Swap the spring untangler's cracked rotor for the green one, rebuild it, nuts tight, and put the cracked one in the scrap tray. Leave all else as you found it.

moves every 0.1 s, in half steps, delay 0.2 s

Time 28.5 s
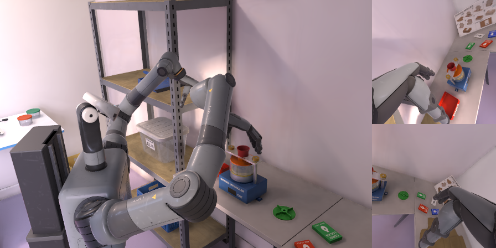C522 R536614482500600500600500507096t517487622i529606624m506607625r482607621e498602400 L506613591500600500400500494096t517513622i529394623m506393625r482393621e417628600

hold
R500496500 L500496500
R500488500e500490500 L500488500e500488500
R500478500e500478500 L500478500e500478500
R500468500e500466498 L498468498e500468500
R498458498e500460500 L498458498e500460500
R498448498e498454502 L500448500e502452500
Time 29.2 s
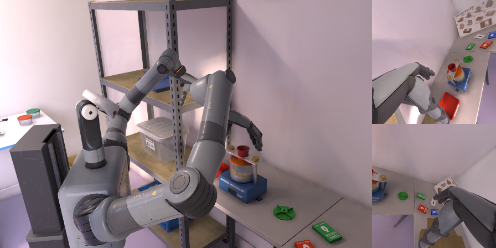C522 R536609482500600500600500507096t517487622i529606624m506607625r482607621e498597400 L506608591500600500400500494096t517513622i529394623m506393625r482393621e418623600

R500452500e498456502 L500450500e504452500
R500458500e500458502 L500456500e502458500
R500458500e500458500 L500460500e500460500
R500458500e500458500 L500458500e500458500
R500460500e500460500 L500460500e498460500
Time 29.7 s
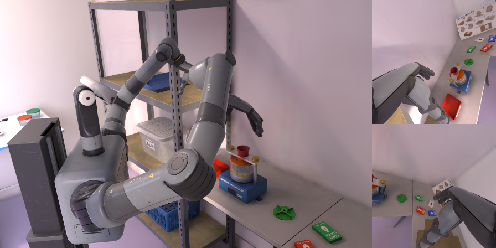C522 R536597482500600500600500507096t517487622i529606624m506607625r482607621e498585400 L506596591500600500400500494096t517513622i529394623m506393625r482393621e418611600

R500460500e500460500 L500460500e500460500
R500462500e500462500 L500462500e500462500
R500462500e500462500 L500462500e500462500
R500464500e500462500 L500464500e500464500
R500460500e500462500 L500460498e500462500
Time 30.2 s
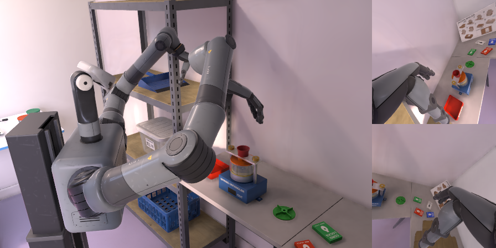C522 R536586482500600500600500507096t517487622i529606624m506607625r482607621e498575400 L506585591500600500400500494096t517513622i529394623m506393625r482393621e418600600

R500462500e500462500 L498462498e500462500
R500462500e500462500 L498460500e500460500
R500462498e500462500 L500462500e500462500
R500462498e500462500 L500462500e500462500
R500462500e500462500 L500462500e500462500
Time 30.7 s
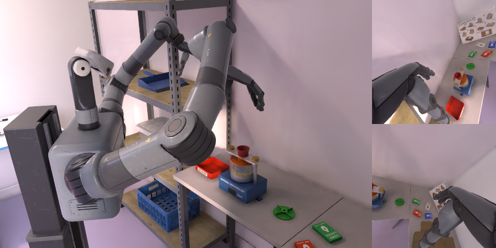C522 R536575482500600500600500507096t517487622i529606624m506607625r482607621e497564400 L506574591500600500400500494096t517513622i529394623m506393625r482393621e418590600

R500464500e502462500 L500464500e500462500
R498462500e502460500 L500462500e500462500
R498464500e502460498 L500464500e498462500
R500472500e502464496 L500472500e496468500
R500484498e500478498 L500484498e496480500
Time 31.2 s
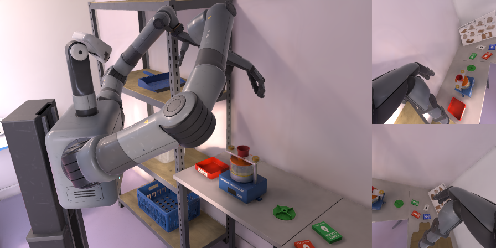C522 R536565482500600500600500507096t517487622i529606624m506607625r482607621e498554400 L506564591500600500400500494096t517513622i529394623m506393625r482393621e418580600

R500494498 L500494498
L500498500
hold
hold
hold
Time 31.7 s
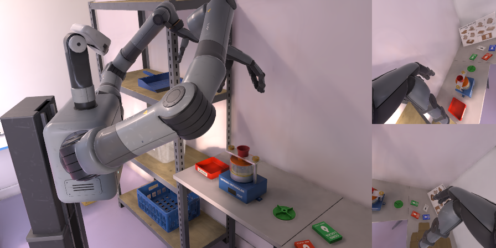C522 R536563482500600500600500507096t517487622i529606624m506607625r482607621e498551400 L506562591500600500400500494096t517513622i529394623m506393625r482393621e417577600

hold
L498514502498500502500
L499544510495498508500
L495584516489498515500
L489622519482498522500e478558504
L481654512476500528500e474574502
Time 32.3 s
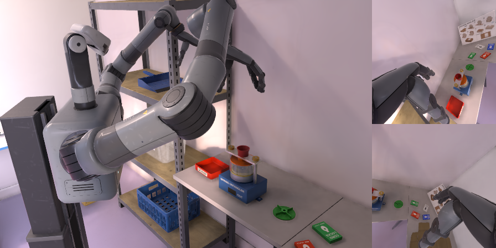C522 R536563482500600500600500507096t517487622i529606624m506607625r482607621e498551400 L505572592495600496400494493096t517513622i529394623m506393625r482393621e415581601

L470676496471502532500e467586495
L458692473467504535500e465594487
L449694444463506533500e462598477
R500500498 L441686416458510531500e455604466
L435664393456512530500e458598457
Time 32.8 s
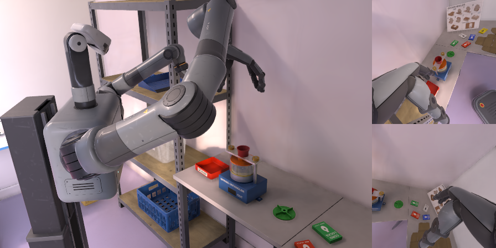C522 R536563482500600500600500507096t517487622i529606624m506607625r482607621e498551400 L495619588466589469407464502096t517513622i529394623m506393625r482393621e406605598

L436638379458514525500e460590451
L442606376459514519500e462580447
L451574386463512513500e470564448
L460550401469510511500e476550456
L470530424476508506500e483536465
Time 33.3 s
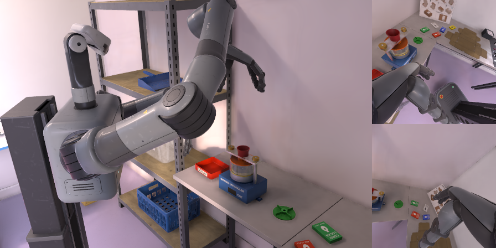C522 R536563482500600500600500507096t517487622i529606624m506607625r482607621e498551400 L478653556444562445418451529096t517513622i529394623m506393625r482393621e397628585

L482514453486504503500e488522477
L492504481
hold
hold
hold
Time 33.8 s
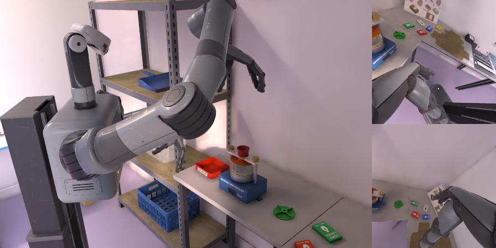C522 R536563482500600500600500507096t517487622i529606624m506607625r482607621e498551400 L473657545440553441421452538096t517513622i529394623m506393625r482393621e394633580

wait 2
Rr500495501
Rr502473499
Rr505441478
Rr504442453
Rr502467449
hold
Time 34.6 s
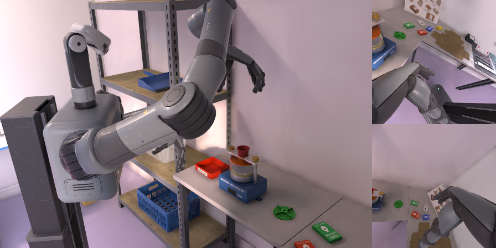C522 R536563482500600500600500507096t517487622i529606624m506607625r486559610e498551400 L473657545440554441421452538096t517513622i529394623m506393625r482393621e394633580

Rr500499491
Rr500500497
hold
R500504498502502502500
R502512496504508504500
R504520494506516505500e498500494
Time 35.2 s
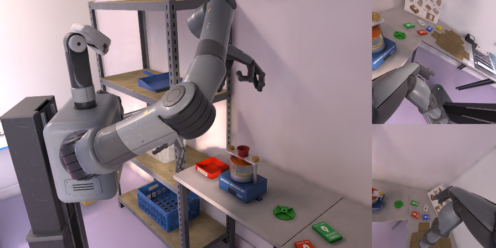C522 R536563482500600500600500507096t517487622i529606624m506607625r487540567e498551399 L473657545440554441421452538096t517513622i529394623m506393625r482393621e394633580

R505528490509524509500e495498492
R507536487511530513500e495500488
R509548483513536515500e497504484 L500500500
R508554477515544517500e494504480
R510562469518554521500e494504478
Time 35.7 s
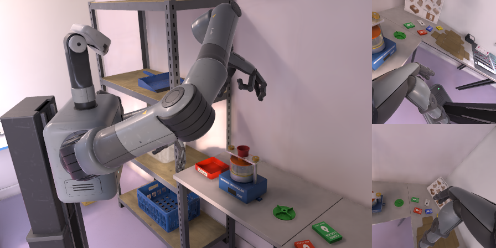C522 R537571480492599509599509487096t517487622i529606623m506607625r487540567e497552397 L473657545440554441421452538096t517513622i529394623m506393625r482393621e394633580

R509566463518560521500e492504477
R509574457516568523500e490504475
R506578451516576523500e490506473
R504580446514582523500e490508471
R499582438510586523500e488506471
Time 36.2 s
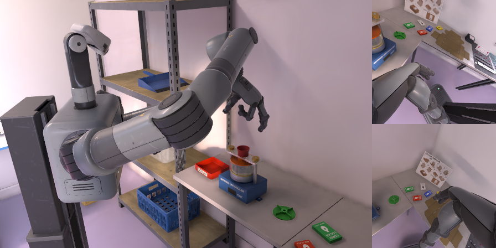C522 R539589472485594531574532441096t517487622i529606623m506607625r487540567e495553390 L473657545440554441421452538096t517513622i529394623m506393625r482393621e394633580

R494582430508590523500e485508469
R490582425504596524500e483508469
R484580421500598524500e484508471
R478576422494596523500e484508471
R470570424490594523500e484508471
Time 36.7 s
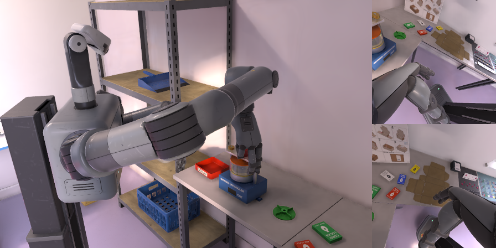C522 R539611455499589547498547411096t517487622i529606623m506607625r487540567e490555381 L473657545440554441421452538096t517513622i529394623m506393625r482393621e394633580

R462566425488594525500e482508471
R458560427484592525500e482508473
R456554433482584524500e482508475
R453546442480578524500e482508477
R454538450480570522500e484510479
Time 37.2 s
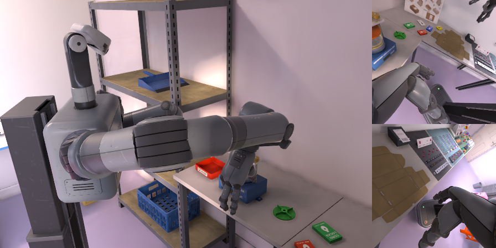C522 R530629434514594530422529445096t517487622i529606623m506607625r487540567e485557374 L473657545440554441421452538096t517513622i529394623m506393625r482393621e394633580

R456532457480562522500e484506481
R461526465482554520500e487504485
R468520471485544517500e489506487
R474514478489532513500e491504491
R481510486491524509500
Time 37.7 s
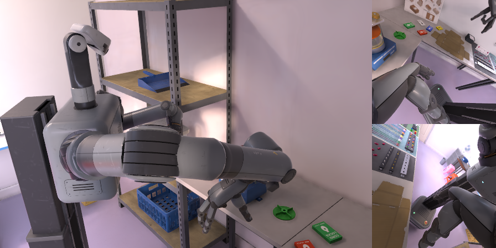C522 R518639421506600506400506497096t517487622i529606623m506607625r487540567e482559369 L473657545440554441421452538096t517513622i529394623m506393625r482393621e394633580

R489504493494514504500
hold
R498500500
hold
R500500500
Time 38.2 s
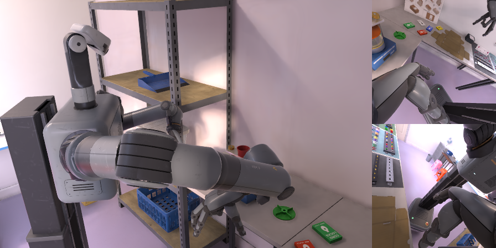C522 R515641418500600500401500512096t517487622i529606623m506607625r487540567e480560368 L473657545440554441421452538096t517513622i529394623m506393625r482393621e394633580

hold
B500500504
B500500511
B500500521
R500500502 B500500530
B500500538
L498500502 B500500546
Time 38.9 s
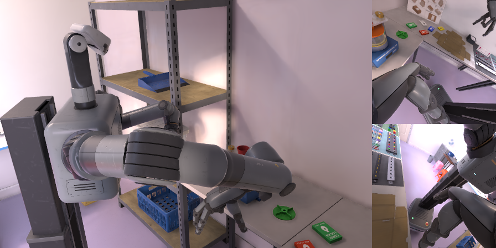C522 R518641423500600500400500507096t517487622i529606623m506607625r487540567e486560371 L470657548443554438419452534096t517513622i529394623m506393625r482393621e388633579

R500500502 B500500552
B500500558
B500500564
R500498502 B500500570
B500500575
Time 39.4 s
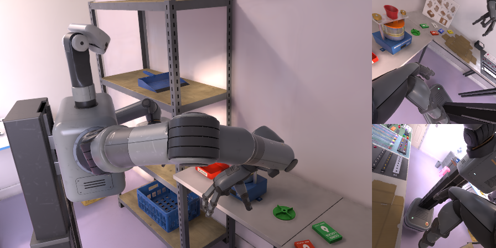C522 R525641446500600500401500487096t517487622i529606623m506607625r487540567e504560389 L453657558456554428414452517096t517513622i529394623m506393625r482393621e368633572

B500500579
B500500581
L498500500 B500500584
B500500584
B500500584
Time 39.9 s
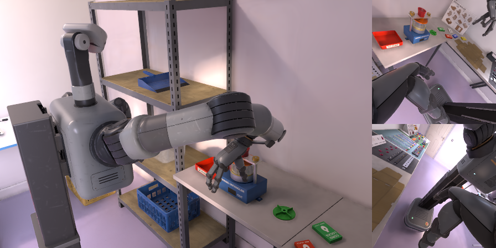C522 R528641481500600500409500458096t517487622i529606623m506607625r487540567e525560420 L426657567479554418413452491096t517513622i529394623m506393625r482393621e340633555

B500500583
B500500582
B500500579
B500500575
B500500570
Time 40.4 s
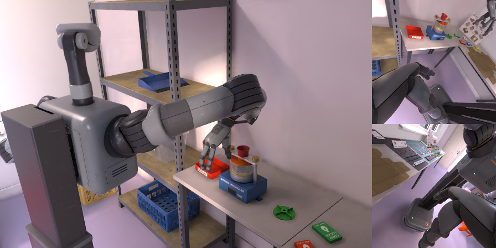C522 R520641516500600500426500433096t517487622i529606623m506607625r487540567e536560456 L397657567505554416419452465096t517513622i529394623m506393625r482393621e319633530

B500500564
B500500559
B500500552
L502500500 B500500544
R502500498 B500500537
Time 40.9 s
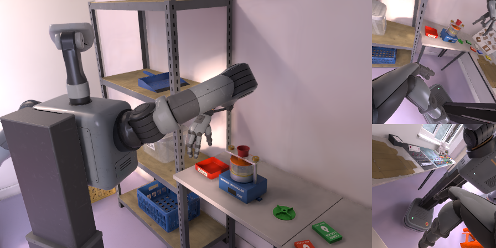C522 R507640540500600500444500417096t517487622i529606623m506607625r487540567e536560486 L375657561525554419430452447096t517513622i529394623m506393625r482393621e308633507

B500500528
B500500519
L502498500 B500500511
R502500498 B502500503
B509500493
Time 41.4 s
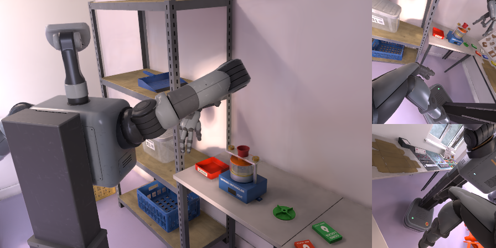C522 R500640549500600500452500412096t517487622i529606623m506607625r487540567e534560498 L367657558532554422435452440096t517513622i529394623m506393625r482393621e305633497

B520500482
R502502506498500500500 L502502506 B532499470
R505504508 B543498461
L507502509 B552498454
R506504504 B559497451
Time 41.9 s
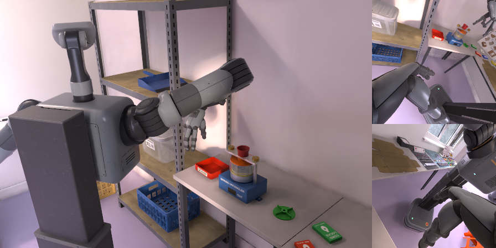C522 R510640553500600500445500416096t517487622i529606623m506607625r487540567e540560500 L378657572526554420431453445096t517513622i529394623m506393625r482393621e312633517

R504502500 B563497448
B566497445
B566497446
B563497447
B558497450
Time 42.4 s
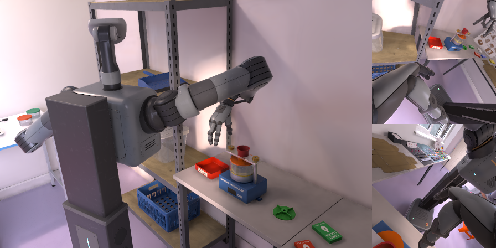C522 R538641563500600500430500429096t517487622i529606623m506607625r487540567e557560505 L413657608510554416421452460096t517513622i529394623m506393625r482393621e336633567

B551498457
B543498465
L496498494 B533499474
R496498498 B521499483
R494498498 L494498496 B509499494
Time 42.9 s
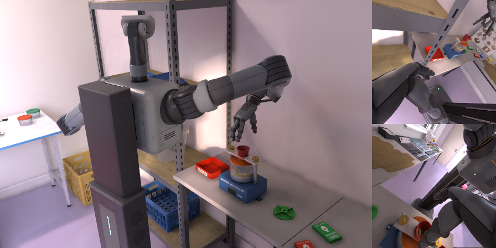C522 R561641566500600500420500440096t517487622i529606623m506607625r487540567e570560506 L444657630497553416416452473096t517513622i529394623m506393625r482393621e362633601

hold
hold
hold
hold
hold
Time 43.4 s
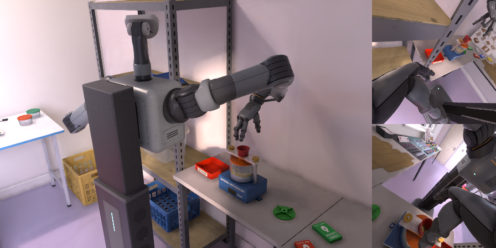C522 R562640566500600500419500441096t517487622i529606623m506607625r487540567e571560507 L445657631496554416416453474096t517513622i529394623m506393625r482393621e364633604

R499508508500498500500t500505501i500496501m500495500 B500500500
R491516515t500510502i499490501m500489500
R486530527500496500500i499493501m500488500
R485538535500494500500t500505501i500495500m500495500
R488534531500494500500t500501500i500497500m500497500
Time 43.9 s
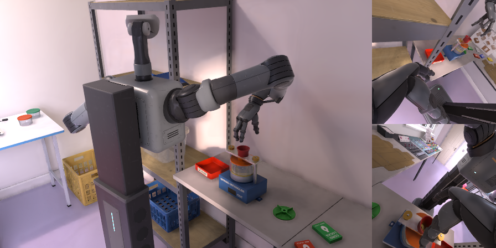C522 R561644570500600500420500440086t517495623i528597625m506597625r487540567e572561511 L446657631496554416416453474096t517513622i529394623m506393625r482393621e364633604

R492524521500496500500i500497500
R495510510
Rt500502499
Rt500503500i500498500m500498500
Rt500514502i499492501m500492500r500500498
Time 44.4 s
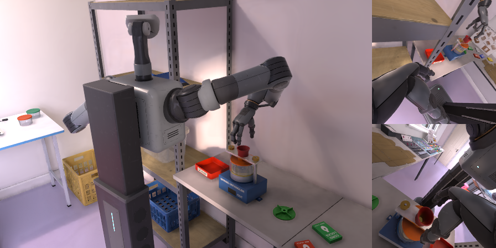C522 R559650575500600500422500437081t517497624i528594625m506594625r487540567e573564518 L446657632496554416416452474096t517513622i529394623m506393625r482393621e364633604

Rt500501500i500501500m500501500r500499500
Ri500503500m500503500r500500501
Rm500504500r500500501
hold
hold
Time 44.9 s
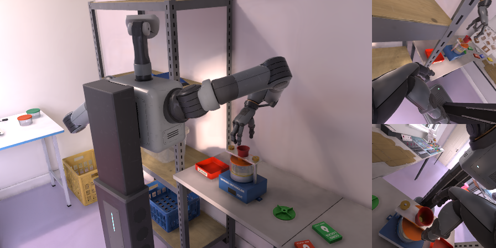C522 R559650575500600500422500437078t517500624i528594625m506594625r487540567e573564518 L446657632496554416416452474096t517513622i529394623m506393625r482393621e364633604

R500506498
R500510494
R499516490
R499520488
R499528490
R500534494
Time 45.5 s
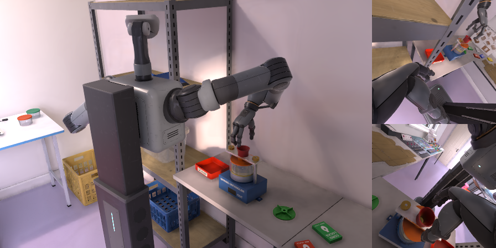C522 R559652574500600500422500437078t517500624i528594625m506594625r487540567e573565517 L446657632496554416416452474096t517513622i529394623m506393625r482393621e364633604

R500536496
R500534498
R500530498
R500524500
R500518500
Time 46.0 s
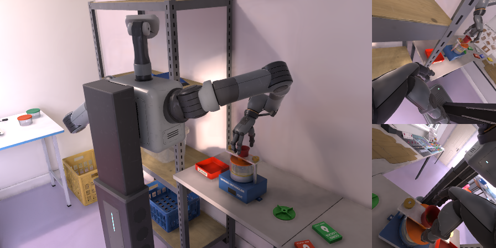C522 R559661572500600499422500437078t517500624i528594625m506594625r487540567e574569519 L446657632496554416416452474096t517513622i529394623m506393625r482393621e364633604

R500512500e499498510
Re498496506
hold
hold
hold
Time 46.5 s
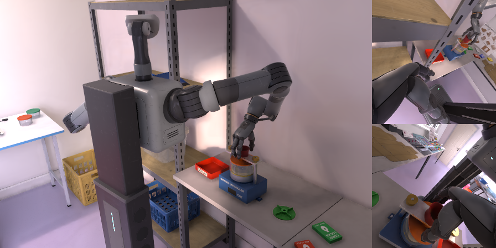C522 R559665572500600500422500437078t517500624i528594625m506594625r487540567e574569521 L446657632496554416416452474096t517513622i529394623m506393625r482393621e364633604

Rt500505500i500497500m500495500
hold
Ri500497500m500495500
Rt500504500i500497500m500495500
Rt500504500i500497500m500495500
Rt500504500i500497500m500495500
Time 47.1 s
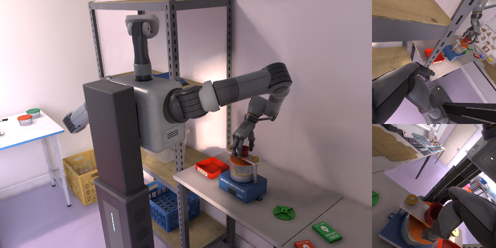C522 R559665572500600500422500437069t517504624i528591625m506589625r487540567e574569520 L446657632496554416416452474096t517513622i529394623m506393625r482393621e364633604

Rt500504500i500497500m500495500
Rt500504500i500497500m500495500
Rt500504500i500497500m500495500
Rt500504500i500496500m500495500
Rt500504500m500495500
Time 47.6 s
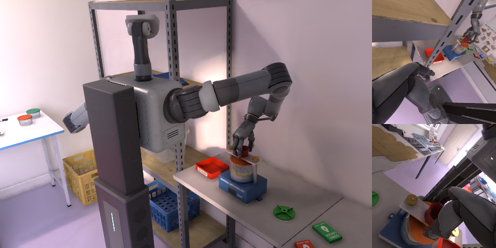C522 R559665572500600500422500437057t517510624i527586625m506581625r487540567e574569520 L446657632496554416416452474096t517513622i529394623m506393625r482393621e364633604

Rt500504500i500496500m500498500
Rt500504500i500496500m500500499
Rt500504500i500496500m500501500
Rt499504500i500495500
Rt499499500i500495500
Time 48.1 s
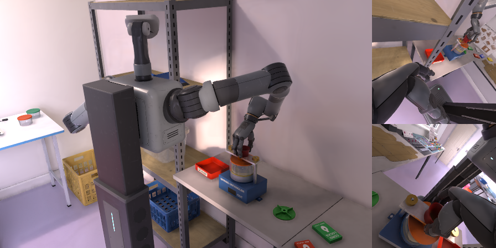C522 R559665572500600500422500437047t517516624i527580625m506578625r487540567e574569520 L446657632496554416416452474096t517513622i529394623m506393625r482393621e364633604

R498500500500498500500i499494500
Rt500501500i500499500m500499500
R500500500t501509499i500498499m500496499r500500499
Rt501515498i500495499m500494498r500500497
Rt501517497i499493499m500492498
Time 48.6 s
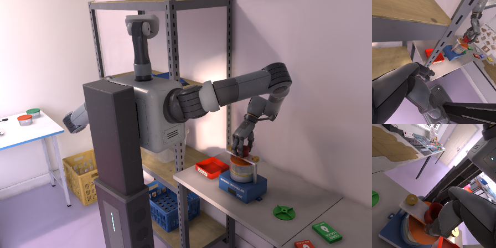C522 R558665572500600500423500437045t517516624i526576625m506578625r487540567e574569521 L446657632496554416416452474096t517513622i529394623m506393625r482393621e364633604

Rt501514497i499492499r500500497
Rt501515497i499491498m500491498r500500497
Rr500500497
Rt501514498r500500497
Ri499492499r500500497
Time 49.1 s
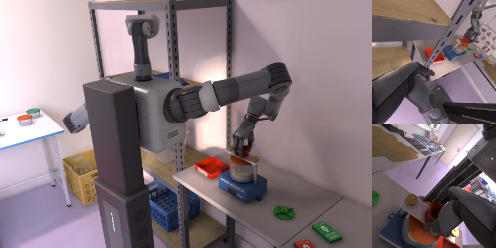C522 R559665572500600500423500437040t517520623i526575624m506577624r487540562e574569521 L446657632496554416416452474096t517513622i529394623m506393625r482393621e364633604

hold
R500494500r500501498
R500484500
R500470500
R500460500r500501499
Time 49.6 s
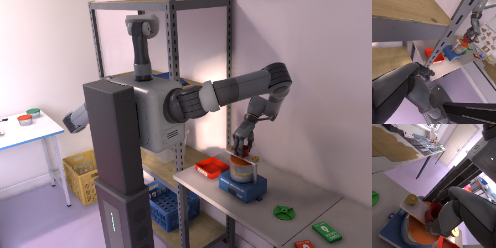C522 R558664572500600500423500437040t516520623i526575625m506577624r487541558e574569520 L446657632496554416416452474096t517513622i529394623m506393625r482393621e364633604

R496454496500498500500
R487454485500492502500
R470470472500480502500
R448498458498464502500
R434526457498452504500
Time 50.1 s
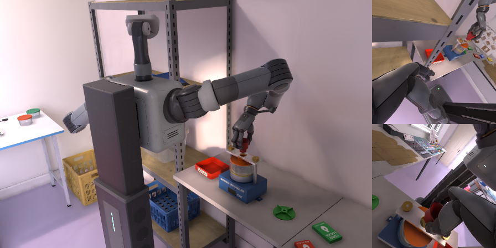C522 R557653570499600500425500433040t516520623i526575625m506577624r487542557e573564515 L446657632496554416416452474096t517513622i529394623m506393625r482393621e364633604

R429550468496450504500e502508544
R428564482496448504500
R434572497496448502500
R439578511496450502500
R443578521498456502500
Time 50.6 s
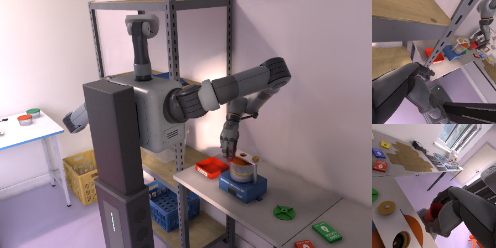C522 R539664562498600497462496408040t516520623i526575625m506577624r487542557e573568528 L446657632496554416416452474096t517513622i529394623m506393625r482393621e364633604

R446580528498460502500
R453580534498462502500
R459582539498466502500e453564590
R465586543498470502500
R475580536500476500500
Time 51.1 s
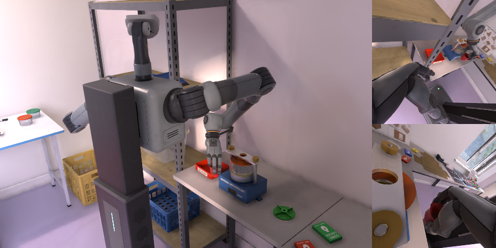C522 R524687569498600493501493400040t516520623i526575625m506577624r487542557e564585555 L446657632496554416416452474096t517513622i529394623m506393625r482393621e364633603

R484570523500484500500
R493552513
R498538504502498500500
R500524502
R500510500
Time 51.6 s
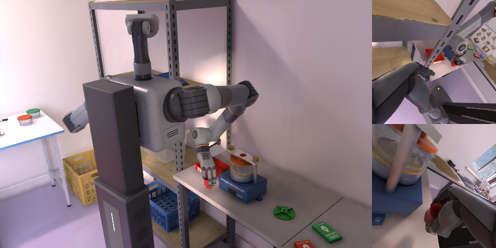C522 R519705576498600491516491402040t516520623i526575625m506577624r487542557e555598565 L446657632496554416416452474096t517513622i529394623m506393625r482393621e364632603

hold
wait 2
Rt501507499i500496500m500496499
R500498500t500501500i500499500m500499500
Rt500499500i500501500m500501500
Rt500499500i500502500m500502500
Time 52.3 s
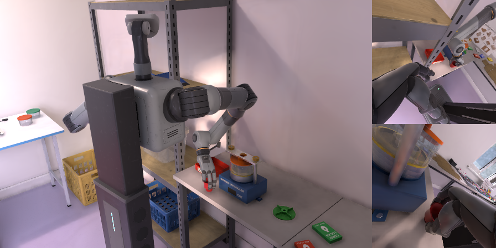C522 R519707576498600492516492402041t517519623i526575625m506577624r487542557e555599565 L446657632496554416416452474096t517513622i529394623m506393625r482393621e364632603

Rt500498500i500502500m500502500
Rt500498500i500503500m500503500
Rt500491500i501508500m500508500r500499503
Rt500488500i501511500m500510500r500499505
Rm500507500r500499505
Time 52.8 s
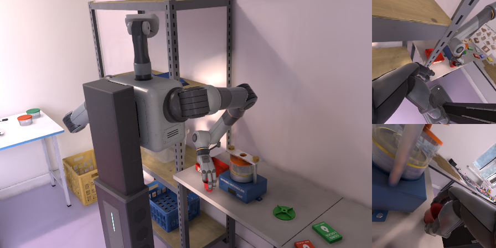C522 R519707576498600492516492402047t516516624i526579625m506581625r487542557e555599565 L446657632496554416416452474096t517513622i529394623m506393625r482393621e364632603

R500498500r500499506
R500486500
R500472500r500500503
R500464500
R500464498r500500501
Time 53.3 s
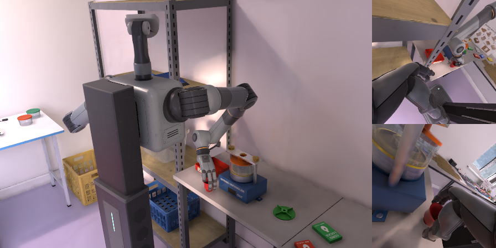C522 R519705576499600492516492402068t516505624i527589625m506589625r487540565e556597564 L446657632496554416416452474096t517513622i529394623m506393625r482393621e364632603

R500476500
hold
hold
hold
R500484498t501505500i500496500m500495500
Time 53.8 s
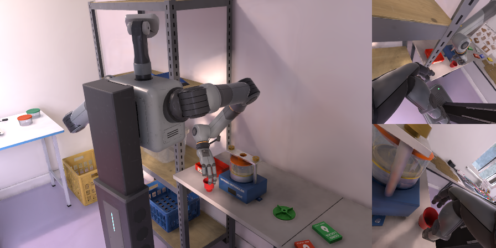C522 R519699576498600492516492402068t516504623i527589625m506589625r487540567e557593564 L446657632496554416416452474096t517513622i529394623m506393625r482393621e364632603

R502462498500504500500
R510432497500512500500t500505500i500495500m500495500
R517410493500522500500t500505500i500495500m500495500
R531402489502538500500i500498500m500498500
R541406485502550500500t500501500i500499500m500498500
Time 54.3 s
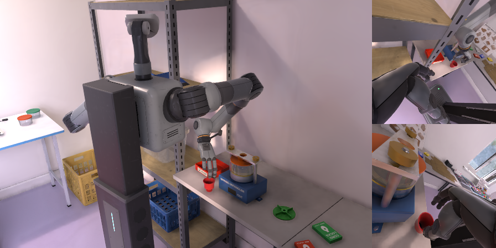C522 R521686575498600492508493401056t517510623i527583625m506583625r487540567e562584558 L446657632496554416416452474096t517513622i529394623m506393625r482393621e364632603

R547420482502558500500t500503500i500498500m500498500
R547436482500560500500t500509500i500495500m500495499r500500498e533456407
R547448482500560500500t500501500i500499500m500500499r500500501
R547458484500560498500t500498500i500501500m500501500r500500501
R547464484500562498500r500500501
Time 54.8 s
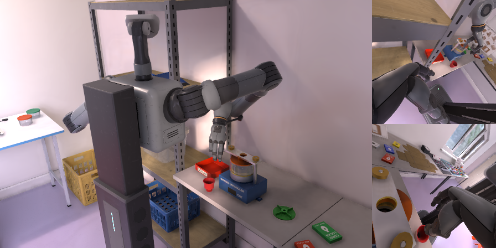C522 R533665571495600496458495410045t517517624i526579625m506579624r487540566e572570534 L446657632496554416416452474096t517513622i529394623m506393625r482393621e364633603

R549468482500560498500
R549474482500560498500t500499500
R547478482502560498500t500499500
R547482482500560498500
R547484482500558498500
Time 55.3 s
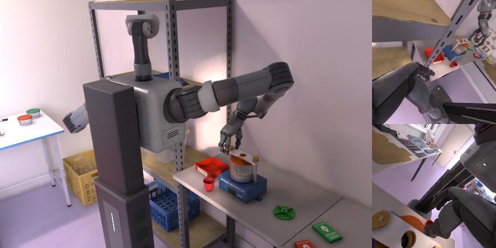C522 R546657567496600500415496447051t517513624i527581625m506581625r487540567e574567510 L446657632496554416416452474096t517513622i529394623m506393625r482393621e364633604

R547488484500560496500e485492433
R547492484500560496500
R547496484500558498500
R549500482500558498500
R549506482498560498500
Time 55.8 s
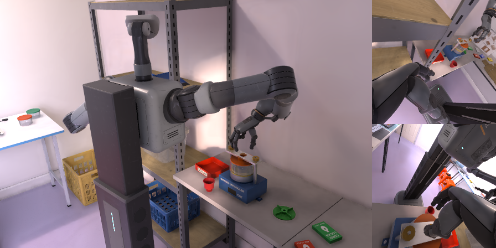C522 R559654562498600501400498500052t517513624i527581625m506581625r487540567e570566492 L446657632496554416416452474096t517513622i529394623m506393625r482393621e364633604

R545512484498558498500
R533520489500542498500
R519524492500526498500
R510516497
R502506500
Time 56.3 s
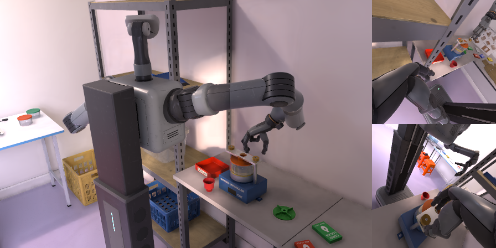C522 R569658559499600500409499542052t517513624i527581625m506581625r487540567e566568482 L446657632496554416416452474096t517513622i529394623m506393625r482393621e364633604

hold
R498500500500500500500
hold
hold
R500504498
R500510496
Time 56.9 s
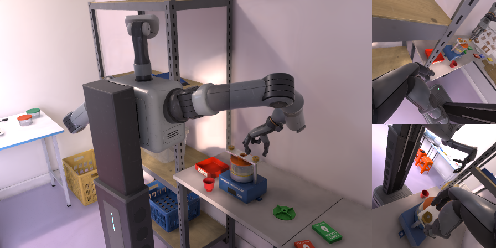C522 R570659559500600500410500544052t517513624i527581625m506581625r487540567e566568482 L446657632496554416416452474096t517513622i529394623m506393625r482393621e364633604

R500518496
R500522496
R500524498
R500524498
R500520500
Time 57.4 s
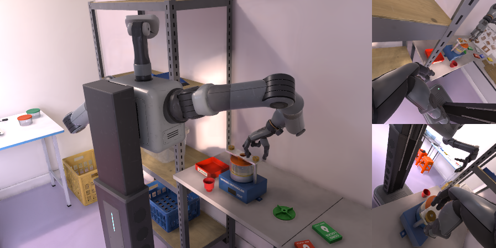C522 R569663558500600500410500544052t517513624i527581625m506581625r487540567e567569483 L446657632496554416416452474096t517513622i529394623m506393625r482393621e364633604

R500514500
hold
R502510500m500502501
hold
Ri500502500
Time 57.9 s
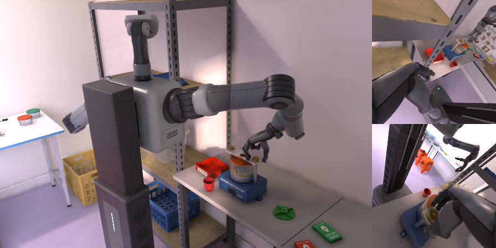C522 R569665558499600501410499544051t517513624i527580625m506580624r487540567e568570484 L446657632496554416416453474096t517513622i529394623m506393625r482393621e364633604

hold
Rm500503501
R502510500498496498500t500503500i500498500m500499501
R502506500498476498500t500505500i500495500m500496501
R502502498498454496500t500505500
R502498498498444498500t500505500i500495500m500496500
R502494498498444498500t500504500i500495500m500496500
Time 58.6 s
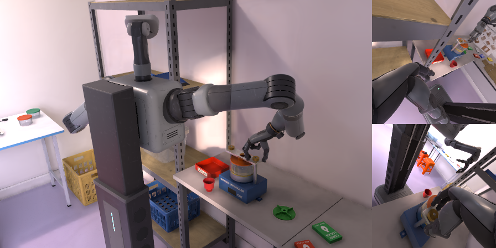C522 R569665558499600501405499533045t517516624i526578624m506577624r487540567e569571487 L446657632496554416416453474096t517513622i529394623m506393625r482393621e364633604

R502494500500464498500t500504500i500496500m500495500
Rt500504500i500496500
Rt500504500i500496500m500496500
Rt500504500i500496500m500496500
Rt500504500i500496500m500496500
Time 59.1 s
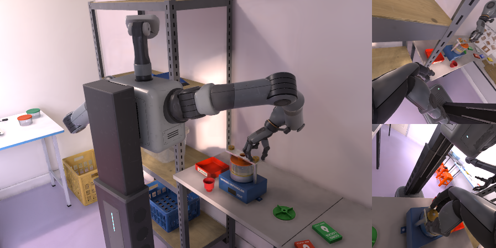C522 R570664558500600500400500502033t517522624i526571624m506571624r487540567e571571493 L446657632496554416416452474096t517513622i529394623m506393625r482393621e364633604

Rt500504500i500496500m500499500
Rt500505500i500501500m500501500
Rt500504500i500501500
Rt500505499i500497499m500497499
Rt502516495i499489497m500491497r500500497
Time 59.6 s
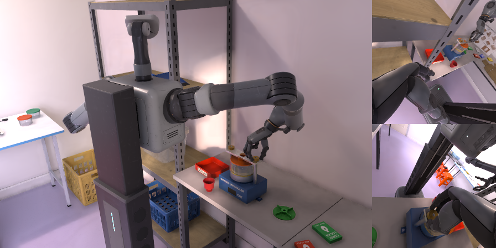C522 R570664558500600500400500502025t517527624i525568625m506569625r487540567e571571493 L446657632496554416416452474096t517513622i529394623m506393625r482393621e364633604

Rt503527489i499483495m500485494
Rt504530488i499482495m500484494r500500497
Rt503530487r500500497
Rr500500497
R500500500i499483494r500500497
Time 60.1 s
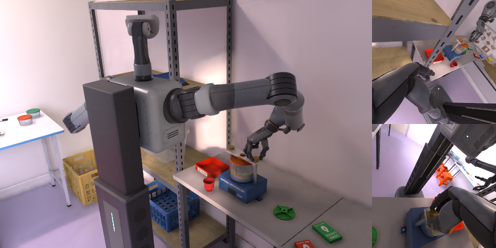C522 R570664558500600500400500502020t517530623i525566624m506567624r487540563e571571493 L446657632496554416416452474096t517513622i529394623m506393625r482393621e364633604

Rt503529488m500484494r500500497
hold
Ri499484495r500501497
hold
R500500502500496500500
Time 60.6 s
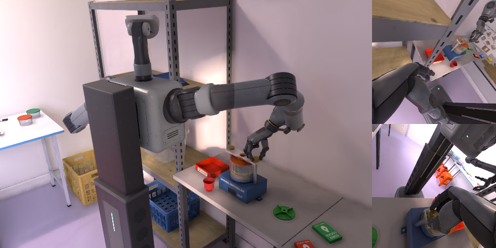C522 R570664557500600500400500502019t517531623i525565624m506567624r487540559e571571492 L446657632496554416416452474096t517513622i529394623m506393625r482393621e364633604

R500500502500474500500r500501499
R502500502500450500500
R502500502498432500500
R502500502498420500500
R504500502500414500500
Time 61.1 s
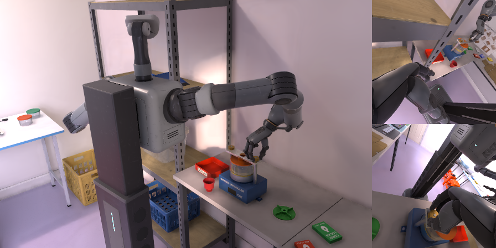C522 R570664558500600500405500470019t517531623i525565624m506567624r487542557e573571499 L446657632496554416416452474096t517513622i529394623m506393625r482393621e364633604

R504498502500414500500e504488554
R504498502500414500500
R504500502498416500500
R504500502498424500500
R504498500500438500500
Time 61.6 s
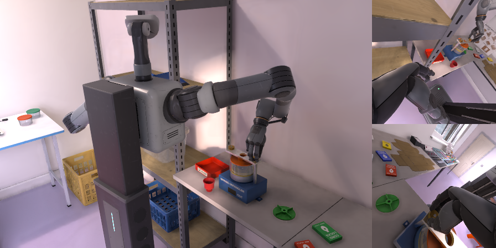C522 R570664558499600500453500412019t516531623i525564624m506567624r487542557e575569512 L446657632496554416416452474096t517513622i529394623m506393625r482393621e364633604

R504498498500464498500
hold
R502500498
R502500498500502500500
Rt504522492i499490497m500487495r500501500
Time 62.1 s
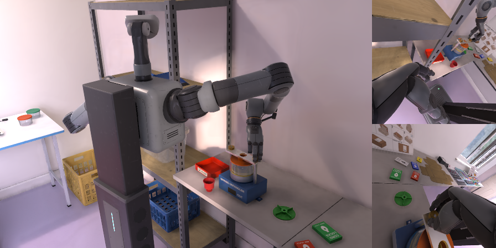C522 R570664559500600500482500402018t515531623i525563624m506567625r487542557e574568515 L446657632496554416416452474096t517513622i529394623m506393625r482393621e364633604

Rt501508498i500497499m500495499r500501500
Rt500499500i500501500m500501500r500499500
Rt500499500i500501500r500499500
Rt500499500i500502500m500502500
R502500498t500499500i500502500m500502500
Rt501494500i501506500m500506500r500500502
Rt501487500i501511501m500510500r500499505
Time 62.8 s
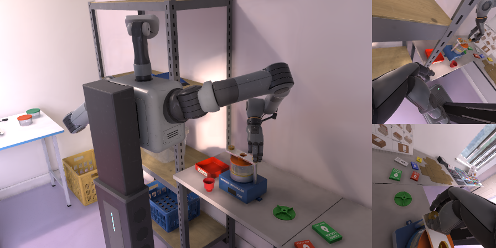C522 R571664558500600500481500402024t515527623i525565624m506570625r487542557e574568514 L446657632496554416416452474096t517513622i529394623m506393625r482393621e364633604

Rt501488500i501510500r500499505
Rt501493500i501507500m500503500r500499506
Rr500499505
Rt501500500
Rr500500502
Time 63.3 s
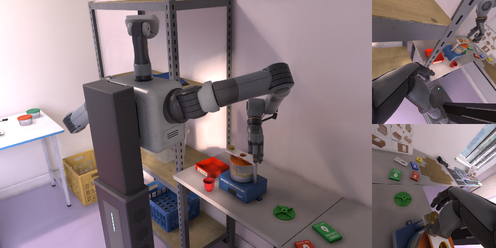C522 R571664558500600500481500402047t516515623i526577625m506579625r487540563e574568514 L446657632496554416416452474096t517513622i529394623m506393625r482393621e364633604

hold
hold
R493500485
R484502471
R474502474
R466500483
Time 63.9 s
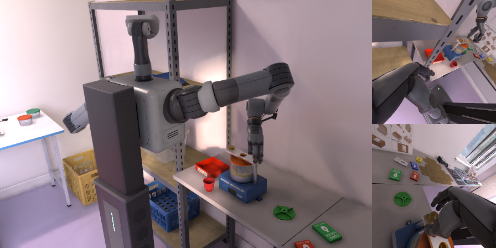C522 R570665556500600500481500402046t517515623i526578625m506578625r487540566e574568512 L446657632496554416416452474096t517513622i529394623m506393625r482393621e364633604

R470500476t498505500e497492488
R483500465t498509500
R507500461t500512500
R527500464t503514500
R544502478t508514500
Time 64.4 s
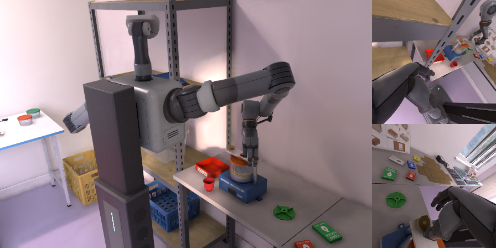C522 R564665551500600500482500402054t512507623i526578625m506578625r487540566e573566507 L445657632496553416416452474096t517513622i529394623m506393625r482393621e364633603

R550502498t512512501
R546502520t514506501
R523504538t509497501
R493502537t502494501
R470496528t498492500
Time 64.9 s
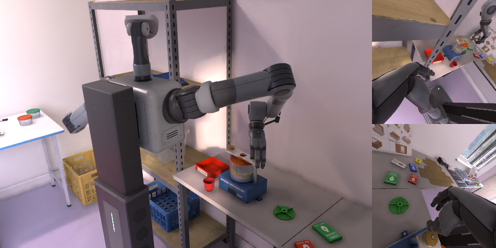C522 R572665549500600500481500402037t518524623i526578625m506578625r487540566e574567508 L446657631496554416416452474096t517513622i529394623m506393625r482393621e364633604

R461496511t496493500
R455498494t493495500
R466498475t492501500
R483498461t494506499
R507500459t498509499
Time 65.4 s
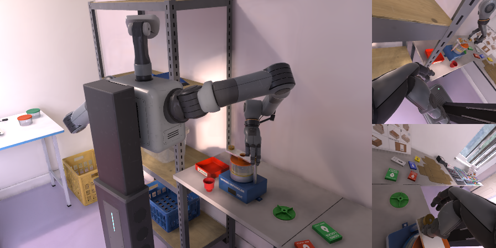C522 R565665554500600500481500402053t518508624i526578625m506578625r487540566e574567510 L446657632496554416416452474096t517513622i529394623m506393625r482393621e364633604

R527500466t502511500e494492476
R543500482t507511500
R550502504t511508501
R542504523t511500501
R521504536t509494502
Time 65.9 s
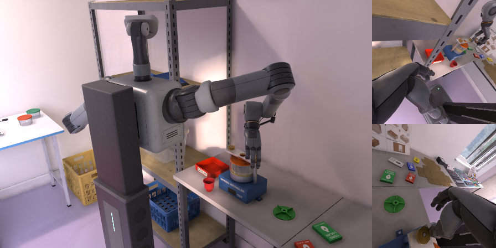C522 R568664547500600500482500402038t509524622i526578625m506578625r487540566e573566505 L445657631496554416416453474096t517513622i529394623m506393625r482393621e364633604

R493502537t505492502
R472498530t501492501
R461496511t497495500
R457498493t494496500
R468500475t493501499
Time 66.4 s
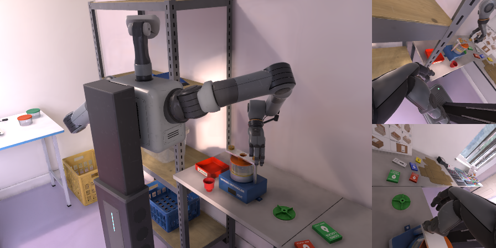C522 R569664555500600500481500402046t523516624i526578625m506578625r487540566e574567511 L446657632496554416416452474096t517513622i529394623m506393625r482393621e364633604

R485500461t494506499
R507498459t497509499
R527500466t501512500
R543500481t507514501
R550502496t512513501
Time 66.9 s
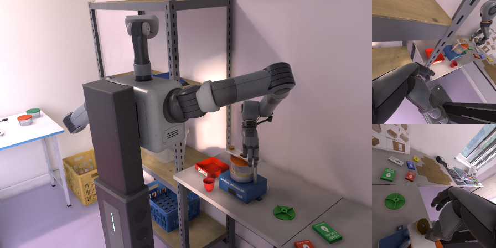C522 R564664549500600500482500402054t507508622i526578625m506578625r487540566e573566505 L445657632496553416416453474096t517513622i529394623m506393625r482393621e364633603

R546502518t514507501
R529504536t513497502
R499504538t509492502
R475500534t506489502e503498532
R459498515t502489501e500492522 L494500500
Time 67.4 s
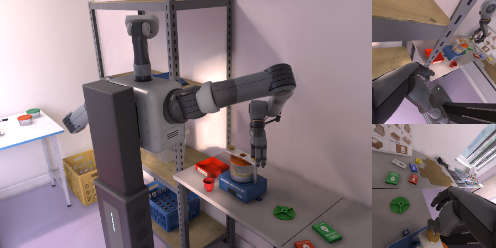C522 R572664551500600500481500402035t519527622i526578625m506578625r487540566e574567508 L447657631496554416416452474096t517513622i529394623m506393625r482393621e364633604

R455498496t497490501e500496502
R466500477t493496500e499498482
R481500463t492503500
R491500469t495509500
Rt496515500
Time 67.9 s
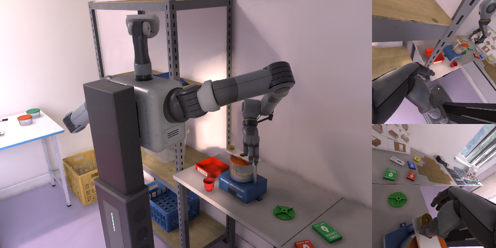C522 R564664553500600500481500402058t522503624i526578625m506578625r487540566e574566509 L446657632496553416416452474096t517513622i529394623m506393625r482393621e364633603

R501502488t500518500 L502498498
Rt502517499
Rt505514499
R506500496t505510499
R508500495t505506500
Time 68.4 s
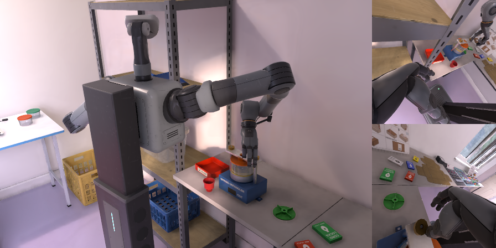C522 R563664550500600500482500402045t513516623i526578625m506578625r487540566e573566507 L446657632496554416416452474096t517513622i529394623m506393625r482393621e364633604

R519500488t505502500
R531500481t505499501
R541500489t505496501
R545502504t505493502
R534502523t503491501
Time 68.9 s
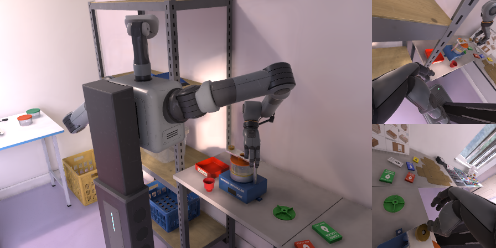C522 R567664547500600500481500402036t517525622i526578625m506578625r487540566e573566504 L446657632496554416416453474096t517513622i529394623m506393625r482393621e364633604

R515502535t499493501 L498502502
R489500533t497496500
R472498524t497498500 L498500500
R462498507t497499500
R461498491t496501499
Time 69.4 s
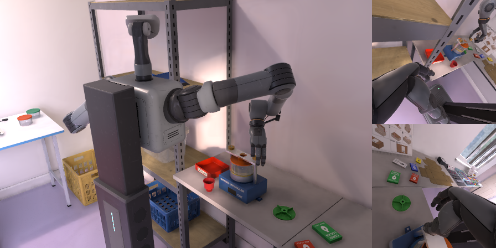C522 R571664554500600500481500402047t520515624i526578625m506578625r487540566e574567511 L446657632496554416416452474096t517513622i529394623m506393625r482393621e364633603

R470498474t496504499
R483498463t497508499
R507498459t499510500e494490470
R527500466t503512500 L502498496
R543500481t507512500
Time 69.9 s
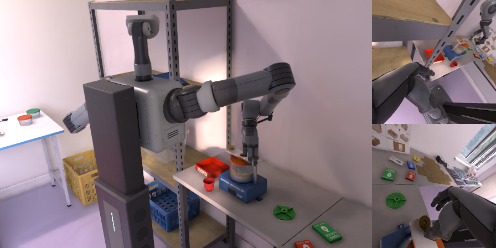C522 R564664551500600500482500402053t511508623i526578625m506578625r487540566e573566507 L445657632496553416416452474096t517513622i529394623m506393625r482393621e364633603

R550502500t512509501
R540504523t510499501
R517502537t506496501
R489498535t500494501
R470498527t498494500 L494500500
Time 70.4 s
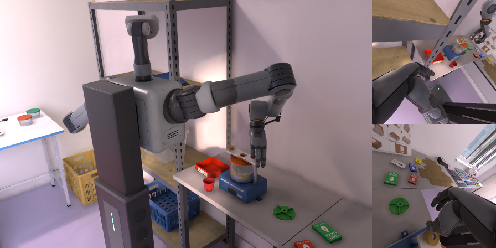C522 R573664550500600500481500402040t519522623i526578625m506578625r487540566e573566508 L446657631496554416416452474096t517513622i529394623m506393625r482393621e364633604

R463500509t496495500
R461500489
R472500472t497503500 L502500498
R487500463t499506500
R509500461t501508500
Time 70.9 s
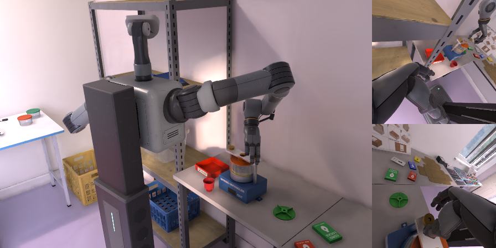C522 R565664554500600500481500402052t516510624i526578625m506578625r487540566e574566510 L446657632496554416416452474096t517513622i529394623m506393625r482393621e364633603

R529502468t504509500
R545502482t507508500
R550504502t511503501
R536504525t508496501
R513500535t503495501
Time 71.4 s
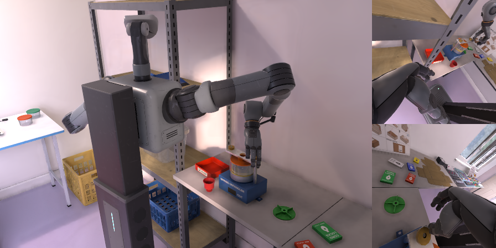C522 R569663547500600500482500402039t515522623i526578625m506578625r487540566e573566504 L445657631496554416416453474096t517513622i529394623m506393625r482393621e364633604

R489498533t499495500e503496534
R472498528t497497500
R470498525t497498500
R476496520t497501500
R499498516t498501500
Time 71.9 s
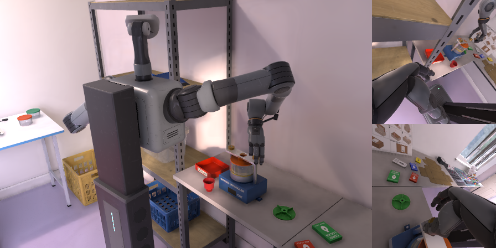C522 R569664555500600500481500402048t519514624i526578625m506578625r487540566e574566513 L446657632496554416416452474096t517513622i529394623m506393625r482393621e364633603

R517498513t500501500
R516500505
hold
hold
hold
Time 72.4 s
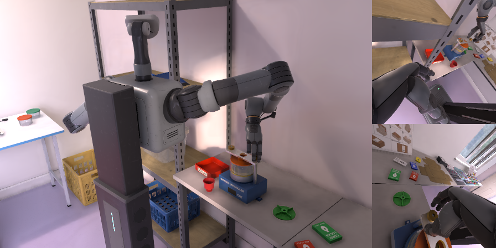C522 R569663558500600500481500402046t517516624i526578625m506578625r487540566e574567514 L446657632496554416416452474096t517513622i529394623m506393625r482393621e364633603

hold
R500498500t500505500i500495500m500494500
hold
Rt500505500i500495500m500494500
R500502500t500504500i500495500m500494500
Rt500504500i500495500m500494500
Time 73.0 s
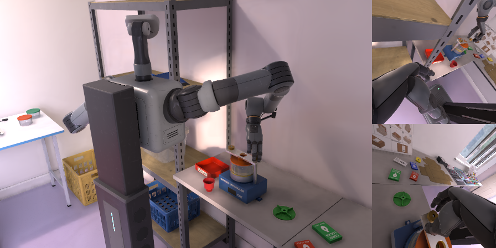C522 R569663558500600500481500402037t517520624i526573625m506573625r487540566e574567514 L446657632496554416416452474096t517513622i529394623m506393625r482393621e364633603

Rt500504500i500495500m500494500
Rt500505500i500495500m500494500
Rt500505500i500495500m500497500
Rt500505500i500495500m500500499
Rt500500499i500495500m500500499
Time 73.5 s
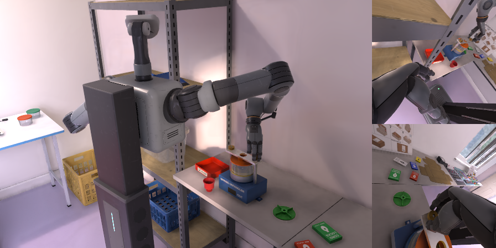C522 R569663558500600500481500402024t517525624i525566625m506566626r487540566e574567514 L446657632496554416416452474096t517513622i529394623m506393625r482393621e364633603

R502500502500494500500t500504499i500499500m500496499
R502500502500468500500t501509498i500497499m500493498r500500499
R502500502500438500500t501511498i500497499m500492498r500500497
R500498504500416500500i500496499
R500498504500400500500t501512497i500495498m500492497r500500497e492472501
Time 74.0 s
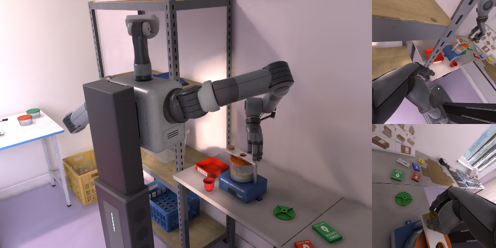C522 R570663558500600500497500400021t517527624i525563625m506566625r487540566e574566515 L446657631496554416416452474096t517513622i529394623m506393625r482393621e364633603

R500500502500394502500t501513497m500491497r500500497
R500500502500394500500r500500497
R500498500500406500500r500500497
R498498500500424500500r500500497
R500500500500456500500
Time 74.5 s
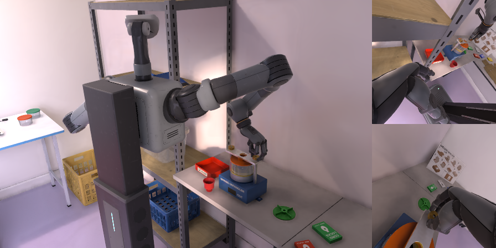C522 R570663559500600500578500438020t517527624i525562624m506565625r487540561e572560510 L446657632496554416416452474096t517513622i529394623m506393625r482393621e364633603

hold
Rt501514496r500501499
hold
R500498500
R500492500r500501499
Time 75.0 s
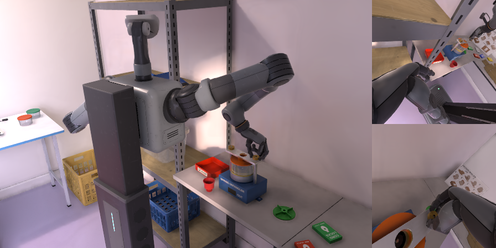C522 R569663559500600500592500462020t517527624i525562624m506565625r487541558e571559507 L446657632496554416416452474096t517513622i529394623m506393625r482393621e364633603

R502482500
R502472500
R500464498500502500500
R499462488500512500500
R502468476500526500500
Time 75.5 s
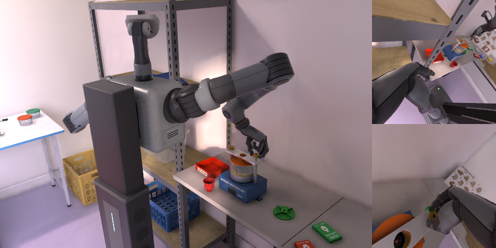C522 R570659559500600500592500461020t517528624i525563624m506565625r487542557e570557503 L446657632496554416416452474096t517513622i529394623m506393625r482393621e364633603

R505490459500544500500
R506516447500556500500
R507536441498560500500
R507546441498560500500e509534489
R505550443500560500500e509536485
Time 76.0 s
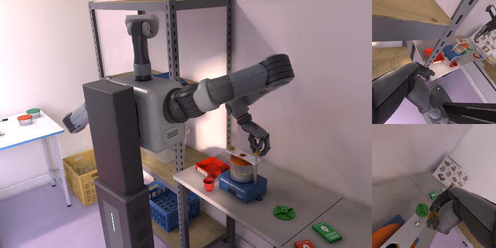C522 R570656549500600500573500431020t517528623i525563624m506565625r487542557e569559497 L446657632496554416416452474096t517513622i529394623m506393625r482393621e364633603

R505552441500562500500
R505554441500560500500
R505558441500560500500
R505560443498560500500e502536478
R505562441498562500500
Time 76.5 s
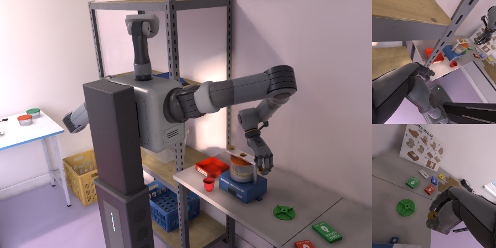C522 R572671534500600500524500403020t517528623i525563624m506565625r487542557e571568493 L446657632496554416416452474096t517513622i529394623m506393625r482393621e364633603

R505562441500560500500
R505564441500560498500
R505568441500560498500
R505568443500560500500
R505570443502560500500
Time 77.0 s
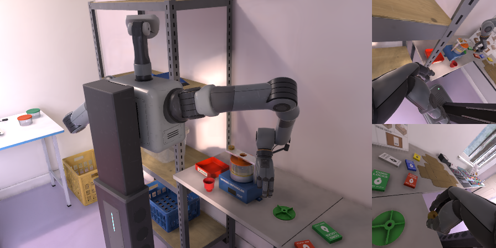C522 R574688518500600499467499406020t517528623i525563624m506565625r487542557e571577489 L446657631496554416416452474096t517513622i529394623m506393625r482393621e364633603

R505572443502558500500
R504564454500546500500
R503554466500534500500
R501540484500518498500
R500530494e505516512
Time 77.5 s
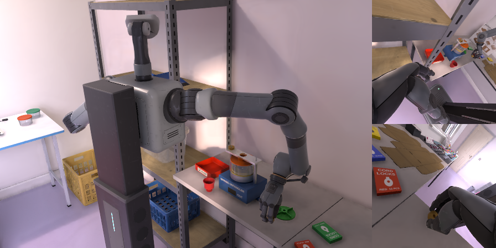C522 R575707504499600499426499433020t517528623i525563624m506565625r487542557e571586487 L446657631496554416416452474096t517513622i529394623m506393625r482393621e364633603

R500516500e505506514
hold
hold
hold
R500500502t500507498i500498499m500495498
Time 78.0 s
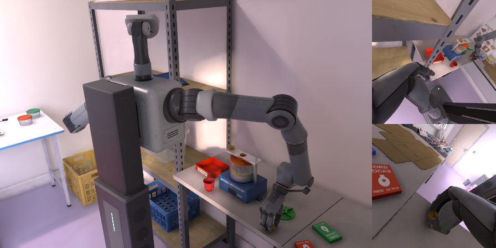C522 R575712503500600499422500437020t517528623i525563624m506565625r487542557e572588489 L446657632496554416416452474096t517513622i529394623m506393625r482393621e364633603

R500498502t501500500i500500501m500499500
Rt500499500i500501500m500501500
R500496502t500499500i500502500m500502500
Rt500499500i500502500m500502500
Rt500498500i500503500m500503500
Rt500492500i501509500m500508499r500499504
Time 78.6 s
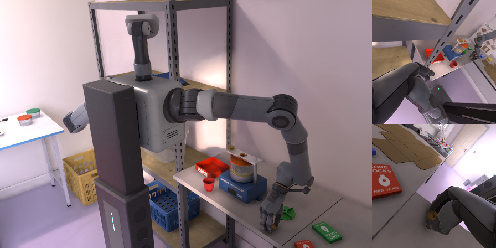C522 R576712503500600499422500437024t517525624i525565624m506567626r487542557e572588489 L446657632496554416416452474096t517513622i529394623m506393625r482393621e364633603

Rt500491500i501511500m500509499r500498506
Rr500498506
Rr500500505
R500498500t500499500r500500504
R500486500t500496500i500505500m500504500
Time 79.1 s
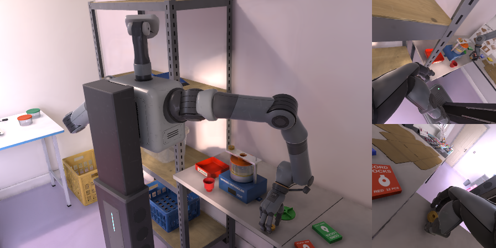C522 R576711503500600499422500437043t517517624i526576624m506577625r487540563e572588489 L446657632496554416416452474096t517513622i529394623m506393625r482393621e364633603

R496468502e490484475
R485446511502504500500r500500501
R470430523500506502500i500501500
R455424544500510500500
R444426557500512500500
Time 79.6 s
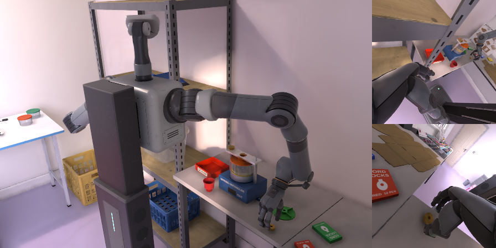C522 R574703505500600500421500438051t517513624i527581625m506581625r487540566e569582482 L446657632496554416416452474096t517513622i529394623m506393625r482393621e364633603

R443430567500514502500 L500500502
R444434573500514502500
R448440578500516500500
R450442582500516500500
R455444586500516502500
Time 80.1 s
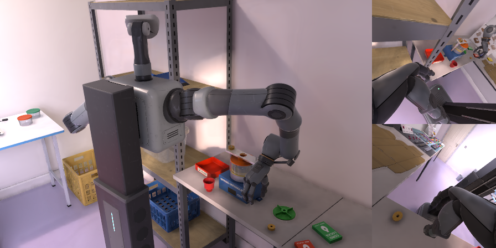C522 R559684521500600500415500448052t517513624i527581625m506581625r487540567e566575479 L446657632496554416416452474096t517513622i529394623m506393625r482393621e364633604

R459446590500518502500
R465450593500518502500e520494545
R472452597500516500500
R478454600500516500500
R484458600500518500500
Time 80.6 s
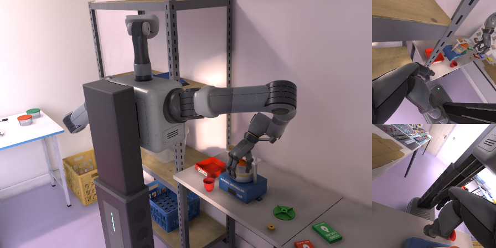C522 R548669545500600500408500462052t517513624i527581625m506581625r487540567e571574489 L446657632496554416416452474096t517513622i529394623m506393625r482393621e364633604

R490460603502518500500
R496464605502518500500
R505472606502516500500
R510484598502516500500
R510498573502512500500e504508554
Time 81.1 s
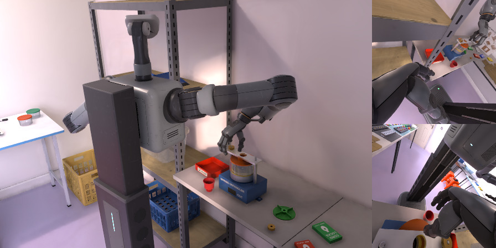C522 R545658573500600499403500477052t517513624i527581625m506581625r487540567e575575507 L446657632496554416416452474096t517513622i529394623m506393625r482393621e364633604

R510510543502506500500e501504538
R505510516
R502504502
hold
hold
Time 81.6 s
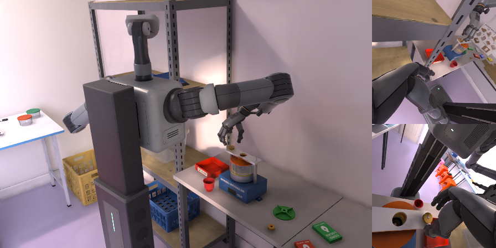C522 R547658587500600500401500484052t517513624i527581625m506581625r487540567e576577516 L446657632496554416416452474096t517513622i529394623m506393625r482393621e364633604

hold
R500506498t500503500i500497500m500497500
R500514496t500505500i500495500m500495500
R500522496t500505500m500495500
R500526498t500504500i500495500m500495500
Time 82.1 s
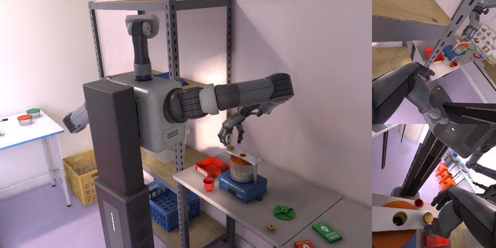C522 R547659587500600500401500484047t517515624i526578625m506578625r487540567e576577516 L446657632496554416416452474096t517513622i529394623m506393625r482393621e364633604

R500524500t500504500i500495500m500495500
R500516500t500504500i500495500m500495500
R498508500t500504500i500496500m500495500
Rt500504500i500496500m500495500
R500500500t499504500i500496500m500495500
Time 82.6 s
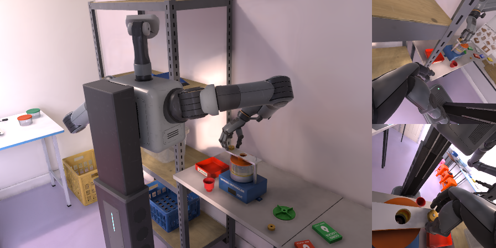C522 R547664586500600500401500484033t517521624i526571625m506570625r487540567e576580517 L446657632496554416416452474096t517513622i529394623m506393625r482393621e364633604

Rt499504500i500496500m500495500
Rt500505500i500496500m500499500
Rt500505500i500495500
Rt500501500i500499500m500498499
Rt501512497i500495498m500492497r500500499
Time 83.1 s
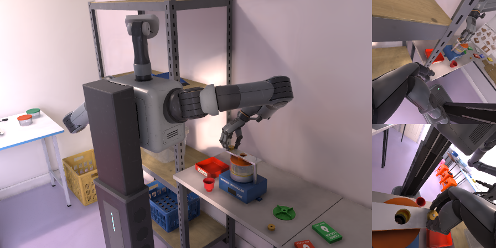C522 R547664586500600500401500484024t516526624i525566625m506567625r487540567e576580517 L446657632496554416416452474096t517513622i529394623m506393625r482393621e364633604

Rt502522493i499490497m500487495r500500497
Rt503523492i499489496m500487495
R500500500500496500500t503524492i499487496m500486495r500500497
R500500500500476500500r500500497
R502498500498452500500t503524492r500500497
R504500500498432500500t503525491m500486494r500500497
R504500500500420500500t503526490i499487496r500500497
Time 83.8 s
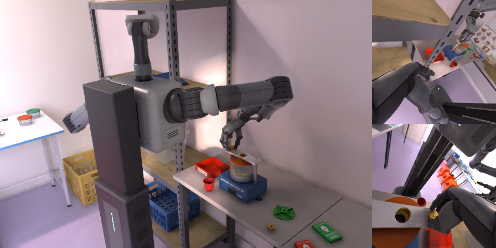C522 R547664587500600501404500472020t517528623i525565624m506565625r487540562e576580522 L446657632496554416416452474096t517513622i529394623m506393625r482393621e364633604

R506498498500416500500m500485494
R506498498500416498500t503526490i499486496r500501498
R506498500500416498500t504528489i499486495m500483493e484484551
R506498500500418500500t505531488i499484495m500482492r500501499
R508498499500426500500t505531487r500501499
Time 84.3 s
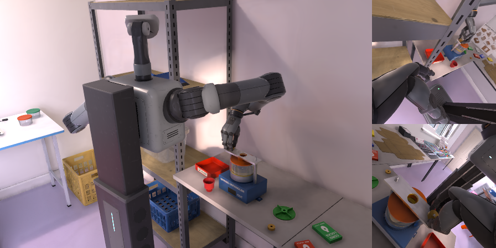C522 R547665587500600500449500414020t516529623i525564624m506566625r487541558e573579537 L446657632496554416416452474096t517513622i529394623m506393625r482393621e364633603

R508498499500440498500i499485495r500501499
R508498499500464498500r500501499
hold
hold
Rt504524491i499489496m500486494
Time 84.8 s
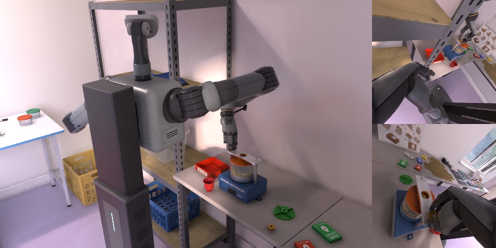C522 R547664587499600500499500400020t516529623i525564624m506566625r486542557e571577543 L445657632496554416416453474096t517513622i529394623m506393625r482393621e364633603

Rt501509498i500496499m500495498
Rt500499500i500501500m500501500
Ri500502500
Rt501499500i500502500m500502500
Rt501499500i500503500m500501500
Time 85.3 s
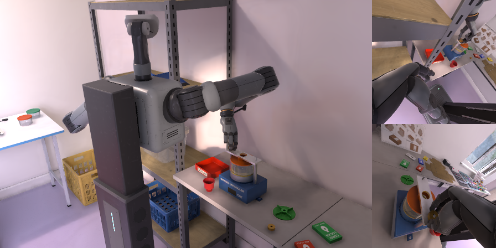C522 R547664587500600500499500400024t514526623i525565624m506567625r486542557e571577542 L446657632496554416416453474096t517513622i529394623m506393625r482393621e364633604

Rt501496499i501506500m500504499r500499502
Rt502489500i501511500m500511499r500499505
Rt501491500m500509499r500499505
Rm500505500r500499506
Ri500502500r500499505
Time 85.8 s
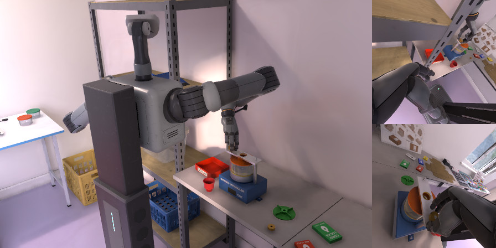C522 R548664587500600500498500400040t516518623i526574624m506576625r487541560e571576542 L446657632496554416416452474096t517513622i529394623m506393625r482393621e364633604

Rr500499504
hold
hold
hold
R495502482
R489502467
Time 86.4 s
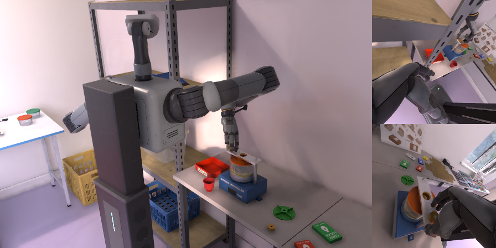C522 R548664587500600500498500400046t516515623i526577624m506578625r487540566e571576542 L446657632496554416416452474096t517513622i529394623m506393625r482393621e364633604

R477502470
R470500476t500502500e498492500
R475500470t500507500e501492492
R491498463t500510500
R513500463t502513500
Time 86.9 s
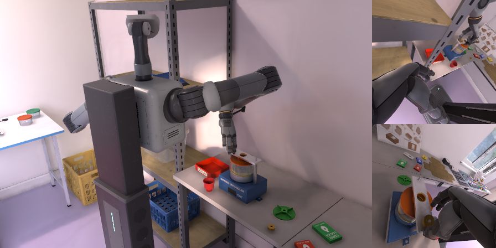C522 R543665581500600500499500400054t516507623i526577624m506578625r487540566e572575539 L446657632496553416416452474096t517513622i529394623m506393625r482393621e364633603

R534500471t505514500
R547500490t508512500
R549502512t511507500
R531504532t507500501
R507502538t501495501
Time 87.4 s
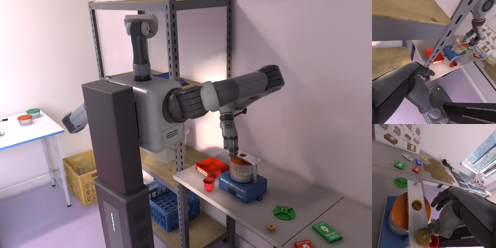C522 R548664575500600500499500400038t516523623i526577624m506578625r487540566e573574533 L446657631496554416416453474096t517513622i529394623m506393625r482393621e364633604

R482498532t498493500
R468498521t497494500
R460498505t496495500
R459500487t493498500
R470500470
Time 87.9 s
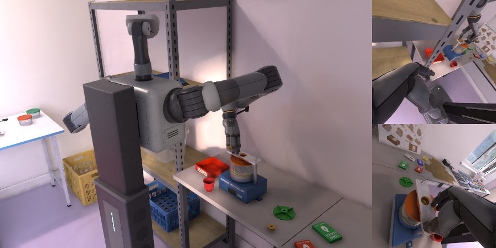C522 R548665583500600500498500400047t522514624i526577624m506578625r487540566e572576539 L446657632496554416416452474096t517513622i529394623m506393625r482393621e364633604

R487498459t495508499
R513498461t498511499
R534500469t502512500
R545500490t506511500
R549502510t511508501
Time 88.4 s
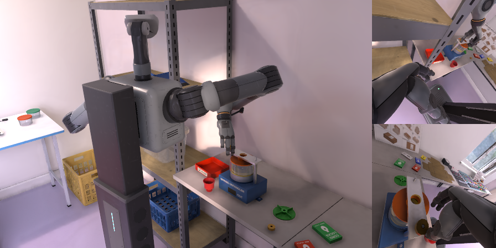C522 R543664576500600500499500400050t507511622i526577624m506578625r487540566e573574534 L445657632496554416416453474096t517513622i529394623m506393625r482393621e364633603

R534502529t511500501
R511502539t508495501
R485500533t502494501e490500531
R468498521t499493501
R460498503t497495500
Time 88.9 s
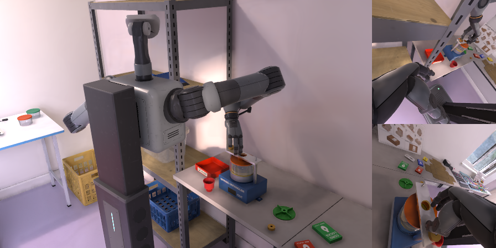C522 R551665581500600500498500400040t520521623i526577624m506578625r487540566e572575537 L446657632496554416416452474096t517513622i529394623m506393625r482393621e364633604

R459500485t493497500
R469500468t492502500
R489498459t494507500
R515498461t498510500
R534500471t502512500
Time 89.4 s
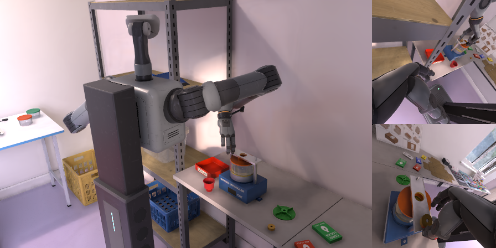C522 R542664580500600500499500400055t514507624i526577624m506578625r487540566e572575538 L446657632496553416416452474096t517513622i529394623m506393625r482393621e364633603

R545500488t506512500
R551502508t511509500
R540502529t512502501
R515504539t509495501
R487502533t505494501
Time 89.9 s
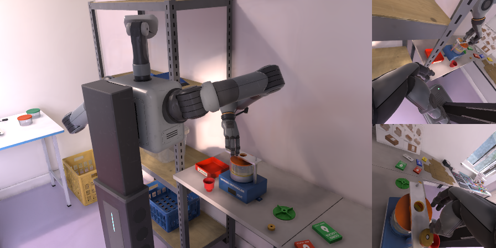C522 R550664576500600500499500400036t514525622i526577624m506578625r487540566e573574534 L446657631496554416416453474096t517513622i529394623m506393625r482393621e364633604

R466498521t503493501
R458498503t499495500
R459498487t494496500
R471498468t493501500
R487498459t492507500
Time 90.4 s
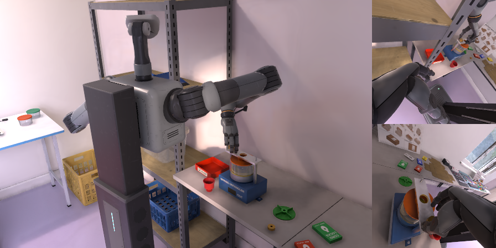C522 R545664583500600500498500400050t525511624i526577624m506578625r487540566e572575539 L446657632496554416416452474096t517513622i529394623m506393625r482393621e364633604

R497500468t495512500
Rt499515500
R505500492t503513499
R506500496t504510499
Rt505507499
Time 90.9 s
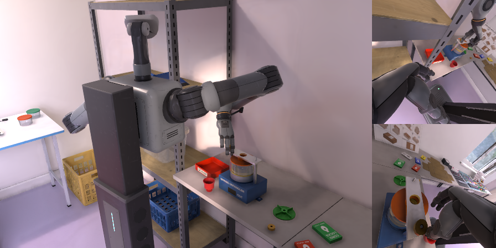C522 R542664577500600500499500400047t512514623i526577624m506578625r487540566e572575536 L446657631496554416416453474096t517513622i529394623m506393625r482393621e364633603

Rt505504500
R506500498t505501501
R519500490t505499501
R535500485t505498501
R544500494t505496501e503490484
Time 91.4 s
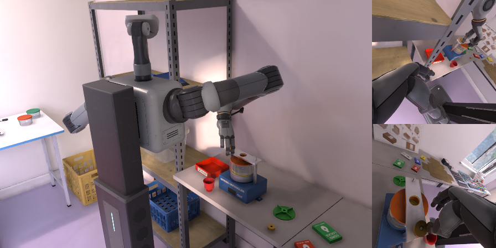C522 R542664577500600500499500400040t515521623i526577624m506578625r487540566e573575535 L446657632496554416416453474096t517513622i529394623m506393625r482393621e364633604

R545502510t505493501
R530502528t503492501
R509500535t500494500
R486498531t497498500
R470500521
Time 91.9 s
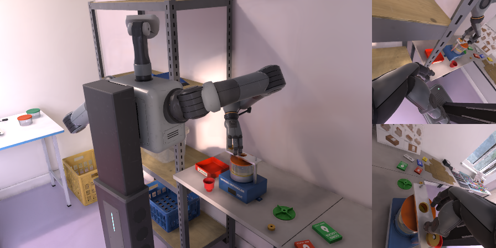C522 R551664579500600500498500400045t520517624i526577624m506578625r487540566e573574536 L446657632496554416416452474096t517513622i529394623m506393625r482393621e364633604

R462500503t497500500
R461500487t495501499
R470500470t494504499
R487498459t495509499
R511498461t498511500
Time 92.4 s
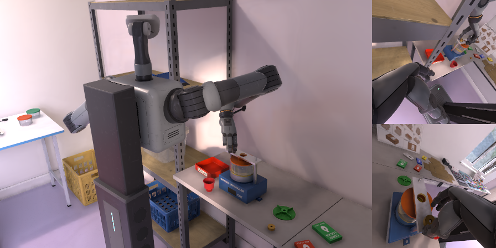C522 R543664582500600500498500400053t518508624i526577624m506578625r487540566e572575539 L446657632496553416416452474096t517513622i529394623m506393625r482393621e364633604

R534500469t502512500
R545500488t506511500
R549502508t510506501
R536504527t510499501
R513504537t507495501
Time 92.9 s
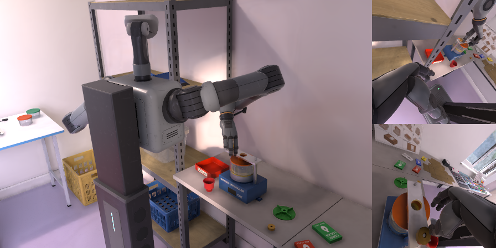C522 R548663575500600500499500400037t512524622i526577624m506578625r487540566e573574533 L445657631496554416416453474096t517513622i529394623m506393625r482393621e364633604

R487500533t502494500
R468498521t498494500
R460498503t497495500
R459498487t493497500e495494510
R470500470t493502500
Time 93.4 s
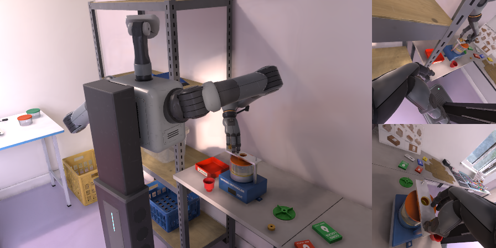C522 R547664583500600500498500400046t522515623i526577624m506578625r487540566e572575539 L446657632496554416416452474096t517513622i529394623m506393625r482393621e364633604

R487500459t494507500
R513498461t499509500
R534500471t502509500
R545502490t505507500
R547502512t508502501
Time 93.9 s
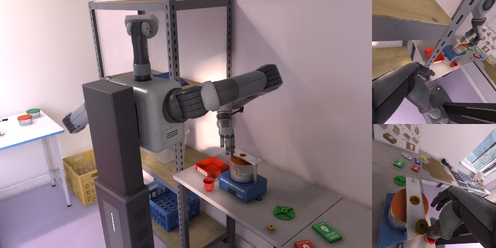C522 R543663576500600500499500400047t509515623i526577624m506578625r487540566e573573534 L445657632496554416416453474096t517513622i529394623m506393625r482393621e364633603

R532502529t507496501
R509502537t504494501
R486500531t501495500
R470498523t499496500
R465498519t497497500
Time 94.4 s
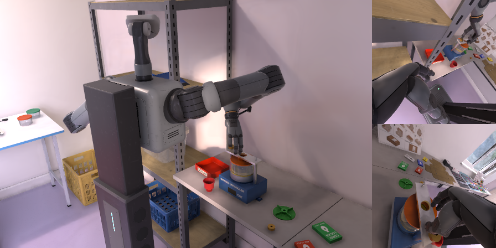C522 R551664581500600500498500400043t519519624i526577624m506578625r487540566e572575537 L446657632496554416416452474096t517513622i529394623m506393625r482393621e364633604

R469496517
R491496515t497502500
R513498515t499501500
R517500509t500501500
R510500503
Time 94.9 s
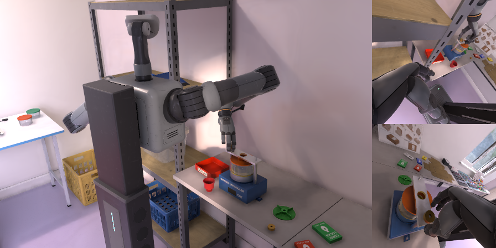C522 R545663586500600500498500400047t516515624i526577624m506578625r487540566e570576542 L446657632496554416416453474096t517513622i529394623m506393625r482393621e364633604

hold
hold
hold
Rt500505500i500496500m500495500
hold
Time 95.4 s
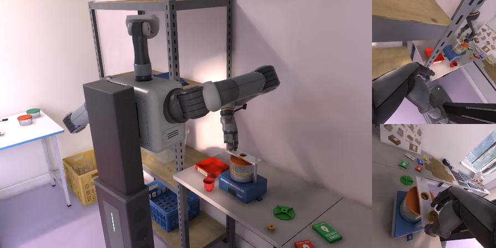C522 R547663587500600500498500400046t516515624i526577624m506578625r487540566e570576542 L446657632496554416416452474096t517513622i529394623m506393625r482393621e364633604

Rt500505500i500496500m500495500
Rt500504500i500496500m500495500
Rt500504500i500496500m500495500
Rt500504500i500496500m500495500
Rt500505500i500496500m500495500
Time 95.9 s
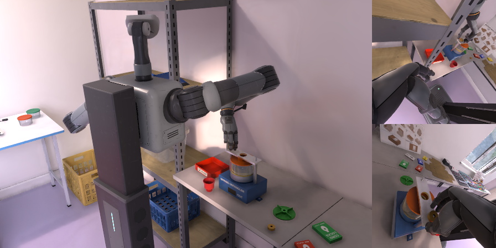C522 R547663587500600500498500400034t516521624i526572624m506571625r487540566e571576542 L446657632496554416416452474096t517513622i529394623m506393625r482393621e364633604

Rt500505500i500496500m500495500
Rt500505500i500496500m500495500
Rt500499500i500496501m500500499
R500502500500494500500i500496500m500500499
R502502502500468500500i500495500
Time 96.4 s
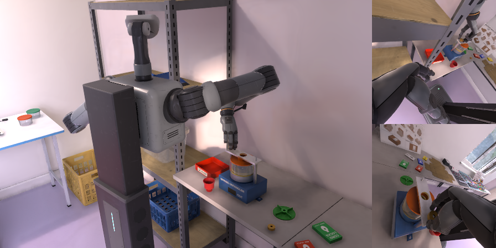C522 R547663587500600500498500400023t517526624i525565624m506566625r487540566e571576542 L446657632496554416416452474096t517513622i529394623m506393625r482393621e364633604

R502500504500440500500i499494500
R500498504500416500500t501507499i500498500m500498500e486470519
R498498502500400500500t501511498i500497499m500496499r500501498
R498498502500392500500t501515496i500495497m500494498r500500497
R498498502500394500500r500500497
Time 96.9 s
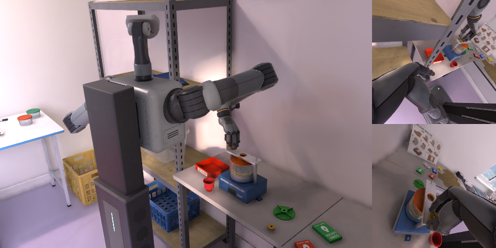C522 R547663587500600500546500411021t517526624i525561625m506566625r487540566e568570545 L446657632496554416416452474096t517513622i529394623m506393625r482393621e364633604

R498498500500406500500t501514497i499493498m500493498r500500497
R498498498498424500500t501513497r500500497
R500500498498456500500r500500497
Rr500500497
hold
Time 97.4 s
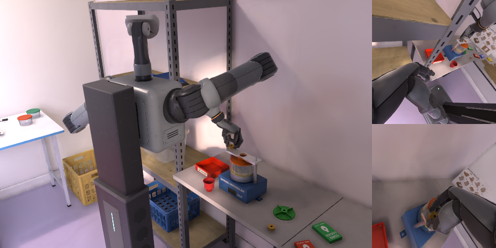C522 R547663588500600500597500476019t517527624i525560625m506565625r487540561e568563541 L446657632496554416416452474096t517513622i529394623m506393625r482393621e364633604

R502500496500502500500m500493497r500501498
R502498498
R500492498
R500482498t500514496r500501499
R500472498t499512497i500495498m500495498
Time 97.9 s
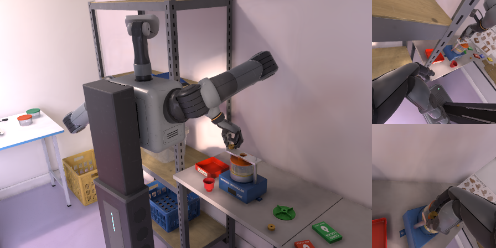C522 R547663588500600500598500479019t517527624i525560625m506565624r487541558e568562541 L446657632496554416416452474096t517513622i529394623m506393625r482393621e364633604

R502462496500504500500t499510498i500496499r500501499
R503456486500514500500t500510498r500501499e498472478
R504458474500526500500
R509474459500540500500t501512497
R512492449500550500500t501513497i500495498m500493498
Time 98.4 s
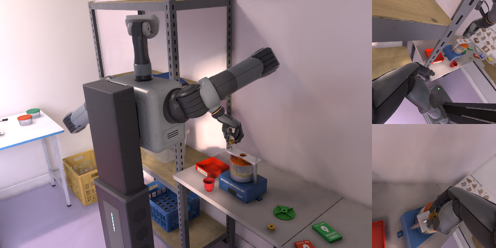C522 R547654586500600500596500471020t516527624i525560625m506566625r486543557e568557536 L446657632496554416416452474096t517513622i529394623m506393625r482393621e364633604

R513508443500556500500t502514496i500494498m500493497
R513516441500558500500
R511522443500558500500m500492497
R511526443498558500500
R511532441498556500500t501511498i500495499m500493498
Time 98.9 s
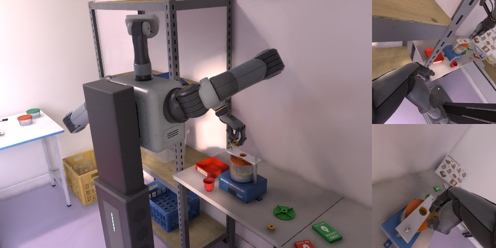C522 R550654572500600501571501430019t516528623i525560625m506566624r486543556e571560527 L446657632496554416416452474096t517513622i529394623m506393625r482393621e364633603

R511534441500556500500t501509498i500496499m500494498e509520461
R511536441500558500500e509518457
R511538441500558500500t501511498
R511542441498556500500
R511544441498556500500t501512497m500493497
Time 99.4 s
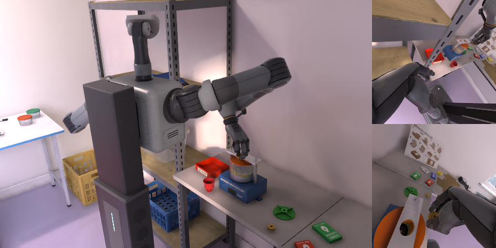C522 R553663556500600500525500403020t517527624i525560625m506565625r486543556e574567516 L446657632496554416416452474096t517513622i529394623m506393625r482393621e364633603

R511548441500558500500t500510498m500494498
R511552441500556500500t500511497
R511556443500554500500t501512497
R511562441500556500500t501513496i500495498m500493497
R511568441500558500500t501514496i500494498m500492497
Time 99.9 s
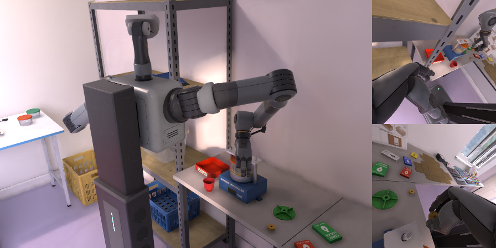C522 R556676540500600500473500404019t516527624i525561625m506566625r486543556e574574502 L446657632496554416416452474096t517513622i529394623m506393625r482393621e364633603

R511576443500556500500e495528466
R510586447500550498500e498538476
R509588457502542498500e498550480
R504580470502528500500e502546498
R503568484502514500500e505542512
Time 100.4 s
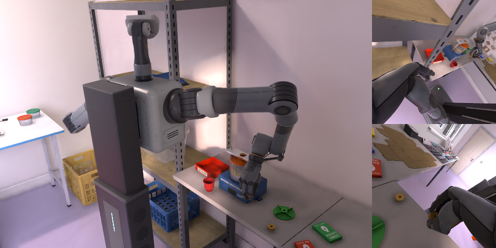C522 R559697525500600499429499429019t516528623i525560625m506566625r486543556e574584494 L446657632496554416416452474096t517513622i529394623m506393625r482393621e364633604

R502550496
R500532498500500500500
R500516500500500500500
Rt501511497i500496498m500493497
Rt501509498i500497499
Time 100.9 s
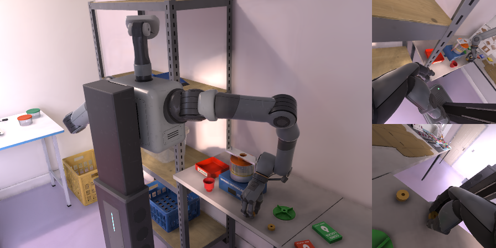C522 R560712522499600500422499437019t516528623i525560625m506566625r486543556e574592497 L446657632496554416416452474096t517513622i529394623m506393625r482393621e364633604

Rm500494498
hold
hold
Rt500505499i500498500m500497499
R500498500t500499500i500499500m500499500
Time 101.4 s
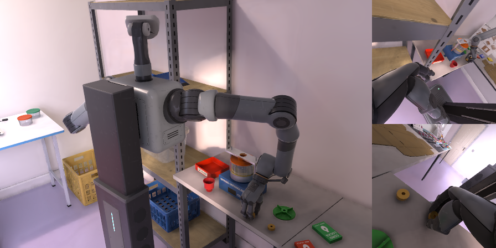C522 R560712522500600500422500437020t517527624i525561624m506565624r486543556e574591497 L446657632496554416416452474096t517513622i529394623m506393625r482393621e364633604

R500496500i500501500m500501500
R500494500t500499500i500502500m500502500
Rt500499500i500503500m500502500
Rt500497500i500503500m500503500
Rt500492500i501511500m500508500r500499504
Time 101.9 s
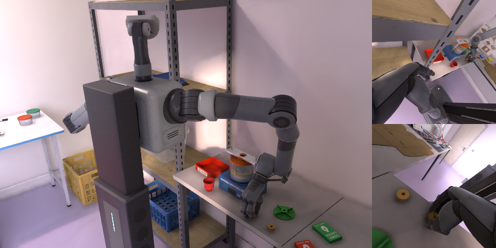C522 R560711523500600500422500437023t517525624i525562625m506567625r486543556e574591496 L446657632496554416416452474096t517513622i529394623m506393625r482393621e364633604

Rt500492500i501513500m500509500r500499505
Rm500506500r500499505
Rr500499505
Rr500499505
R500498500i500501500m500501500r500499504
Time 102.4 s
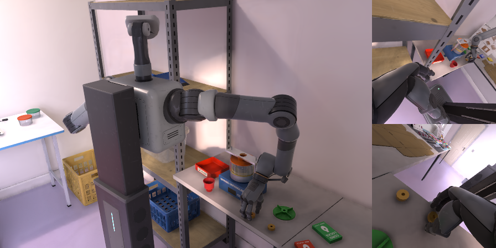C522 R560711522500600500422500437043t517517624i526576625m506577625r487542562e574591496 L446657632496554416416452474096t517513622i529394623m506393625r482393621e364633604

R500486500t500494500i501506500m500507500
R500468500t500488500i501512500m500512500
R498440502t500488500i501511500m500511500
R498414506
R499398512i500503500
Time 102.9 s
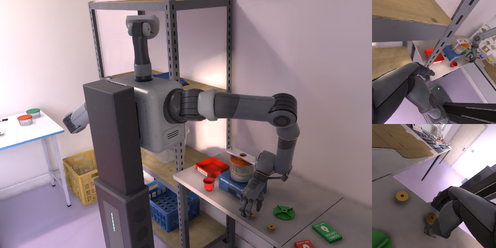C522 R560706522500600500423500437060t516509624i527585625m506586625r487540566e573586493 L446657632496554416416452474096t517513622i529394623m506393625r482393621e364633604

R500390520
R498392530
R499394542
R498400554e494470500
R499410566e503474516
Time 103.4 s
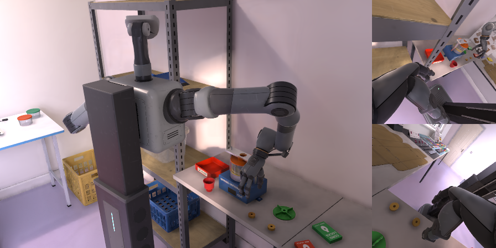C522 R560678528500600500423500437070t516503624i528590625m506590625r487540566e568574483 L446657632496554416416452474096t517513622i529394623m506393625r482393621e364633604

R499422582500502500500
R498434595
R498454602
R499474608
R497500609
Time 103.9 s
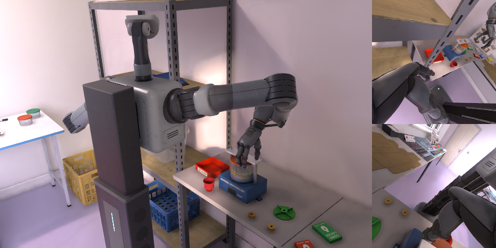C522 R559657548500600500422500437070t516503624i528590625m506590625r487540566e572570494 L446657632496554416416452474096t517513622i529394623m506393625r482393621e364633604

R496520601500500500500
R498532568
R499534534e504514544
R499522510
hold
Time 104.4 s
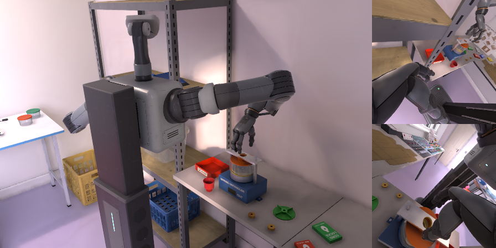C522 R558660572499600499422499437070t516503624i528590625m506590625r487540566e576575515 L446657632496554416416452474096t517513622i529394623m506393625r482393621e364633604

hold
hold
hold
R500504498t500504500i500496500m500495500
R500510498
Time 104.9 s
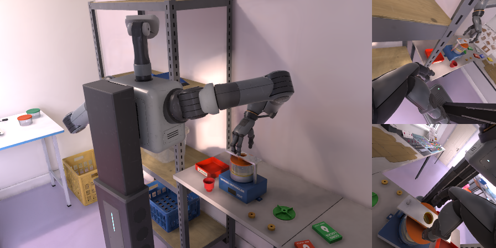C522 R558661573500600500422500437070t516503624i528590625m506590625r487540566e576575516 L446657632496554416416452474096t517513622i529394623m506393625r482393621e364633604

R498516498t500504500i500496500m500495500
R498520498t500504500i500496500m500495500
R500522498t500504500i500496500m500495500
R500522498t500504500i500496500m500495500
R500518500t500504500i500496500m500495500
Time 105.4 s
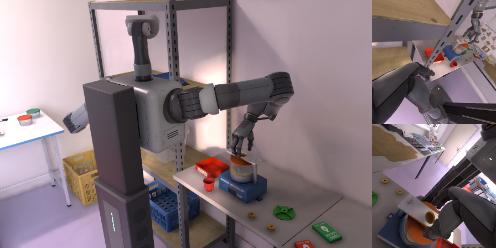C522 R558665572500600500422500437059t516508624i527584625m506582625r487540566e576577517 L446657632496554416416452474096t517513622i529394623m506393625r482393621e364633604

R500512500t500504500i500495500m500495500
Rt500504500i500495500m500494500
Rt500504500i500495500m500500499
Rt500504500i499495500
Rt501500500i500499500m500498500
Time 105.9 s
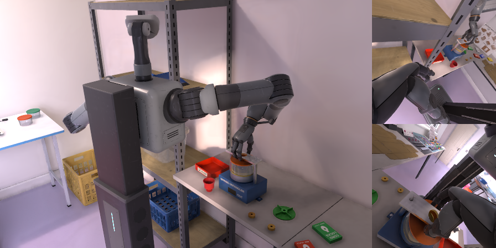C522 R558668572500600500422500437047t517514624i526577625m506576625r487540566e576578517 L446657632496554416416452474096t517513622i529394623m506393625r482393621e364633604

Rt501507499i500496499m500494499r500500499
Rt501515497i499492498m500491498r500500497
Rt501520496i499489498m500489497
Rr500500497
R500498500t501519496i499489498m500489497r500500497
R500486500r500500497
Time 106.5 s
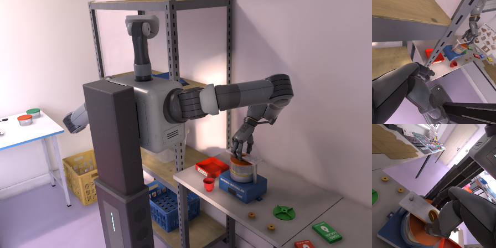C522 R558669572500600500422500437043t517517623i526576625m506576624r487540563e576578517 L446657632496554416416452474096t517513622i529394623m506393625r482393621e364633604

R500470500r500500497
R500456502
R500448500t502519497r500501497
R493450489
R484460473
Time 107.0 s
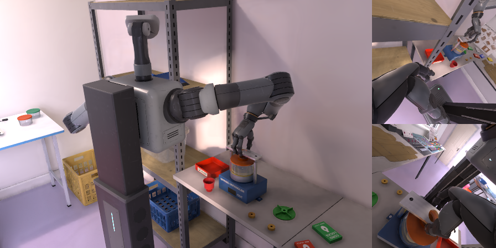C522 R558660572500600500422500437043t516516623i526575624m506575624r487541559e576575515 L446657632496554416416452474096t517513622i529394623m506393625r482393621e364633604

R474486446500498500500r500501499
R468512424
R471536414e491500439
R479548413498498502500e490502447
R491556416
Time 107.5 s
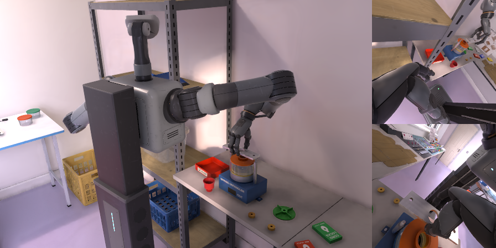C522 R552659557500600501423501437043t517516623i526575624m506575624r487542557e574572501 L446657632496554416416452474096t517513622i529394623m506393625r482393621e364633604

R500562420
R508564423500498500500
R516566424
R522566428500498500500
R529568431
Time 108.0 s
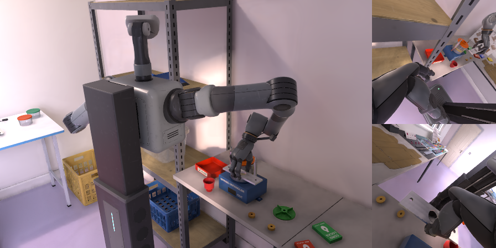C522 R552677536500600500424500435043t517516623i526575624m506575624r487542557e571575489 L446657632496554416416452474096t517513622i529394623m506393625r482393621e364633604

R535570439500498500500
R540570443
R544572444500498500500
R546572450e509528517
R539564463
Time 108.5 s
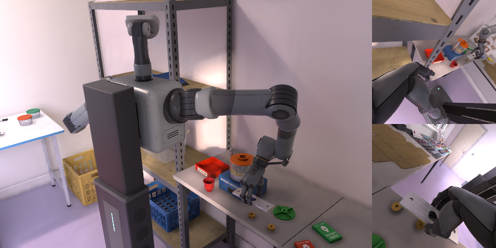C522 R562696519499600500425499434043t517516623i526575624m506575624r487542557e571581487 L446657632496554416416452474096t517513622i529394623m506393625r482393621e364633604

R528554478
R513542491
R504530498
R500514500
hold
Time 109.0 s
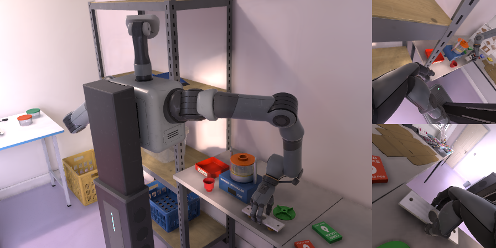C522 R568710514499600500425499434043t517516623i526575624m506575624r487542557e573589492 L446657632496554416416452474096t517513622i529394623m506393625r482393621e364633604

hold
R500502500
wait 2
Rt501515498i500493499m500492498
R500500500t500505500i500498500m500497500
R500498500t500499500i500501500m500501500
R500496500t500499500i500501500m500501500
Rt500499500i500502500m500502500
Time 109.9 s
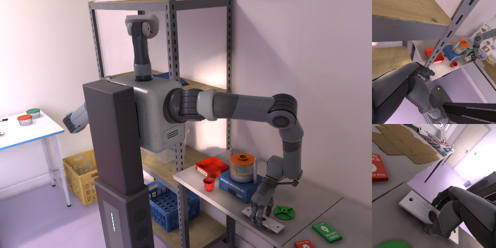C522 R568710513499600500425500434044t516515624i526575625m506575624r487542557e573589492 L446657632496554416416452474096t517513622i529394623m506393625r482393621e364633604

Rt500498500i500502500m500502500
Rt500495500i501506500m500506500r500499501
Rt500494500i501508500m500508500r500499505
Rm500507500r500499505
Rr500499506
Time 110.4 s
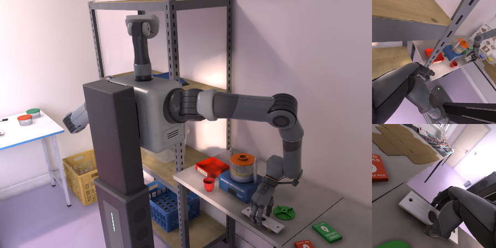C522 R568710514499600500425500434054t516510624i527581625m506581625r487542558e573588492 L446657632496554416416452474096t517513622i529394623m506393625r482393621e364633604

R500498500i500502500r500499505
R500484500t501494500i501507500m500506500
R500464502t501489500i501512500m500512500r500500502
R502442506t500485500i501512501m500515500r500500501
R507424509498500502500m500511500
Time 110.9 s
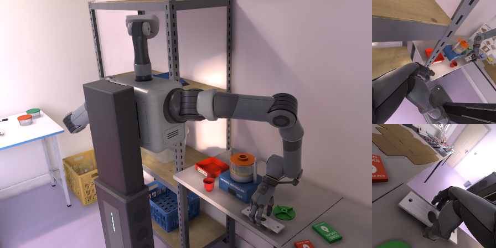C522 R568708514499600500425500434069t517504624i527590625m506589625r487540566e572586490 L446657632496554416416452474096t517513622i529394623m506393625r482393621e364633604

R516414521i500505500
R523410536496500504500
R528416552494500504500
R529424562493502507500
R528434574493502509500e516488543
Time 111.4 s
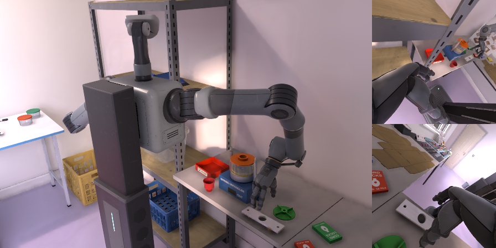C522 R572686519498600499425497434094t516491623i529601625m506602625r487540566e570577485 L446657632496554416416452474096t517513622i529394623m506393625r482393621e364633604

R525440582493502509500
R517448591491502509500
R508456596491502509500
R496466599493500509500
R486472597493502509500
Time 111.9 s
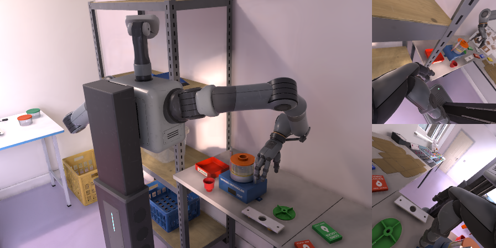C522 R578669540490599492424487436094t516491623i528601625m506602625r487540566e575576501 L446657632496554416416452474096t517513622i529394623m506393625r482393621e364633604

R474478596491502509500
R463484593491502509500
R453490586493502509500e496514579
R448494574495502508500e494514569
R456496552496500506500
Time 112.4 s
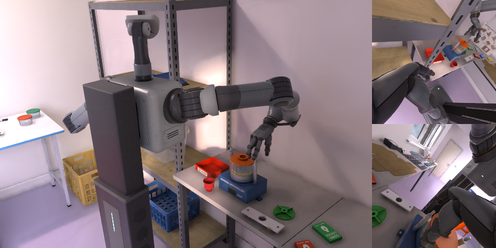C522 R571663566481597484425475439094t516491623i528601625m506602625r487540566e576581523 L446657632496554416416452474096t517513622i529394623m506393625r482393621e364633604

R470500530498500504500
R485502513
hold
hold
hold
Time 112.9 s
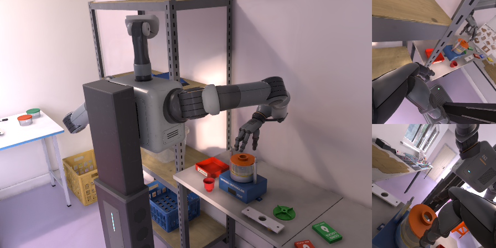C522 R562662576477595481426470440094t516491623i528601625m506602625r487540566e575584530 L446657632496554416416452474096t517513622i529394623m506393625r482393621e364633604

hold
R500504500
R500510498
R498518498
R498526498
R498532498
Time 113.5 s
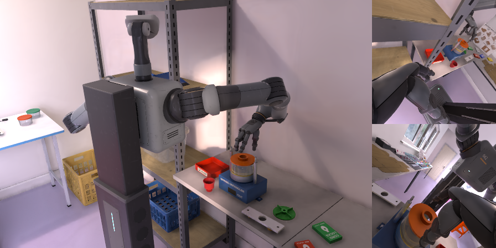C522 R562664576477595481426470440094t516491623i528601625m506602625r487540566e575585530 L446657632496554416416452474096t517513622i529394623m506393625r482393621e364633604

R500534500
R500532500
R498528498
R500520500
R500514500
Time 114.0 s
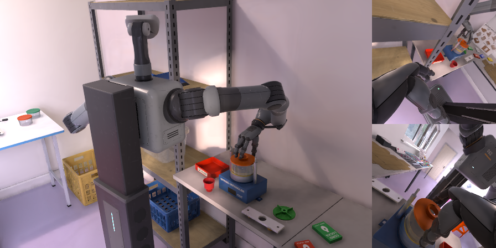C522 R562672576476595481426470440094t516491623i528601625m506602625r487540566e574590532 L446657632496554416416452474096t517513622i529394623m506393625r482393621e364633604

R500508500
hold
hold
Rt500505501i500499500m500498500
Rt500507501i500497500m500495500
Rt500506500i500500499
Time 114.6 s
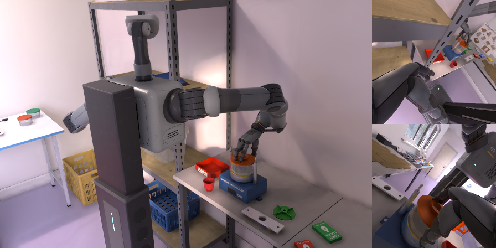C522 R562675576477595481426470440094t516491623i528601625m506602625r487540566e574591533 L446657632496554416416452474096t517513622i529394623m506393625r482393621e364633604

Rt500504500i500504499m500495500
Rt500503500m500495500
Rt500504500m500495500
Ri500502499m500495500
Rt500498500m500495500
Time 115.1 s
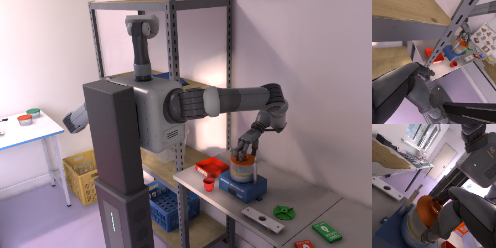C522 R562674576476595481426470440084t517499624i529601625m506598624r487540566e574591533 L446657632496554416416452474096t517513622i529394623m506393625r482393621e364633604

Rt500498500m500494501
Rm500494500
hold
hold
Rm500494501
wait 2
Rm500495500
hold
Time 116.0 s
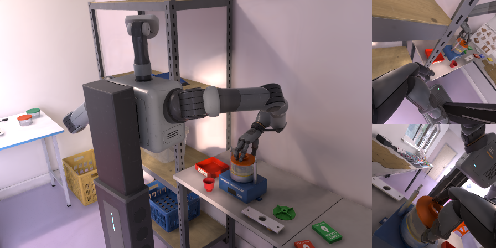C522 R561674576476595481426469440082t517498624i528598626m506595624r487540566e574591533 L446657632496554416416452474096t517513622i529394623m506393625r482393621e364633604

hold
Rt500502500i500503499m500499500
Rt500511501i500499500m500494500r500500499
Rt501521501i500494501m500489500r500500497
Rt501527500i500491502m500485500
Rm500485499r500500497
Rt502526499i500492501r500500497
Ri500492501m500486499r500500497
Rr500500497
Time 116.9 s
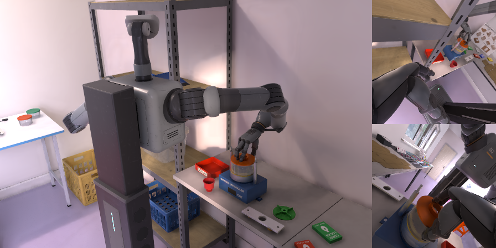C522 R562674576476595481426469440076t516502624i528595627m506593624r487540563e574591533 L446657632496554416416452474096t517513622i529394623m506393625r482393621e364633604

Rr500500497
hold
hold
R500486498r500501499
R500470500500502498500
R508464503500512498500
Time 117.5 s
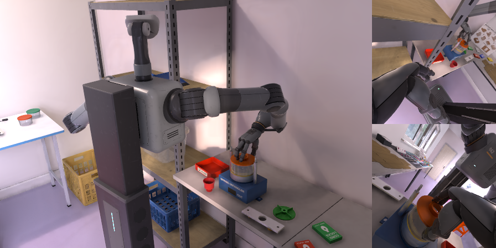C522 R562673576476595481426469440075t517503624i528595627m506593624r487540558e574590532 L446657632496554416416452474096t517513622i529394623m506393625r482393621e364633604

R517468507500524500500i500492501r500501499
R525476510500534500500
R527486512500540500500
R525492512500540500500
R525494514500542500500
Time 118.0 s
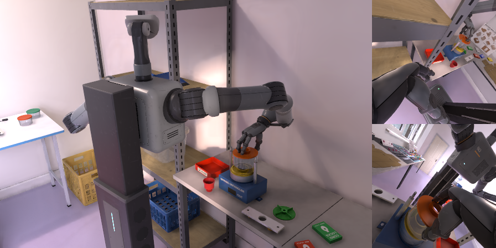C522 R566666578473595487414470459074t517503624i528595626m506593624r487542557e576588527 L446657632496554416416452474096t517513622i529394623m506393625r482393621e364633604

R523496516500542500500
R523498516500542500500
R522500518502540500500e502502478
R522500518502540500500e502496480
R520502520502540500500
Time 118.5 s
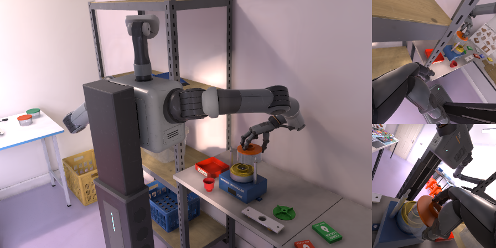C522 R573666583470595498405470495074t517503624i528595626m506593624r487542557e576590521 L446657632496554416416452474096t517513622i529394623m506393625r482393621e364633604

R520502520500542500500
R518504523500542500500
R516504525502540500500
R516506527502540500500
R514508527502540500500
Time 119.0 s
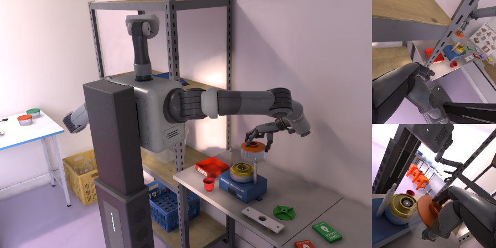C522 R578667589471595510410470531074t517503624i528595626m506593624r487542557e577590514 L446657632496554416416452474096t517513622i529394623m506393625r482393621e364633604

R513510531502542500500
R511512535500542500500
R509518539500540500500
R506522548502540498500
R501530556502540498500
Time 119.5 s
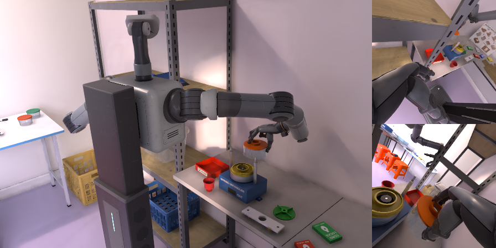C522 R582670599477595520428469562074t517503624i528595626m506593624r487542557e576592510 L446657632496554416416452474096t517513622i529394623m506393625r482393621e364633604

R495540565502538500500
R488552571502532500500
R482562572502524498500
R475572564502514498500
R476578550
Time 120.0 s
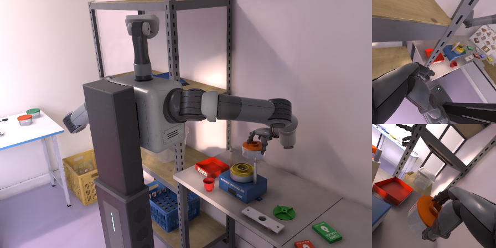C522 R581682616484595527451469582074t517503624i528595626m506593624r487542557e575601515 L446657632496554416416452474096t517513622i529394623m506393625r482393621e364633604

R481574534
R487564519
R493548507
R496534500
R500516500500502500500
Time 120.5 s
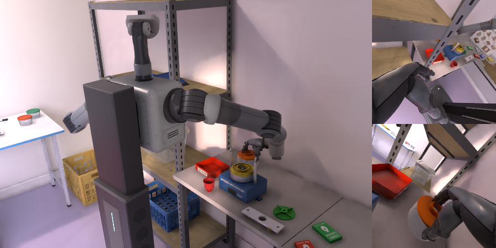C522 R577701624485595527453469583074t517503624i528595626m506593624r487542557e570615525 L446657632496554416416452474096t517513622i529394623m506393625r482393621e364633604

hold
hold
hold
Rt500513500i500496501m500492500
R500502498t499500500i500499500m500499500
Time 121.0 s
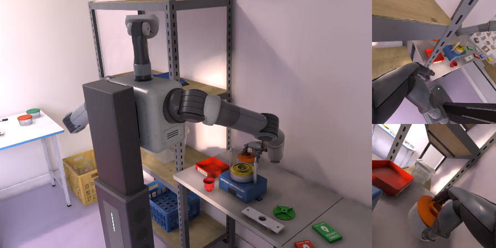C522 R577702624485595528454468583074t517503624i528595626m506594624r487542557e570617525 L446657632496554416416452474096t517513622i529394623m506393625r482393621e364633604

Rt500499500i500501500m500501500
Rt500498500i500501500m500501500
Rt500498500i500502500m500502500
Rt500498500i500502499m500502500
Rt501491499i501505498m500510500r500499504
Rt501491499i501507498m500511501r500499505
Rt501492499i501510497m500506501r500499505
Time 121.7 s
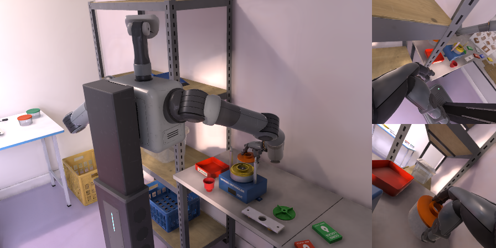C522 R577702624485595527454469583085t516498624i528598626m506599624r487542558e570617525 L446657632496554416416452474096t517513622i529394623m506393625r482393621e364633604

R498498500r500499505
R500482500i500503499m500498500r500499505
R500464500
R502452500i500499501
R500452500i500498501
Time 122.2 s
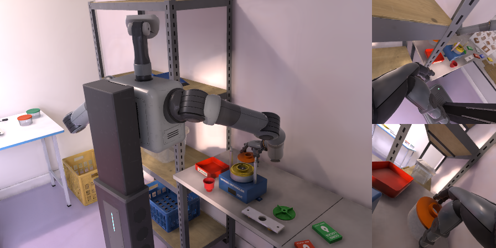C522 R577698624485595527454469583096t517490623i529607623m506605625r487540566e571614524 L446657632496554416416452474096t517513622i529394623m506393625r482393621e364633604

R500468500i500498501e509470493
hold
hold
hold
R499488492500490500500t500502501i500498501m500498500
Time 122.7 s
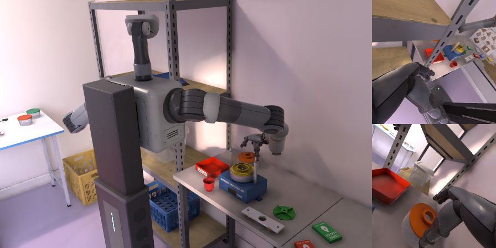C522 R577692624485595527454469583096t517490623i529604624m506604625r487540566e573608523 L446657632496554416416452474096t517513622i529394623m506393625r482393621e364633604

R496474480500480500500
R493458464500464500500
R486448451498450500500m500499500
R486440447498442500500
R486440445498440500500
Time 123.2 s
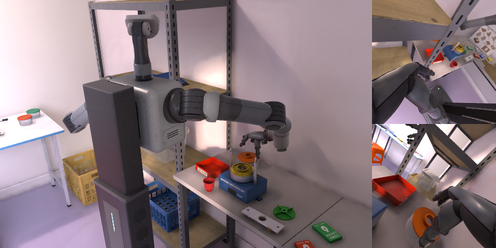C522 R575684617480595523434469569094t517492623i529601625m506603625r487540566e575602523 L446657632496554416416452474096t517513622i529394623m506393625r482393621e364633604

R484440445498440500500
R484444445498440500500
R484448445498440500500
R483452443498440502500
R483458443498438502500
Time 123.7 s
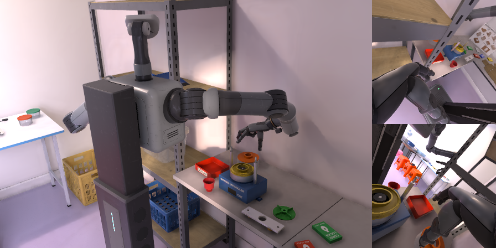C522 R570669602472596509408471525094t517492623i529601625m506602625r487540566e576592525 L446657632496554416416452474096t517513622i529394623m506393625r482393621e364633604

R484464445498438500500
R482472445498438500500
R480480445498440500500e497470514
R480498445498440500500
R482518445498440500500
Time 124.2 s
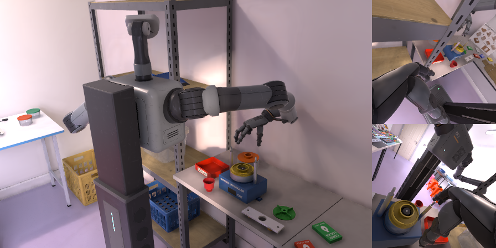C522 R565660586472596493408471472094t517492623i529601625m506602625r487540566e575585528 L446657632496554416416452474096t517513622i529394623m506393625r482393621e364633604

R484550455498452500500
R489574467498466500500
R493570483500480500500
R498546494
R500524498
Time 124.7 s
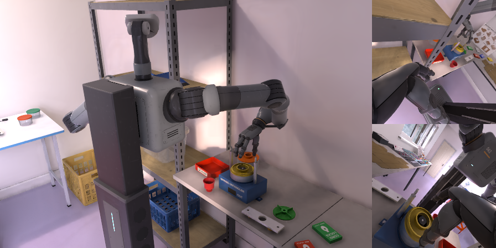C522 R562673576477596482425471440094t517492623i529601625m506602625r487540566e574588532 L446657632496554416416452474096t517513622i529394623m506393625r482393621e364633603

hold
hold
hold
hold
R498504500
R498510500
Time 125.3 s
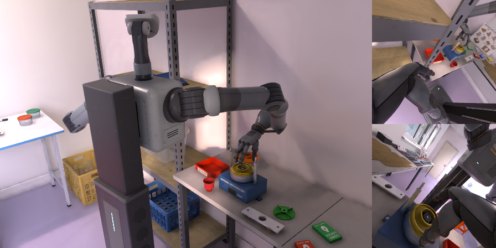C522 R562676576478596482425472440094t517492623i529601625m506602625r487540566e574590533 L446657632496554416416452474096t517513622i529394623m506393625r482393621e364633603

R496518498
R496524498
R496530498500498500500
R498532500
R500530500
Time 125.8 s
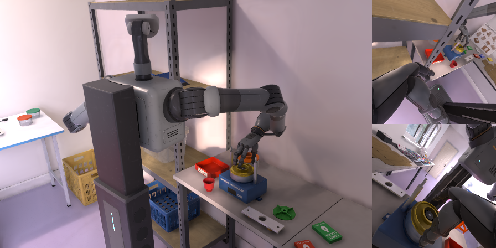C522 R561682575478596482426472439094t517492623i529601625m506602625r487540566e574593534 L446657632496554416416452474096t517513622i529394623m506393625r482393621e364633603

R500526500
R500520500
R500512500
R500506500
hold
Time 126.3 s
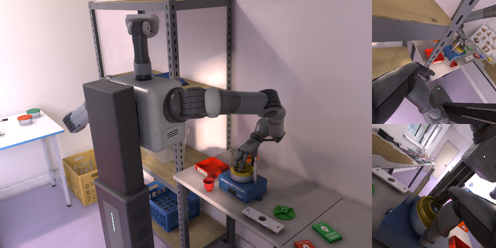C522 R561688576478596482426472439094t517492623i529602625m506602625r487540566e572598536 L446657632496554416416452474096t517513622i529394623m506393625r482393621e364633603

hold
Rt500504500i500501500m500498500
Rt500506500m500495500
Rt499506500
Rt499505500m500500499
Rt500505500m500501500
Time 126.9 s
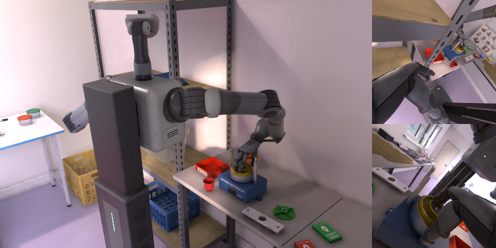C522 R561688576478596482426471439087t517498624i529602625m506599625r487540566e572598536 L446657632496554416416452474096t517513622i529394623m506393625r482393621e364633603

Rt500501500m500499500
Rt500508501i500496501m500494501r500501499
Rt501518501i499491502m500489500r500500497
Rt501529499i499486503m500485500
Rt502530499i499487503m500486500r500500497
Rt502531498i499487502m500486499r500500497
Rt502531498r500500497
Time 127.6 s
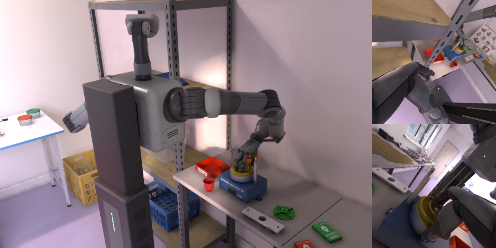C522 R561688575478596482426471439080t516501624i528599626m506596625r487540564e572598536 L446657632496554416416452474096t517513622i529394623m506393625r482393621e364633603

Rr500500497
Rr500500497
Rm500484500
Rr500501498
hold
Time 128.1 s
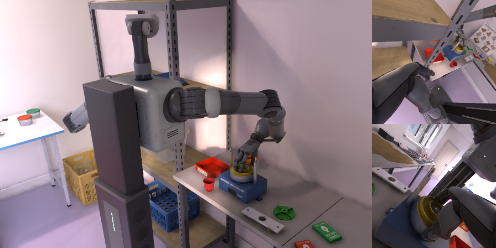C522 R561688576478596483426472439079t516502624i528598626m506597625r487540558e572598536 L446657632496554416416452474096t517513622i529394623m506393625r482393621e364633603

hold
R498492498r500501499
R498482498
R498464500
R500452500e507466493
R500448502
R500450502
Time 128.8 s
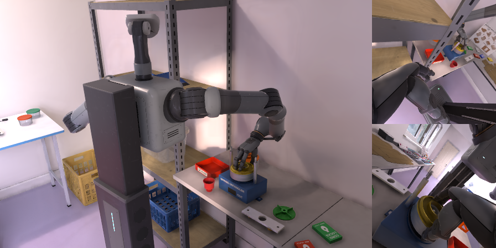C522 R561683575478596483426472439079t516502624i528598626m506597625r487542557e574593534 L446657632496554416416452474096t517513622i529394623m506393625r482393621e364633604

R509454507498490500500
R517464513498476500500
R524478520500466502500
R528486522500462502500
R528490520498460500500
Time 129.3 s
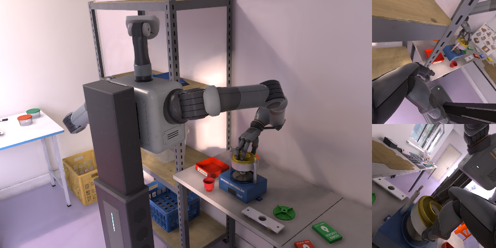C522 R564672577480596480433472431079t516502624i528598626m506597625r487542557e573587538 L446657632496554416416452474096t517513622i529394623m506393625r482393621e364634604

R530492518500460498500
R531496514500460500500
R531498512500458500500
R531498512500458500500
R533500509500460498500
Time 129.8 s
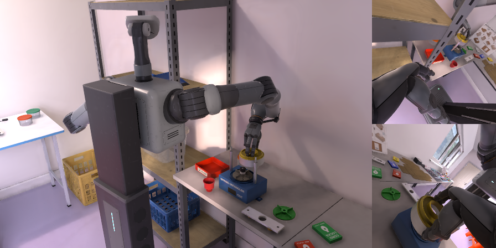C522 R572670582488596474463471411078t516502624i528598626m506597625r487542557e569587548 L446657632496554416416452474096t517513622i529394623m506393625r482393621e364634604

R535502507500460498500
R535504505500460500500
R536506499498460500500
R540510495498458500500e493482511
R544514492500458500500
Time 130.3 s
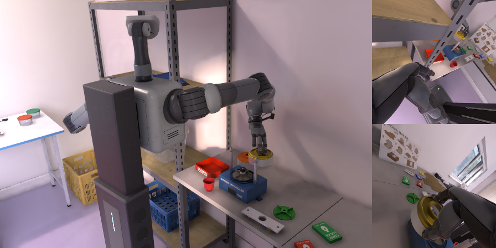C522 R581672584499596472499472404077t516504624i528597626m506597625r487542557e566585552 L446657632496554416416452474096t517513622i529394623m506393625r482393621e364634604

R547520486500460500500
R552530474500462500500
R557540463500464500500
R555552455500470500500
R550560450500480500500e518530470
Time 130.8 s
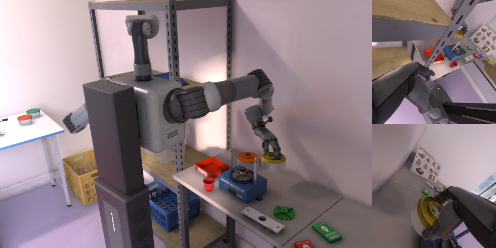C522 R595678579509596473535472411077t517504624i528597626m506597625r487542557e567583551 L446657632496554416416452474096t517513622i529394623m506393625r482393621e364633604

R538570451500488500500e514546473
R531576455500494498500e507554481
R518570470e498554496
R507562483e491550509
R500546496
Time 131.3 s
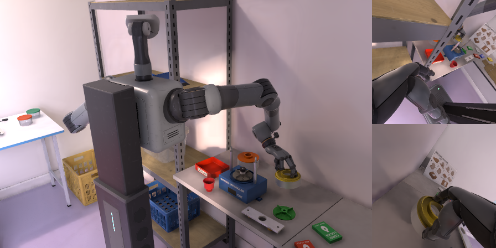C522 R606697567513596475547472416077t517504624i528597626m506597625r487542557e569595545 L446657632496554416416452474096t517513622i529394623m506393625r482393621e364633604

R498532500
R498514500
hold
hold
Rt503528498i500490502m499484499r500501500
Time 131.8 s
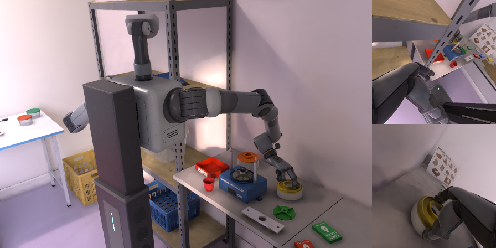C522 R607706566513596475547472416077t516504624i528597626m506597625r487542557e568600547 L446657632496554416416453474096t517513622i529394623m506393625r482393621e364633603

hold
hold
Rt501514500i500494501m500492500
R500502500t499500500i500499500m500499500r500499500
Rt500499500i500501500m500501500
Rt500499500i500501500m500501500
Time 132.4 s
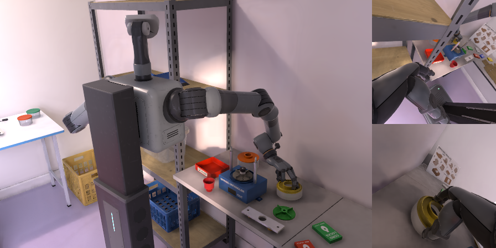C522 R607706566513596476547472416078t517504624i528598626m506598625r486543557e568600547 L446657632496554416416452474096t517513622i529394623m506393625r482393621e364633603

Rt500499500i500501500m500502500
Rt500498500i500501500m500502500
Rt500497500i500502499m500503500
hold
Rt500499500m500501500
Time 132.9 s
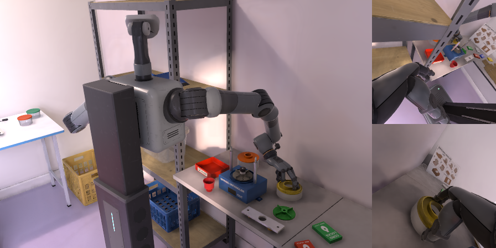C522 R607706566513596475547472416084t516500624i528601625m506601625r487542557e567601547 L446657632496554416416452474096t517513622i529394623m506393625r482393621e364633604

R500498500m500498500
R500484500m500497500
R500468500i500504499
R500456498t500498500r500500501
R500456498t500495500r500499505
R500472498i500501500r500499505
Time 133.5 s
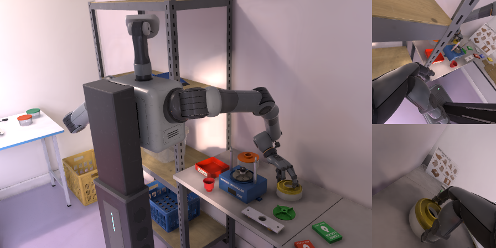C522 R607702566514596475547471416085t516498624i528601625m506600625r487542557e569595546 L446657632496554416416452474096t517513622i529394623m506393625r482393621e364633604

R500490500i500499500m500501500r500499506
Ri500498500r500499505
Ri500498500
R498500502t501502500i500497500m500498500r500500503
R491494513t501508500i499493500m500492500
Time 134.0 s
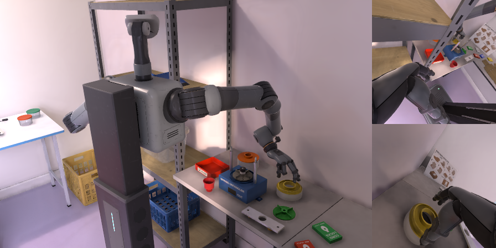C522 R607697566514596475547471416091t516493624i529601625m506601625r487540565e570592545 L446657632496554416416452474096t517513622i529394623m506393625r482393621e364633604

R482486526500502500500t500511500i499488500m500489500
R463474543502510500500t500510500i499489500m500489500
R444466557504522502500t500510500i499489500m500489500
R434462555504536502500t500502500i500499500m500499500
R433462542506548502500t500511500i500495500m500495499r500500498
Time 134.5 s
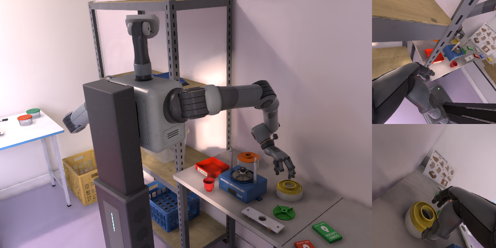C522 R601693573512596475542473414066t517505624i527587625m506588625r487540567e568591549 L446657632496554416416452474096t517513622i529394623m506393625r482393621e364633604

R440466527508556501500t500502500r500500499
R449472514508558501500t500502500m500495500r500500501
R454478506508558501500t500505499i500497500m500496500r500500501
R458482501508558501500t501517498i499492499m500492499r500500498
R462484497508556499500t500501500i500498500m500499500r500500499
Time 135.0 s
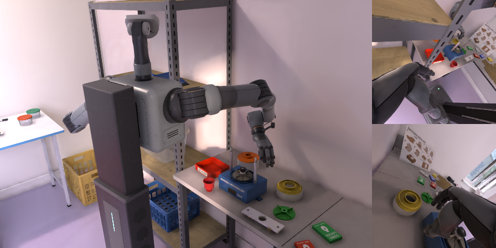C522 R584684582500598479499479402053t517512624i527581625m506581624r487540567e568592549 L446657632496554416416452474096t517513622i529394623m506393625r482393621e364633603

R463484493508556497500t500494500i500502500m500503500r500500501
R463488491508558497500
R465488489508558497500i500503500r500500501
R467490487506558498500
R469492484506558496500e517486440
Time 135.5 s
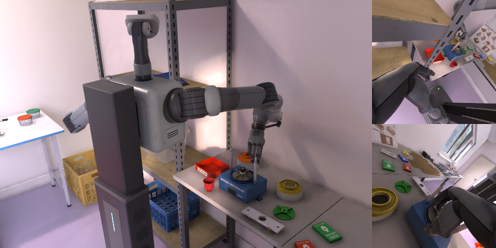C522 R574679581493599488448486415051t517513623i527580625m506581624r487540567e573592537 L446657632496554416416452474096t517513622i529394623m506393625r482393621e364633604

R469492484505556494500
R468492482505556494500
R468496482506556496500
R468498480504558494500
R470500478504558494500
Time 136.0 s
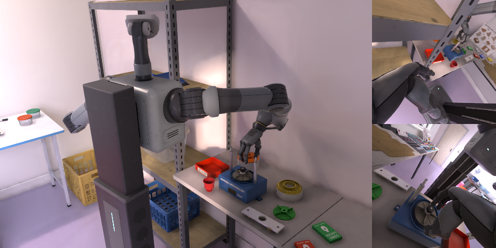C522 R565677578494600497412493453052t517512623i527581625m506581624r487540567e576588520 L446657632496554416416452474096t517513622i529394623m506393625r482393621e364633604

R472504478504556494500
R479512484502542496500
R485516487500528496500
R493510493500514498500
R498504498
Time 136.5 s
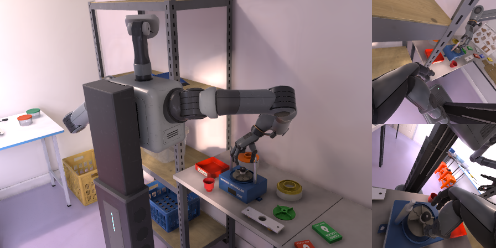C522 R559678573499600500400499497052t517512623i527581625m506581624r487540567e576585505 L446657631496554416416452474096t517513622i529394623m506393625r482393621e364633604

hold
hold
hold
R500506500t500506500i500495500m500495500
R498514500
R498522500i500495500
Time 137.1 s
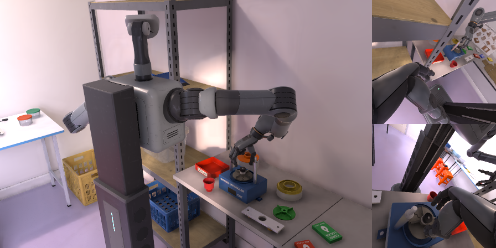C522 R558679573500600500400500501050t517513623i527580625m506580624r487540567e576586504 L446657632496554416416452474096t517513622i529394623m506393625r482393621e364633604

R500526500t500504500i500495500m500496500
R500524500t500503500i500495500m500496500
R500518500t500503500i500495500m500496500
R500508500t500504500i500495500m500496500
Ri500495500m500496500
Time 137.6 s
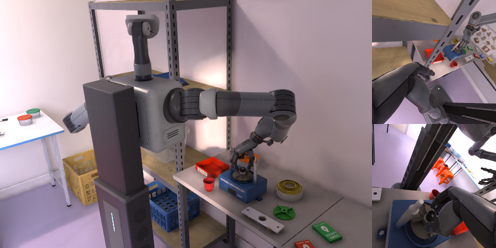C522 R558685573500600500400500501036t517520623i526572625m506573624r487540567e576589506 L446657632496554416416452474096t517513622i529394623m506393625r482393621e364633603

Rt500504500i500495500m500496500
Rt500504500i500495500m500496500
Rt500504500i500495500m500496500
Rt500504500i500499500m500496500
Rt500499500m500496501
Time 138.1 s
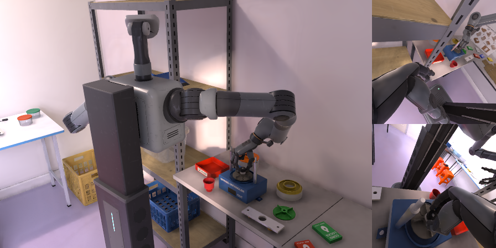C522 R558686573500600500400500501024t517525624i525565625m506567624r487540567e576589506 L446657632496554416416452474096t517513622i529394623m506393625r482393621e364633604

Rm500496501
Rt500501500i500498500m500501500
Rt501514497i499492498m500495497r500500498
Rt502521495i499489497m500492496r500500497
Rt501517495i499490497r500500497
Rt502519494i499488496m500491496r500500497
Rt503522493i499487496m500490496r500500497
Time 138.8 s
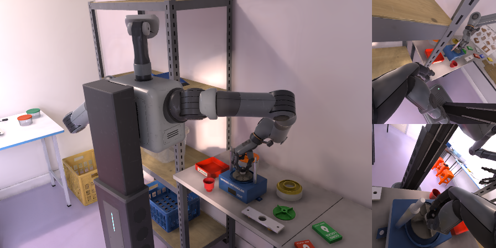C522 R558686573500600500400500501019t517528623i525564625m506563624r487540564e576589506 L446657632496554416416452474096t517513622i529394623m506393625r482393621e364633604

Rr500500497
Rr500500497
Rr500500497
R500500500500496500500
R502500498500476500500r500501498
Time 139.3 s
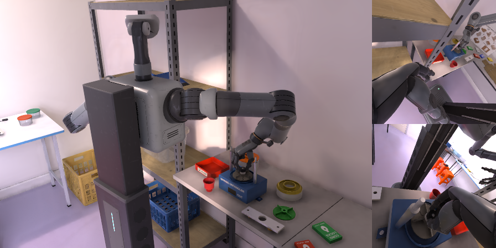C522 R558686573500600500400500501019t516528623i525564625m506563624r487540560e576589506 L446657632496554416416452474096t517513622i529394623m506393625r482393621e364633604

R502500498500452500500e503498542
R502500498500432500500t503523492i499486495r500501499
R504500498500420500500t502526490i499483494m500490496r500501499
R506500496498414500500t500529488i498481493m500489495r500501499
R507498493498414500500t498529488i498480493m500489495r500501499
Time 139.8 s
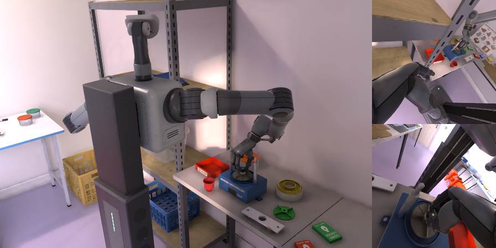C522 R558686573500600501410500456017t521530623i525565625m506561624r487542557e577589517 L446657632496554416416452474096t517513622i529394623m506393625r482393621e364633603

R509498493500412500500i498480492
R510498495500414498500
R508498495500424498500e493480541
R508498497500438498500i499482493m500486493
R508498497498464500500
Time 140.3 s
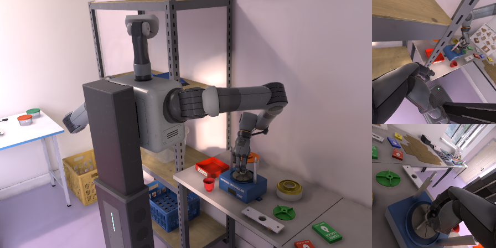C522 R558686573499600500465500406017t514530623i525564624m506563624r486543556e575587530 L446657632496554416416452474096t517513622i529394623m506393625r482393621e364633603

R508498497498488500500
R508498497500498498500t507530488m500486494
hold
hold
Rt506523492i499487496m500489496
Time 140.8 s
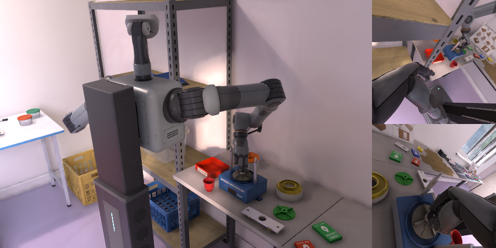C522 R558686573499600500481500402017t514530623i525564624m506563624r486543556e574586533 L446657632496554416416452474096t517513622i529394623m506393625r482393621e364633604

Rt502508498i500495499m500496499
Rt500499500i500501500m500501500
Rt500499500i500501500
Rt500499500i500502500m500502500
Rt501499500i500503500m500502500
Rt501495500i501506500m500505500r500499502
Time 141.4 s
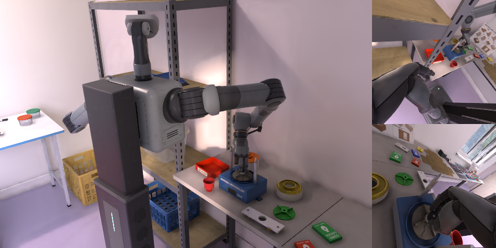C522 R558685573500600500481500402023t513526623i525565625m506566625r486543556e574586532 L446657632496554416416452474096t517513622i529394623m506393625r482393621e364633604

Rt503489500i501511500m500511499r500499505
Rt503489500i501510500m500512499r500498506
Rt502494500m500507500r500498506
Rm500502500r500499505
hold
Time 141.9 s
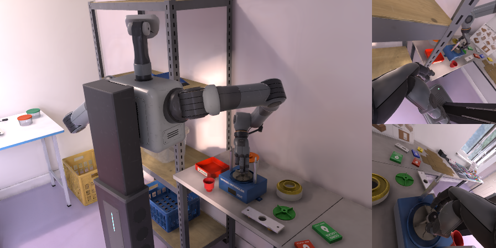C522 R559685573500600500481500402045t516516623i526577625m506578624r487541562e574586532 L446657632496554416416452474096t517513622i529394623m506393625r482393621e364633604

Rm500499500r500500502
hold
Rr500500501
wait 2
R493502483
R485502469
R476500472
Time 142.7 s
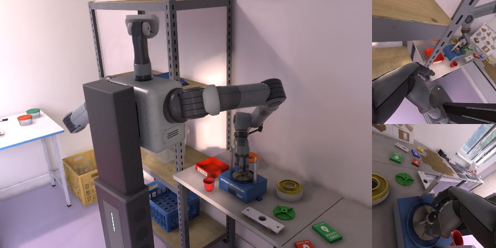C522 R559685572500600500481500402046t516515623i526578625m506578624r487540567e575586531 L446657632496554416416452474096t517513622i529394623m506393625r482393621e364633603

R468500482
R472500478t500506500
R485500467t500509500
R507500463t501511500
R527500466t504513500
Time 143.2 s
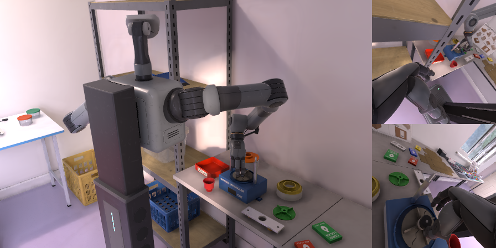C522 R553686567500600500481500402054t515508623i526578625m506578624r487540567e575585528 L446657632496553416416452474096t517513622i529394623m506393625r482393621e364633603

R543502481t508514500
R548502498t512512500
R545502516t516510501
R529502534t515499501
R497504536t506494501
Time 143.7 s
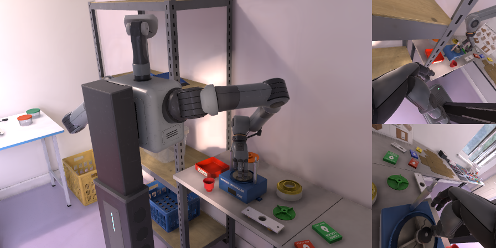C522 R559685562500600500483500402035t513526622i526578625m506578624r487540567e576584524 L445657631496554416416453474096t517513622i529394623m506393625r482393621e364633604

R472500528t499492501
R461498511t495493501
R459498495t492493500 L496498498
R466498477t491499500
R483498465t492506499 L498500498
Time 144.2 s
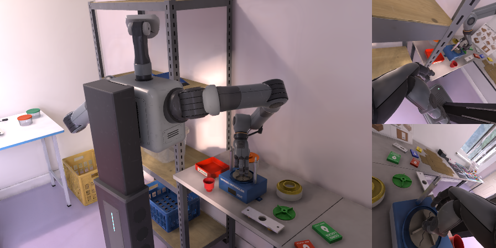C522 R556686569501600500480500402050t523512624i526578625m506578624r487540567e575586529 L446657632496554416416452474096t517513622i529394623m506393625r482393621e364633604

R507500461t496510499 L500500498
R525500466t500512500
R540500479t505513500e503486482
R546500496t510511501
R541500515t517510501
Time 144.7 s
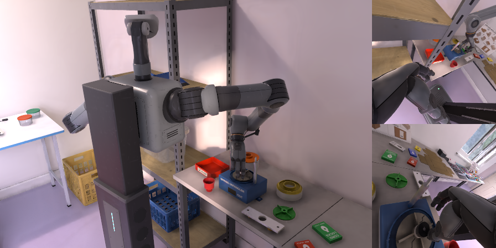C522 R555685562500600500482500402051t504511622i526578625m506578624r487540567e576584525 L445657632496554416416453474096t517513622i529394623m506393625r482393621e364633603

R534500527t523508502
R520500528t526504502
R508500525t527499503 L510500499
R495502516t527494503
R490502505t524490503
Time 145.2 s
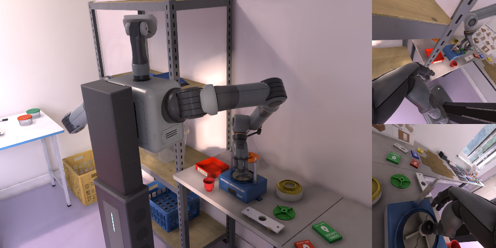C522 R555685566499600499484499401034t504528620i526578625m506578624r487540567e575585529 L445657631496554416416453474096t517513622i529394623m506393625r482393621e364633604

R495502486t519487502
R506502475t514486501 L504500500
R524502470t511487501
R540502473t510491500
R555502486t512494500
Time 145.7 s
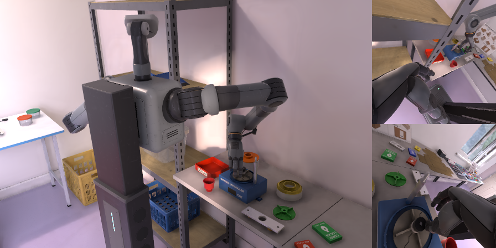C522 R551685564499600500483500402044t519518623i526578625m506578624r487540567e576584527 L445657632496554416416453474096t517513622i529394623m506393625r482393621e364633603

R560502503
R546502526 L508500501
R519504535t499495501
R491498533t491503500
R472496524t489505500
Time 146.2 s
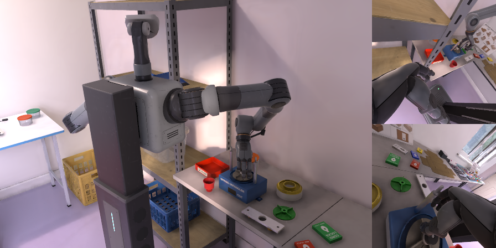C522 R561686564500600500481500402051t529511623i526578625m506578624r487540567e576584526 L447657631496554416416452474096t517513622i529394623m506393625r482393621e364633604

R465498509
R465500491t495503500
R472500476
R483500467t496508499
R492500471t499511499
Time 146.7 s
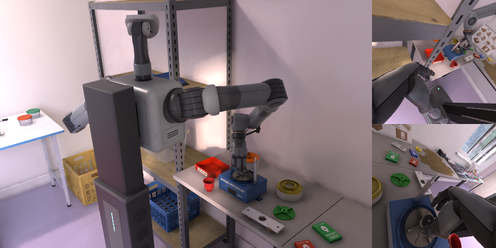C522 R554685568500600500481500402053t518509624i526578625m506578624r487540567e575585529 L446657632496554416416452474096t517513622i529394623m506393625r482393621e364633603

Rt502512499
Rt504511500
Rt504508500
Rt505506500
Rt505503500
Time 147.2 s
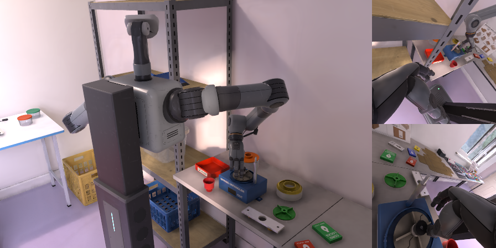C522 R552685564500600500481500402044t513518623i526578625m506578624r487540567e576585527 L446657631496554416416452474096t517513622i529394623m506393625r482393621e364633603

R508500495t505501500
R519500486t505499501
R532500479t505498501
R543502490t506495501e501490488
R543502507t505493501
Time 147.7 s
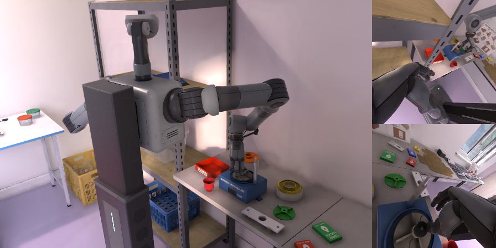C522 R554685562500600500482500402039t515523623i526578625m506578624r487540567e576584524 L446657632496554416416453474096t517513622i529394623m506393625r482393621e364633603

R530500524t503491501
R511500531t499494500
R488500531t497498500
R474500522t496500500
R464500507
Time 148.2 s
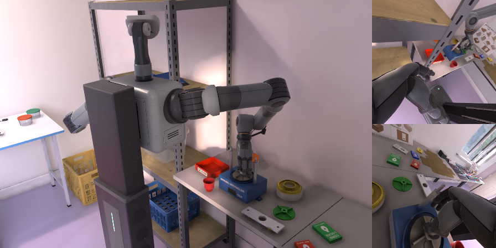C522 R560685566500600500481500402047t520515624i526578625m506578624r487540567e575584528 L446657632496554416416452474096t517513622i529394623m506393625r482393621e364633604

R461498491
R470498476t495505499
R485500465t496508499
R509500461t499511499
R529500466t502512499
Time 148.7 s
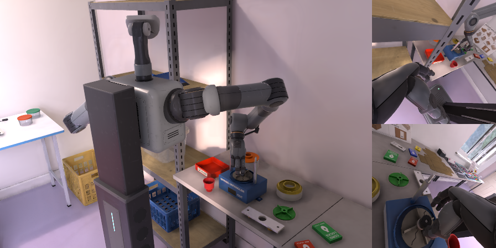C522 R553685567500600500481500402053t515508624i526578625m506578624r487540567e575584528 L446657632496553416416452474096t517513622i529394623m506393625r482393621e364633604

R543500482t507512500
R546500500t512510501
R541500517500504498500t515507501
R527502532t513497502
R497504536t508492502
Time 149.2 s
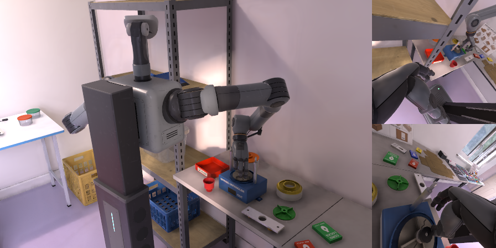C522 R559684562500600499483499402034t512527622i526578625m506578624r487540567e576584524 L445657631496554416416453474096t517513622i529394623m506393625r482393621e364633604

R472500528t504491501
R461498511t500491501 L494500500
R459498493t496492501
R468498475t492497500
R483500463t491504500
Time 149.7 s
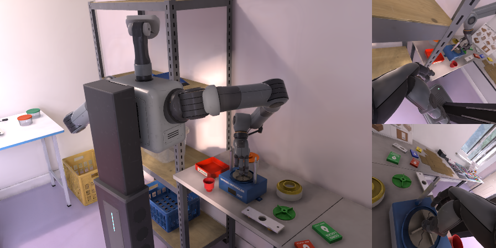C522 R556685569500600500481500402049t526512624i526578625m506578624r487540567e575585529 L446657632496554416416452474096t517513622i529394623m506393625r482393621e364633603

R507500459t493511500e504484476 L500498498
R525500464t497516500e504486474
R538500477t503520500e503492482
R545502488t510524500 L504498496
R538502503t516527500 L506498496
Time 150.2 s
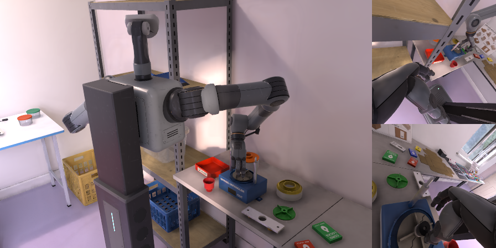C522 R555685564499600501483501402062t505500622i526578625m506578624r487540567e576583525 L445657632496553416416453474096t517513622i529394623m506393625r482393621e363633603

R525502510t519529500
R497502512t513529498
R475498518t506518497
R466494529t502507499 L494500500
R471494532t497499500
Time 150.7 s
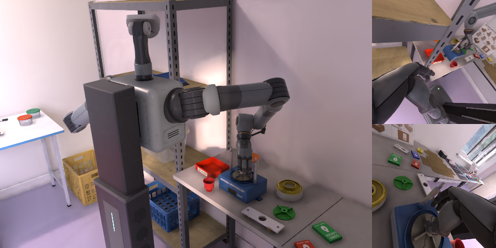C522 R560685567500600500481500402034t523528622i526578625m506578624r487540567e575584528 L447657631496554416416452474096t517513622i529394623m506393625r482393621e364633604

R490496527t490491502 L494500502
R504496522t486486503
R501496512t485486503
Rt491489501
R504500498t497492501 L502500498
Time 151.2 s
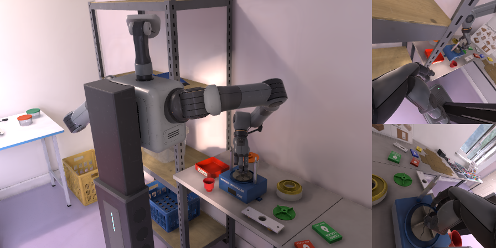C522 R558684573500600500481500402036t521525622i526578625m506578624r487540567e574586533 L446657632496554416416452474096t517513622i529394623m506393625r482393621e364633603

R505502494t501496500 L506500498
hold
Rt501499500
hold
hold
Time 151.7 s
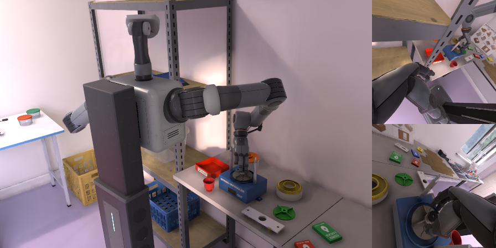C522 R558684573500600500481500402046t517516623i526578625m506578624r487540567e575585532 L446657631496554416416452474096t517513622i529394623m506393625r482393621e364633603

R502498500t500504500i500497500m500497500
Rt500505500i500495500m500496500
Rt500505500m500496500
R498502500t500504500i500495500m500496500
Rt500503500i500495500m500496500
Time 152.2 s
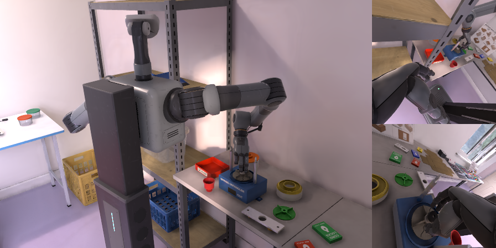C522 R558684573500600500481500402039t517519623i526574625m506575624r487540567e575585532 L446657632496554416416452474096t517513622i529394623m506393625r482393621e364633603

Rt500503500i500495500m500496500
Rt500503500i500495500m500496500
Rt500504500i500495500m500496500
Rt500504500i500495500m500496500
Rt500504500i500495500m500496500
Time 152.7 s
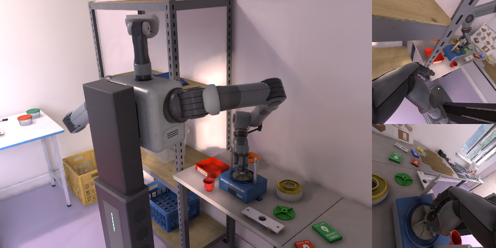C522 R558684573500600500481500402028t517523623i525567625m506569624r487540567e574585532 L446657632496554416416452474096t517513622i529394623m506393625r482393621e364633603

Rt500504500i500495500m500496500
Rt500504500i500499500m500501500
Rt500503499i500498499m500498499
Rt501508498i500496498m500496498r500500497
Rt501512497i499493498m500493498
Rr500500497
Rt501512497i499493498m500493498r500500497
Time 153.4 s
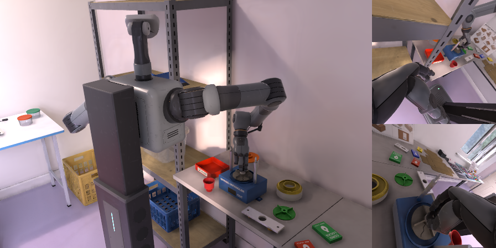C522 R558684573500600500481500402020t517528623i525562624m506566624r487540565e575585532 L446657632496554416416452474096t517513622i529394623m506393625r482393621e364633603

Rr500500497
R500500502500494500500r500500497
R502500502500468500500r500500497
R504498504500440500500
R504498504500416500500r500501498
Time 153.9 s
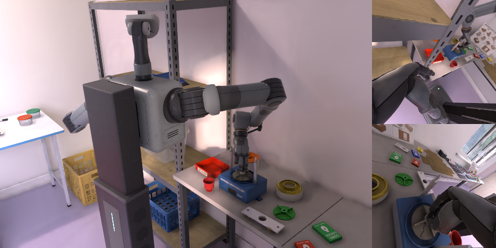C522 R558684573500600500486500401018t517529623i525562624m506565624r487540560e574585533 L446657631496554416416452474096t517513622i529394623m506393625r482393621e364633603

R504498504500400500500
R502498504500394500500e490462521
R500498502500394500500r500501499
R500498502500406500500
R500498502500424500500
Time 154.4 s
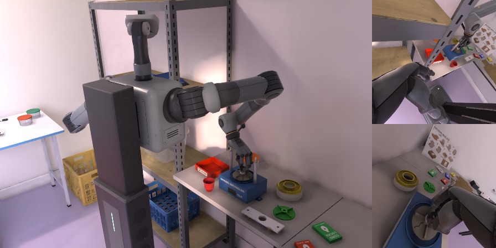C522 R558684574500600500565500424018t516528623i525560624m506565624r487541558e572577538 L446657632496554416416452474096t517513622i529394623m506393625r482393621e364633603

R502498500500456500500i500496499r500501499 L502500500
hold
hold
R502500500
R502498500
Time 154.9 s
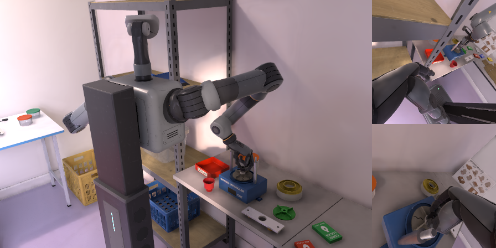C522 R558684574500600500592500462018t517528623i525560624m506564624r486543557e572573537 L446657632496554416416452474096t517513622i529394623m506393625r482393621e364633604

R502490500
R502482500
R502470500
R498462496t501509498i500496499
R483464491500512500500m500498500
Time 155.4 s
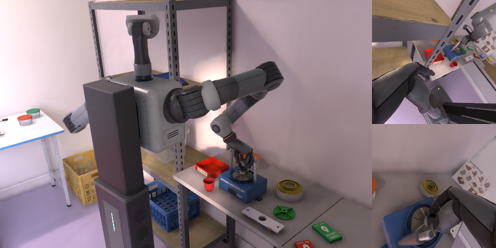C522 R558681574500600500592500461005t518537621i524557623m506560623r486543557e572570536 L446657632496554416416452474096t517513622i529394623m506393625r482393621e364633604

R463474485500526500500t500502500i500497500m500498500
R440488483500542500500t499496503i500501502m500499502r500497510
R424502484498554500500t499497503i500500502m500499502e492528545
R421512490498558500500t499499502i500498501m500498502e490540549
R444512497500544500500t500504500i500496500m500496500
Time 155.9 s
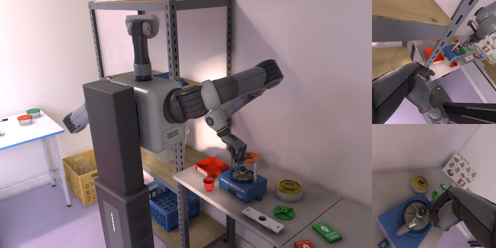C522 R547675570500600500577500437004t517537623i524556625m506558624r487540564e571571539 L446657632496554416416452474096t517513622i529394623m506393625r482393621e364633604

R476506498500520500500t500505500m500495500
Rt500503499m500499499
Rt501507498i500495499m500497499r500501499
Rt501512495i499492497m500495497r500500497
Rt501510496i499493497m500495498
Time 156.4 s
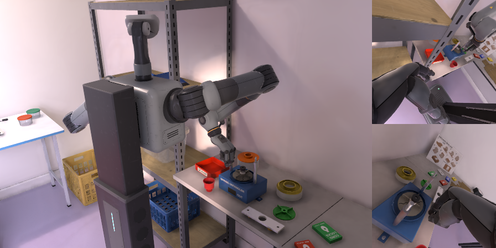C522 R539677570500600500563500423000t517541623i524552625m506553624r487540566e570576543 L446657632496554416416452474096t517513622i529394623m506393625r482393621e364633603

R502494502500504500500t501506498i500496498m500499499
R508484501500510500500t501494501i501508501m500510502r500500501
R516474501500522500500t500479501i502521501m500522502r500500502
R530468504500540500500t500474501i502523500m500525501r500500503
R539468505500552500500i502518499
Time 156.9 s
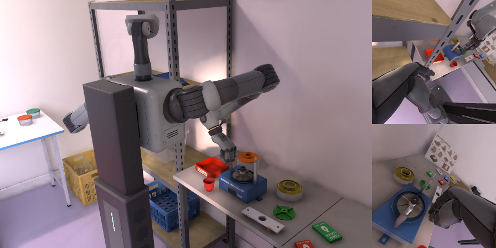C522 R541674570500600500556500417008t517536623i525560626m506561625r487540565e571574541 L446657632496554416416452474096t517513622i529394623m506393625r482393621e364633604

R541476507500556500500
R543486507500556500500
R543496505500556500500
R539512505500554500500
R537534505500548498500
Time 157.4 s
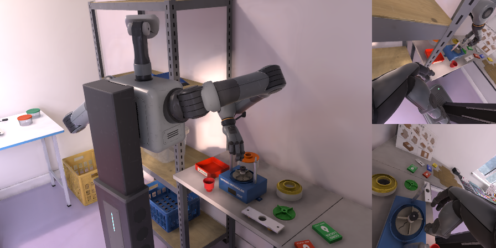C522 R552668572500600500509500400046t517516624i526578625m506578624r487540567e574574531 L446657632496554416416452474096t517513622i529394623m506393625r482393621e364633603

R528546504502536498500
R514544501502520500500
R504530500
R500514500
hold
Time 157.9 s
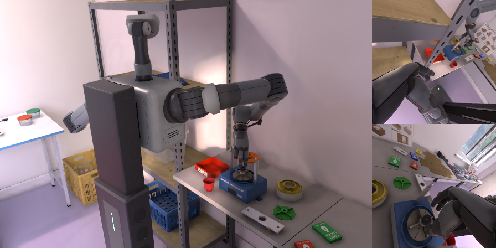C522 R558678572500600500481500402046t517515624i526578625m506578624r487540567e575581530 L446657632496554416416452474096t517513622i529394623m506393625r482393621e364633603

hold
hold
R500500500
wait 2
R500506500
R500512500
R500520498
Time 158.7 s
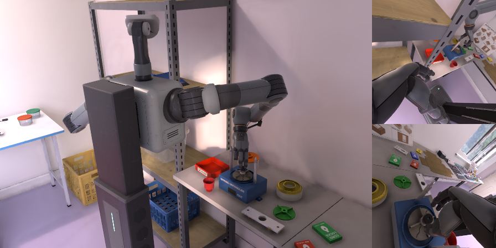C522 R558678573500600500481500402046t517515624i526578625m506578624r487540567e575582530 L446657632496554416416452474096t517513622i529394623m506393625r482393621e364633604

R500524498
R500522500e497508512
R500514500
R500506500
R500502500
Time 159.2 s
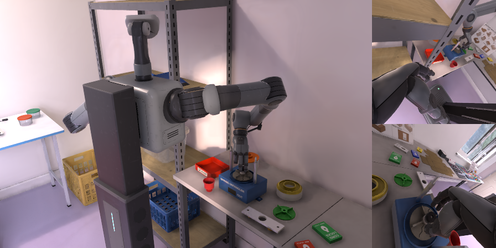C522 R558684572500600500481500402046t517515624i526578625m506578624r487540567e574584533 L446657632496554416416452474096t517513622i529394623m506393625r482393621e364633604

hold
hold
hold
R497502484
R491502469
R477502470
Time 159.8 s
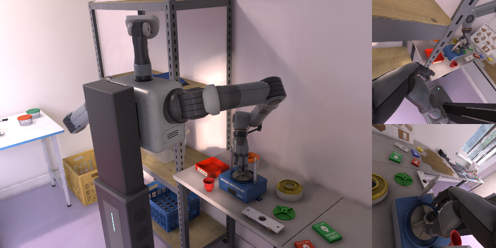C522 R558684572500600500481500402046t517515624i526578625m506578624r487540567e575584532 L446657632496554416416452474096t517513622i529394623m506393625r482393621e364633604

R470500480
R474500476t500507500
R485500467t500509500
R507500463t501511499
R527500468t504512499
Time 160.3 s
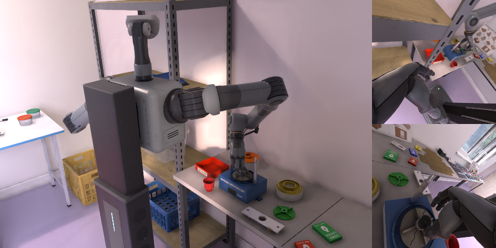C522 R552685566500600501482501402053t515508624i526578625m506578624r487540567e575583528 L446657632496553416416452474096t517513622i529394623m506393625r482393621e364633604

R541500483t507511500
R546502502t509506500
R534502523t507499501
R513500535t502495501
R491498533t499494501
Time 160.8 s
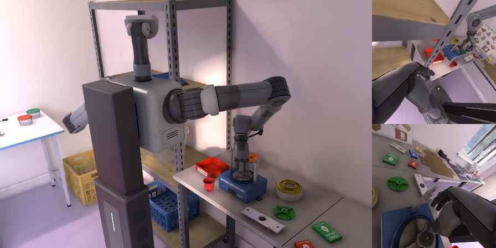C522 R559685562500600501482501402039t518523623i526578625m506578624r487540567e576583525 L446657631496554416416452474096t517513622i529394623m506393625r482393621e364633604

R474498524t497494500
R463500511t495493500
R455500496t491495500
R464498477t491501500 L496500500
R483498463t495506500
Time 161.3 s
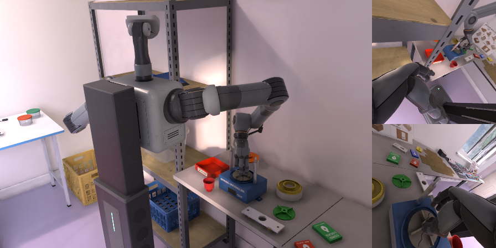C522 R556685568500600501481501402052t521510624i526578625m506578624r487540567e575584529 L446657632496554416416452474096t517513622i529394623m506393625r482393621e364633604

R509500463t499506500
R528502472t501505500
R539502489t504504500 L504500500
R543500507t508501500e500494498
R528500526t506497500e497496518
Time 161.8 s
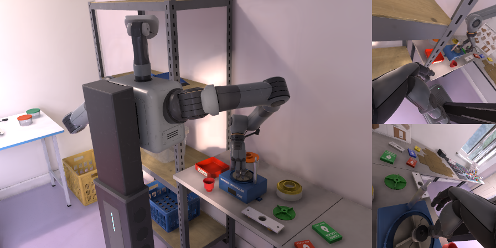C522 R555684561500600500482500402043t510519623i526578625m506578624r487540567e576582523 L445657631496554416416453474096t517513622i529394623m506393625r482393621e364633603

R511500535t504495501e496502528
R491500533t501494501e496508526
R474500526
R468498525t498497500
R474496522t497501500
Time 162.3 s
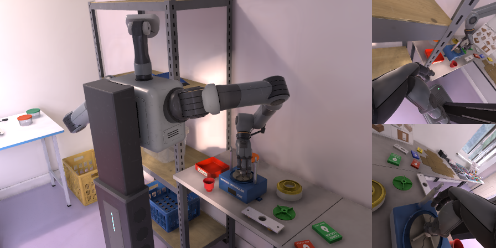C522 R559685567500600500481500402047t521515624i526578625m506578624r487540567e575583529 L446657632496554416416452474096t517513622i529394623m506393625r482393621e364633603

R497496518t497502500
R519498514
R519500509
Rt500501500
hold
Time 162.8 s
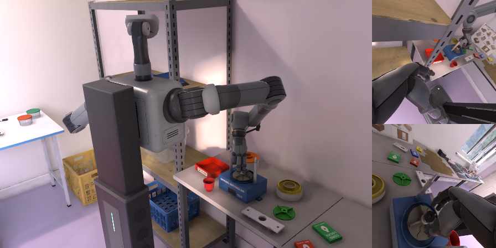C522 R557684573500600500481500402047t516515624i526578625m506578624r487540567e574584532 L446657632496554416416452474096t517513622i529394623m506393625r482393621e364633603

hold
hold
hold
Rt500503500i500497500m500498500
R500498500t500505500i500495500m500495500
Rt500505500
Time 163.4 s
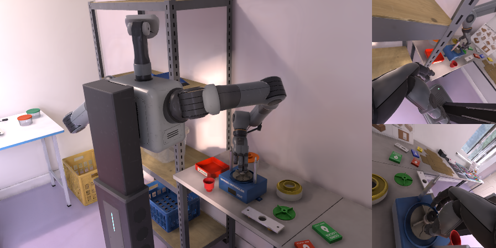C522 R558684573500600500481500402045t517516624i526577625m506578624r487540567e574584532 L446657632496554416416452474096t517513622i529394623m506393625r482393621e364633603

R500500500t500505500i500495500m500495500
Rt500505500i500495500m500495500
Rt500505500i500495500m500495500
Rt500505500i500495500m500495500
Rt500505500i500495500m500495500
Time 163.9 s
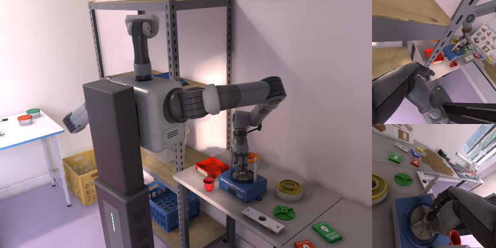C522 R558684573500600500481500402030t517523624i526569625m506570624r487540567e574584532 L446657632496554416416452474096t517513622i529394623m506393625r482393621e364633603

Rt500505500i500495500m500495500
Rt500500499i500495500m500495500
Rt500503499i500499500m500499500
Rt501508498i500498499m500499499r500500499
R500502500t501514497i500496498m500497498r500500497
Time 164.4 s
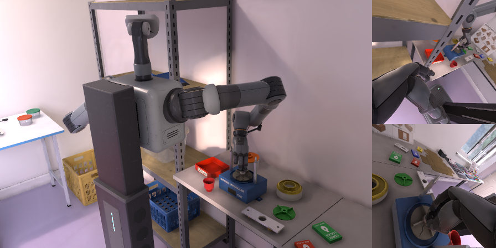C522 R558684573500600500481500402022t516525624i525564625m506564625r487540567e574584532 L446657632496554416416452474096t517513622i529394623m506393625r482393621e364633603

Rt501515496i500494498m500495497
Rr500500497
Rm500495498r500500497
Rr500500497
R500500498500496500500r500500497
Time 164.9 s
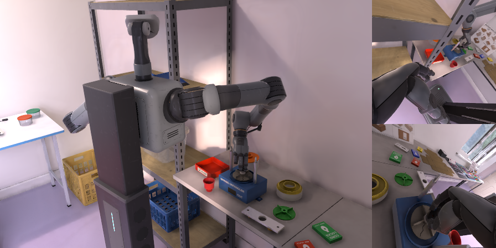C522 R558684573500600500481500402020t517528623i525565624m506564624r487540563e574584532 L446657632496554416416452474096t517513622i529394623m506393625r482393621e364633603

R500500500500470500500
R500498500500438500500r500501497
R500498500500414500500
R500500500498400500500
R500500500498394500500i499493498r500501499e488462525
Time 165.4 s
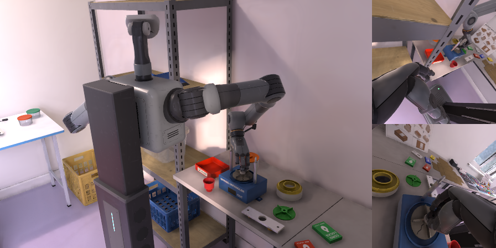C522 R558684573500600501522501402020t516528623i525565624m506564624r487541558e573581536 L446657632496554416416452474096t517513622i529394623m506393625r482393621e364633603

R500498500500396500500
R500498500500408500500
R500500500500424500500t502513497r500501499
R502500500500458500500
R502500500500486500500
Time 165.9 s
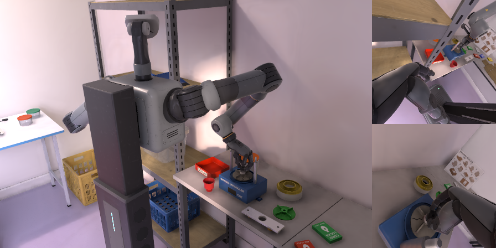C522 R558684573500600500590500456020t516528623i525564624m506564624r487542557e571572539 L446657632496554416416452474096t517513622i529394623m506393625r482393621e364633603

hold
hold
R502490498
R502482498
R500472500
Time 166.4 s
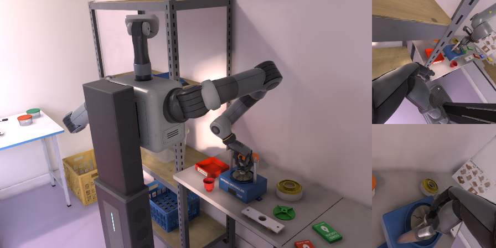C522 R558683573500600500592500462020t517528623i525564624m506564624r486543556e571571538 L446657632496554416416452474096t517513622i529394623m506393625r482393621e364633603

R498464498500502500500
R481464493500512500500
R463472487500526500500
R441486485500542500500
R424500484500554500500
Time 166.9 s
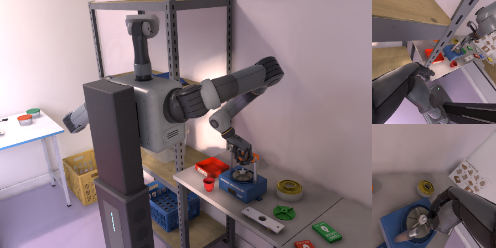C522 R554675572500600500588500453020t517528623i525564624m506564624r486543556e571567536 L446657631496554416416452474096t517513622i529394623m506393625r482393621e364633604

R421512490498558500500
R421518496498560500500
R426524504500560500500e487546543
R427526510502560500500e487548537
R429530518502558500500
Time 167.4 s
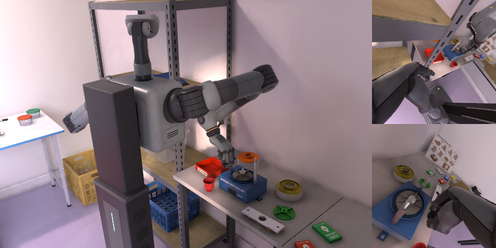C522 R533678570500600500552500415020t517528623i525564624m506564624r486543556e569578547 L446657632496554416416452474096t517513622i529394623m506393625r482393621e364633603

R434534525500558502500
R436538533500560502500
R437540539502560500500
R439546545502558500500
R444552551502558500500
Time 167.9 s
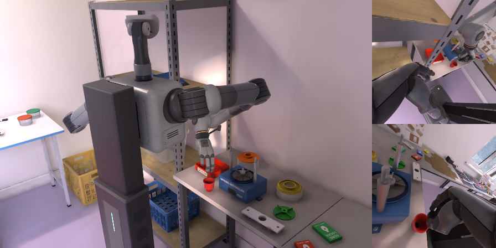C522 R515687577500600500499500400020t517528623i525564624m506564624r486543556e564594554 L446657632496554416416452474096t517513622i529394623m506393625r482393621e364633603

R449562558502556500500t500513497
R455570562504552500500
R470570549504538500500
R484564531504524502500
R495550514
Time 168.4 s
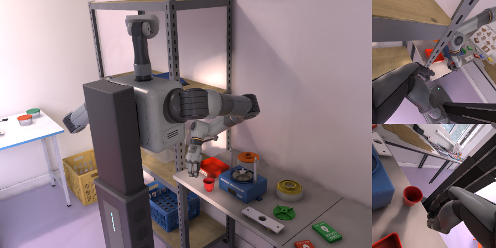C522 R502703591501600499453500412020t516528624i525564624m506564624r486543556e556611559 L446657632496554416416452474096t517513622i529394623m506393625r482393621e364633603

R498536504502502500500
R500518502
R500506500
R502502500
hold
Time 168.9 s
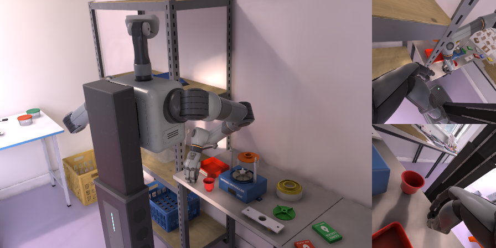C522 R501711593500600500449500414020t516528624i525564624m506564624r486543556e553616560 L446657632496554416416452474096t517513622i529394623m506393625r482393621e364633604

hold
R502500500t501507498i500497499m500498499
Rt501500500i500499500m500499500
R502498500t500499500i500501500m500501500
R502496500t500498500i500501500m500502500
Rt500498500i500502500m500502500
Rt500498500i500503500m500503500
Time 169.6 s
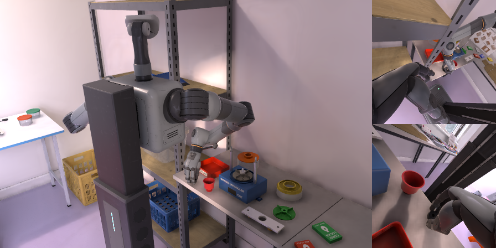C522 R501711593500600500449501414023t516526624i525565625m506566624r486543556e553616560 L446657632496554416416452474096t517513622i529394623m506393625r482393621e364633604

Rt500492500i501508500m500508500r500499504
Rt500491500i501510500m500509500r500498506
Rr500498507
Rt501497500r500499505
R500498500t501500500i500501500r500500504
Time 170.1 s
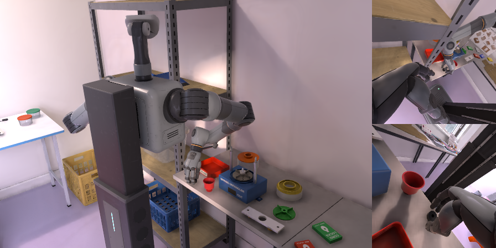C522 R502711594500600500449501414040t516518624i526575625m506575624r487541561e553616560 L446657632496554416416452474096t517513622i529394623m506393625r482393621e364633604

R500486500t501495500i500505500m500506501
R500472498t500495500
R505452486500506500500r500500501
R514436473500514500500
R529430456500524502500
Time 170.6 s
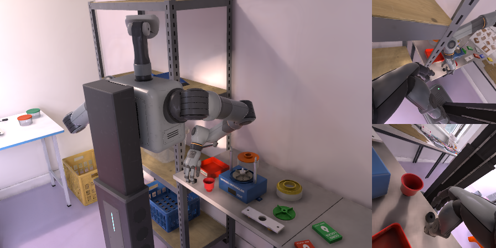C522 R502707593500600501449501414052t517513624i527581625m506581625r487541566e556612558 L446657632496554416416452474096t517513622i529394623m506393625r482393621e364633603

R543436440498534502500
R555442435498540500500
R561448439498544500500
R572454444498548500500
R578460452498552500500e528452379
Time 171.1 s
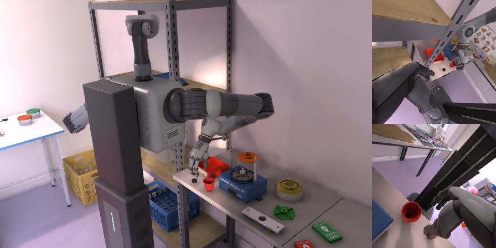C522 R512689579501600501427501432053t517512624i527582625m506582625r487540567e573599535 L446657632496554416416452474096t517513622i529394623m506393625r482393621e364633604

R587466463500554500500e515454384
R592470472500552502500e503460393
R597478486498552502500
R600484498498552500500
R595496510500546498500
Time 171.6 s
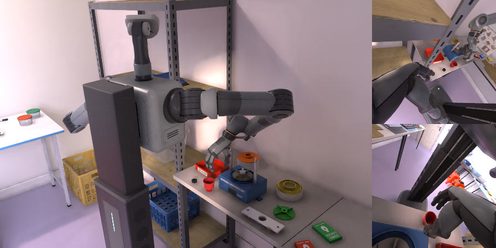C522 R535679569500600501403500474053t517512624i527582625m506582625r487540567e576587506 L446657631496554416416452474096t517513622i529394623m506393625r482393621e364633603

R586506517500540498500
R561516515500528500500
R533520511500514500500
R512514505500506498500
hold
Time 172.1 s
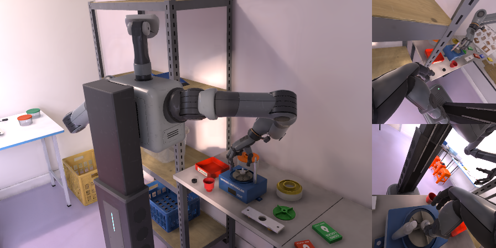C522 R556680572499600500400499510054t517512624i527582625m506582625r487540567e575588500 L446657632496554416416452474096t517513622i529394623m506393625r482393621e364633603

R500500500
hold
hold
R500506502t500504500i500498500m500497500
R500512502t500506500i500495500m500495500
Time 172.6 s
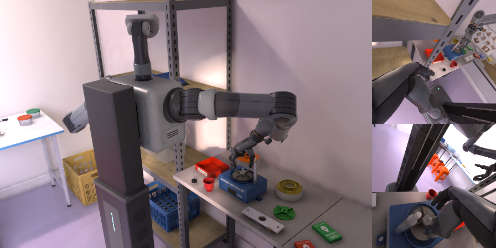C522 R558681572500600500401500511054t517512624i527582625m506582625r487540567e575588501 L446657632496554416416452474096t517513622i529394623m506393625r482393621e364633603

R500520500t500506500m500494500
R500526500500498500500t500504500i500495500m500494500
R500530498t500504500i500495500m500494500
R500530500t500504500i500495500m500494500
R500524500t500504500i500495500m500494500
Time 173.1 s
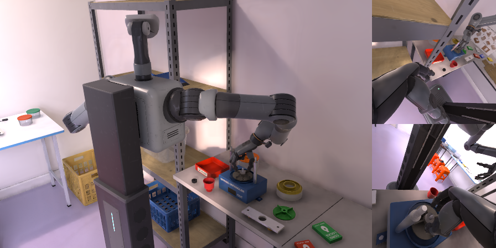C522 R558687572500600500401500511039t517519624i526575625m506574625r487540567e576592503 L446657632496554416416452474096t517513622i529394623m506393625r482393621e364633603

R500516500t500504500i500495500m500494500
Rt500505500i500496500m500494500
Rt500505500i500495500m500494500
R500500500t500505500i500501500m500500499
Rt500503499i500499500m500497499
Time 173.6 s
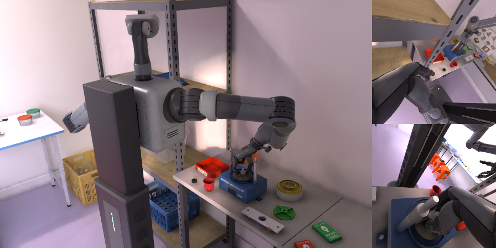C522 R557691572500600500401500511026t517525624i525568625m506565626r487540567e576594504 L446657632496554416416452474096t517513622i529394623m506393625r482393621e364633603

Rt501509498i500496499m500494498r500500498
Rt501514496i499492498m500491497r500500497
Rt501515496i499492498
Rt501515496i499492498m500491496r500500497
R500498500r500500497
R500488500r500500497
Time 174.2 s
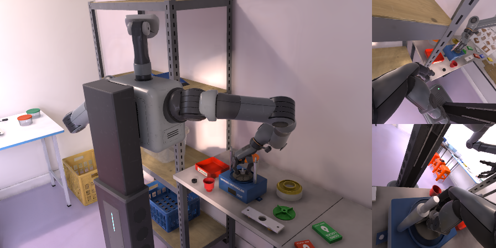C522 R557691572500600500401500511022t517527623i525567624m506565625r487540563e576594504 L446657632496554416416452474096t517513622i529394623m506393625r482393621e364633603

R500476500m500491497r500500497
R500464500
R502454500r500501497
R500450500
R502452502500502500500
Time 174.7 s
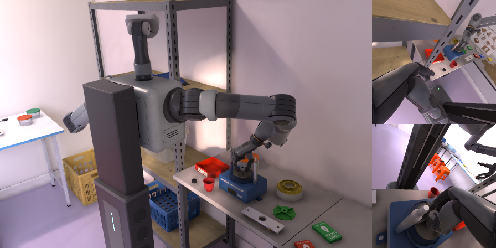C522 R558684572500600500401500511022t517527623i525567624m506564625r487541559e575590501 L446657632496554416416452474096t517513622i529394623m506393625r482393621e364633603

R513456509500510500500r500501499
R526462518500522502500
R543480531500536502500e500488498
R557498540500546500500
R566514545500552498500
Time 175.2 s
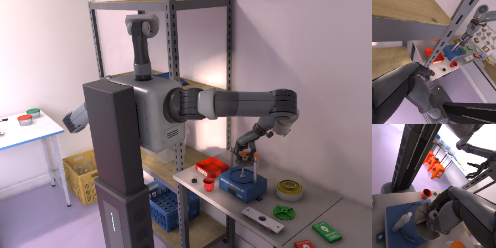C522 R563673576500600500403500526022t517527623i525567624m506564625r487542557e575585499 L446657632496554416416452474096t517513622i529394623m506393625r482393621e364633603

R566528545500554498500
R564540545500554500500
R562552543500552500500
R560564541500548498500
R553576538502544498500
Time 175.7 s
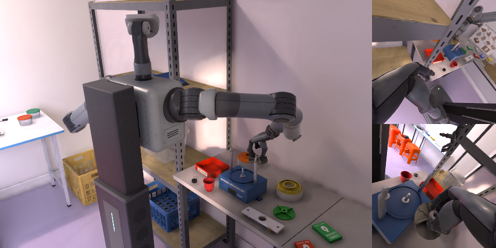C522 R580681588499600499427500568022t517527623i525567624m506564625r487542557e576591503 L446657632496554416416452474096t517513622i529394623m506393625r482393621e364632603

R542586529502536498500
R532592522500528498500
R517580513500516498500
R506566505502508498500
R500550502
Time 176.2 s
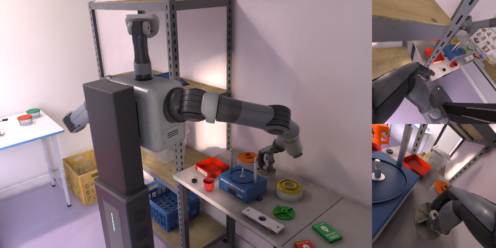C522 R591703595499600499450500587022t517527623i525567624m506564625r487542557e574606512 L446657632496554416416452474096t517513622i529394623m506393625r482393621e364633603

R498536500500500498500
R500518500
hold
hold
Rt501512497i500495499m500494498
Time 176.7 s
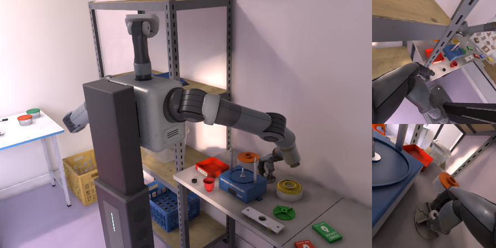C522 R591711596500600500451500587022t517527623i525567624m506564625r487542557e572612514 L446657632496554416416452474096t517513622i529394623m506393625r482393621e364632603

R498500498t500504499i500498499m500498499
R500498500t500499500i500501500m500501500
R500496500t500499500m500501500
Rt500499500i500502500m500502500
Rt500498500i500503500m500502500
Rt500495500i501506500m500507500r500499501
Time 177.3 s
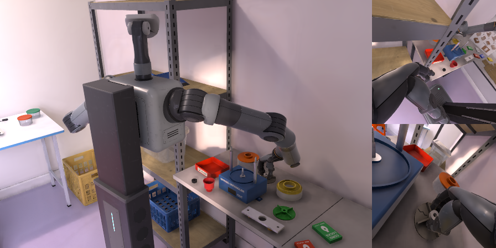C522 R591710595500600500451500587026t516524624i525568624m506566625r487542557e572612514 L446657632496554416416452474096t517513622i529394623m506393625r482393621e364633603

Rt500491500i501510501m500512500r500499505
Ri501507501m500510500r500499505
Rr500499506
Rt501501500i500498500m500499500r500499505
R500494500t501497500i500503500m500503500
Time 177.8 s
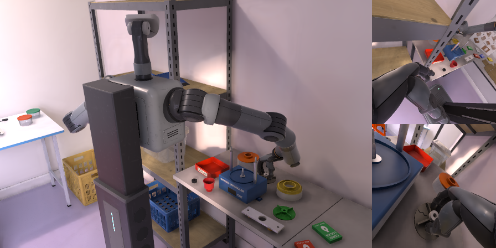C522 R591710595500600500451500587045t516516624i526578625m506578625r487541562e572612514 L446657632496554416416452474096t517513622i529394623m506393625r482393621e364632603

R500486500t500496500i500505500m500504500r500500502
R500476500r500500501
R500464500
R501450490500496500500t500499500
R502438472500492500500
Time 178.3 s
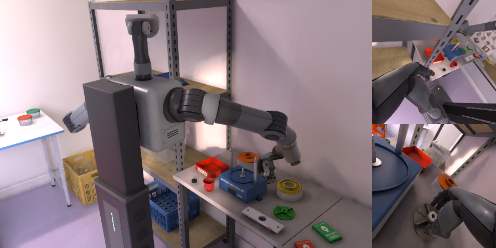C522 R591706596500600500451500587053t517512624i527582625m506581625r487540566e574608512 L446657632496554416416452474096t517513622i529394623m506393625r482393621e364633603

R504436446500486500500
R504446421500478502500
R504460405500472502500
R504474397500470502500
R503484393500470502500
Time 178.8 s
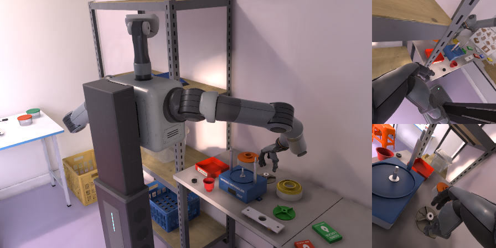C522 R592691582501600500440500580054t517512624i527582625m506582625r487540566e574596499 L446657632496554416416452474096t517513622i529394623m506393625r482393621e364633603

R503492393498470502500
R505500391498468502500
R506508395500468502500
R505516393500470502500
R506524395498470500500
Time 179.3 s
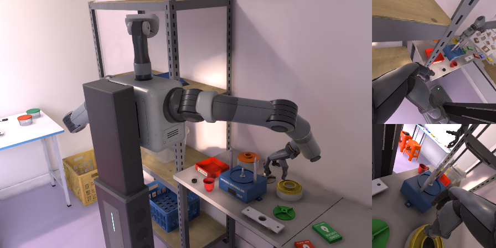C522 R593688554501600500420500560054t517512624i527582625m506582625r487540566e571591486 L446657632496554416416452474096t517513622i529394623m506393625r482393621e364633603

R504538403498472500500e495504488
R503552417498476500500e500516500
R503552444500484500500
R500544470498490500500
R499528490498496500500
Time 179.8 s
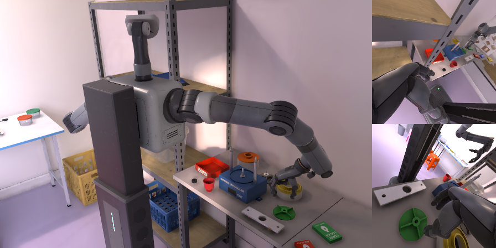C522 R594698529500600500408500539054t517512624i527582625m506582625r487540566e570593483 L446657632496554416416452474096t517513622i529394623m506393625r482393621e364633603

hold
hold
R500500500
hold
hold
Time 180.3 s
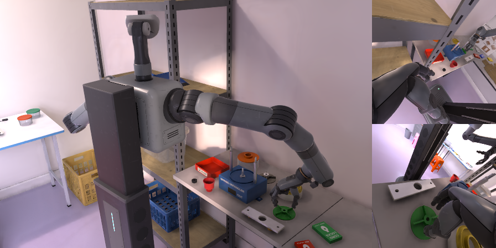C522 R594703527500600500407500536054t517512624i527582625m506582625r487540566e570596484 L446657632496554416416452474096t517513622i529394623m506393625r482393621e364633604

Rt500501500m500499500
R500504500t500505500i500495500m500495500
R500508500500502500500m500494500
R500516502t500505500m500494500
R500522502500502500500t500504500i499494500m500494500
R500524500t500504500i499494500m500494500
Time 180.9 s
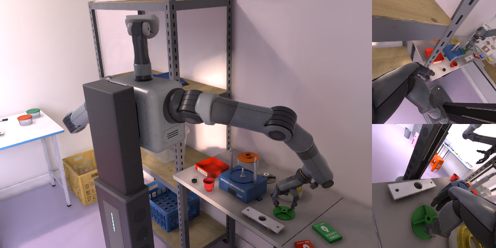C522 R594705527500600500407500537044t517516624i526578625m506576625r487540566e570597485 L446657632496554416416452474096t517513622i529394623m506393625r482393621e364633604

R500524500t500504500i499493500m500494500
R500518500t500504500i499493500m500494500
R500512500t500504500i499493500m500494500
R500506500t500504500i499493499m500494499
Rt500505500i499492499m500494499
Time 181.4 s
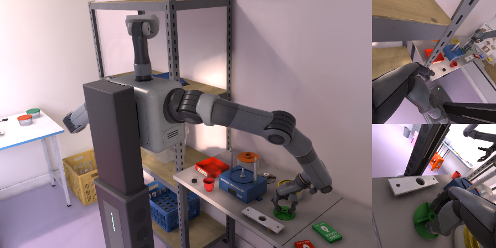C522 R594711527500600500407500538028t517522624i525567625m506567625r487540566e570601487 L446657632496554416416452474096t517513622i529394623m506393625r482393621e364633604

Rt500503499i500497499m500498499
Rt501509498i500496499m500497499r500500499
Rt502515496i500494498m500495497r500500497
R500500500t502517496i499493498m500493497
Ri499492498m500492497r500500497
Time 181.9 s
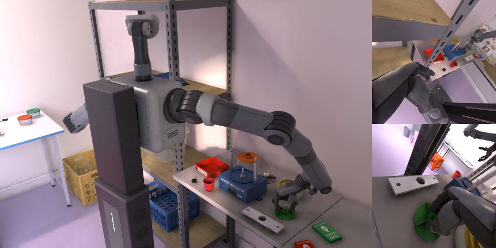C522 R594711527500600500407500538023t517524623i525564625m506564624r487540565e570601487 L446657632496554416416452474096t517513622i529394623m506393625r482393621e364633604

Rr500500497
R500498500r500500497
R500486500t501516496r500500497
R502470502
R507446515r500501497
R513426533500498500500
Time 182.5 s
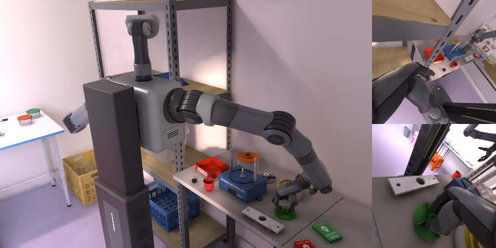C522 R594709527500600500407500537022t517525623i525563625m506563624r487540560e570599486 L446657632496554416416452474096t517513622i529394623m506393625r482393621e364633604

R521422557500496500500
R528428574500496500500r500501499
R525436588500494502500
R520444595500492502500
R508450596500490500500
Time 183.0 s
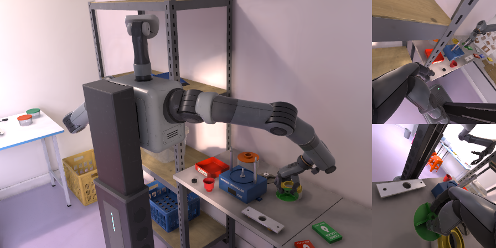C522 R599690540500600500406500535022t516525623i525563625m506563624r487542557e572593490 L446657632496554416416452474096t517513622i529394623m506393625r482393621e364633604

R492452597500488498500e514490555
R470456595500488498500e512486549
R449462586500488500500e507486538
R423472568500486500500
R408480548500486500500
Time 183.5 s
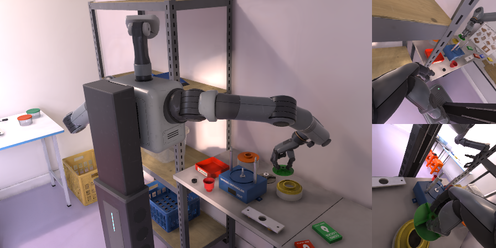C522 R597677566500600500403500525022t516525623i525563625m506563624r487542557e576591503 L446657632496554416416452474096t517513622i529394623m506393625r482393621e364633603

R396488524502488502500
R392496507502490502500
R391506493500492502500
R401514488500494500500
R429520488500496502500
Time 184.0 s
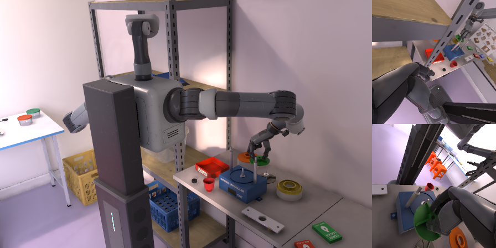C522 R570674575501600500401501514022t516525623i525563625m506563624r487542557e575587501 L446657632496554416416452474096t517513622i529394623m506393625r482393621e364633603

R459520489500498502500
R483512493
hold
R500500500
hold
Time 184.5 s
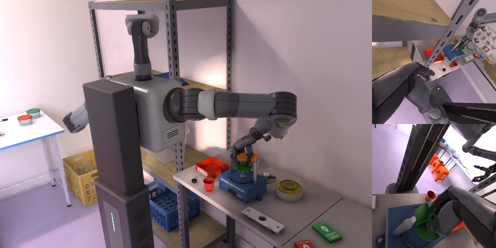C522 R557678572501600500401501511022t516525623i525563625m506563624r487542557e575588499 L446657632496554416416452474096t517513622i529394623m506393625r482393621e364633603

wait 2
R500502500
R500506500
R500510500
R500512500
R500510500
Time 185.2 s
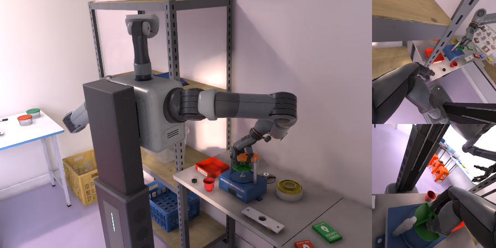C522 R557679572500600500401500511022t516525623i525563625m506563624r487542557e575589499 L446657632496554416416452474096t517513622i529394623m506393625r482393621e364633603

R500508500
hold
hold
Rt503516496r500501499
hold
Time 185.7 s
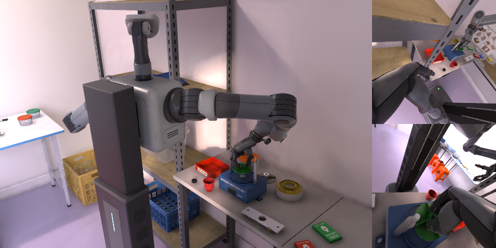C522 R557682572500600500401500511022t516525623i525563625m506563624r487542557e575590500 L446657632496554416416452474096t517513622i529394623m506393625r482393621e364633603

hold
R500504500
R500508500
R500514500
R500518500
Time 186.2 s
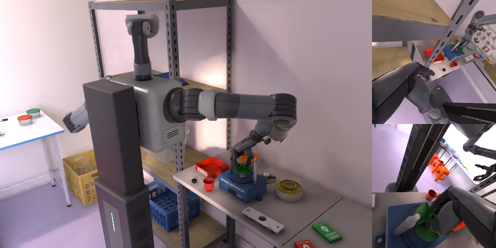C522 R557682572500600500401500511022t517525623i525563625m506563624r486543556e575590500 L446657632496554416416452474096t517513622i529394623m506393625r482393621e364633603

R498522498
R500526498
R500524500e501510510
R500522500e501508510
R500516500e500504506
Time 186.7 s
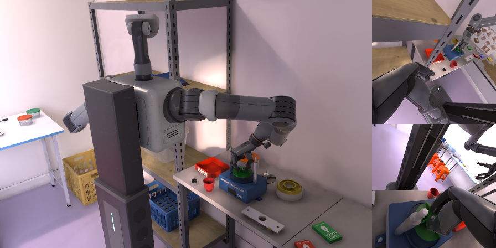C522 R557688572500600500401500511022t517525623i525563625m506563624r486543556e575593502 L446657632496554416416452474096t517513622i529394623m506393625r482393621e364633603

R498510500
R498504500
hold
hold
hold
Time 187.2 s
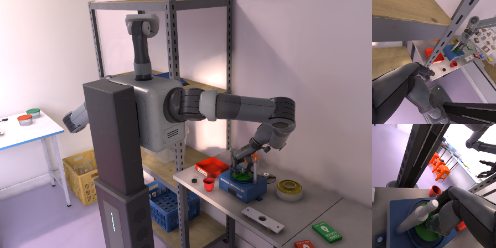C522 R557691572500600500401500511022t517525623i525563625m506563624r486543556e575594503 L446657632496554416416452474096t517513622i529394623m506393625r482393621e364633603

hold
R500498498t500508499i500496499m500497499
Rt500501500i500500501m500499500
R500496500t500499500i500501500m500501500
R500494500t501499500i500502500m500502500
Rt501499499i500502499m500502499
Rt500498500i500503500m500503500
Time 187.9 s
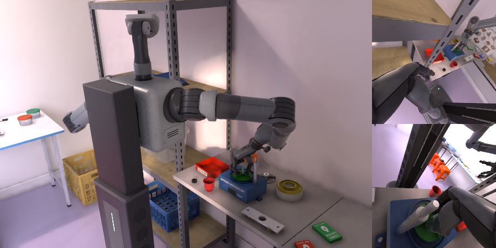C522 R557691572500600500401500511025t517522624i525564625m506564625r486543556e575594503 L446657632496554416416452474096t517513622i529394623m506393625r482393621e364633603

Rt500492500i501511500m500510500r500499504
Rt500492500i501512500m500512500r500497506
Rt500495500m500509500r500498507
Rt500499500r500499506
R500498500r500500504
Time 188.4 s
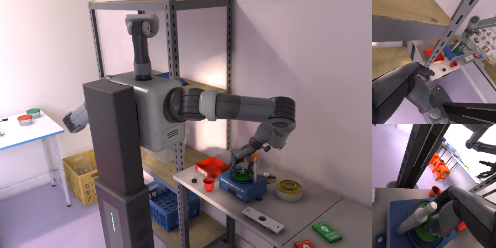C522 R557690572500600500401500511044t517515623i526576625m506576624r487541561e575594503 L446657632496554416416452474096t517513622i529394623m506393625r482393621e364633603

R500488500t499500500i500501500m500502500r500500503
R500474500i500501500
R500460500m500501500
R502452500
R514450497500504500500
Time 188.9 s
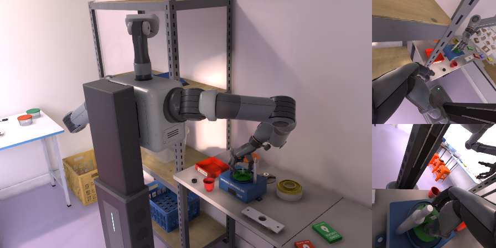C522 R557686572500600500401500511047t517515623i526578625m506579624r487540566e575591501 L446657632496554416416452474096t517513622i529394623m506393625r482393621e364633603

R529454492500512500500
R557474489500526500500
R580496492500540500500
R589520503500548500500
R588538519500552500500
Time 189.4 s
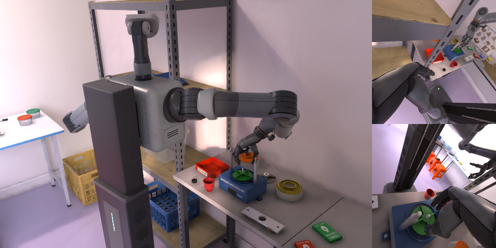C522 R565676571501600500403501525048t516515623i526579625m506579624r487540566e574586495 L446657632496554416416452474096t517513622i529394623m506393625r482393621e364633603

R575550536500552500500
R566556549500552498500
R553560562500548498500
R540560569500544498500
R526560572502540498500
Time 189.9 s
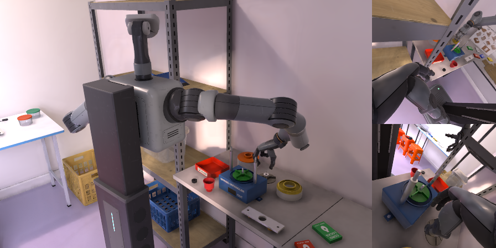C522 R586687578500600499425500567048t516515623i526579625m506579624r487540566e575596501 L446657632496554416416452474096t517513622i529394623m506393625r482393621e364633603

R516554569502534498500
R508542552502522498500
R500528530500512498500
R499514514
hold
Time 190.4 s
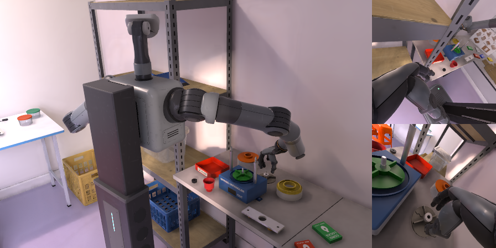C522 R592701594499600500448500585048t516515623i526579625m506579624r487540566e574607512 L446657632496554416416452474096t517513622i529394623m506393625r482393621e364633603

R500500500502500498500
hold
hold
hold
R498506500t500505500i500495500m500495500
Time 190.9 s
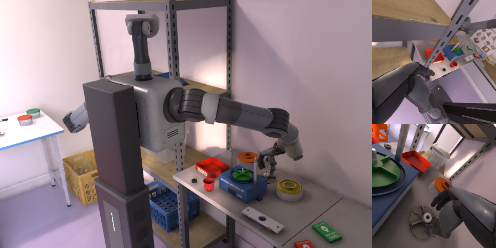C522 R592702596500600500449500586048t516515623i526579625m506579624r487540566e574607512 L446657632496554416416452474096t517513622i529394623m506393625r482393621e364633603

R496512498500498500500
R496520498t500505500i499495500m500495500
R498526500t500504500i499494500m500495500
R498524500t500504500i499494500m500495500
R500516500i499494500m500495500
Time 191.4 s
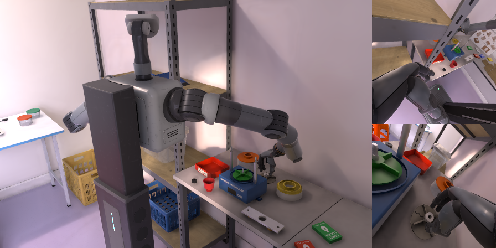C522 R591706595500600500448500586036t516520623i526572625m506573624r487540566e573610513 L446657632496554416416452474096t517513622i529394623m506393625r482393621e364633603

R498508500t500504500i499494500m500495500
Rt500504500i499494500m500495500
Rt500504500i499494500m500495500
Rt500504500i499494499m500495500
Rt500504500i499493499m500495500
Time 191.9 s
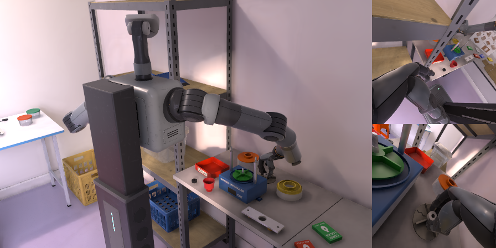C522 R591708595500600500448500586022t516526623i525563625m506565624r487540566e573611514 L446657632496554416416452474096t517513622i529394623m506393625r482393621e364633603

Rt500501500i500498500m500499500
Rt501505499i500498499m500499499r500500499
Rt501510497i500497498m500498498r500500497
Rt501512497i500495498m500496498
Rt501510497r500500497
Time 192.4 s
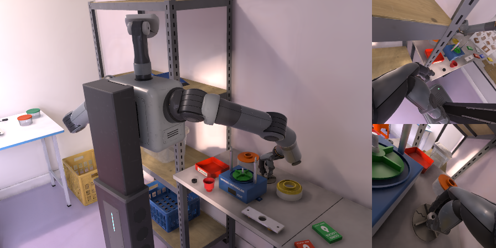C522 R591708595500600500448500586018t517527623i525560625m506563624r487540565e573611513 L446657632496554416416452474096t517513622i529394623m506393625r482393621e364633603

R500498500t501509498i499493498m500495498r500500497e504494504
R500486500r500500497
R498470500500498500500r500500497
R487450491500488500500
R472434480500478500500t501510498i500495499r500501497
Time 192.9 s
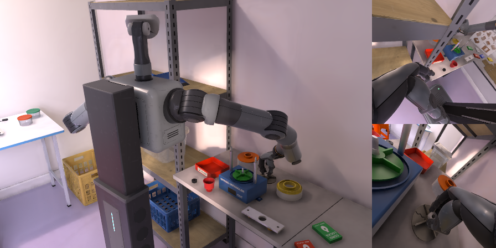C522 R591705595500600500448500585017t516528623i525559624m506563624r487540560e574608513 L446657632496554416416452474096t517513622i529394623m506393625r482393621e364633603

R455428468500466502500
R440430459500456502500
R434436453500448502500r500501499
R430442451498444502500
R428448450498444502500
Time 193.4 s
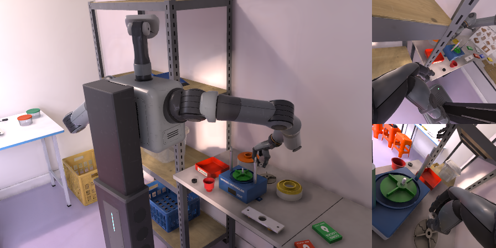C522 R579687587501600501422500563017t516528623i525560625m506563624r487542557e576595504 L446657632496554416416452474096t517513622i529394623m506393625r482393621e364633604

R428456450498444502500
R432470451498446502500
R438486457498452502500
R457504469500466502500
R477516486500482502500
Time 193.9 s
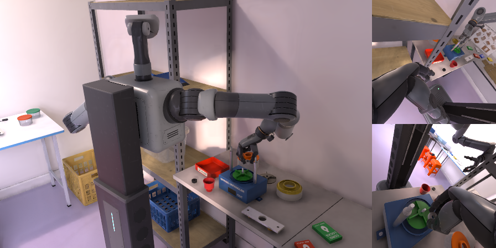C522 R560678574501600501402501519017t516528623i525560625m506563624r487542557e575587499 L446657632496554416416452474096t517513622i529394623m506393625r482393621e364633604

R490514495
R498506498498498500500
hold
hold
hold
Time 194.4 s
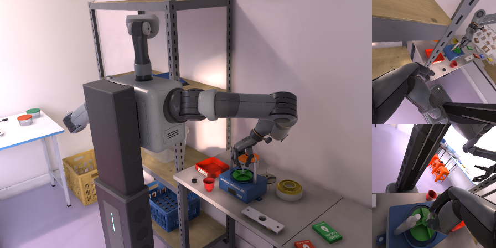C522 R557680572500600500401500511017t516528623i525560625m506563624r487542557e575588499 L446657632496554416416452474096t517513622i529394623m506393625r482393621e364633603

R502502500
R504506500
R502510500
R502512500
R500512500
R500508500
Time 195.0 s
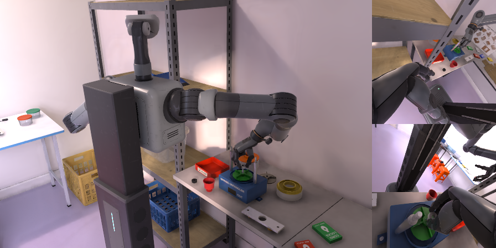C522 R558682572500600500401500511017t516528623i525560625m506563624r487542557e575589500 L446657632496554416416452474096t517513622i529394623m506393625r482393621e364633603

R500504500
hold
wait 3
R500504500
R500510500
R500518498
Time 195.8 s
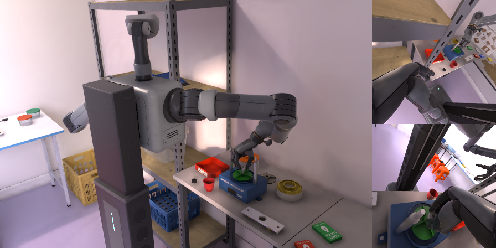C522 R558683572500600500401500511017t516528623i525560625m506563624r487542557e575590501 L446657632496554416416452474096t517513622i529394623m506393625r482393621e364633603

R500522498e500502506
R500518500
R500512500
R500508500
hold
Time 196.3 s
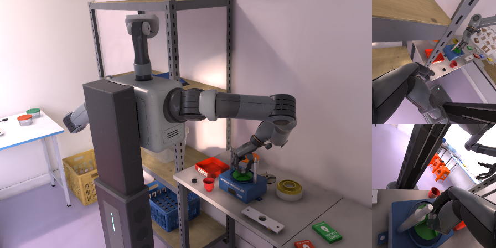C522 R558687572500600500401500511017t516528623i525560625m506563624r487542557e576592502 L446657632496554416416452474096t517513622i529394623m506393625r482393621e364633603

hold
hold
hold
R500498500t501505499i500497499m500498500
Rt499500500i500499500m500499500
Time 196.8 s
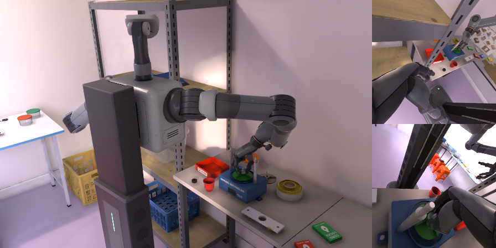C522 R558688572500600500401500511017t516528623i525560625m506563624r487542557e576592503 L446657632496554416416452474096t517513622i529394623m506393625r482393621e364633603

R500496500t500499500i500501500m500501500
R500494500t500498500i500502500m500502500
Rt500498500i500502500
Rt500497500i500503500m500503500
Rt501493500i501512500m500508500r500499504
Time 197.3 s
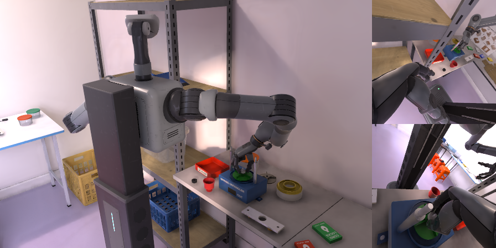C522 R558687572500600500401500511022t516525624i525562625m506565625r487542557e576591502 L446657632496554416416452474096t517513622i529394623m506393625r482393621e364633603

Rt501491500i501514500m500510500r500498506
Rt501495500r500498506
Rt500498500i500504499m500504500r500499505
Rr500500504
R500498498t500499500i500501500m500501500
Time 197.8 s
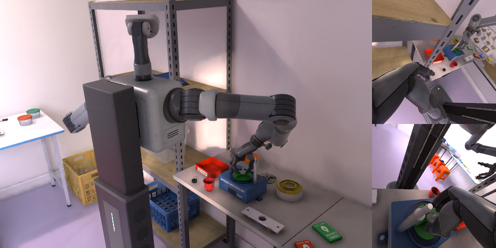C522 R558687572500600500401500511042t517518624i526576625m506575625r487540564e576591502 L446657632496554416416452474096t517513622i529394623m506393625r482393621e364633603

R500482498t500495500i500505500m500505500
R498464498m500505500
R484452495500494500500
R465452489500484500500
R437468485500470500500
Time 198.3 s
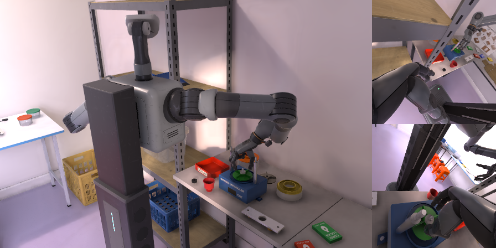C522 R556681571500600500400500509051t517513624i527580625m506581625r487540566e575588500 L446657632496554416416452474096t517513622i529394623m506393625r482393621e364633603

R410488483500458502500
R399506492500450502500
R400520504498448500500
R401532518498446500500
R406538528500448500500e495540617
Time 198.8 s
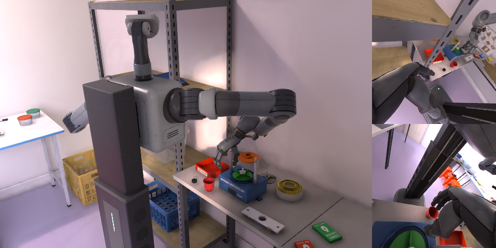C522 R534679569500600500404500471052t517513624i527581625m506581625r487540566e576589508 L446657631496554416416452474096t517513622i529394623m506393625r482393621e364633603

R415544539500450500500
R422546548500450500500
R426550556500452500500
R435554561500456500500
R447556562500460500500
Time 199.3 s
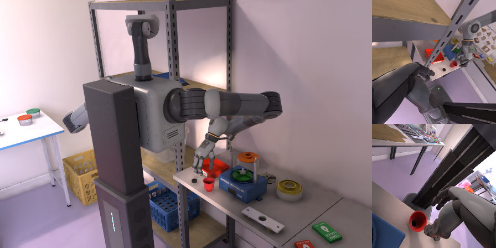C522 R511691580500600500428500430052t517513624i527581625m506581625r487540566e570601541 L446657632496554416416452474096t517513622i529394623m506393625r482393621e364633603

R457556560502466500500
R471546542502478500500
R486534523502490500500
R497518508
hold
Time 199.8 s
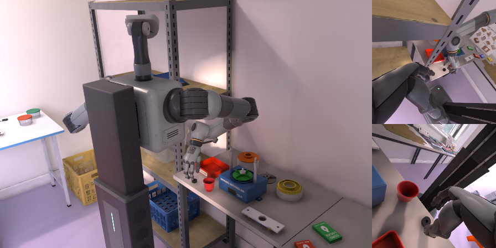C522 R501704593500600500448500414052t517513624i527581625m506581625r487540566e555612559 L446657632496554416416452474096t517513622i529394623m506393625r482393621e364633603

hold
hold
hold
R502506500t500507500i500495500m500495500
R504512500
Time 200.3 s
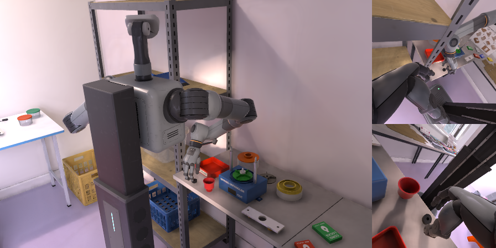C522 R501705593500600500448500414052t517513624i527581625m506581625r487540566e555613559 L446657632496554416416452474096t517513622i529394623m506393625r482393621e364633603

R504520498i500495500m500495500
R502526500t500504500i500495500m500495500
R502524500500498500500t500504500i500495500m500495500
R500518500i500496500m500495500
Rt500504500i500495500m500495500
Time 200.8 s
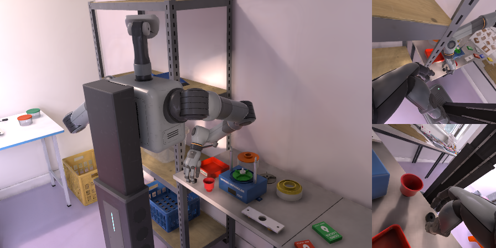C522 R502710593500600500449500414035t517521624i526573625m506573625r487540566e553616559 L446657632496554416416452474096t517513622i529394623m506393625r482393621e364633603

Rt500504500i500496500m500495500
R502500500t500504500i500496500m500495500
Rt500505500i500496500m500495500
Ri500496500m500495500
Rt500499500i500495500m500499500
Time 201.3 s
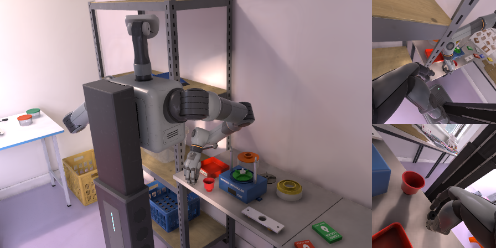C522 R502711593500600500449500414023t517526624i525566625m506566625r487540566e553616560 L446657632496554416416452474096t517513622i529394623m506393625r482393621e364633603

Ri500498500
Rt500507498m500497498
Rt501513497i500498499m500495498r500500497
hold
R500498500i500496499r500500497
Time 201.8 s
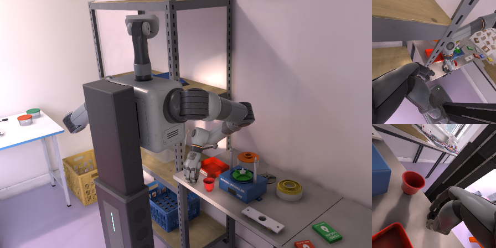C522 R502711593500600500449500414021t517527623i525564625m506564625r487540566e553616560 L446657632496554416416452474096t517513622i529394623m506393625r482393621e364633603

R500486500t501509498m500494498r500500497
R502470498r500500497
R507448485500492500500r500500497
R518432468500484500500
R532428451500472502500t500510498r500501497
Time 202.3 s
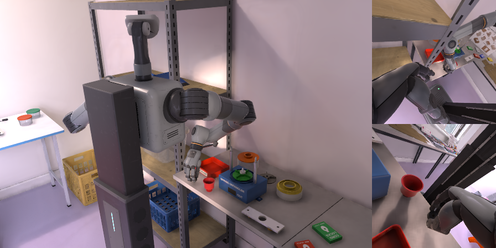C522 R502705592500600500451500413020t517528623i525564625m506564625r487540561e556612559 L446657632496554416416452474096t517513622i529394623m506393625r482393621e364633603

R547430440498460502500t501511497i500495498
R559438437498452500500t501513497i500494498m500493498r500501498
R569444440498448500500r500501499
R576450448498446498500r500501499
R583456455498444498500m500493497r500501499
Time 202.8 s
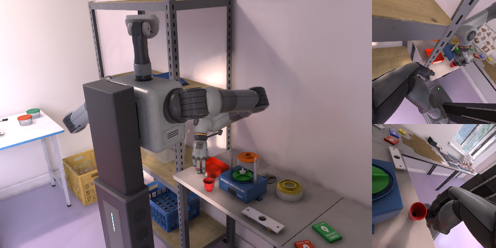C522 R515687577500600501486501401019t517528623i525564624m506564625r487542557e567595550 L446657632496554416416452474096t517513622i529394623m506393625r482393621e364633603

R588462467498442500500
R590468477496442500500
R595472488498440498500e509442467
R598478498498442498500e506446469
R597490512498446498500
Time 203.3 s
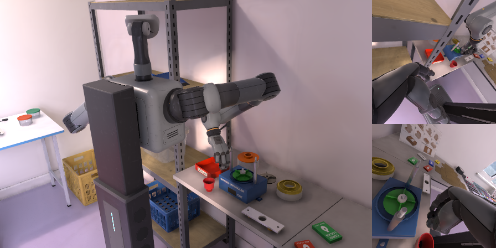C522 R539678569500600501538501408019t517528623i525564624m506564625r486543556e572579540 L446657632496554416416452474096t517513622i529394623m506393625r482393621e364633603

R592502519500452500500
R566512517500466500500
R537518513500480498500
R517514507t500511497i500495499m500494498
Rt500509498i500496499m500495498
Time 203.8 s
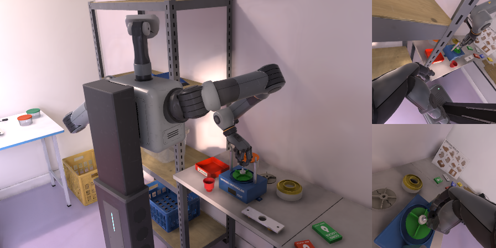C522 R558678572500600501569501427019t517528623i525564624m506564625r486543556e573574535 L446657632496554416416452474096t517513622i529394623m506393625r482393621e364633603

hold
hold
hold
R496504502
R492508503
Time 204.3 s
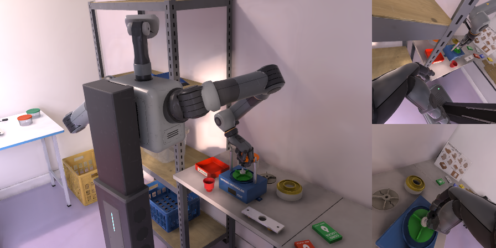C522 R559679573500600501569500428020t517528624i525564624m506564625r486543556e573574535 L446657632496554416416452474096t517513622i529394623m506393625r482393621e364633603

R494510502
R498512500
R500512500
R500510500
hold
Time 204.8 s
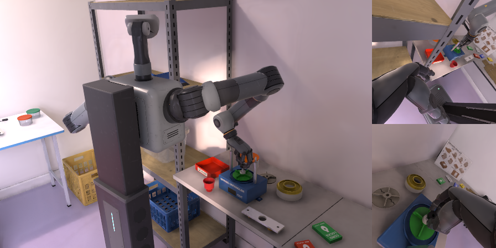C522 R558682573500600501569500428020t517528624i525564624m506564625r486543556e573576537 L446657632496554416416452474096t517513622i529394623m506393625r482393621e364633603

hold
hold
hold
hold
R500504500
R500508500
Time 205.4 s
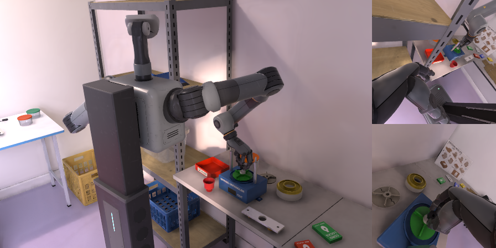C522 R558682573500600501569500428020t517528624i525564624m506564625r486543556e573576537 L446657632496554416416452474096t517513622i529394623m506393625r482393621e364633603

R500508500
R500508500
hold
hold
hold
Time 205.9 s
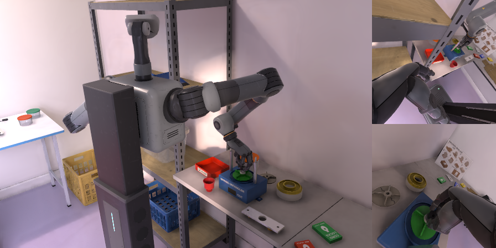C522 R558684573500600500569500428020t517528624i525564624m506564625r486543556e572578538 L446657632496554416416452474096t517513622i529394623m506393625r482393621e364633603

R500500500500530500500
R500500500500564500500
R500500498500588500500
R500500498500598500500t502510498i500495499m500494498
R498500498500594500500t502512497
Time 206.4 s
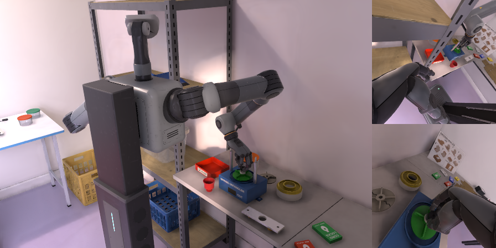C522 R558684573500600500544500410020t516528624i525564624m506564625r486543556e573582536 L446657632496554416416452474096t517513622i529394623m506393625r482393621e364633603

R498500500500576500500t502513496i500494498m500492497e506514479
R498500500500544500500t502513497
Rt501510498m500493498
Rt501508498i500496499m500495498
R500500500502498502500
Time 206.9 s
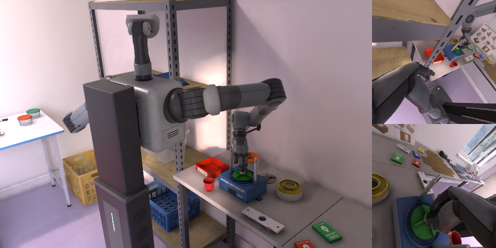C522 R558684573500600500481500402019t517528623i525564624m506564625r486543556e575586532 L446657632496554416416452474096t517513622i529394623m506393625r482393621e364633603

Rt501510498i500495499m500494498
Rt500509498m500495498
Rt500507499i500497499m500496499
Rt500502500i500499500m500499500
Rt500499500i500501500m500501500
Rt500499500i500501500m500501500
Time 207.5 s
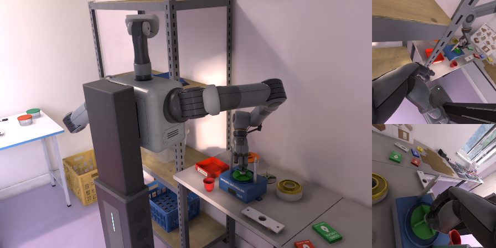C522 R558684573500600500481500402023t517527624i525566625m506566625r486543556e575586532 L446657632496554416416452474096t517513622i529394623m506393625r482393621e364633603

Rt500498500i500502500m500502500
Rt500498500i500502500m500502500
Rt500495500i501506500m500507500r500499502
Rt500490500i501511500m500511500r500499505
Ri501509500r500499505
Rr500499506
Rr500499505
Rr500499504
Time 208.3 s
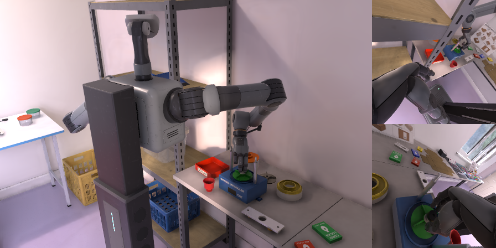C522 R558684573500600500481500402043t517517624i526577625m506577625r487541561e575586532 L446657632496554416416452474096t517513622i529394623m506393625r482393621e364633603

hold
Rr500500501
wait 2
R497498482
R495498466
R505498467
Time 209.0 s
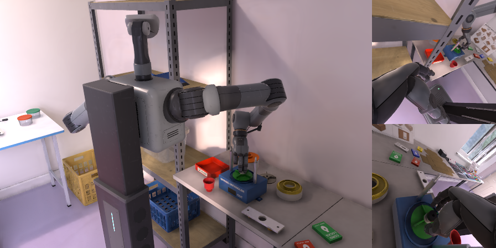C522 R558684573500600500481500402046t517516624i526578625m506578625r487540566e575585531 L446657632496554416416452474096t517513622i529394623m506393625r482393621e364633603

R516500477
R518500476
R510500473t501507499
R498500472t501509499
R486500475498500500500t500509499
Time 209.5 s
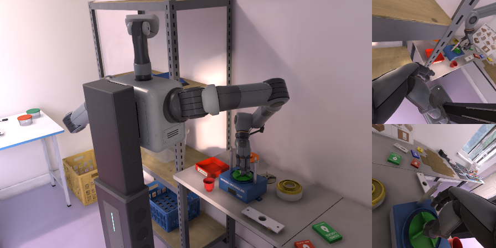C522 R560684566500600501481501402051t517510624i526578625m506578625r487540566e576584525 L446657632496554416416452474096t517513622i529394623m506393625r482393621e364633603

R476500482t498509499
R469500492
R468500505t495502500
R471500514
R480502522t495495500
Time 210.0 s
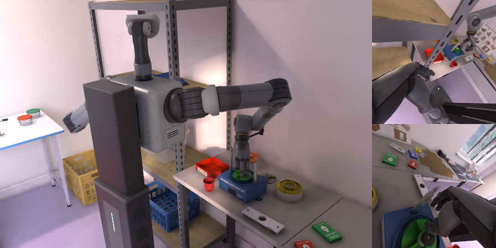C522 R556684561500600500481500402039t520522623i526578625m506578625r487540566e576584523 L446657631496554416416452474096t517513622i529394623m506393625r482393621e364633604

R488502527t496493501
R500502528t497490501
R514500525t499488501
R526502518t502487501
R533502509t505488501
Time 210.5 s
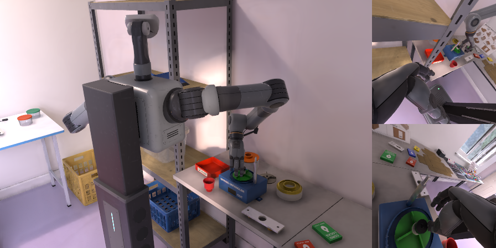C522 R552684566500600500481500402039t513523623i526578625m506578625r487540566e575585528 L446657631496554416416453474096t517513622i529394623m506393625r482393621e364633603

R534502497t507493501
R531502485t507499501
R520502478t505503500
R508500475t503505500
R496498478t501505500
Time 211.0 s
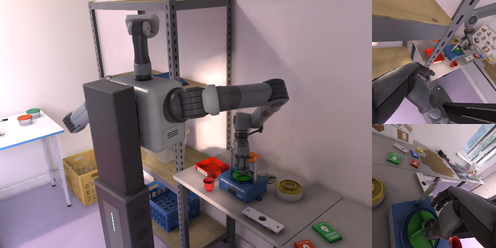C522 R560684567500600500481500402053t517508624i526578625m506578625r487540566e576585526 L446657632496554416416452474096t517513622i529394623m506393625r482393621e364633603

R486500481t500505500
R479500486t498506500
R471500492t496505500
R466500505t494504500
R467500515t492501500
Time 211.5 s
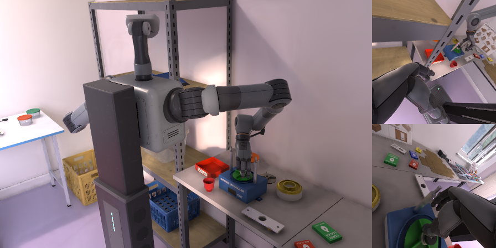C522 R558684561500600500481500402046t523515624i526578625m506578625r487540566e576584522 L446657632496554416416452474096t517513622i529394623m506393625r482393621e364633604

R476500524t492497500
R488500531t494493500
R503502532t496491500
R514502527t499489500
R524502518t501489501e499494510
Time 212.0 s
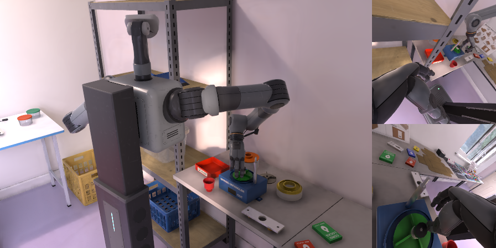C522 R552684565500600500481500402038t514523623i526578625m506578625r487540566e576586527 L446657631496554416416453474096t517513622i529394623m506393625r482393621e364633603

R533500507t504491501
R534500497t506495501
R529500488t507500501
R520500480t507504500
R510500473t505507500
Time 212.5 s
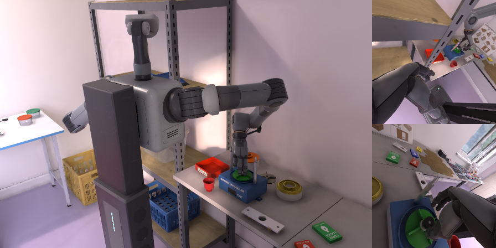C522 R558684568500600500482500402054t513508623i526578625m506578625r487540566e576585527 L446657632496554416416452474096t517513622i529394623m506393625r482393621e364633603

R498500474t503507500
R486500479t500507500
R479500488t499506500
R471500494t497505500
R468500505t494504499
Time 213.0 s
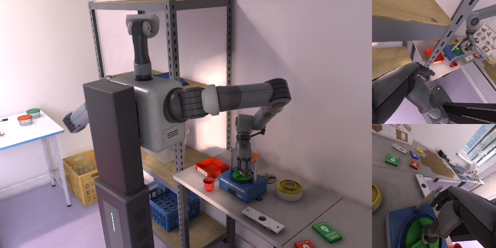C522 R559684562500600500481500402048t522513624i526578625m506578625r487540566e576583523 L446657632496554416416452474096t517513622i529394623m506393625r482393621e364633603

R469500515t492501499
R478500524t492497500
R488502529t494493501
R502502530t496491501
R514502527t498489501
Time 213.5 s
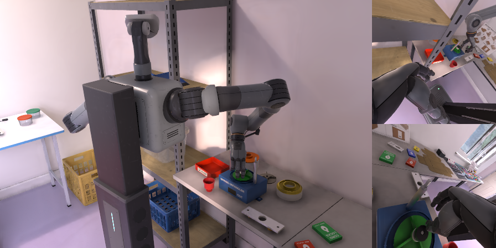C522 R552684563500600500481500402037t516524622i526578625m506578625r487540566e576585526 L446657631496554416416453474096t517513622i529394623m506393625r482393621e364633603

R526502518t501488501
R533500511t504489501
R539500513t507493501
R536500517t508499500
R510502519t504503500
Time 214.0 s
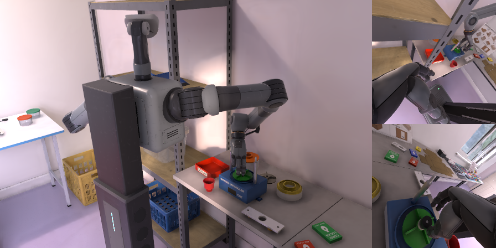C522 R557684569500600500482500402052t511510623i526578625m506578625r487540566e575586529 L445657632496554416416453474096t517513622i529394623m506393625r482393621e364633603

R488500521t501505500
R485498515t500505500
hold
hold
hold
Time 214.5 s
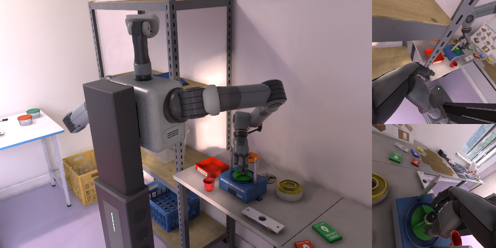C522 R558685573500600500481500402047t517514624i526578625m506578625r487540566e575587532 L446657632496554416416452474096t517513622i529394623m506393625r482393621e364633603

hold
hold
hold
R497500482
R495502466
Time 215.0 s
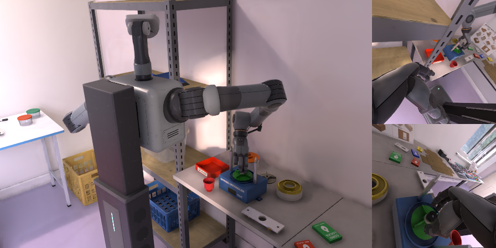C522 R558685573500600500481500402046t517515624i526578625m506578625r487540566e575587531 L446657632496554416416452474096t517513622i529394623m506393625r482393621e364633603

R505502467
R516500477
R516500477t500505500
R510500475t500508500
R498500472t500509500
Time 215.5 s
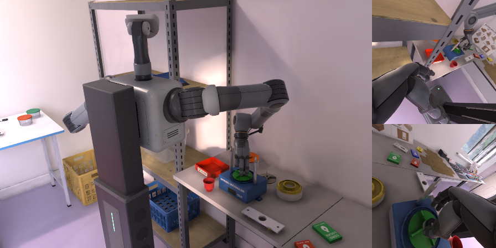C522 R559685567500600500481500402052t517510624i526578625m506578625r487540566e576585526 L446657632496554416416452474096t517513622i529394623m506393625r482393621e364633603

R486500475t500510499
R476500482t499509499
R469500492t497507499
R468500505t495502500e497500516
R471500514t495499500
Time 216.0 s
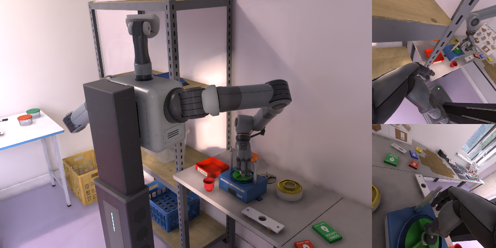C522 R558685561500600500481500402041t520520623i526578625m506578625r487540566e576584522 L446657631496554416416452474096t517513622i529394623m506393625r482393621e364633604

R480500522t496496500
R490500527t498493501
R504502526t499491501
R514502525t500489501
R524502520t502488501
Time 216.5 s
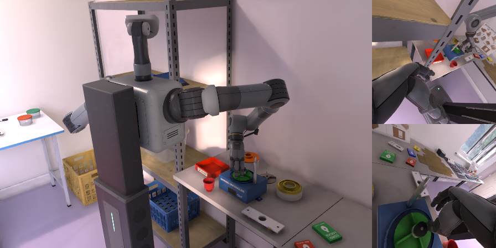C522 R552685565500600500481500402037t514524622i526578625m506578625r487540566e575585528 L446657631496554416416453474096t517513622i529394623m506393625r482393621e364633604

R533502513t504487501
R541502513t507491501
R537502515t508497501
R512500519t504502500
R487498519t500505500
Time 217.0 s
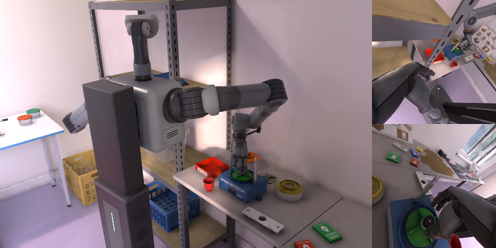C522 R559685570500600500482500402052t516509624i526578625m506578625r487540566e575586529 L446657632496554416416452474096t517513622i529394623m506393625r482393621e364633603

R485498513t499506500
hold
hold
hold
R500500500
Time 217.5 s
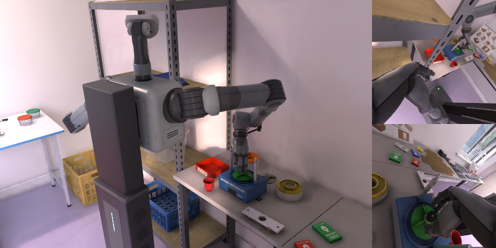C522 R558685573500600500481500402047t517515624i526578625m506578625r487540566e575587532 L446657632496554416416452474096t517513622i529394623m506393625r482393621e364633603

hold
hold
hold
R500500500500470500500t499502500i500497500m500496499
R500500500500438500500t500505499
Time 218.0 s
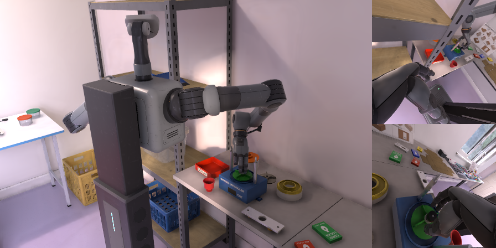C522 R558685573500600500481500402046t517515624i526578625m506578625r487540566e575587532 L446657632496554416416452474096t517513622i529394623m506393625r482393621e364633603

R500500500500416500500t501523495i499489498m500489496r500500498
R500498502500406500500t500502500i500498500m500499500r500500501e492470523
R500498502500400500500t501513498i499493499m500494499r500500499
R500498500500398500500t499492502i500504501m500504502r500500501
R500500500500398500500e494462504
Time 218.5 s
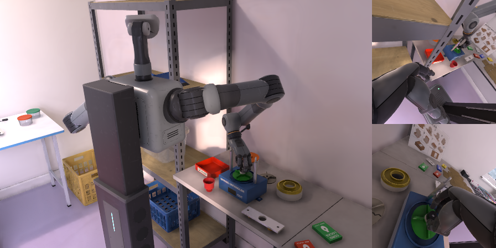C522 R558685573500600500546500411029t517525623i526571624m506571623r487540566e573580537 L446657632496554416416452474096t517513622i529394623m506393625r482393621e364633604

R500500498500398500500t499490501
R500498500500398500500t500496500
R500498500500400500500t500499500m500501500
R500500500500398500500t500501500e496454476
R498500500500400500500
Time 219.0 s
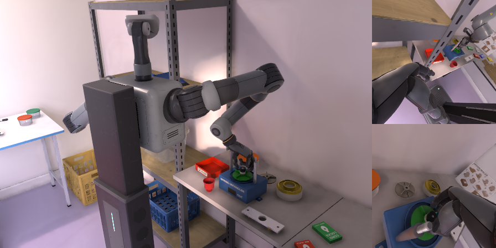C522 R558685573500600500599500487039t517518624i526574625m506573625r487540566e572570534 L446657632496554416416452474096t517513622i529394623m506393625r482393621e364633604

R496500500500412502500e505480439
R496500500500428502500e513498415
R500500498500458500500
hold
hold
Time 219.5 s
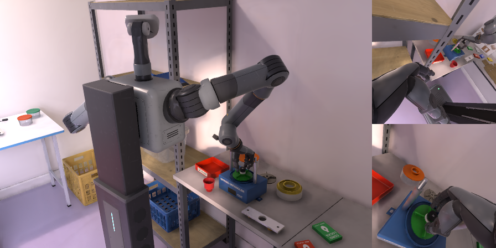C522 R557685573500600499579501562038t517519624i526574625m506574625r487540566e573564521 L446657632496554416416452474096t517513622i529394623m506393625r482393621e364633604

hold
hold
hold
hold
hold
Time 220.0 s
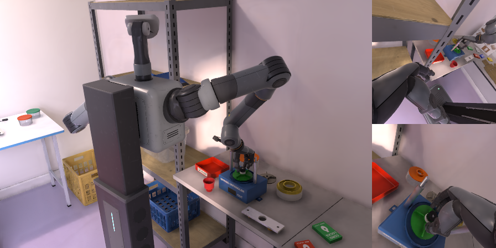C522 R557685573500600499577500563038t517519624i526574625m506574625r487540566e573564521 L446657632496554416416452474096t517513622i529394623m506393625r482393621e364633603

R500500500t500504500i500497500m500497500e505508482
R502500498t500506500i500495500m500495500e506510473
Rt500506500i500495500m500495500e503506486
Rt500505500i500495500m500495500
Rt500505500i500495500m500495500
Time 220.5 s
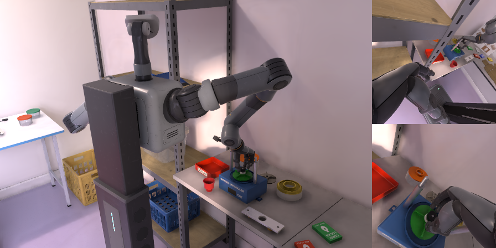C522 R558685573500600499578500563031t517523624i526570625m506570625r487540566e574566518 L446657632496554416416452474096t517513622i529394623m506393625r482393621e364633603

Rt500500499i500495500m500495500
Rt500499500i499495500m500495500
Ri500499500m500495500
R500500498t500504499i500498499m500499499
Rt501510498i500497499m500499499r500500498
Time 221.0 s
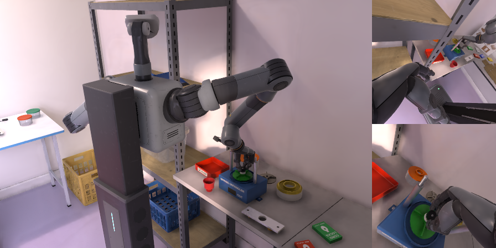C522 R558685573500600499578500563023t517525624i525564625m506564625r487540566e574566518 L446657632496554416416452474096t517513622i529394623m506393625r482393621e364633603

Rt501511497i500495498m500498498r500500497
Rt501509498m500496499
Rt500509498i500494498m500495498r500500497
Rr500500497
R500498500500504500500t500510498
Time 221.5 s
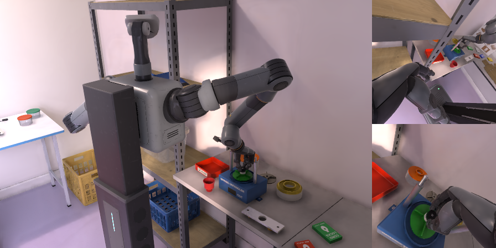C522 R558685573500600499578500563020t517527623i525564624m506564624r487540564e574566518 L446657632496554416416452474096t517513622i529394623m506393625r482393621e364633603

R500498500502528500500r500500497e506524496
R500500500500554500500t501510498
R502500500500576500500r500501497
R502500500500588498500t502512497i499493499m500495498
R502498500500592498500t502513497m500495498r500501498
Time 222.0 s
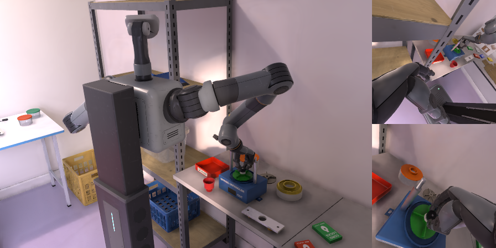C522 R558685573499600500592501539020t516527623i525564624m506563624r487540559e575572521 L446657631496554416416452474096t517513622i529394623m506393625r482393621e364633603

R502498500500594498500r500501499
R502500498500594500500r500501499
R502500498500594500500r500501499e496532528
R502500498500594500500
R502500500500594498500e497528514
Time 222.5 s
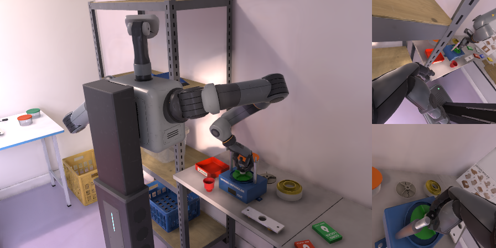C522 R558685573500600500589501455020t516527623i525563625m506563624r486542557e575583530 L446657632496554416416452474096t517513622i529394623m506393625r482393621e364633603

R502500498500596498500
R502500498500592500500
R502500498500582500500
R502500498500568500500
R502500498500540500500t504514497
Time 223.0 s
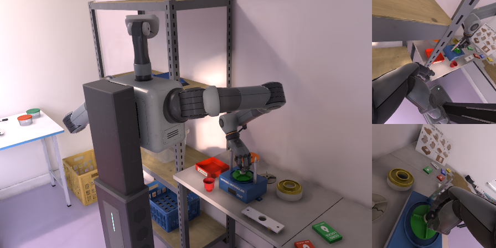C522 R558685573500600500523500403020t515527623i525563625m506563624r486543556e575591530 L446657632496554416416452474096t517513622i529394623m506393625r482393621e364633603

hold
hold
R502500498502526500500
R500500498502552500500
R500502498502564500500
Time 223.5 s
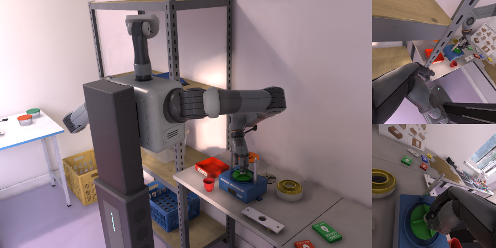C522 R557685573500600499497499400020t516527624i525563625m506563624r486543556e575593528 L446657632496554416416452474096t517513622i529394623m506393625r482393621e364633603

R502502498500560498500
R500500498500538498500
R500500498502514500500
hold
hold
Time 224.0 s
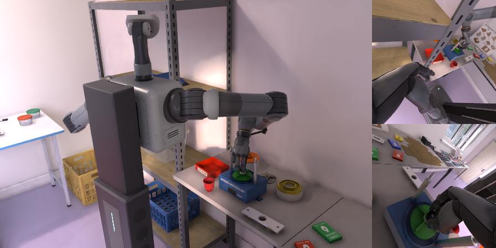C522 R557685573500600500452500412020t517527624i525563625m506563624r486543556e576595523 L446657632496554416416452474096t517513622i529394623m506393625r482393621e364633603

R500500498500528500500
R500502500500560500500e502504474
R500502500500582500500
R498502498500592498500
R498502498500586500500
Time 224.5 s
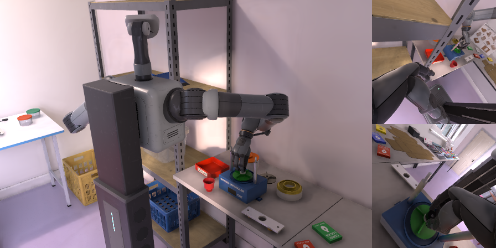C522 R557685573500600500429500430019t517527624i525564625m506563624r486543556e576596518 L446657632496554416416452474096t517513622i529394623m506393625r482393621e364632603

R498502498502574500500
R498500498502544500500
hold
R498502500500502500500
hold
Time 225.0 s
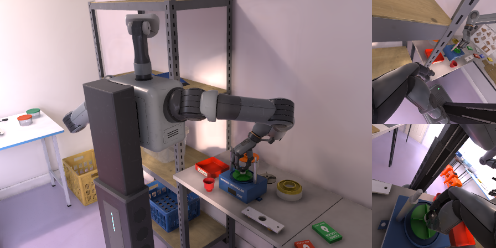C522 R558685573500600500401500484019t516527624i525563625m506563624r486543556e576596506 L446657632496554416416452474096t517513622i529394623m506393625r482393621e364632603

hold
R498500500500522500500t502517495i499491497m500495499r500500501
R500502500500546500500t503527490i499486495m500490496
R500502500502564500500t504533487i499483494m500487495
R498500500502572500500t505534486i499482493m500486494
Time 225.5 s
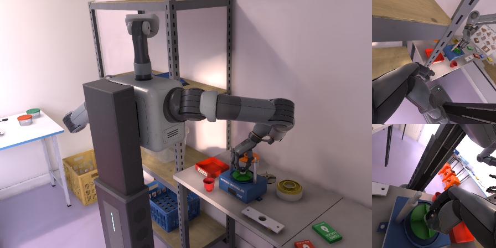C522 R558685573500600499400500496019t517527624i525563625m506562624r486543557e575595502 L446657632496554416416452474096t517513622i529394623m506393625r482393621e364632603

R498500500502568500500m500486494
R498500502500556500500r500500499
R498500502500534500500
Rt506531488i499483494m500487495
Rt506532487
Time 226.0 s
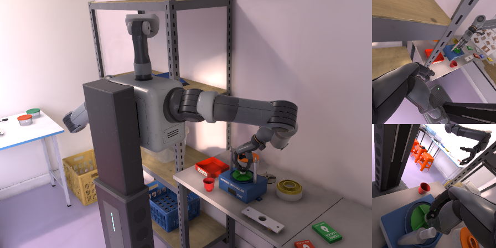C522 R558685573500600500414500551017t515528623i525563625m506562624r486543557e573592490 L446657631496554416416452474096t517513622i529394623m506393625r482393621e364632603

Rt507534486i499482493m500486494
R498500500500502500500
R498502500500526498500
R500502500500550498500
R500500500500562500500
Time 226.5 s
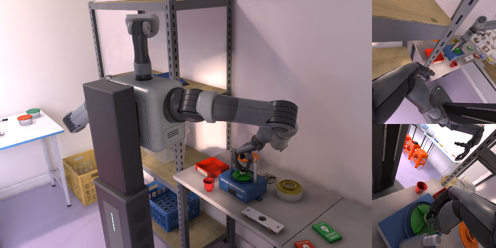C522 R558685573500600500417500556017t516528623i525563625m506561624r486543556e572592489 L446657632496554416416452474096t517513622i529394623m506393625r482393621e364632603

R500500500502562500500
R500500500502538500500
hold
R500500502500502500500t506531488i499483494m500488495
Rt507534486i499482493m500486494
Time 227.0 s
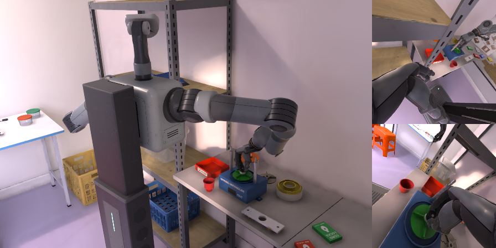C522 R558685573500600500449500586017t516528623i525563625m506562624r486543556e569588482 L446657631496554416416452474096t517513622i529394623m506393625r482393621e364632603

hold
R500500500500502500500
R500500500500520500500
R500500500500540500500
R502500500498550498500
R502500500498548498500
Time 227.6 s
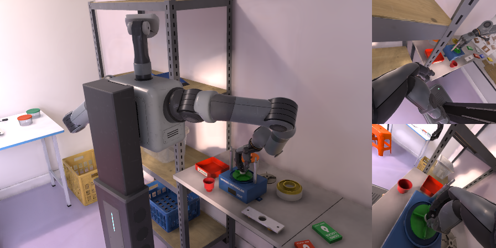C522 R558685573500600500458500591017t516528623i525563625m506562624r486543556e569586481 L446657632496554416416452474096t517513622i529394623m506393625r482393621e364632603

R502500500500530500500e503474512
hold
hold
hold
Rt508526491i499487496m500489495
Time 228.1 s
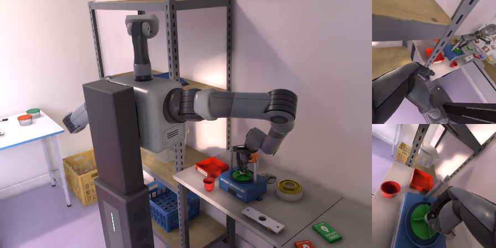C522 R558685573500600500484500599017t513529623i525562624m506562625r486543556e569581483 L446657632496554416416452474096t517513622i529394623m506393625r482393621e364633603

R504498502t503509498i500495499m500496499
Rt500499500i500501500m500501500
R504500500t500499500i500501500m500501500
Rt500499500i500502500m500502500
R502502500500496500500t500499500i500501500m500502500
R500502500500474500500t501496500i500505500m500506500r500499502
R498502498500450500500t503491499i501510499m500509499r500499505
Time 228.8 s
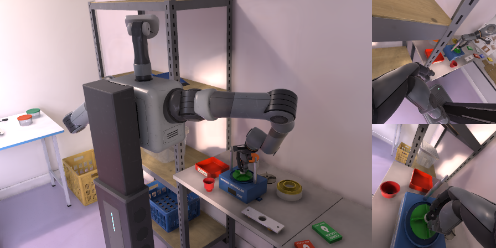C522 R558685573500600500484500599023t513526624i525566625m506564625r486543556e569582482 L446657632496554416416452474096t517513622i529394623m506393625r482393621e364633604

R498500498500430502500t503493500r500497506
R498500500500416502500t502497500i500504500r500498506
R498500500500410500500m500502500r500499505
R500500500500412500500t501501500r500500504
R502500500500422500500
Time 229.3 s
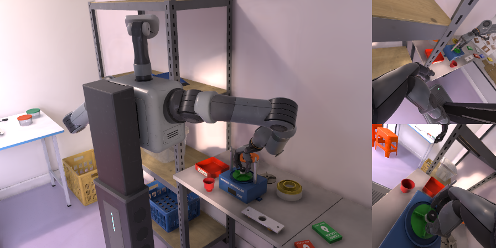C522 R558685573500600500432500573040t516518623i526575625m506574624r487540563e571591486 L446657631496554416416452474096t517513622i529394623m506393625r482393621e364633604

R502500500500438500500
R500500498498464500500
R500500498498486500500
hold
hold
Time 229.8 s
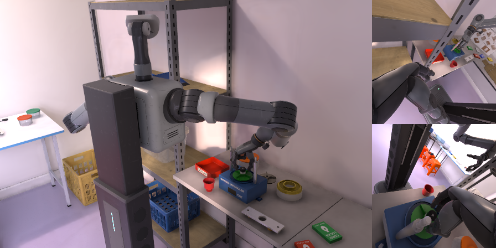C522 R558685573500600500404500527039t517519623i526574625m506574624r487540566e574595496 L446657632496554416416452474096t517513622i529394623m506393625r482393621e364633603

hold
Rt500505500i499494500m500496500
R502500498
Ri499494499m500496500
Rt500503500i499494499m500496500
Rt500503500i500495500m500496500
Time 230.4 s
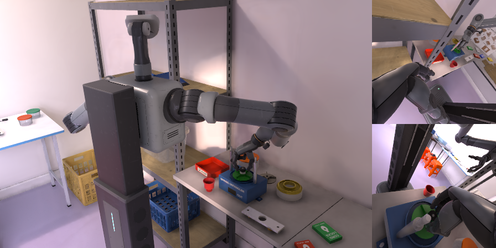C522 R558685572500600500404500527030t517523623i526569625m506571624r487540566e574595495 L446657632496554416416452474096t517513622i529394623m506393625r482393621e364633604

Rt500503500m500496500
Rt500504500i500502500m500496500
Rt500504500m500495500
Rt500504500m500501500
Rt501510498i499493499m500495498r500500499
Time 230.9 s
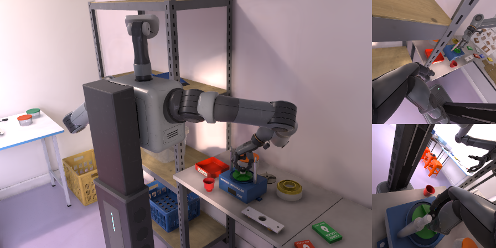C522 R558685572500600500404500527022t517527623i525566625m506566625r487540566e574595495 L446657632496554416416452474096t517513622i529394623m506393625r482393621e364633604

Rt502522493i499486497m500489495r500500497
Rt503526490i499485496m500485494
Rt502520493i499489497m500488496r500500497
Rt502521492i499488496m500487495r500500497
R500498502500504500500r500500497e500494498
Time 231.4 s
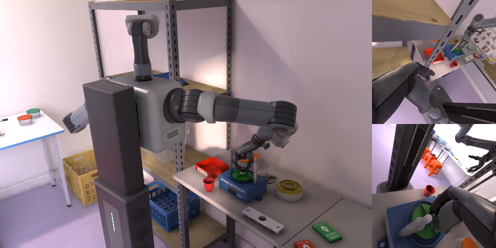C522 R558685572500600500404500527018t517530623i525564624m506565624r487540563e574595495 L446657632496554416416452474096t517513622i529394623m506393625r482393621e364633604

R500500502500528498500t502521493r500500497e497486484
R500500502500552498500
R500498500502564500500t503523492m500487495r500501497
R502498502502564500500t505527490i499488496m500485494
R504498504500540500500t508530488i499488496m500482492
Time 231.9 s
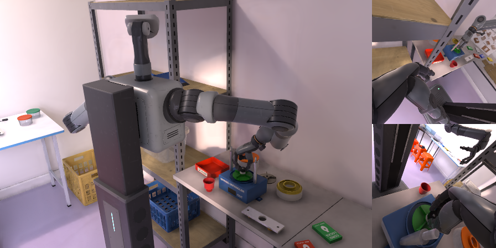C522 R558685572500600500417500555018t513529623i525561624m506566625r487540559e572592489 L446657631496554416416453474096t517513622i529394623m506393625r482393621e364633603

R504498504500516498500t510531487i499488496m500481491r500501499
hold
Rt511531487r500502499
R504498504502502500500t508524492i499491497m500485494
Rt503508498i500497499m500495498r500499500
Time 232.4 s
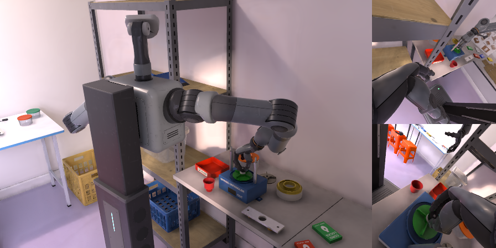C522 R557685572500600499427500569017t512530623i525561624m506566625r487542557e571590486 L446657632496554416416452474096t517513622i529394623m506393625r482393621e364633603

R504496504t500499500i500501500m500501500
Rt500499500i500501500m500501500
R504494504t500499500i500502500m500501500
Rt500498500i500502500m500502500
Rt501495500i501506500m500505500r500500502
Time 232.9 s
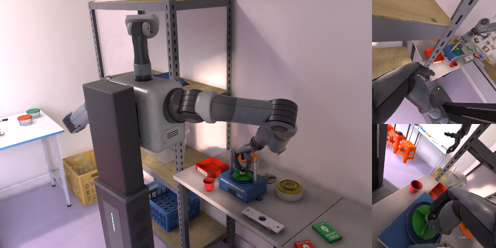C522 R558685572500600500428500569022t512527623i525563624m506568625r487541557e571590486 L446657632496554416416452474096t517513622i529394623m506393625r482393621e364633603

Rt503489500i501513500m500510500r500499505
Rt504491500i501514499m500508499r500500507
Ri501508500m500504499r500499506
R500500500t502498500i500501500r500500505
R500496500t501497500i500501500m500502500
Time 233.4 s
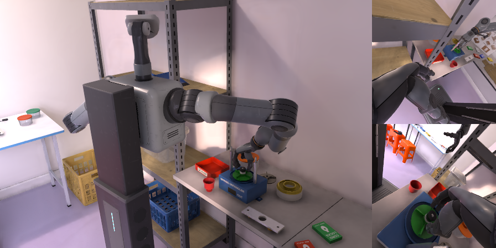C522 R558684572500600500428500569044t515517623i526578624m506578624r487540564e571589486 L446657632496554416416452474096t517513622i529394623m506393625r482393621e364633603

R500484500t501492500i501507500m500508500
R502472502500496500500t501487500i501513500m500513500
R506470505500482502500t500483500i501516500m500516500
R513478509502466504500t500482500i502516500m500518500
R515484515502452504500i501509501m500517500
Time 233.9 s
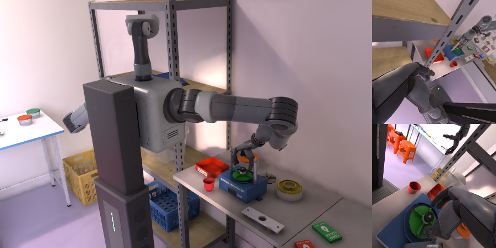C522 R559680572500600500424500565069t517504623i528590624m506589625r487540566e571588485 L446657631496554416416452474096t517513622i529394623m506393625r482393621e364633604

R520490518502444504500i501506500m500513499
R522496518500442506500m500509499
R521498516500440506500
R521500514500442506500m500501499
R523500512500442506500m500496500
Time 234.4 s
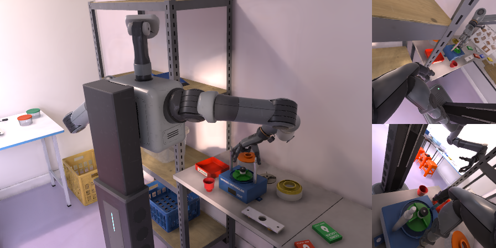C522 R564677576495600501402494521096t517492623i529602625m506608624r487540566e575594499 L446657632496554416416452474096t517513622i529394623m506393625r482393621e364633603

R525502510498442506500m500495500
R525502510498442504500m500496501e502508574
R523502512498444504500
R525502512496442504500
R525506508496442504500m500499500
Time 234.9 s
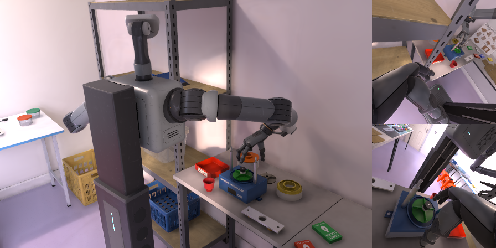C522 R570678579489599497406489468094t517492623i529602625m506603625r487540566e576598518 L446657632496554416416452474096t517513622i529394623m506393625r482393621e364633603

R527506508496442504500
R527506506496442504500
R527504506496444502500
R527506506494444500500
R528508504494442502500
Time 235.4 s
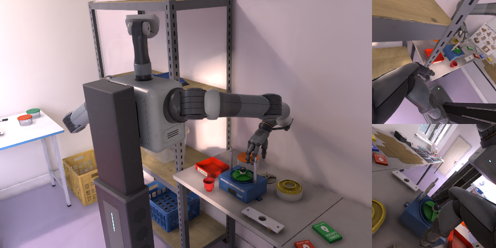C522 R577679581489599488436484425094t517492623i529602625m506602625r487540566e573599535 L446657632496554416416452474096t517513622i529394623m506393625r482393621e364633603

R530510502494442502500
R530510500494444500500
R532512497494442500500
R534512493494442500500
R537514489494444500500
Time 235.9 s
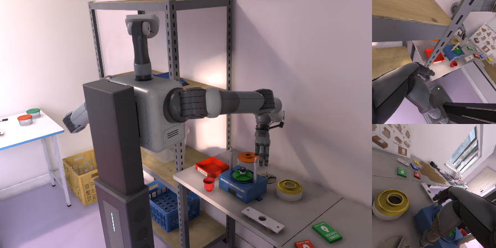C522 R585682581496598478484478404094t517492623i529602625m506602625r487540566e569598545 L446657632496554416416452474096t517513622i529394623m506393625r482393621e364633603

R541518485496444498500
R546524474496444498500
R553528462494446498500
R558534449496456498500
R556538443498468498500
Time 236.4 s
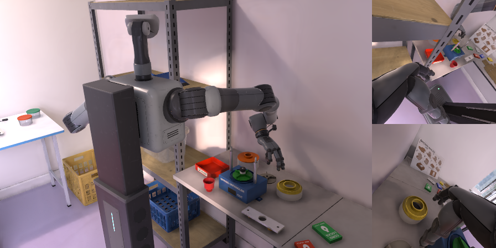C522 R598688575509596475534473410094t517492623i529602625m506602625r487540566e570594544 L446657632496554416416452474096t517513622i529394623m506393625r482393621e364633603

R538532453498484498500
R522522468500494500500
R509512487
R502504496
hold
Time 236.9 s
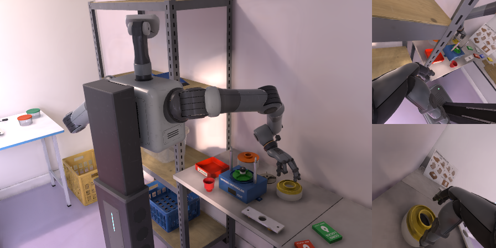C522 R607695564513596475547472416094t517492623i529602625m506602625r487540566e572594538 L446657632496554416416452474096t517513622i529394623m506393625r482393621e364633603

hold
hold
R498504500
R498510500
R498518502
R498524502
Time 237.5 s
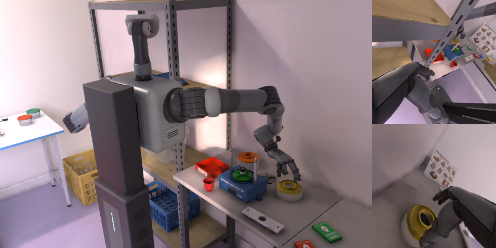C522 R607696564513596475547472416094t517492623i529602625m506602625r487540566e572595538 L446657632496554416416452474096t517513622i529394623m506393625r482393621e364633603

R500530502
R500532500
R500530500
R498526500
R500520500
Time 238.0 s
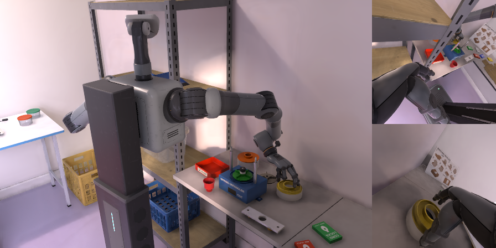C522 R607704565513596475547472416094t517492623i529602625m506602625r487540566e570601541 L446657632496554416416452474096t517513622i529394623m506393625r482393621e364633603

R500512500
R500506500
hold
hold
hold
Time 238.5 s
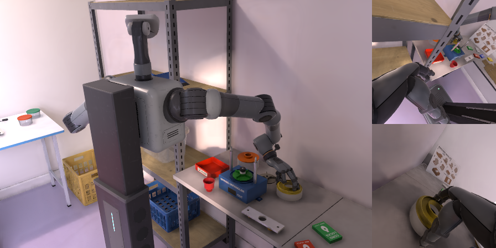C522 R607707565513596475547472416094t517492623i529602624m506602625r487540566e569604542 L446657632496554416416452474096t517513622i529394623m506393625r482393621e364633603

Rt500507500i499494500m500495500
hold
Ri499494500m500495500
Rt500502500i499492501m500495500
Rt500500501i500498500m500495500
Rt500506501i500497501m500499500
Rt501517501i500494501m500496500r500500498
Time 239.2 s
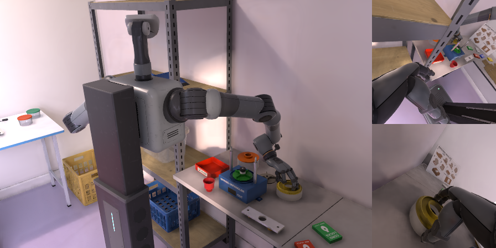C522 R607707565513596475547472416082t517497623i528596624m506595624r487540566e569604542 L446657632496554416416452474096t517513622i529394623m506393625r482393621e364633603

Rt501527500i499488502m500491500r500500497
Rt501533498i499483501m500486499r500500497
Ri499483501m500485499r500500497
Rt502531498r500500497
Rt503531498r500500497
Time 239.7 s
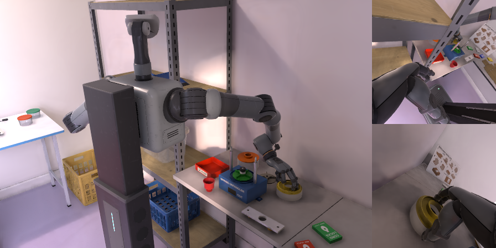C522 R607707565513596476547472416078t515501624i528595625m506595624r487541563e569604541 L446657632496554416416452474096t517513622i529394623m506393625r482393621e364633603

Rt504531498r500500497
hold
Rr500501497
hold
hold
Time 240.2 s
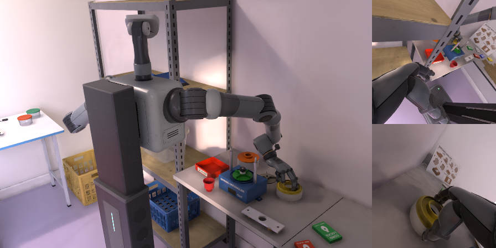C522 R607707565513596476547472416078t516501624i528595625m506595624r487541558e569604541 L446657632496554416416452474096t517513622i529394623m506393625r482393621e364633603

R500486500r500501499
R500470500
R500446502
R495426508
R490412521
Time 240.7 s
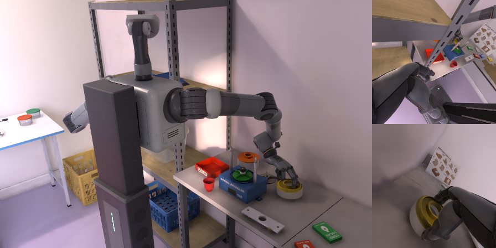C522 R607701565513596476547472416076t516502624i528594625m506595624r486542557e571599540 L446657632496554416416452474096t517513622i529394623m506393625r482393621e364633603

R482410532498504500500
R473418542498508498500
R464428549498512498500e492466529
R452442550498522500500
R446454549498530500500
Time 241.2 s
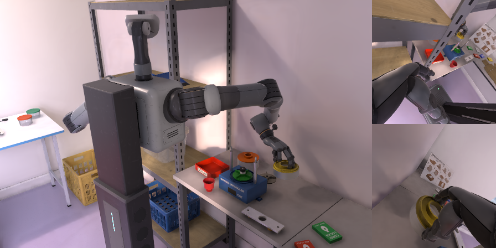C522 R601679574513596475543472414076t516502624i528594625m506595624r486542557e572586541 L446657632496554416416452474096t517513622i529394623m506393625r482393621e364633603

R447472538496536498500e479506544
R450482526496538498500e479506542
R455490518496538498500e483508534 Le500500502
R461496509496540500500e486512523 Le500498502
R464502503498540500500
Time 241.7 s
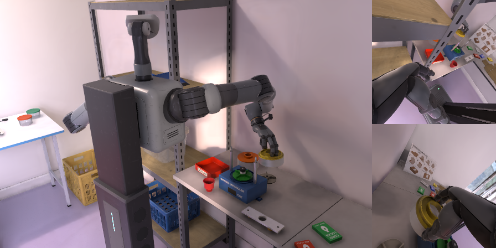C522 R587672583504595469513469406076t516502624i528594625m506595624r486542557e567587551 L446657632496554416416452474096t517513622i529394623m506393625r482393621e364633604

R466502501498538500500e496518504
R466504499496538500500e495514506
R466506497496540500500e498516500
R467508493496540500500
R469508490498538502500
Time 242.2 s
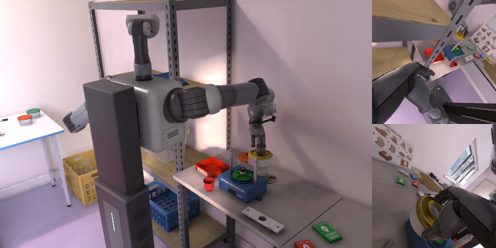C522 R577673583492594467478466409076t516502624i528594625m506595624r486542557e565592553 L446657632496554416416452474096t517513622i529394623m506393625r482393621e364633604

R471510486498538502500
R473512486498538502500
R473514486496540502500
R471514484496540502500
R470520482498538502500
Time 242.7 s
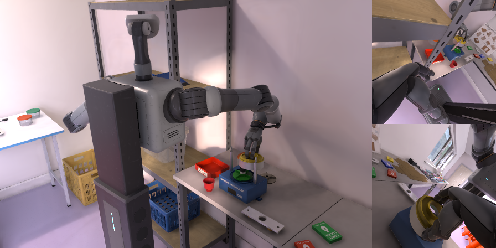C522 R569676580479593470448463423076t516502624i528594625m506595624r486542557e568597547 L446657632496554416416452474096t517513622i529394623m506393625r482393621e364633604

R474522480498536502500
R481522484498528502500
R489520489500516502500
R494512496
R498504500500502500500
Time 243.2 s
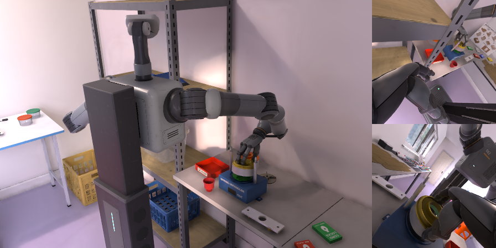C522 R563682577470592475429461441076t516502624i528594625m506595624r486542557e571601538 L446657631496554416416452474096t517513622i529394623m506393625r482393621e364633604

hold
hold
hold
R498500498502500498500
R496502498506500498500
R496504500
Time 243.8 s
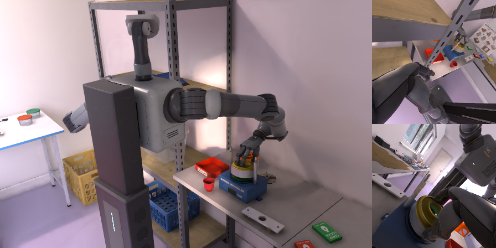C522 R562683577470592476428462442076t516502624i528594625m506595624r486542557e571602538 L446657632496554416416452474096t517513622i529394623m506393625r482393621e364633604

R498506500
R502506502500500498500
R504502504502500496500
R500502500505500494500
R498504496509500491500
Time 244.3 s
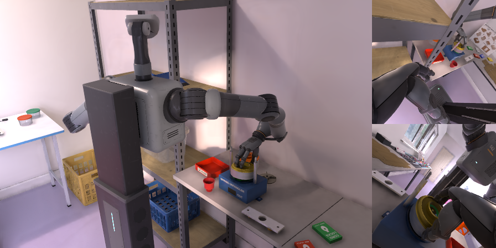C522 R562685577472593478427465441076t516502624i528594625m506595624r486542557e571602537 L446657632496554416416452474096t517513622i529394623m506393625r482393621e364633604

R496504496509500489500
R496504494509500489500
R496502494505500494500
R496500496
hold
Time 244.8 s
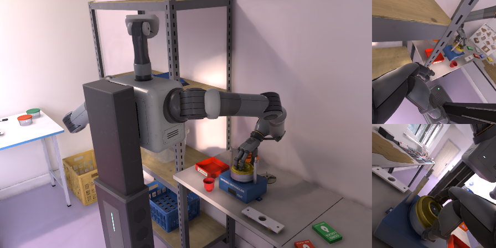C522 R561687576480597485425475439076t516502624i528594625m506595624r486542557e574598532 L446657632496554416416452474096t517513622i529394623m506393625r482393621e364633604

R498498498
hold
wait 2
Rt502515500i500493501m500492500
Rt500501500i500499500m500499500
Rt500499500i500501500m500501500
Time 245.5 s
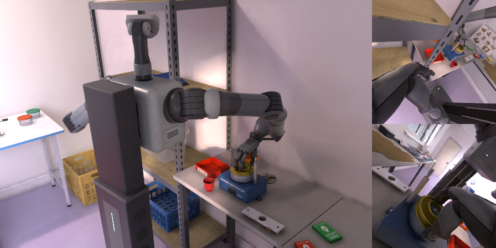C522 R561687576480597486425476439077t517502624i528594625m506595624r486542557e574598532 L446657632496554416416452474096t517513622i529394623m506393625r482393621e364633604

Rt500499500i500502500m500502500
Rt500499500i500502500m500503500
Rt500499500i500503500m500503500
R500498500t500494500i500504500m500505500r500499504
R500496500t500495500m500502500r500499505
Ri500501500m500501500r500499505
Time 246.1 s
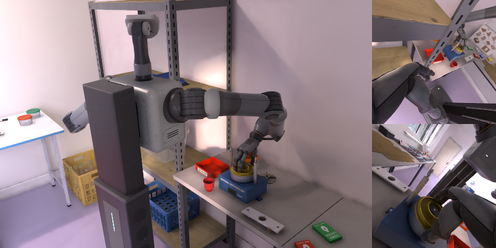C522 R561686576480597485425475439085t516498623i528598625m506599624r486542557e574598532 L446657632496554416416452474096t517513622i529394623m506393625r482393621e364633604

Rr500499505
Rr500499505
hold
R500498500t500498500i500502500m500502500r500500502
R500488500
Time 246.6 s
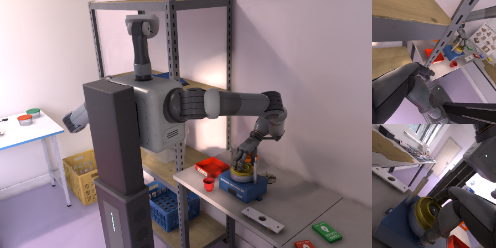C522 R561686576480597485425475439091t516493623i528600625m506601625r487540565e574598532 L446657632496554416416452474096t517513622i529394623m506393625r482393621e364633604

R500474500
R500460500e505470492
R500450500
R500434504500504500500
R503422512500512500500
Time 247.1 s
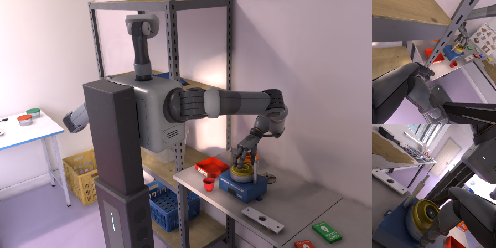C522 R561679576481597486425476439095t516491623i529602625m506602625r487540566e575592530 L446657632496554416416452474096t517513622i529394623m506393625r482393621e364633604

R510424523500526500500
R513436537498540502500
R518462547498550502500
R520486553498554502500
R520506553500556502500
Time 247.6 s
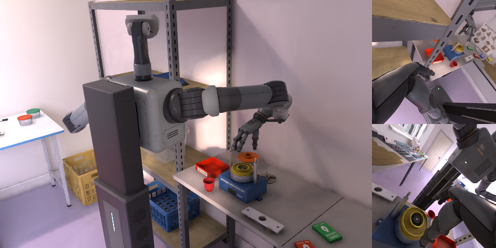C522 R563661582477597490413475457095t516491623i529602625m506603625r487540566e576586526 L446657632496554416416452474096t517513622i529394623m506393625r482393621e364633604

R518518553500556500500
R518528551500556500500e500518496
R516534553502556502500
R516540553502556502500
R516544553502556500500
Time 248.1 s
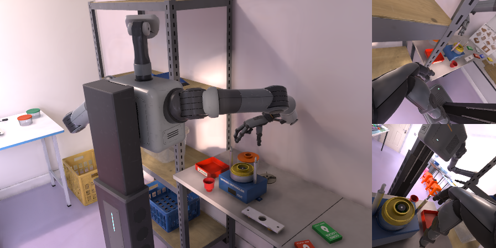C522 R568664597473596502404473506095t516491623i529602625m506603625r487540566e576592525 L446657632496554416416452474096t517513622i529394623m506393625r482393621e364633604

R518546553502556500500
R516550553502556500500
R514554553502558500500
R514554553502556500500
R514556551502556500500
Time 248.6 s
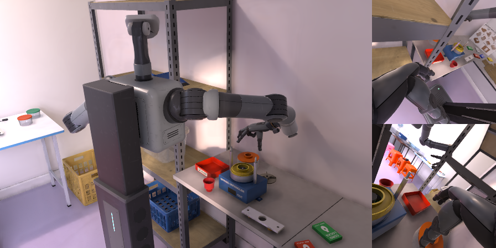C522 R573676611476596515420472553095t516491623i529602625m506603625r487540566e575600523 L446657632496554416416452474096t517513622i529394623m506393625r482393621e364633604

R514556549504552500500
R509544535502540500500
R506530524502526498500
R501516512502512498500
hold
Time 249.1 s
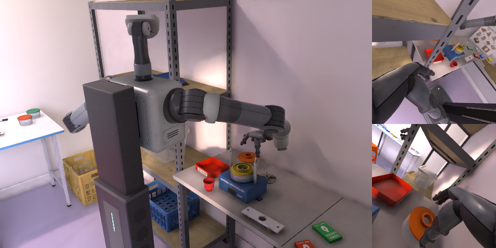C522 R577688624484595525451470582095t516491623i529602625m506603625r487540566e573609522 L446657632496554416416452474096t517513622i529394623m506393625r482393621e364633604

hold
R500500500
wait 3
R500506500
R500512500
R502518498
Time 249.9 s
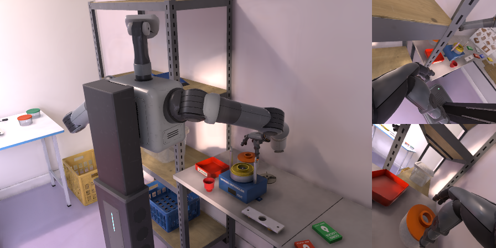C522 R577690625485595526453470583095t516491623i529602625m506603625r487540566e573610522 L446657632496554416416452474096t517513622i529394623m506393625r482393621e364633604

R502524498
R502530498
R502534500
R500534500
R500528500
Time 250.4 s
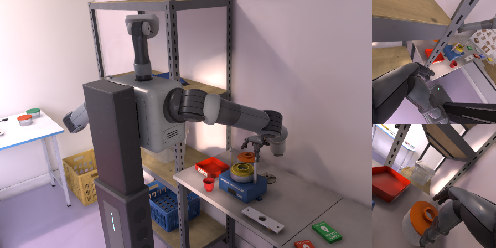C522 R578696624485595526453470583095t516491623i529602625m506603625r487540566e571615524 L446657632496554416416452474096t517513622i529394623m506393625r482393621e364633604

R500520500
R500512500
R498506500
R500502500
hold
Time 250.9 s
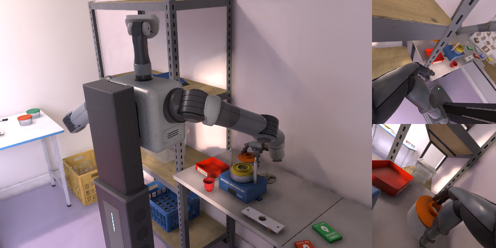C522 R578702625485595526453470583095t516491623i529602625m506603625r487540566e569618526 L446657632496554416416452474096t517513622i529394623m506393625r482393621e364633604

hold
Rt500502500i500497500m500497500
Rt500504500i500495500m500495500
Ri500495500m500495500
Ri500496500m500495500
Rt500497500i500495500m500495500
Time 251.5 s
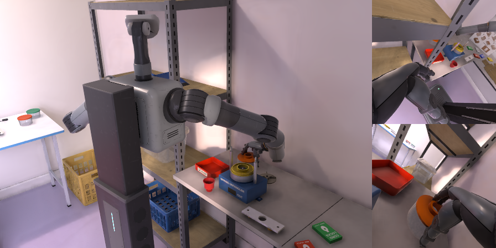C522 R578702625485595526453470583089t516493623i528598625m506599624r487540566e569618526 L446657632496554416416452474096t517513622i529394623m506393625r482393621e364633604

Ri500501500m500495500
Ri500502500m500495500
Rm500495500
Rm500495500
Rm500494500
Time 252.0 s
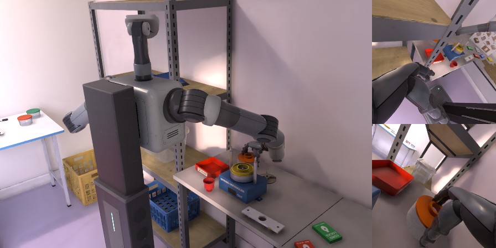C522 R578702625485595526453470583088t516491623i528597625m506594624r487540566e569618526 L446657632496554416416452474096t517513622i529394623m506393625r482393621e364633604

hold
Rm500495500
Rm500495500
Rm500495501
Rm500495501
hold
Rm500495500
hold
Rt501507502i500498501m500498500
Rt501518503i499493501m500493499r500500498
Rt501527503i499488501m500488499r500500497
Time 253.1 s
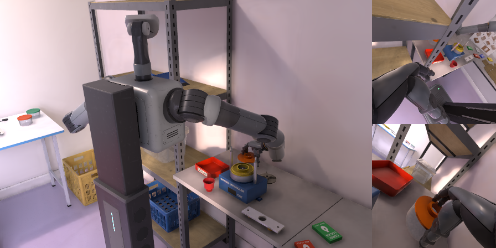C522 R578701625485595527453469583087t516491623i528597625m506591625r487540566e569618526 L446657632496554416416452474096t517513622i529394623m506393625r482393621e364633604

Rt501526502i499488501m500486499
Rt500523500m500484498r500500497
Ri499490500r500500497
hold
Rr500500497
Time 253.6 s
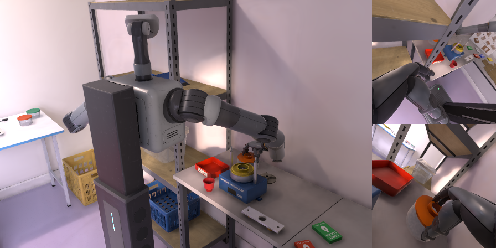C522 R578702624485595527453469583073t517501625i528592626m506591624r487540562e569618525 L446657631496554416416452474096t517513622i529394623m506393625r482393621e364633604

hold
R500502500
R500490500t502523501i500492501r500501498
R500474500
R502446498
R505424492m500487499r500501499
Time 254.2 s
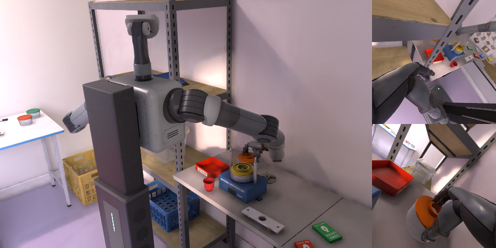C522 R578700624485595526453470583073t516500625i528590626m506589624r487541558e570617524 L446657632496554416416452474096t517513622i529394623m506393625r482393621e364633604

R512412479
R515412467500498500500
R520418454500494502500
R522426444500486502500e511442461
R517440434502476502500
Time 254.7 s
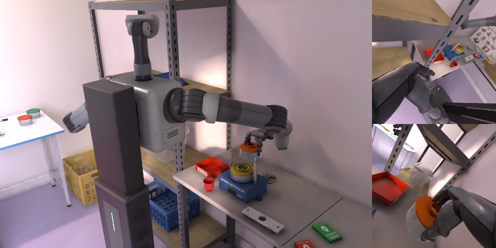C522 R580680619486596526452470583073t517500625i528590626m506589624r487542557e575601514 L446657632496554416416452474096t517513622i529394623m506393625r482393621e364633604

R510452431502468504500
R505466435500464504500
R502476446500462504500
R494486456502460504500
R491492461502458504500
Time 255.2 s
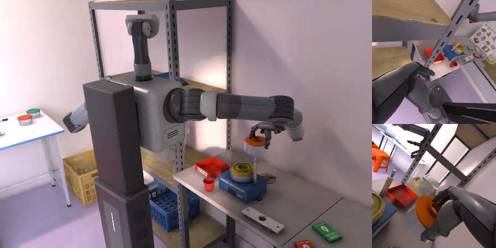C522 R583666602478595523434469568073t517500625i528590626m506589624r487542557e576593508 L446657632496554416416452474096t517513622i529394623m506393625r482393621e364633604

R489494465500458504500
R487496469500460502500
R486496473500460502500
R484498475500460504500
R484500477500460504500
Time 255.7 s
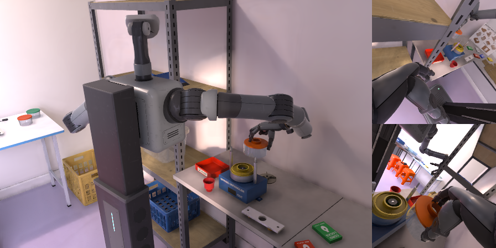C522 R580664592469594514414466539073t517500625i528590626m506589624r487542557e576594513 L446657632496554416416452474096t517513622i529394623m506393625r482393621e364633604

R482502479500460504500
R482500481500460504500
R480502482500460504500
R480502482498460504500
R479502484498460502500
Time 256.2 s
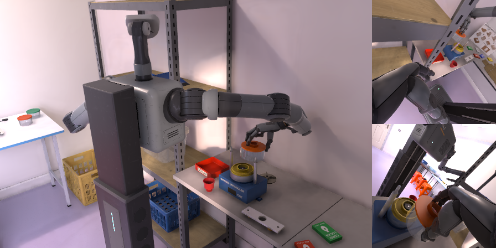C522 R576665586463593502407463504073t517500625i528590626m506589624r487542557e576595521 L446657632496554416416452474096t517513622i529394623m506393625r482393621e364633604

R479502486498460502500
R477506486498462504500
R477506486498462504500
R477506488498460502500e492492529
R475506488498460502500e495494533
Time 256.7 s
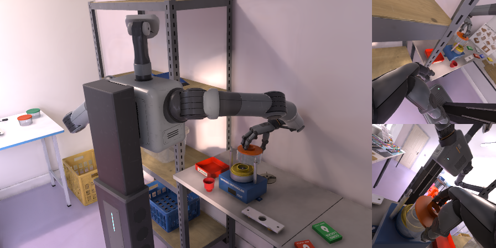C522 R570666581462592488413460471073t517500625i528590626m506589624r487542557e575596529 L446657632496554416416452474096t517513622i529394623m506393625r482393621e364633604

R475508490498462504500e492496529
R477510492498470502500
R484508495498478502500
R492506495
R498502498500496500500
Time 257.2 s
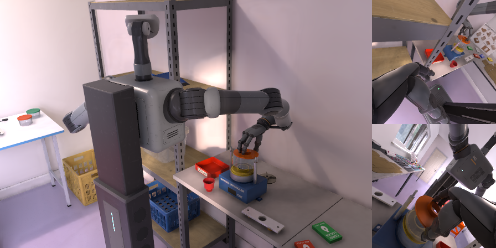C522 R564669578467591475428458445073t517500625i528590626m506589624r487542557e573595536 L446657632496554416416452474096t517513622i529394623m506393625r482393621e364633604

hold
hold
hold
R500504502
R502510504
R502510502
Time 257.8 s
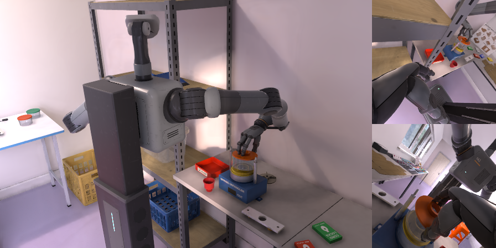C522 R563669577468591474430458443073t517500625i528590626m506589624r487542557e573596536 L446657632496554416416452474096t517513622i529394623m506393625r482393621e364633604

R500508500
R494506496
R489502493502500498500
R489502493505500494500
R491504493509500491500t500523501r500501499
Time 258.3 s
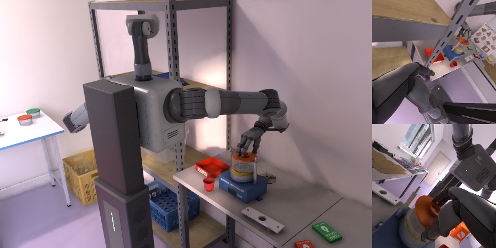C522 R563672577468591474430458443073t517500625i528590626m506589624r487542557e573597536 L446657632496554416416452474096t517513622i529394623m506393625r482393621e364633604

R494504495509500489500
R496504494509500489500
hold
hold
R500500500
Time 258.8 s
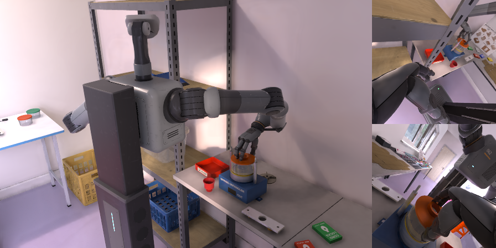C522 R561673576476595481426469440073t516500625i528590626m506589624r486543556e575593531 L446657632496554416416452474096t517513622i529394623m506393625r482393621e364633604

hold
R500500500
hold
hold
R498500498
R496502496
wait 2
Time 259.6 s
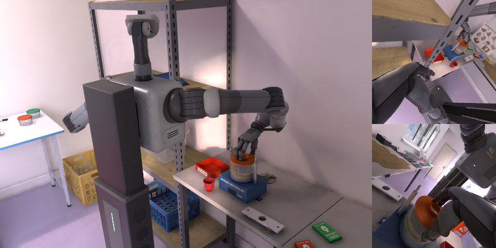C522 R561674576476595481426469440073t516500625i528590626m506589624r486543556e575593531 L446657632496554416416452474096t517513622i529394623m506393625r482393621e364633604

hold
Rt502523501i500492500
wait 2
Rt501511501i500496500m500493499
R500500500t499500500i500500501m500499500
Rt500499500i500501500m500501500
Rt500499500i500501500m500502500
Rt500499500i500502500m500502500
Rt500498500i500503500m500503500
Rt501492498i501507500m500511500r500498504
Rt501492498i501508499m500512500r500497506
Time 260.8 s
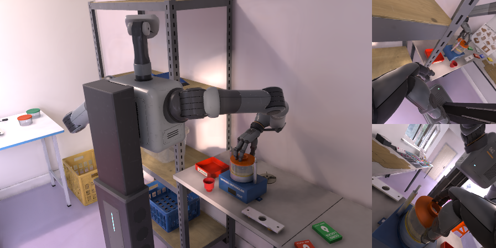C522 R561674576476595481426469440080t516497624i528594626m506592624r486543556e575593531 L446657632496554416416452474096t517513622i529394623m506393625r482393621e364633604

Rt501493498i501507499r500498507
R500496500t500497499r500499506
R500480500t501500500r500500504
R500464500t500501500r500500503
R500452500i500501500
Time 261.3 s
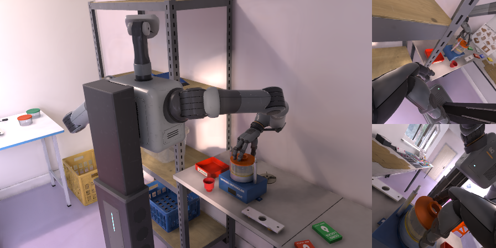C522 R560672576476595481426469440096t517489622i529603624m506604624r487540565e575592530 L446657632496554416416452474096t517513622i529394623m506393625r482393621e364633604

R500452500
R500468500
hold
hold
hold
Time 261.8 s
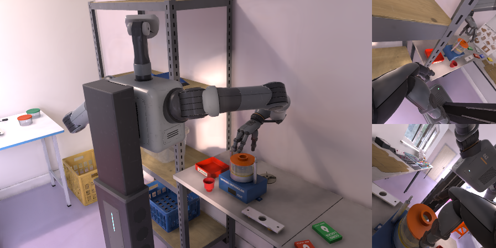C522 R560663576476595481426470440096t517489622i529603624m506604624r487540567e575588528 L446657632496554416416452474096t517513622i529394623m506393625r482393621e364633604

R511494489502500498500t500510501i500495500m500494500
R524488476i499490500m500488500
R542488452504500494500t500508501i499490500m500488500
R554494427507500491500t500506500i499493498m500495500
R555502409509498489500i500504499m500499500
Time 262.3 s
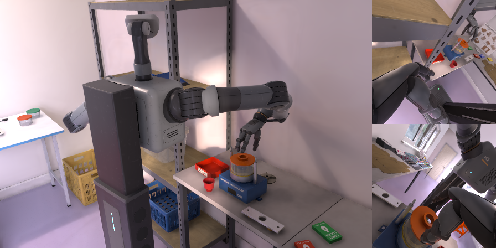C522 R566661571478596483426472439078t517499623i528593626m506594624r487540567e576585522 L446657632496554416416452474096t517513622i529394623m506393625r482393621e364633604

R544510402509498489500t500514501i500500501m500494500r500500499e495468416
R532520399509498489500t500505500i500497500m500498500r500500501
R520526396509498489500t500511500i499490500m500495500r500500498
R504536397507498489500t500495499i500499499m500501500r500500501
R492546400507498489500i500502500
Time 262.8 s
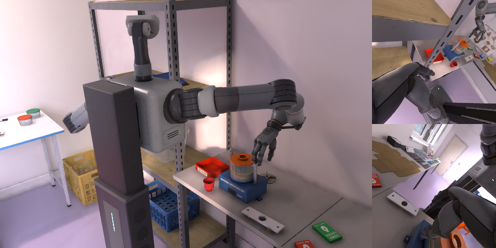C522 R577665545489599491424486436062t517510624i527588625m506589624r487540566e574578499 L446657632496554416416452474096t517513622i529394623m506393625r482393621e364633604

R483556409507500491500r500500501
R477566416507500491500
R472576428505498494500
R471584440505498494500
R474590456
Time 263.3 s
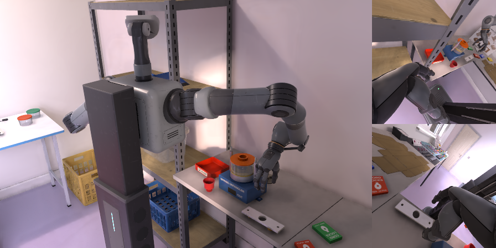C522 R573682521498600498424497435069t517504623i528590625m506590624r487540567e569577483 L446657631496554416416452474096t517513622i529394623m506393625r482393621e364633604

R479590470502500498500e514532521
R489572483
R496548494
R500522500
hold
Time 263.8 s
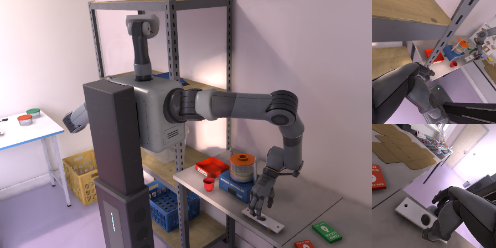C522 R568702514499600500424499435069t517504623i528590625m506590624r487540567e571585486 L446657632496554416416452474096t517513622i529394623m506393625r482393621e364633604

hold
hold
R500500500
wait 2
R500504500t500505500i500498499m500497500
R500508500t500507500i500496499m500495500
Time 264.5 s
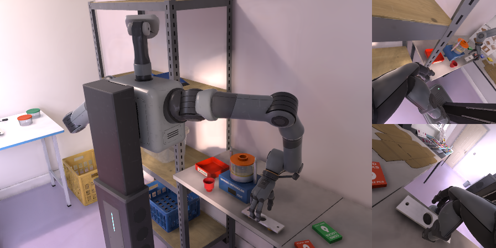C522 R568703514500600500424500435069t517504623i528590625m506590624r487540567e571585486 L446657632496554416416452474096t517513622i529394623m506393625r482393621e364633604

R500514500500498500500t500507500i500495500m500495500
R500520500t500506500i499494500m500495500
R500522500t500505500i499494500m500495500
R500522500i499495500m500495500
R500518500t500504500i499495500m500495500
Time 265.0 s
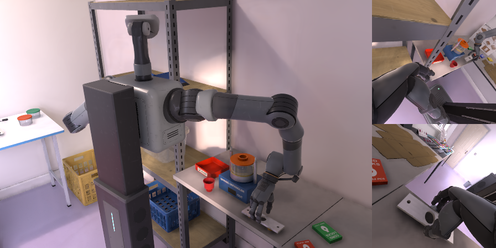C522 R568707514500600500425499434053t517513623i527582624m506583624r487540567e572588488 L446657632496554416416452474096t517513622i529394623m506393625r482393621e364633604

R500512498i500495500m500495500
Rt500503500i500495500m500495500
Rt500499500i500499500m500498500
R500500500t500507500i500498500m500498500r500500499
Rt501515498i500495499m500495498r500500497
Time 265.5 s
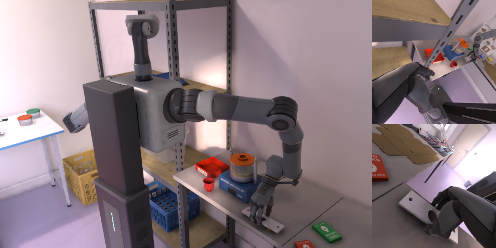C522 R568710514500600500425500434046t517514623i526577624m506577625r487540567e572590489 L446657632496554416416452474096t517513622i529394623m506393625r482393621e364633604

Rt501521497i499492499m500492498
Ri499491499r500500497
Rt502520497i499489499m500490498r500500497
Rt502519496r500500497
R500498500m500489497r500500497
R500488500r500500497
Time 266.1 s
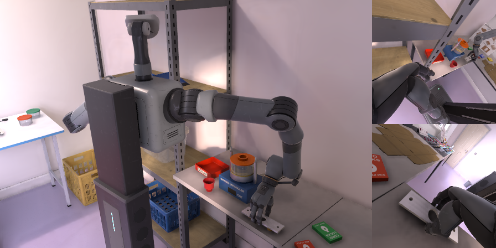C522 R568710514500600500425500434043t517518624i526577625m506577625r487540562e572590489 L446657632496554416416452474096t517513622i529394623m506393625r482393621e364633604

R500470502
R500442504i499490498r500501498
R499418508
R496404520
R492398531t502520496r500501499
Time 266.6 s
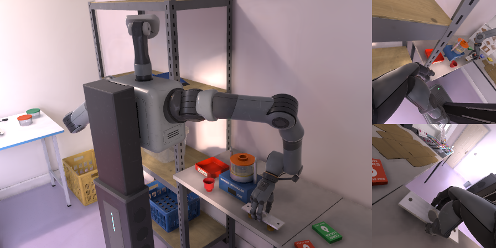C522 R569701514500600500425500434043t517517623i526576625m506576624r487541558e570583484 L446657632496554416416452474096t517513622i529394623m506393625r482393621e364633604

R493402543500502500500
R492406553
R489412563
R488420569
R486428577500502500500e513486533
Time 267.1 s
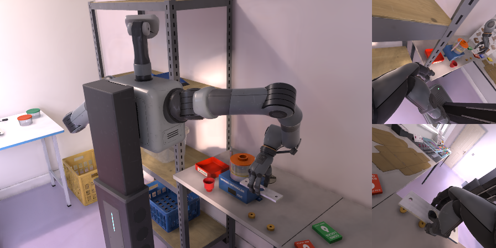C522 R567675525500600500425500434043t517517623i526576625m506576624r487542557e567574480 L446657632496554416416452474096t517513622i529394623m506393625r482393621e364633604

R485434584
R485442591500502500500
R485452593
R484464600500502500500
R482478600
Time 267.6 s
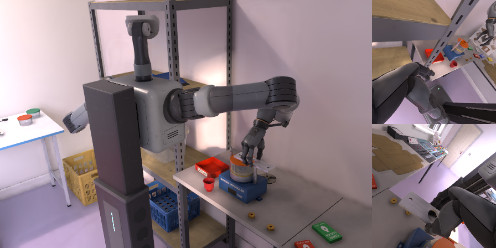C522 R562657547500600500424500435043t517517623i526576625m506576624r487542557e571572492 L446657632496554416416452474096t517513622i529394623m506393625r482393621e364633604

R482500594500502500500
R485522582
R492534551
R498534520
R500520502
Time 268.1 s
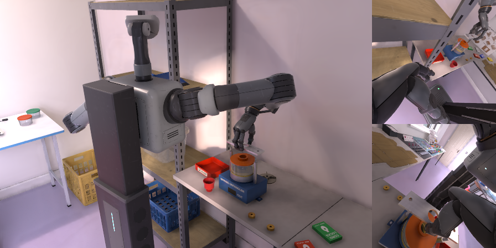C522 R558656571500600499423499436043t516517623i526576625m506576624r487542557e576577513 L446657632496554416416452474096t517513622i529394623m506393625r482393621e364633604

R500506498
hold
hold
hold
hold
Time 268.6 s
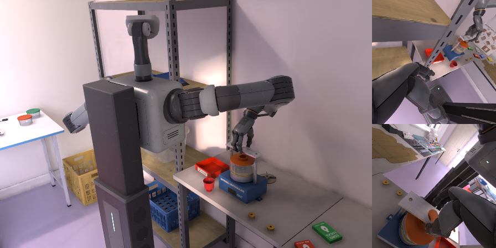C522 R558660572500600500423500436043t517517623i526576625m506576624r487542557e576578514 L446657632496554416416452474096t517513622i529394623m506393625r482393621e364633604

hold
R500502498500502500500
R498506500500504500500
R498510500
R500510500e500498504
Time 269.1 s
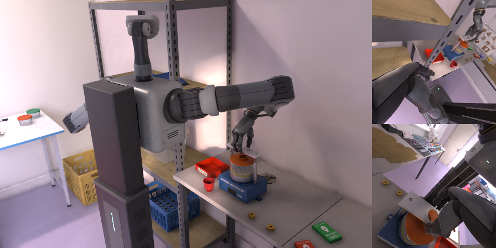C522 R558661572500600500422500438043t517517623i526576625m506576624r487542557e576578513 L446657632496554416416452474096t517513622i529394623m506393625r482393621e364633604

R500510500
R500506500
hold
R500500500
hold
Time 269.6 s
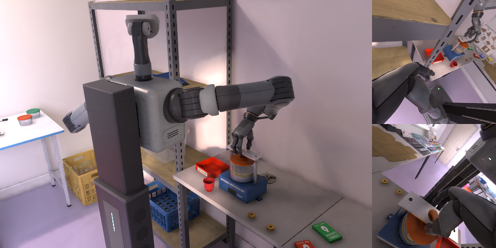C522 R558663573500600500422500438043t517517623i526576625m506576624r487542557e576579514 L446657632496554416416452474096t517513622i529394623m506393625r482393621e364633604

hold
Rt503520496m500491498r500501499
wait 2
R500502500
R500508500
R500516500
R500520500
R500518500
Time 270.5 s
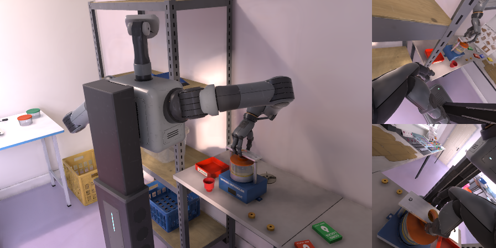C522 R558664573500600500422500438043t517517623i526576625m506576624r486543556e576580515 L446657632496554416416452474096t517513622i529394623m506393625r482393621e364633604

R500514498
hold
R500500500
hold
hold
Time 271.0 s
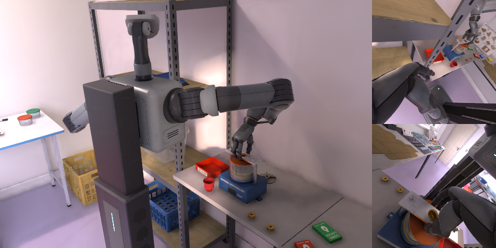C522 R558668572500600500422500438043t517517623i526576625m506576624r486543556e577581516 L446657632496554416416452474096t517513622i529394623m506393625r482393621e364633604

hold
Rt501510498i500495499m500495499
Rt501500500i500499500m500499500
R500498500t500499500i500501500m500501500
Rt500499500i500502500m500502500
Rt500499500i500502500m500502500
R500498500t500498500i500503500m500503500
R500490500t500492500i501508500m500508500r500498504
R500482500t500493500i501506500m500507500r500497506
R500476500m500504500r500498507
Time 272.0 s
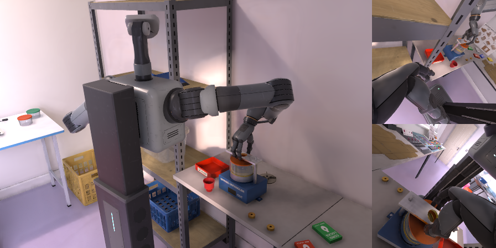C522 R558667573500600500422500438053t517512624i527582625m506582625r486542557e576581515 L446657632496554416416452474096t517513622i529394623m506393625r482393621e364633604

R498476498i500501500r500500506
R498486498r500500504
R500496500
Rr500500501
Rr500500501
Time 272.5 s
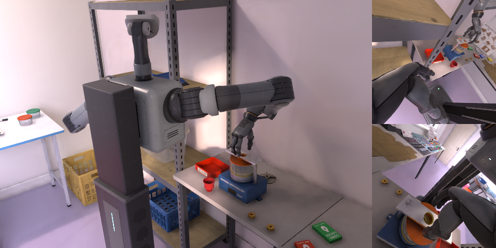C522 R558663572500600500422500438062t517507623i527586625m506586625r487540566e576579514 L446657632496554416416452474096t517513622i529394623m506393625r482393621e364633604

R500498498t500503500i500497500m500497500
R500486494i500499500m500499500
R501472482t500510500i500496500m500496499r500500498
R502464454t500503500m500497500r500500501
R502466424t500506500i500496500m500496500r500500499
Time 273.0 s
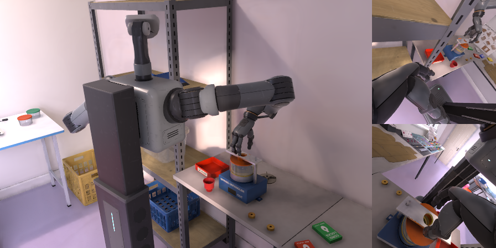C522 R558660571500600500422500438056t517511624i527584625m506584625r487540566e576577512 L446657632496554416416452474096t517513622i529394623m506393625r482393621e364633604

R502480404t500499500i500499500m500499500r500500501
R502500396
R502524398
R502542405
R501558416500498502500t500499500
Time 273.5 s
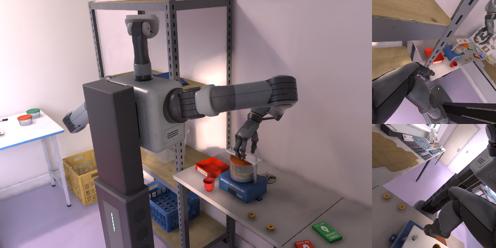C522 R559657546501600500422501438051t517513624i527581625m506581624r487540567e570572489 L446657631496554416416452474096t517513622i529394623m506393625r482393621e364633604

R500572426
R501584440
R502592450e506520505
R501598462e516524525
R502600472e521534532
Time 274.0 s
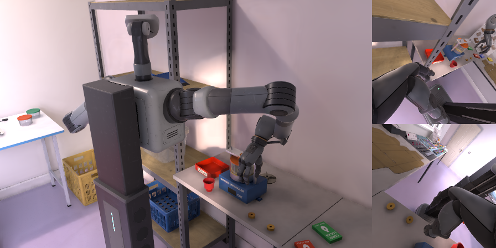C522 R559678528500600500422500437052t517513624i527581625m506581624r487540567e568576482 L446657631496554416416453474096t517513622i529394623m506393625r482393621e364633604

R501598482e521546536
R499594488500498498500e517554533
R499570492e512542527
R500544496
R500520500
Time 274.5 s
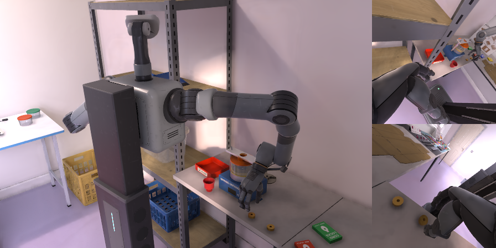C522 R559703523500600500423500437052t517513624i527581625m506581624r487540567e573587490 L446657632496554416416452474096t517513622i529394623m506393625r482393621e364633604

hold
hold
hold
hold
R500506500t500505500i500495500m500495500
R502514498
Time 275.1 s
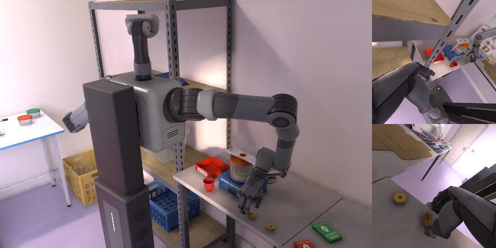C522 R559705523500600500423500437052t517513624i527581625m506581624r487540567e573589492 L446657632496554416416452474096t517513622i529394623m506393625r482393621e364632603

R502522498t500505500i500495500m500495500
R500526498t500504500i500495500m500495500
R500522498t500504500i500495500m500496500
R500516500t500504500i500495500m500495500
R500508500t500504500i500495500m500496500
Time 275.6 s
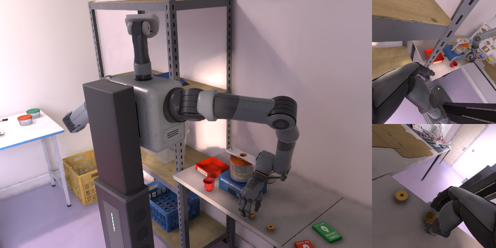C522 R559710523500600500423500437039t517519624i526574625m506574624r487540567e574592494 L446657632496554416416452474096t517513622i529394623m506393625r482393621e364632603

Rt500504500i500495500m500496500
Rt500504500i500495500m500496500
Rt500504500i500495500m500496500
Rt500505500i500495500m500496500
Rt500505500i500495500m500495500
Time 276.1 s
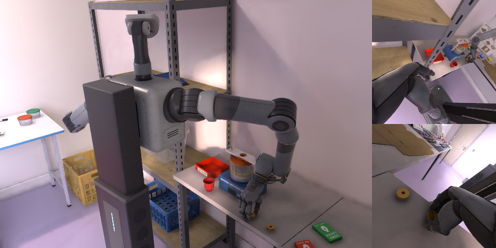C522 R559712523500600500423500437026t517524624i525566625m506567624r487540567e574593494 L446657632496554416416452474096t517513622i529394623m506393625r482393621e364632603

Rt500503499i500498499m500499499
Rt501508498i500497499m500498499r500500498
Rt501513496i500495498m500496498r500500497
Rt501513496i500494498m500495498
R500498500t501513497i499492498m500493498r500500497
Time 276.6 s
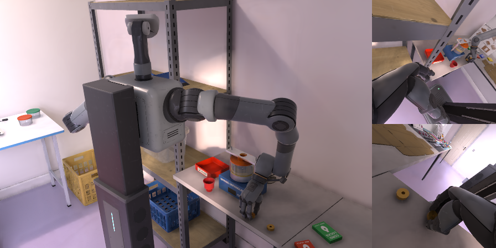C522 R559712523500600500423500437022t517526624i525564625m506566624r487540566e574593494 L446657632496554416416452474096t517513622i529394623m506393625r482393621e364632603

R500486500r500500497
R500470500r500500497
R498446504r500500497
R497424508500498500500
R495410518500494500500r500501497
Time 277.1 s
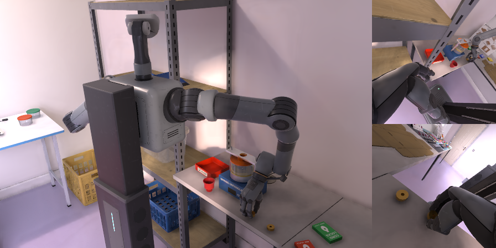C522 R559707523500600500423500437021t517527623i525563625m506565624r487540561e573589491 L446657632496554416416452474096t517513622i529394623m506393625r482393621e364632603

R494406531500488502500
R493406541498484502500
R490410549498482500500i500494498r500501499
R489416559500478500500
R489422567500474500500e509478537
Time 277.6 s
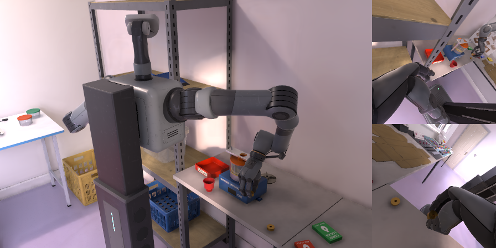C522 R558683530500600500429500429021t517527623i525563625m506565624r487541558e571578487 L446657632496554416416452474096t517513622i529394623m506393625r482393621e364632604

R488426573498472500500
R484432576498472500500
R483438582500470500500
R485446586500466500500
R483452590500464500500
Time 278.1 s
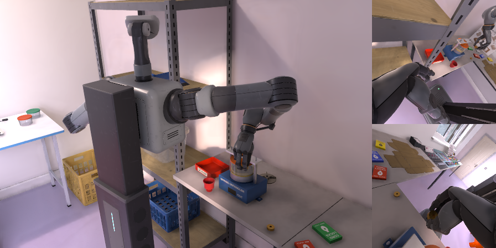C522 R554663548500600500449500414021t517527623i525563625m506565624r487542557e574573500 L446657632496554416416452474096t517513622i529394623m506393625r482393621e364633604

R482460594500464500500
R482470596500464500500
R482482596500462500500
R483502586502466500500e485506593
R484522572502472500500e483510582
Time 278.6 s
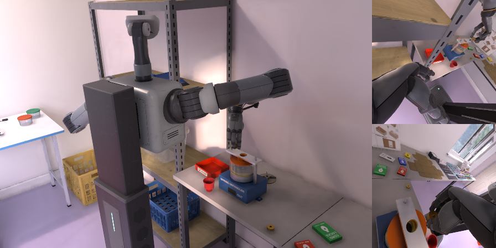C522 R549652573500600500480500402021t517527623i525563625m506565624r487542557e574573527 L446657632496554416416452474096t517513622i529394623m506393625r482393621e364633604

R492530545502482500500
R498530520502492500500
R500520504
hold
hold
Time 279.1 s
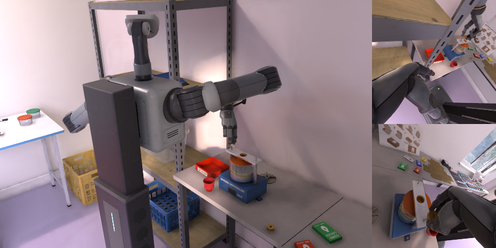C522 R546658587500600500498500400021t517527623i525563625m506565624r487542557e572576539 L446657632496554416416452474096t517513622i529394623m506393625r482393621e364633603

hold
hold
R502502502
R502506502
R502512500
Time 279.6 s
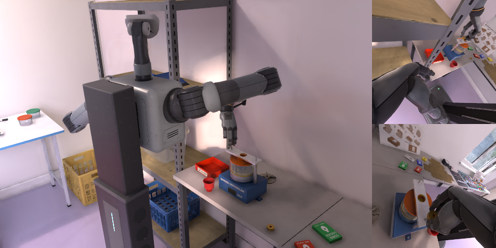C522 R546658587500600501498501400021t517527623i525563625m506565624r487542557e572577539 L446657632496554416416452474096t517513622i529394623m506393625r482393621e364633604

R500514500
R500512500
R500508500
hold
hold
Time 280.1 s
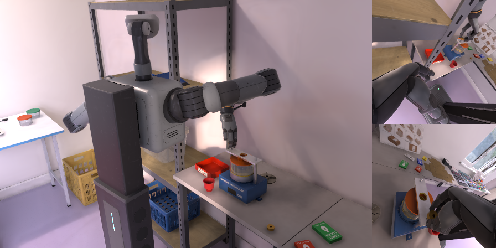C522 R547661587500600501498501400021t517527623i525563625m506565624r487542557e572578540 L446657632496554416416452474096t517513622i529394623m506393625r482393621e364633604

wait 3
R500502500
R502506500
R500510500
R500508500
R500504500
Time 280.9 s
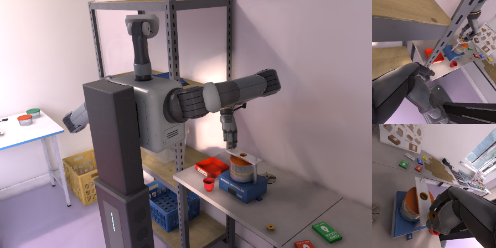C522 R547662587500600501498501400021t517527623i525563625m506565625r487542557e572579540 L446657632496554416416452474096t517513622i529394623m506393625r482393621e364633604

hold
R500500502
hold
R500500500500502500500
R500500500500518500500
R500500500500538500500
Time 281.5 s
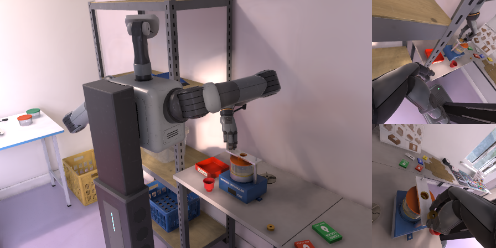C522 R547663587500600501497501400021t517527623i525563625m506565625r487542557e572579541 L446657632496554416416452474096t517513622i529394623m506393625r482393621e364633604

R498500498500556500500
R498500498500564500500
R498500498500560500500
R498498498500548500500
R498498500500528500500
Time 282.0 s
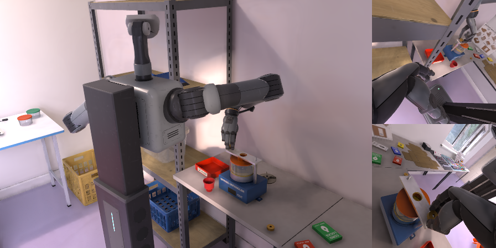C522 R547663587500600500452500412021t517527623i525563624m506565625r487542557e574582535 L446657632496554416416452474096t517513622i529394623m506393625r482393621e364633604

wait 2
R498500500t501509498i500495499m500495498
Rt500503499i500498499m500498499
Rt500499500i500501500m500501500
Rt500499500
Rt500499500i500502500m500502500
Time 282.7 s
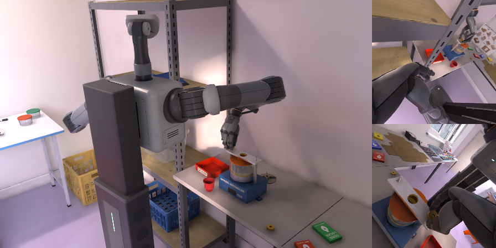C522 R546663587500600500442500419023t517525624i525564625m506566625r487542557e574583532 L446657632496554416416452474096t517513622i529394623m506393625r482393621e364633604

Rt500498500i500503500m500503500
Rt500495500i501508500m500506500r500499501
Rt500489500i501512500m500510500r500499505
Rt500492500r500499505
Rr500499506
Rt500499500m500502500r500499505
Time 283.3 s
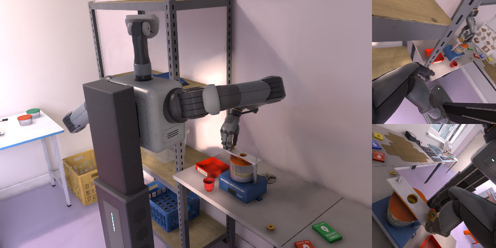C522 R546663587500600500442500419044t517516624i526576625m506576625r487541561e574583533 L446657632496554416416452474096t517513622i529394623m506393625r482393621e364633604

hold
Rr500500502
hold
Rr500500501
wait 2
R491498487
R484498475
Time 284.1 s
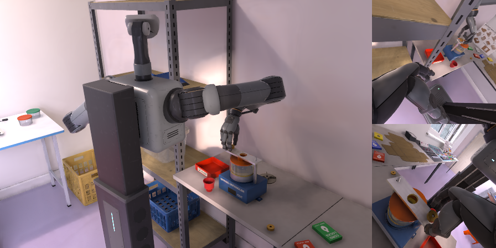C522 R546663587500600500442500419046t517515624i526578625m506578625r487540567e574583533 L446657632496554416416452474096t517513622i529394623m506393625r482393621e364633604

R494498470
R506500471e504488478
R506500469t501506500
R496500470t501508500
R486500475t500509499
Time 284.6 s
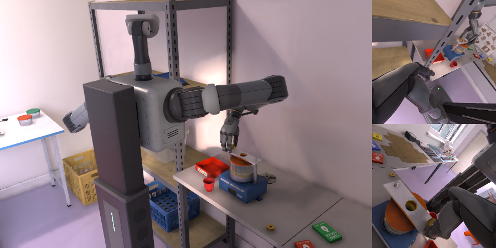C522 R546663580501600500442501419052t517509624i526578625m506578625r487540567e575581527 L446657632496554416416452474096t517513622i529394623m506393625r482393621e364632603

R476500482t499510499
R469500494500500502500t498509499
R467500509
R469500519t496502500
R480500526t495498500
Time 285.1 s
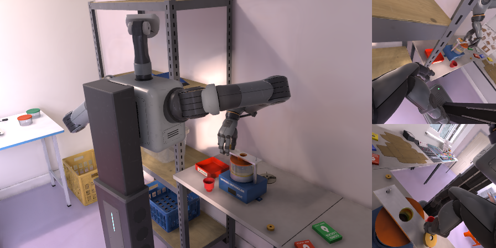C522 R540663577500600500441500419040t520522623i526578625m506578625r487540567e576581525 L446657631496554416416452474096t517513622i529394623m506393625r482393621e364632604

R490500531t495495500
R502500530t496493501
R514500525t498490501
R524502518t500489501
R531502508t502489501
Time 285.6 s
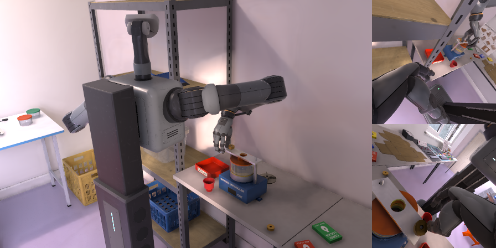C522 R538663583499600500442500419039t513523623i526578625m506578625r487540567e575582531 L446657632496554416416453474096t517513622i529394623m506393625r482393621e364632603

R536502497t504490501
R533502483t506494501
R524502472t507499501
R512500469t506503500
R498498472t503506500
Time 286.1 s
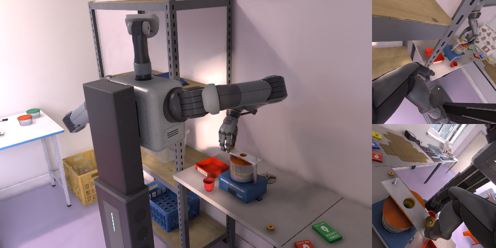C522 R545663581500600500442500419054t516508624i526578625m506578625r487540567e575582528 L446657632496554416416452474096t517513622i529394623m506393625r482393621e364632603

R484498479t501507500
R477500488t500506500
R474500498t498507500
R470500506t496506499
R469500519t494505499
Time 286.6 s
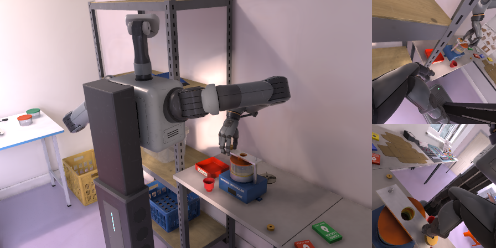C522 R543663576500600500441500419048t523514624i526578625m506578625r487540567e576581524 L446657632496554416416452474096t517513622i529394623m506393625r482393621e364632604

R474500528t492501499
R487500535t492497500
R503500534t494493501
R516502527t496491501
R525502516t498490501
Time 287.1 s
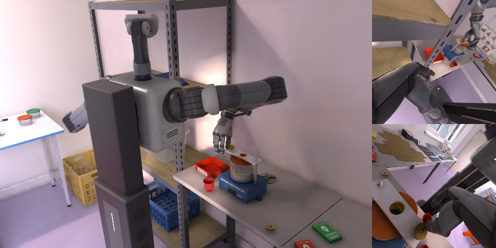C522 R537663582500600500441500419038t515523622i526578625m506578625r487540567e575583530 L445657632496554416416453474096t517513622i529394623m506393625r482393621e364632603

R531502506t501490501
R534502495t503492501e501488492
R531502483t506496501e503488484
R522500474t507500501
R512500469t507504500 L502498498
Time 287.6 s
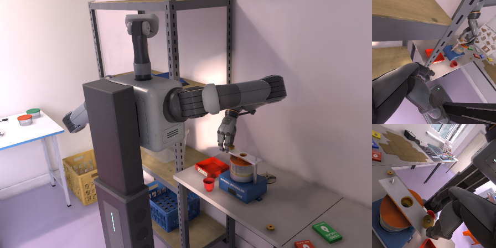C522 R544663583499600501442500419053t512509624i526578625m506578625r487540567e575582530 L446657632496553416416452474096t517513622i529394623m506393625r482393621e364633603

R500500470t506507500
R486500477t504509500
R477500486t501508500
R472500496t499507499
R470500506t497506499
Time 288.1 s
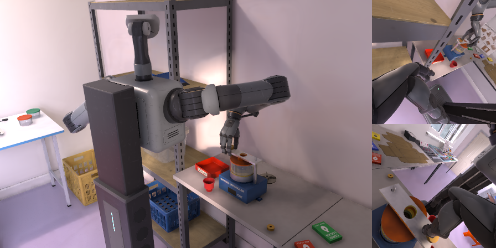C522 R543663576500600500441500419049t521513624i526578625m506578625r487540567e576581524 L446657631496554416416452474096t517513622i529394623m506393625r482393621e364633604

R471500518t494504499
R478500528t493500500 L496500500
R489500533t492496501
R501500532t494493501
R516502527t496490501 L502502502
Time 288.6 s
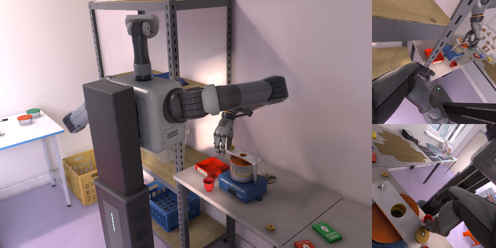C522 R537663580500600500441500419037t518524622i526578625m506578625r487540567e575582529 L445657631496554416416453474096t517513622i529394623m506393625r482393621e364633603

R526502518t498490501
R533502505t500489501
R536502497t503491501
R540502495t506495500
R538500499t507500500 L504498498
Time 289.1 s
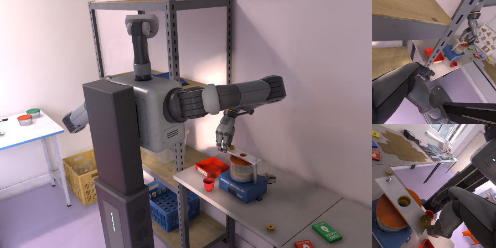C522 R543663584499600500442500419051t510511623i526578625m506578625r487540567e575582531 L445657632496554416416452474096t517513622i529394623m506393625r482393621e363633603

R519500513t504503500
R498500524t501504500 L498500500
R489500519t500504500
R495498508500500498500t500503500 L498500502
hold
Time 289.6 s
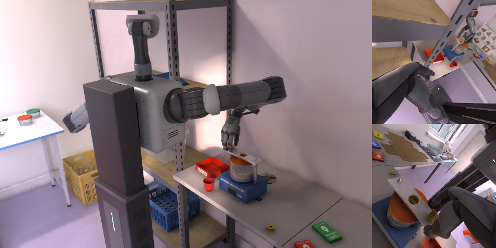C522 R546664587499600500441500419048t517514624i526578625m506578625r487540567e574583533 L446657632496554416416452474096t517513622i529394623m506393625r482393621e364633603

hold
hold
hold
hold
R489500487
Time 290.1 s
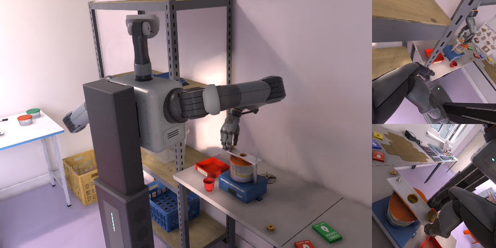C522 R546664587500600500441500419047t517515624i526578625m506578625r487540567e574583533 L446657632496554416416452474096t517513622i529394623m506393625r482393621e364633604

R484500473
R495500468
R508500471
R506500471t501506500
R496500470t501508500
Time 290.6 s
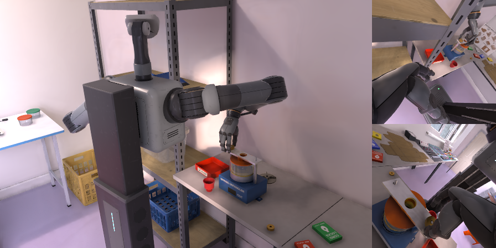C522 R545664582500600501441501419052t516510624i526578625m506578625r487540567e575582528 L446657632496554416416452474096t517513622i529394623m506393625r482393621e364633604

R486500473t501509500
R476500482t500510499
R469500494t498509499
R468500507t497506499
R471500518t496502500
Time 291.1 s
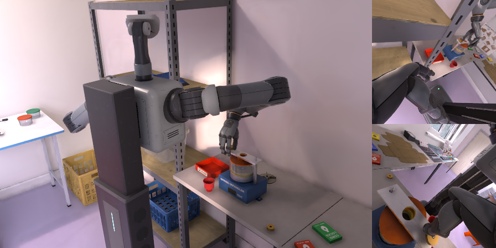C522 R542664576501600500441500419043t520518623i526578625m506578625r487540567e576582524 L446657631496554416416452474096t517513622i529394623m506393625r482393621e364633604

R478500526t495499500
R488500529t495496500e493500533
R500500530t496493500
R512500527t497491501
R522500520t499489501
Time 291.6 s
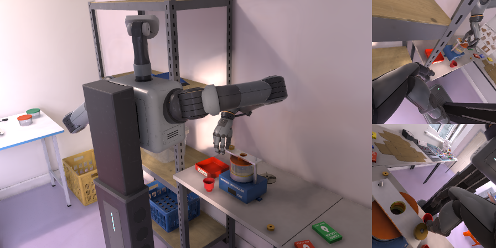C522 R537664581500600500441500419037t515524622i526578625m506578625r487540567e575582531 L446657631496554416416453474096t517513622i529394623m506393625r482393621e364633604

R531502510t501488501
R534502497t503490501
R531502485t506494501
R524502476t507499501 L502500498
R516500471t506503501
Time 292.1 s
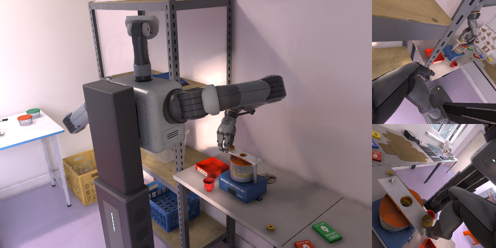C522 R544664583500600500442500419053t512509623i526578625m506578625r487540567e575582530 L446657632496554416416452474096t517513622i529394623m506393625r482393621e363633604

R502500470t505506500
R490500477t502506500
R482500481t500507500
R490496481t499506500
R500492480t498506499
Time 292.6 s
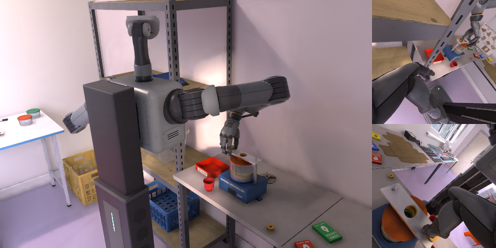C522 R544664577500600500441500419049t521512624i526578625m506578625r487540567e576581524 L446657632496554416416452474096t517513622i529394623m506393625r482393621e364633604

R505482490t497503499
R505474510t498500500
R510482553t498498500
R515498585
R509518565
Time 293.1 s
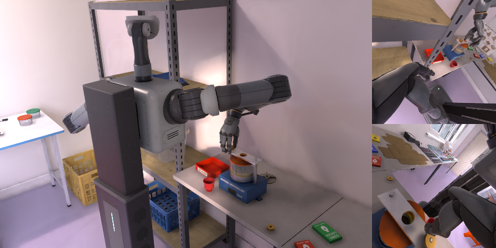C522 R545660578500600500441500419045t517517624i526578625m506578625r487540567e576580525 L446657631496554416416453474096t517513622i529394623m506393625r482393621e364633604

R504530526
R500522500
hold
R500500496
hold
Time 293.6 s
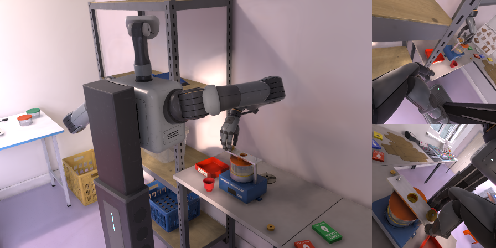C522 R546664587500600500441500419046t517516623i526578625m506578625r487540567e574583533 L446657631496554416416452474096t517513622i529394623m506393625r482393621e364633604

hold
hold
hold
hold
hold
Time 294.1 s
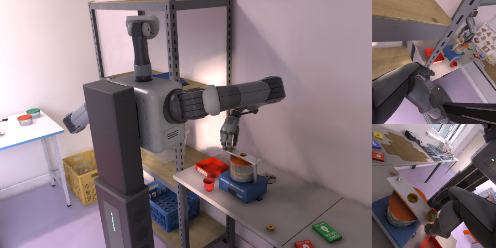C522 R546664587500600500441500419046t517516623i526578625m506578625r487540567e574583533 L446657632496554416416452474096t517513622i529394623m506393625r482393621e364633604

R500500502500470500500t500501500
R502500502500438500500t501514498i499493499m500493498r500500499e489484537
R500498502500414500500t500502500i500498500m500498500r500501500
R500498502500402500500t501511498i500494499m500494499r500500499
R500500500498398500500t502526493i499486498m500487497r500500497
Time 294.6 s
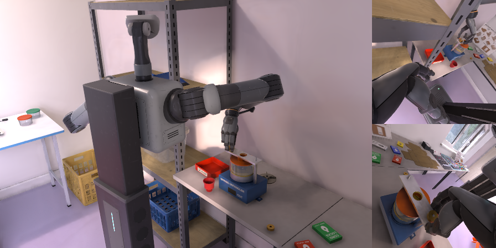C522 R547664587500600501477501403034t517523623i526574624m506574624r487540566e572581539 L446657632496554416416452474096t517513622i529394623m506393625r482393621e364633604

R502498500498396500500t500504500i500498500m500498500r500499500
R502500498498396500500t499491502i500505501m500505502r500500501
R500500496500396500500t499487502i501509501m500506502r500500502e492460503
R498500498500396500500t499490501i500504501
R500498500500396500500t500497500m500501500
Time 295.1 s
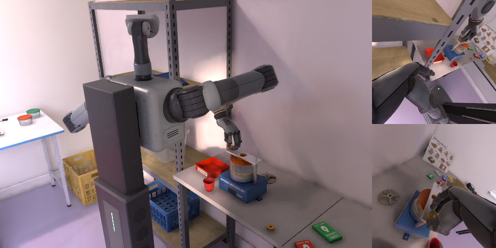C522 R547664587500600500567500426036t517521624i526573624m506573625r487540566e569573544 L446657632496554416416452474096t517513622i529394623m506393625r482393621e364633604

R500498502500396500500t500501500
R498500500500396502500t500502500
R498500498500398502500
R498498498500398500500e504460431
R498498500500410500500
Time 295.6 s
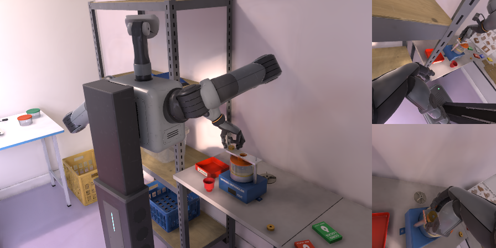C522 R547664587499600500599501514039t517519624i526574625m506574625r487540567e571563533 L446657632496554416416452474096t517513622i529394623m506393625r482393621e364633604

R498498500500426500500
R498500500500458500500
R500500500500486500500
hold
R500500500
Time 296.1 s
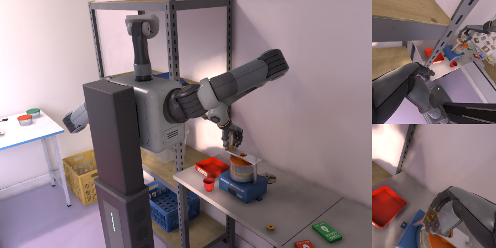C522 R546664587500600500577500563039t517519624i526574625m506574625r487540567e571558521 L446657632496554416416452474096t517513622i529394623m506393625r482393621e364633604

hold
hold
hold
R502500498t500506500i499494500m500495500
R502500496
Rt500505500i499493500m500495500
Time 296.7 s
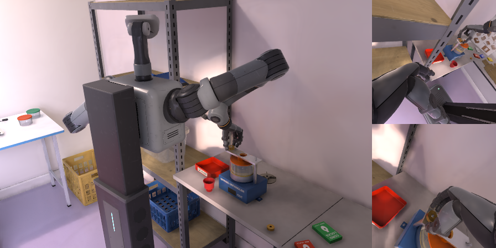C522 R546664587500600500578500563036t517520624i526573625m506573625r487540567e571558520 L446657632496554416416452474096t517513622i529394623m506393625r482393621e364633604

R500500498t500505500i499493500m500495500
Rt500500499i499493500m500495500
Ri500498500m500495500
Rt500499500i500499499m500495500
R500500498m500494500
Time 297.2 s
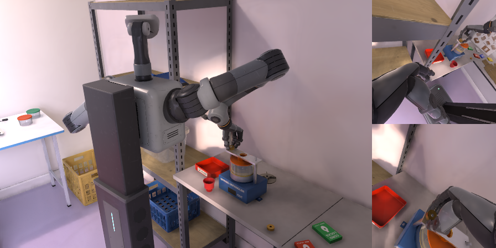C522 R546664587500600500578500563025t517524623i525565626m506565625r487540567e571558520 L446657632496554416416452474096t517513622i529394623m506393625r482393621e364633604

Rt500504500i499494499m500499499
Rt501509498i499492498m500497498r500500498
Rt501514497i499490498m500495497r500500497
hold
Rr500500497
Rr500500497
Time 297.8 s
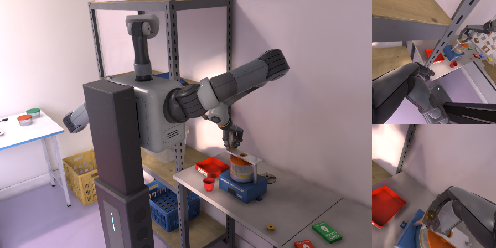C522 R547664587500600500578500563022t517525624i525564625m506563625r487540564e571558520 L446657632496554416416452474096t517513622i529394623m506393625r482393621e364633604

R500500498500504500500r500500497
R500500498500530500500
R500500498500560500500r500500497
R502500498500584500500e496524573
R502500500500600500500
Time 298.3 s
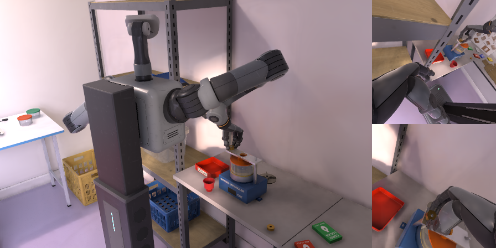C522 R546664587500600500589500545022t516525624i525564625m506563625r487540560e571560525 L446657632496554416416452474096t517513622i529394623m506393625r482393621e364633604

R502500500500604498500r500501498
R502500498500604498500
R502500498500604500500e495536539
R502500498500604500500r500502499
R502502498500604500500
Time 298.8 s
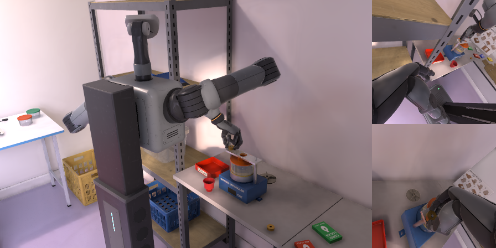C522 R546664587500600500588500452022t516525624i525563625m506563624r487541557e570569541 L446657632496554416416452474096t517513622i529394623m506393625r482393621e364633604

R502502498500604500500
R502500498500604500500
R502500498500604500500
R502502498500604498500t503513497
R502502498502604498500e515518463
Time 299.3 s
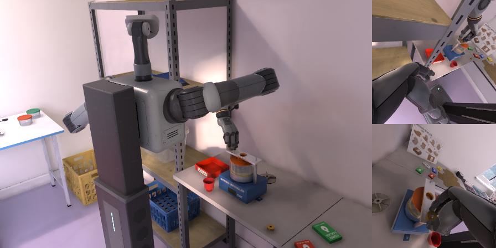C522 R546664586500600500511500401022t515524624i525563625m506563624r486543556e571580541 L446657632496554416416452474096t517513622i529394623m506393625r482393621e364633604

R502502498502592500500
R502502498502576500500
R502502498502544500500
R502502498502516500500t504513497
hold
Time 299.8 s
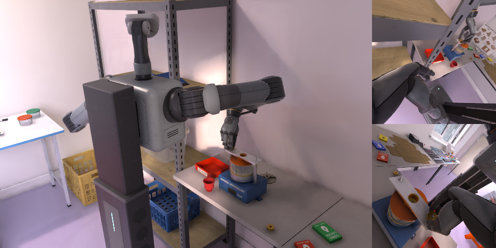C522 R546664586500600500441500420021t516525624i525562625m506563624r486543556e574584532 L446657632496554416416452474096t517513622i529394623m506393625r482393621e364632603

hold
R500502498500526500500t502509498i500496499m500497499
R500502498500552500500t502510498
R500502498502564500500t502512497i500495498
R500500498502560500500t502513497i500494498m500496498
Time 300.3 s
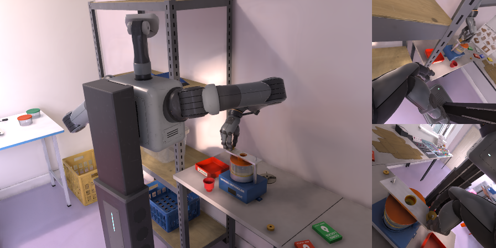C522 R546664586500600500426500433022t517524624i525562625m506563624r486543556e575584528 L446657632496554416416452474096t517513622i529394623m506393625r482393621e364632603

R500500498500538500500t503514497m500495498
R500500500500514500500
Rt503513497
Rt502511498i500495499
R500500498500504500500t502509498i500496499m500496499
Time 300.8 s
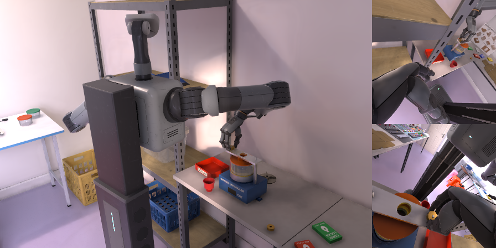C522 R546664586500600500409500458021t517525623i525562625m506564624r486543556e576585522 L446657632496554416416452474096t517513622i529394623m506393625r482393621e364632603

R500502498500530500500
R498502498500558498500
R498502498500580498500t501510498i500495499
R500502498502592500500t502512497m500495498e496482422
R500500500502590500500t502514496i500494498
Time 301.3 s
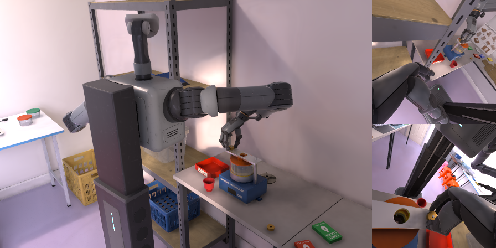C522 R546664586501600499400501493021t517525623i525562625m506564624r486543556e577584513 L446657632496554416416452474096t517513622i529394623m506393625r482393621e364632603

R500500500500574500500t503513497m500494498
R500500500500544500500
R500500500502518500500i500496499
hold
hold
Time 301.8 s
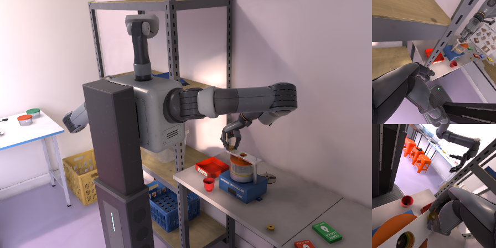C522 R546664586500600500411500545021t515526623i525561625m506565625r486543556e575581500 L446657632496554416416452474096t517513622i529394623m506393625r482393621e364633604

R500502500500526500500t506516496i500494498m500490497r500500501
R500502500500554500500t507526491i499489496m500486494
R500500498500566500500t507532488i499486495m500483493
R500500500500562500500t508532488i499486495m500483492
R500500500500540500500i499486495m500482492
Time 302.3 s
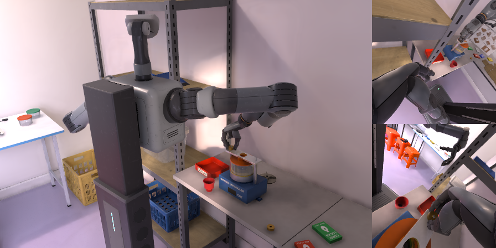C522 R546664586500600500429500570020t513527623i525561624m506565625r486543557e573578494 L446657632496554416416452474096t517513622i529394623m506393625r482393621e364633604

Rt512532488
Rr500500499
Rt505531487i499486495m500478490
R506500502500504500500t501529488
R504500500500520500500
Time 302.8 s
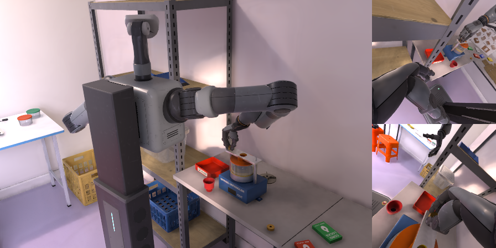C522 R545664586500600500442500582015t521531622i525558624m506565625r486543556e572577492 L446657632496554416416453474096t517513622i529394623m506393625r482393621e364633604

R502500500500538498500
R502500500500546498500
R504500500500544500500i499489496
R506500500500528500500
Rt498520492i499490496m500475489
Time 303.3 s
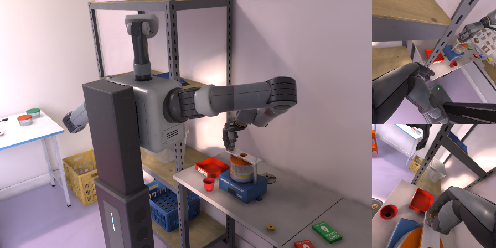C522 R544664586500600500469500595003t522539620i524551622m506565625r486543556e571572491 L445657632496554416416453474096t517513622i529394623m506393625r482393621e364633604

hold
Rt499521490i499489495m500478490
Rt499517493i499492497m500483493
R510504497t500506498i500497499m500494498
R506504500t500499500i500501500m500501500
Rt500499500i500501500
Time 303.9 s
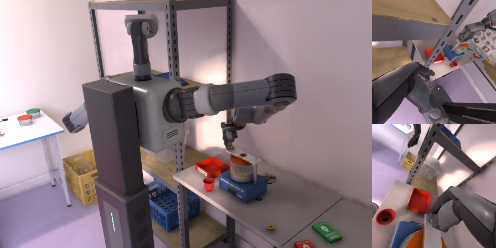C522 R544663586500600500473500596003t522539621i524551623m506566627r486543556e571571491 L445657632496554416416453474096t517513622i529394623m506393625r482393621e364633604

Rt500498500i500502500m500501499
Rt499498500i500503500m500501499
Rt498493501i501509501m500504499r500499502
Rt496483502i502522501m500509498r500499505
Rt494478502i503527501m500509499r500499505
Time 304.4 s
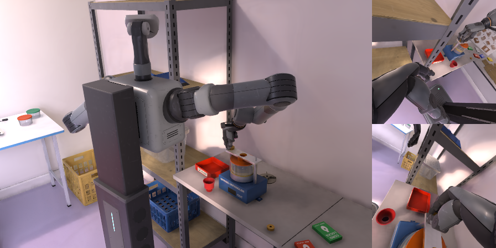C522 R544664586500600500474500597010t522535621i524554622m506569626r486543556e571571491 L446657632496554416416453474096t517513622i529394623m506393625r482393621e364633604

R504502502t496485501m500504499r500499505
R506500502t498496501i500505501r500499505
R506500504i500497501m500498500r500499505
R508500503
hold
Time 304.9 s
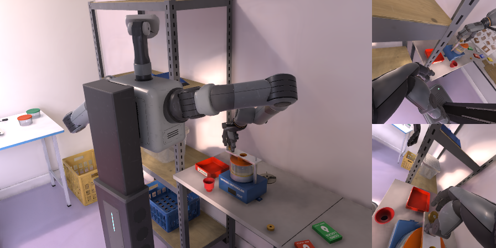C522 R545664587500600500474500596043t517517624i526578624m506576624r487541565e571571491 L446657632496554416416452474096t517513622i529394623m506393625r482393621e364633604

R502500500500502500500i500499500
hold
hold
R500500500500474500500
R500500500500450500500t500506499i500498500m500497499
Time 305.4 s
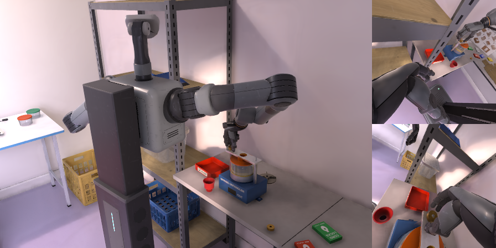C522 R546664587500600500474500597041t517518624i526575625m506575625r487540566e571571491 L446657632496554416416452474096t517513622i529394623m506393625r482393621e364633604

R500502500500430500500t500502500i500499500m500499500
R500502498500412500500
R500502500500404500500
R502500502500400500500t500499500
R502500500500400500500
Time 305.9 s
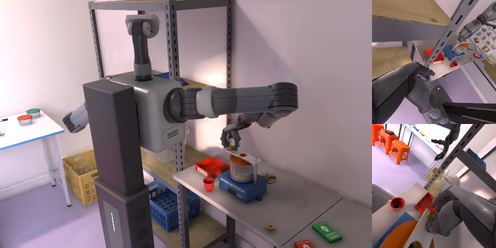C522 R546664587500600500419500559038t517520624i526574625m506574625r487540566e574580497 L446657632496554416416452474096t517513622i529394623m506393625r482393621e364633604

R502500498500400500500
R502500498500402500500
R502500500500400500500
R502500500500400498500
R504500502500400496500
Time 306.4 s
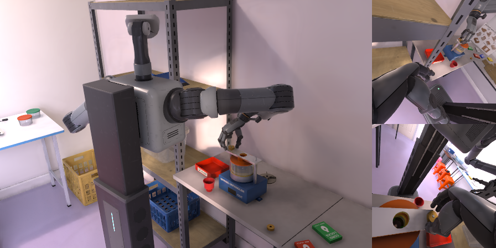C522 R546664586499600501404499472038t517520624i526574625m506574625r487540566e577586517 L446657632496554416416452474096t517513622i529394623m506393625r482393621e364633604

R504500500498410496500e488484573
R504500500498422498500
R502500500500450498500
R502500498500478498500
R502500498
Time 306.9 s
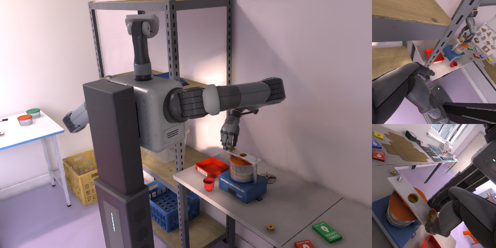C522 R546664587499600500448500415038t517520624i526574625m506574625r487540566e574584533 L446657632496554416416452474096t517513622i529394623m506393625r482393621e364633604

hold
hold
hold
R500500502t500504500i500497500m500496500
R500500502t500505500i500496500m500495500
Rt500505500i500496500m500495500
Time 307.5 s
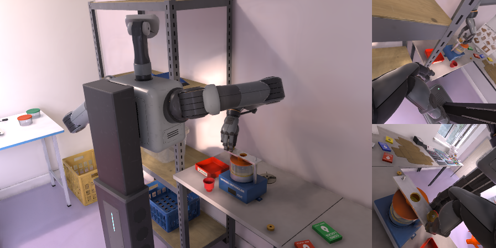C522 R546664587500600500450500413038t517520624i526574625m506574625r487540566e574584534 L446657632496554416416452474096t517513622i529394623m506393625r482393621e364633604

Rt500504500i500496500m500495500
Rt500504500i500496500m500495500
Rt500504500i500496500m500495500
Rt500499500i500496500m500499500
Ri500496500
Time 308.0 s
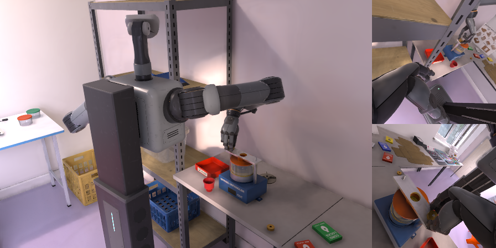C522 R546664587500600500450500413025t517526624i525567625m506567625r487540566e574584534 L446657632496554416416452474096t517513622i529394623m506393625r482393621e364633604

Ri500495500m500500499
Rt501513497i500495499m500493498r500500499
Rt502523494i499491497m500488496r500500497
Rm500489496
Rt502523492i499490496m500488495r500500497
Rr500500497
R498500500500504500500t502523492i499489496r500500497
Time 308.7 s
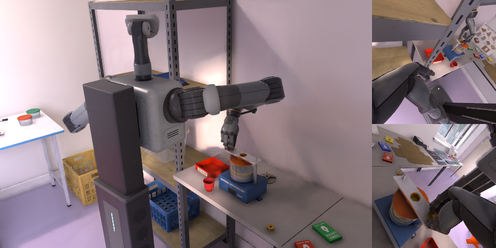C522 R547664587500600500450500413020t517528623i525564625m506565625r487540564e574584534 L446657632496554416416452474096t517513622i529394623m506393625r482393621e364633604

R498498500500524500500r500500497
R498498500500546500500e506498473 Le500500502
R498500500500564500500t504527490i499487496m500485494r500501497
R496498500502574500500t506530488i499486495m500484493
R494498502502570500500t509531488i499486495m500483493r500501498
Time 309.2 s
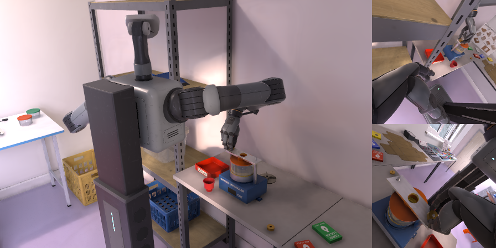C522 R547664587500600500432500427020t514528623i525564624m506565625r487541559e575584529 L446657632496554416416452474096t517513622i529394623m506393625r482393621e364633604

R496498500500560500500t511532488i499485495r500501499
R498498498500536500500t512532488m500485493r500501499
R500500498
Rt515532487
R500500498500502500500
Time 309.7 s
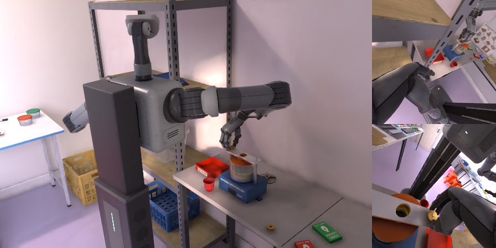C522 R546664587500600500406500466019t509528623i525563624m506563624r486542557e576585520 L446657632496554416416452474096t517513622i529394623m506393625r482393621e363633604

Rt512525492i499489496m500489495
R500498498t504509499i500496499m500497499
Rt499499500i500499500m500501500
R502496496t499499500i500501500m500502500
R502494498t500499500i500501500m500502500
Rt501499500i500502500m500502500
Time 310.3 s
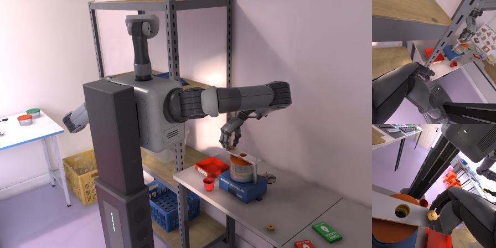C522 R546664587500600500406500467022t509526623i525565625m506564624r486543557e576585520 L446657632496554416416452474096t517513622i529394623m506393625r482393621e363633604

Rt502495500i501506500m500505500r500499502
Rt506489500i501511500m500511500r500499505
Rt506491500i501509500r500499505
Rt505495500r500499506
Rt503500500r500499505
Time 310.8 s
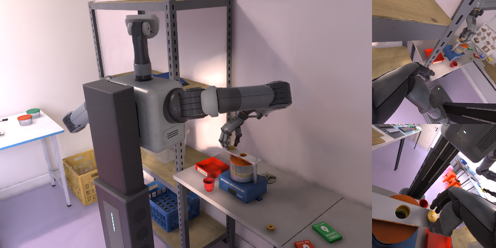C522 R546663587500600500405500467039t513518623i526574625m506574624r487541560e576584519 L446657632496554416416452474096t517513622i529394623m506393625r482393621e364633604

R500498500t502499500i500502500m500502500r500499504
R500486500t501497500i500504500m500504500
R500472498
R497462482500498500500i500503500
R491464463500496500500
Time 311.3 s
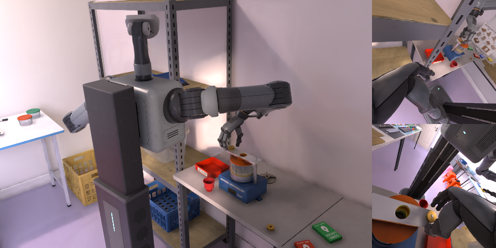C522 R546661587500600500405500467049t517514623i526579625m506580624r487540566e576583519 L446657632496554416416452474096t517513622i529394623m506393625r482393621e364633604

R491482435500494500500
R493504410500492502500
R496520400500490502500
R502530400500488502500
R508538403498488500500
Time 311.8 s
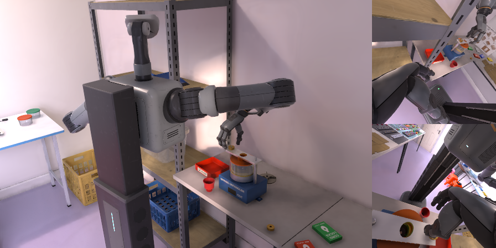C522 R545657571500600501407501463051t517513623i527581625m506581624r487540566e575579502 L446657632496554416416452474096t517513622i529394623m506393625r482393621e364633604

R515542407498490500500
R519544410498490500500e480490447
R525548412498490500500e480492453
R529550415500490500500e481496457
R533552415500490500500
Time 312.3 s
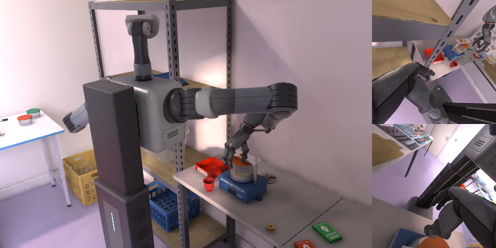C522 R548668545500600500412500453051t517513623i527581625m506581624r487540566e570577486 L446657632496554416416452474096t517513622i529394623m506393625r482393621e363633604

R538552419498490500500
R542554422498490500500
R546556426500490500500
R548558428500490500500
R551560432500490500500
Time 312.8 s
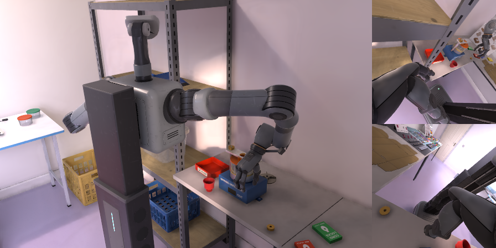C522 R558683524500600500416500445052t517513623i527581625m506581624r487540566e566578478 L446657632496554416416452474096t517513622i529394623m506393625r482393621e363633604

R555560437500490498500
R556562443500492498500
R550560454500492498500
R536548469
R521532484
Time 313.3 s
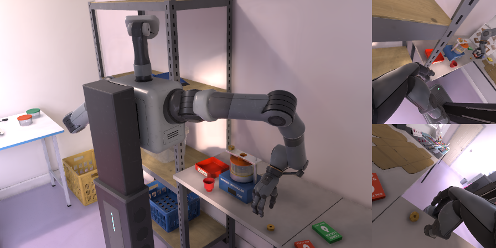C522 R572699507500600500421500439052t517513623i527581625m506581624r487540566e568584480 L446657632496554416416452474096t517513622i529394623m506393625r482393621e363633604

R507518493500498500500
hold
hold
hold
hold
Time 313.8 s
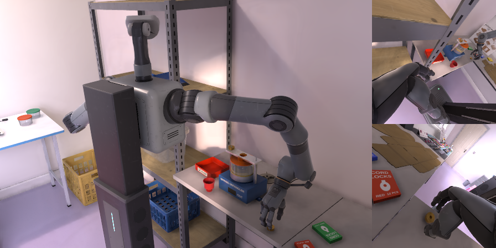C522 R576706503500600500423500437052t517513623i527581625m506581624r487540566e569587481 L446657632496554416416452474096t517513622i529394623m506393625r482393621e363633604

R490500501
R482498499
R486498499
R494500498
hold
hold
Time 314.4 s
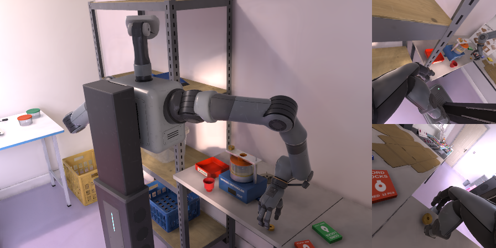C522 R574705503500600500423500437052t517513623i527581625m506581624r487540566e568586480 L446657632496554416416452474096t517513622i529394623m506393625r482393621e363633604

hold
R502506500t500506500i500495500m500495500
R502512500
R500522500i500495500m500495500e507510515
R500526500t500504500i500495500m500495500
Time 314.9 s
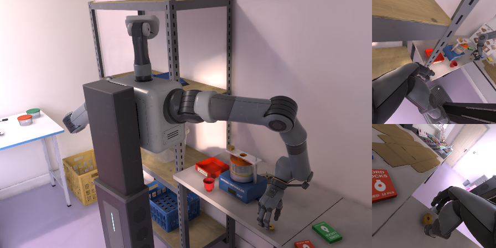C522 R574707503500600500423500437044t517517623i526577625m506577624r487540566e569587481 L446657632496554416416452474096t517513622i529394623m506393625r482393621e363633604

R500522500i500495500m500495500
R500516498t500503500i500495500m500495500
R500508500t500503500i500495500m500495500
Rt500503500i500495500m500495500
Rt500503500i500495500m500495500
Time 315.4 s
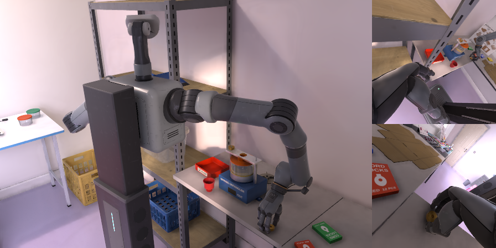C522 R574712503500600500423500437032t517522623i526570625m506570624r487540566e570590484 L446657632496554416416452474096t517513622i529394623m506393625r482393621e363633604

Rt500503500i500495500m500495500
Rt500504500i500495500m500495500
Rt500499500i500495500m500495500
Rt500502500i500499500m500499500
Rt501508499i500498499m500498499r500500499
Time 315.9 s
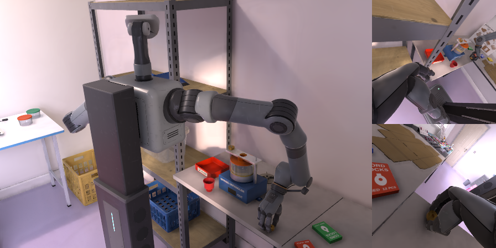C522 R574712503500600500423500437024t517523624i525564625m506563625r487540566e570590484 L446657632496554416416452474096t517513622i529394623m506393625r482393621e364633604

Rt501514497i500496498m500497498r500500497
Rt501514497i500495498m500495498
R500498500t501514497i499492498m500493497r500500497
R500486500t501513497m500492497r500500497
R500470500r500500497
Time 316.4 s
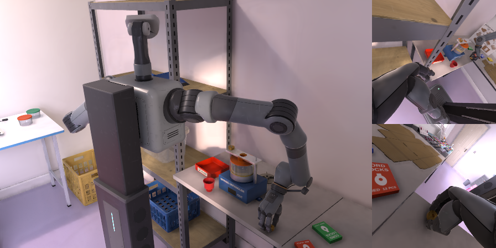C522 R574712503500600500423500437021t517526623i525564624m506564625r487540563e570590484 L446657632496554416416452474096t517513622i529394623m506393625r482393621e364633604

R498442504r500500497
R499416510500498500500
R498400522500492500500r500501497
R497396532500488500500
R496400546498484500500
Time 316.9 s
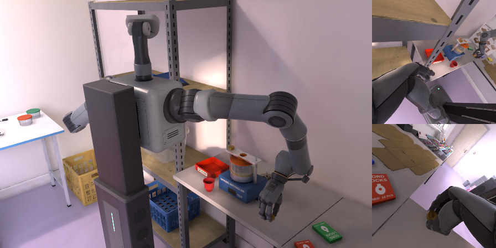C522 R574694505500600501424501435021t517526623i525563625m506563624r487540559e566580477 L446657632496554416416452474096t517513622i529394623m506393625r482393621e364633604

R495404557498480502500r500501499
R496412569500476502500
R494418579500472500500
R493426587500468500500
R491436593498466502500
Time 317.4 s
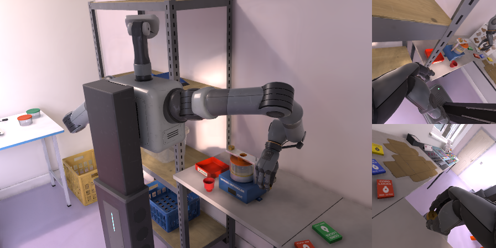C522 R572669521500600501439501421021t517526623i525563625m506563624r487542557e564573476 L446657632496554416416452474096t517513622i529394623m506393625r482393621e364633604

R490446599498464502500e536500569
R490456603500464500500e535500581
R492472605500462500500e533506590
R492488597500464500500e527514590
R494506569502474500500e516512571
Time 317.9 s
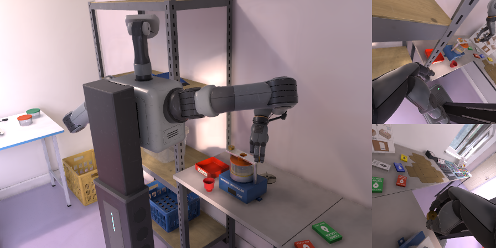C522 R570656548500600500469500405021t517526623i525563625m506563624r487542557e573574495 L446657632496554416416452474096t517513622i529394623m506393625r482393621e364633604

R495518535502486500500
R499514512
R500506502
hold
hold
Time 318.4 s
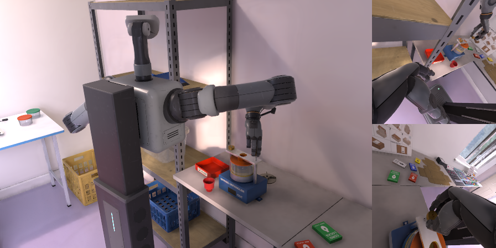C522 R569658558499600500481500402021t517526623i525563625m506563624r487542557e575576506 L446657632496554416416452474096t517513622i529394623m506393625r482393621e363633604

hold
R500502502
R502506502
R502512502
R502514500
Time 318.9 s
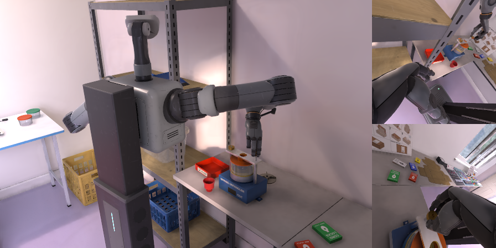C522 R569659558499600501481501402021t517526623i525563625m506563624r487542557e575576506 L446657632496554416416452474096t517513622i529394623m506393625r482393621e364633604

R500512500
R500508500
hold
hold
R500506500
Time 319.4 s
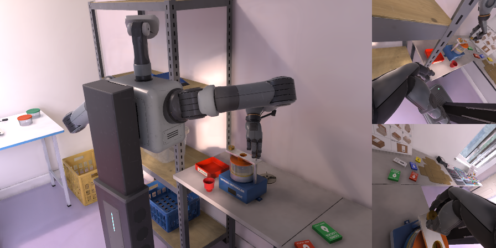C522 R569660558500600501481501402021t517525623i525563625m506563624r487542557e576577507 L446657632496554416416453474096t517513622i529394623m506393625r482393621e364633604

hold
hold
R502502500
R502498500
hold
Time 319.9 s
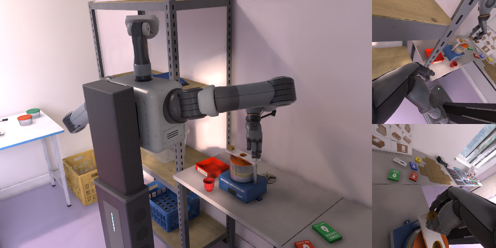C522 R569660558499600501481501402021t517525623i525563625m506563624r487542557e576577507 L446657632496554416416453474096t517513622i529394623m506393625r482393621e364633604

R500498502
R498498502
R496500502
R496500500
R498500498
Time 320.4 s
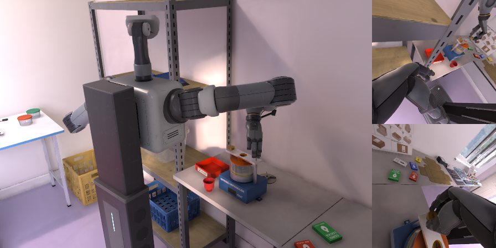C522 R569660559499600501481501402021t517525623i525563625m506563624r487542557e576577507 L446657632496554416416452474096t517513622i529394623m506393625r482393621e363633604

R500500496
R500500494
hold
R502500498
R504500500
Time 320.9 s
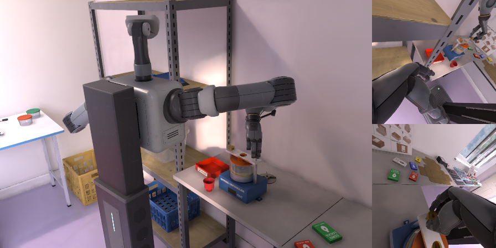C522 R569660558499600501481501402021t517525623i525563625m506563624r487542557e576577506 L446657632496554416416452474096t517513622i529394623m506393625r482393621e364633604

R504500500
R504500502
R502500504
R500502504
R498502504
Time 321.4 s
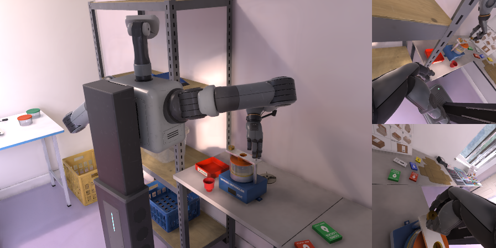C522 R570660558499600501481500402021t517525623i525563625m506563624r487542557e576577506 L446657632496554416416452474096t517513622i529394623m506393625r482393621e364633604

R498504502
R498506498
R498506498
hold
hold
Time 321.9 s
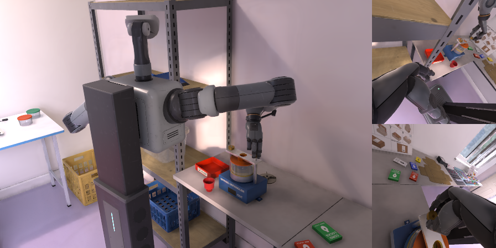C522 R569660558500600501481501402021t517525623i525563625m506563624r487542557e576577506 L446657632496554416416452474096t517513622i529394623m506393625r482393621e364633604

Rt500514496i500494498m500494498r500501500
hold
hold
R498500498
R498494498
R500488500
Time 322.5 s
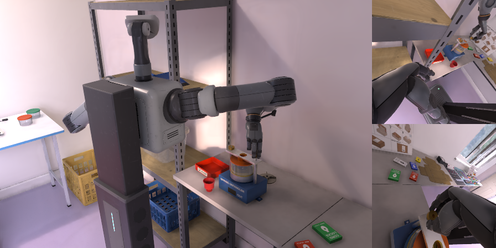C522 R569660558500600501481501402021t516525623i525563624m506563624r486543557e576577506 L446657632496554416416452474096t517513622i529394623m506393625r482393621e363633604

R500486500
R500490500
R500496500
hold
hold
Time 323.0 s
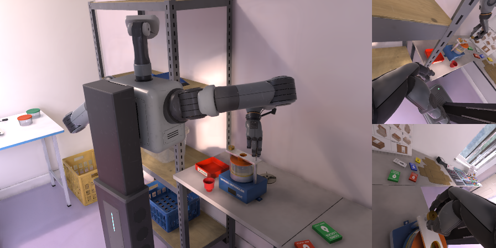C522 R569658558499600501481501402021t516525623i525563624m506563625r486543557e575576506 L446657632496554416416452474096t517513622i529394623m506393625r482393621e363633604

Rt502514497
hold
hold
R500502500
R500506500
R500512500
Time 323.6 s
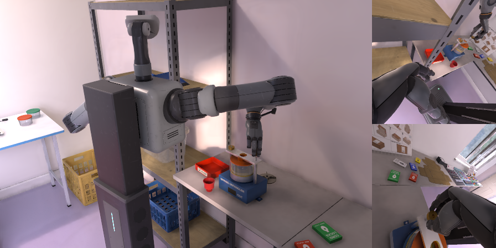C522 R569658558499600501481501402021t516525623i525563624m506563625r486543557e575576506 L446657632496554416416452474096t517513622i529394623m506393625r482393621e364633604

R500514500
R500510498
R500506498
R500506500
R500506500
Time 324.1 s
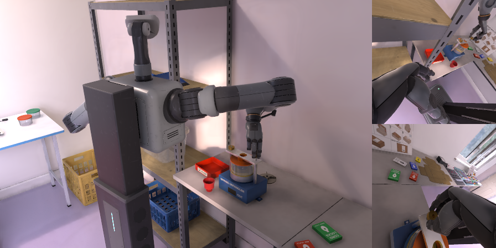C522 R569660558499600501481501402021t516525623i525562624m506563624r486543557e576577506 L446657632496554416416452474096t517513622i529394623m506393625r482393621e364633604

hold
hold
hold
R500502500
R500498500
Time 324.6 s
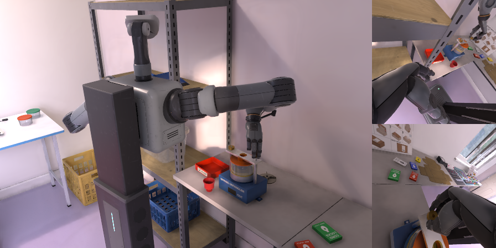C522 R569661558499600501481501402021t516525623i525562624m506563624r486543557e576577506 L446657632496554416416452474096t517513622i529394623m506393625r482393621e364633604

R498498500
hold
R498500498
R500500496
hold
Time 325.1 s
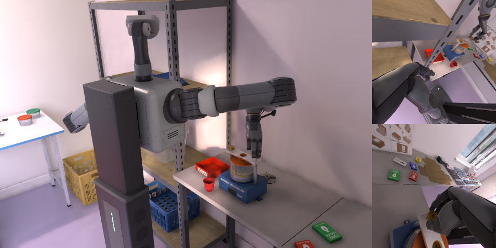C522 R569660558499600501481501402021t516525623i525563624m506563625r486543557e576577506 L446657632496554416416452474096t517513622i529394623m506393625r482393621e364633604

R504500498
R504500500
R504500502
Rt503514497
R502500504
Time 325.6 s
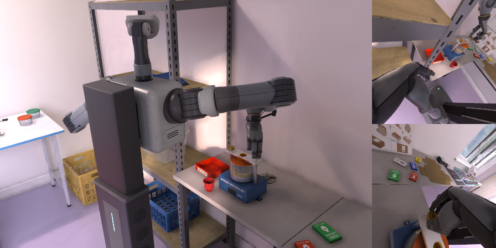C522 R570660558499600501481500402021t516526623i525563624m506563625r486543557e576577506 L446657632496554416416452474096t517513622i529394623m506393625r482393621e364633604

R500500506
hold
R496502502
R494502500
R494502498
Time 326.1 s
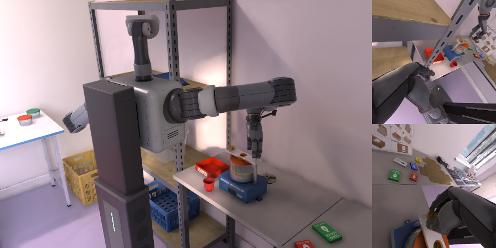C522 R570660559499600501481500402021t518526623i525563624m506563625r486543557e576577507 L446657632496554416416452474096t517513622i529394623m506393625r482393621e364633604

R496502496
R502504496
R504508498t500513497
hold
hold
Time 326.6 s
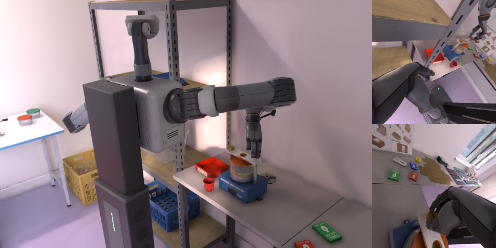C522 R569661558499600501481501402021t518526623i525563624m506563624r486543557e576578507 L446657632496554416416452474096t517513622i529394623m506393625r482393621e363633604

hold
hold
hold
R502500498
R502494498
R502488498
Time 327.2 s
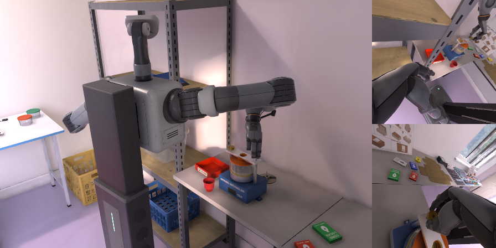C522 R569661558499600501481501402021t517525623i525563624m506563624r486543557e576578506 L446657632496554416416453474096t517513622i529394623m506393625r482393621e364633604

R502486500
R500490500
hold
hold
hold
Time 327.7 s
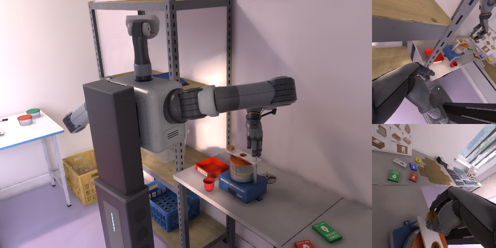C522 R569658558499600501481501402021t517526623i525563624m506563625r486543557e575577506 L446657632496554416416452474096t517513622i529394623m506393625r482393621e364633604

hold
R500502500
R498506500
R498512498
R500514498
R500512500
R500508500
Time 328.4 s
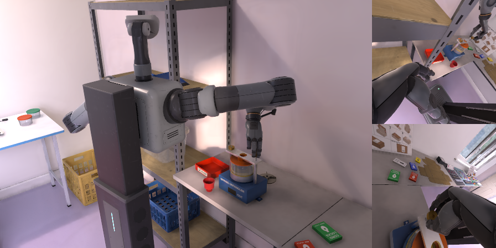C522 R569660558499600501481500402021t517526623i525563624m506563625r486543557e576578506 L446657632496554416416452474096t517513622i529394623m506393625r482393621e364633604

R500504500
hold
hold
hold
hold
R500504500
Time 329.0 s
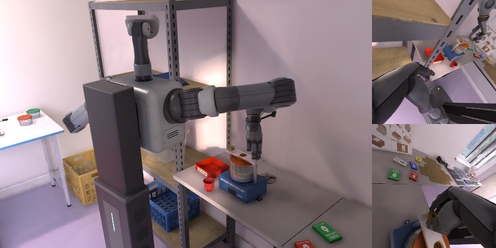C522 R569662558499600501481501402021t517526623i525563624m506563625r486543557e576578506 L446657632496554416416452474096t517513622i529394623m506393625r482393621e364633604

R500506500
R500508500
R500508500
R500506500
hold
hold
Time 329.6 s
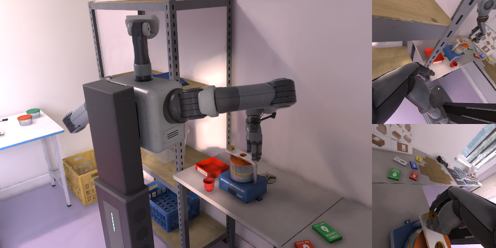C522 R569663558499600501481500402021t517526623i525563624m506563625r486543557e576579507 L446657632496554416416452474096t517513622i529394623m506393625r482393621e364633604

R500500500500520500500
R500500500498542498500
R500500500498556498500e499500492
R498500500500562500500
R498498500502560500500
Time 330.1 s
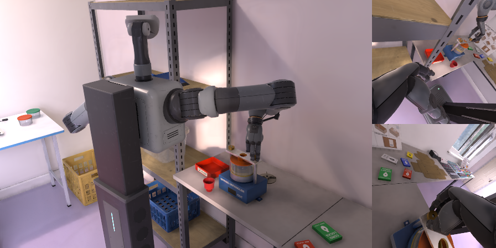C522 R569663558500600500457500410021t517526623i525563624m506564625r486543557e576579506 L446657632496554416416452474096t517513622i529394623m506393625r482393621e364633604

R500498500500548500500
R500498500500528500500
hold
Rt501513497i500494499m500492497
hold
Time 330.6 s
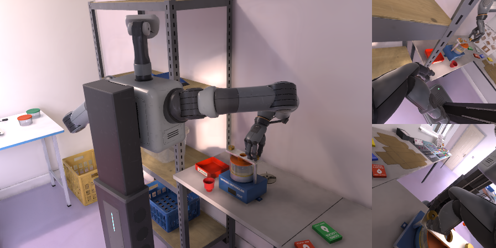C522 R569663558500600500428500431021t517526623i525563624m506564625r486543557e575580501 L446657632496554416416452474096t517513622i529394623m506393625r482393621e364633604

Rt500510498i500496499m500494498
Rt500503499i500499499m500498499
Rt500499500i500501500m500501500
Rt500499500i500501500m500501500
Rt500498500i500502500m500502500
Rt500498500i500502500m500502500
Rt500495500i501507500m500507500r500499501
Rt500490500i501512500m500512500r500499505
Rt501493500r500499505
Rr500499505
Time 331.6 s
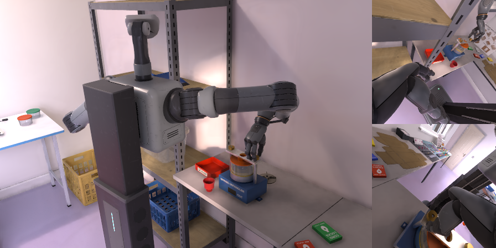C522 R569663558500600500428500430037t516519623i526572625m506573625r487542558e575580501 L446657632496554416416452474096t517513622i529394623m506393625r482393621e364633604

Rr500499505
Rr500499504
hold
Rr500500501
Rr500500501
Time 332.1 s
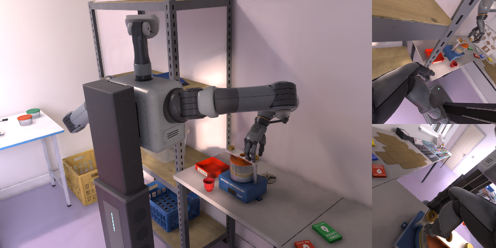C522 R569663558500600500428500430047t517515623i526578625m506578625r487540566e575580501 L446657632496554416416452474096t517513622i529394623m506393625r482393621e364633604

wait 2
R487500489
R478498478
R488498471
R502500470t500502500
R500500470t500506500
R492500473t500509500
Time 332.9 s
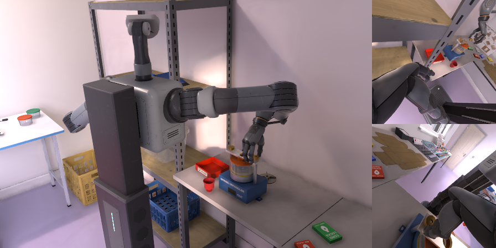C522 R567663554500600500428501430052t516509623i526578625m506578625r487540567e574579497 L446657632496554416416452474096t517513622i529394623m506393625r482393621e363633604

R480500480t500510500
R473500488t500511500
R468500499
R469500513t496507500
R476500524t495502500
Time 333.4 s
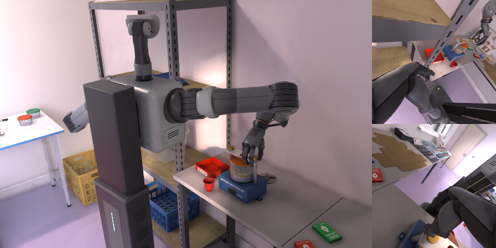C522 R564663548501600500428501431045t520517624i526578625m506578625r487540567e573578493 L446657631496554416416452474096t517513622i529394623m506393625r482393621e364633604

R484500529
R495500533t496496500
R506502530t497493500
R518502523t498491500
R527502514t499489500
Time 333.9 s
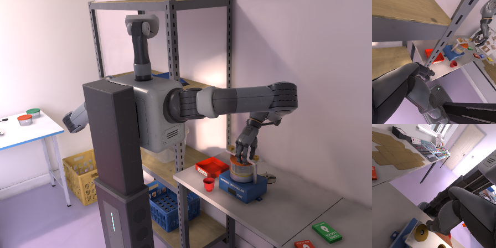C522 R559663554500600500428500430037t516525623i526578625m506578625r487540567e574579498 L446657632496554416416452474096t517513622i529394623m506393625r482393621e364633604

R532502501t501489500
R533502489t504490500
R528502476t506494501
R520502468t507499501
R505500467t506503501
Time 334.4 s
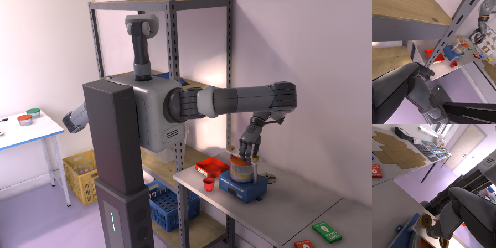C522 R565663556500600500429500430052t512510623i526578625m506578625r487540567e574580498 L446657632496554416416452474096t517513622i529394623m506393625r482393621e363633604

R492500471t505507500
R482500481t502507500
R475500492t500508500
R474498502t499506500
R473500510t497505500
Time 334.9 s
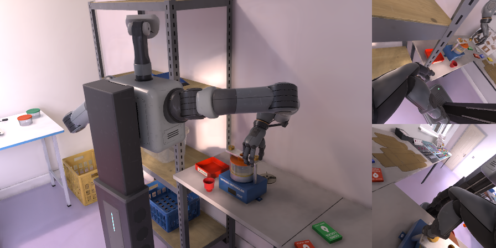C522 R565663548500600500428500430050t521512624i526578625m506578625r487540567e573578493 L446657632496554416416452474096t517513622i529394623m506393625r482393621e364633604

R474500522t494504500e506498522
R480500532t492500500
R495500537t492497500
R509500533t494494500 L500500502
R520502522t496492500
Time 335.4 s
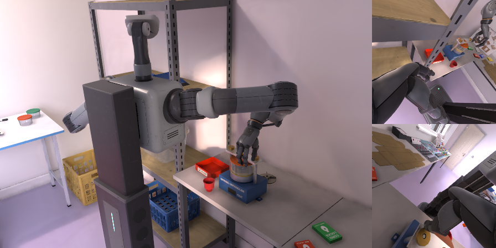C522 R559663552500600500428500431039t518523623i526578625m506578625r487540567e574579497 L446657631496554416416453474096t517513622i529394623m506393625r482393621e364633604

R529502512t499490500
R532502499t501490501
R531502489t503492501 L502500500
R526502478t506496501
R520500468t507500501
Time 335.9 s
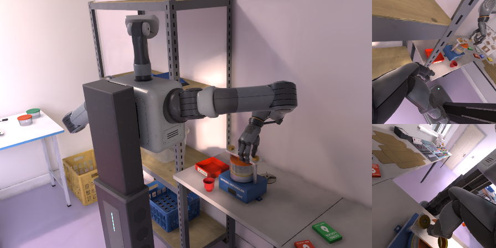C522 R564663556500600500429500430049t510513623i526578625m506578625r487540567e575579499 L445657632496554416416452474096t517513622i529394623m506393625r482393621e363633604

R505500467t507504500
R494500470t505507500
R482500479t502509500
R475500490t500508500
R472500502t498507500
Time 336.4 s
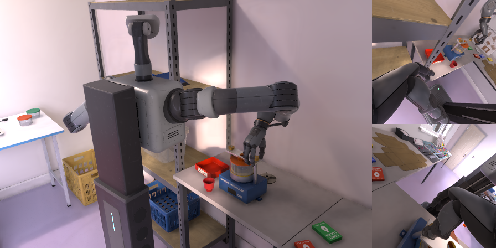C522 R566663549500600500428501430052t520510624i526578625m506578625r487540567e573578493 L446657631496554416416452474096t517513622i529394623m506393625r482393621e364633604

R473500512t497505499
R476500524t495503499
R482500532t494499500
R495500535t494496500 L498502502
R509502531t495493501
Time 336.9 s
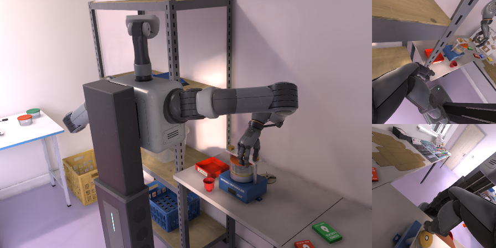C522 R560663551500600500428500431039t520522623i526578625m506578625r487540567e574579495 L446657631496554416416452474096t517513622i529394623m506393625r482393621e364633604

R520502522t497491501
R529502512t498490501
R532502501t501490501
R535502491t503491501
R539500487t506495500
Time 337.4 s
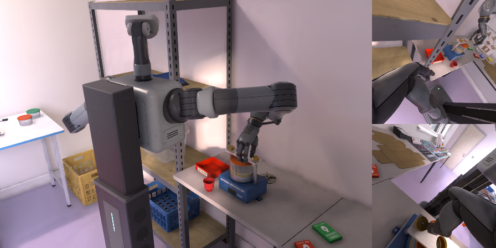C522 R562663556500600500429500430044t511517623i526578625m506578625r487540567e575580500 L445657632496554416416453474096t517513622i529394623m506393625r482393621e363633603

R539500491t507500500 L504498498
R521500506t505503500
R500500522t501504500
R496500522t500504500 L496500502
Rt499503500
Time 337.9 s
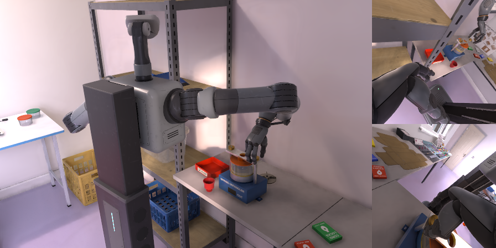C522 R569664556500600500428500430050t518512624i526578625m506578625r487540567e575580500 L446657631496554416416452474096t517513622i529394623m506393625r482393621e364633604

L500500498
hold
hold
hold
hold
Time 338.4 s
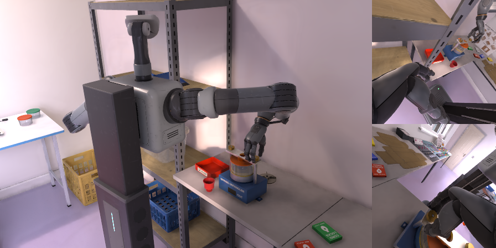C522 R569664558500600500428500430047t517515624i526578625m506578625r487540567e575581501 L446657631496554416416452474096t517513622i529394623m506393625r482393621e363633604

R487500489
R478500476
R488500471
R502500472t500502500
R500500470t501506500
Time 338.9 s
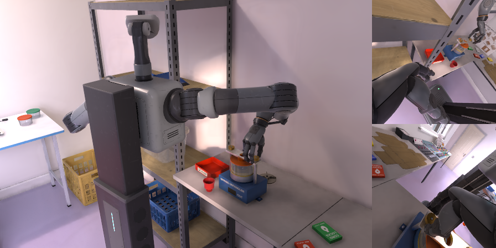C522 R567664555500600500428501430051t516511624i526578625m506578625r487540567e574580498 L446657632496554416416452474096t517513622i529394623m506393625r482393621e363633604

R492500471t502508500
R482500477t501510500
R473500486t500511500e497490492
R470498500t498509499
R471498512t497506499
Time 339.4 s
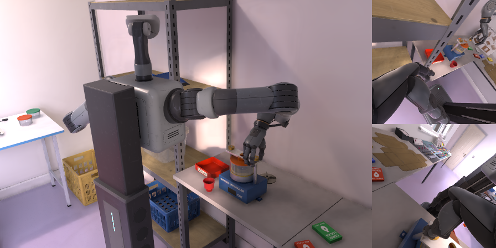C522 R565664549500600500428501431048t519513624i526578625m506578625r487540567e573578493 L446657631496554416416452474096t517513622i529394623m506393625r482393621e364632604

R476500522t496502499
R482500528t496499500
R494500531t496496500
R504502530t496493501
R516502525t497491501
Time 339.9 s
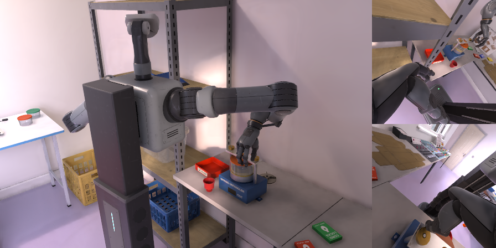C522 R559664552500600500428500431038t518524623i526578625m506578625r487540567e574579497 L446657631496554416416452474096t517513622i529394623m506393625r482393621e364632603

R526502518t499489501
R531502506t501488501
R534502493t504488501
R530502479t506492501
R522500470t507498501
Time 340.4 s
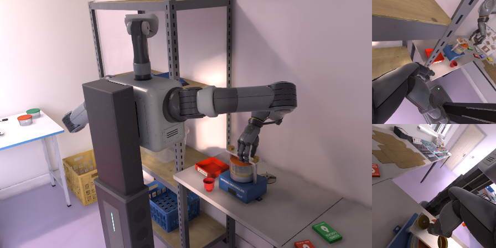C522 R563664557500600500429500430047t511514623i526578625m506578625r487540567e575580500 L445657632496554416416453474096t517513622i529394623m506393625r482393621e363632603

R507500467t506503500
R498500472t504505500
R502496480t502506500
R513492485t500506500
R514482495t498504500
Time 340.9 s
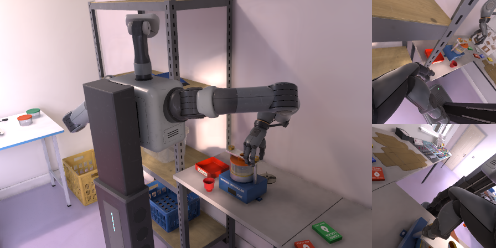C522 R567664549500600500428500430051t519511624i526578625m506578625r487540567e573578494 L446657631496554416416452474096t517513622i529394623m506393625r482393621e364632604

R507474509
R501482540t498501500
R499498566
R500518552
R502528520
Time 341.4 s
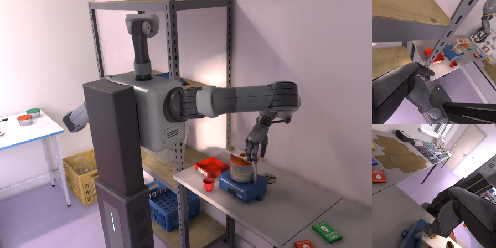C522 R569660553500600500428500430046t517515624i526578625m506578625r487540567e575579498 L446657631496554416416453474096t517513622i529394623m506393625r482393621e364632603

R500522498
hold
hold
hold
hold
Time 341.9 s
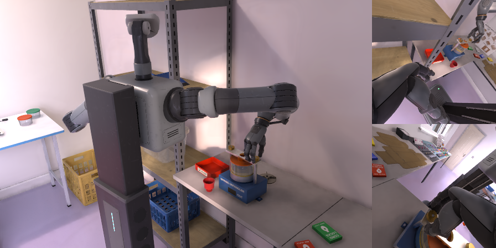C522 R569664558500600500428500430046t517515624i526578625m506578625r487540567e575581501 L446657631496554416416452474096t517513622i529394623m506393625r482393621e363632603

hold
hold
hold
R502500500500472500500t500501500i500499500m500499500e502490520
R502500502500440500500t501514498i499493499m500493498r500500499
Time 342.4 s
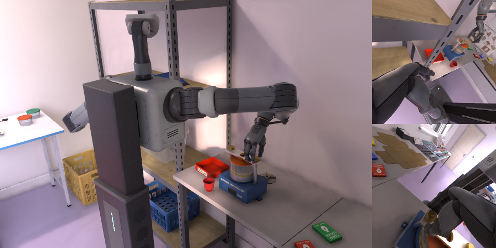C522 R569664558500600500428500430046t517515624i526578625m506578625r487540567e575581501 L446657631496554416416452474096t517513622i529394623m506393625r482393621e364632603

R500498504500418500500t500502500i500498500m500497500r500499500
R500498502500406500500t500511498i500494499m500494499r500500499
R500498500500402500500t499497500i500501500m500500501r500500501
R500500498498400500500
R500500500498402500500t500495501
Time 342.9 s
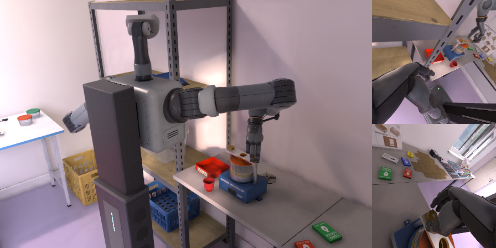C522 R569664558500600501485501401032t517524623i526572624m506573624r487540566e576578508 L446657632496554416416452474096t517513622i529394623m506393625r482393621e363633604

R500500502500402500500
R500500502500402500500e494472476
R498500500500402500500
R498498500500402502500
R498498500500400502500
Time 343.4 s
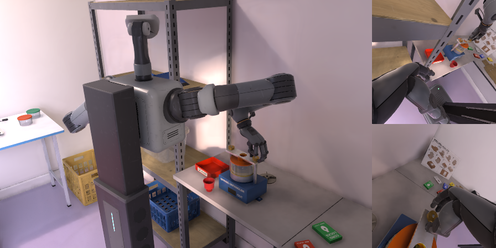C522 R569664558500600500570500429038t517520624i526574624m506574625r487540567e574572504 L446657632496554416416452474096t517513622i529394623m506393625r482393621e363633604

R498500500500400500500 L500500500
R498500500500404500500
R498500500502414500500
R498500500502430500500
R500500500502458500500
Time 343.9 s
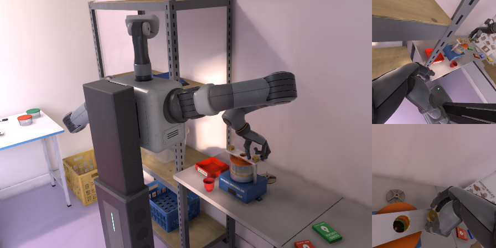C522 R569664559500600499599500512038t517520624i526574624m506574625r487540567e566568482 L446657632496554416416452474096t517513622i529394623m506393625r482393621e364633604

hold
R502500500
hold
hold
hold
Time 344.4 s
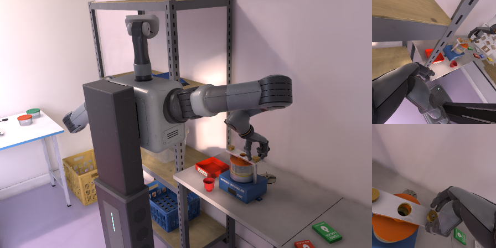C522 R569664559501600500593499537038t517520624i526574624m506574625r487540567e562567476 L446657632496554416416452474096t517513622i529394623m506393625r482393621e364633604

R502500496t500504500i500498500m500496500
R504500494t500506500i500496500m500494500
hold
Rt500505500i500496500m500494499
Rt500504500i500496500m500494499
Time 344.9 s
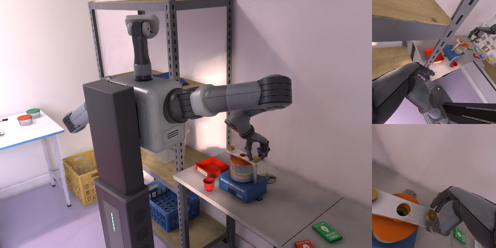C522 R570664558500600500593499537030t517524624i526572624m506569625r487540567e562567475 L446657632496554416416452474096t517513622i529394623m506393625r482393621e363633604

Rt500499500i500496500m500495500
Ri500496500m500495500
Ri500496500m500501500
Rt500505499i500501500m500499499r500500499
Rt501510498i500499500m500498499r500500497
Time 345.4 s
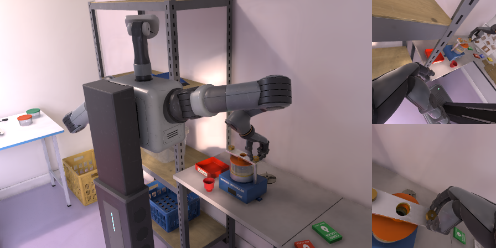C522 R570664558500600500593499537024t517524624i525567625m506563625r487540567e562567475 L446657632496554416416452474096t517513622i529394623m506393625r482393621e363633604

Rt501512498i500498499m500496499
Rt501509498i500496499r500500497
Rt500509498i500495499m500495498r500500497
Rr500500497
R502500500498504500500r500500497
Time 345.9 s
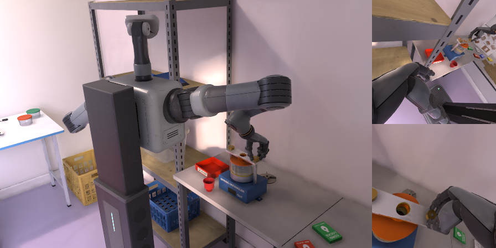C522 R569664558500600500593499537022t517527623i525567625m506563625r487540563e562567475 L446657632496554416416452474096t517513622i529394623m506393625r482393621e363633604

R502500500498530500500t501509498r500500497
R502500500500560500500e540500567
R502500502500582500500t501510498r500501497
R504500502498596500500t502511498i500495499m500496499
R504500502498604498500t503513497m500496499
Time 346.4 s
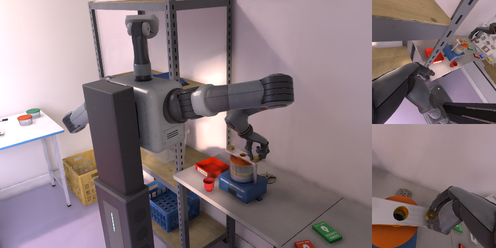C522 R569664557500600500600500508021t516527623i525566625m506562624r487540559e568568487 L446657631496554416416453474096t517513622i529394623m506393625r482393621e363633604

R504500500498606498500t503514497r500501499e527520584
R504500500500604498500
R506500500500604498500r500501499
R506502500500606498500t504514496
R506502500500606498500
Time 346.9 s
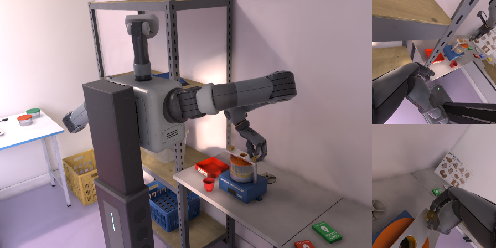C522 R569664558500600500565500424020t515526624i525565624m506562624r487542557e575574506 L446657632496554416416453474096t517513622i529394623m506393625r482393621e363633604

R508502499500604500500e503518508
R508502497500604500500
R508502497500604500500
R508502495500604500500t506514497i500495498m500495498
R508502495500594498500
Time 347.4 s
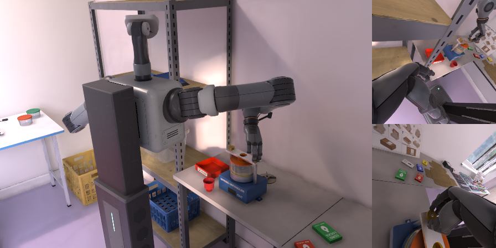C522 R569664558500600500475500403020t515527623i525565625m506562624r486542556e576579507 L445657632496554416416453474096t517513622i529394623m506393625r482393621e363633604

R506502496500576498500
R505500494500546500500
hold
hold
Rt503510498i500496499m500496499
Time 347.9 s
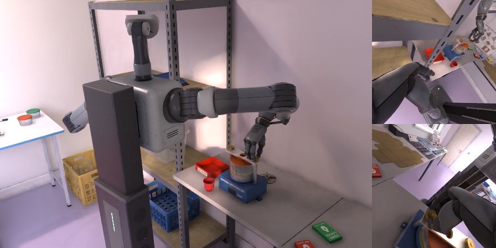C522 R569664559500600500422500438020t516528623i525566624m506562624r486542556e575581501 L446657632496554416416452474096t517513622i529394623m506393625r482393621e363633604

Rt501503500i500498500m500499500
Rt500499500i500501500m500501500
R505502494t500499500i500501500m500501500
Rt501499500i500502500m500502500
Rt501498500i500503500
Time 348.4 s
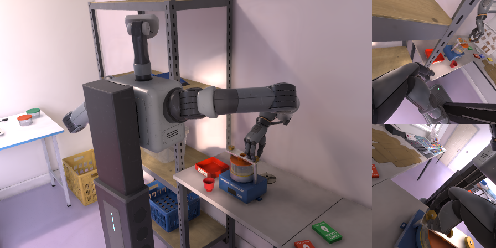C522 R569664558500600500422500438024t515526624i525567624m506564625r486542556e575581500 L446657632496554416416452474096t517513622i529394623m506393625r482393621e364633604

R502502496t501495499i501506500m500506499r500499502
Rt501493499i501506500m500510499r500499505
Rt501496500i500503500m500510499r500499505
Ri500501500m500504500r500499506
Rr500499505
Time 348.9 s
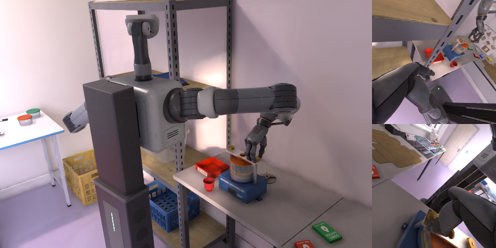C522 R570664557500600500421500438037t517520623i526574624m506573624r487541559e575581500 L446657632496554416416452474096t517513622i529394623m506393625r482393621e364633604

Rm500498500r500499504
Rm500499500r500500503
hold
hold
R498500502t500505500i500496500m500496500
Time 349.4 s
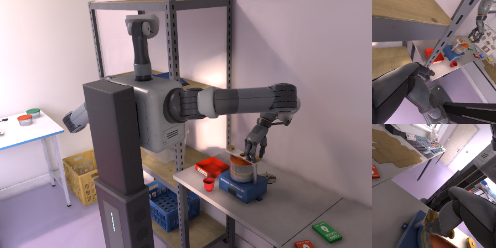C522 R569664557500600500422500438039t517519624i526574624m506575624r487540567e575581500 L446657632496554416416452474096t517513622i529394623m506393625r482393621e364633604

R496500504
Rt500505500i500496500m500496500
Rt500504500i500496500m500496500
Rt500504500i500496500m500496500
Rt500499500i500496500m500496500
Ri500496500m500496500
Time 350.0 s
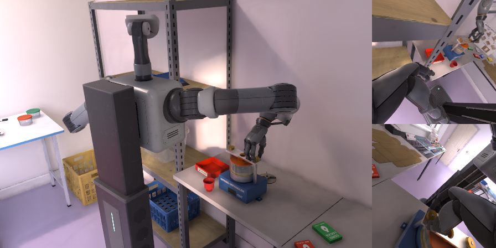C522 R569664558500600500422500438027t517525624i525568624m506569624r487540567e575581500 L446657632496554416416452474096t517513622i529394623m506393625r482393621e363633604

Ri500501500m500496500
Ri500501500m500496500
Rt500502500i500499500m500501500
Rt501512498i499494499m500496499r500500498
Rt501517496i499491498m500494497r500500497
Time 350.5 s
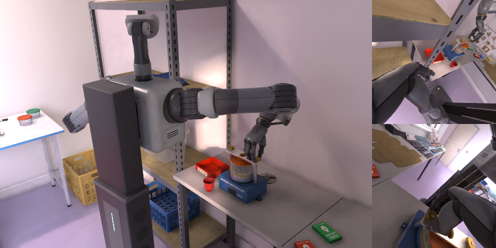C522 R569664558500600500422500438026t517524624i525567625m506564625r487540567e575581500 L446657632496554416416452474096t517513622i529394623m506393625r482393621e363633604

Rt501517496i499491498m500492497
Rt502519494i499490497m500491496r500500497
R498500500500504500500t503522493i499488496m500490496r500500497
R498500500500524500500t503523493r500500497
R498500500500546500500t503525492i499486496m500488496r500500497
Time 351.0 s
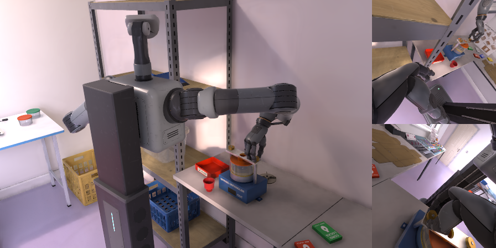C522 R569664558500600500421500439021t517527623i525565624m506563624r487541562e575581500 L446657632496554416416452474096t517513622i529394623m506393625r482393621e363633604

R498500500500564498500e491492467
R498500500500572498500t503526491m500488495r500501497
R498500500502570500500t504528490i499485495
R498500500502558500500t504529490r500501498
R500500500500534500500t505532488i499484494m500486494r500501499
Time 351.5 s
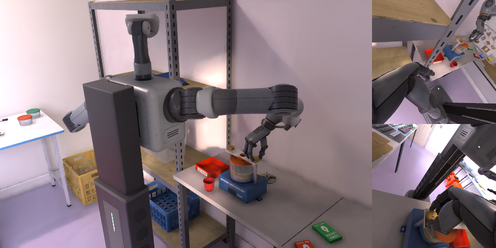C522 R569664558500600500401500490020t516527623i525564625m506562624r487541558e572579491 L446657632496554416416452474096t517513622i529394623m506393625r482393621e364632604

Rt505533487i499483494r500501499
Rr500501499
hold
R498500500502504500500
R498500500502528500500
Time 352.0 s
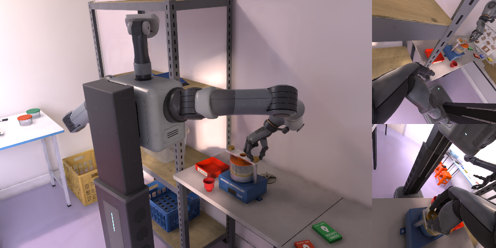C522 R569664558500600500400500505020t516527623i525564625m506562624r486543556e571579488 L446657632496554416416452474096t517513622i529394623m506393625r482393621e364632604

R498500502500552500500
R498500502500564500500
R498500502500560500500
R498500500500538500500
hold
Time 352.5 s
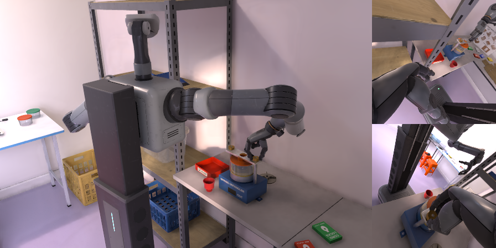C522 R569664558500600500411500546020t516527623i525564625m506562624r486543556e567576479 L446657631496554416416452474096t517513622i529394623m506393625r482393621e364632604

hold
hold
R498500502500526500500
R498500502500554498500
R498500502500566498500
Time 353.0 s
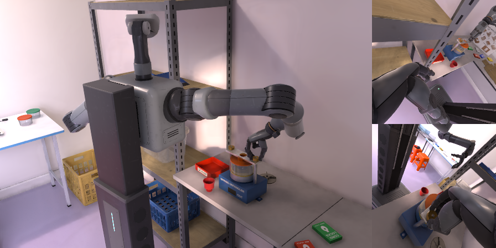C522 R569664558500600500418500557020t516527623i525564625m506562624r486543556e565575477 L446657632496554416416452474096t517513622i529394623m506393625r482393621e364632604

R498500502500562500500
R498500502500538500500
hold
Rt506533487
hold
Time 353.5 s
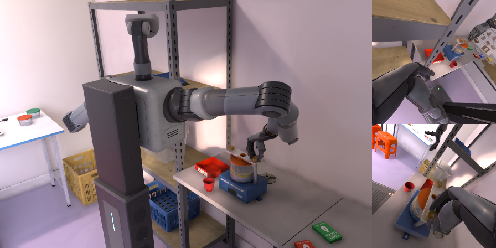C522 R569664558500600500448500586020t516527623i525563625m506562624r486543556e560571470 L446657631496554416416452474096t517513622i529394623m506393625r482393621e364632604

R498500500500504500500
R498500502500526500500
R498500502500552500500
R498498502500564500500
R498498502500560498500
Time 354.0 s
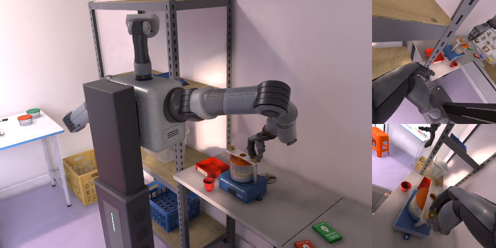C522 R569664558500600500466500594020t516527623i525564625m506562624r486543556e557569468 L446657632496554416416452474096t517513622i529394623m506393625r482393621e364632604

R498498502502538498500
R500498502502514500500
Rt508533487
hold
Rt506526491i499488496m500490495
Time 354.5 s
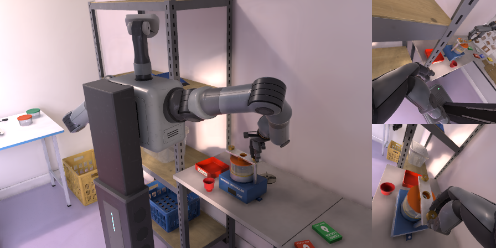C522 R569664558500600500495500600020t515527623i525563625m506562624r486543556e554567465 L446657631496554416416452474096t517513622i529394623m506393625r482393621e364632604

R498498502t501509498i500496499m500496499
Rt499500500i500501500m500501500
R500496502t499499500m500501500
R500494500t500499500i500502500m500502500
Rt500499500i500503500m500502500
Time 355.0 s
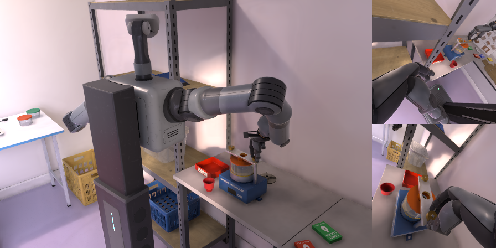C522 R569664559500600500494500600024t515523624i525564625m506563625r486543556e554567465 L446657632496554416416452474096t517513622i529394623m506393625r482393621e364632604

Rt501497499i501506500m500506500r500499502
Rt502491499i501510500m500511500r500499505
Rt502493500i501509500m500511500r500497506
Rt501496500r500498506
R500500500r500499505
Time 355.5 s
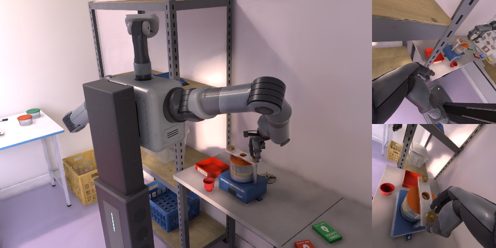C522 R569663559500600500494500600041t517516623i526574625m506574625r487541561e554567465 L446657632496554416416452474096t517513622i529394623m506393625r482393621e363632604

Rt500503500i500499500m500499500r500500504
R500498500t500510499i500496499m500496499r500500502
R500498500498496500500t500503500i500498500m500498500r500500501
R500500500498470500500t501508499i500496500m500496499
R500504498500440500500t500498501i500500501m500500501
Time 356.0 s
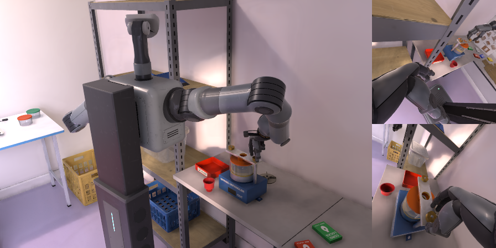C522 R569663559500600500493500600036t517522623i526574624m506574624r487540566e554567465 L446657632496554416416452474096t517513622i529394623m506393625r482393621e364632604

R500504498500416500500
R500502500500402502500m500501500
R500502500500396502500t500498500e549532554
R500502498500398500500
R502500500500408500500
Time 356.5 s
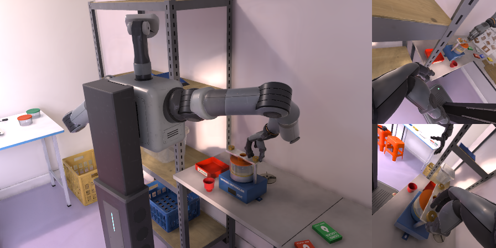C522 R569664558500600500426500568037t517520624i526574625m506574624r487540566e563573474 L446657632496554416416452474096t517513622i529394623m506393625r482393621e364632604

R502502498498424500500
R502502498498454500500
hold
hold
hold
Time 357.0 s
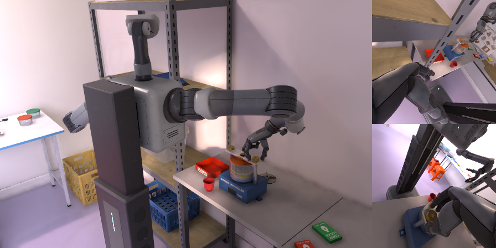C522 R569664558499600500402499519038t517519624i526574625m506574624r487540566e570578485 L446657632496554416416452474096t517513622i529394623m506393625r482393621e363633604

R498500500
hold
hold
hold
R502500500t500503500i500495499m500498500
Rt500505500i499493499m500496500
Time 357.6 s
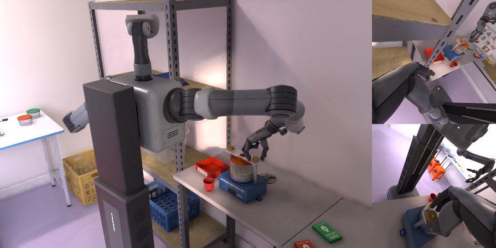C522 R569664558500600500402500519038t517519624i526574625m506574624r487540566e570578485 L446657632496554416416452474096t517513622i529394623m506393625r482393621e364633604

R502500502t500505500m500496500
Rt500505500i500496500m500496500
Rt500504500i500497500m500496500
Rt500504500i500496500m500496500
Rt500499500i500501500m500496500
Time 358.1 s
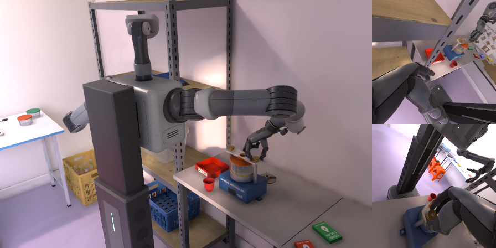C522 R569664558500600500402500519026t517525624i525567624m506568624r487540566e570578485 L446657632496554416416452474096t517513622i529394623m506393625r482393621e364633604

Rm500496500
Rt500507498i500497499m500498499
R500500500t502520495i499490498m500493497r500501498
Rt502521495i499490498m500492497r500500497
Rt502522493i499489497m500491496r500500497
Rt502523493i499488497m500490496r500500497
Rt502523492i499488496m500489495r500500497
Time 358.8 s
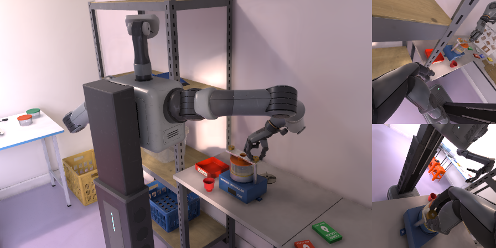C522 R569664558500600500402500519021t517528623i525565625m506565624r487540564e570578485 L446657632496554416416452474096t517513622i529394623m506393625r482393621e364633604

R498500500500504498500t502524492r500500497
R498500500500526498500i499488496r500500497
R498500500500550500500t502525491i499487496
R500500502502564500500t504527490m500488495r500501498
R500500502502562500500t506530488i499486495m500486494r500501498
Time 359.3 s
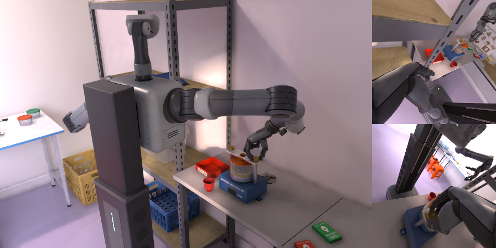C522 R569664558500600500405501532020t515528623i525564624m506565624r487540559e568577481 L446657632496554416416452474096t517513622i529394623m506393625r482393621e364633604

R500498504500538500500t508532487i499486495m500484493
Rr500501499
hold
hold
Rt507524492i499489497m500488496
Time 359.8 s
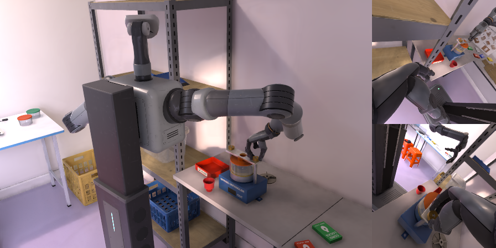C522 R569664558500600500422500562019t513529623i525563624m506566624r487542557e564574475 L446657631496554416416452474096t517513622i529394623m506393625r482393621e364633604

R502496504t502508498i500496499m500496499
Rt500499500i500501500m500501500
R502494504t500499500i500501500
R502494504t500499500i500502500m500502500
Rt500499500i500501500m500502500
Rt501495500i500505500m500506500r500499502
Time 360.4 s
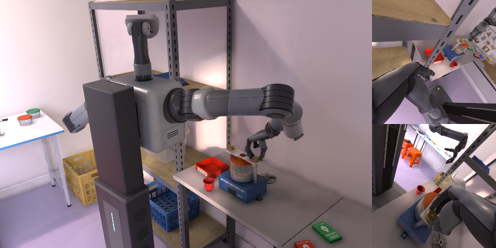C522 R569663558500600500422500563025t513525623i525566625m506567624r487542557e564574475 L446657632496554416416452474096t517513622i529394623m506393625r482393621e363633604

R500500500500500500500t503489500i501511500m500510500r500499505
Rt503491500m500507500r500499505
Rt502496500i501505500r500499506
R500498500t501500500r500499505
R500486500t501495500i500505500m500506500
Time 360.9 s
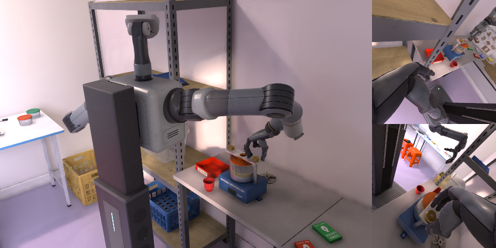C522 R569663558500600500422500563044t516516623i526577625m506577624r487541563e564574475 L446657632496554416416452474096t517513622i529394623m506393625r482393621e363633604

R498470498t501489500i501511500m500512500r500500502
R490450495500492500500t501484500i501516500m500516500
R479438490500480500500
R467450487500464500500
R455468484500450500500
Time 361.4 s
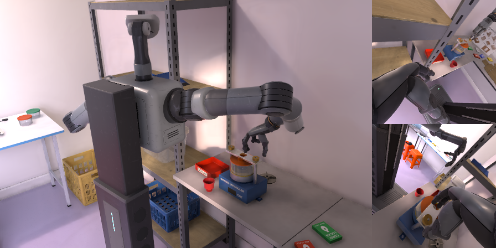C522 R567654557500600500418500557074t517502624i528592625m506592624r487540567e561571473 L446657632496554416416452474096t517513622i529394623m506393625r482393621e364633604

R449486486500444502500
R449500488500442502500
R451510492498442500500e523508530
R452514496500444500500e525510540
R452518500500444500500
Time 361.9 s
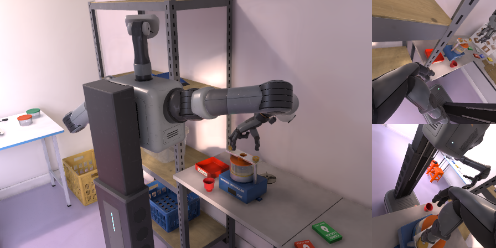C522 R554650553500600500401500510078t517499623i528594625m506594624r487540567e564572476 L446657632496554416416452474096t517513622i529394623m506393625r482393621e364633604

R454524504498444502500
R456526506498444502500
R457528510500442500500
R459532513500444500500
R459534515500444500500e524526578
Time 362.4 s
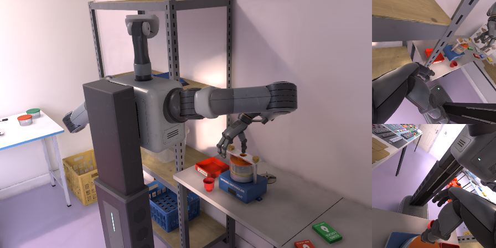C522 R542657555500600500409500458078t517499623i528594625m506594624r487540567e572577490 L446657632496554416416452474096t517513622i529394623m506393625r482393621e363633604

R459536517500444500500
R459538519500444500500
R462542525500444500500
R464544527500444500500
R464548531500444500500
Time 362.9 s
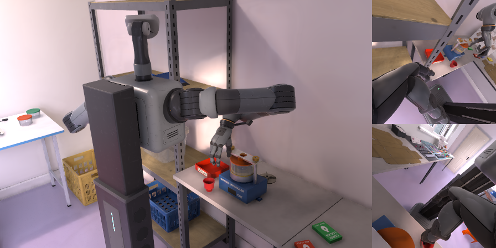C522 R531667560500600500443500418078t517499623i528594625m506594624r487540567e577586513 L446657632496554416416452474096t517513622i529394623m506393625r482393621e363633604

R467550533500444500500
R467556537500442500500
R469562541502444500500
R471570542502450500500e461540587
R477572540500456500500e458536578
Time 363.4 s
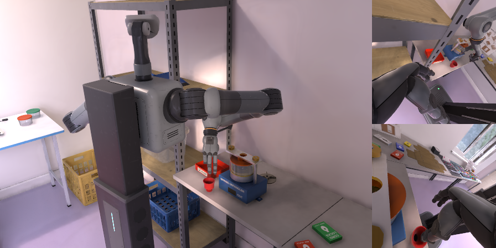C522 R522682570500600500493500400078t517499623i528594625m506594624r487540567e572597539 L446657632496554416416452474096t517513622i529394623m506393625r482393621e363633604

R486558527500472500500
R495540512502486500500
R500520502
R500508500
hold
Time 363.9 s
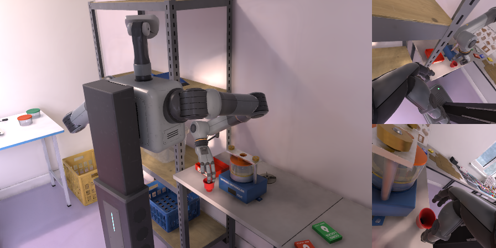C522 R518696576500600500516500401078t517499623i528594625m506594624r487540567e564604551 L446657632496554416416452474096t517513622i529394623m506393625r482393621e363633604

hold
hold
R500502498t500506500i500495500m500495500
R502508496
R502516496t500506500i500495500m500495500
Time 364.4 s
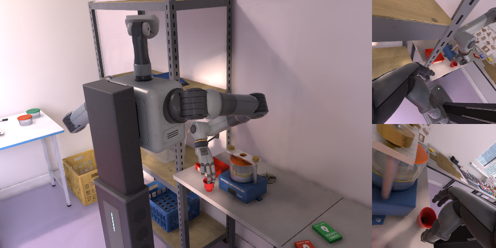C522 R518696576500600500516500401076t517501623i528593625m506593624r487540567e564605551 L446657632496554416416452474096t517513622i529394623m506393625r482393621e364633604

R500520498t500506500i500495500m500495500
R500524498t500505500i500495500m500495500
R500528498t500505500i500495500m500495500
R500526498t500505500i500495500m500495500
R502522500t500504500i500495500m500495500
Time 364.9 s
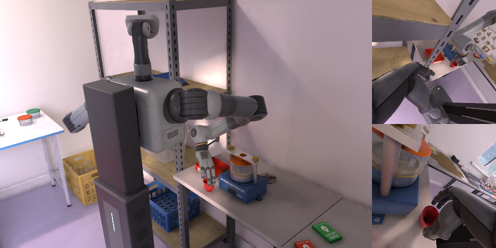C522 R518702575500600500516500401058t517509623i527584625m506584624r487540567e563608551 L446657632496554416416452474096t517513622i529394623m506393625r482393621e364633604

R500516500t500504500i500495500m500495500
R500512500t500499500i500499500m500495500
Rt500505500i500498500m500499500
R500502500t500512499i500496499m500497499r500500497
Rt501516498i500493499m500495498
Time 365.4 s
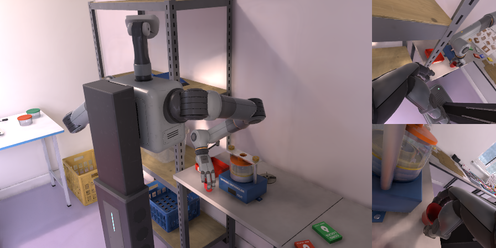C522 R518706575500600500515500401050t517512623i527580625m506578625r487540567e562610552 L446657632496554416416452474096t517513622i529394623m506393625r482393621e363633604

Rr500500497
Rt501514498i499490499m500492499r500500497
Rm500491499r500500497
R500498500r500500497
R500486500t501514498r500500497
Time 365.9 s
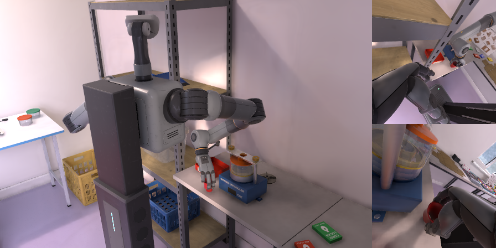C522 R518706575500600500515500401044t517517623i526577624m506577624r487540562e562610552 L446657632496554416416452474096t517513622i529394623m506393625r482393621e363633604

R500468500
R504442500500502500500m500493498r500501498
R506416500498504500500
R514400501496510500500
R524394500494518498500r500501499
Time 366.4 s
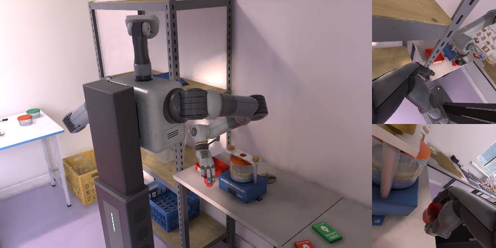C522 R519694575500600500514500401043t517517623i526577624m506576624r487541558e565603550 L446657632496554416416452474096t517513622i529394623m506393625r482393621e364633604

R536394499492526499500
R544398500490534499500
R556404501488542499500
R566410501486548501500
R574422500486554501500
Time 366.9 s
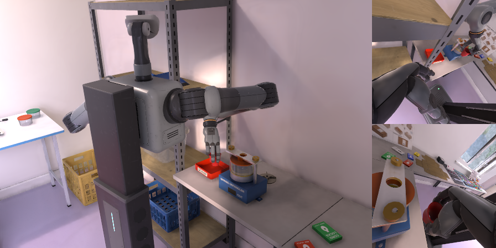C522 R529666575500600493488493401043t517517623i526577624m506576624r487542557e573589539 L446657632496554416416452474096t517513622i529394623m506393625r482393621e364633604

R578434500484558503500
R582450499484558505500
R582470497485558507500
R576498498487554507500
R566522497490546505500
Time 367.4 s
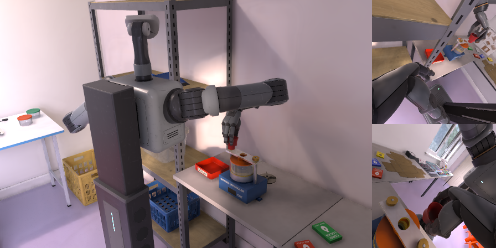C522 R550650574489598482442479422043t517517623i526577624m506576624r487542557e576584524 L446657632496554416416452474096t517513622i529394623m506393625r482393621e363633604

R542536497494530502500
R520536498496514500500
R504522502498504500500
R498508502
hold
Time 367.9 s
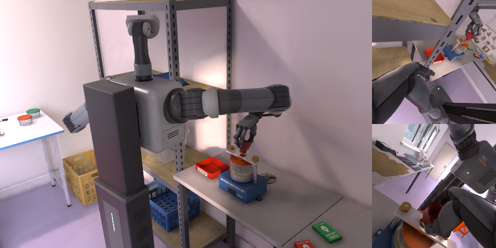C522 R559657574480596480425472440043t517517623i526577624m506576624r487542557e576589522 L446657632496554416416452474096t517513622i529394623m506393625r482393621e363633604

hold
Rt502515498r500501499
hold
hold
R500504498504502504500
R500508498506502505500
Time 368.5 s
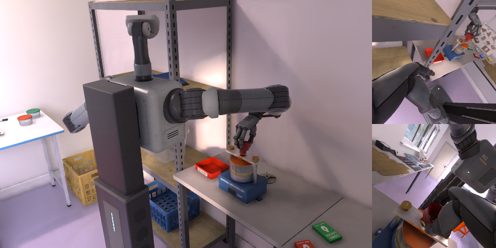C522 R559657574481596480425473439043t517517623i526577624m506576624r486543556e576589523 L446657632496554416416452474096t517513622i529394623m506393625r482393621e363633604

R500512498
R502512500502500502500
R502508502
R504504504
R504502504500500498500e498492504
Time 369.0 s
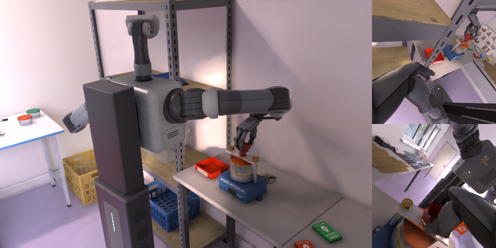C522 R559660574478596484426473439043t517517623i526577624m506576624r486543556e576590522 L446657632496554416416452474096t517513622i529394623m506393625r482393621e364633604

R504500504504500496500
R500500500509500489500
R493504493515500483500
R489502491518500478500
R487502491518500478500
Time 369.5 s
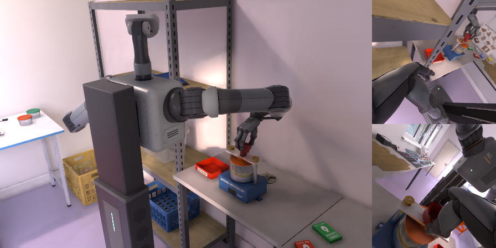C522 R560660575483598488424479438043t517517623i526577624m506577624r486543556e577587519 L446657632496554416416452474096t517513622i529394623m506393625r482393621e364632604

R489502491513500485500
R493500493507500491500
hold
R498500500
hold
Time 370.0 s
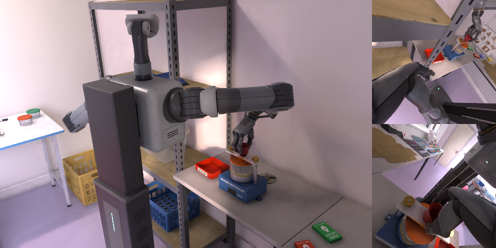C522 R558661573498600500423498437042t517518623i526576624m506576624r486543556e577583512 L446657632496554416416452474096t517513622i529394623m506393625r482393621e364632604

hold
hold
hold
R498500498
R498502496
R500504498502500498500
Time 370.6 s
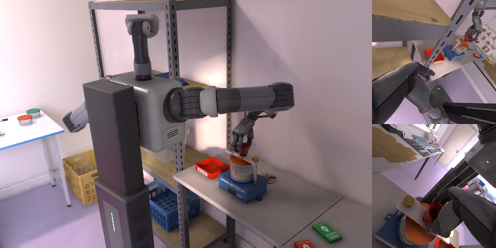C522 R558661573498600500423498437041t517518623i526576624m506576624r486543556e577584512 L446657632496554416416452474096t517513622i529394623m506393625r482393621e364632604

R498508498504500496500
R498508496504500496500
R498504498
hold
R498500500500500500500
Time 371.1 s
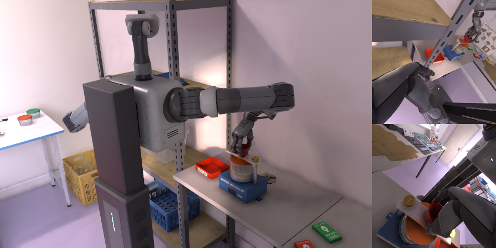C522 R558663572500600502423501437041t517518623i526576624m506576624r486543556e577584511 L446657632496554416416452474096t517513622i529394623m506393625r482393621e364632604

hold
hold
R500502498
R500506498
R498510498
R498508500
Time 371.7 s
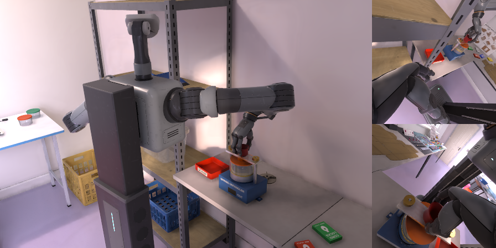C522 R558663572500600502423501437041t517518623i526576624m506576624r486543556e577584511 L446657632496554416416452474096t517513622i529394623m506393625r482393621e364632604

R498506498
R498502498
hold
hold
Rt500507499i500497500m500497500
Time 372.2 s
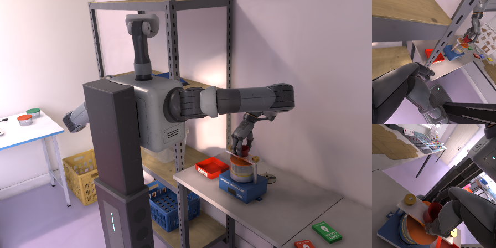C522 R558664572500600502423501437041t517518623i526575624m506575624r486543556e577584512 L446657632496554416416452474096t517513622i529394623m506393625r482393621e364632604

R498500498t499500500i500499500m500499500
Rt500499500i500501500m500501500
Rt500499500i500502500m500502500
R500500500t500499500i500503500m500503500
Rt500498500i500503500m500503500
Rt500492500i501508500m500509500r500499504
Rt500490500i501510500m500510500r500497506
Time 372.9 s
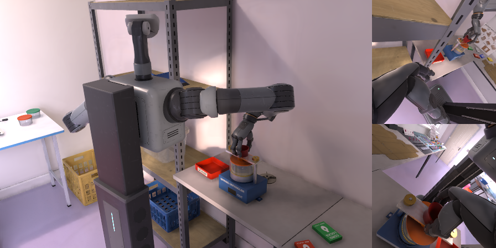C522 R557664572500600502422501437047t517514623i526578624m506578624r486543556e577584512 L446657632496554416416452474096t517513622i529394623m506393625r482393621e364632604

Rr500497507
R500496500r500499505
R500486500i500502500r500500504
R500472500
R500464500r500500502
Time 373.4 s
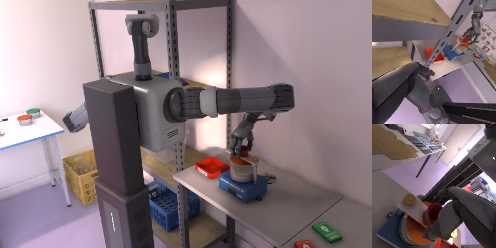C522 R557664572500600502423501437067t517505623i527588624m506588624r487540564e577584511 L446657632496554416416452474096t517513622i529394623m506393625r482393621e364632604

R500462500
R500476500
R500492500
hold
hold
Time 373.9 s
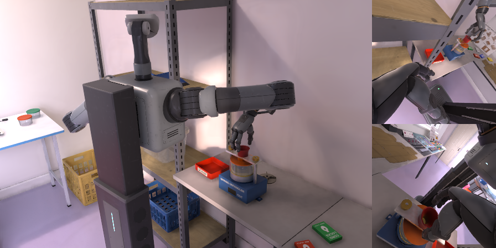C522 R557656572500600502423501437068t517504623i527589624m506588624r487540567e576581510 L446657632496554416416452474096t517513622i529394623m506393625r482393621e364632604

R500484502500502500500t500506500i499494500m500495500
R501466508500506500500
R502460526500520500500t500506500i499494500m500495500
R506466546500536500500i500498500m500499500
R513488557500548500500t500508500i500496500m500497500r500500498
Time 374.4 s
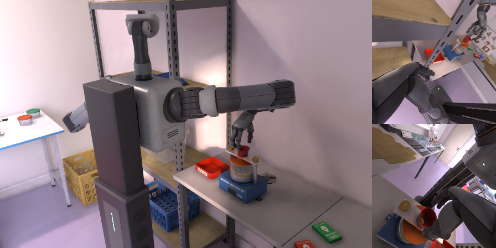C522 R558652574500600502420501440059t517509623i527584624m506584624r487540567e576579510 L446657632496554416416452474096t517513622i529394623m506393625r482393621e364632604

R519514559500556500500t500502500i500499500m500499500r500501500
R524534554500558500500t500499500r500500501e501516516
R528546548500560500500i500501500r500500501
R531554540500560500500
R535562533500560500500
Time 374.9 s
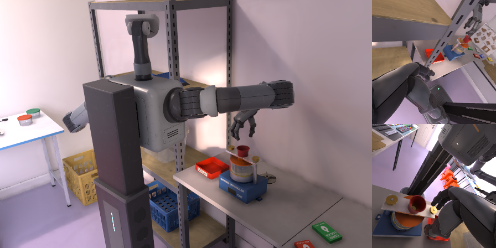C522 R562653588501600501401501483052t517513623i527581624m506582624r487540567e577583514 L446657632496554416416452474096t517513622i529394623m506393625r482393621e363633604

R540566527502560498500
R544572523502560498500
R547576514502558500500
R551580510500558500500
R556584503500560498500
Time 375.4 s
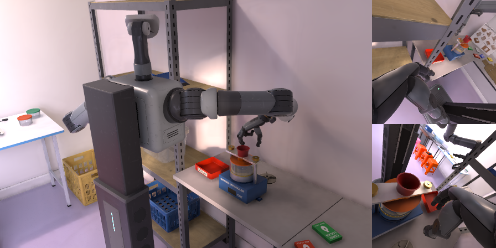C522 R573670597500600500408500538054t517511623i527581624m506582624r487540567e576592513 L446657632496554416416452474096t517513622i529394623m506393625r482393621e363633604

R560588497502558498500
R557590489502554498500
R553586486502546498500
R537568487502530498500
R519548490500516498500
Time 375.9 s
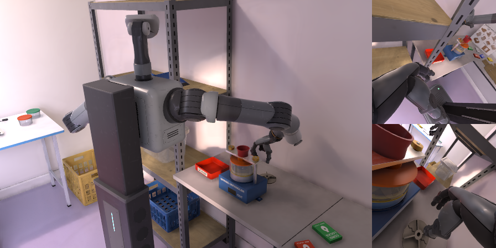C522 R588692597500600499439500579054t517511623i527581624m506582624r487540567e575604510 L446657632496554416416452474096t517513622i529394623m506393625r482393621e363633604

R508524495500506498500
hold
hold
hold
hold
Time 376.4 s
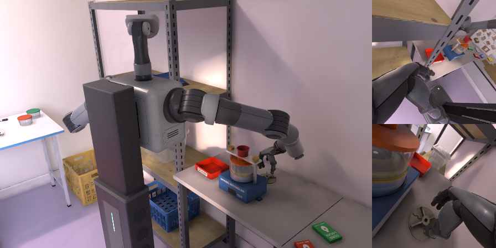C522 R592701595500600500448500585054t517511623i527581624m506582624r487540567e574608510 L446657632496554416416452474096t517513622i529394623m506393625r482393621e364633604

R502506500500498500500t500506500i500495500m500496500
R502512500500494500500
R502522502500494500500i500495500m500496500
R502528502500494500500t500504500i500496500m500496500
R500532500t500504500i500495500m500496500
R500530500m500496500
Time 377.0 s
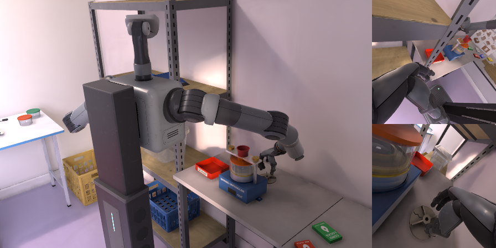C522 R592704595500600500445500583044t517517623i526576624m506578624r487540567e573612513 L446657632496554416416452474096t517513622i529394623m506393625r482393621e364633604

R500524500t500504500i500496500m500496500
R500516500t500504500i500496500m500496500
Rt500504500i500496500m500496500
Rt500504500i500496500m500496500
R500500500t500504500i500496500m500496500
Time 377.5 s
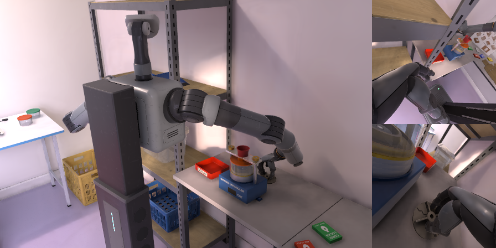C522 R592711595500600500444500583031t517522624i526569624m506571624r487540567e571615515 L446657632496554416416452474096t517513622i529394623m506393625r482393621e364633604

Rt500504500i500496500m500496500
Rt499500500i500501500m500501500
Rt500506498i500498499m500499499r500500499
Rt501512497i500495499m500496499r500500497
Rt502516496i499493498m500493498
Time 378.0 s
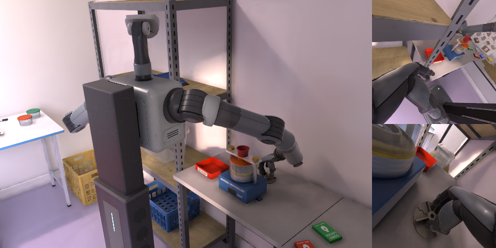C522 R592711595500600500444500583027t517524624i525567625m506569624r487540567e571615515 L446657632496554416416452474096t517513622i529394623m506393625r482393621e364633604

R500498500t501514497m500493498r500500497
R500486500t501514497i499492498m500493498r500500497
R498472502t501509498i500495499m500495499r500500497
R487462517500496500500r500500497
R475456536500490500500r500500497
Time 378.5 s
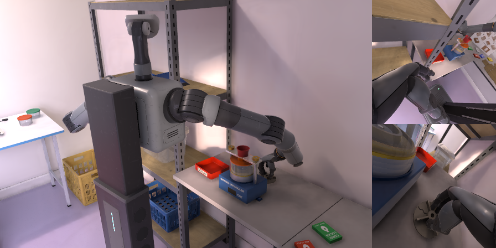C522 R592709595500600500444500583023t517527623i525566624m506568624r487540562e572613514 L446657632496554416416452474096t517513622i529394623m506393625r482393621e364633604

R455456558500484500500t501510498i500494499
R438460571500480500500m500495498r500501498
R423468570500476500500r500501498
R417472563500474500500e498482552
R410476553500474502500
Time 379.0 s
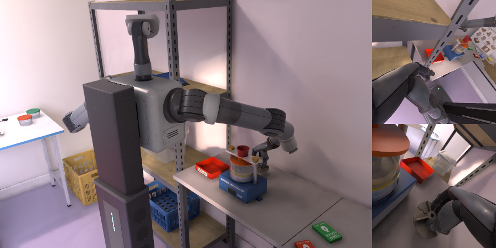C522 R581698609501600500434500575024t517527623i525566625m506567624r487541558e573608523 L446657632496554416416452474096t517513622i529394623m506393625r482393621e364633604

R405478546500474502500i500495499r500501499
R400486534500474500500
R396488526500474500500
R395492515500474500500
R392496505500474500500
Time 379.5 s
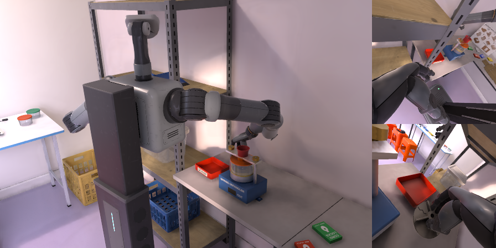C522 R555693621500600500417500556024t517527624i525566625m506567624r486542556e571605535 L446657632496554416416452474096t517513622i529394623m506393625r482393621e363633604

R395506492500476502500
R405514486500480502500
R433520485500486500500
R463520489500492500500
R486514495
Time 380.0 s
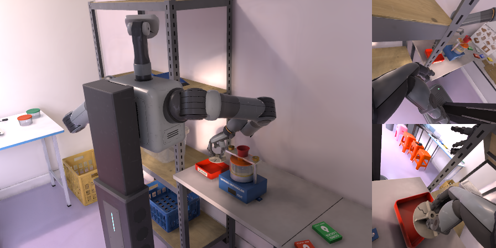C522 R528695621500600500407500538024t517527624i525566625m506567624r486542556e569606541 L446657632496554416416452474096t517513622i529394623m506393625r482393621e363633604

hold
hold
hold
hold
R500510502498500498500
R500522506496500496500
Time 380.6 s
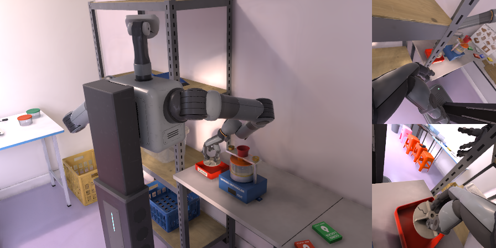C522 R525697620500600500407500536024t517527624i525566625m506567624r486542556e568607541 L446657632496554416416452474096t517513622i529394623m506393625r482393621e364633604

R499534508496500496500
R499542508496500496500
R500538506
R500528502i500494498r500501500
R500520500
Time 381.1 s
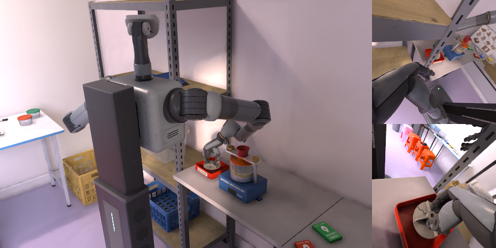C522 R525705621503600496407504535024t517527624i525566625m506567624r486542556e565612546 L446657632496554416416452474096t517513622i529394623m506393625r482393621e363633604

R500514500
R500510500i500495499
R500508500
hold
hold
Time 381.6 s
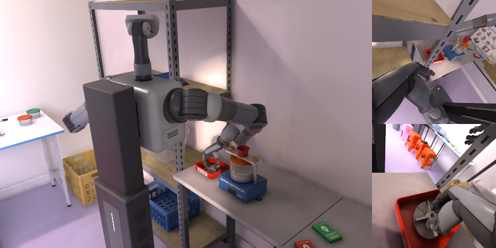C522 R526710621503600496407504536024t517526624i525565625m506567624r486543556e563615547 L446657632496554416416452474096t517513622i529394623m506393625r482393621e363633604

Rt501508498i500497499m500497499
Rt500503500i500499500m500499500
R500498500t500499500i500501500m500501500
Rt500499500i500501500m500501500
Rt500499500i500502500m500502500
R500498500t500498500i500503500m500503500
R500484500t500494500i501507500m500506500r500499502
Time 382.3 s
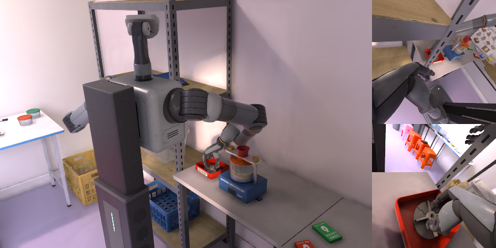C522 R526710621503600496407504536027t517524624i525567625m506568624r486543556e563615547 L446657632496554416416452474096t517513622i529394623m506393625r482393621e364633604

R500468500t500491500i501510500m500509500r500499505
R500456500t500493500m500506501r500499505
R500456500r500499505
R500472500m500501500r500499505
Rr500499504
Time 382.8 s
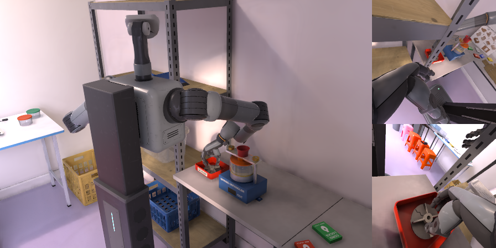C522 R525703621503600496407504536045t517516624i526577625m506577625r487542561e566609546 L446657632496554416416452474096t517513622i529394623m506393625r482393621e364633604

Rr500499503
R500500500
R500496500t500498500i500503500m500503500
R500484500t500492500i501508500m500508500
R500466500t500487500i501513500m500513500
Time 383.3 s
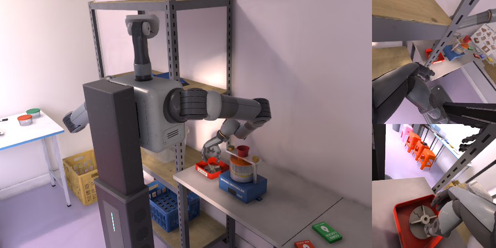C522 R526700621503600496407504536047t517515624i526578625m506578624r487540566e566608545 L446657632496554416416452474096t517513622i529394623m506393625r482393621e364633604

R500440500t500486500i501514500m500514500
R502422500
R500412500
R500414500
R500434500
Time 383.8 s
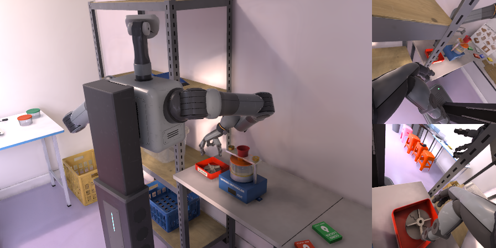C522 R526686622503600497407504535079t517499624i528594625m506594625r487540566e570597543 L446657632496554416416452474096t517513622i529394623m506393625r482393621e364633604

R500456500
R500478500
hold
hold
R500500500
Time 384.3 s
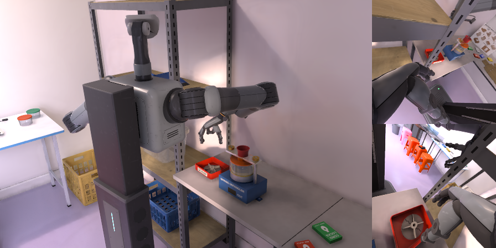C522 R526673621503600497407504535080t516499624i528595625m506595624r487540566e571591541 L446657632496554416416452474096t517513622i529394623m506393625r482393621e364633604

hold
hold
hold
hold
hold
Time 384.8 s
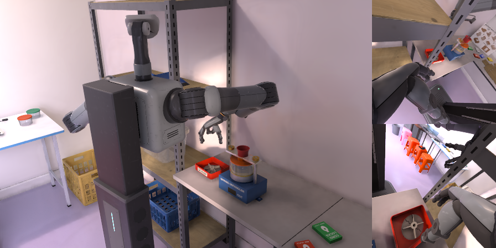C522 R526673621503600496407504535080t516499624i528595625m506595624r487540566e571591541 L446657632496554416416452474096t517513622i529394623m506393625r482393621e364633604

hold
hold
hold
hold
hold
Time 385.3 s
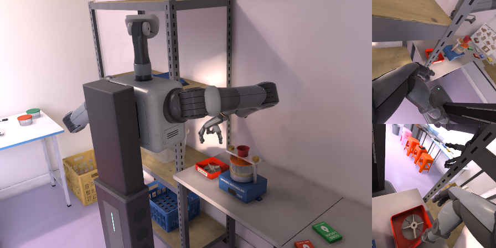C522 R526673622503600496407504535080t516499624i528595625m506595624r487540566e571591541 L446657632496554416416452474096t517513622i529394623m506393625r482393621e364633604

done
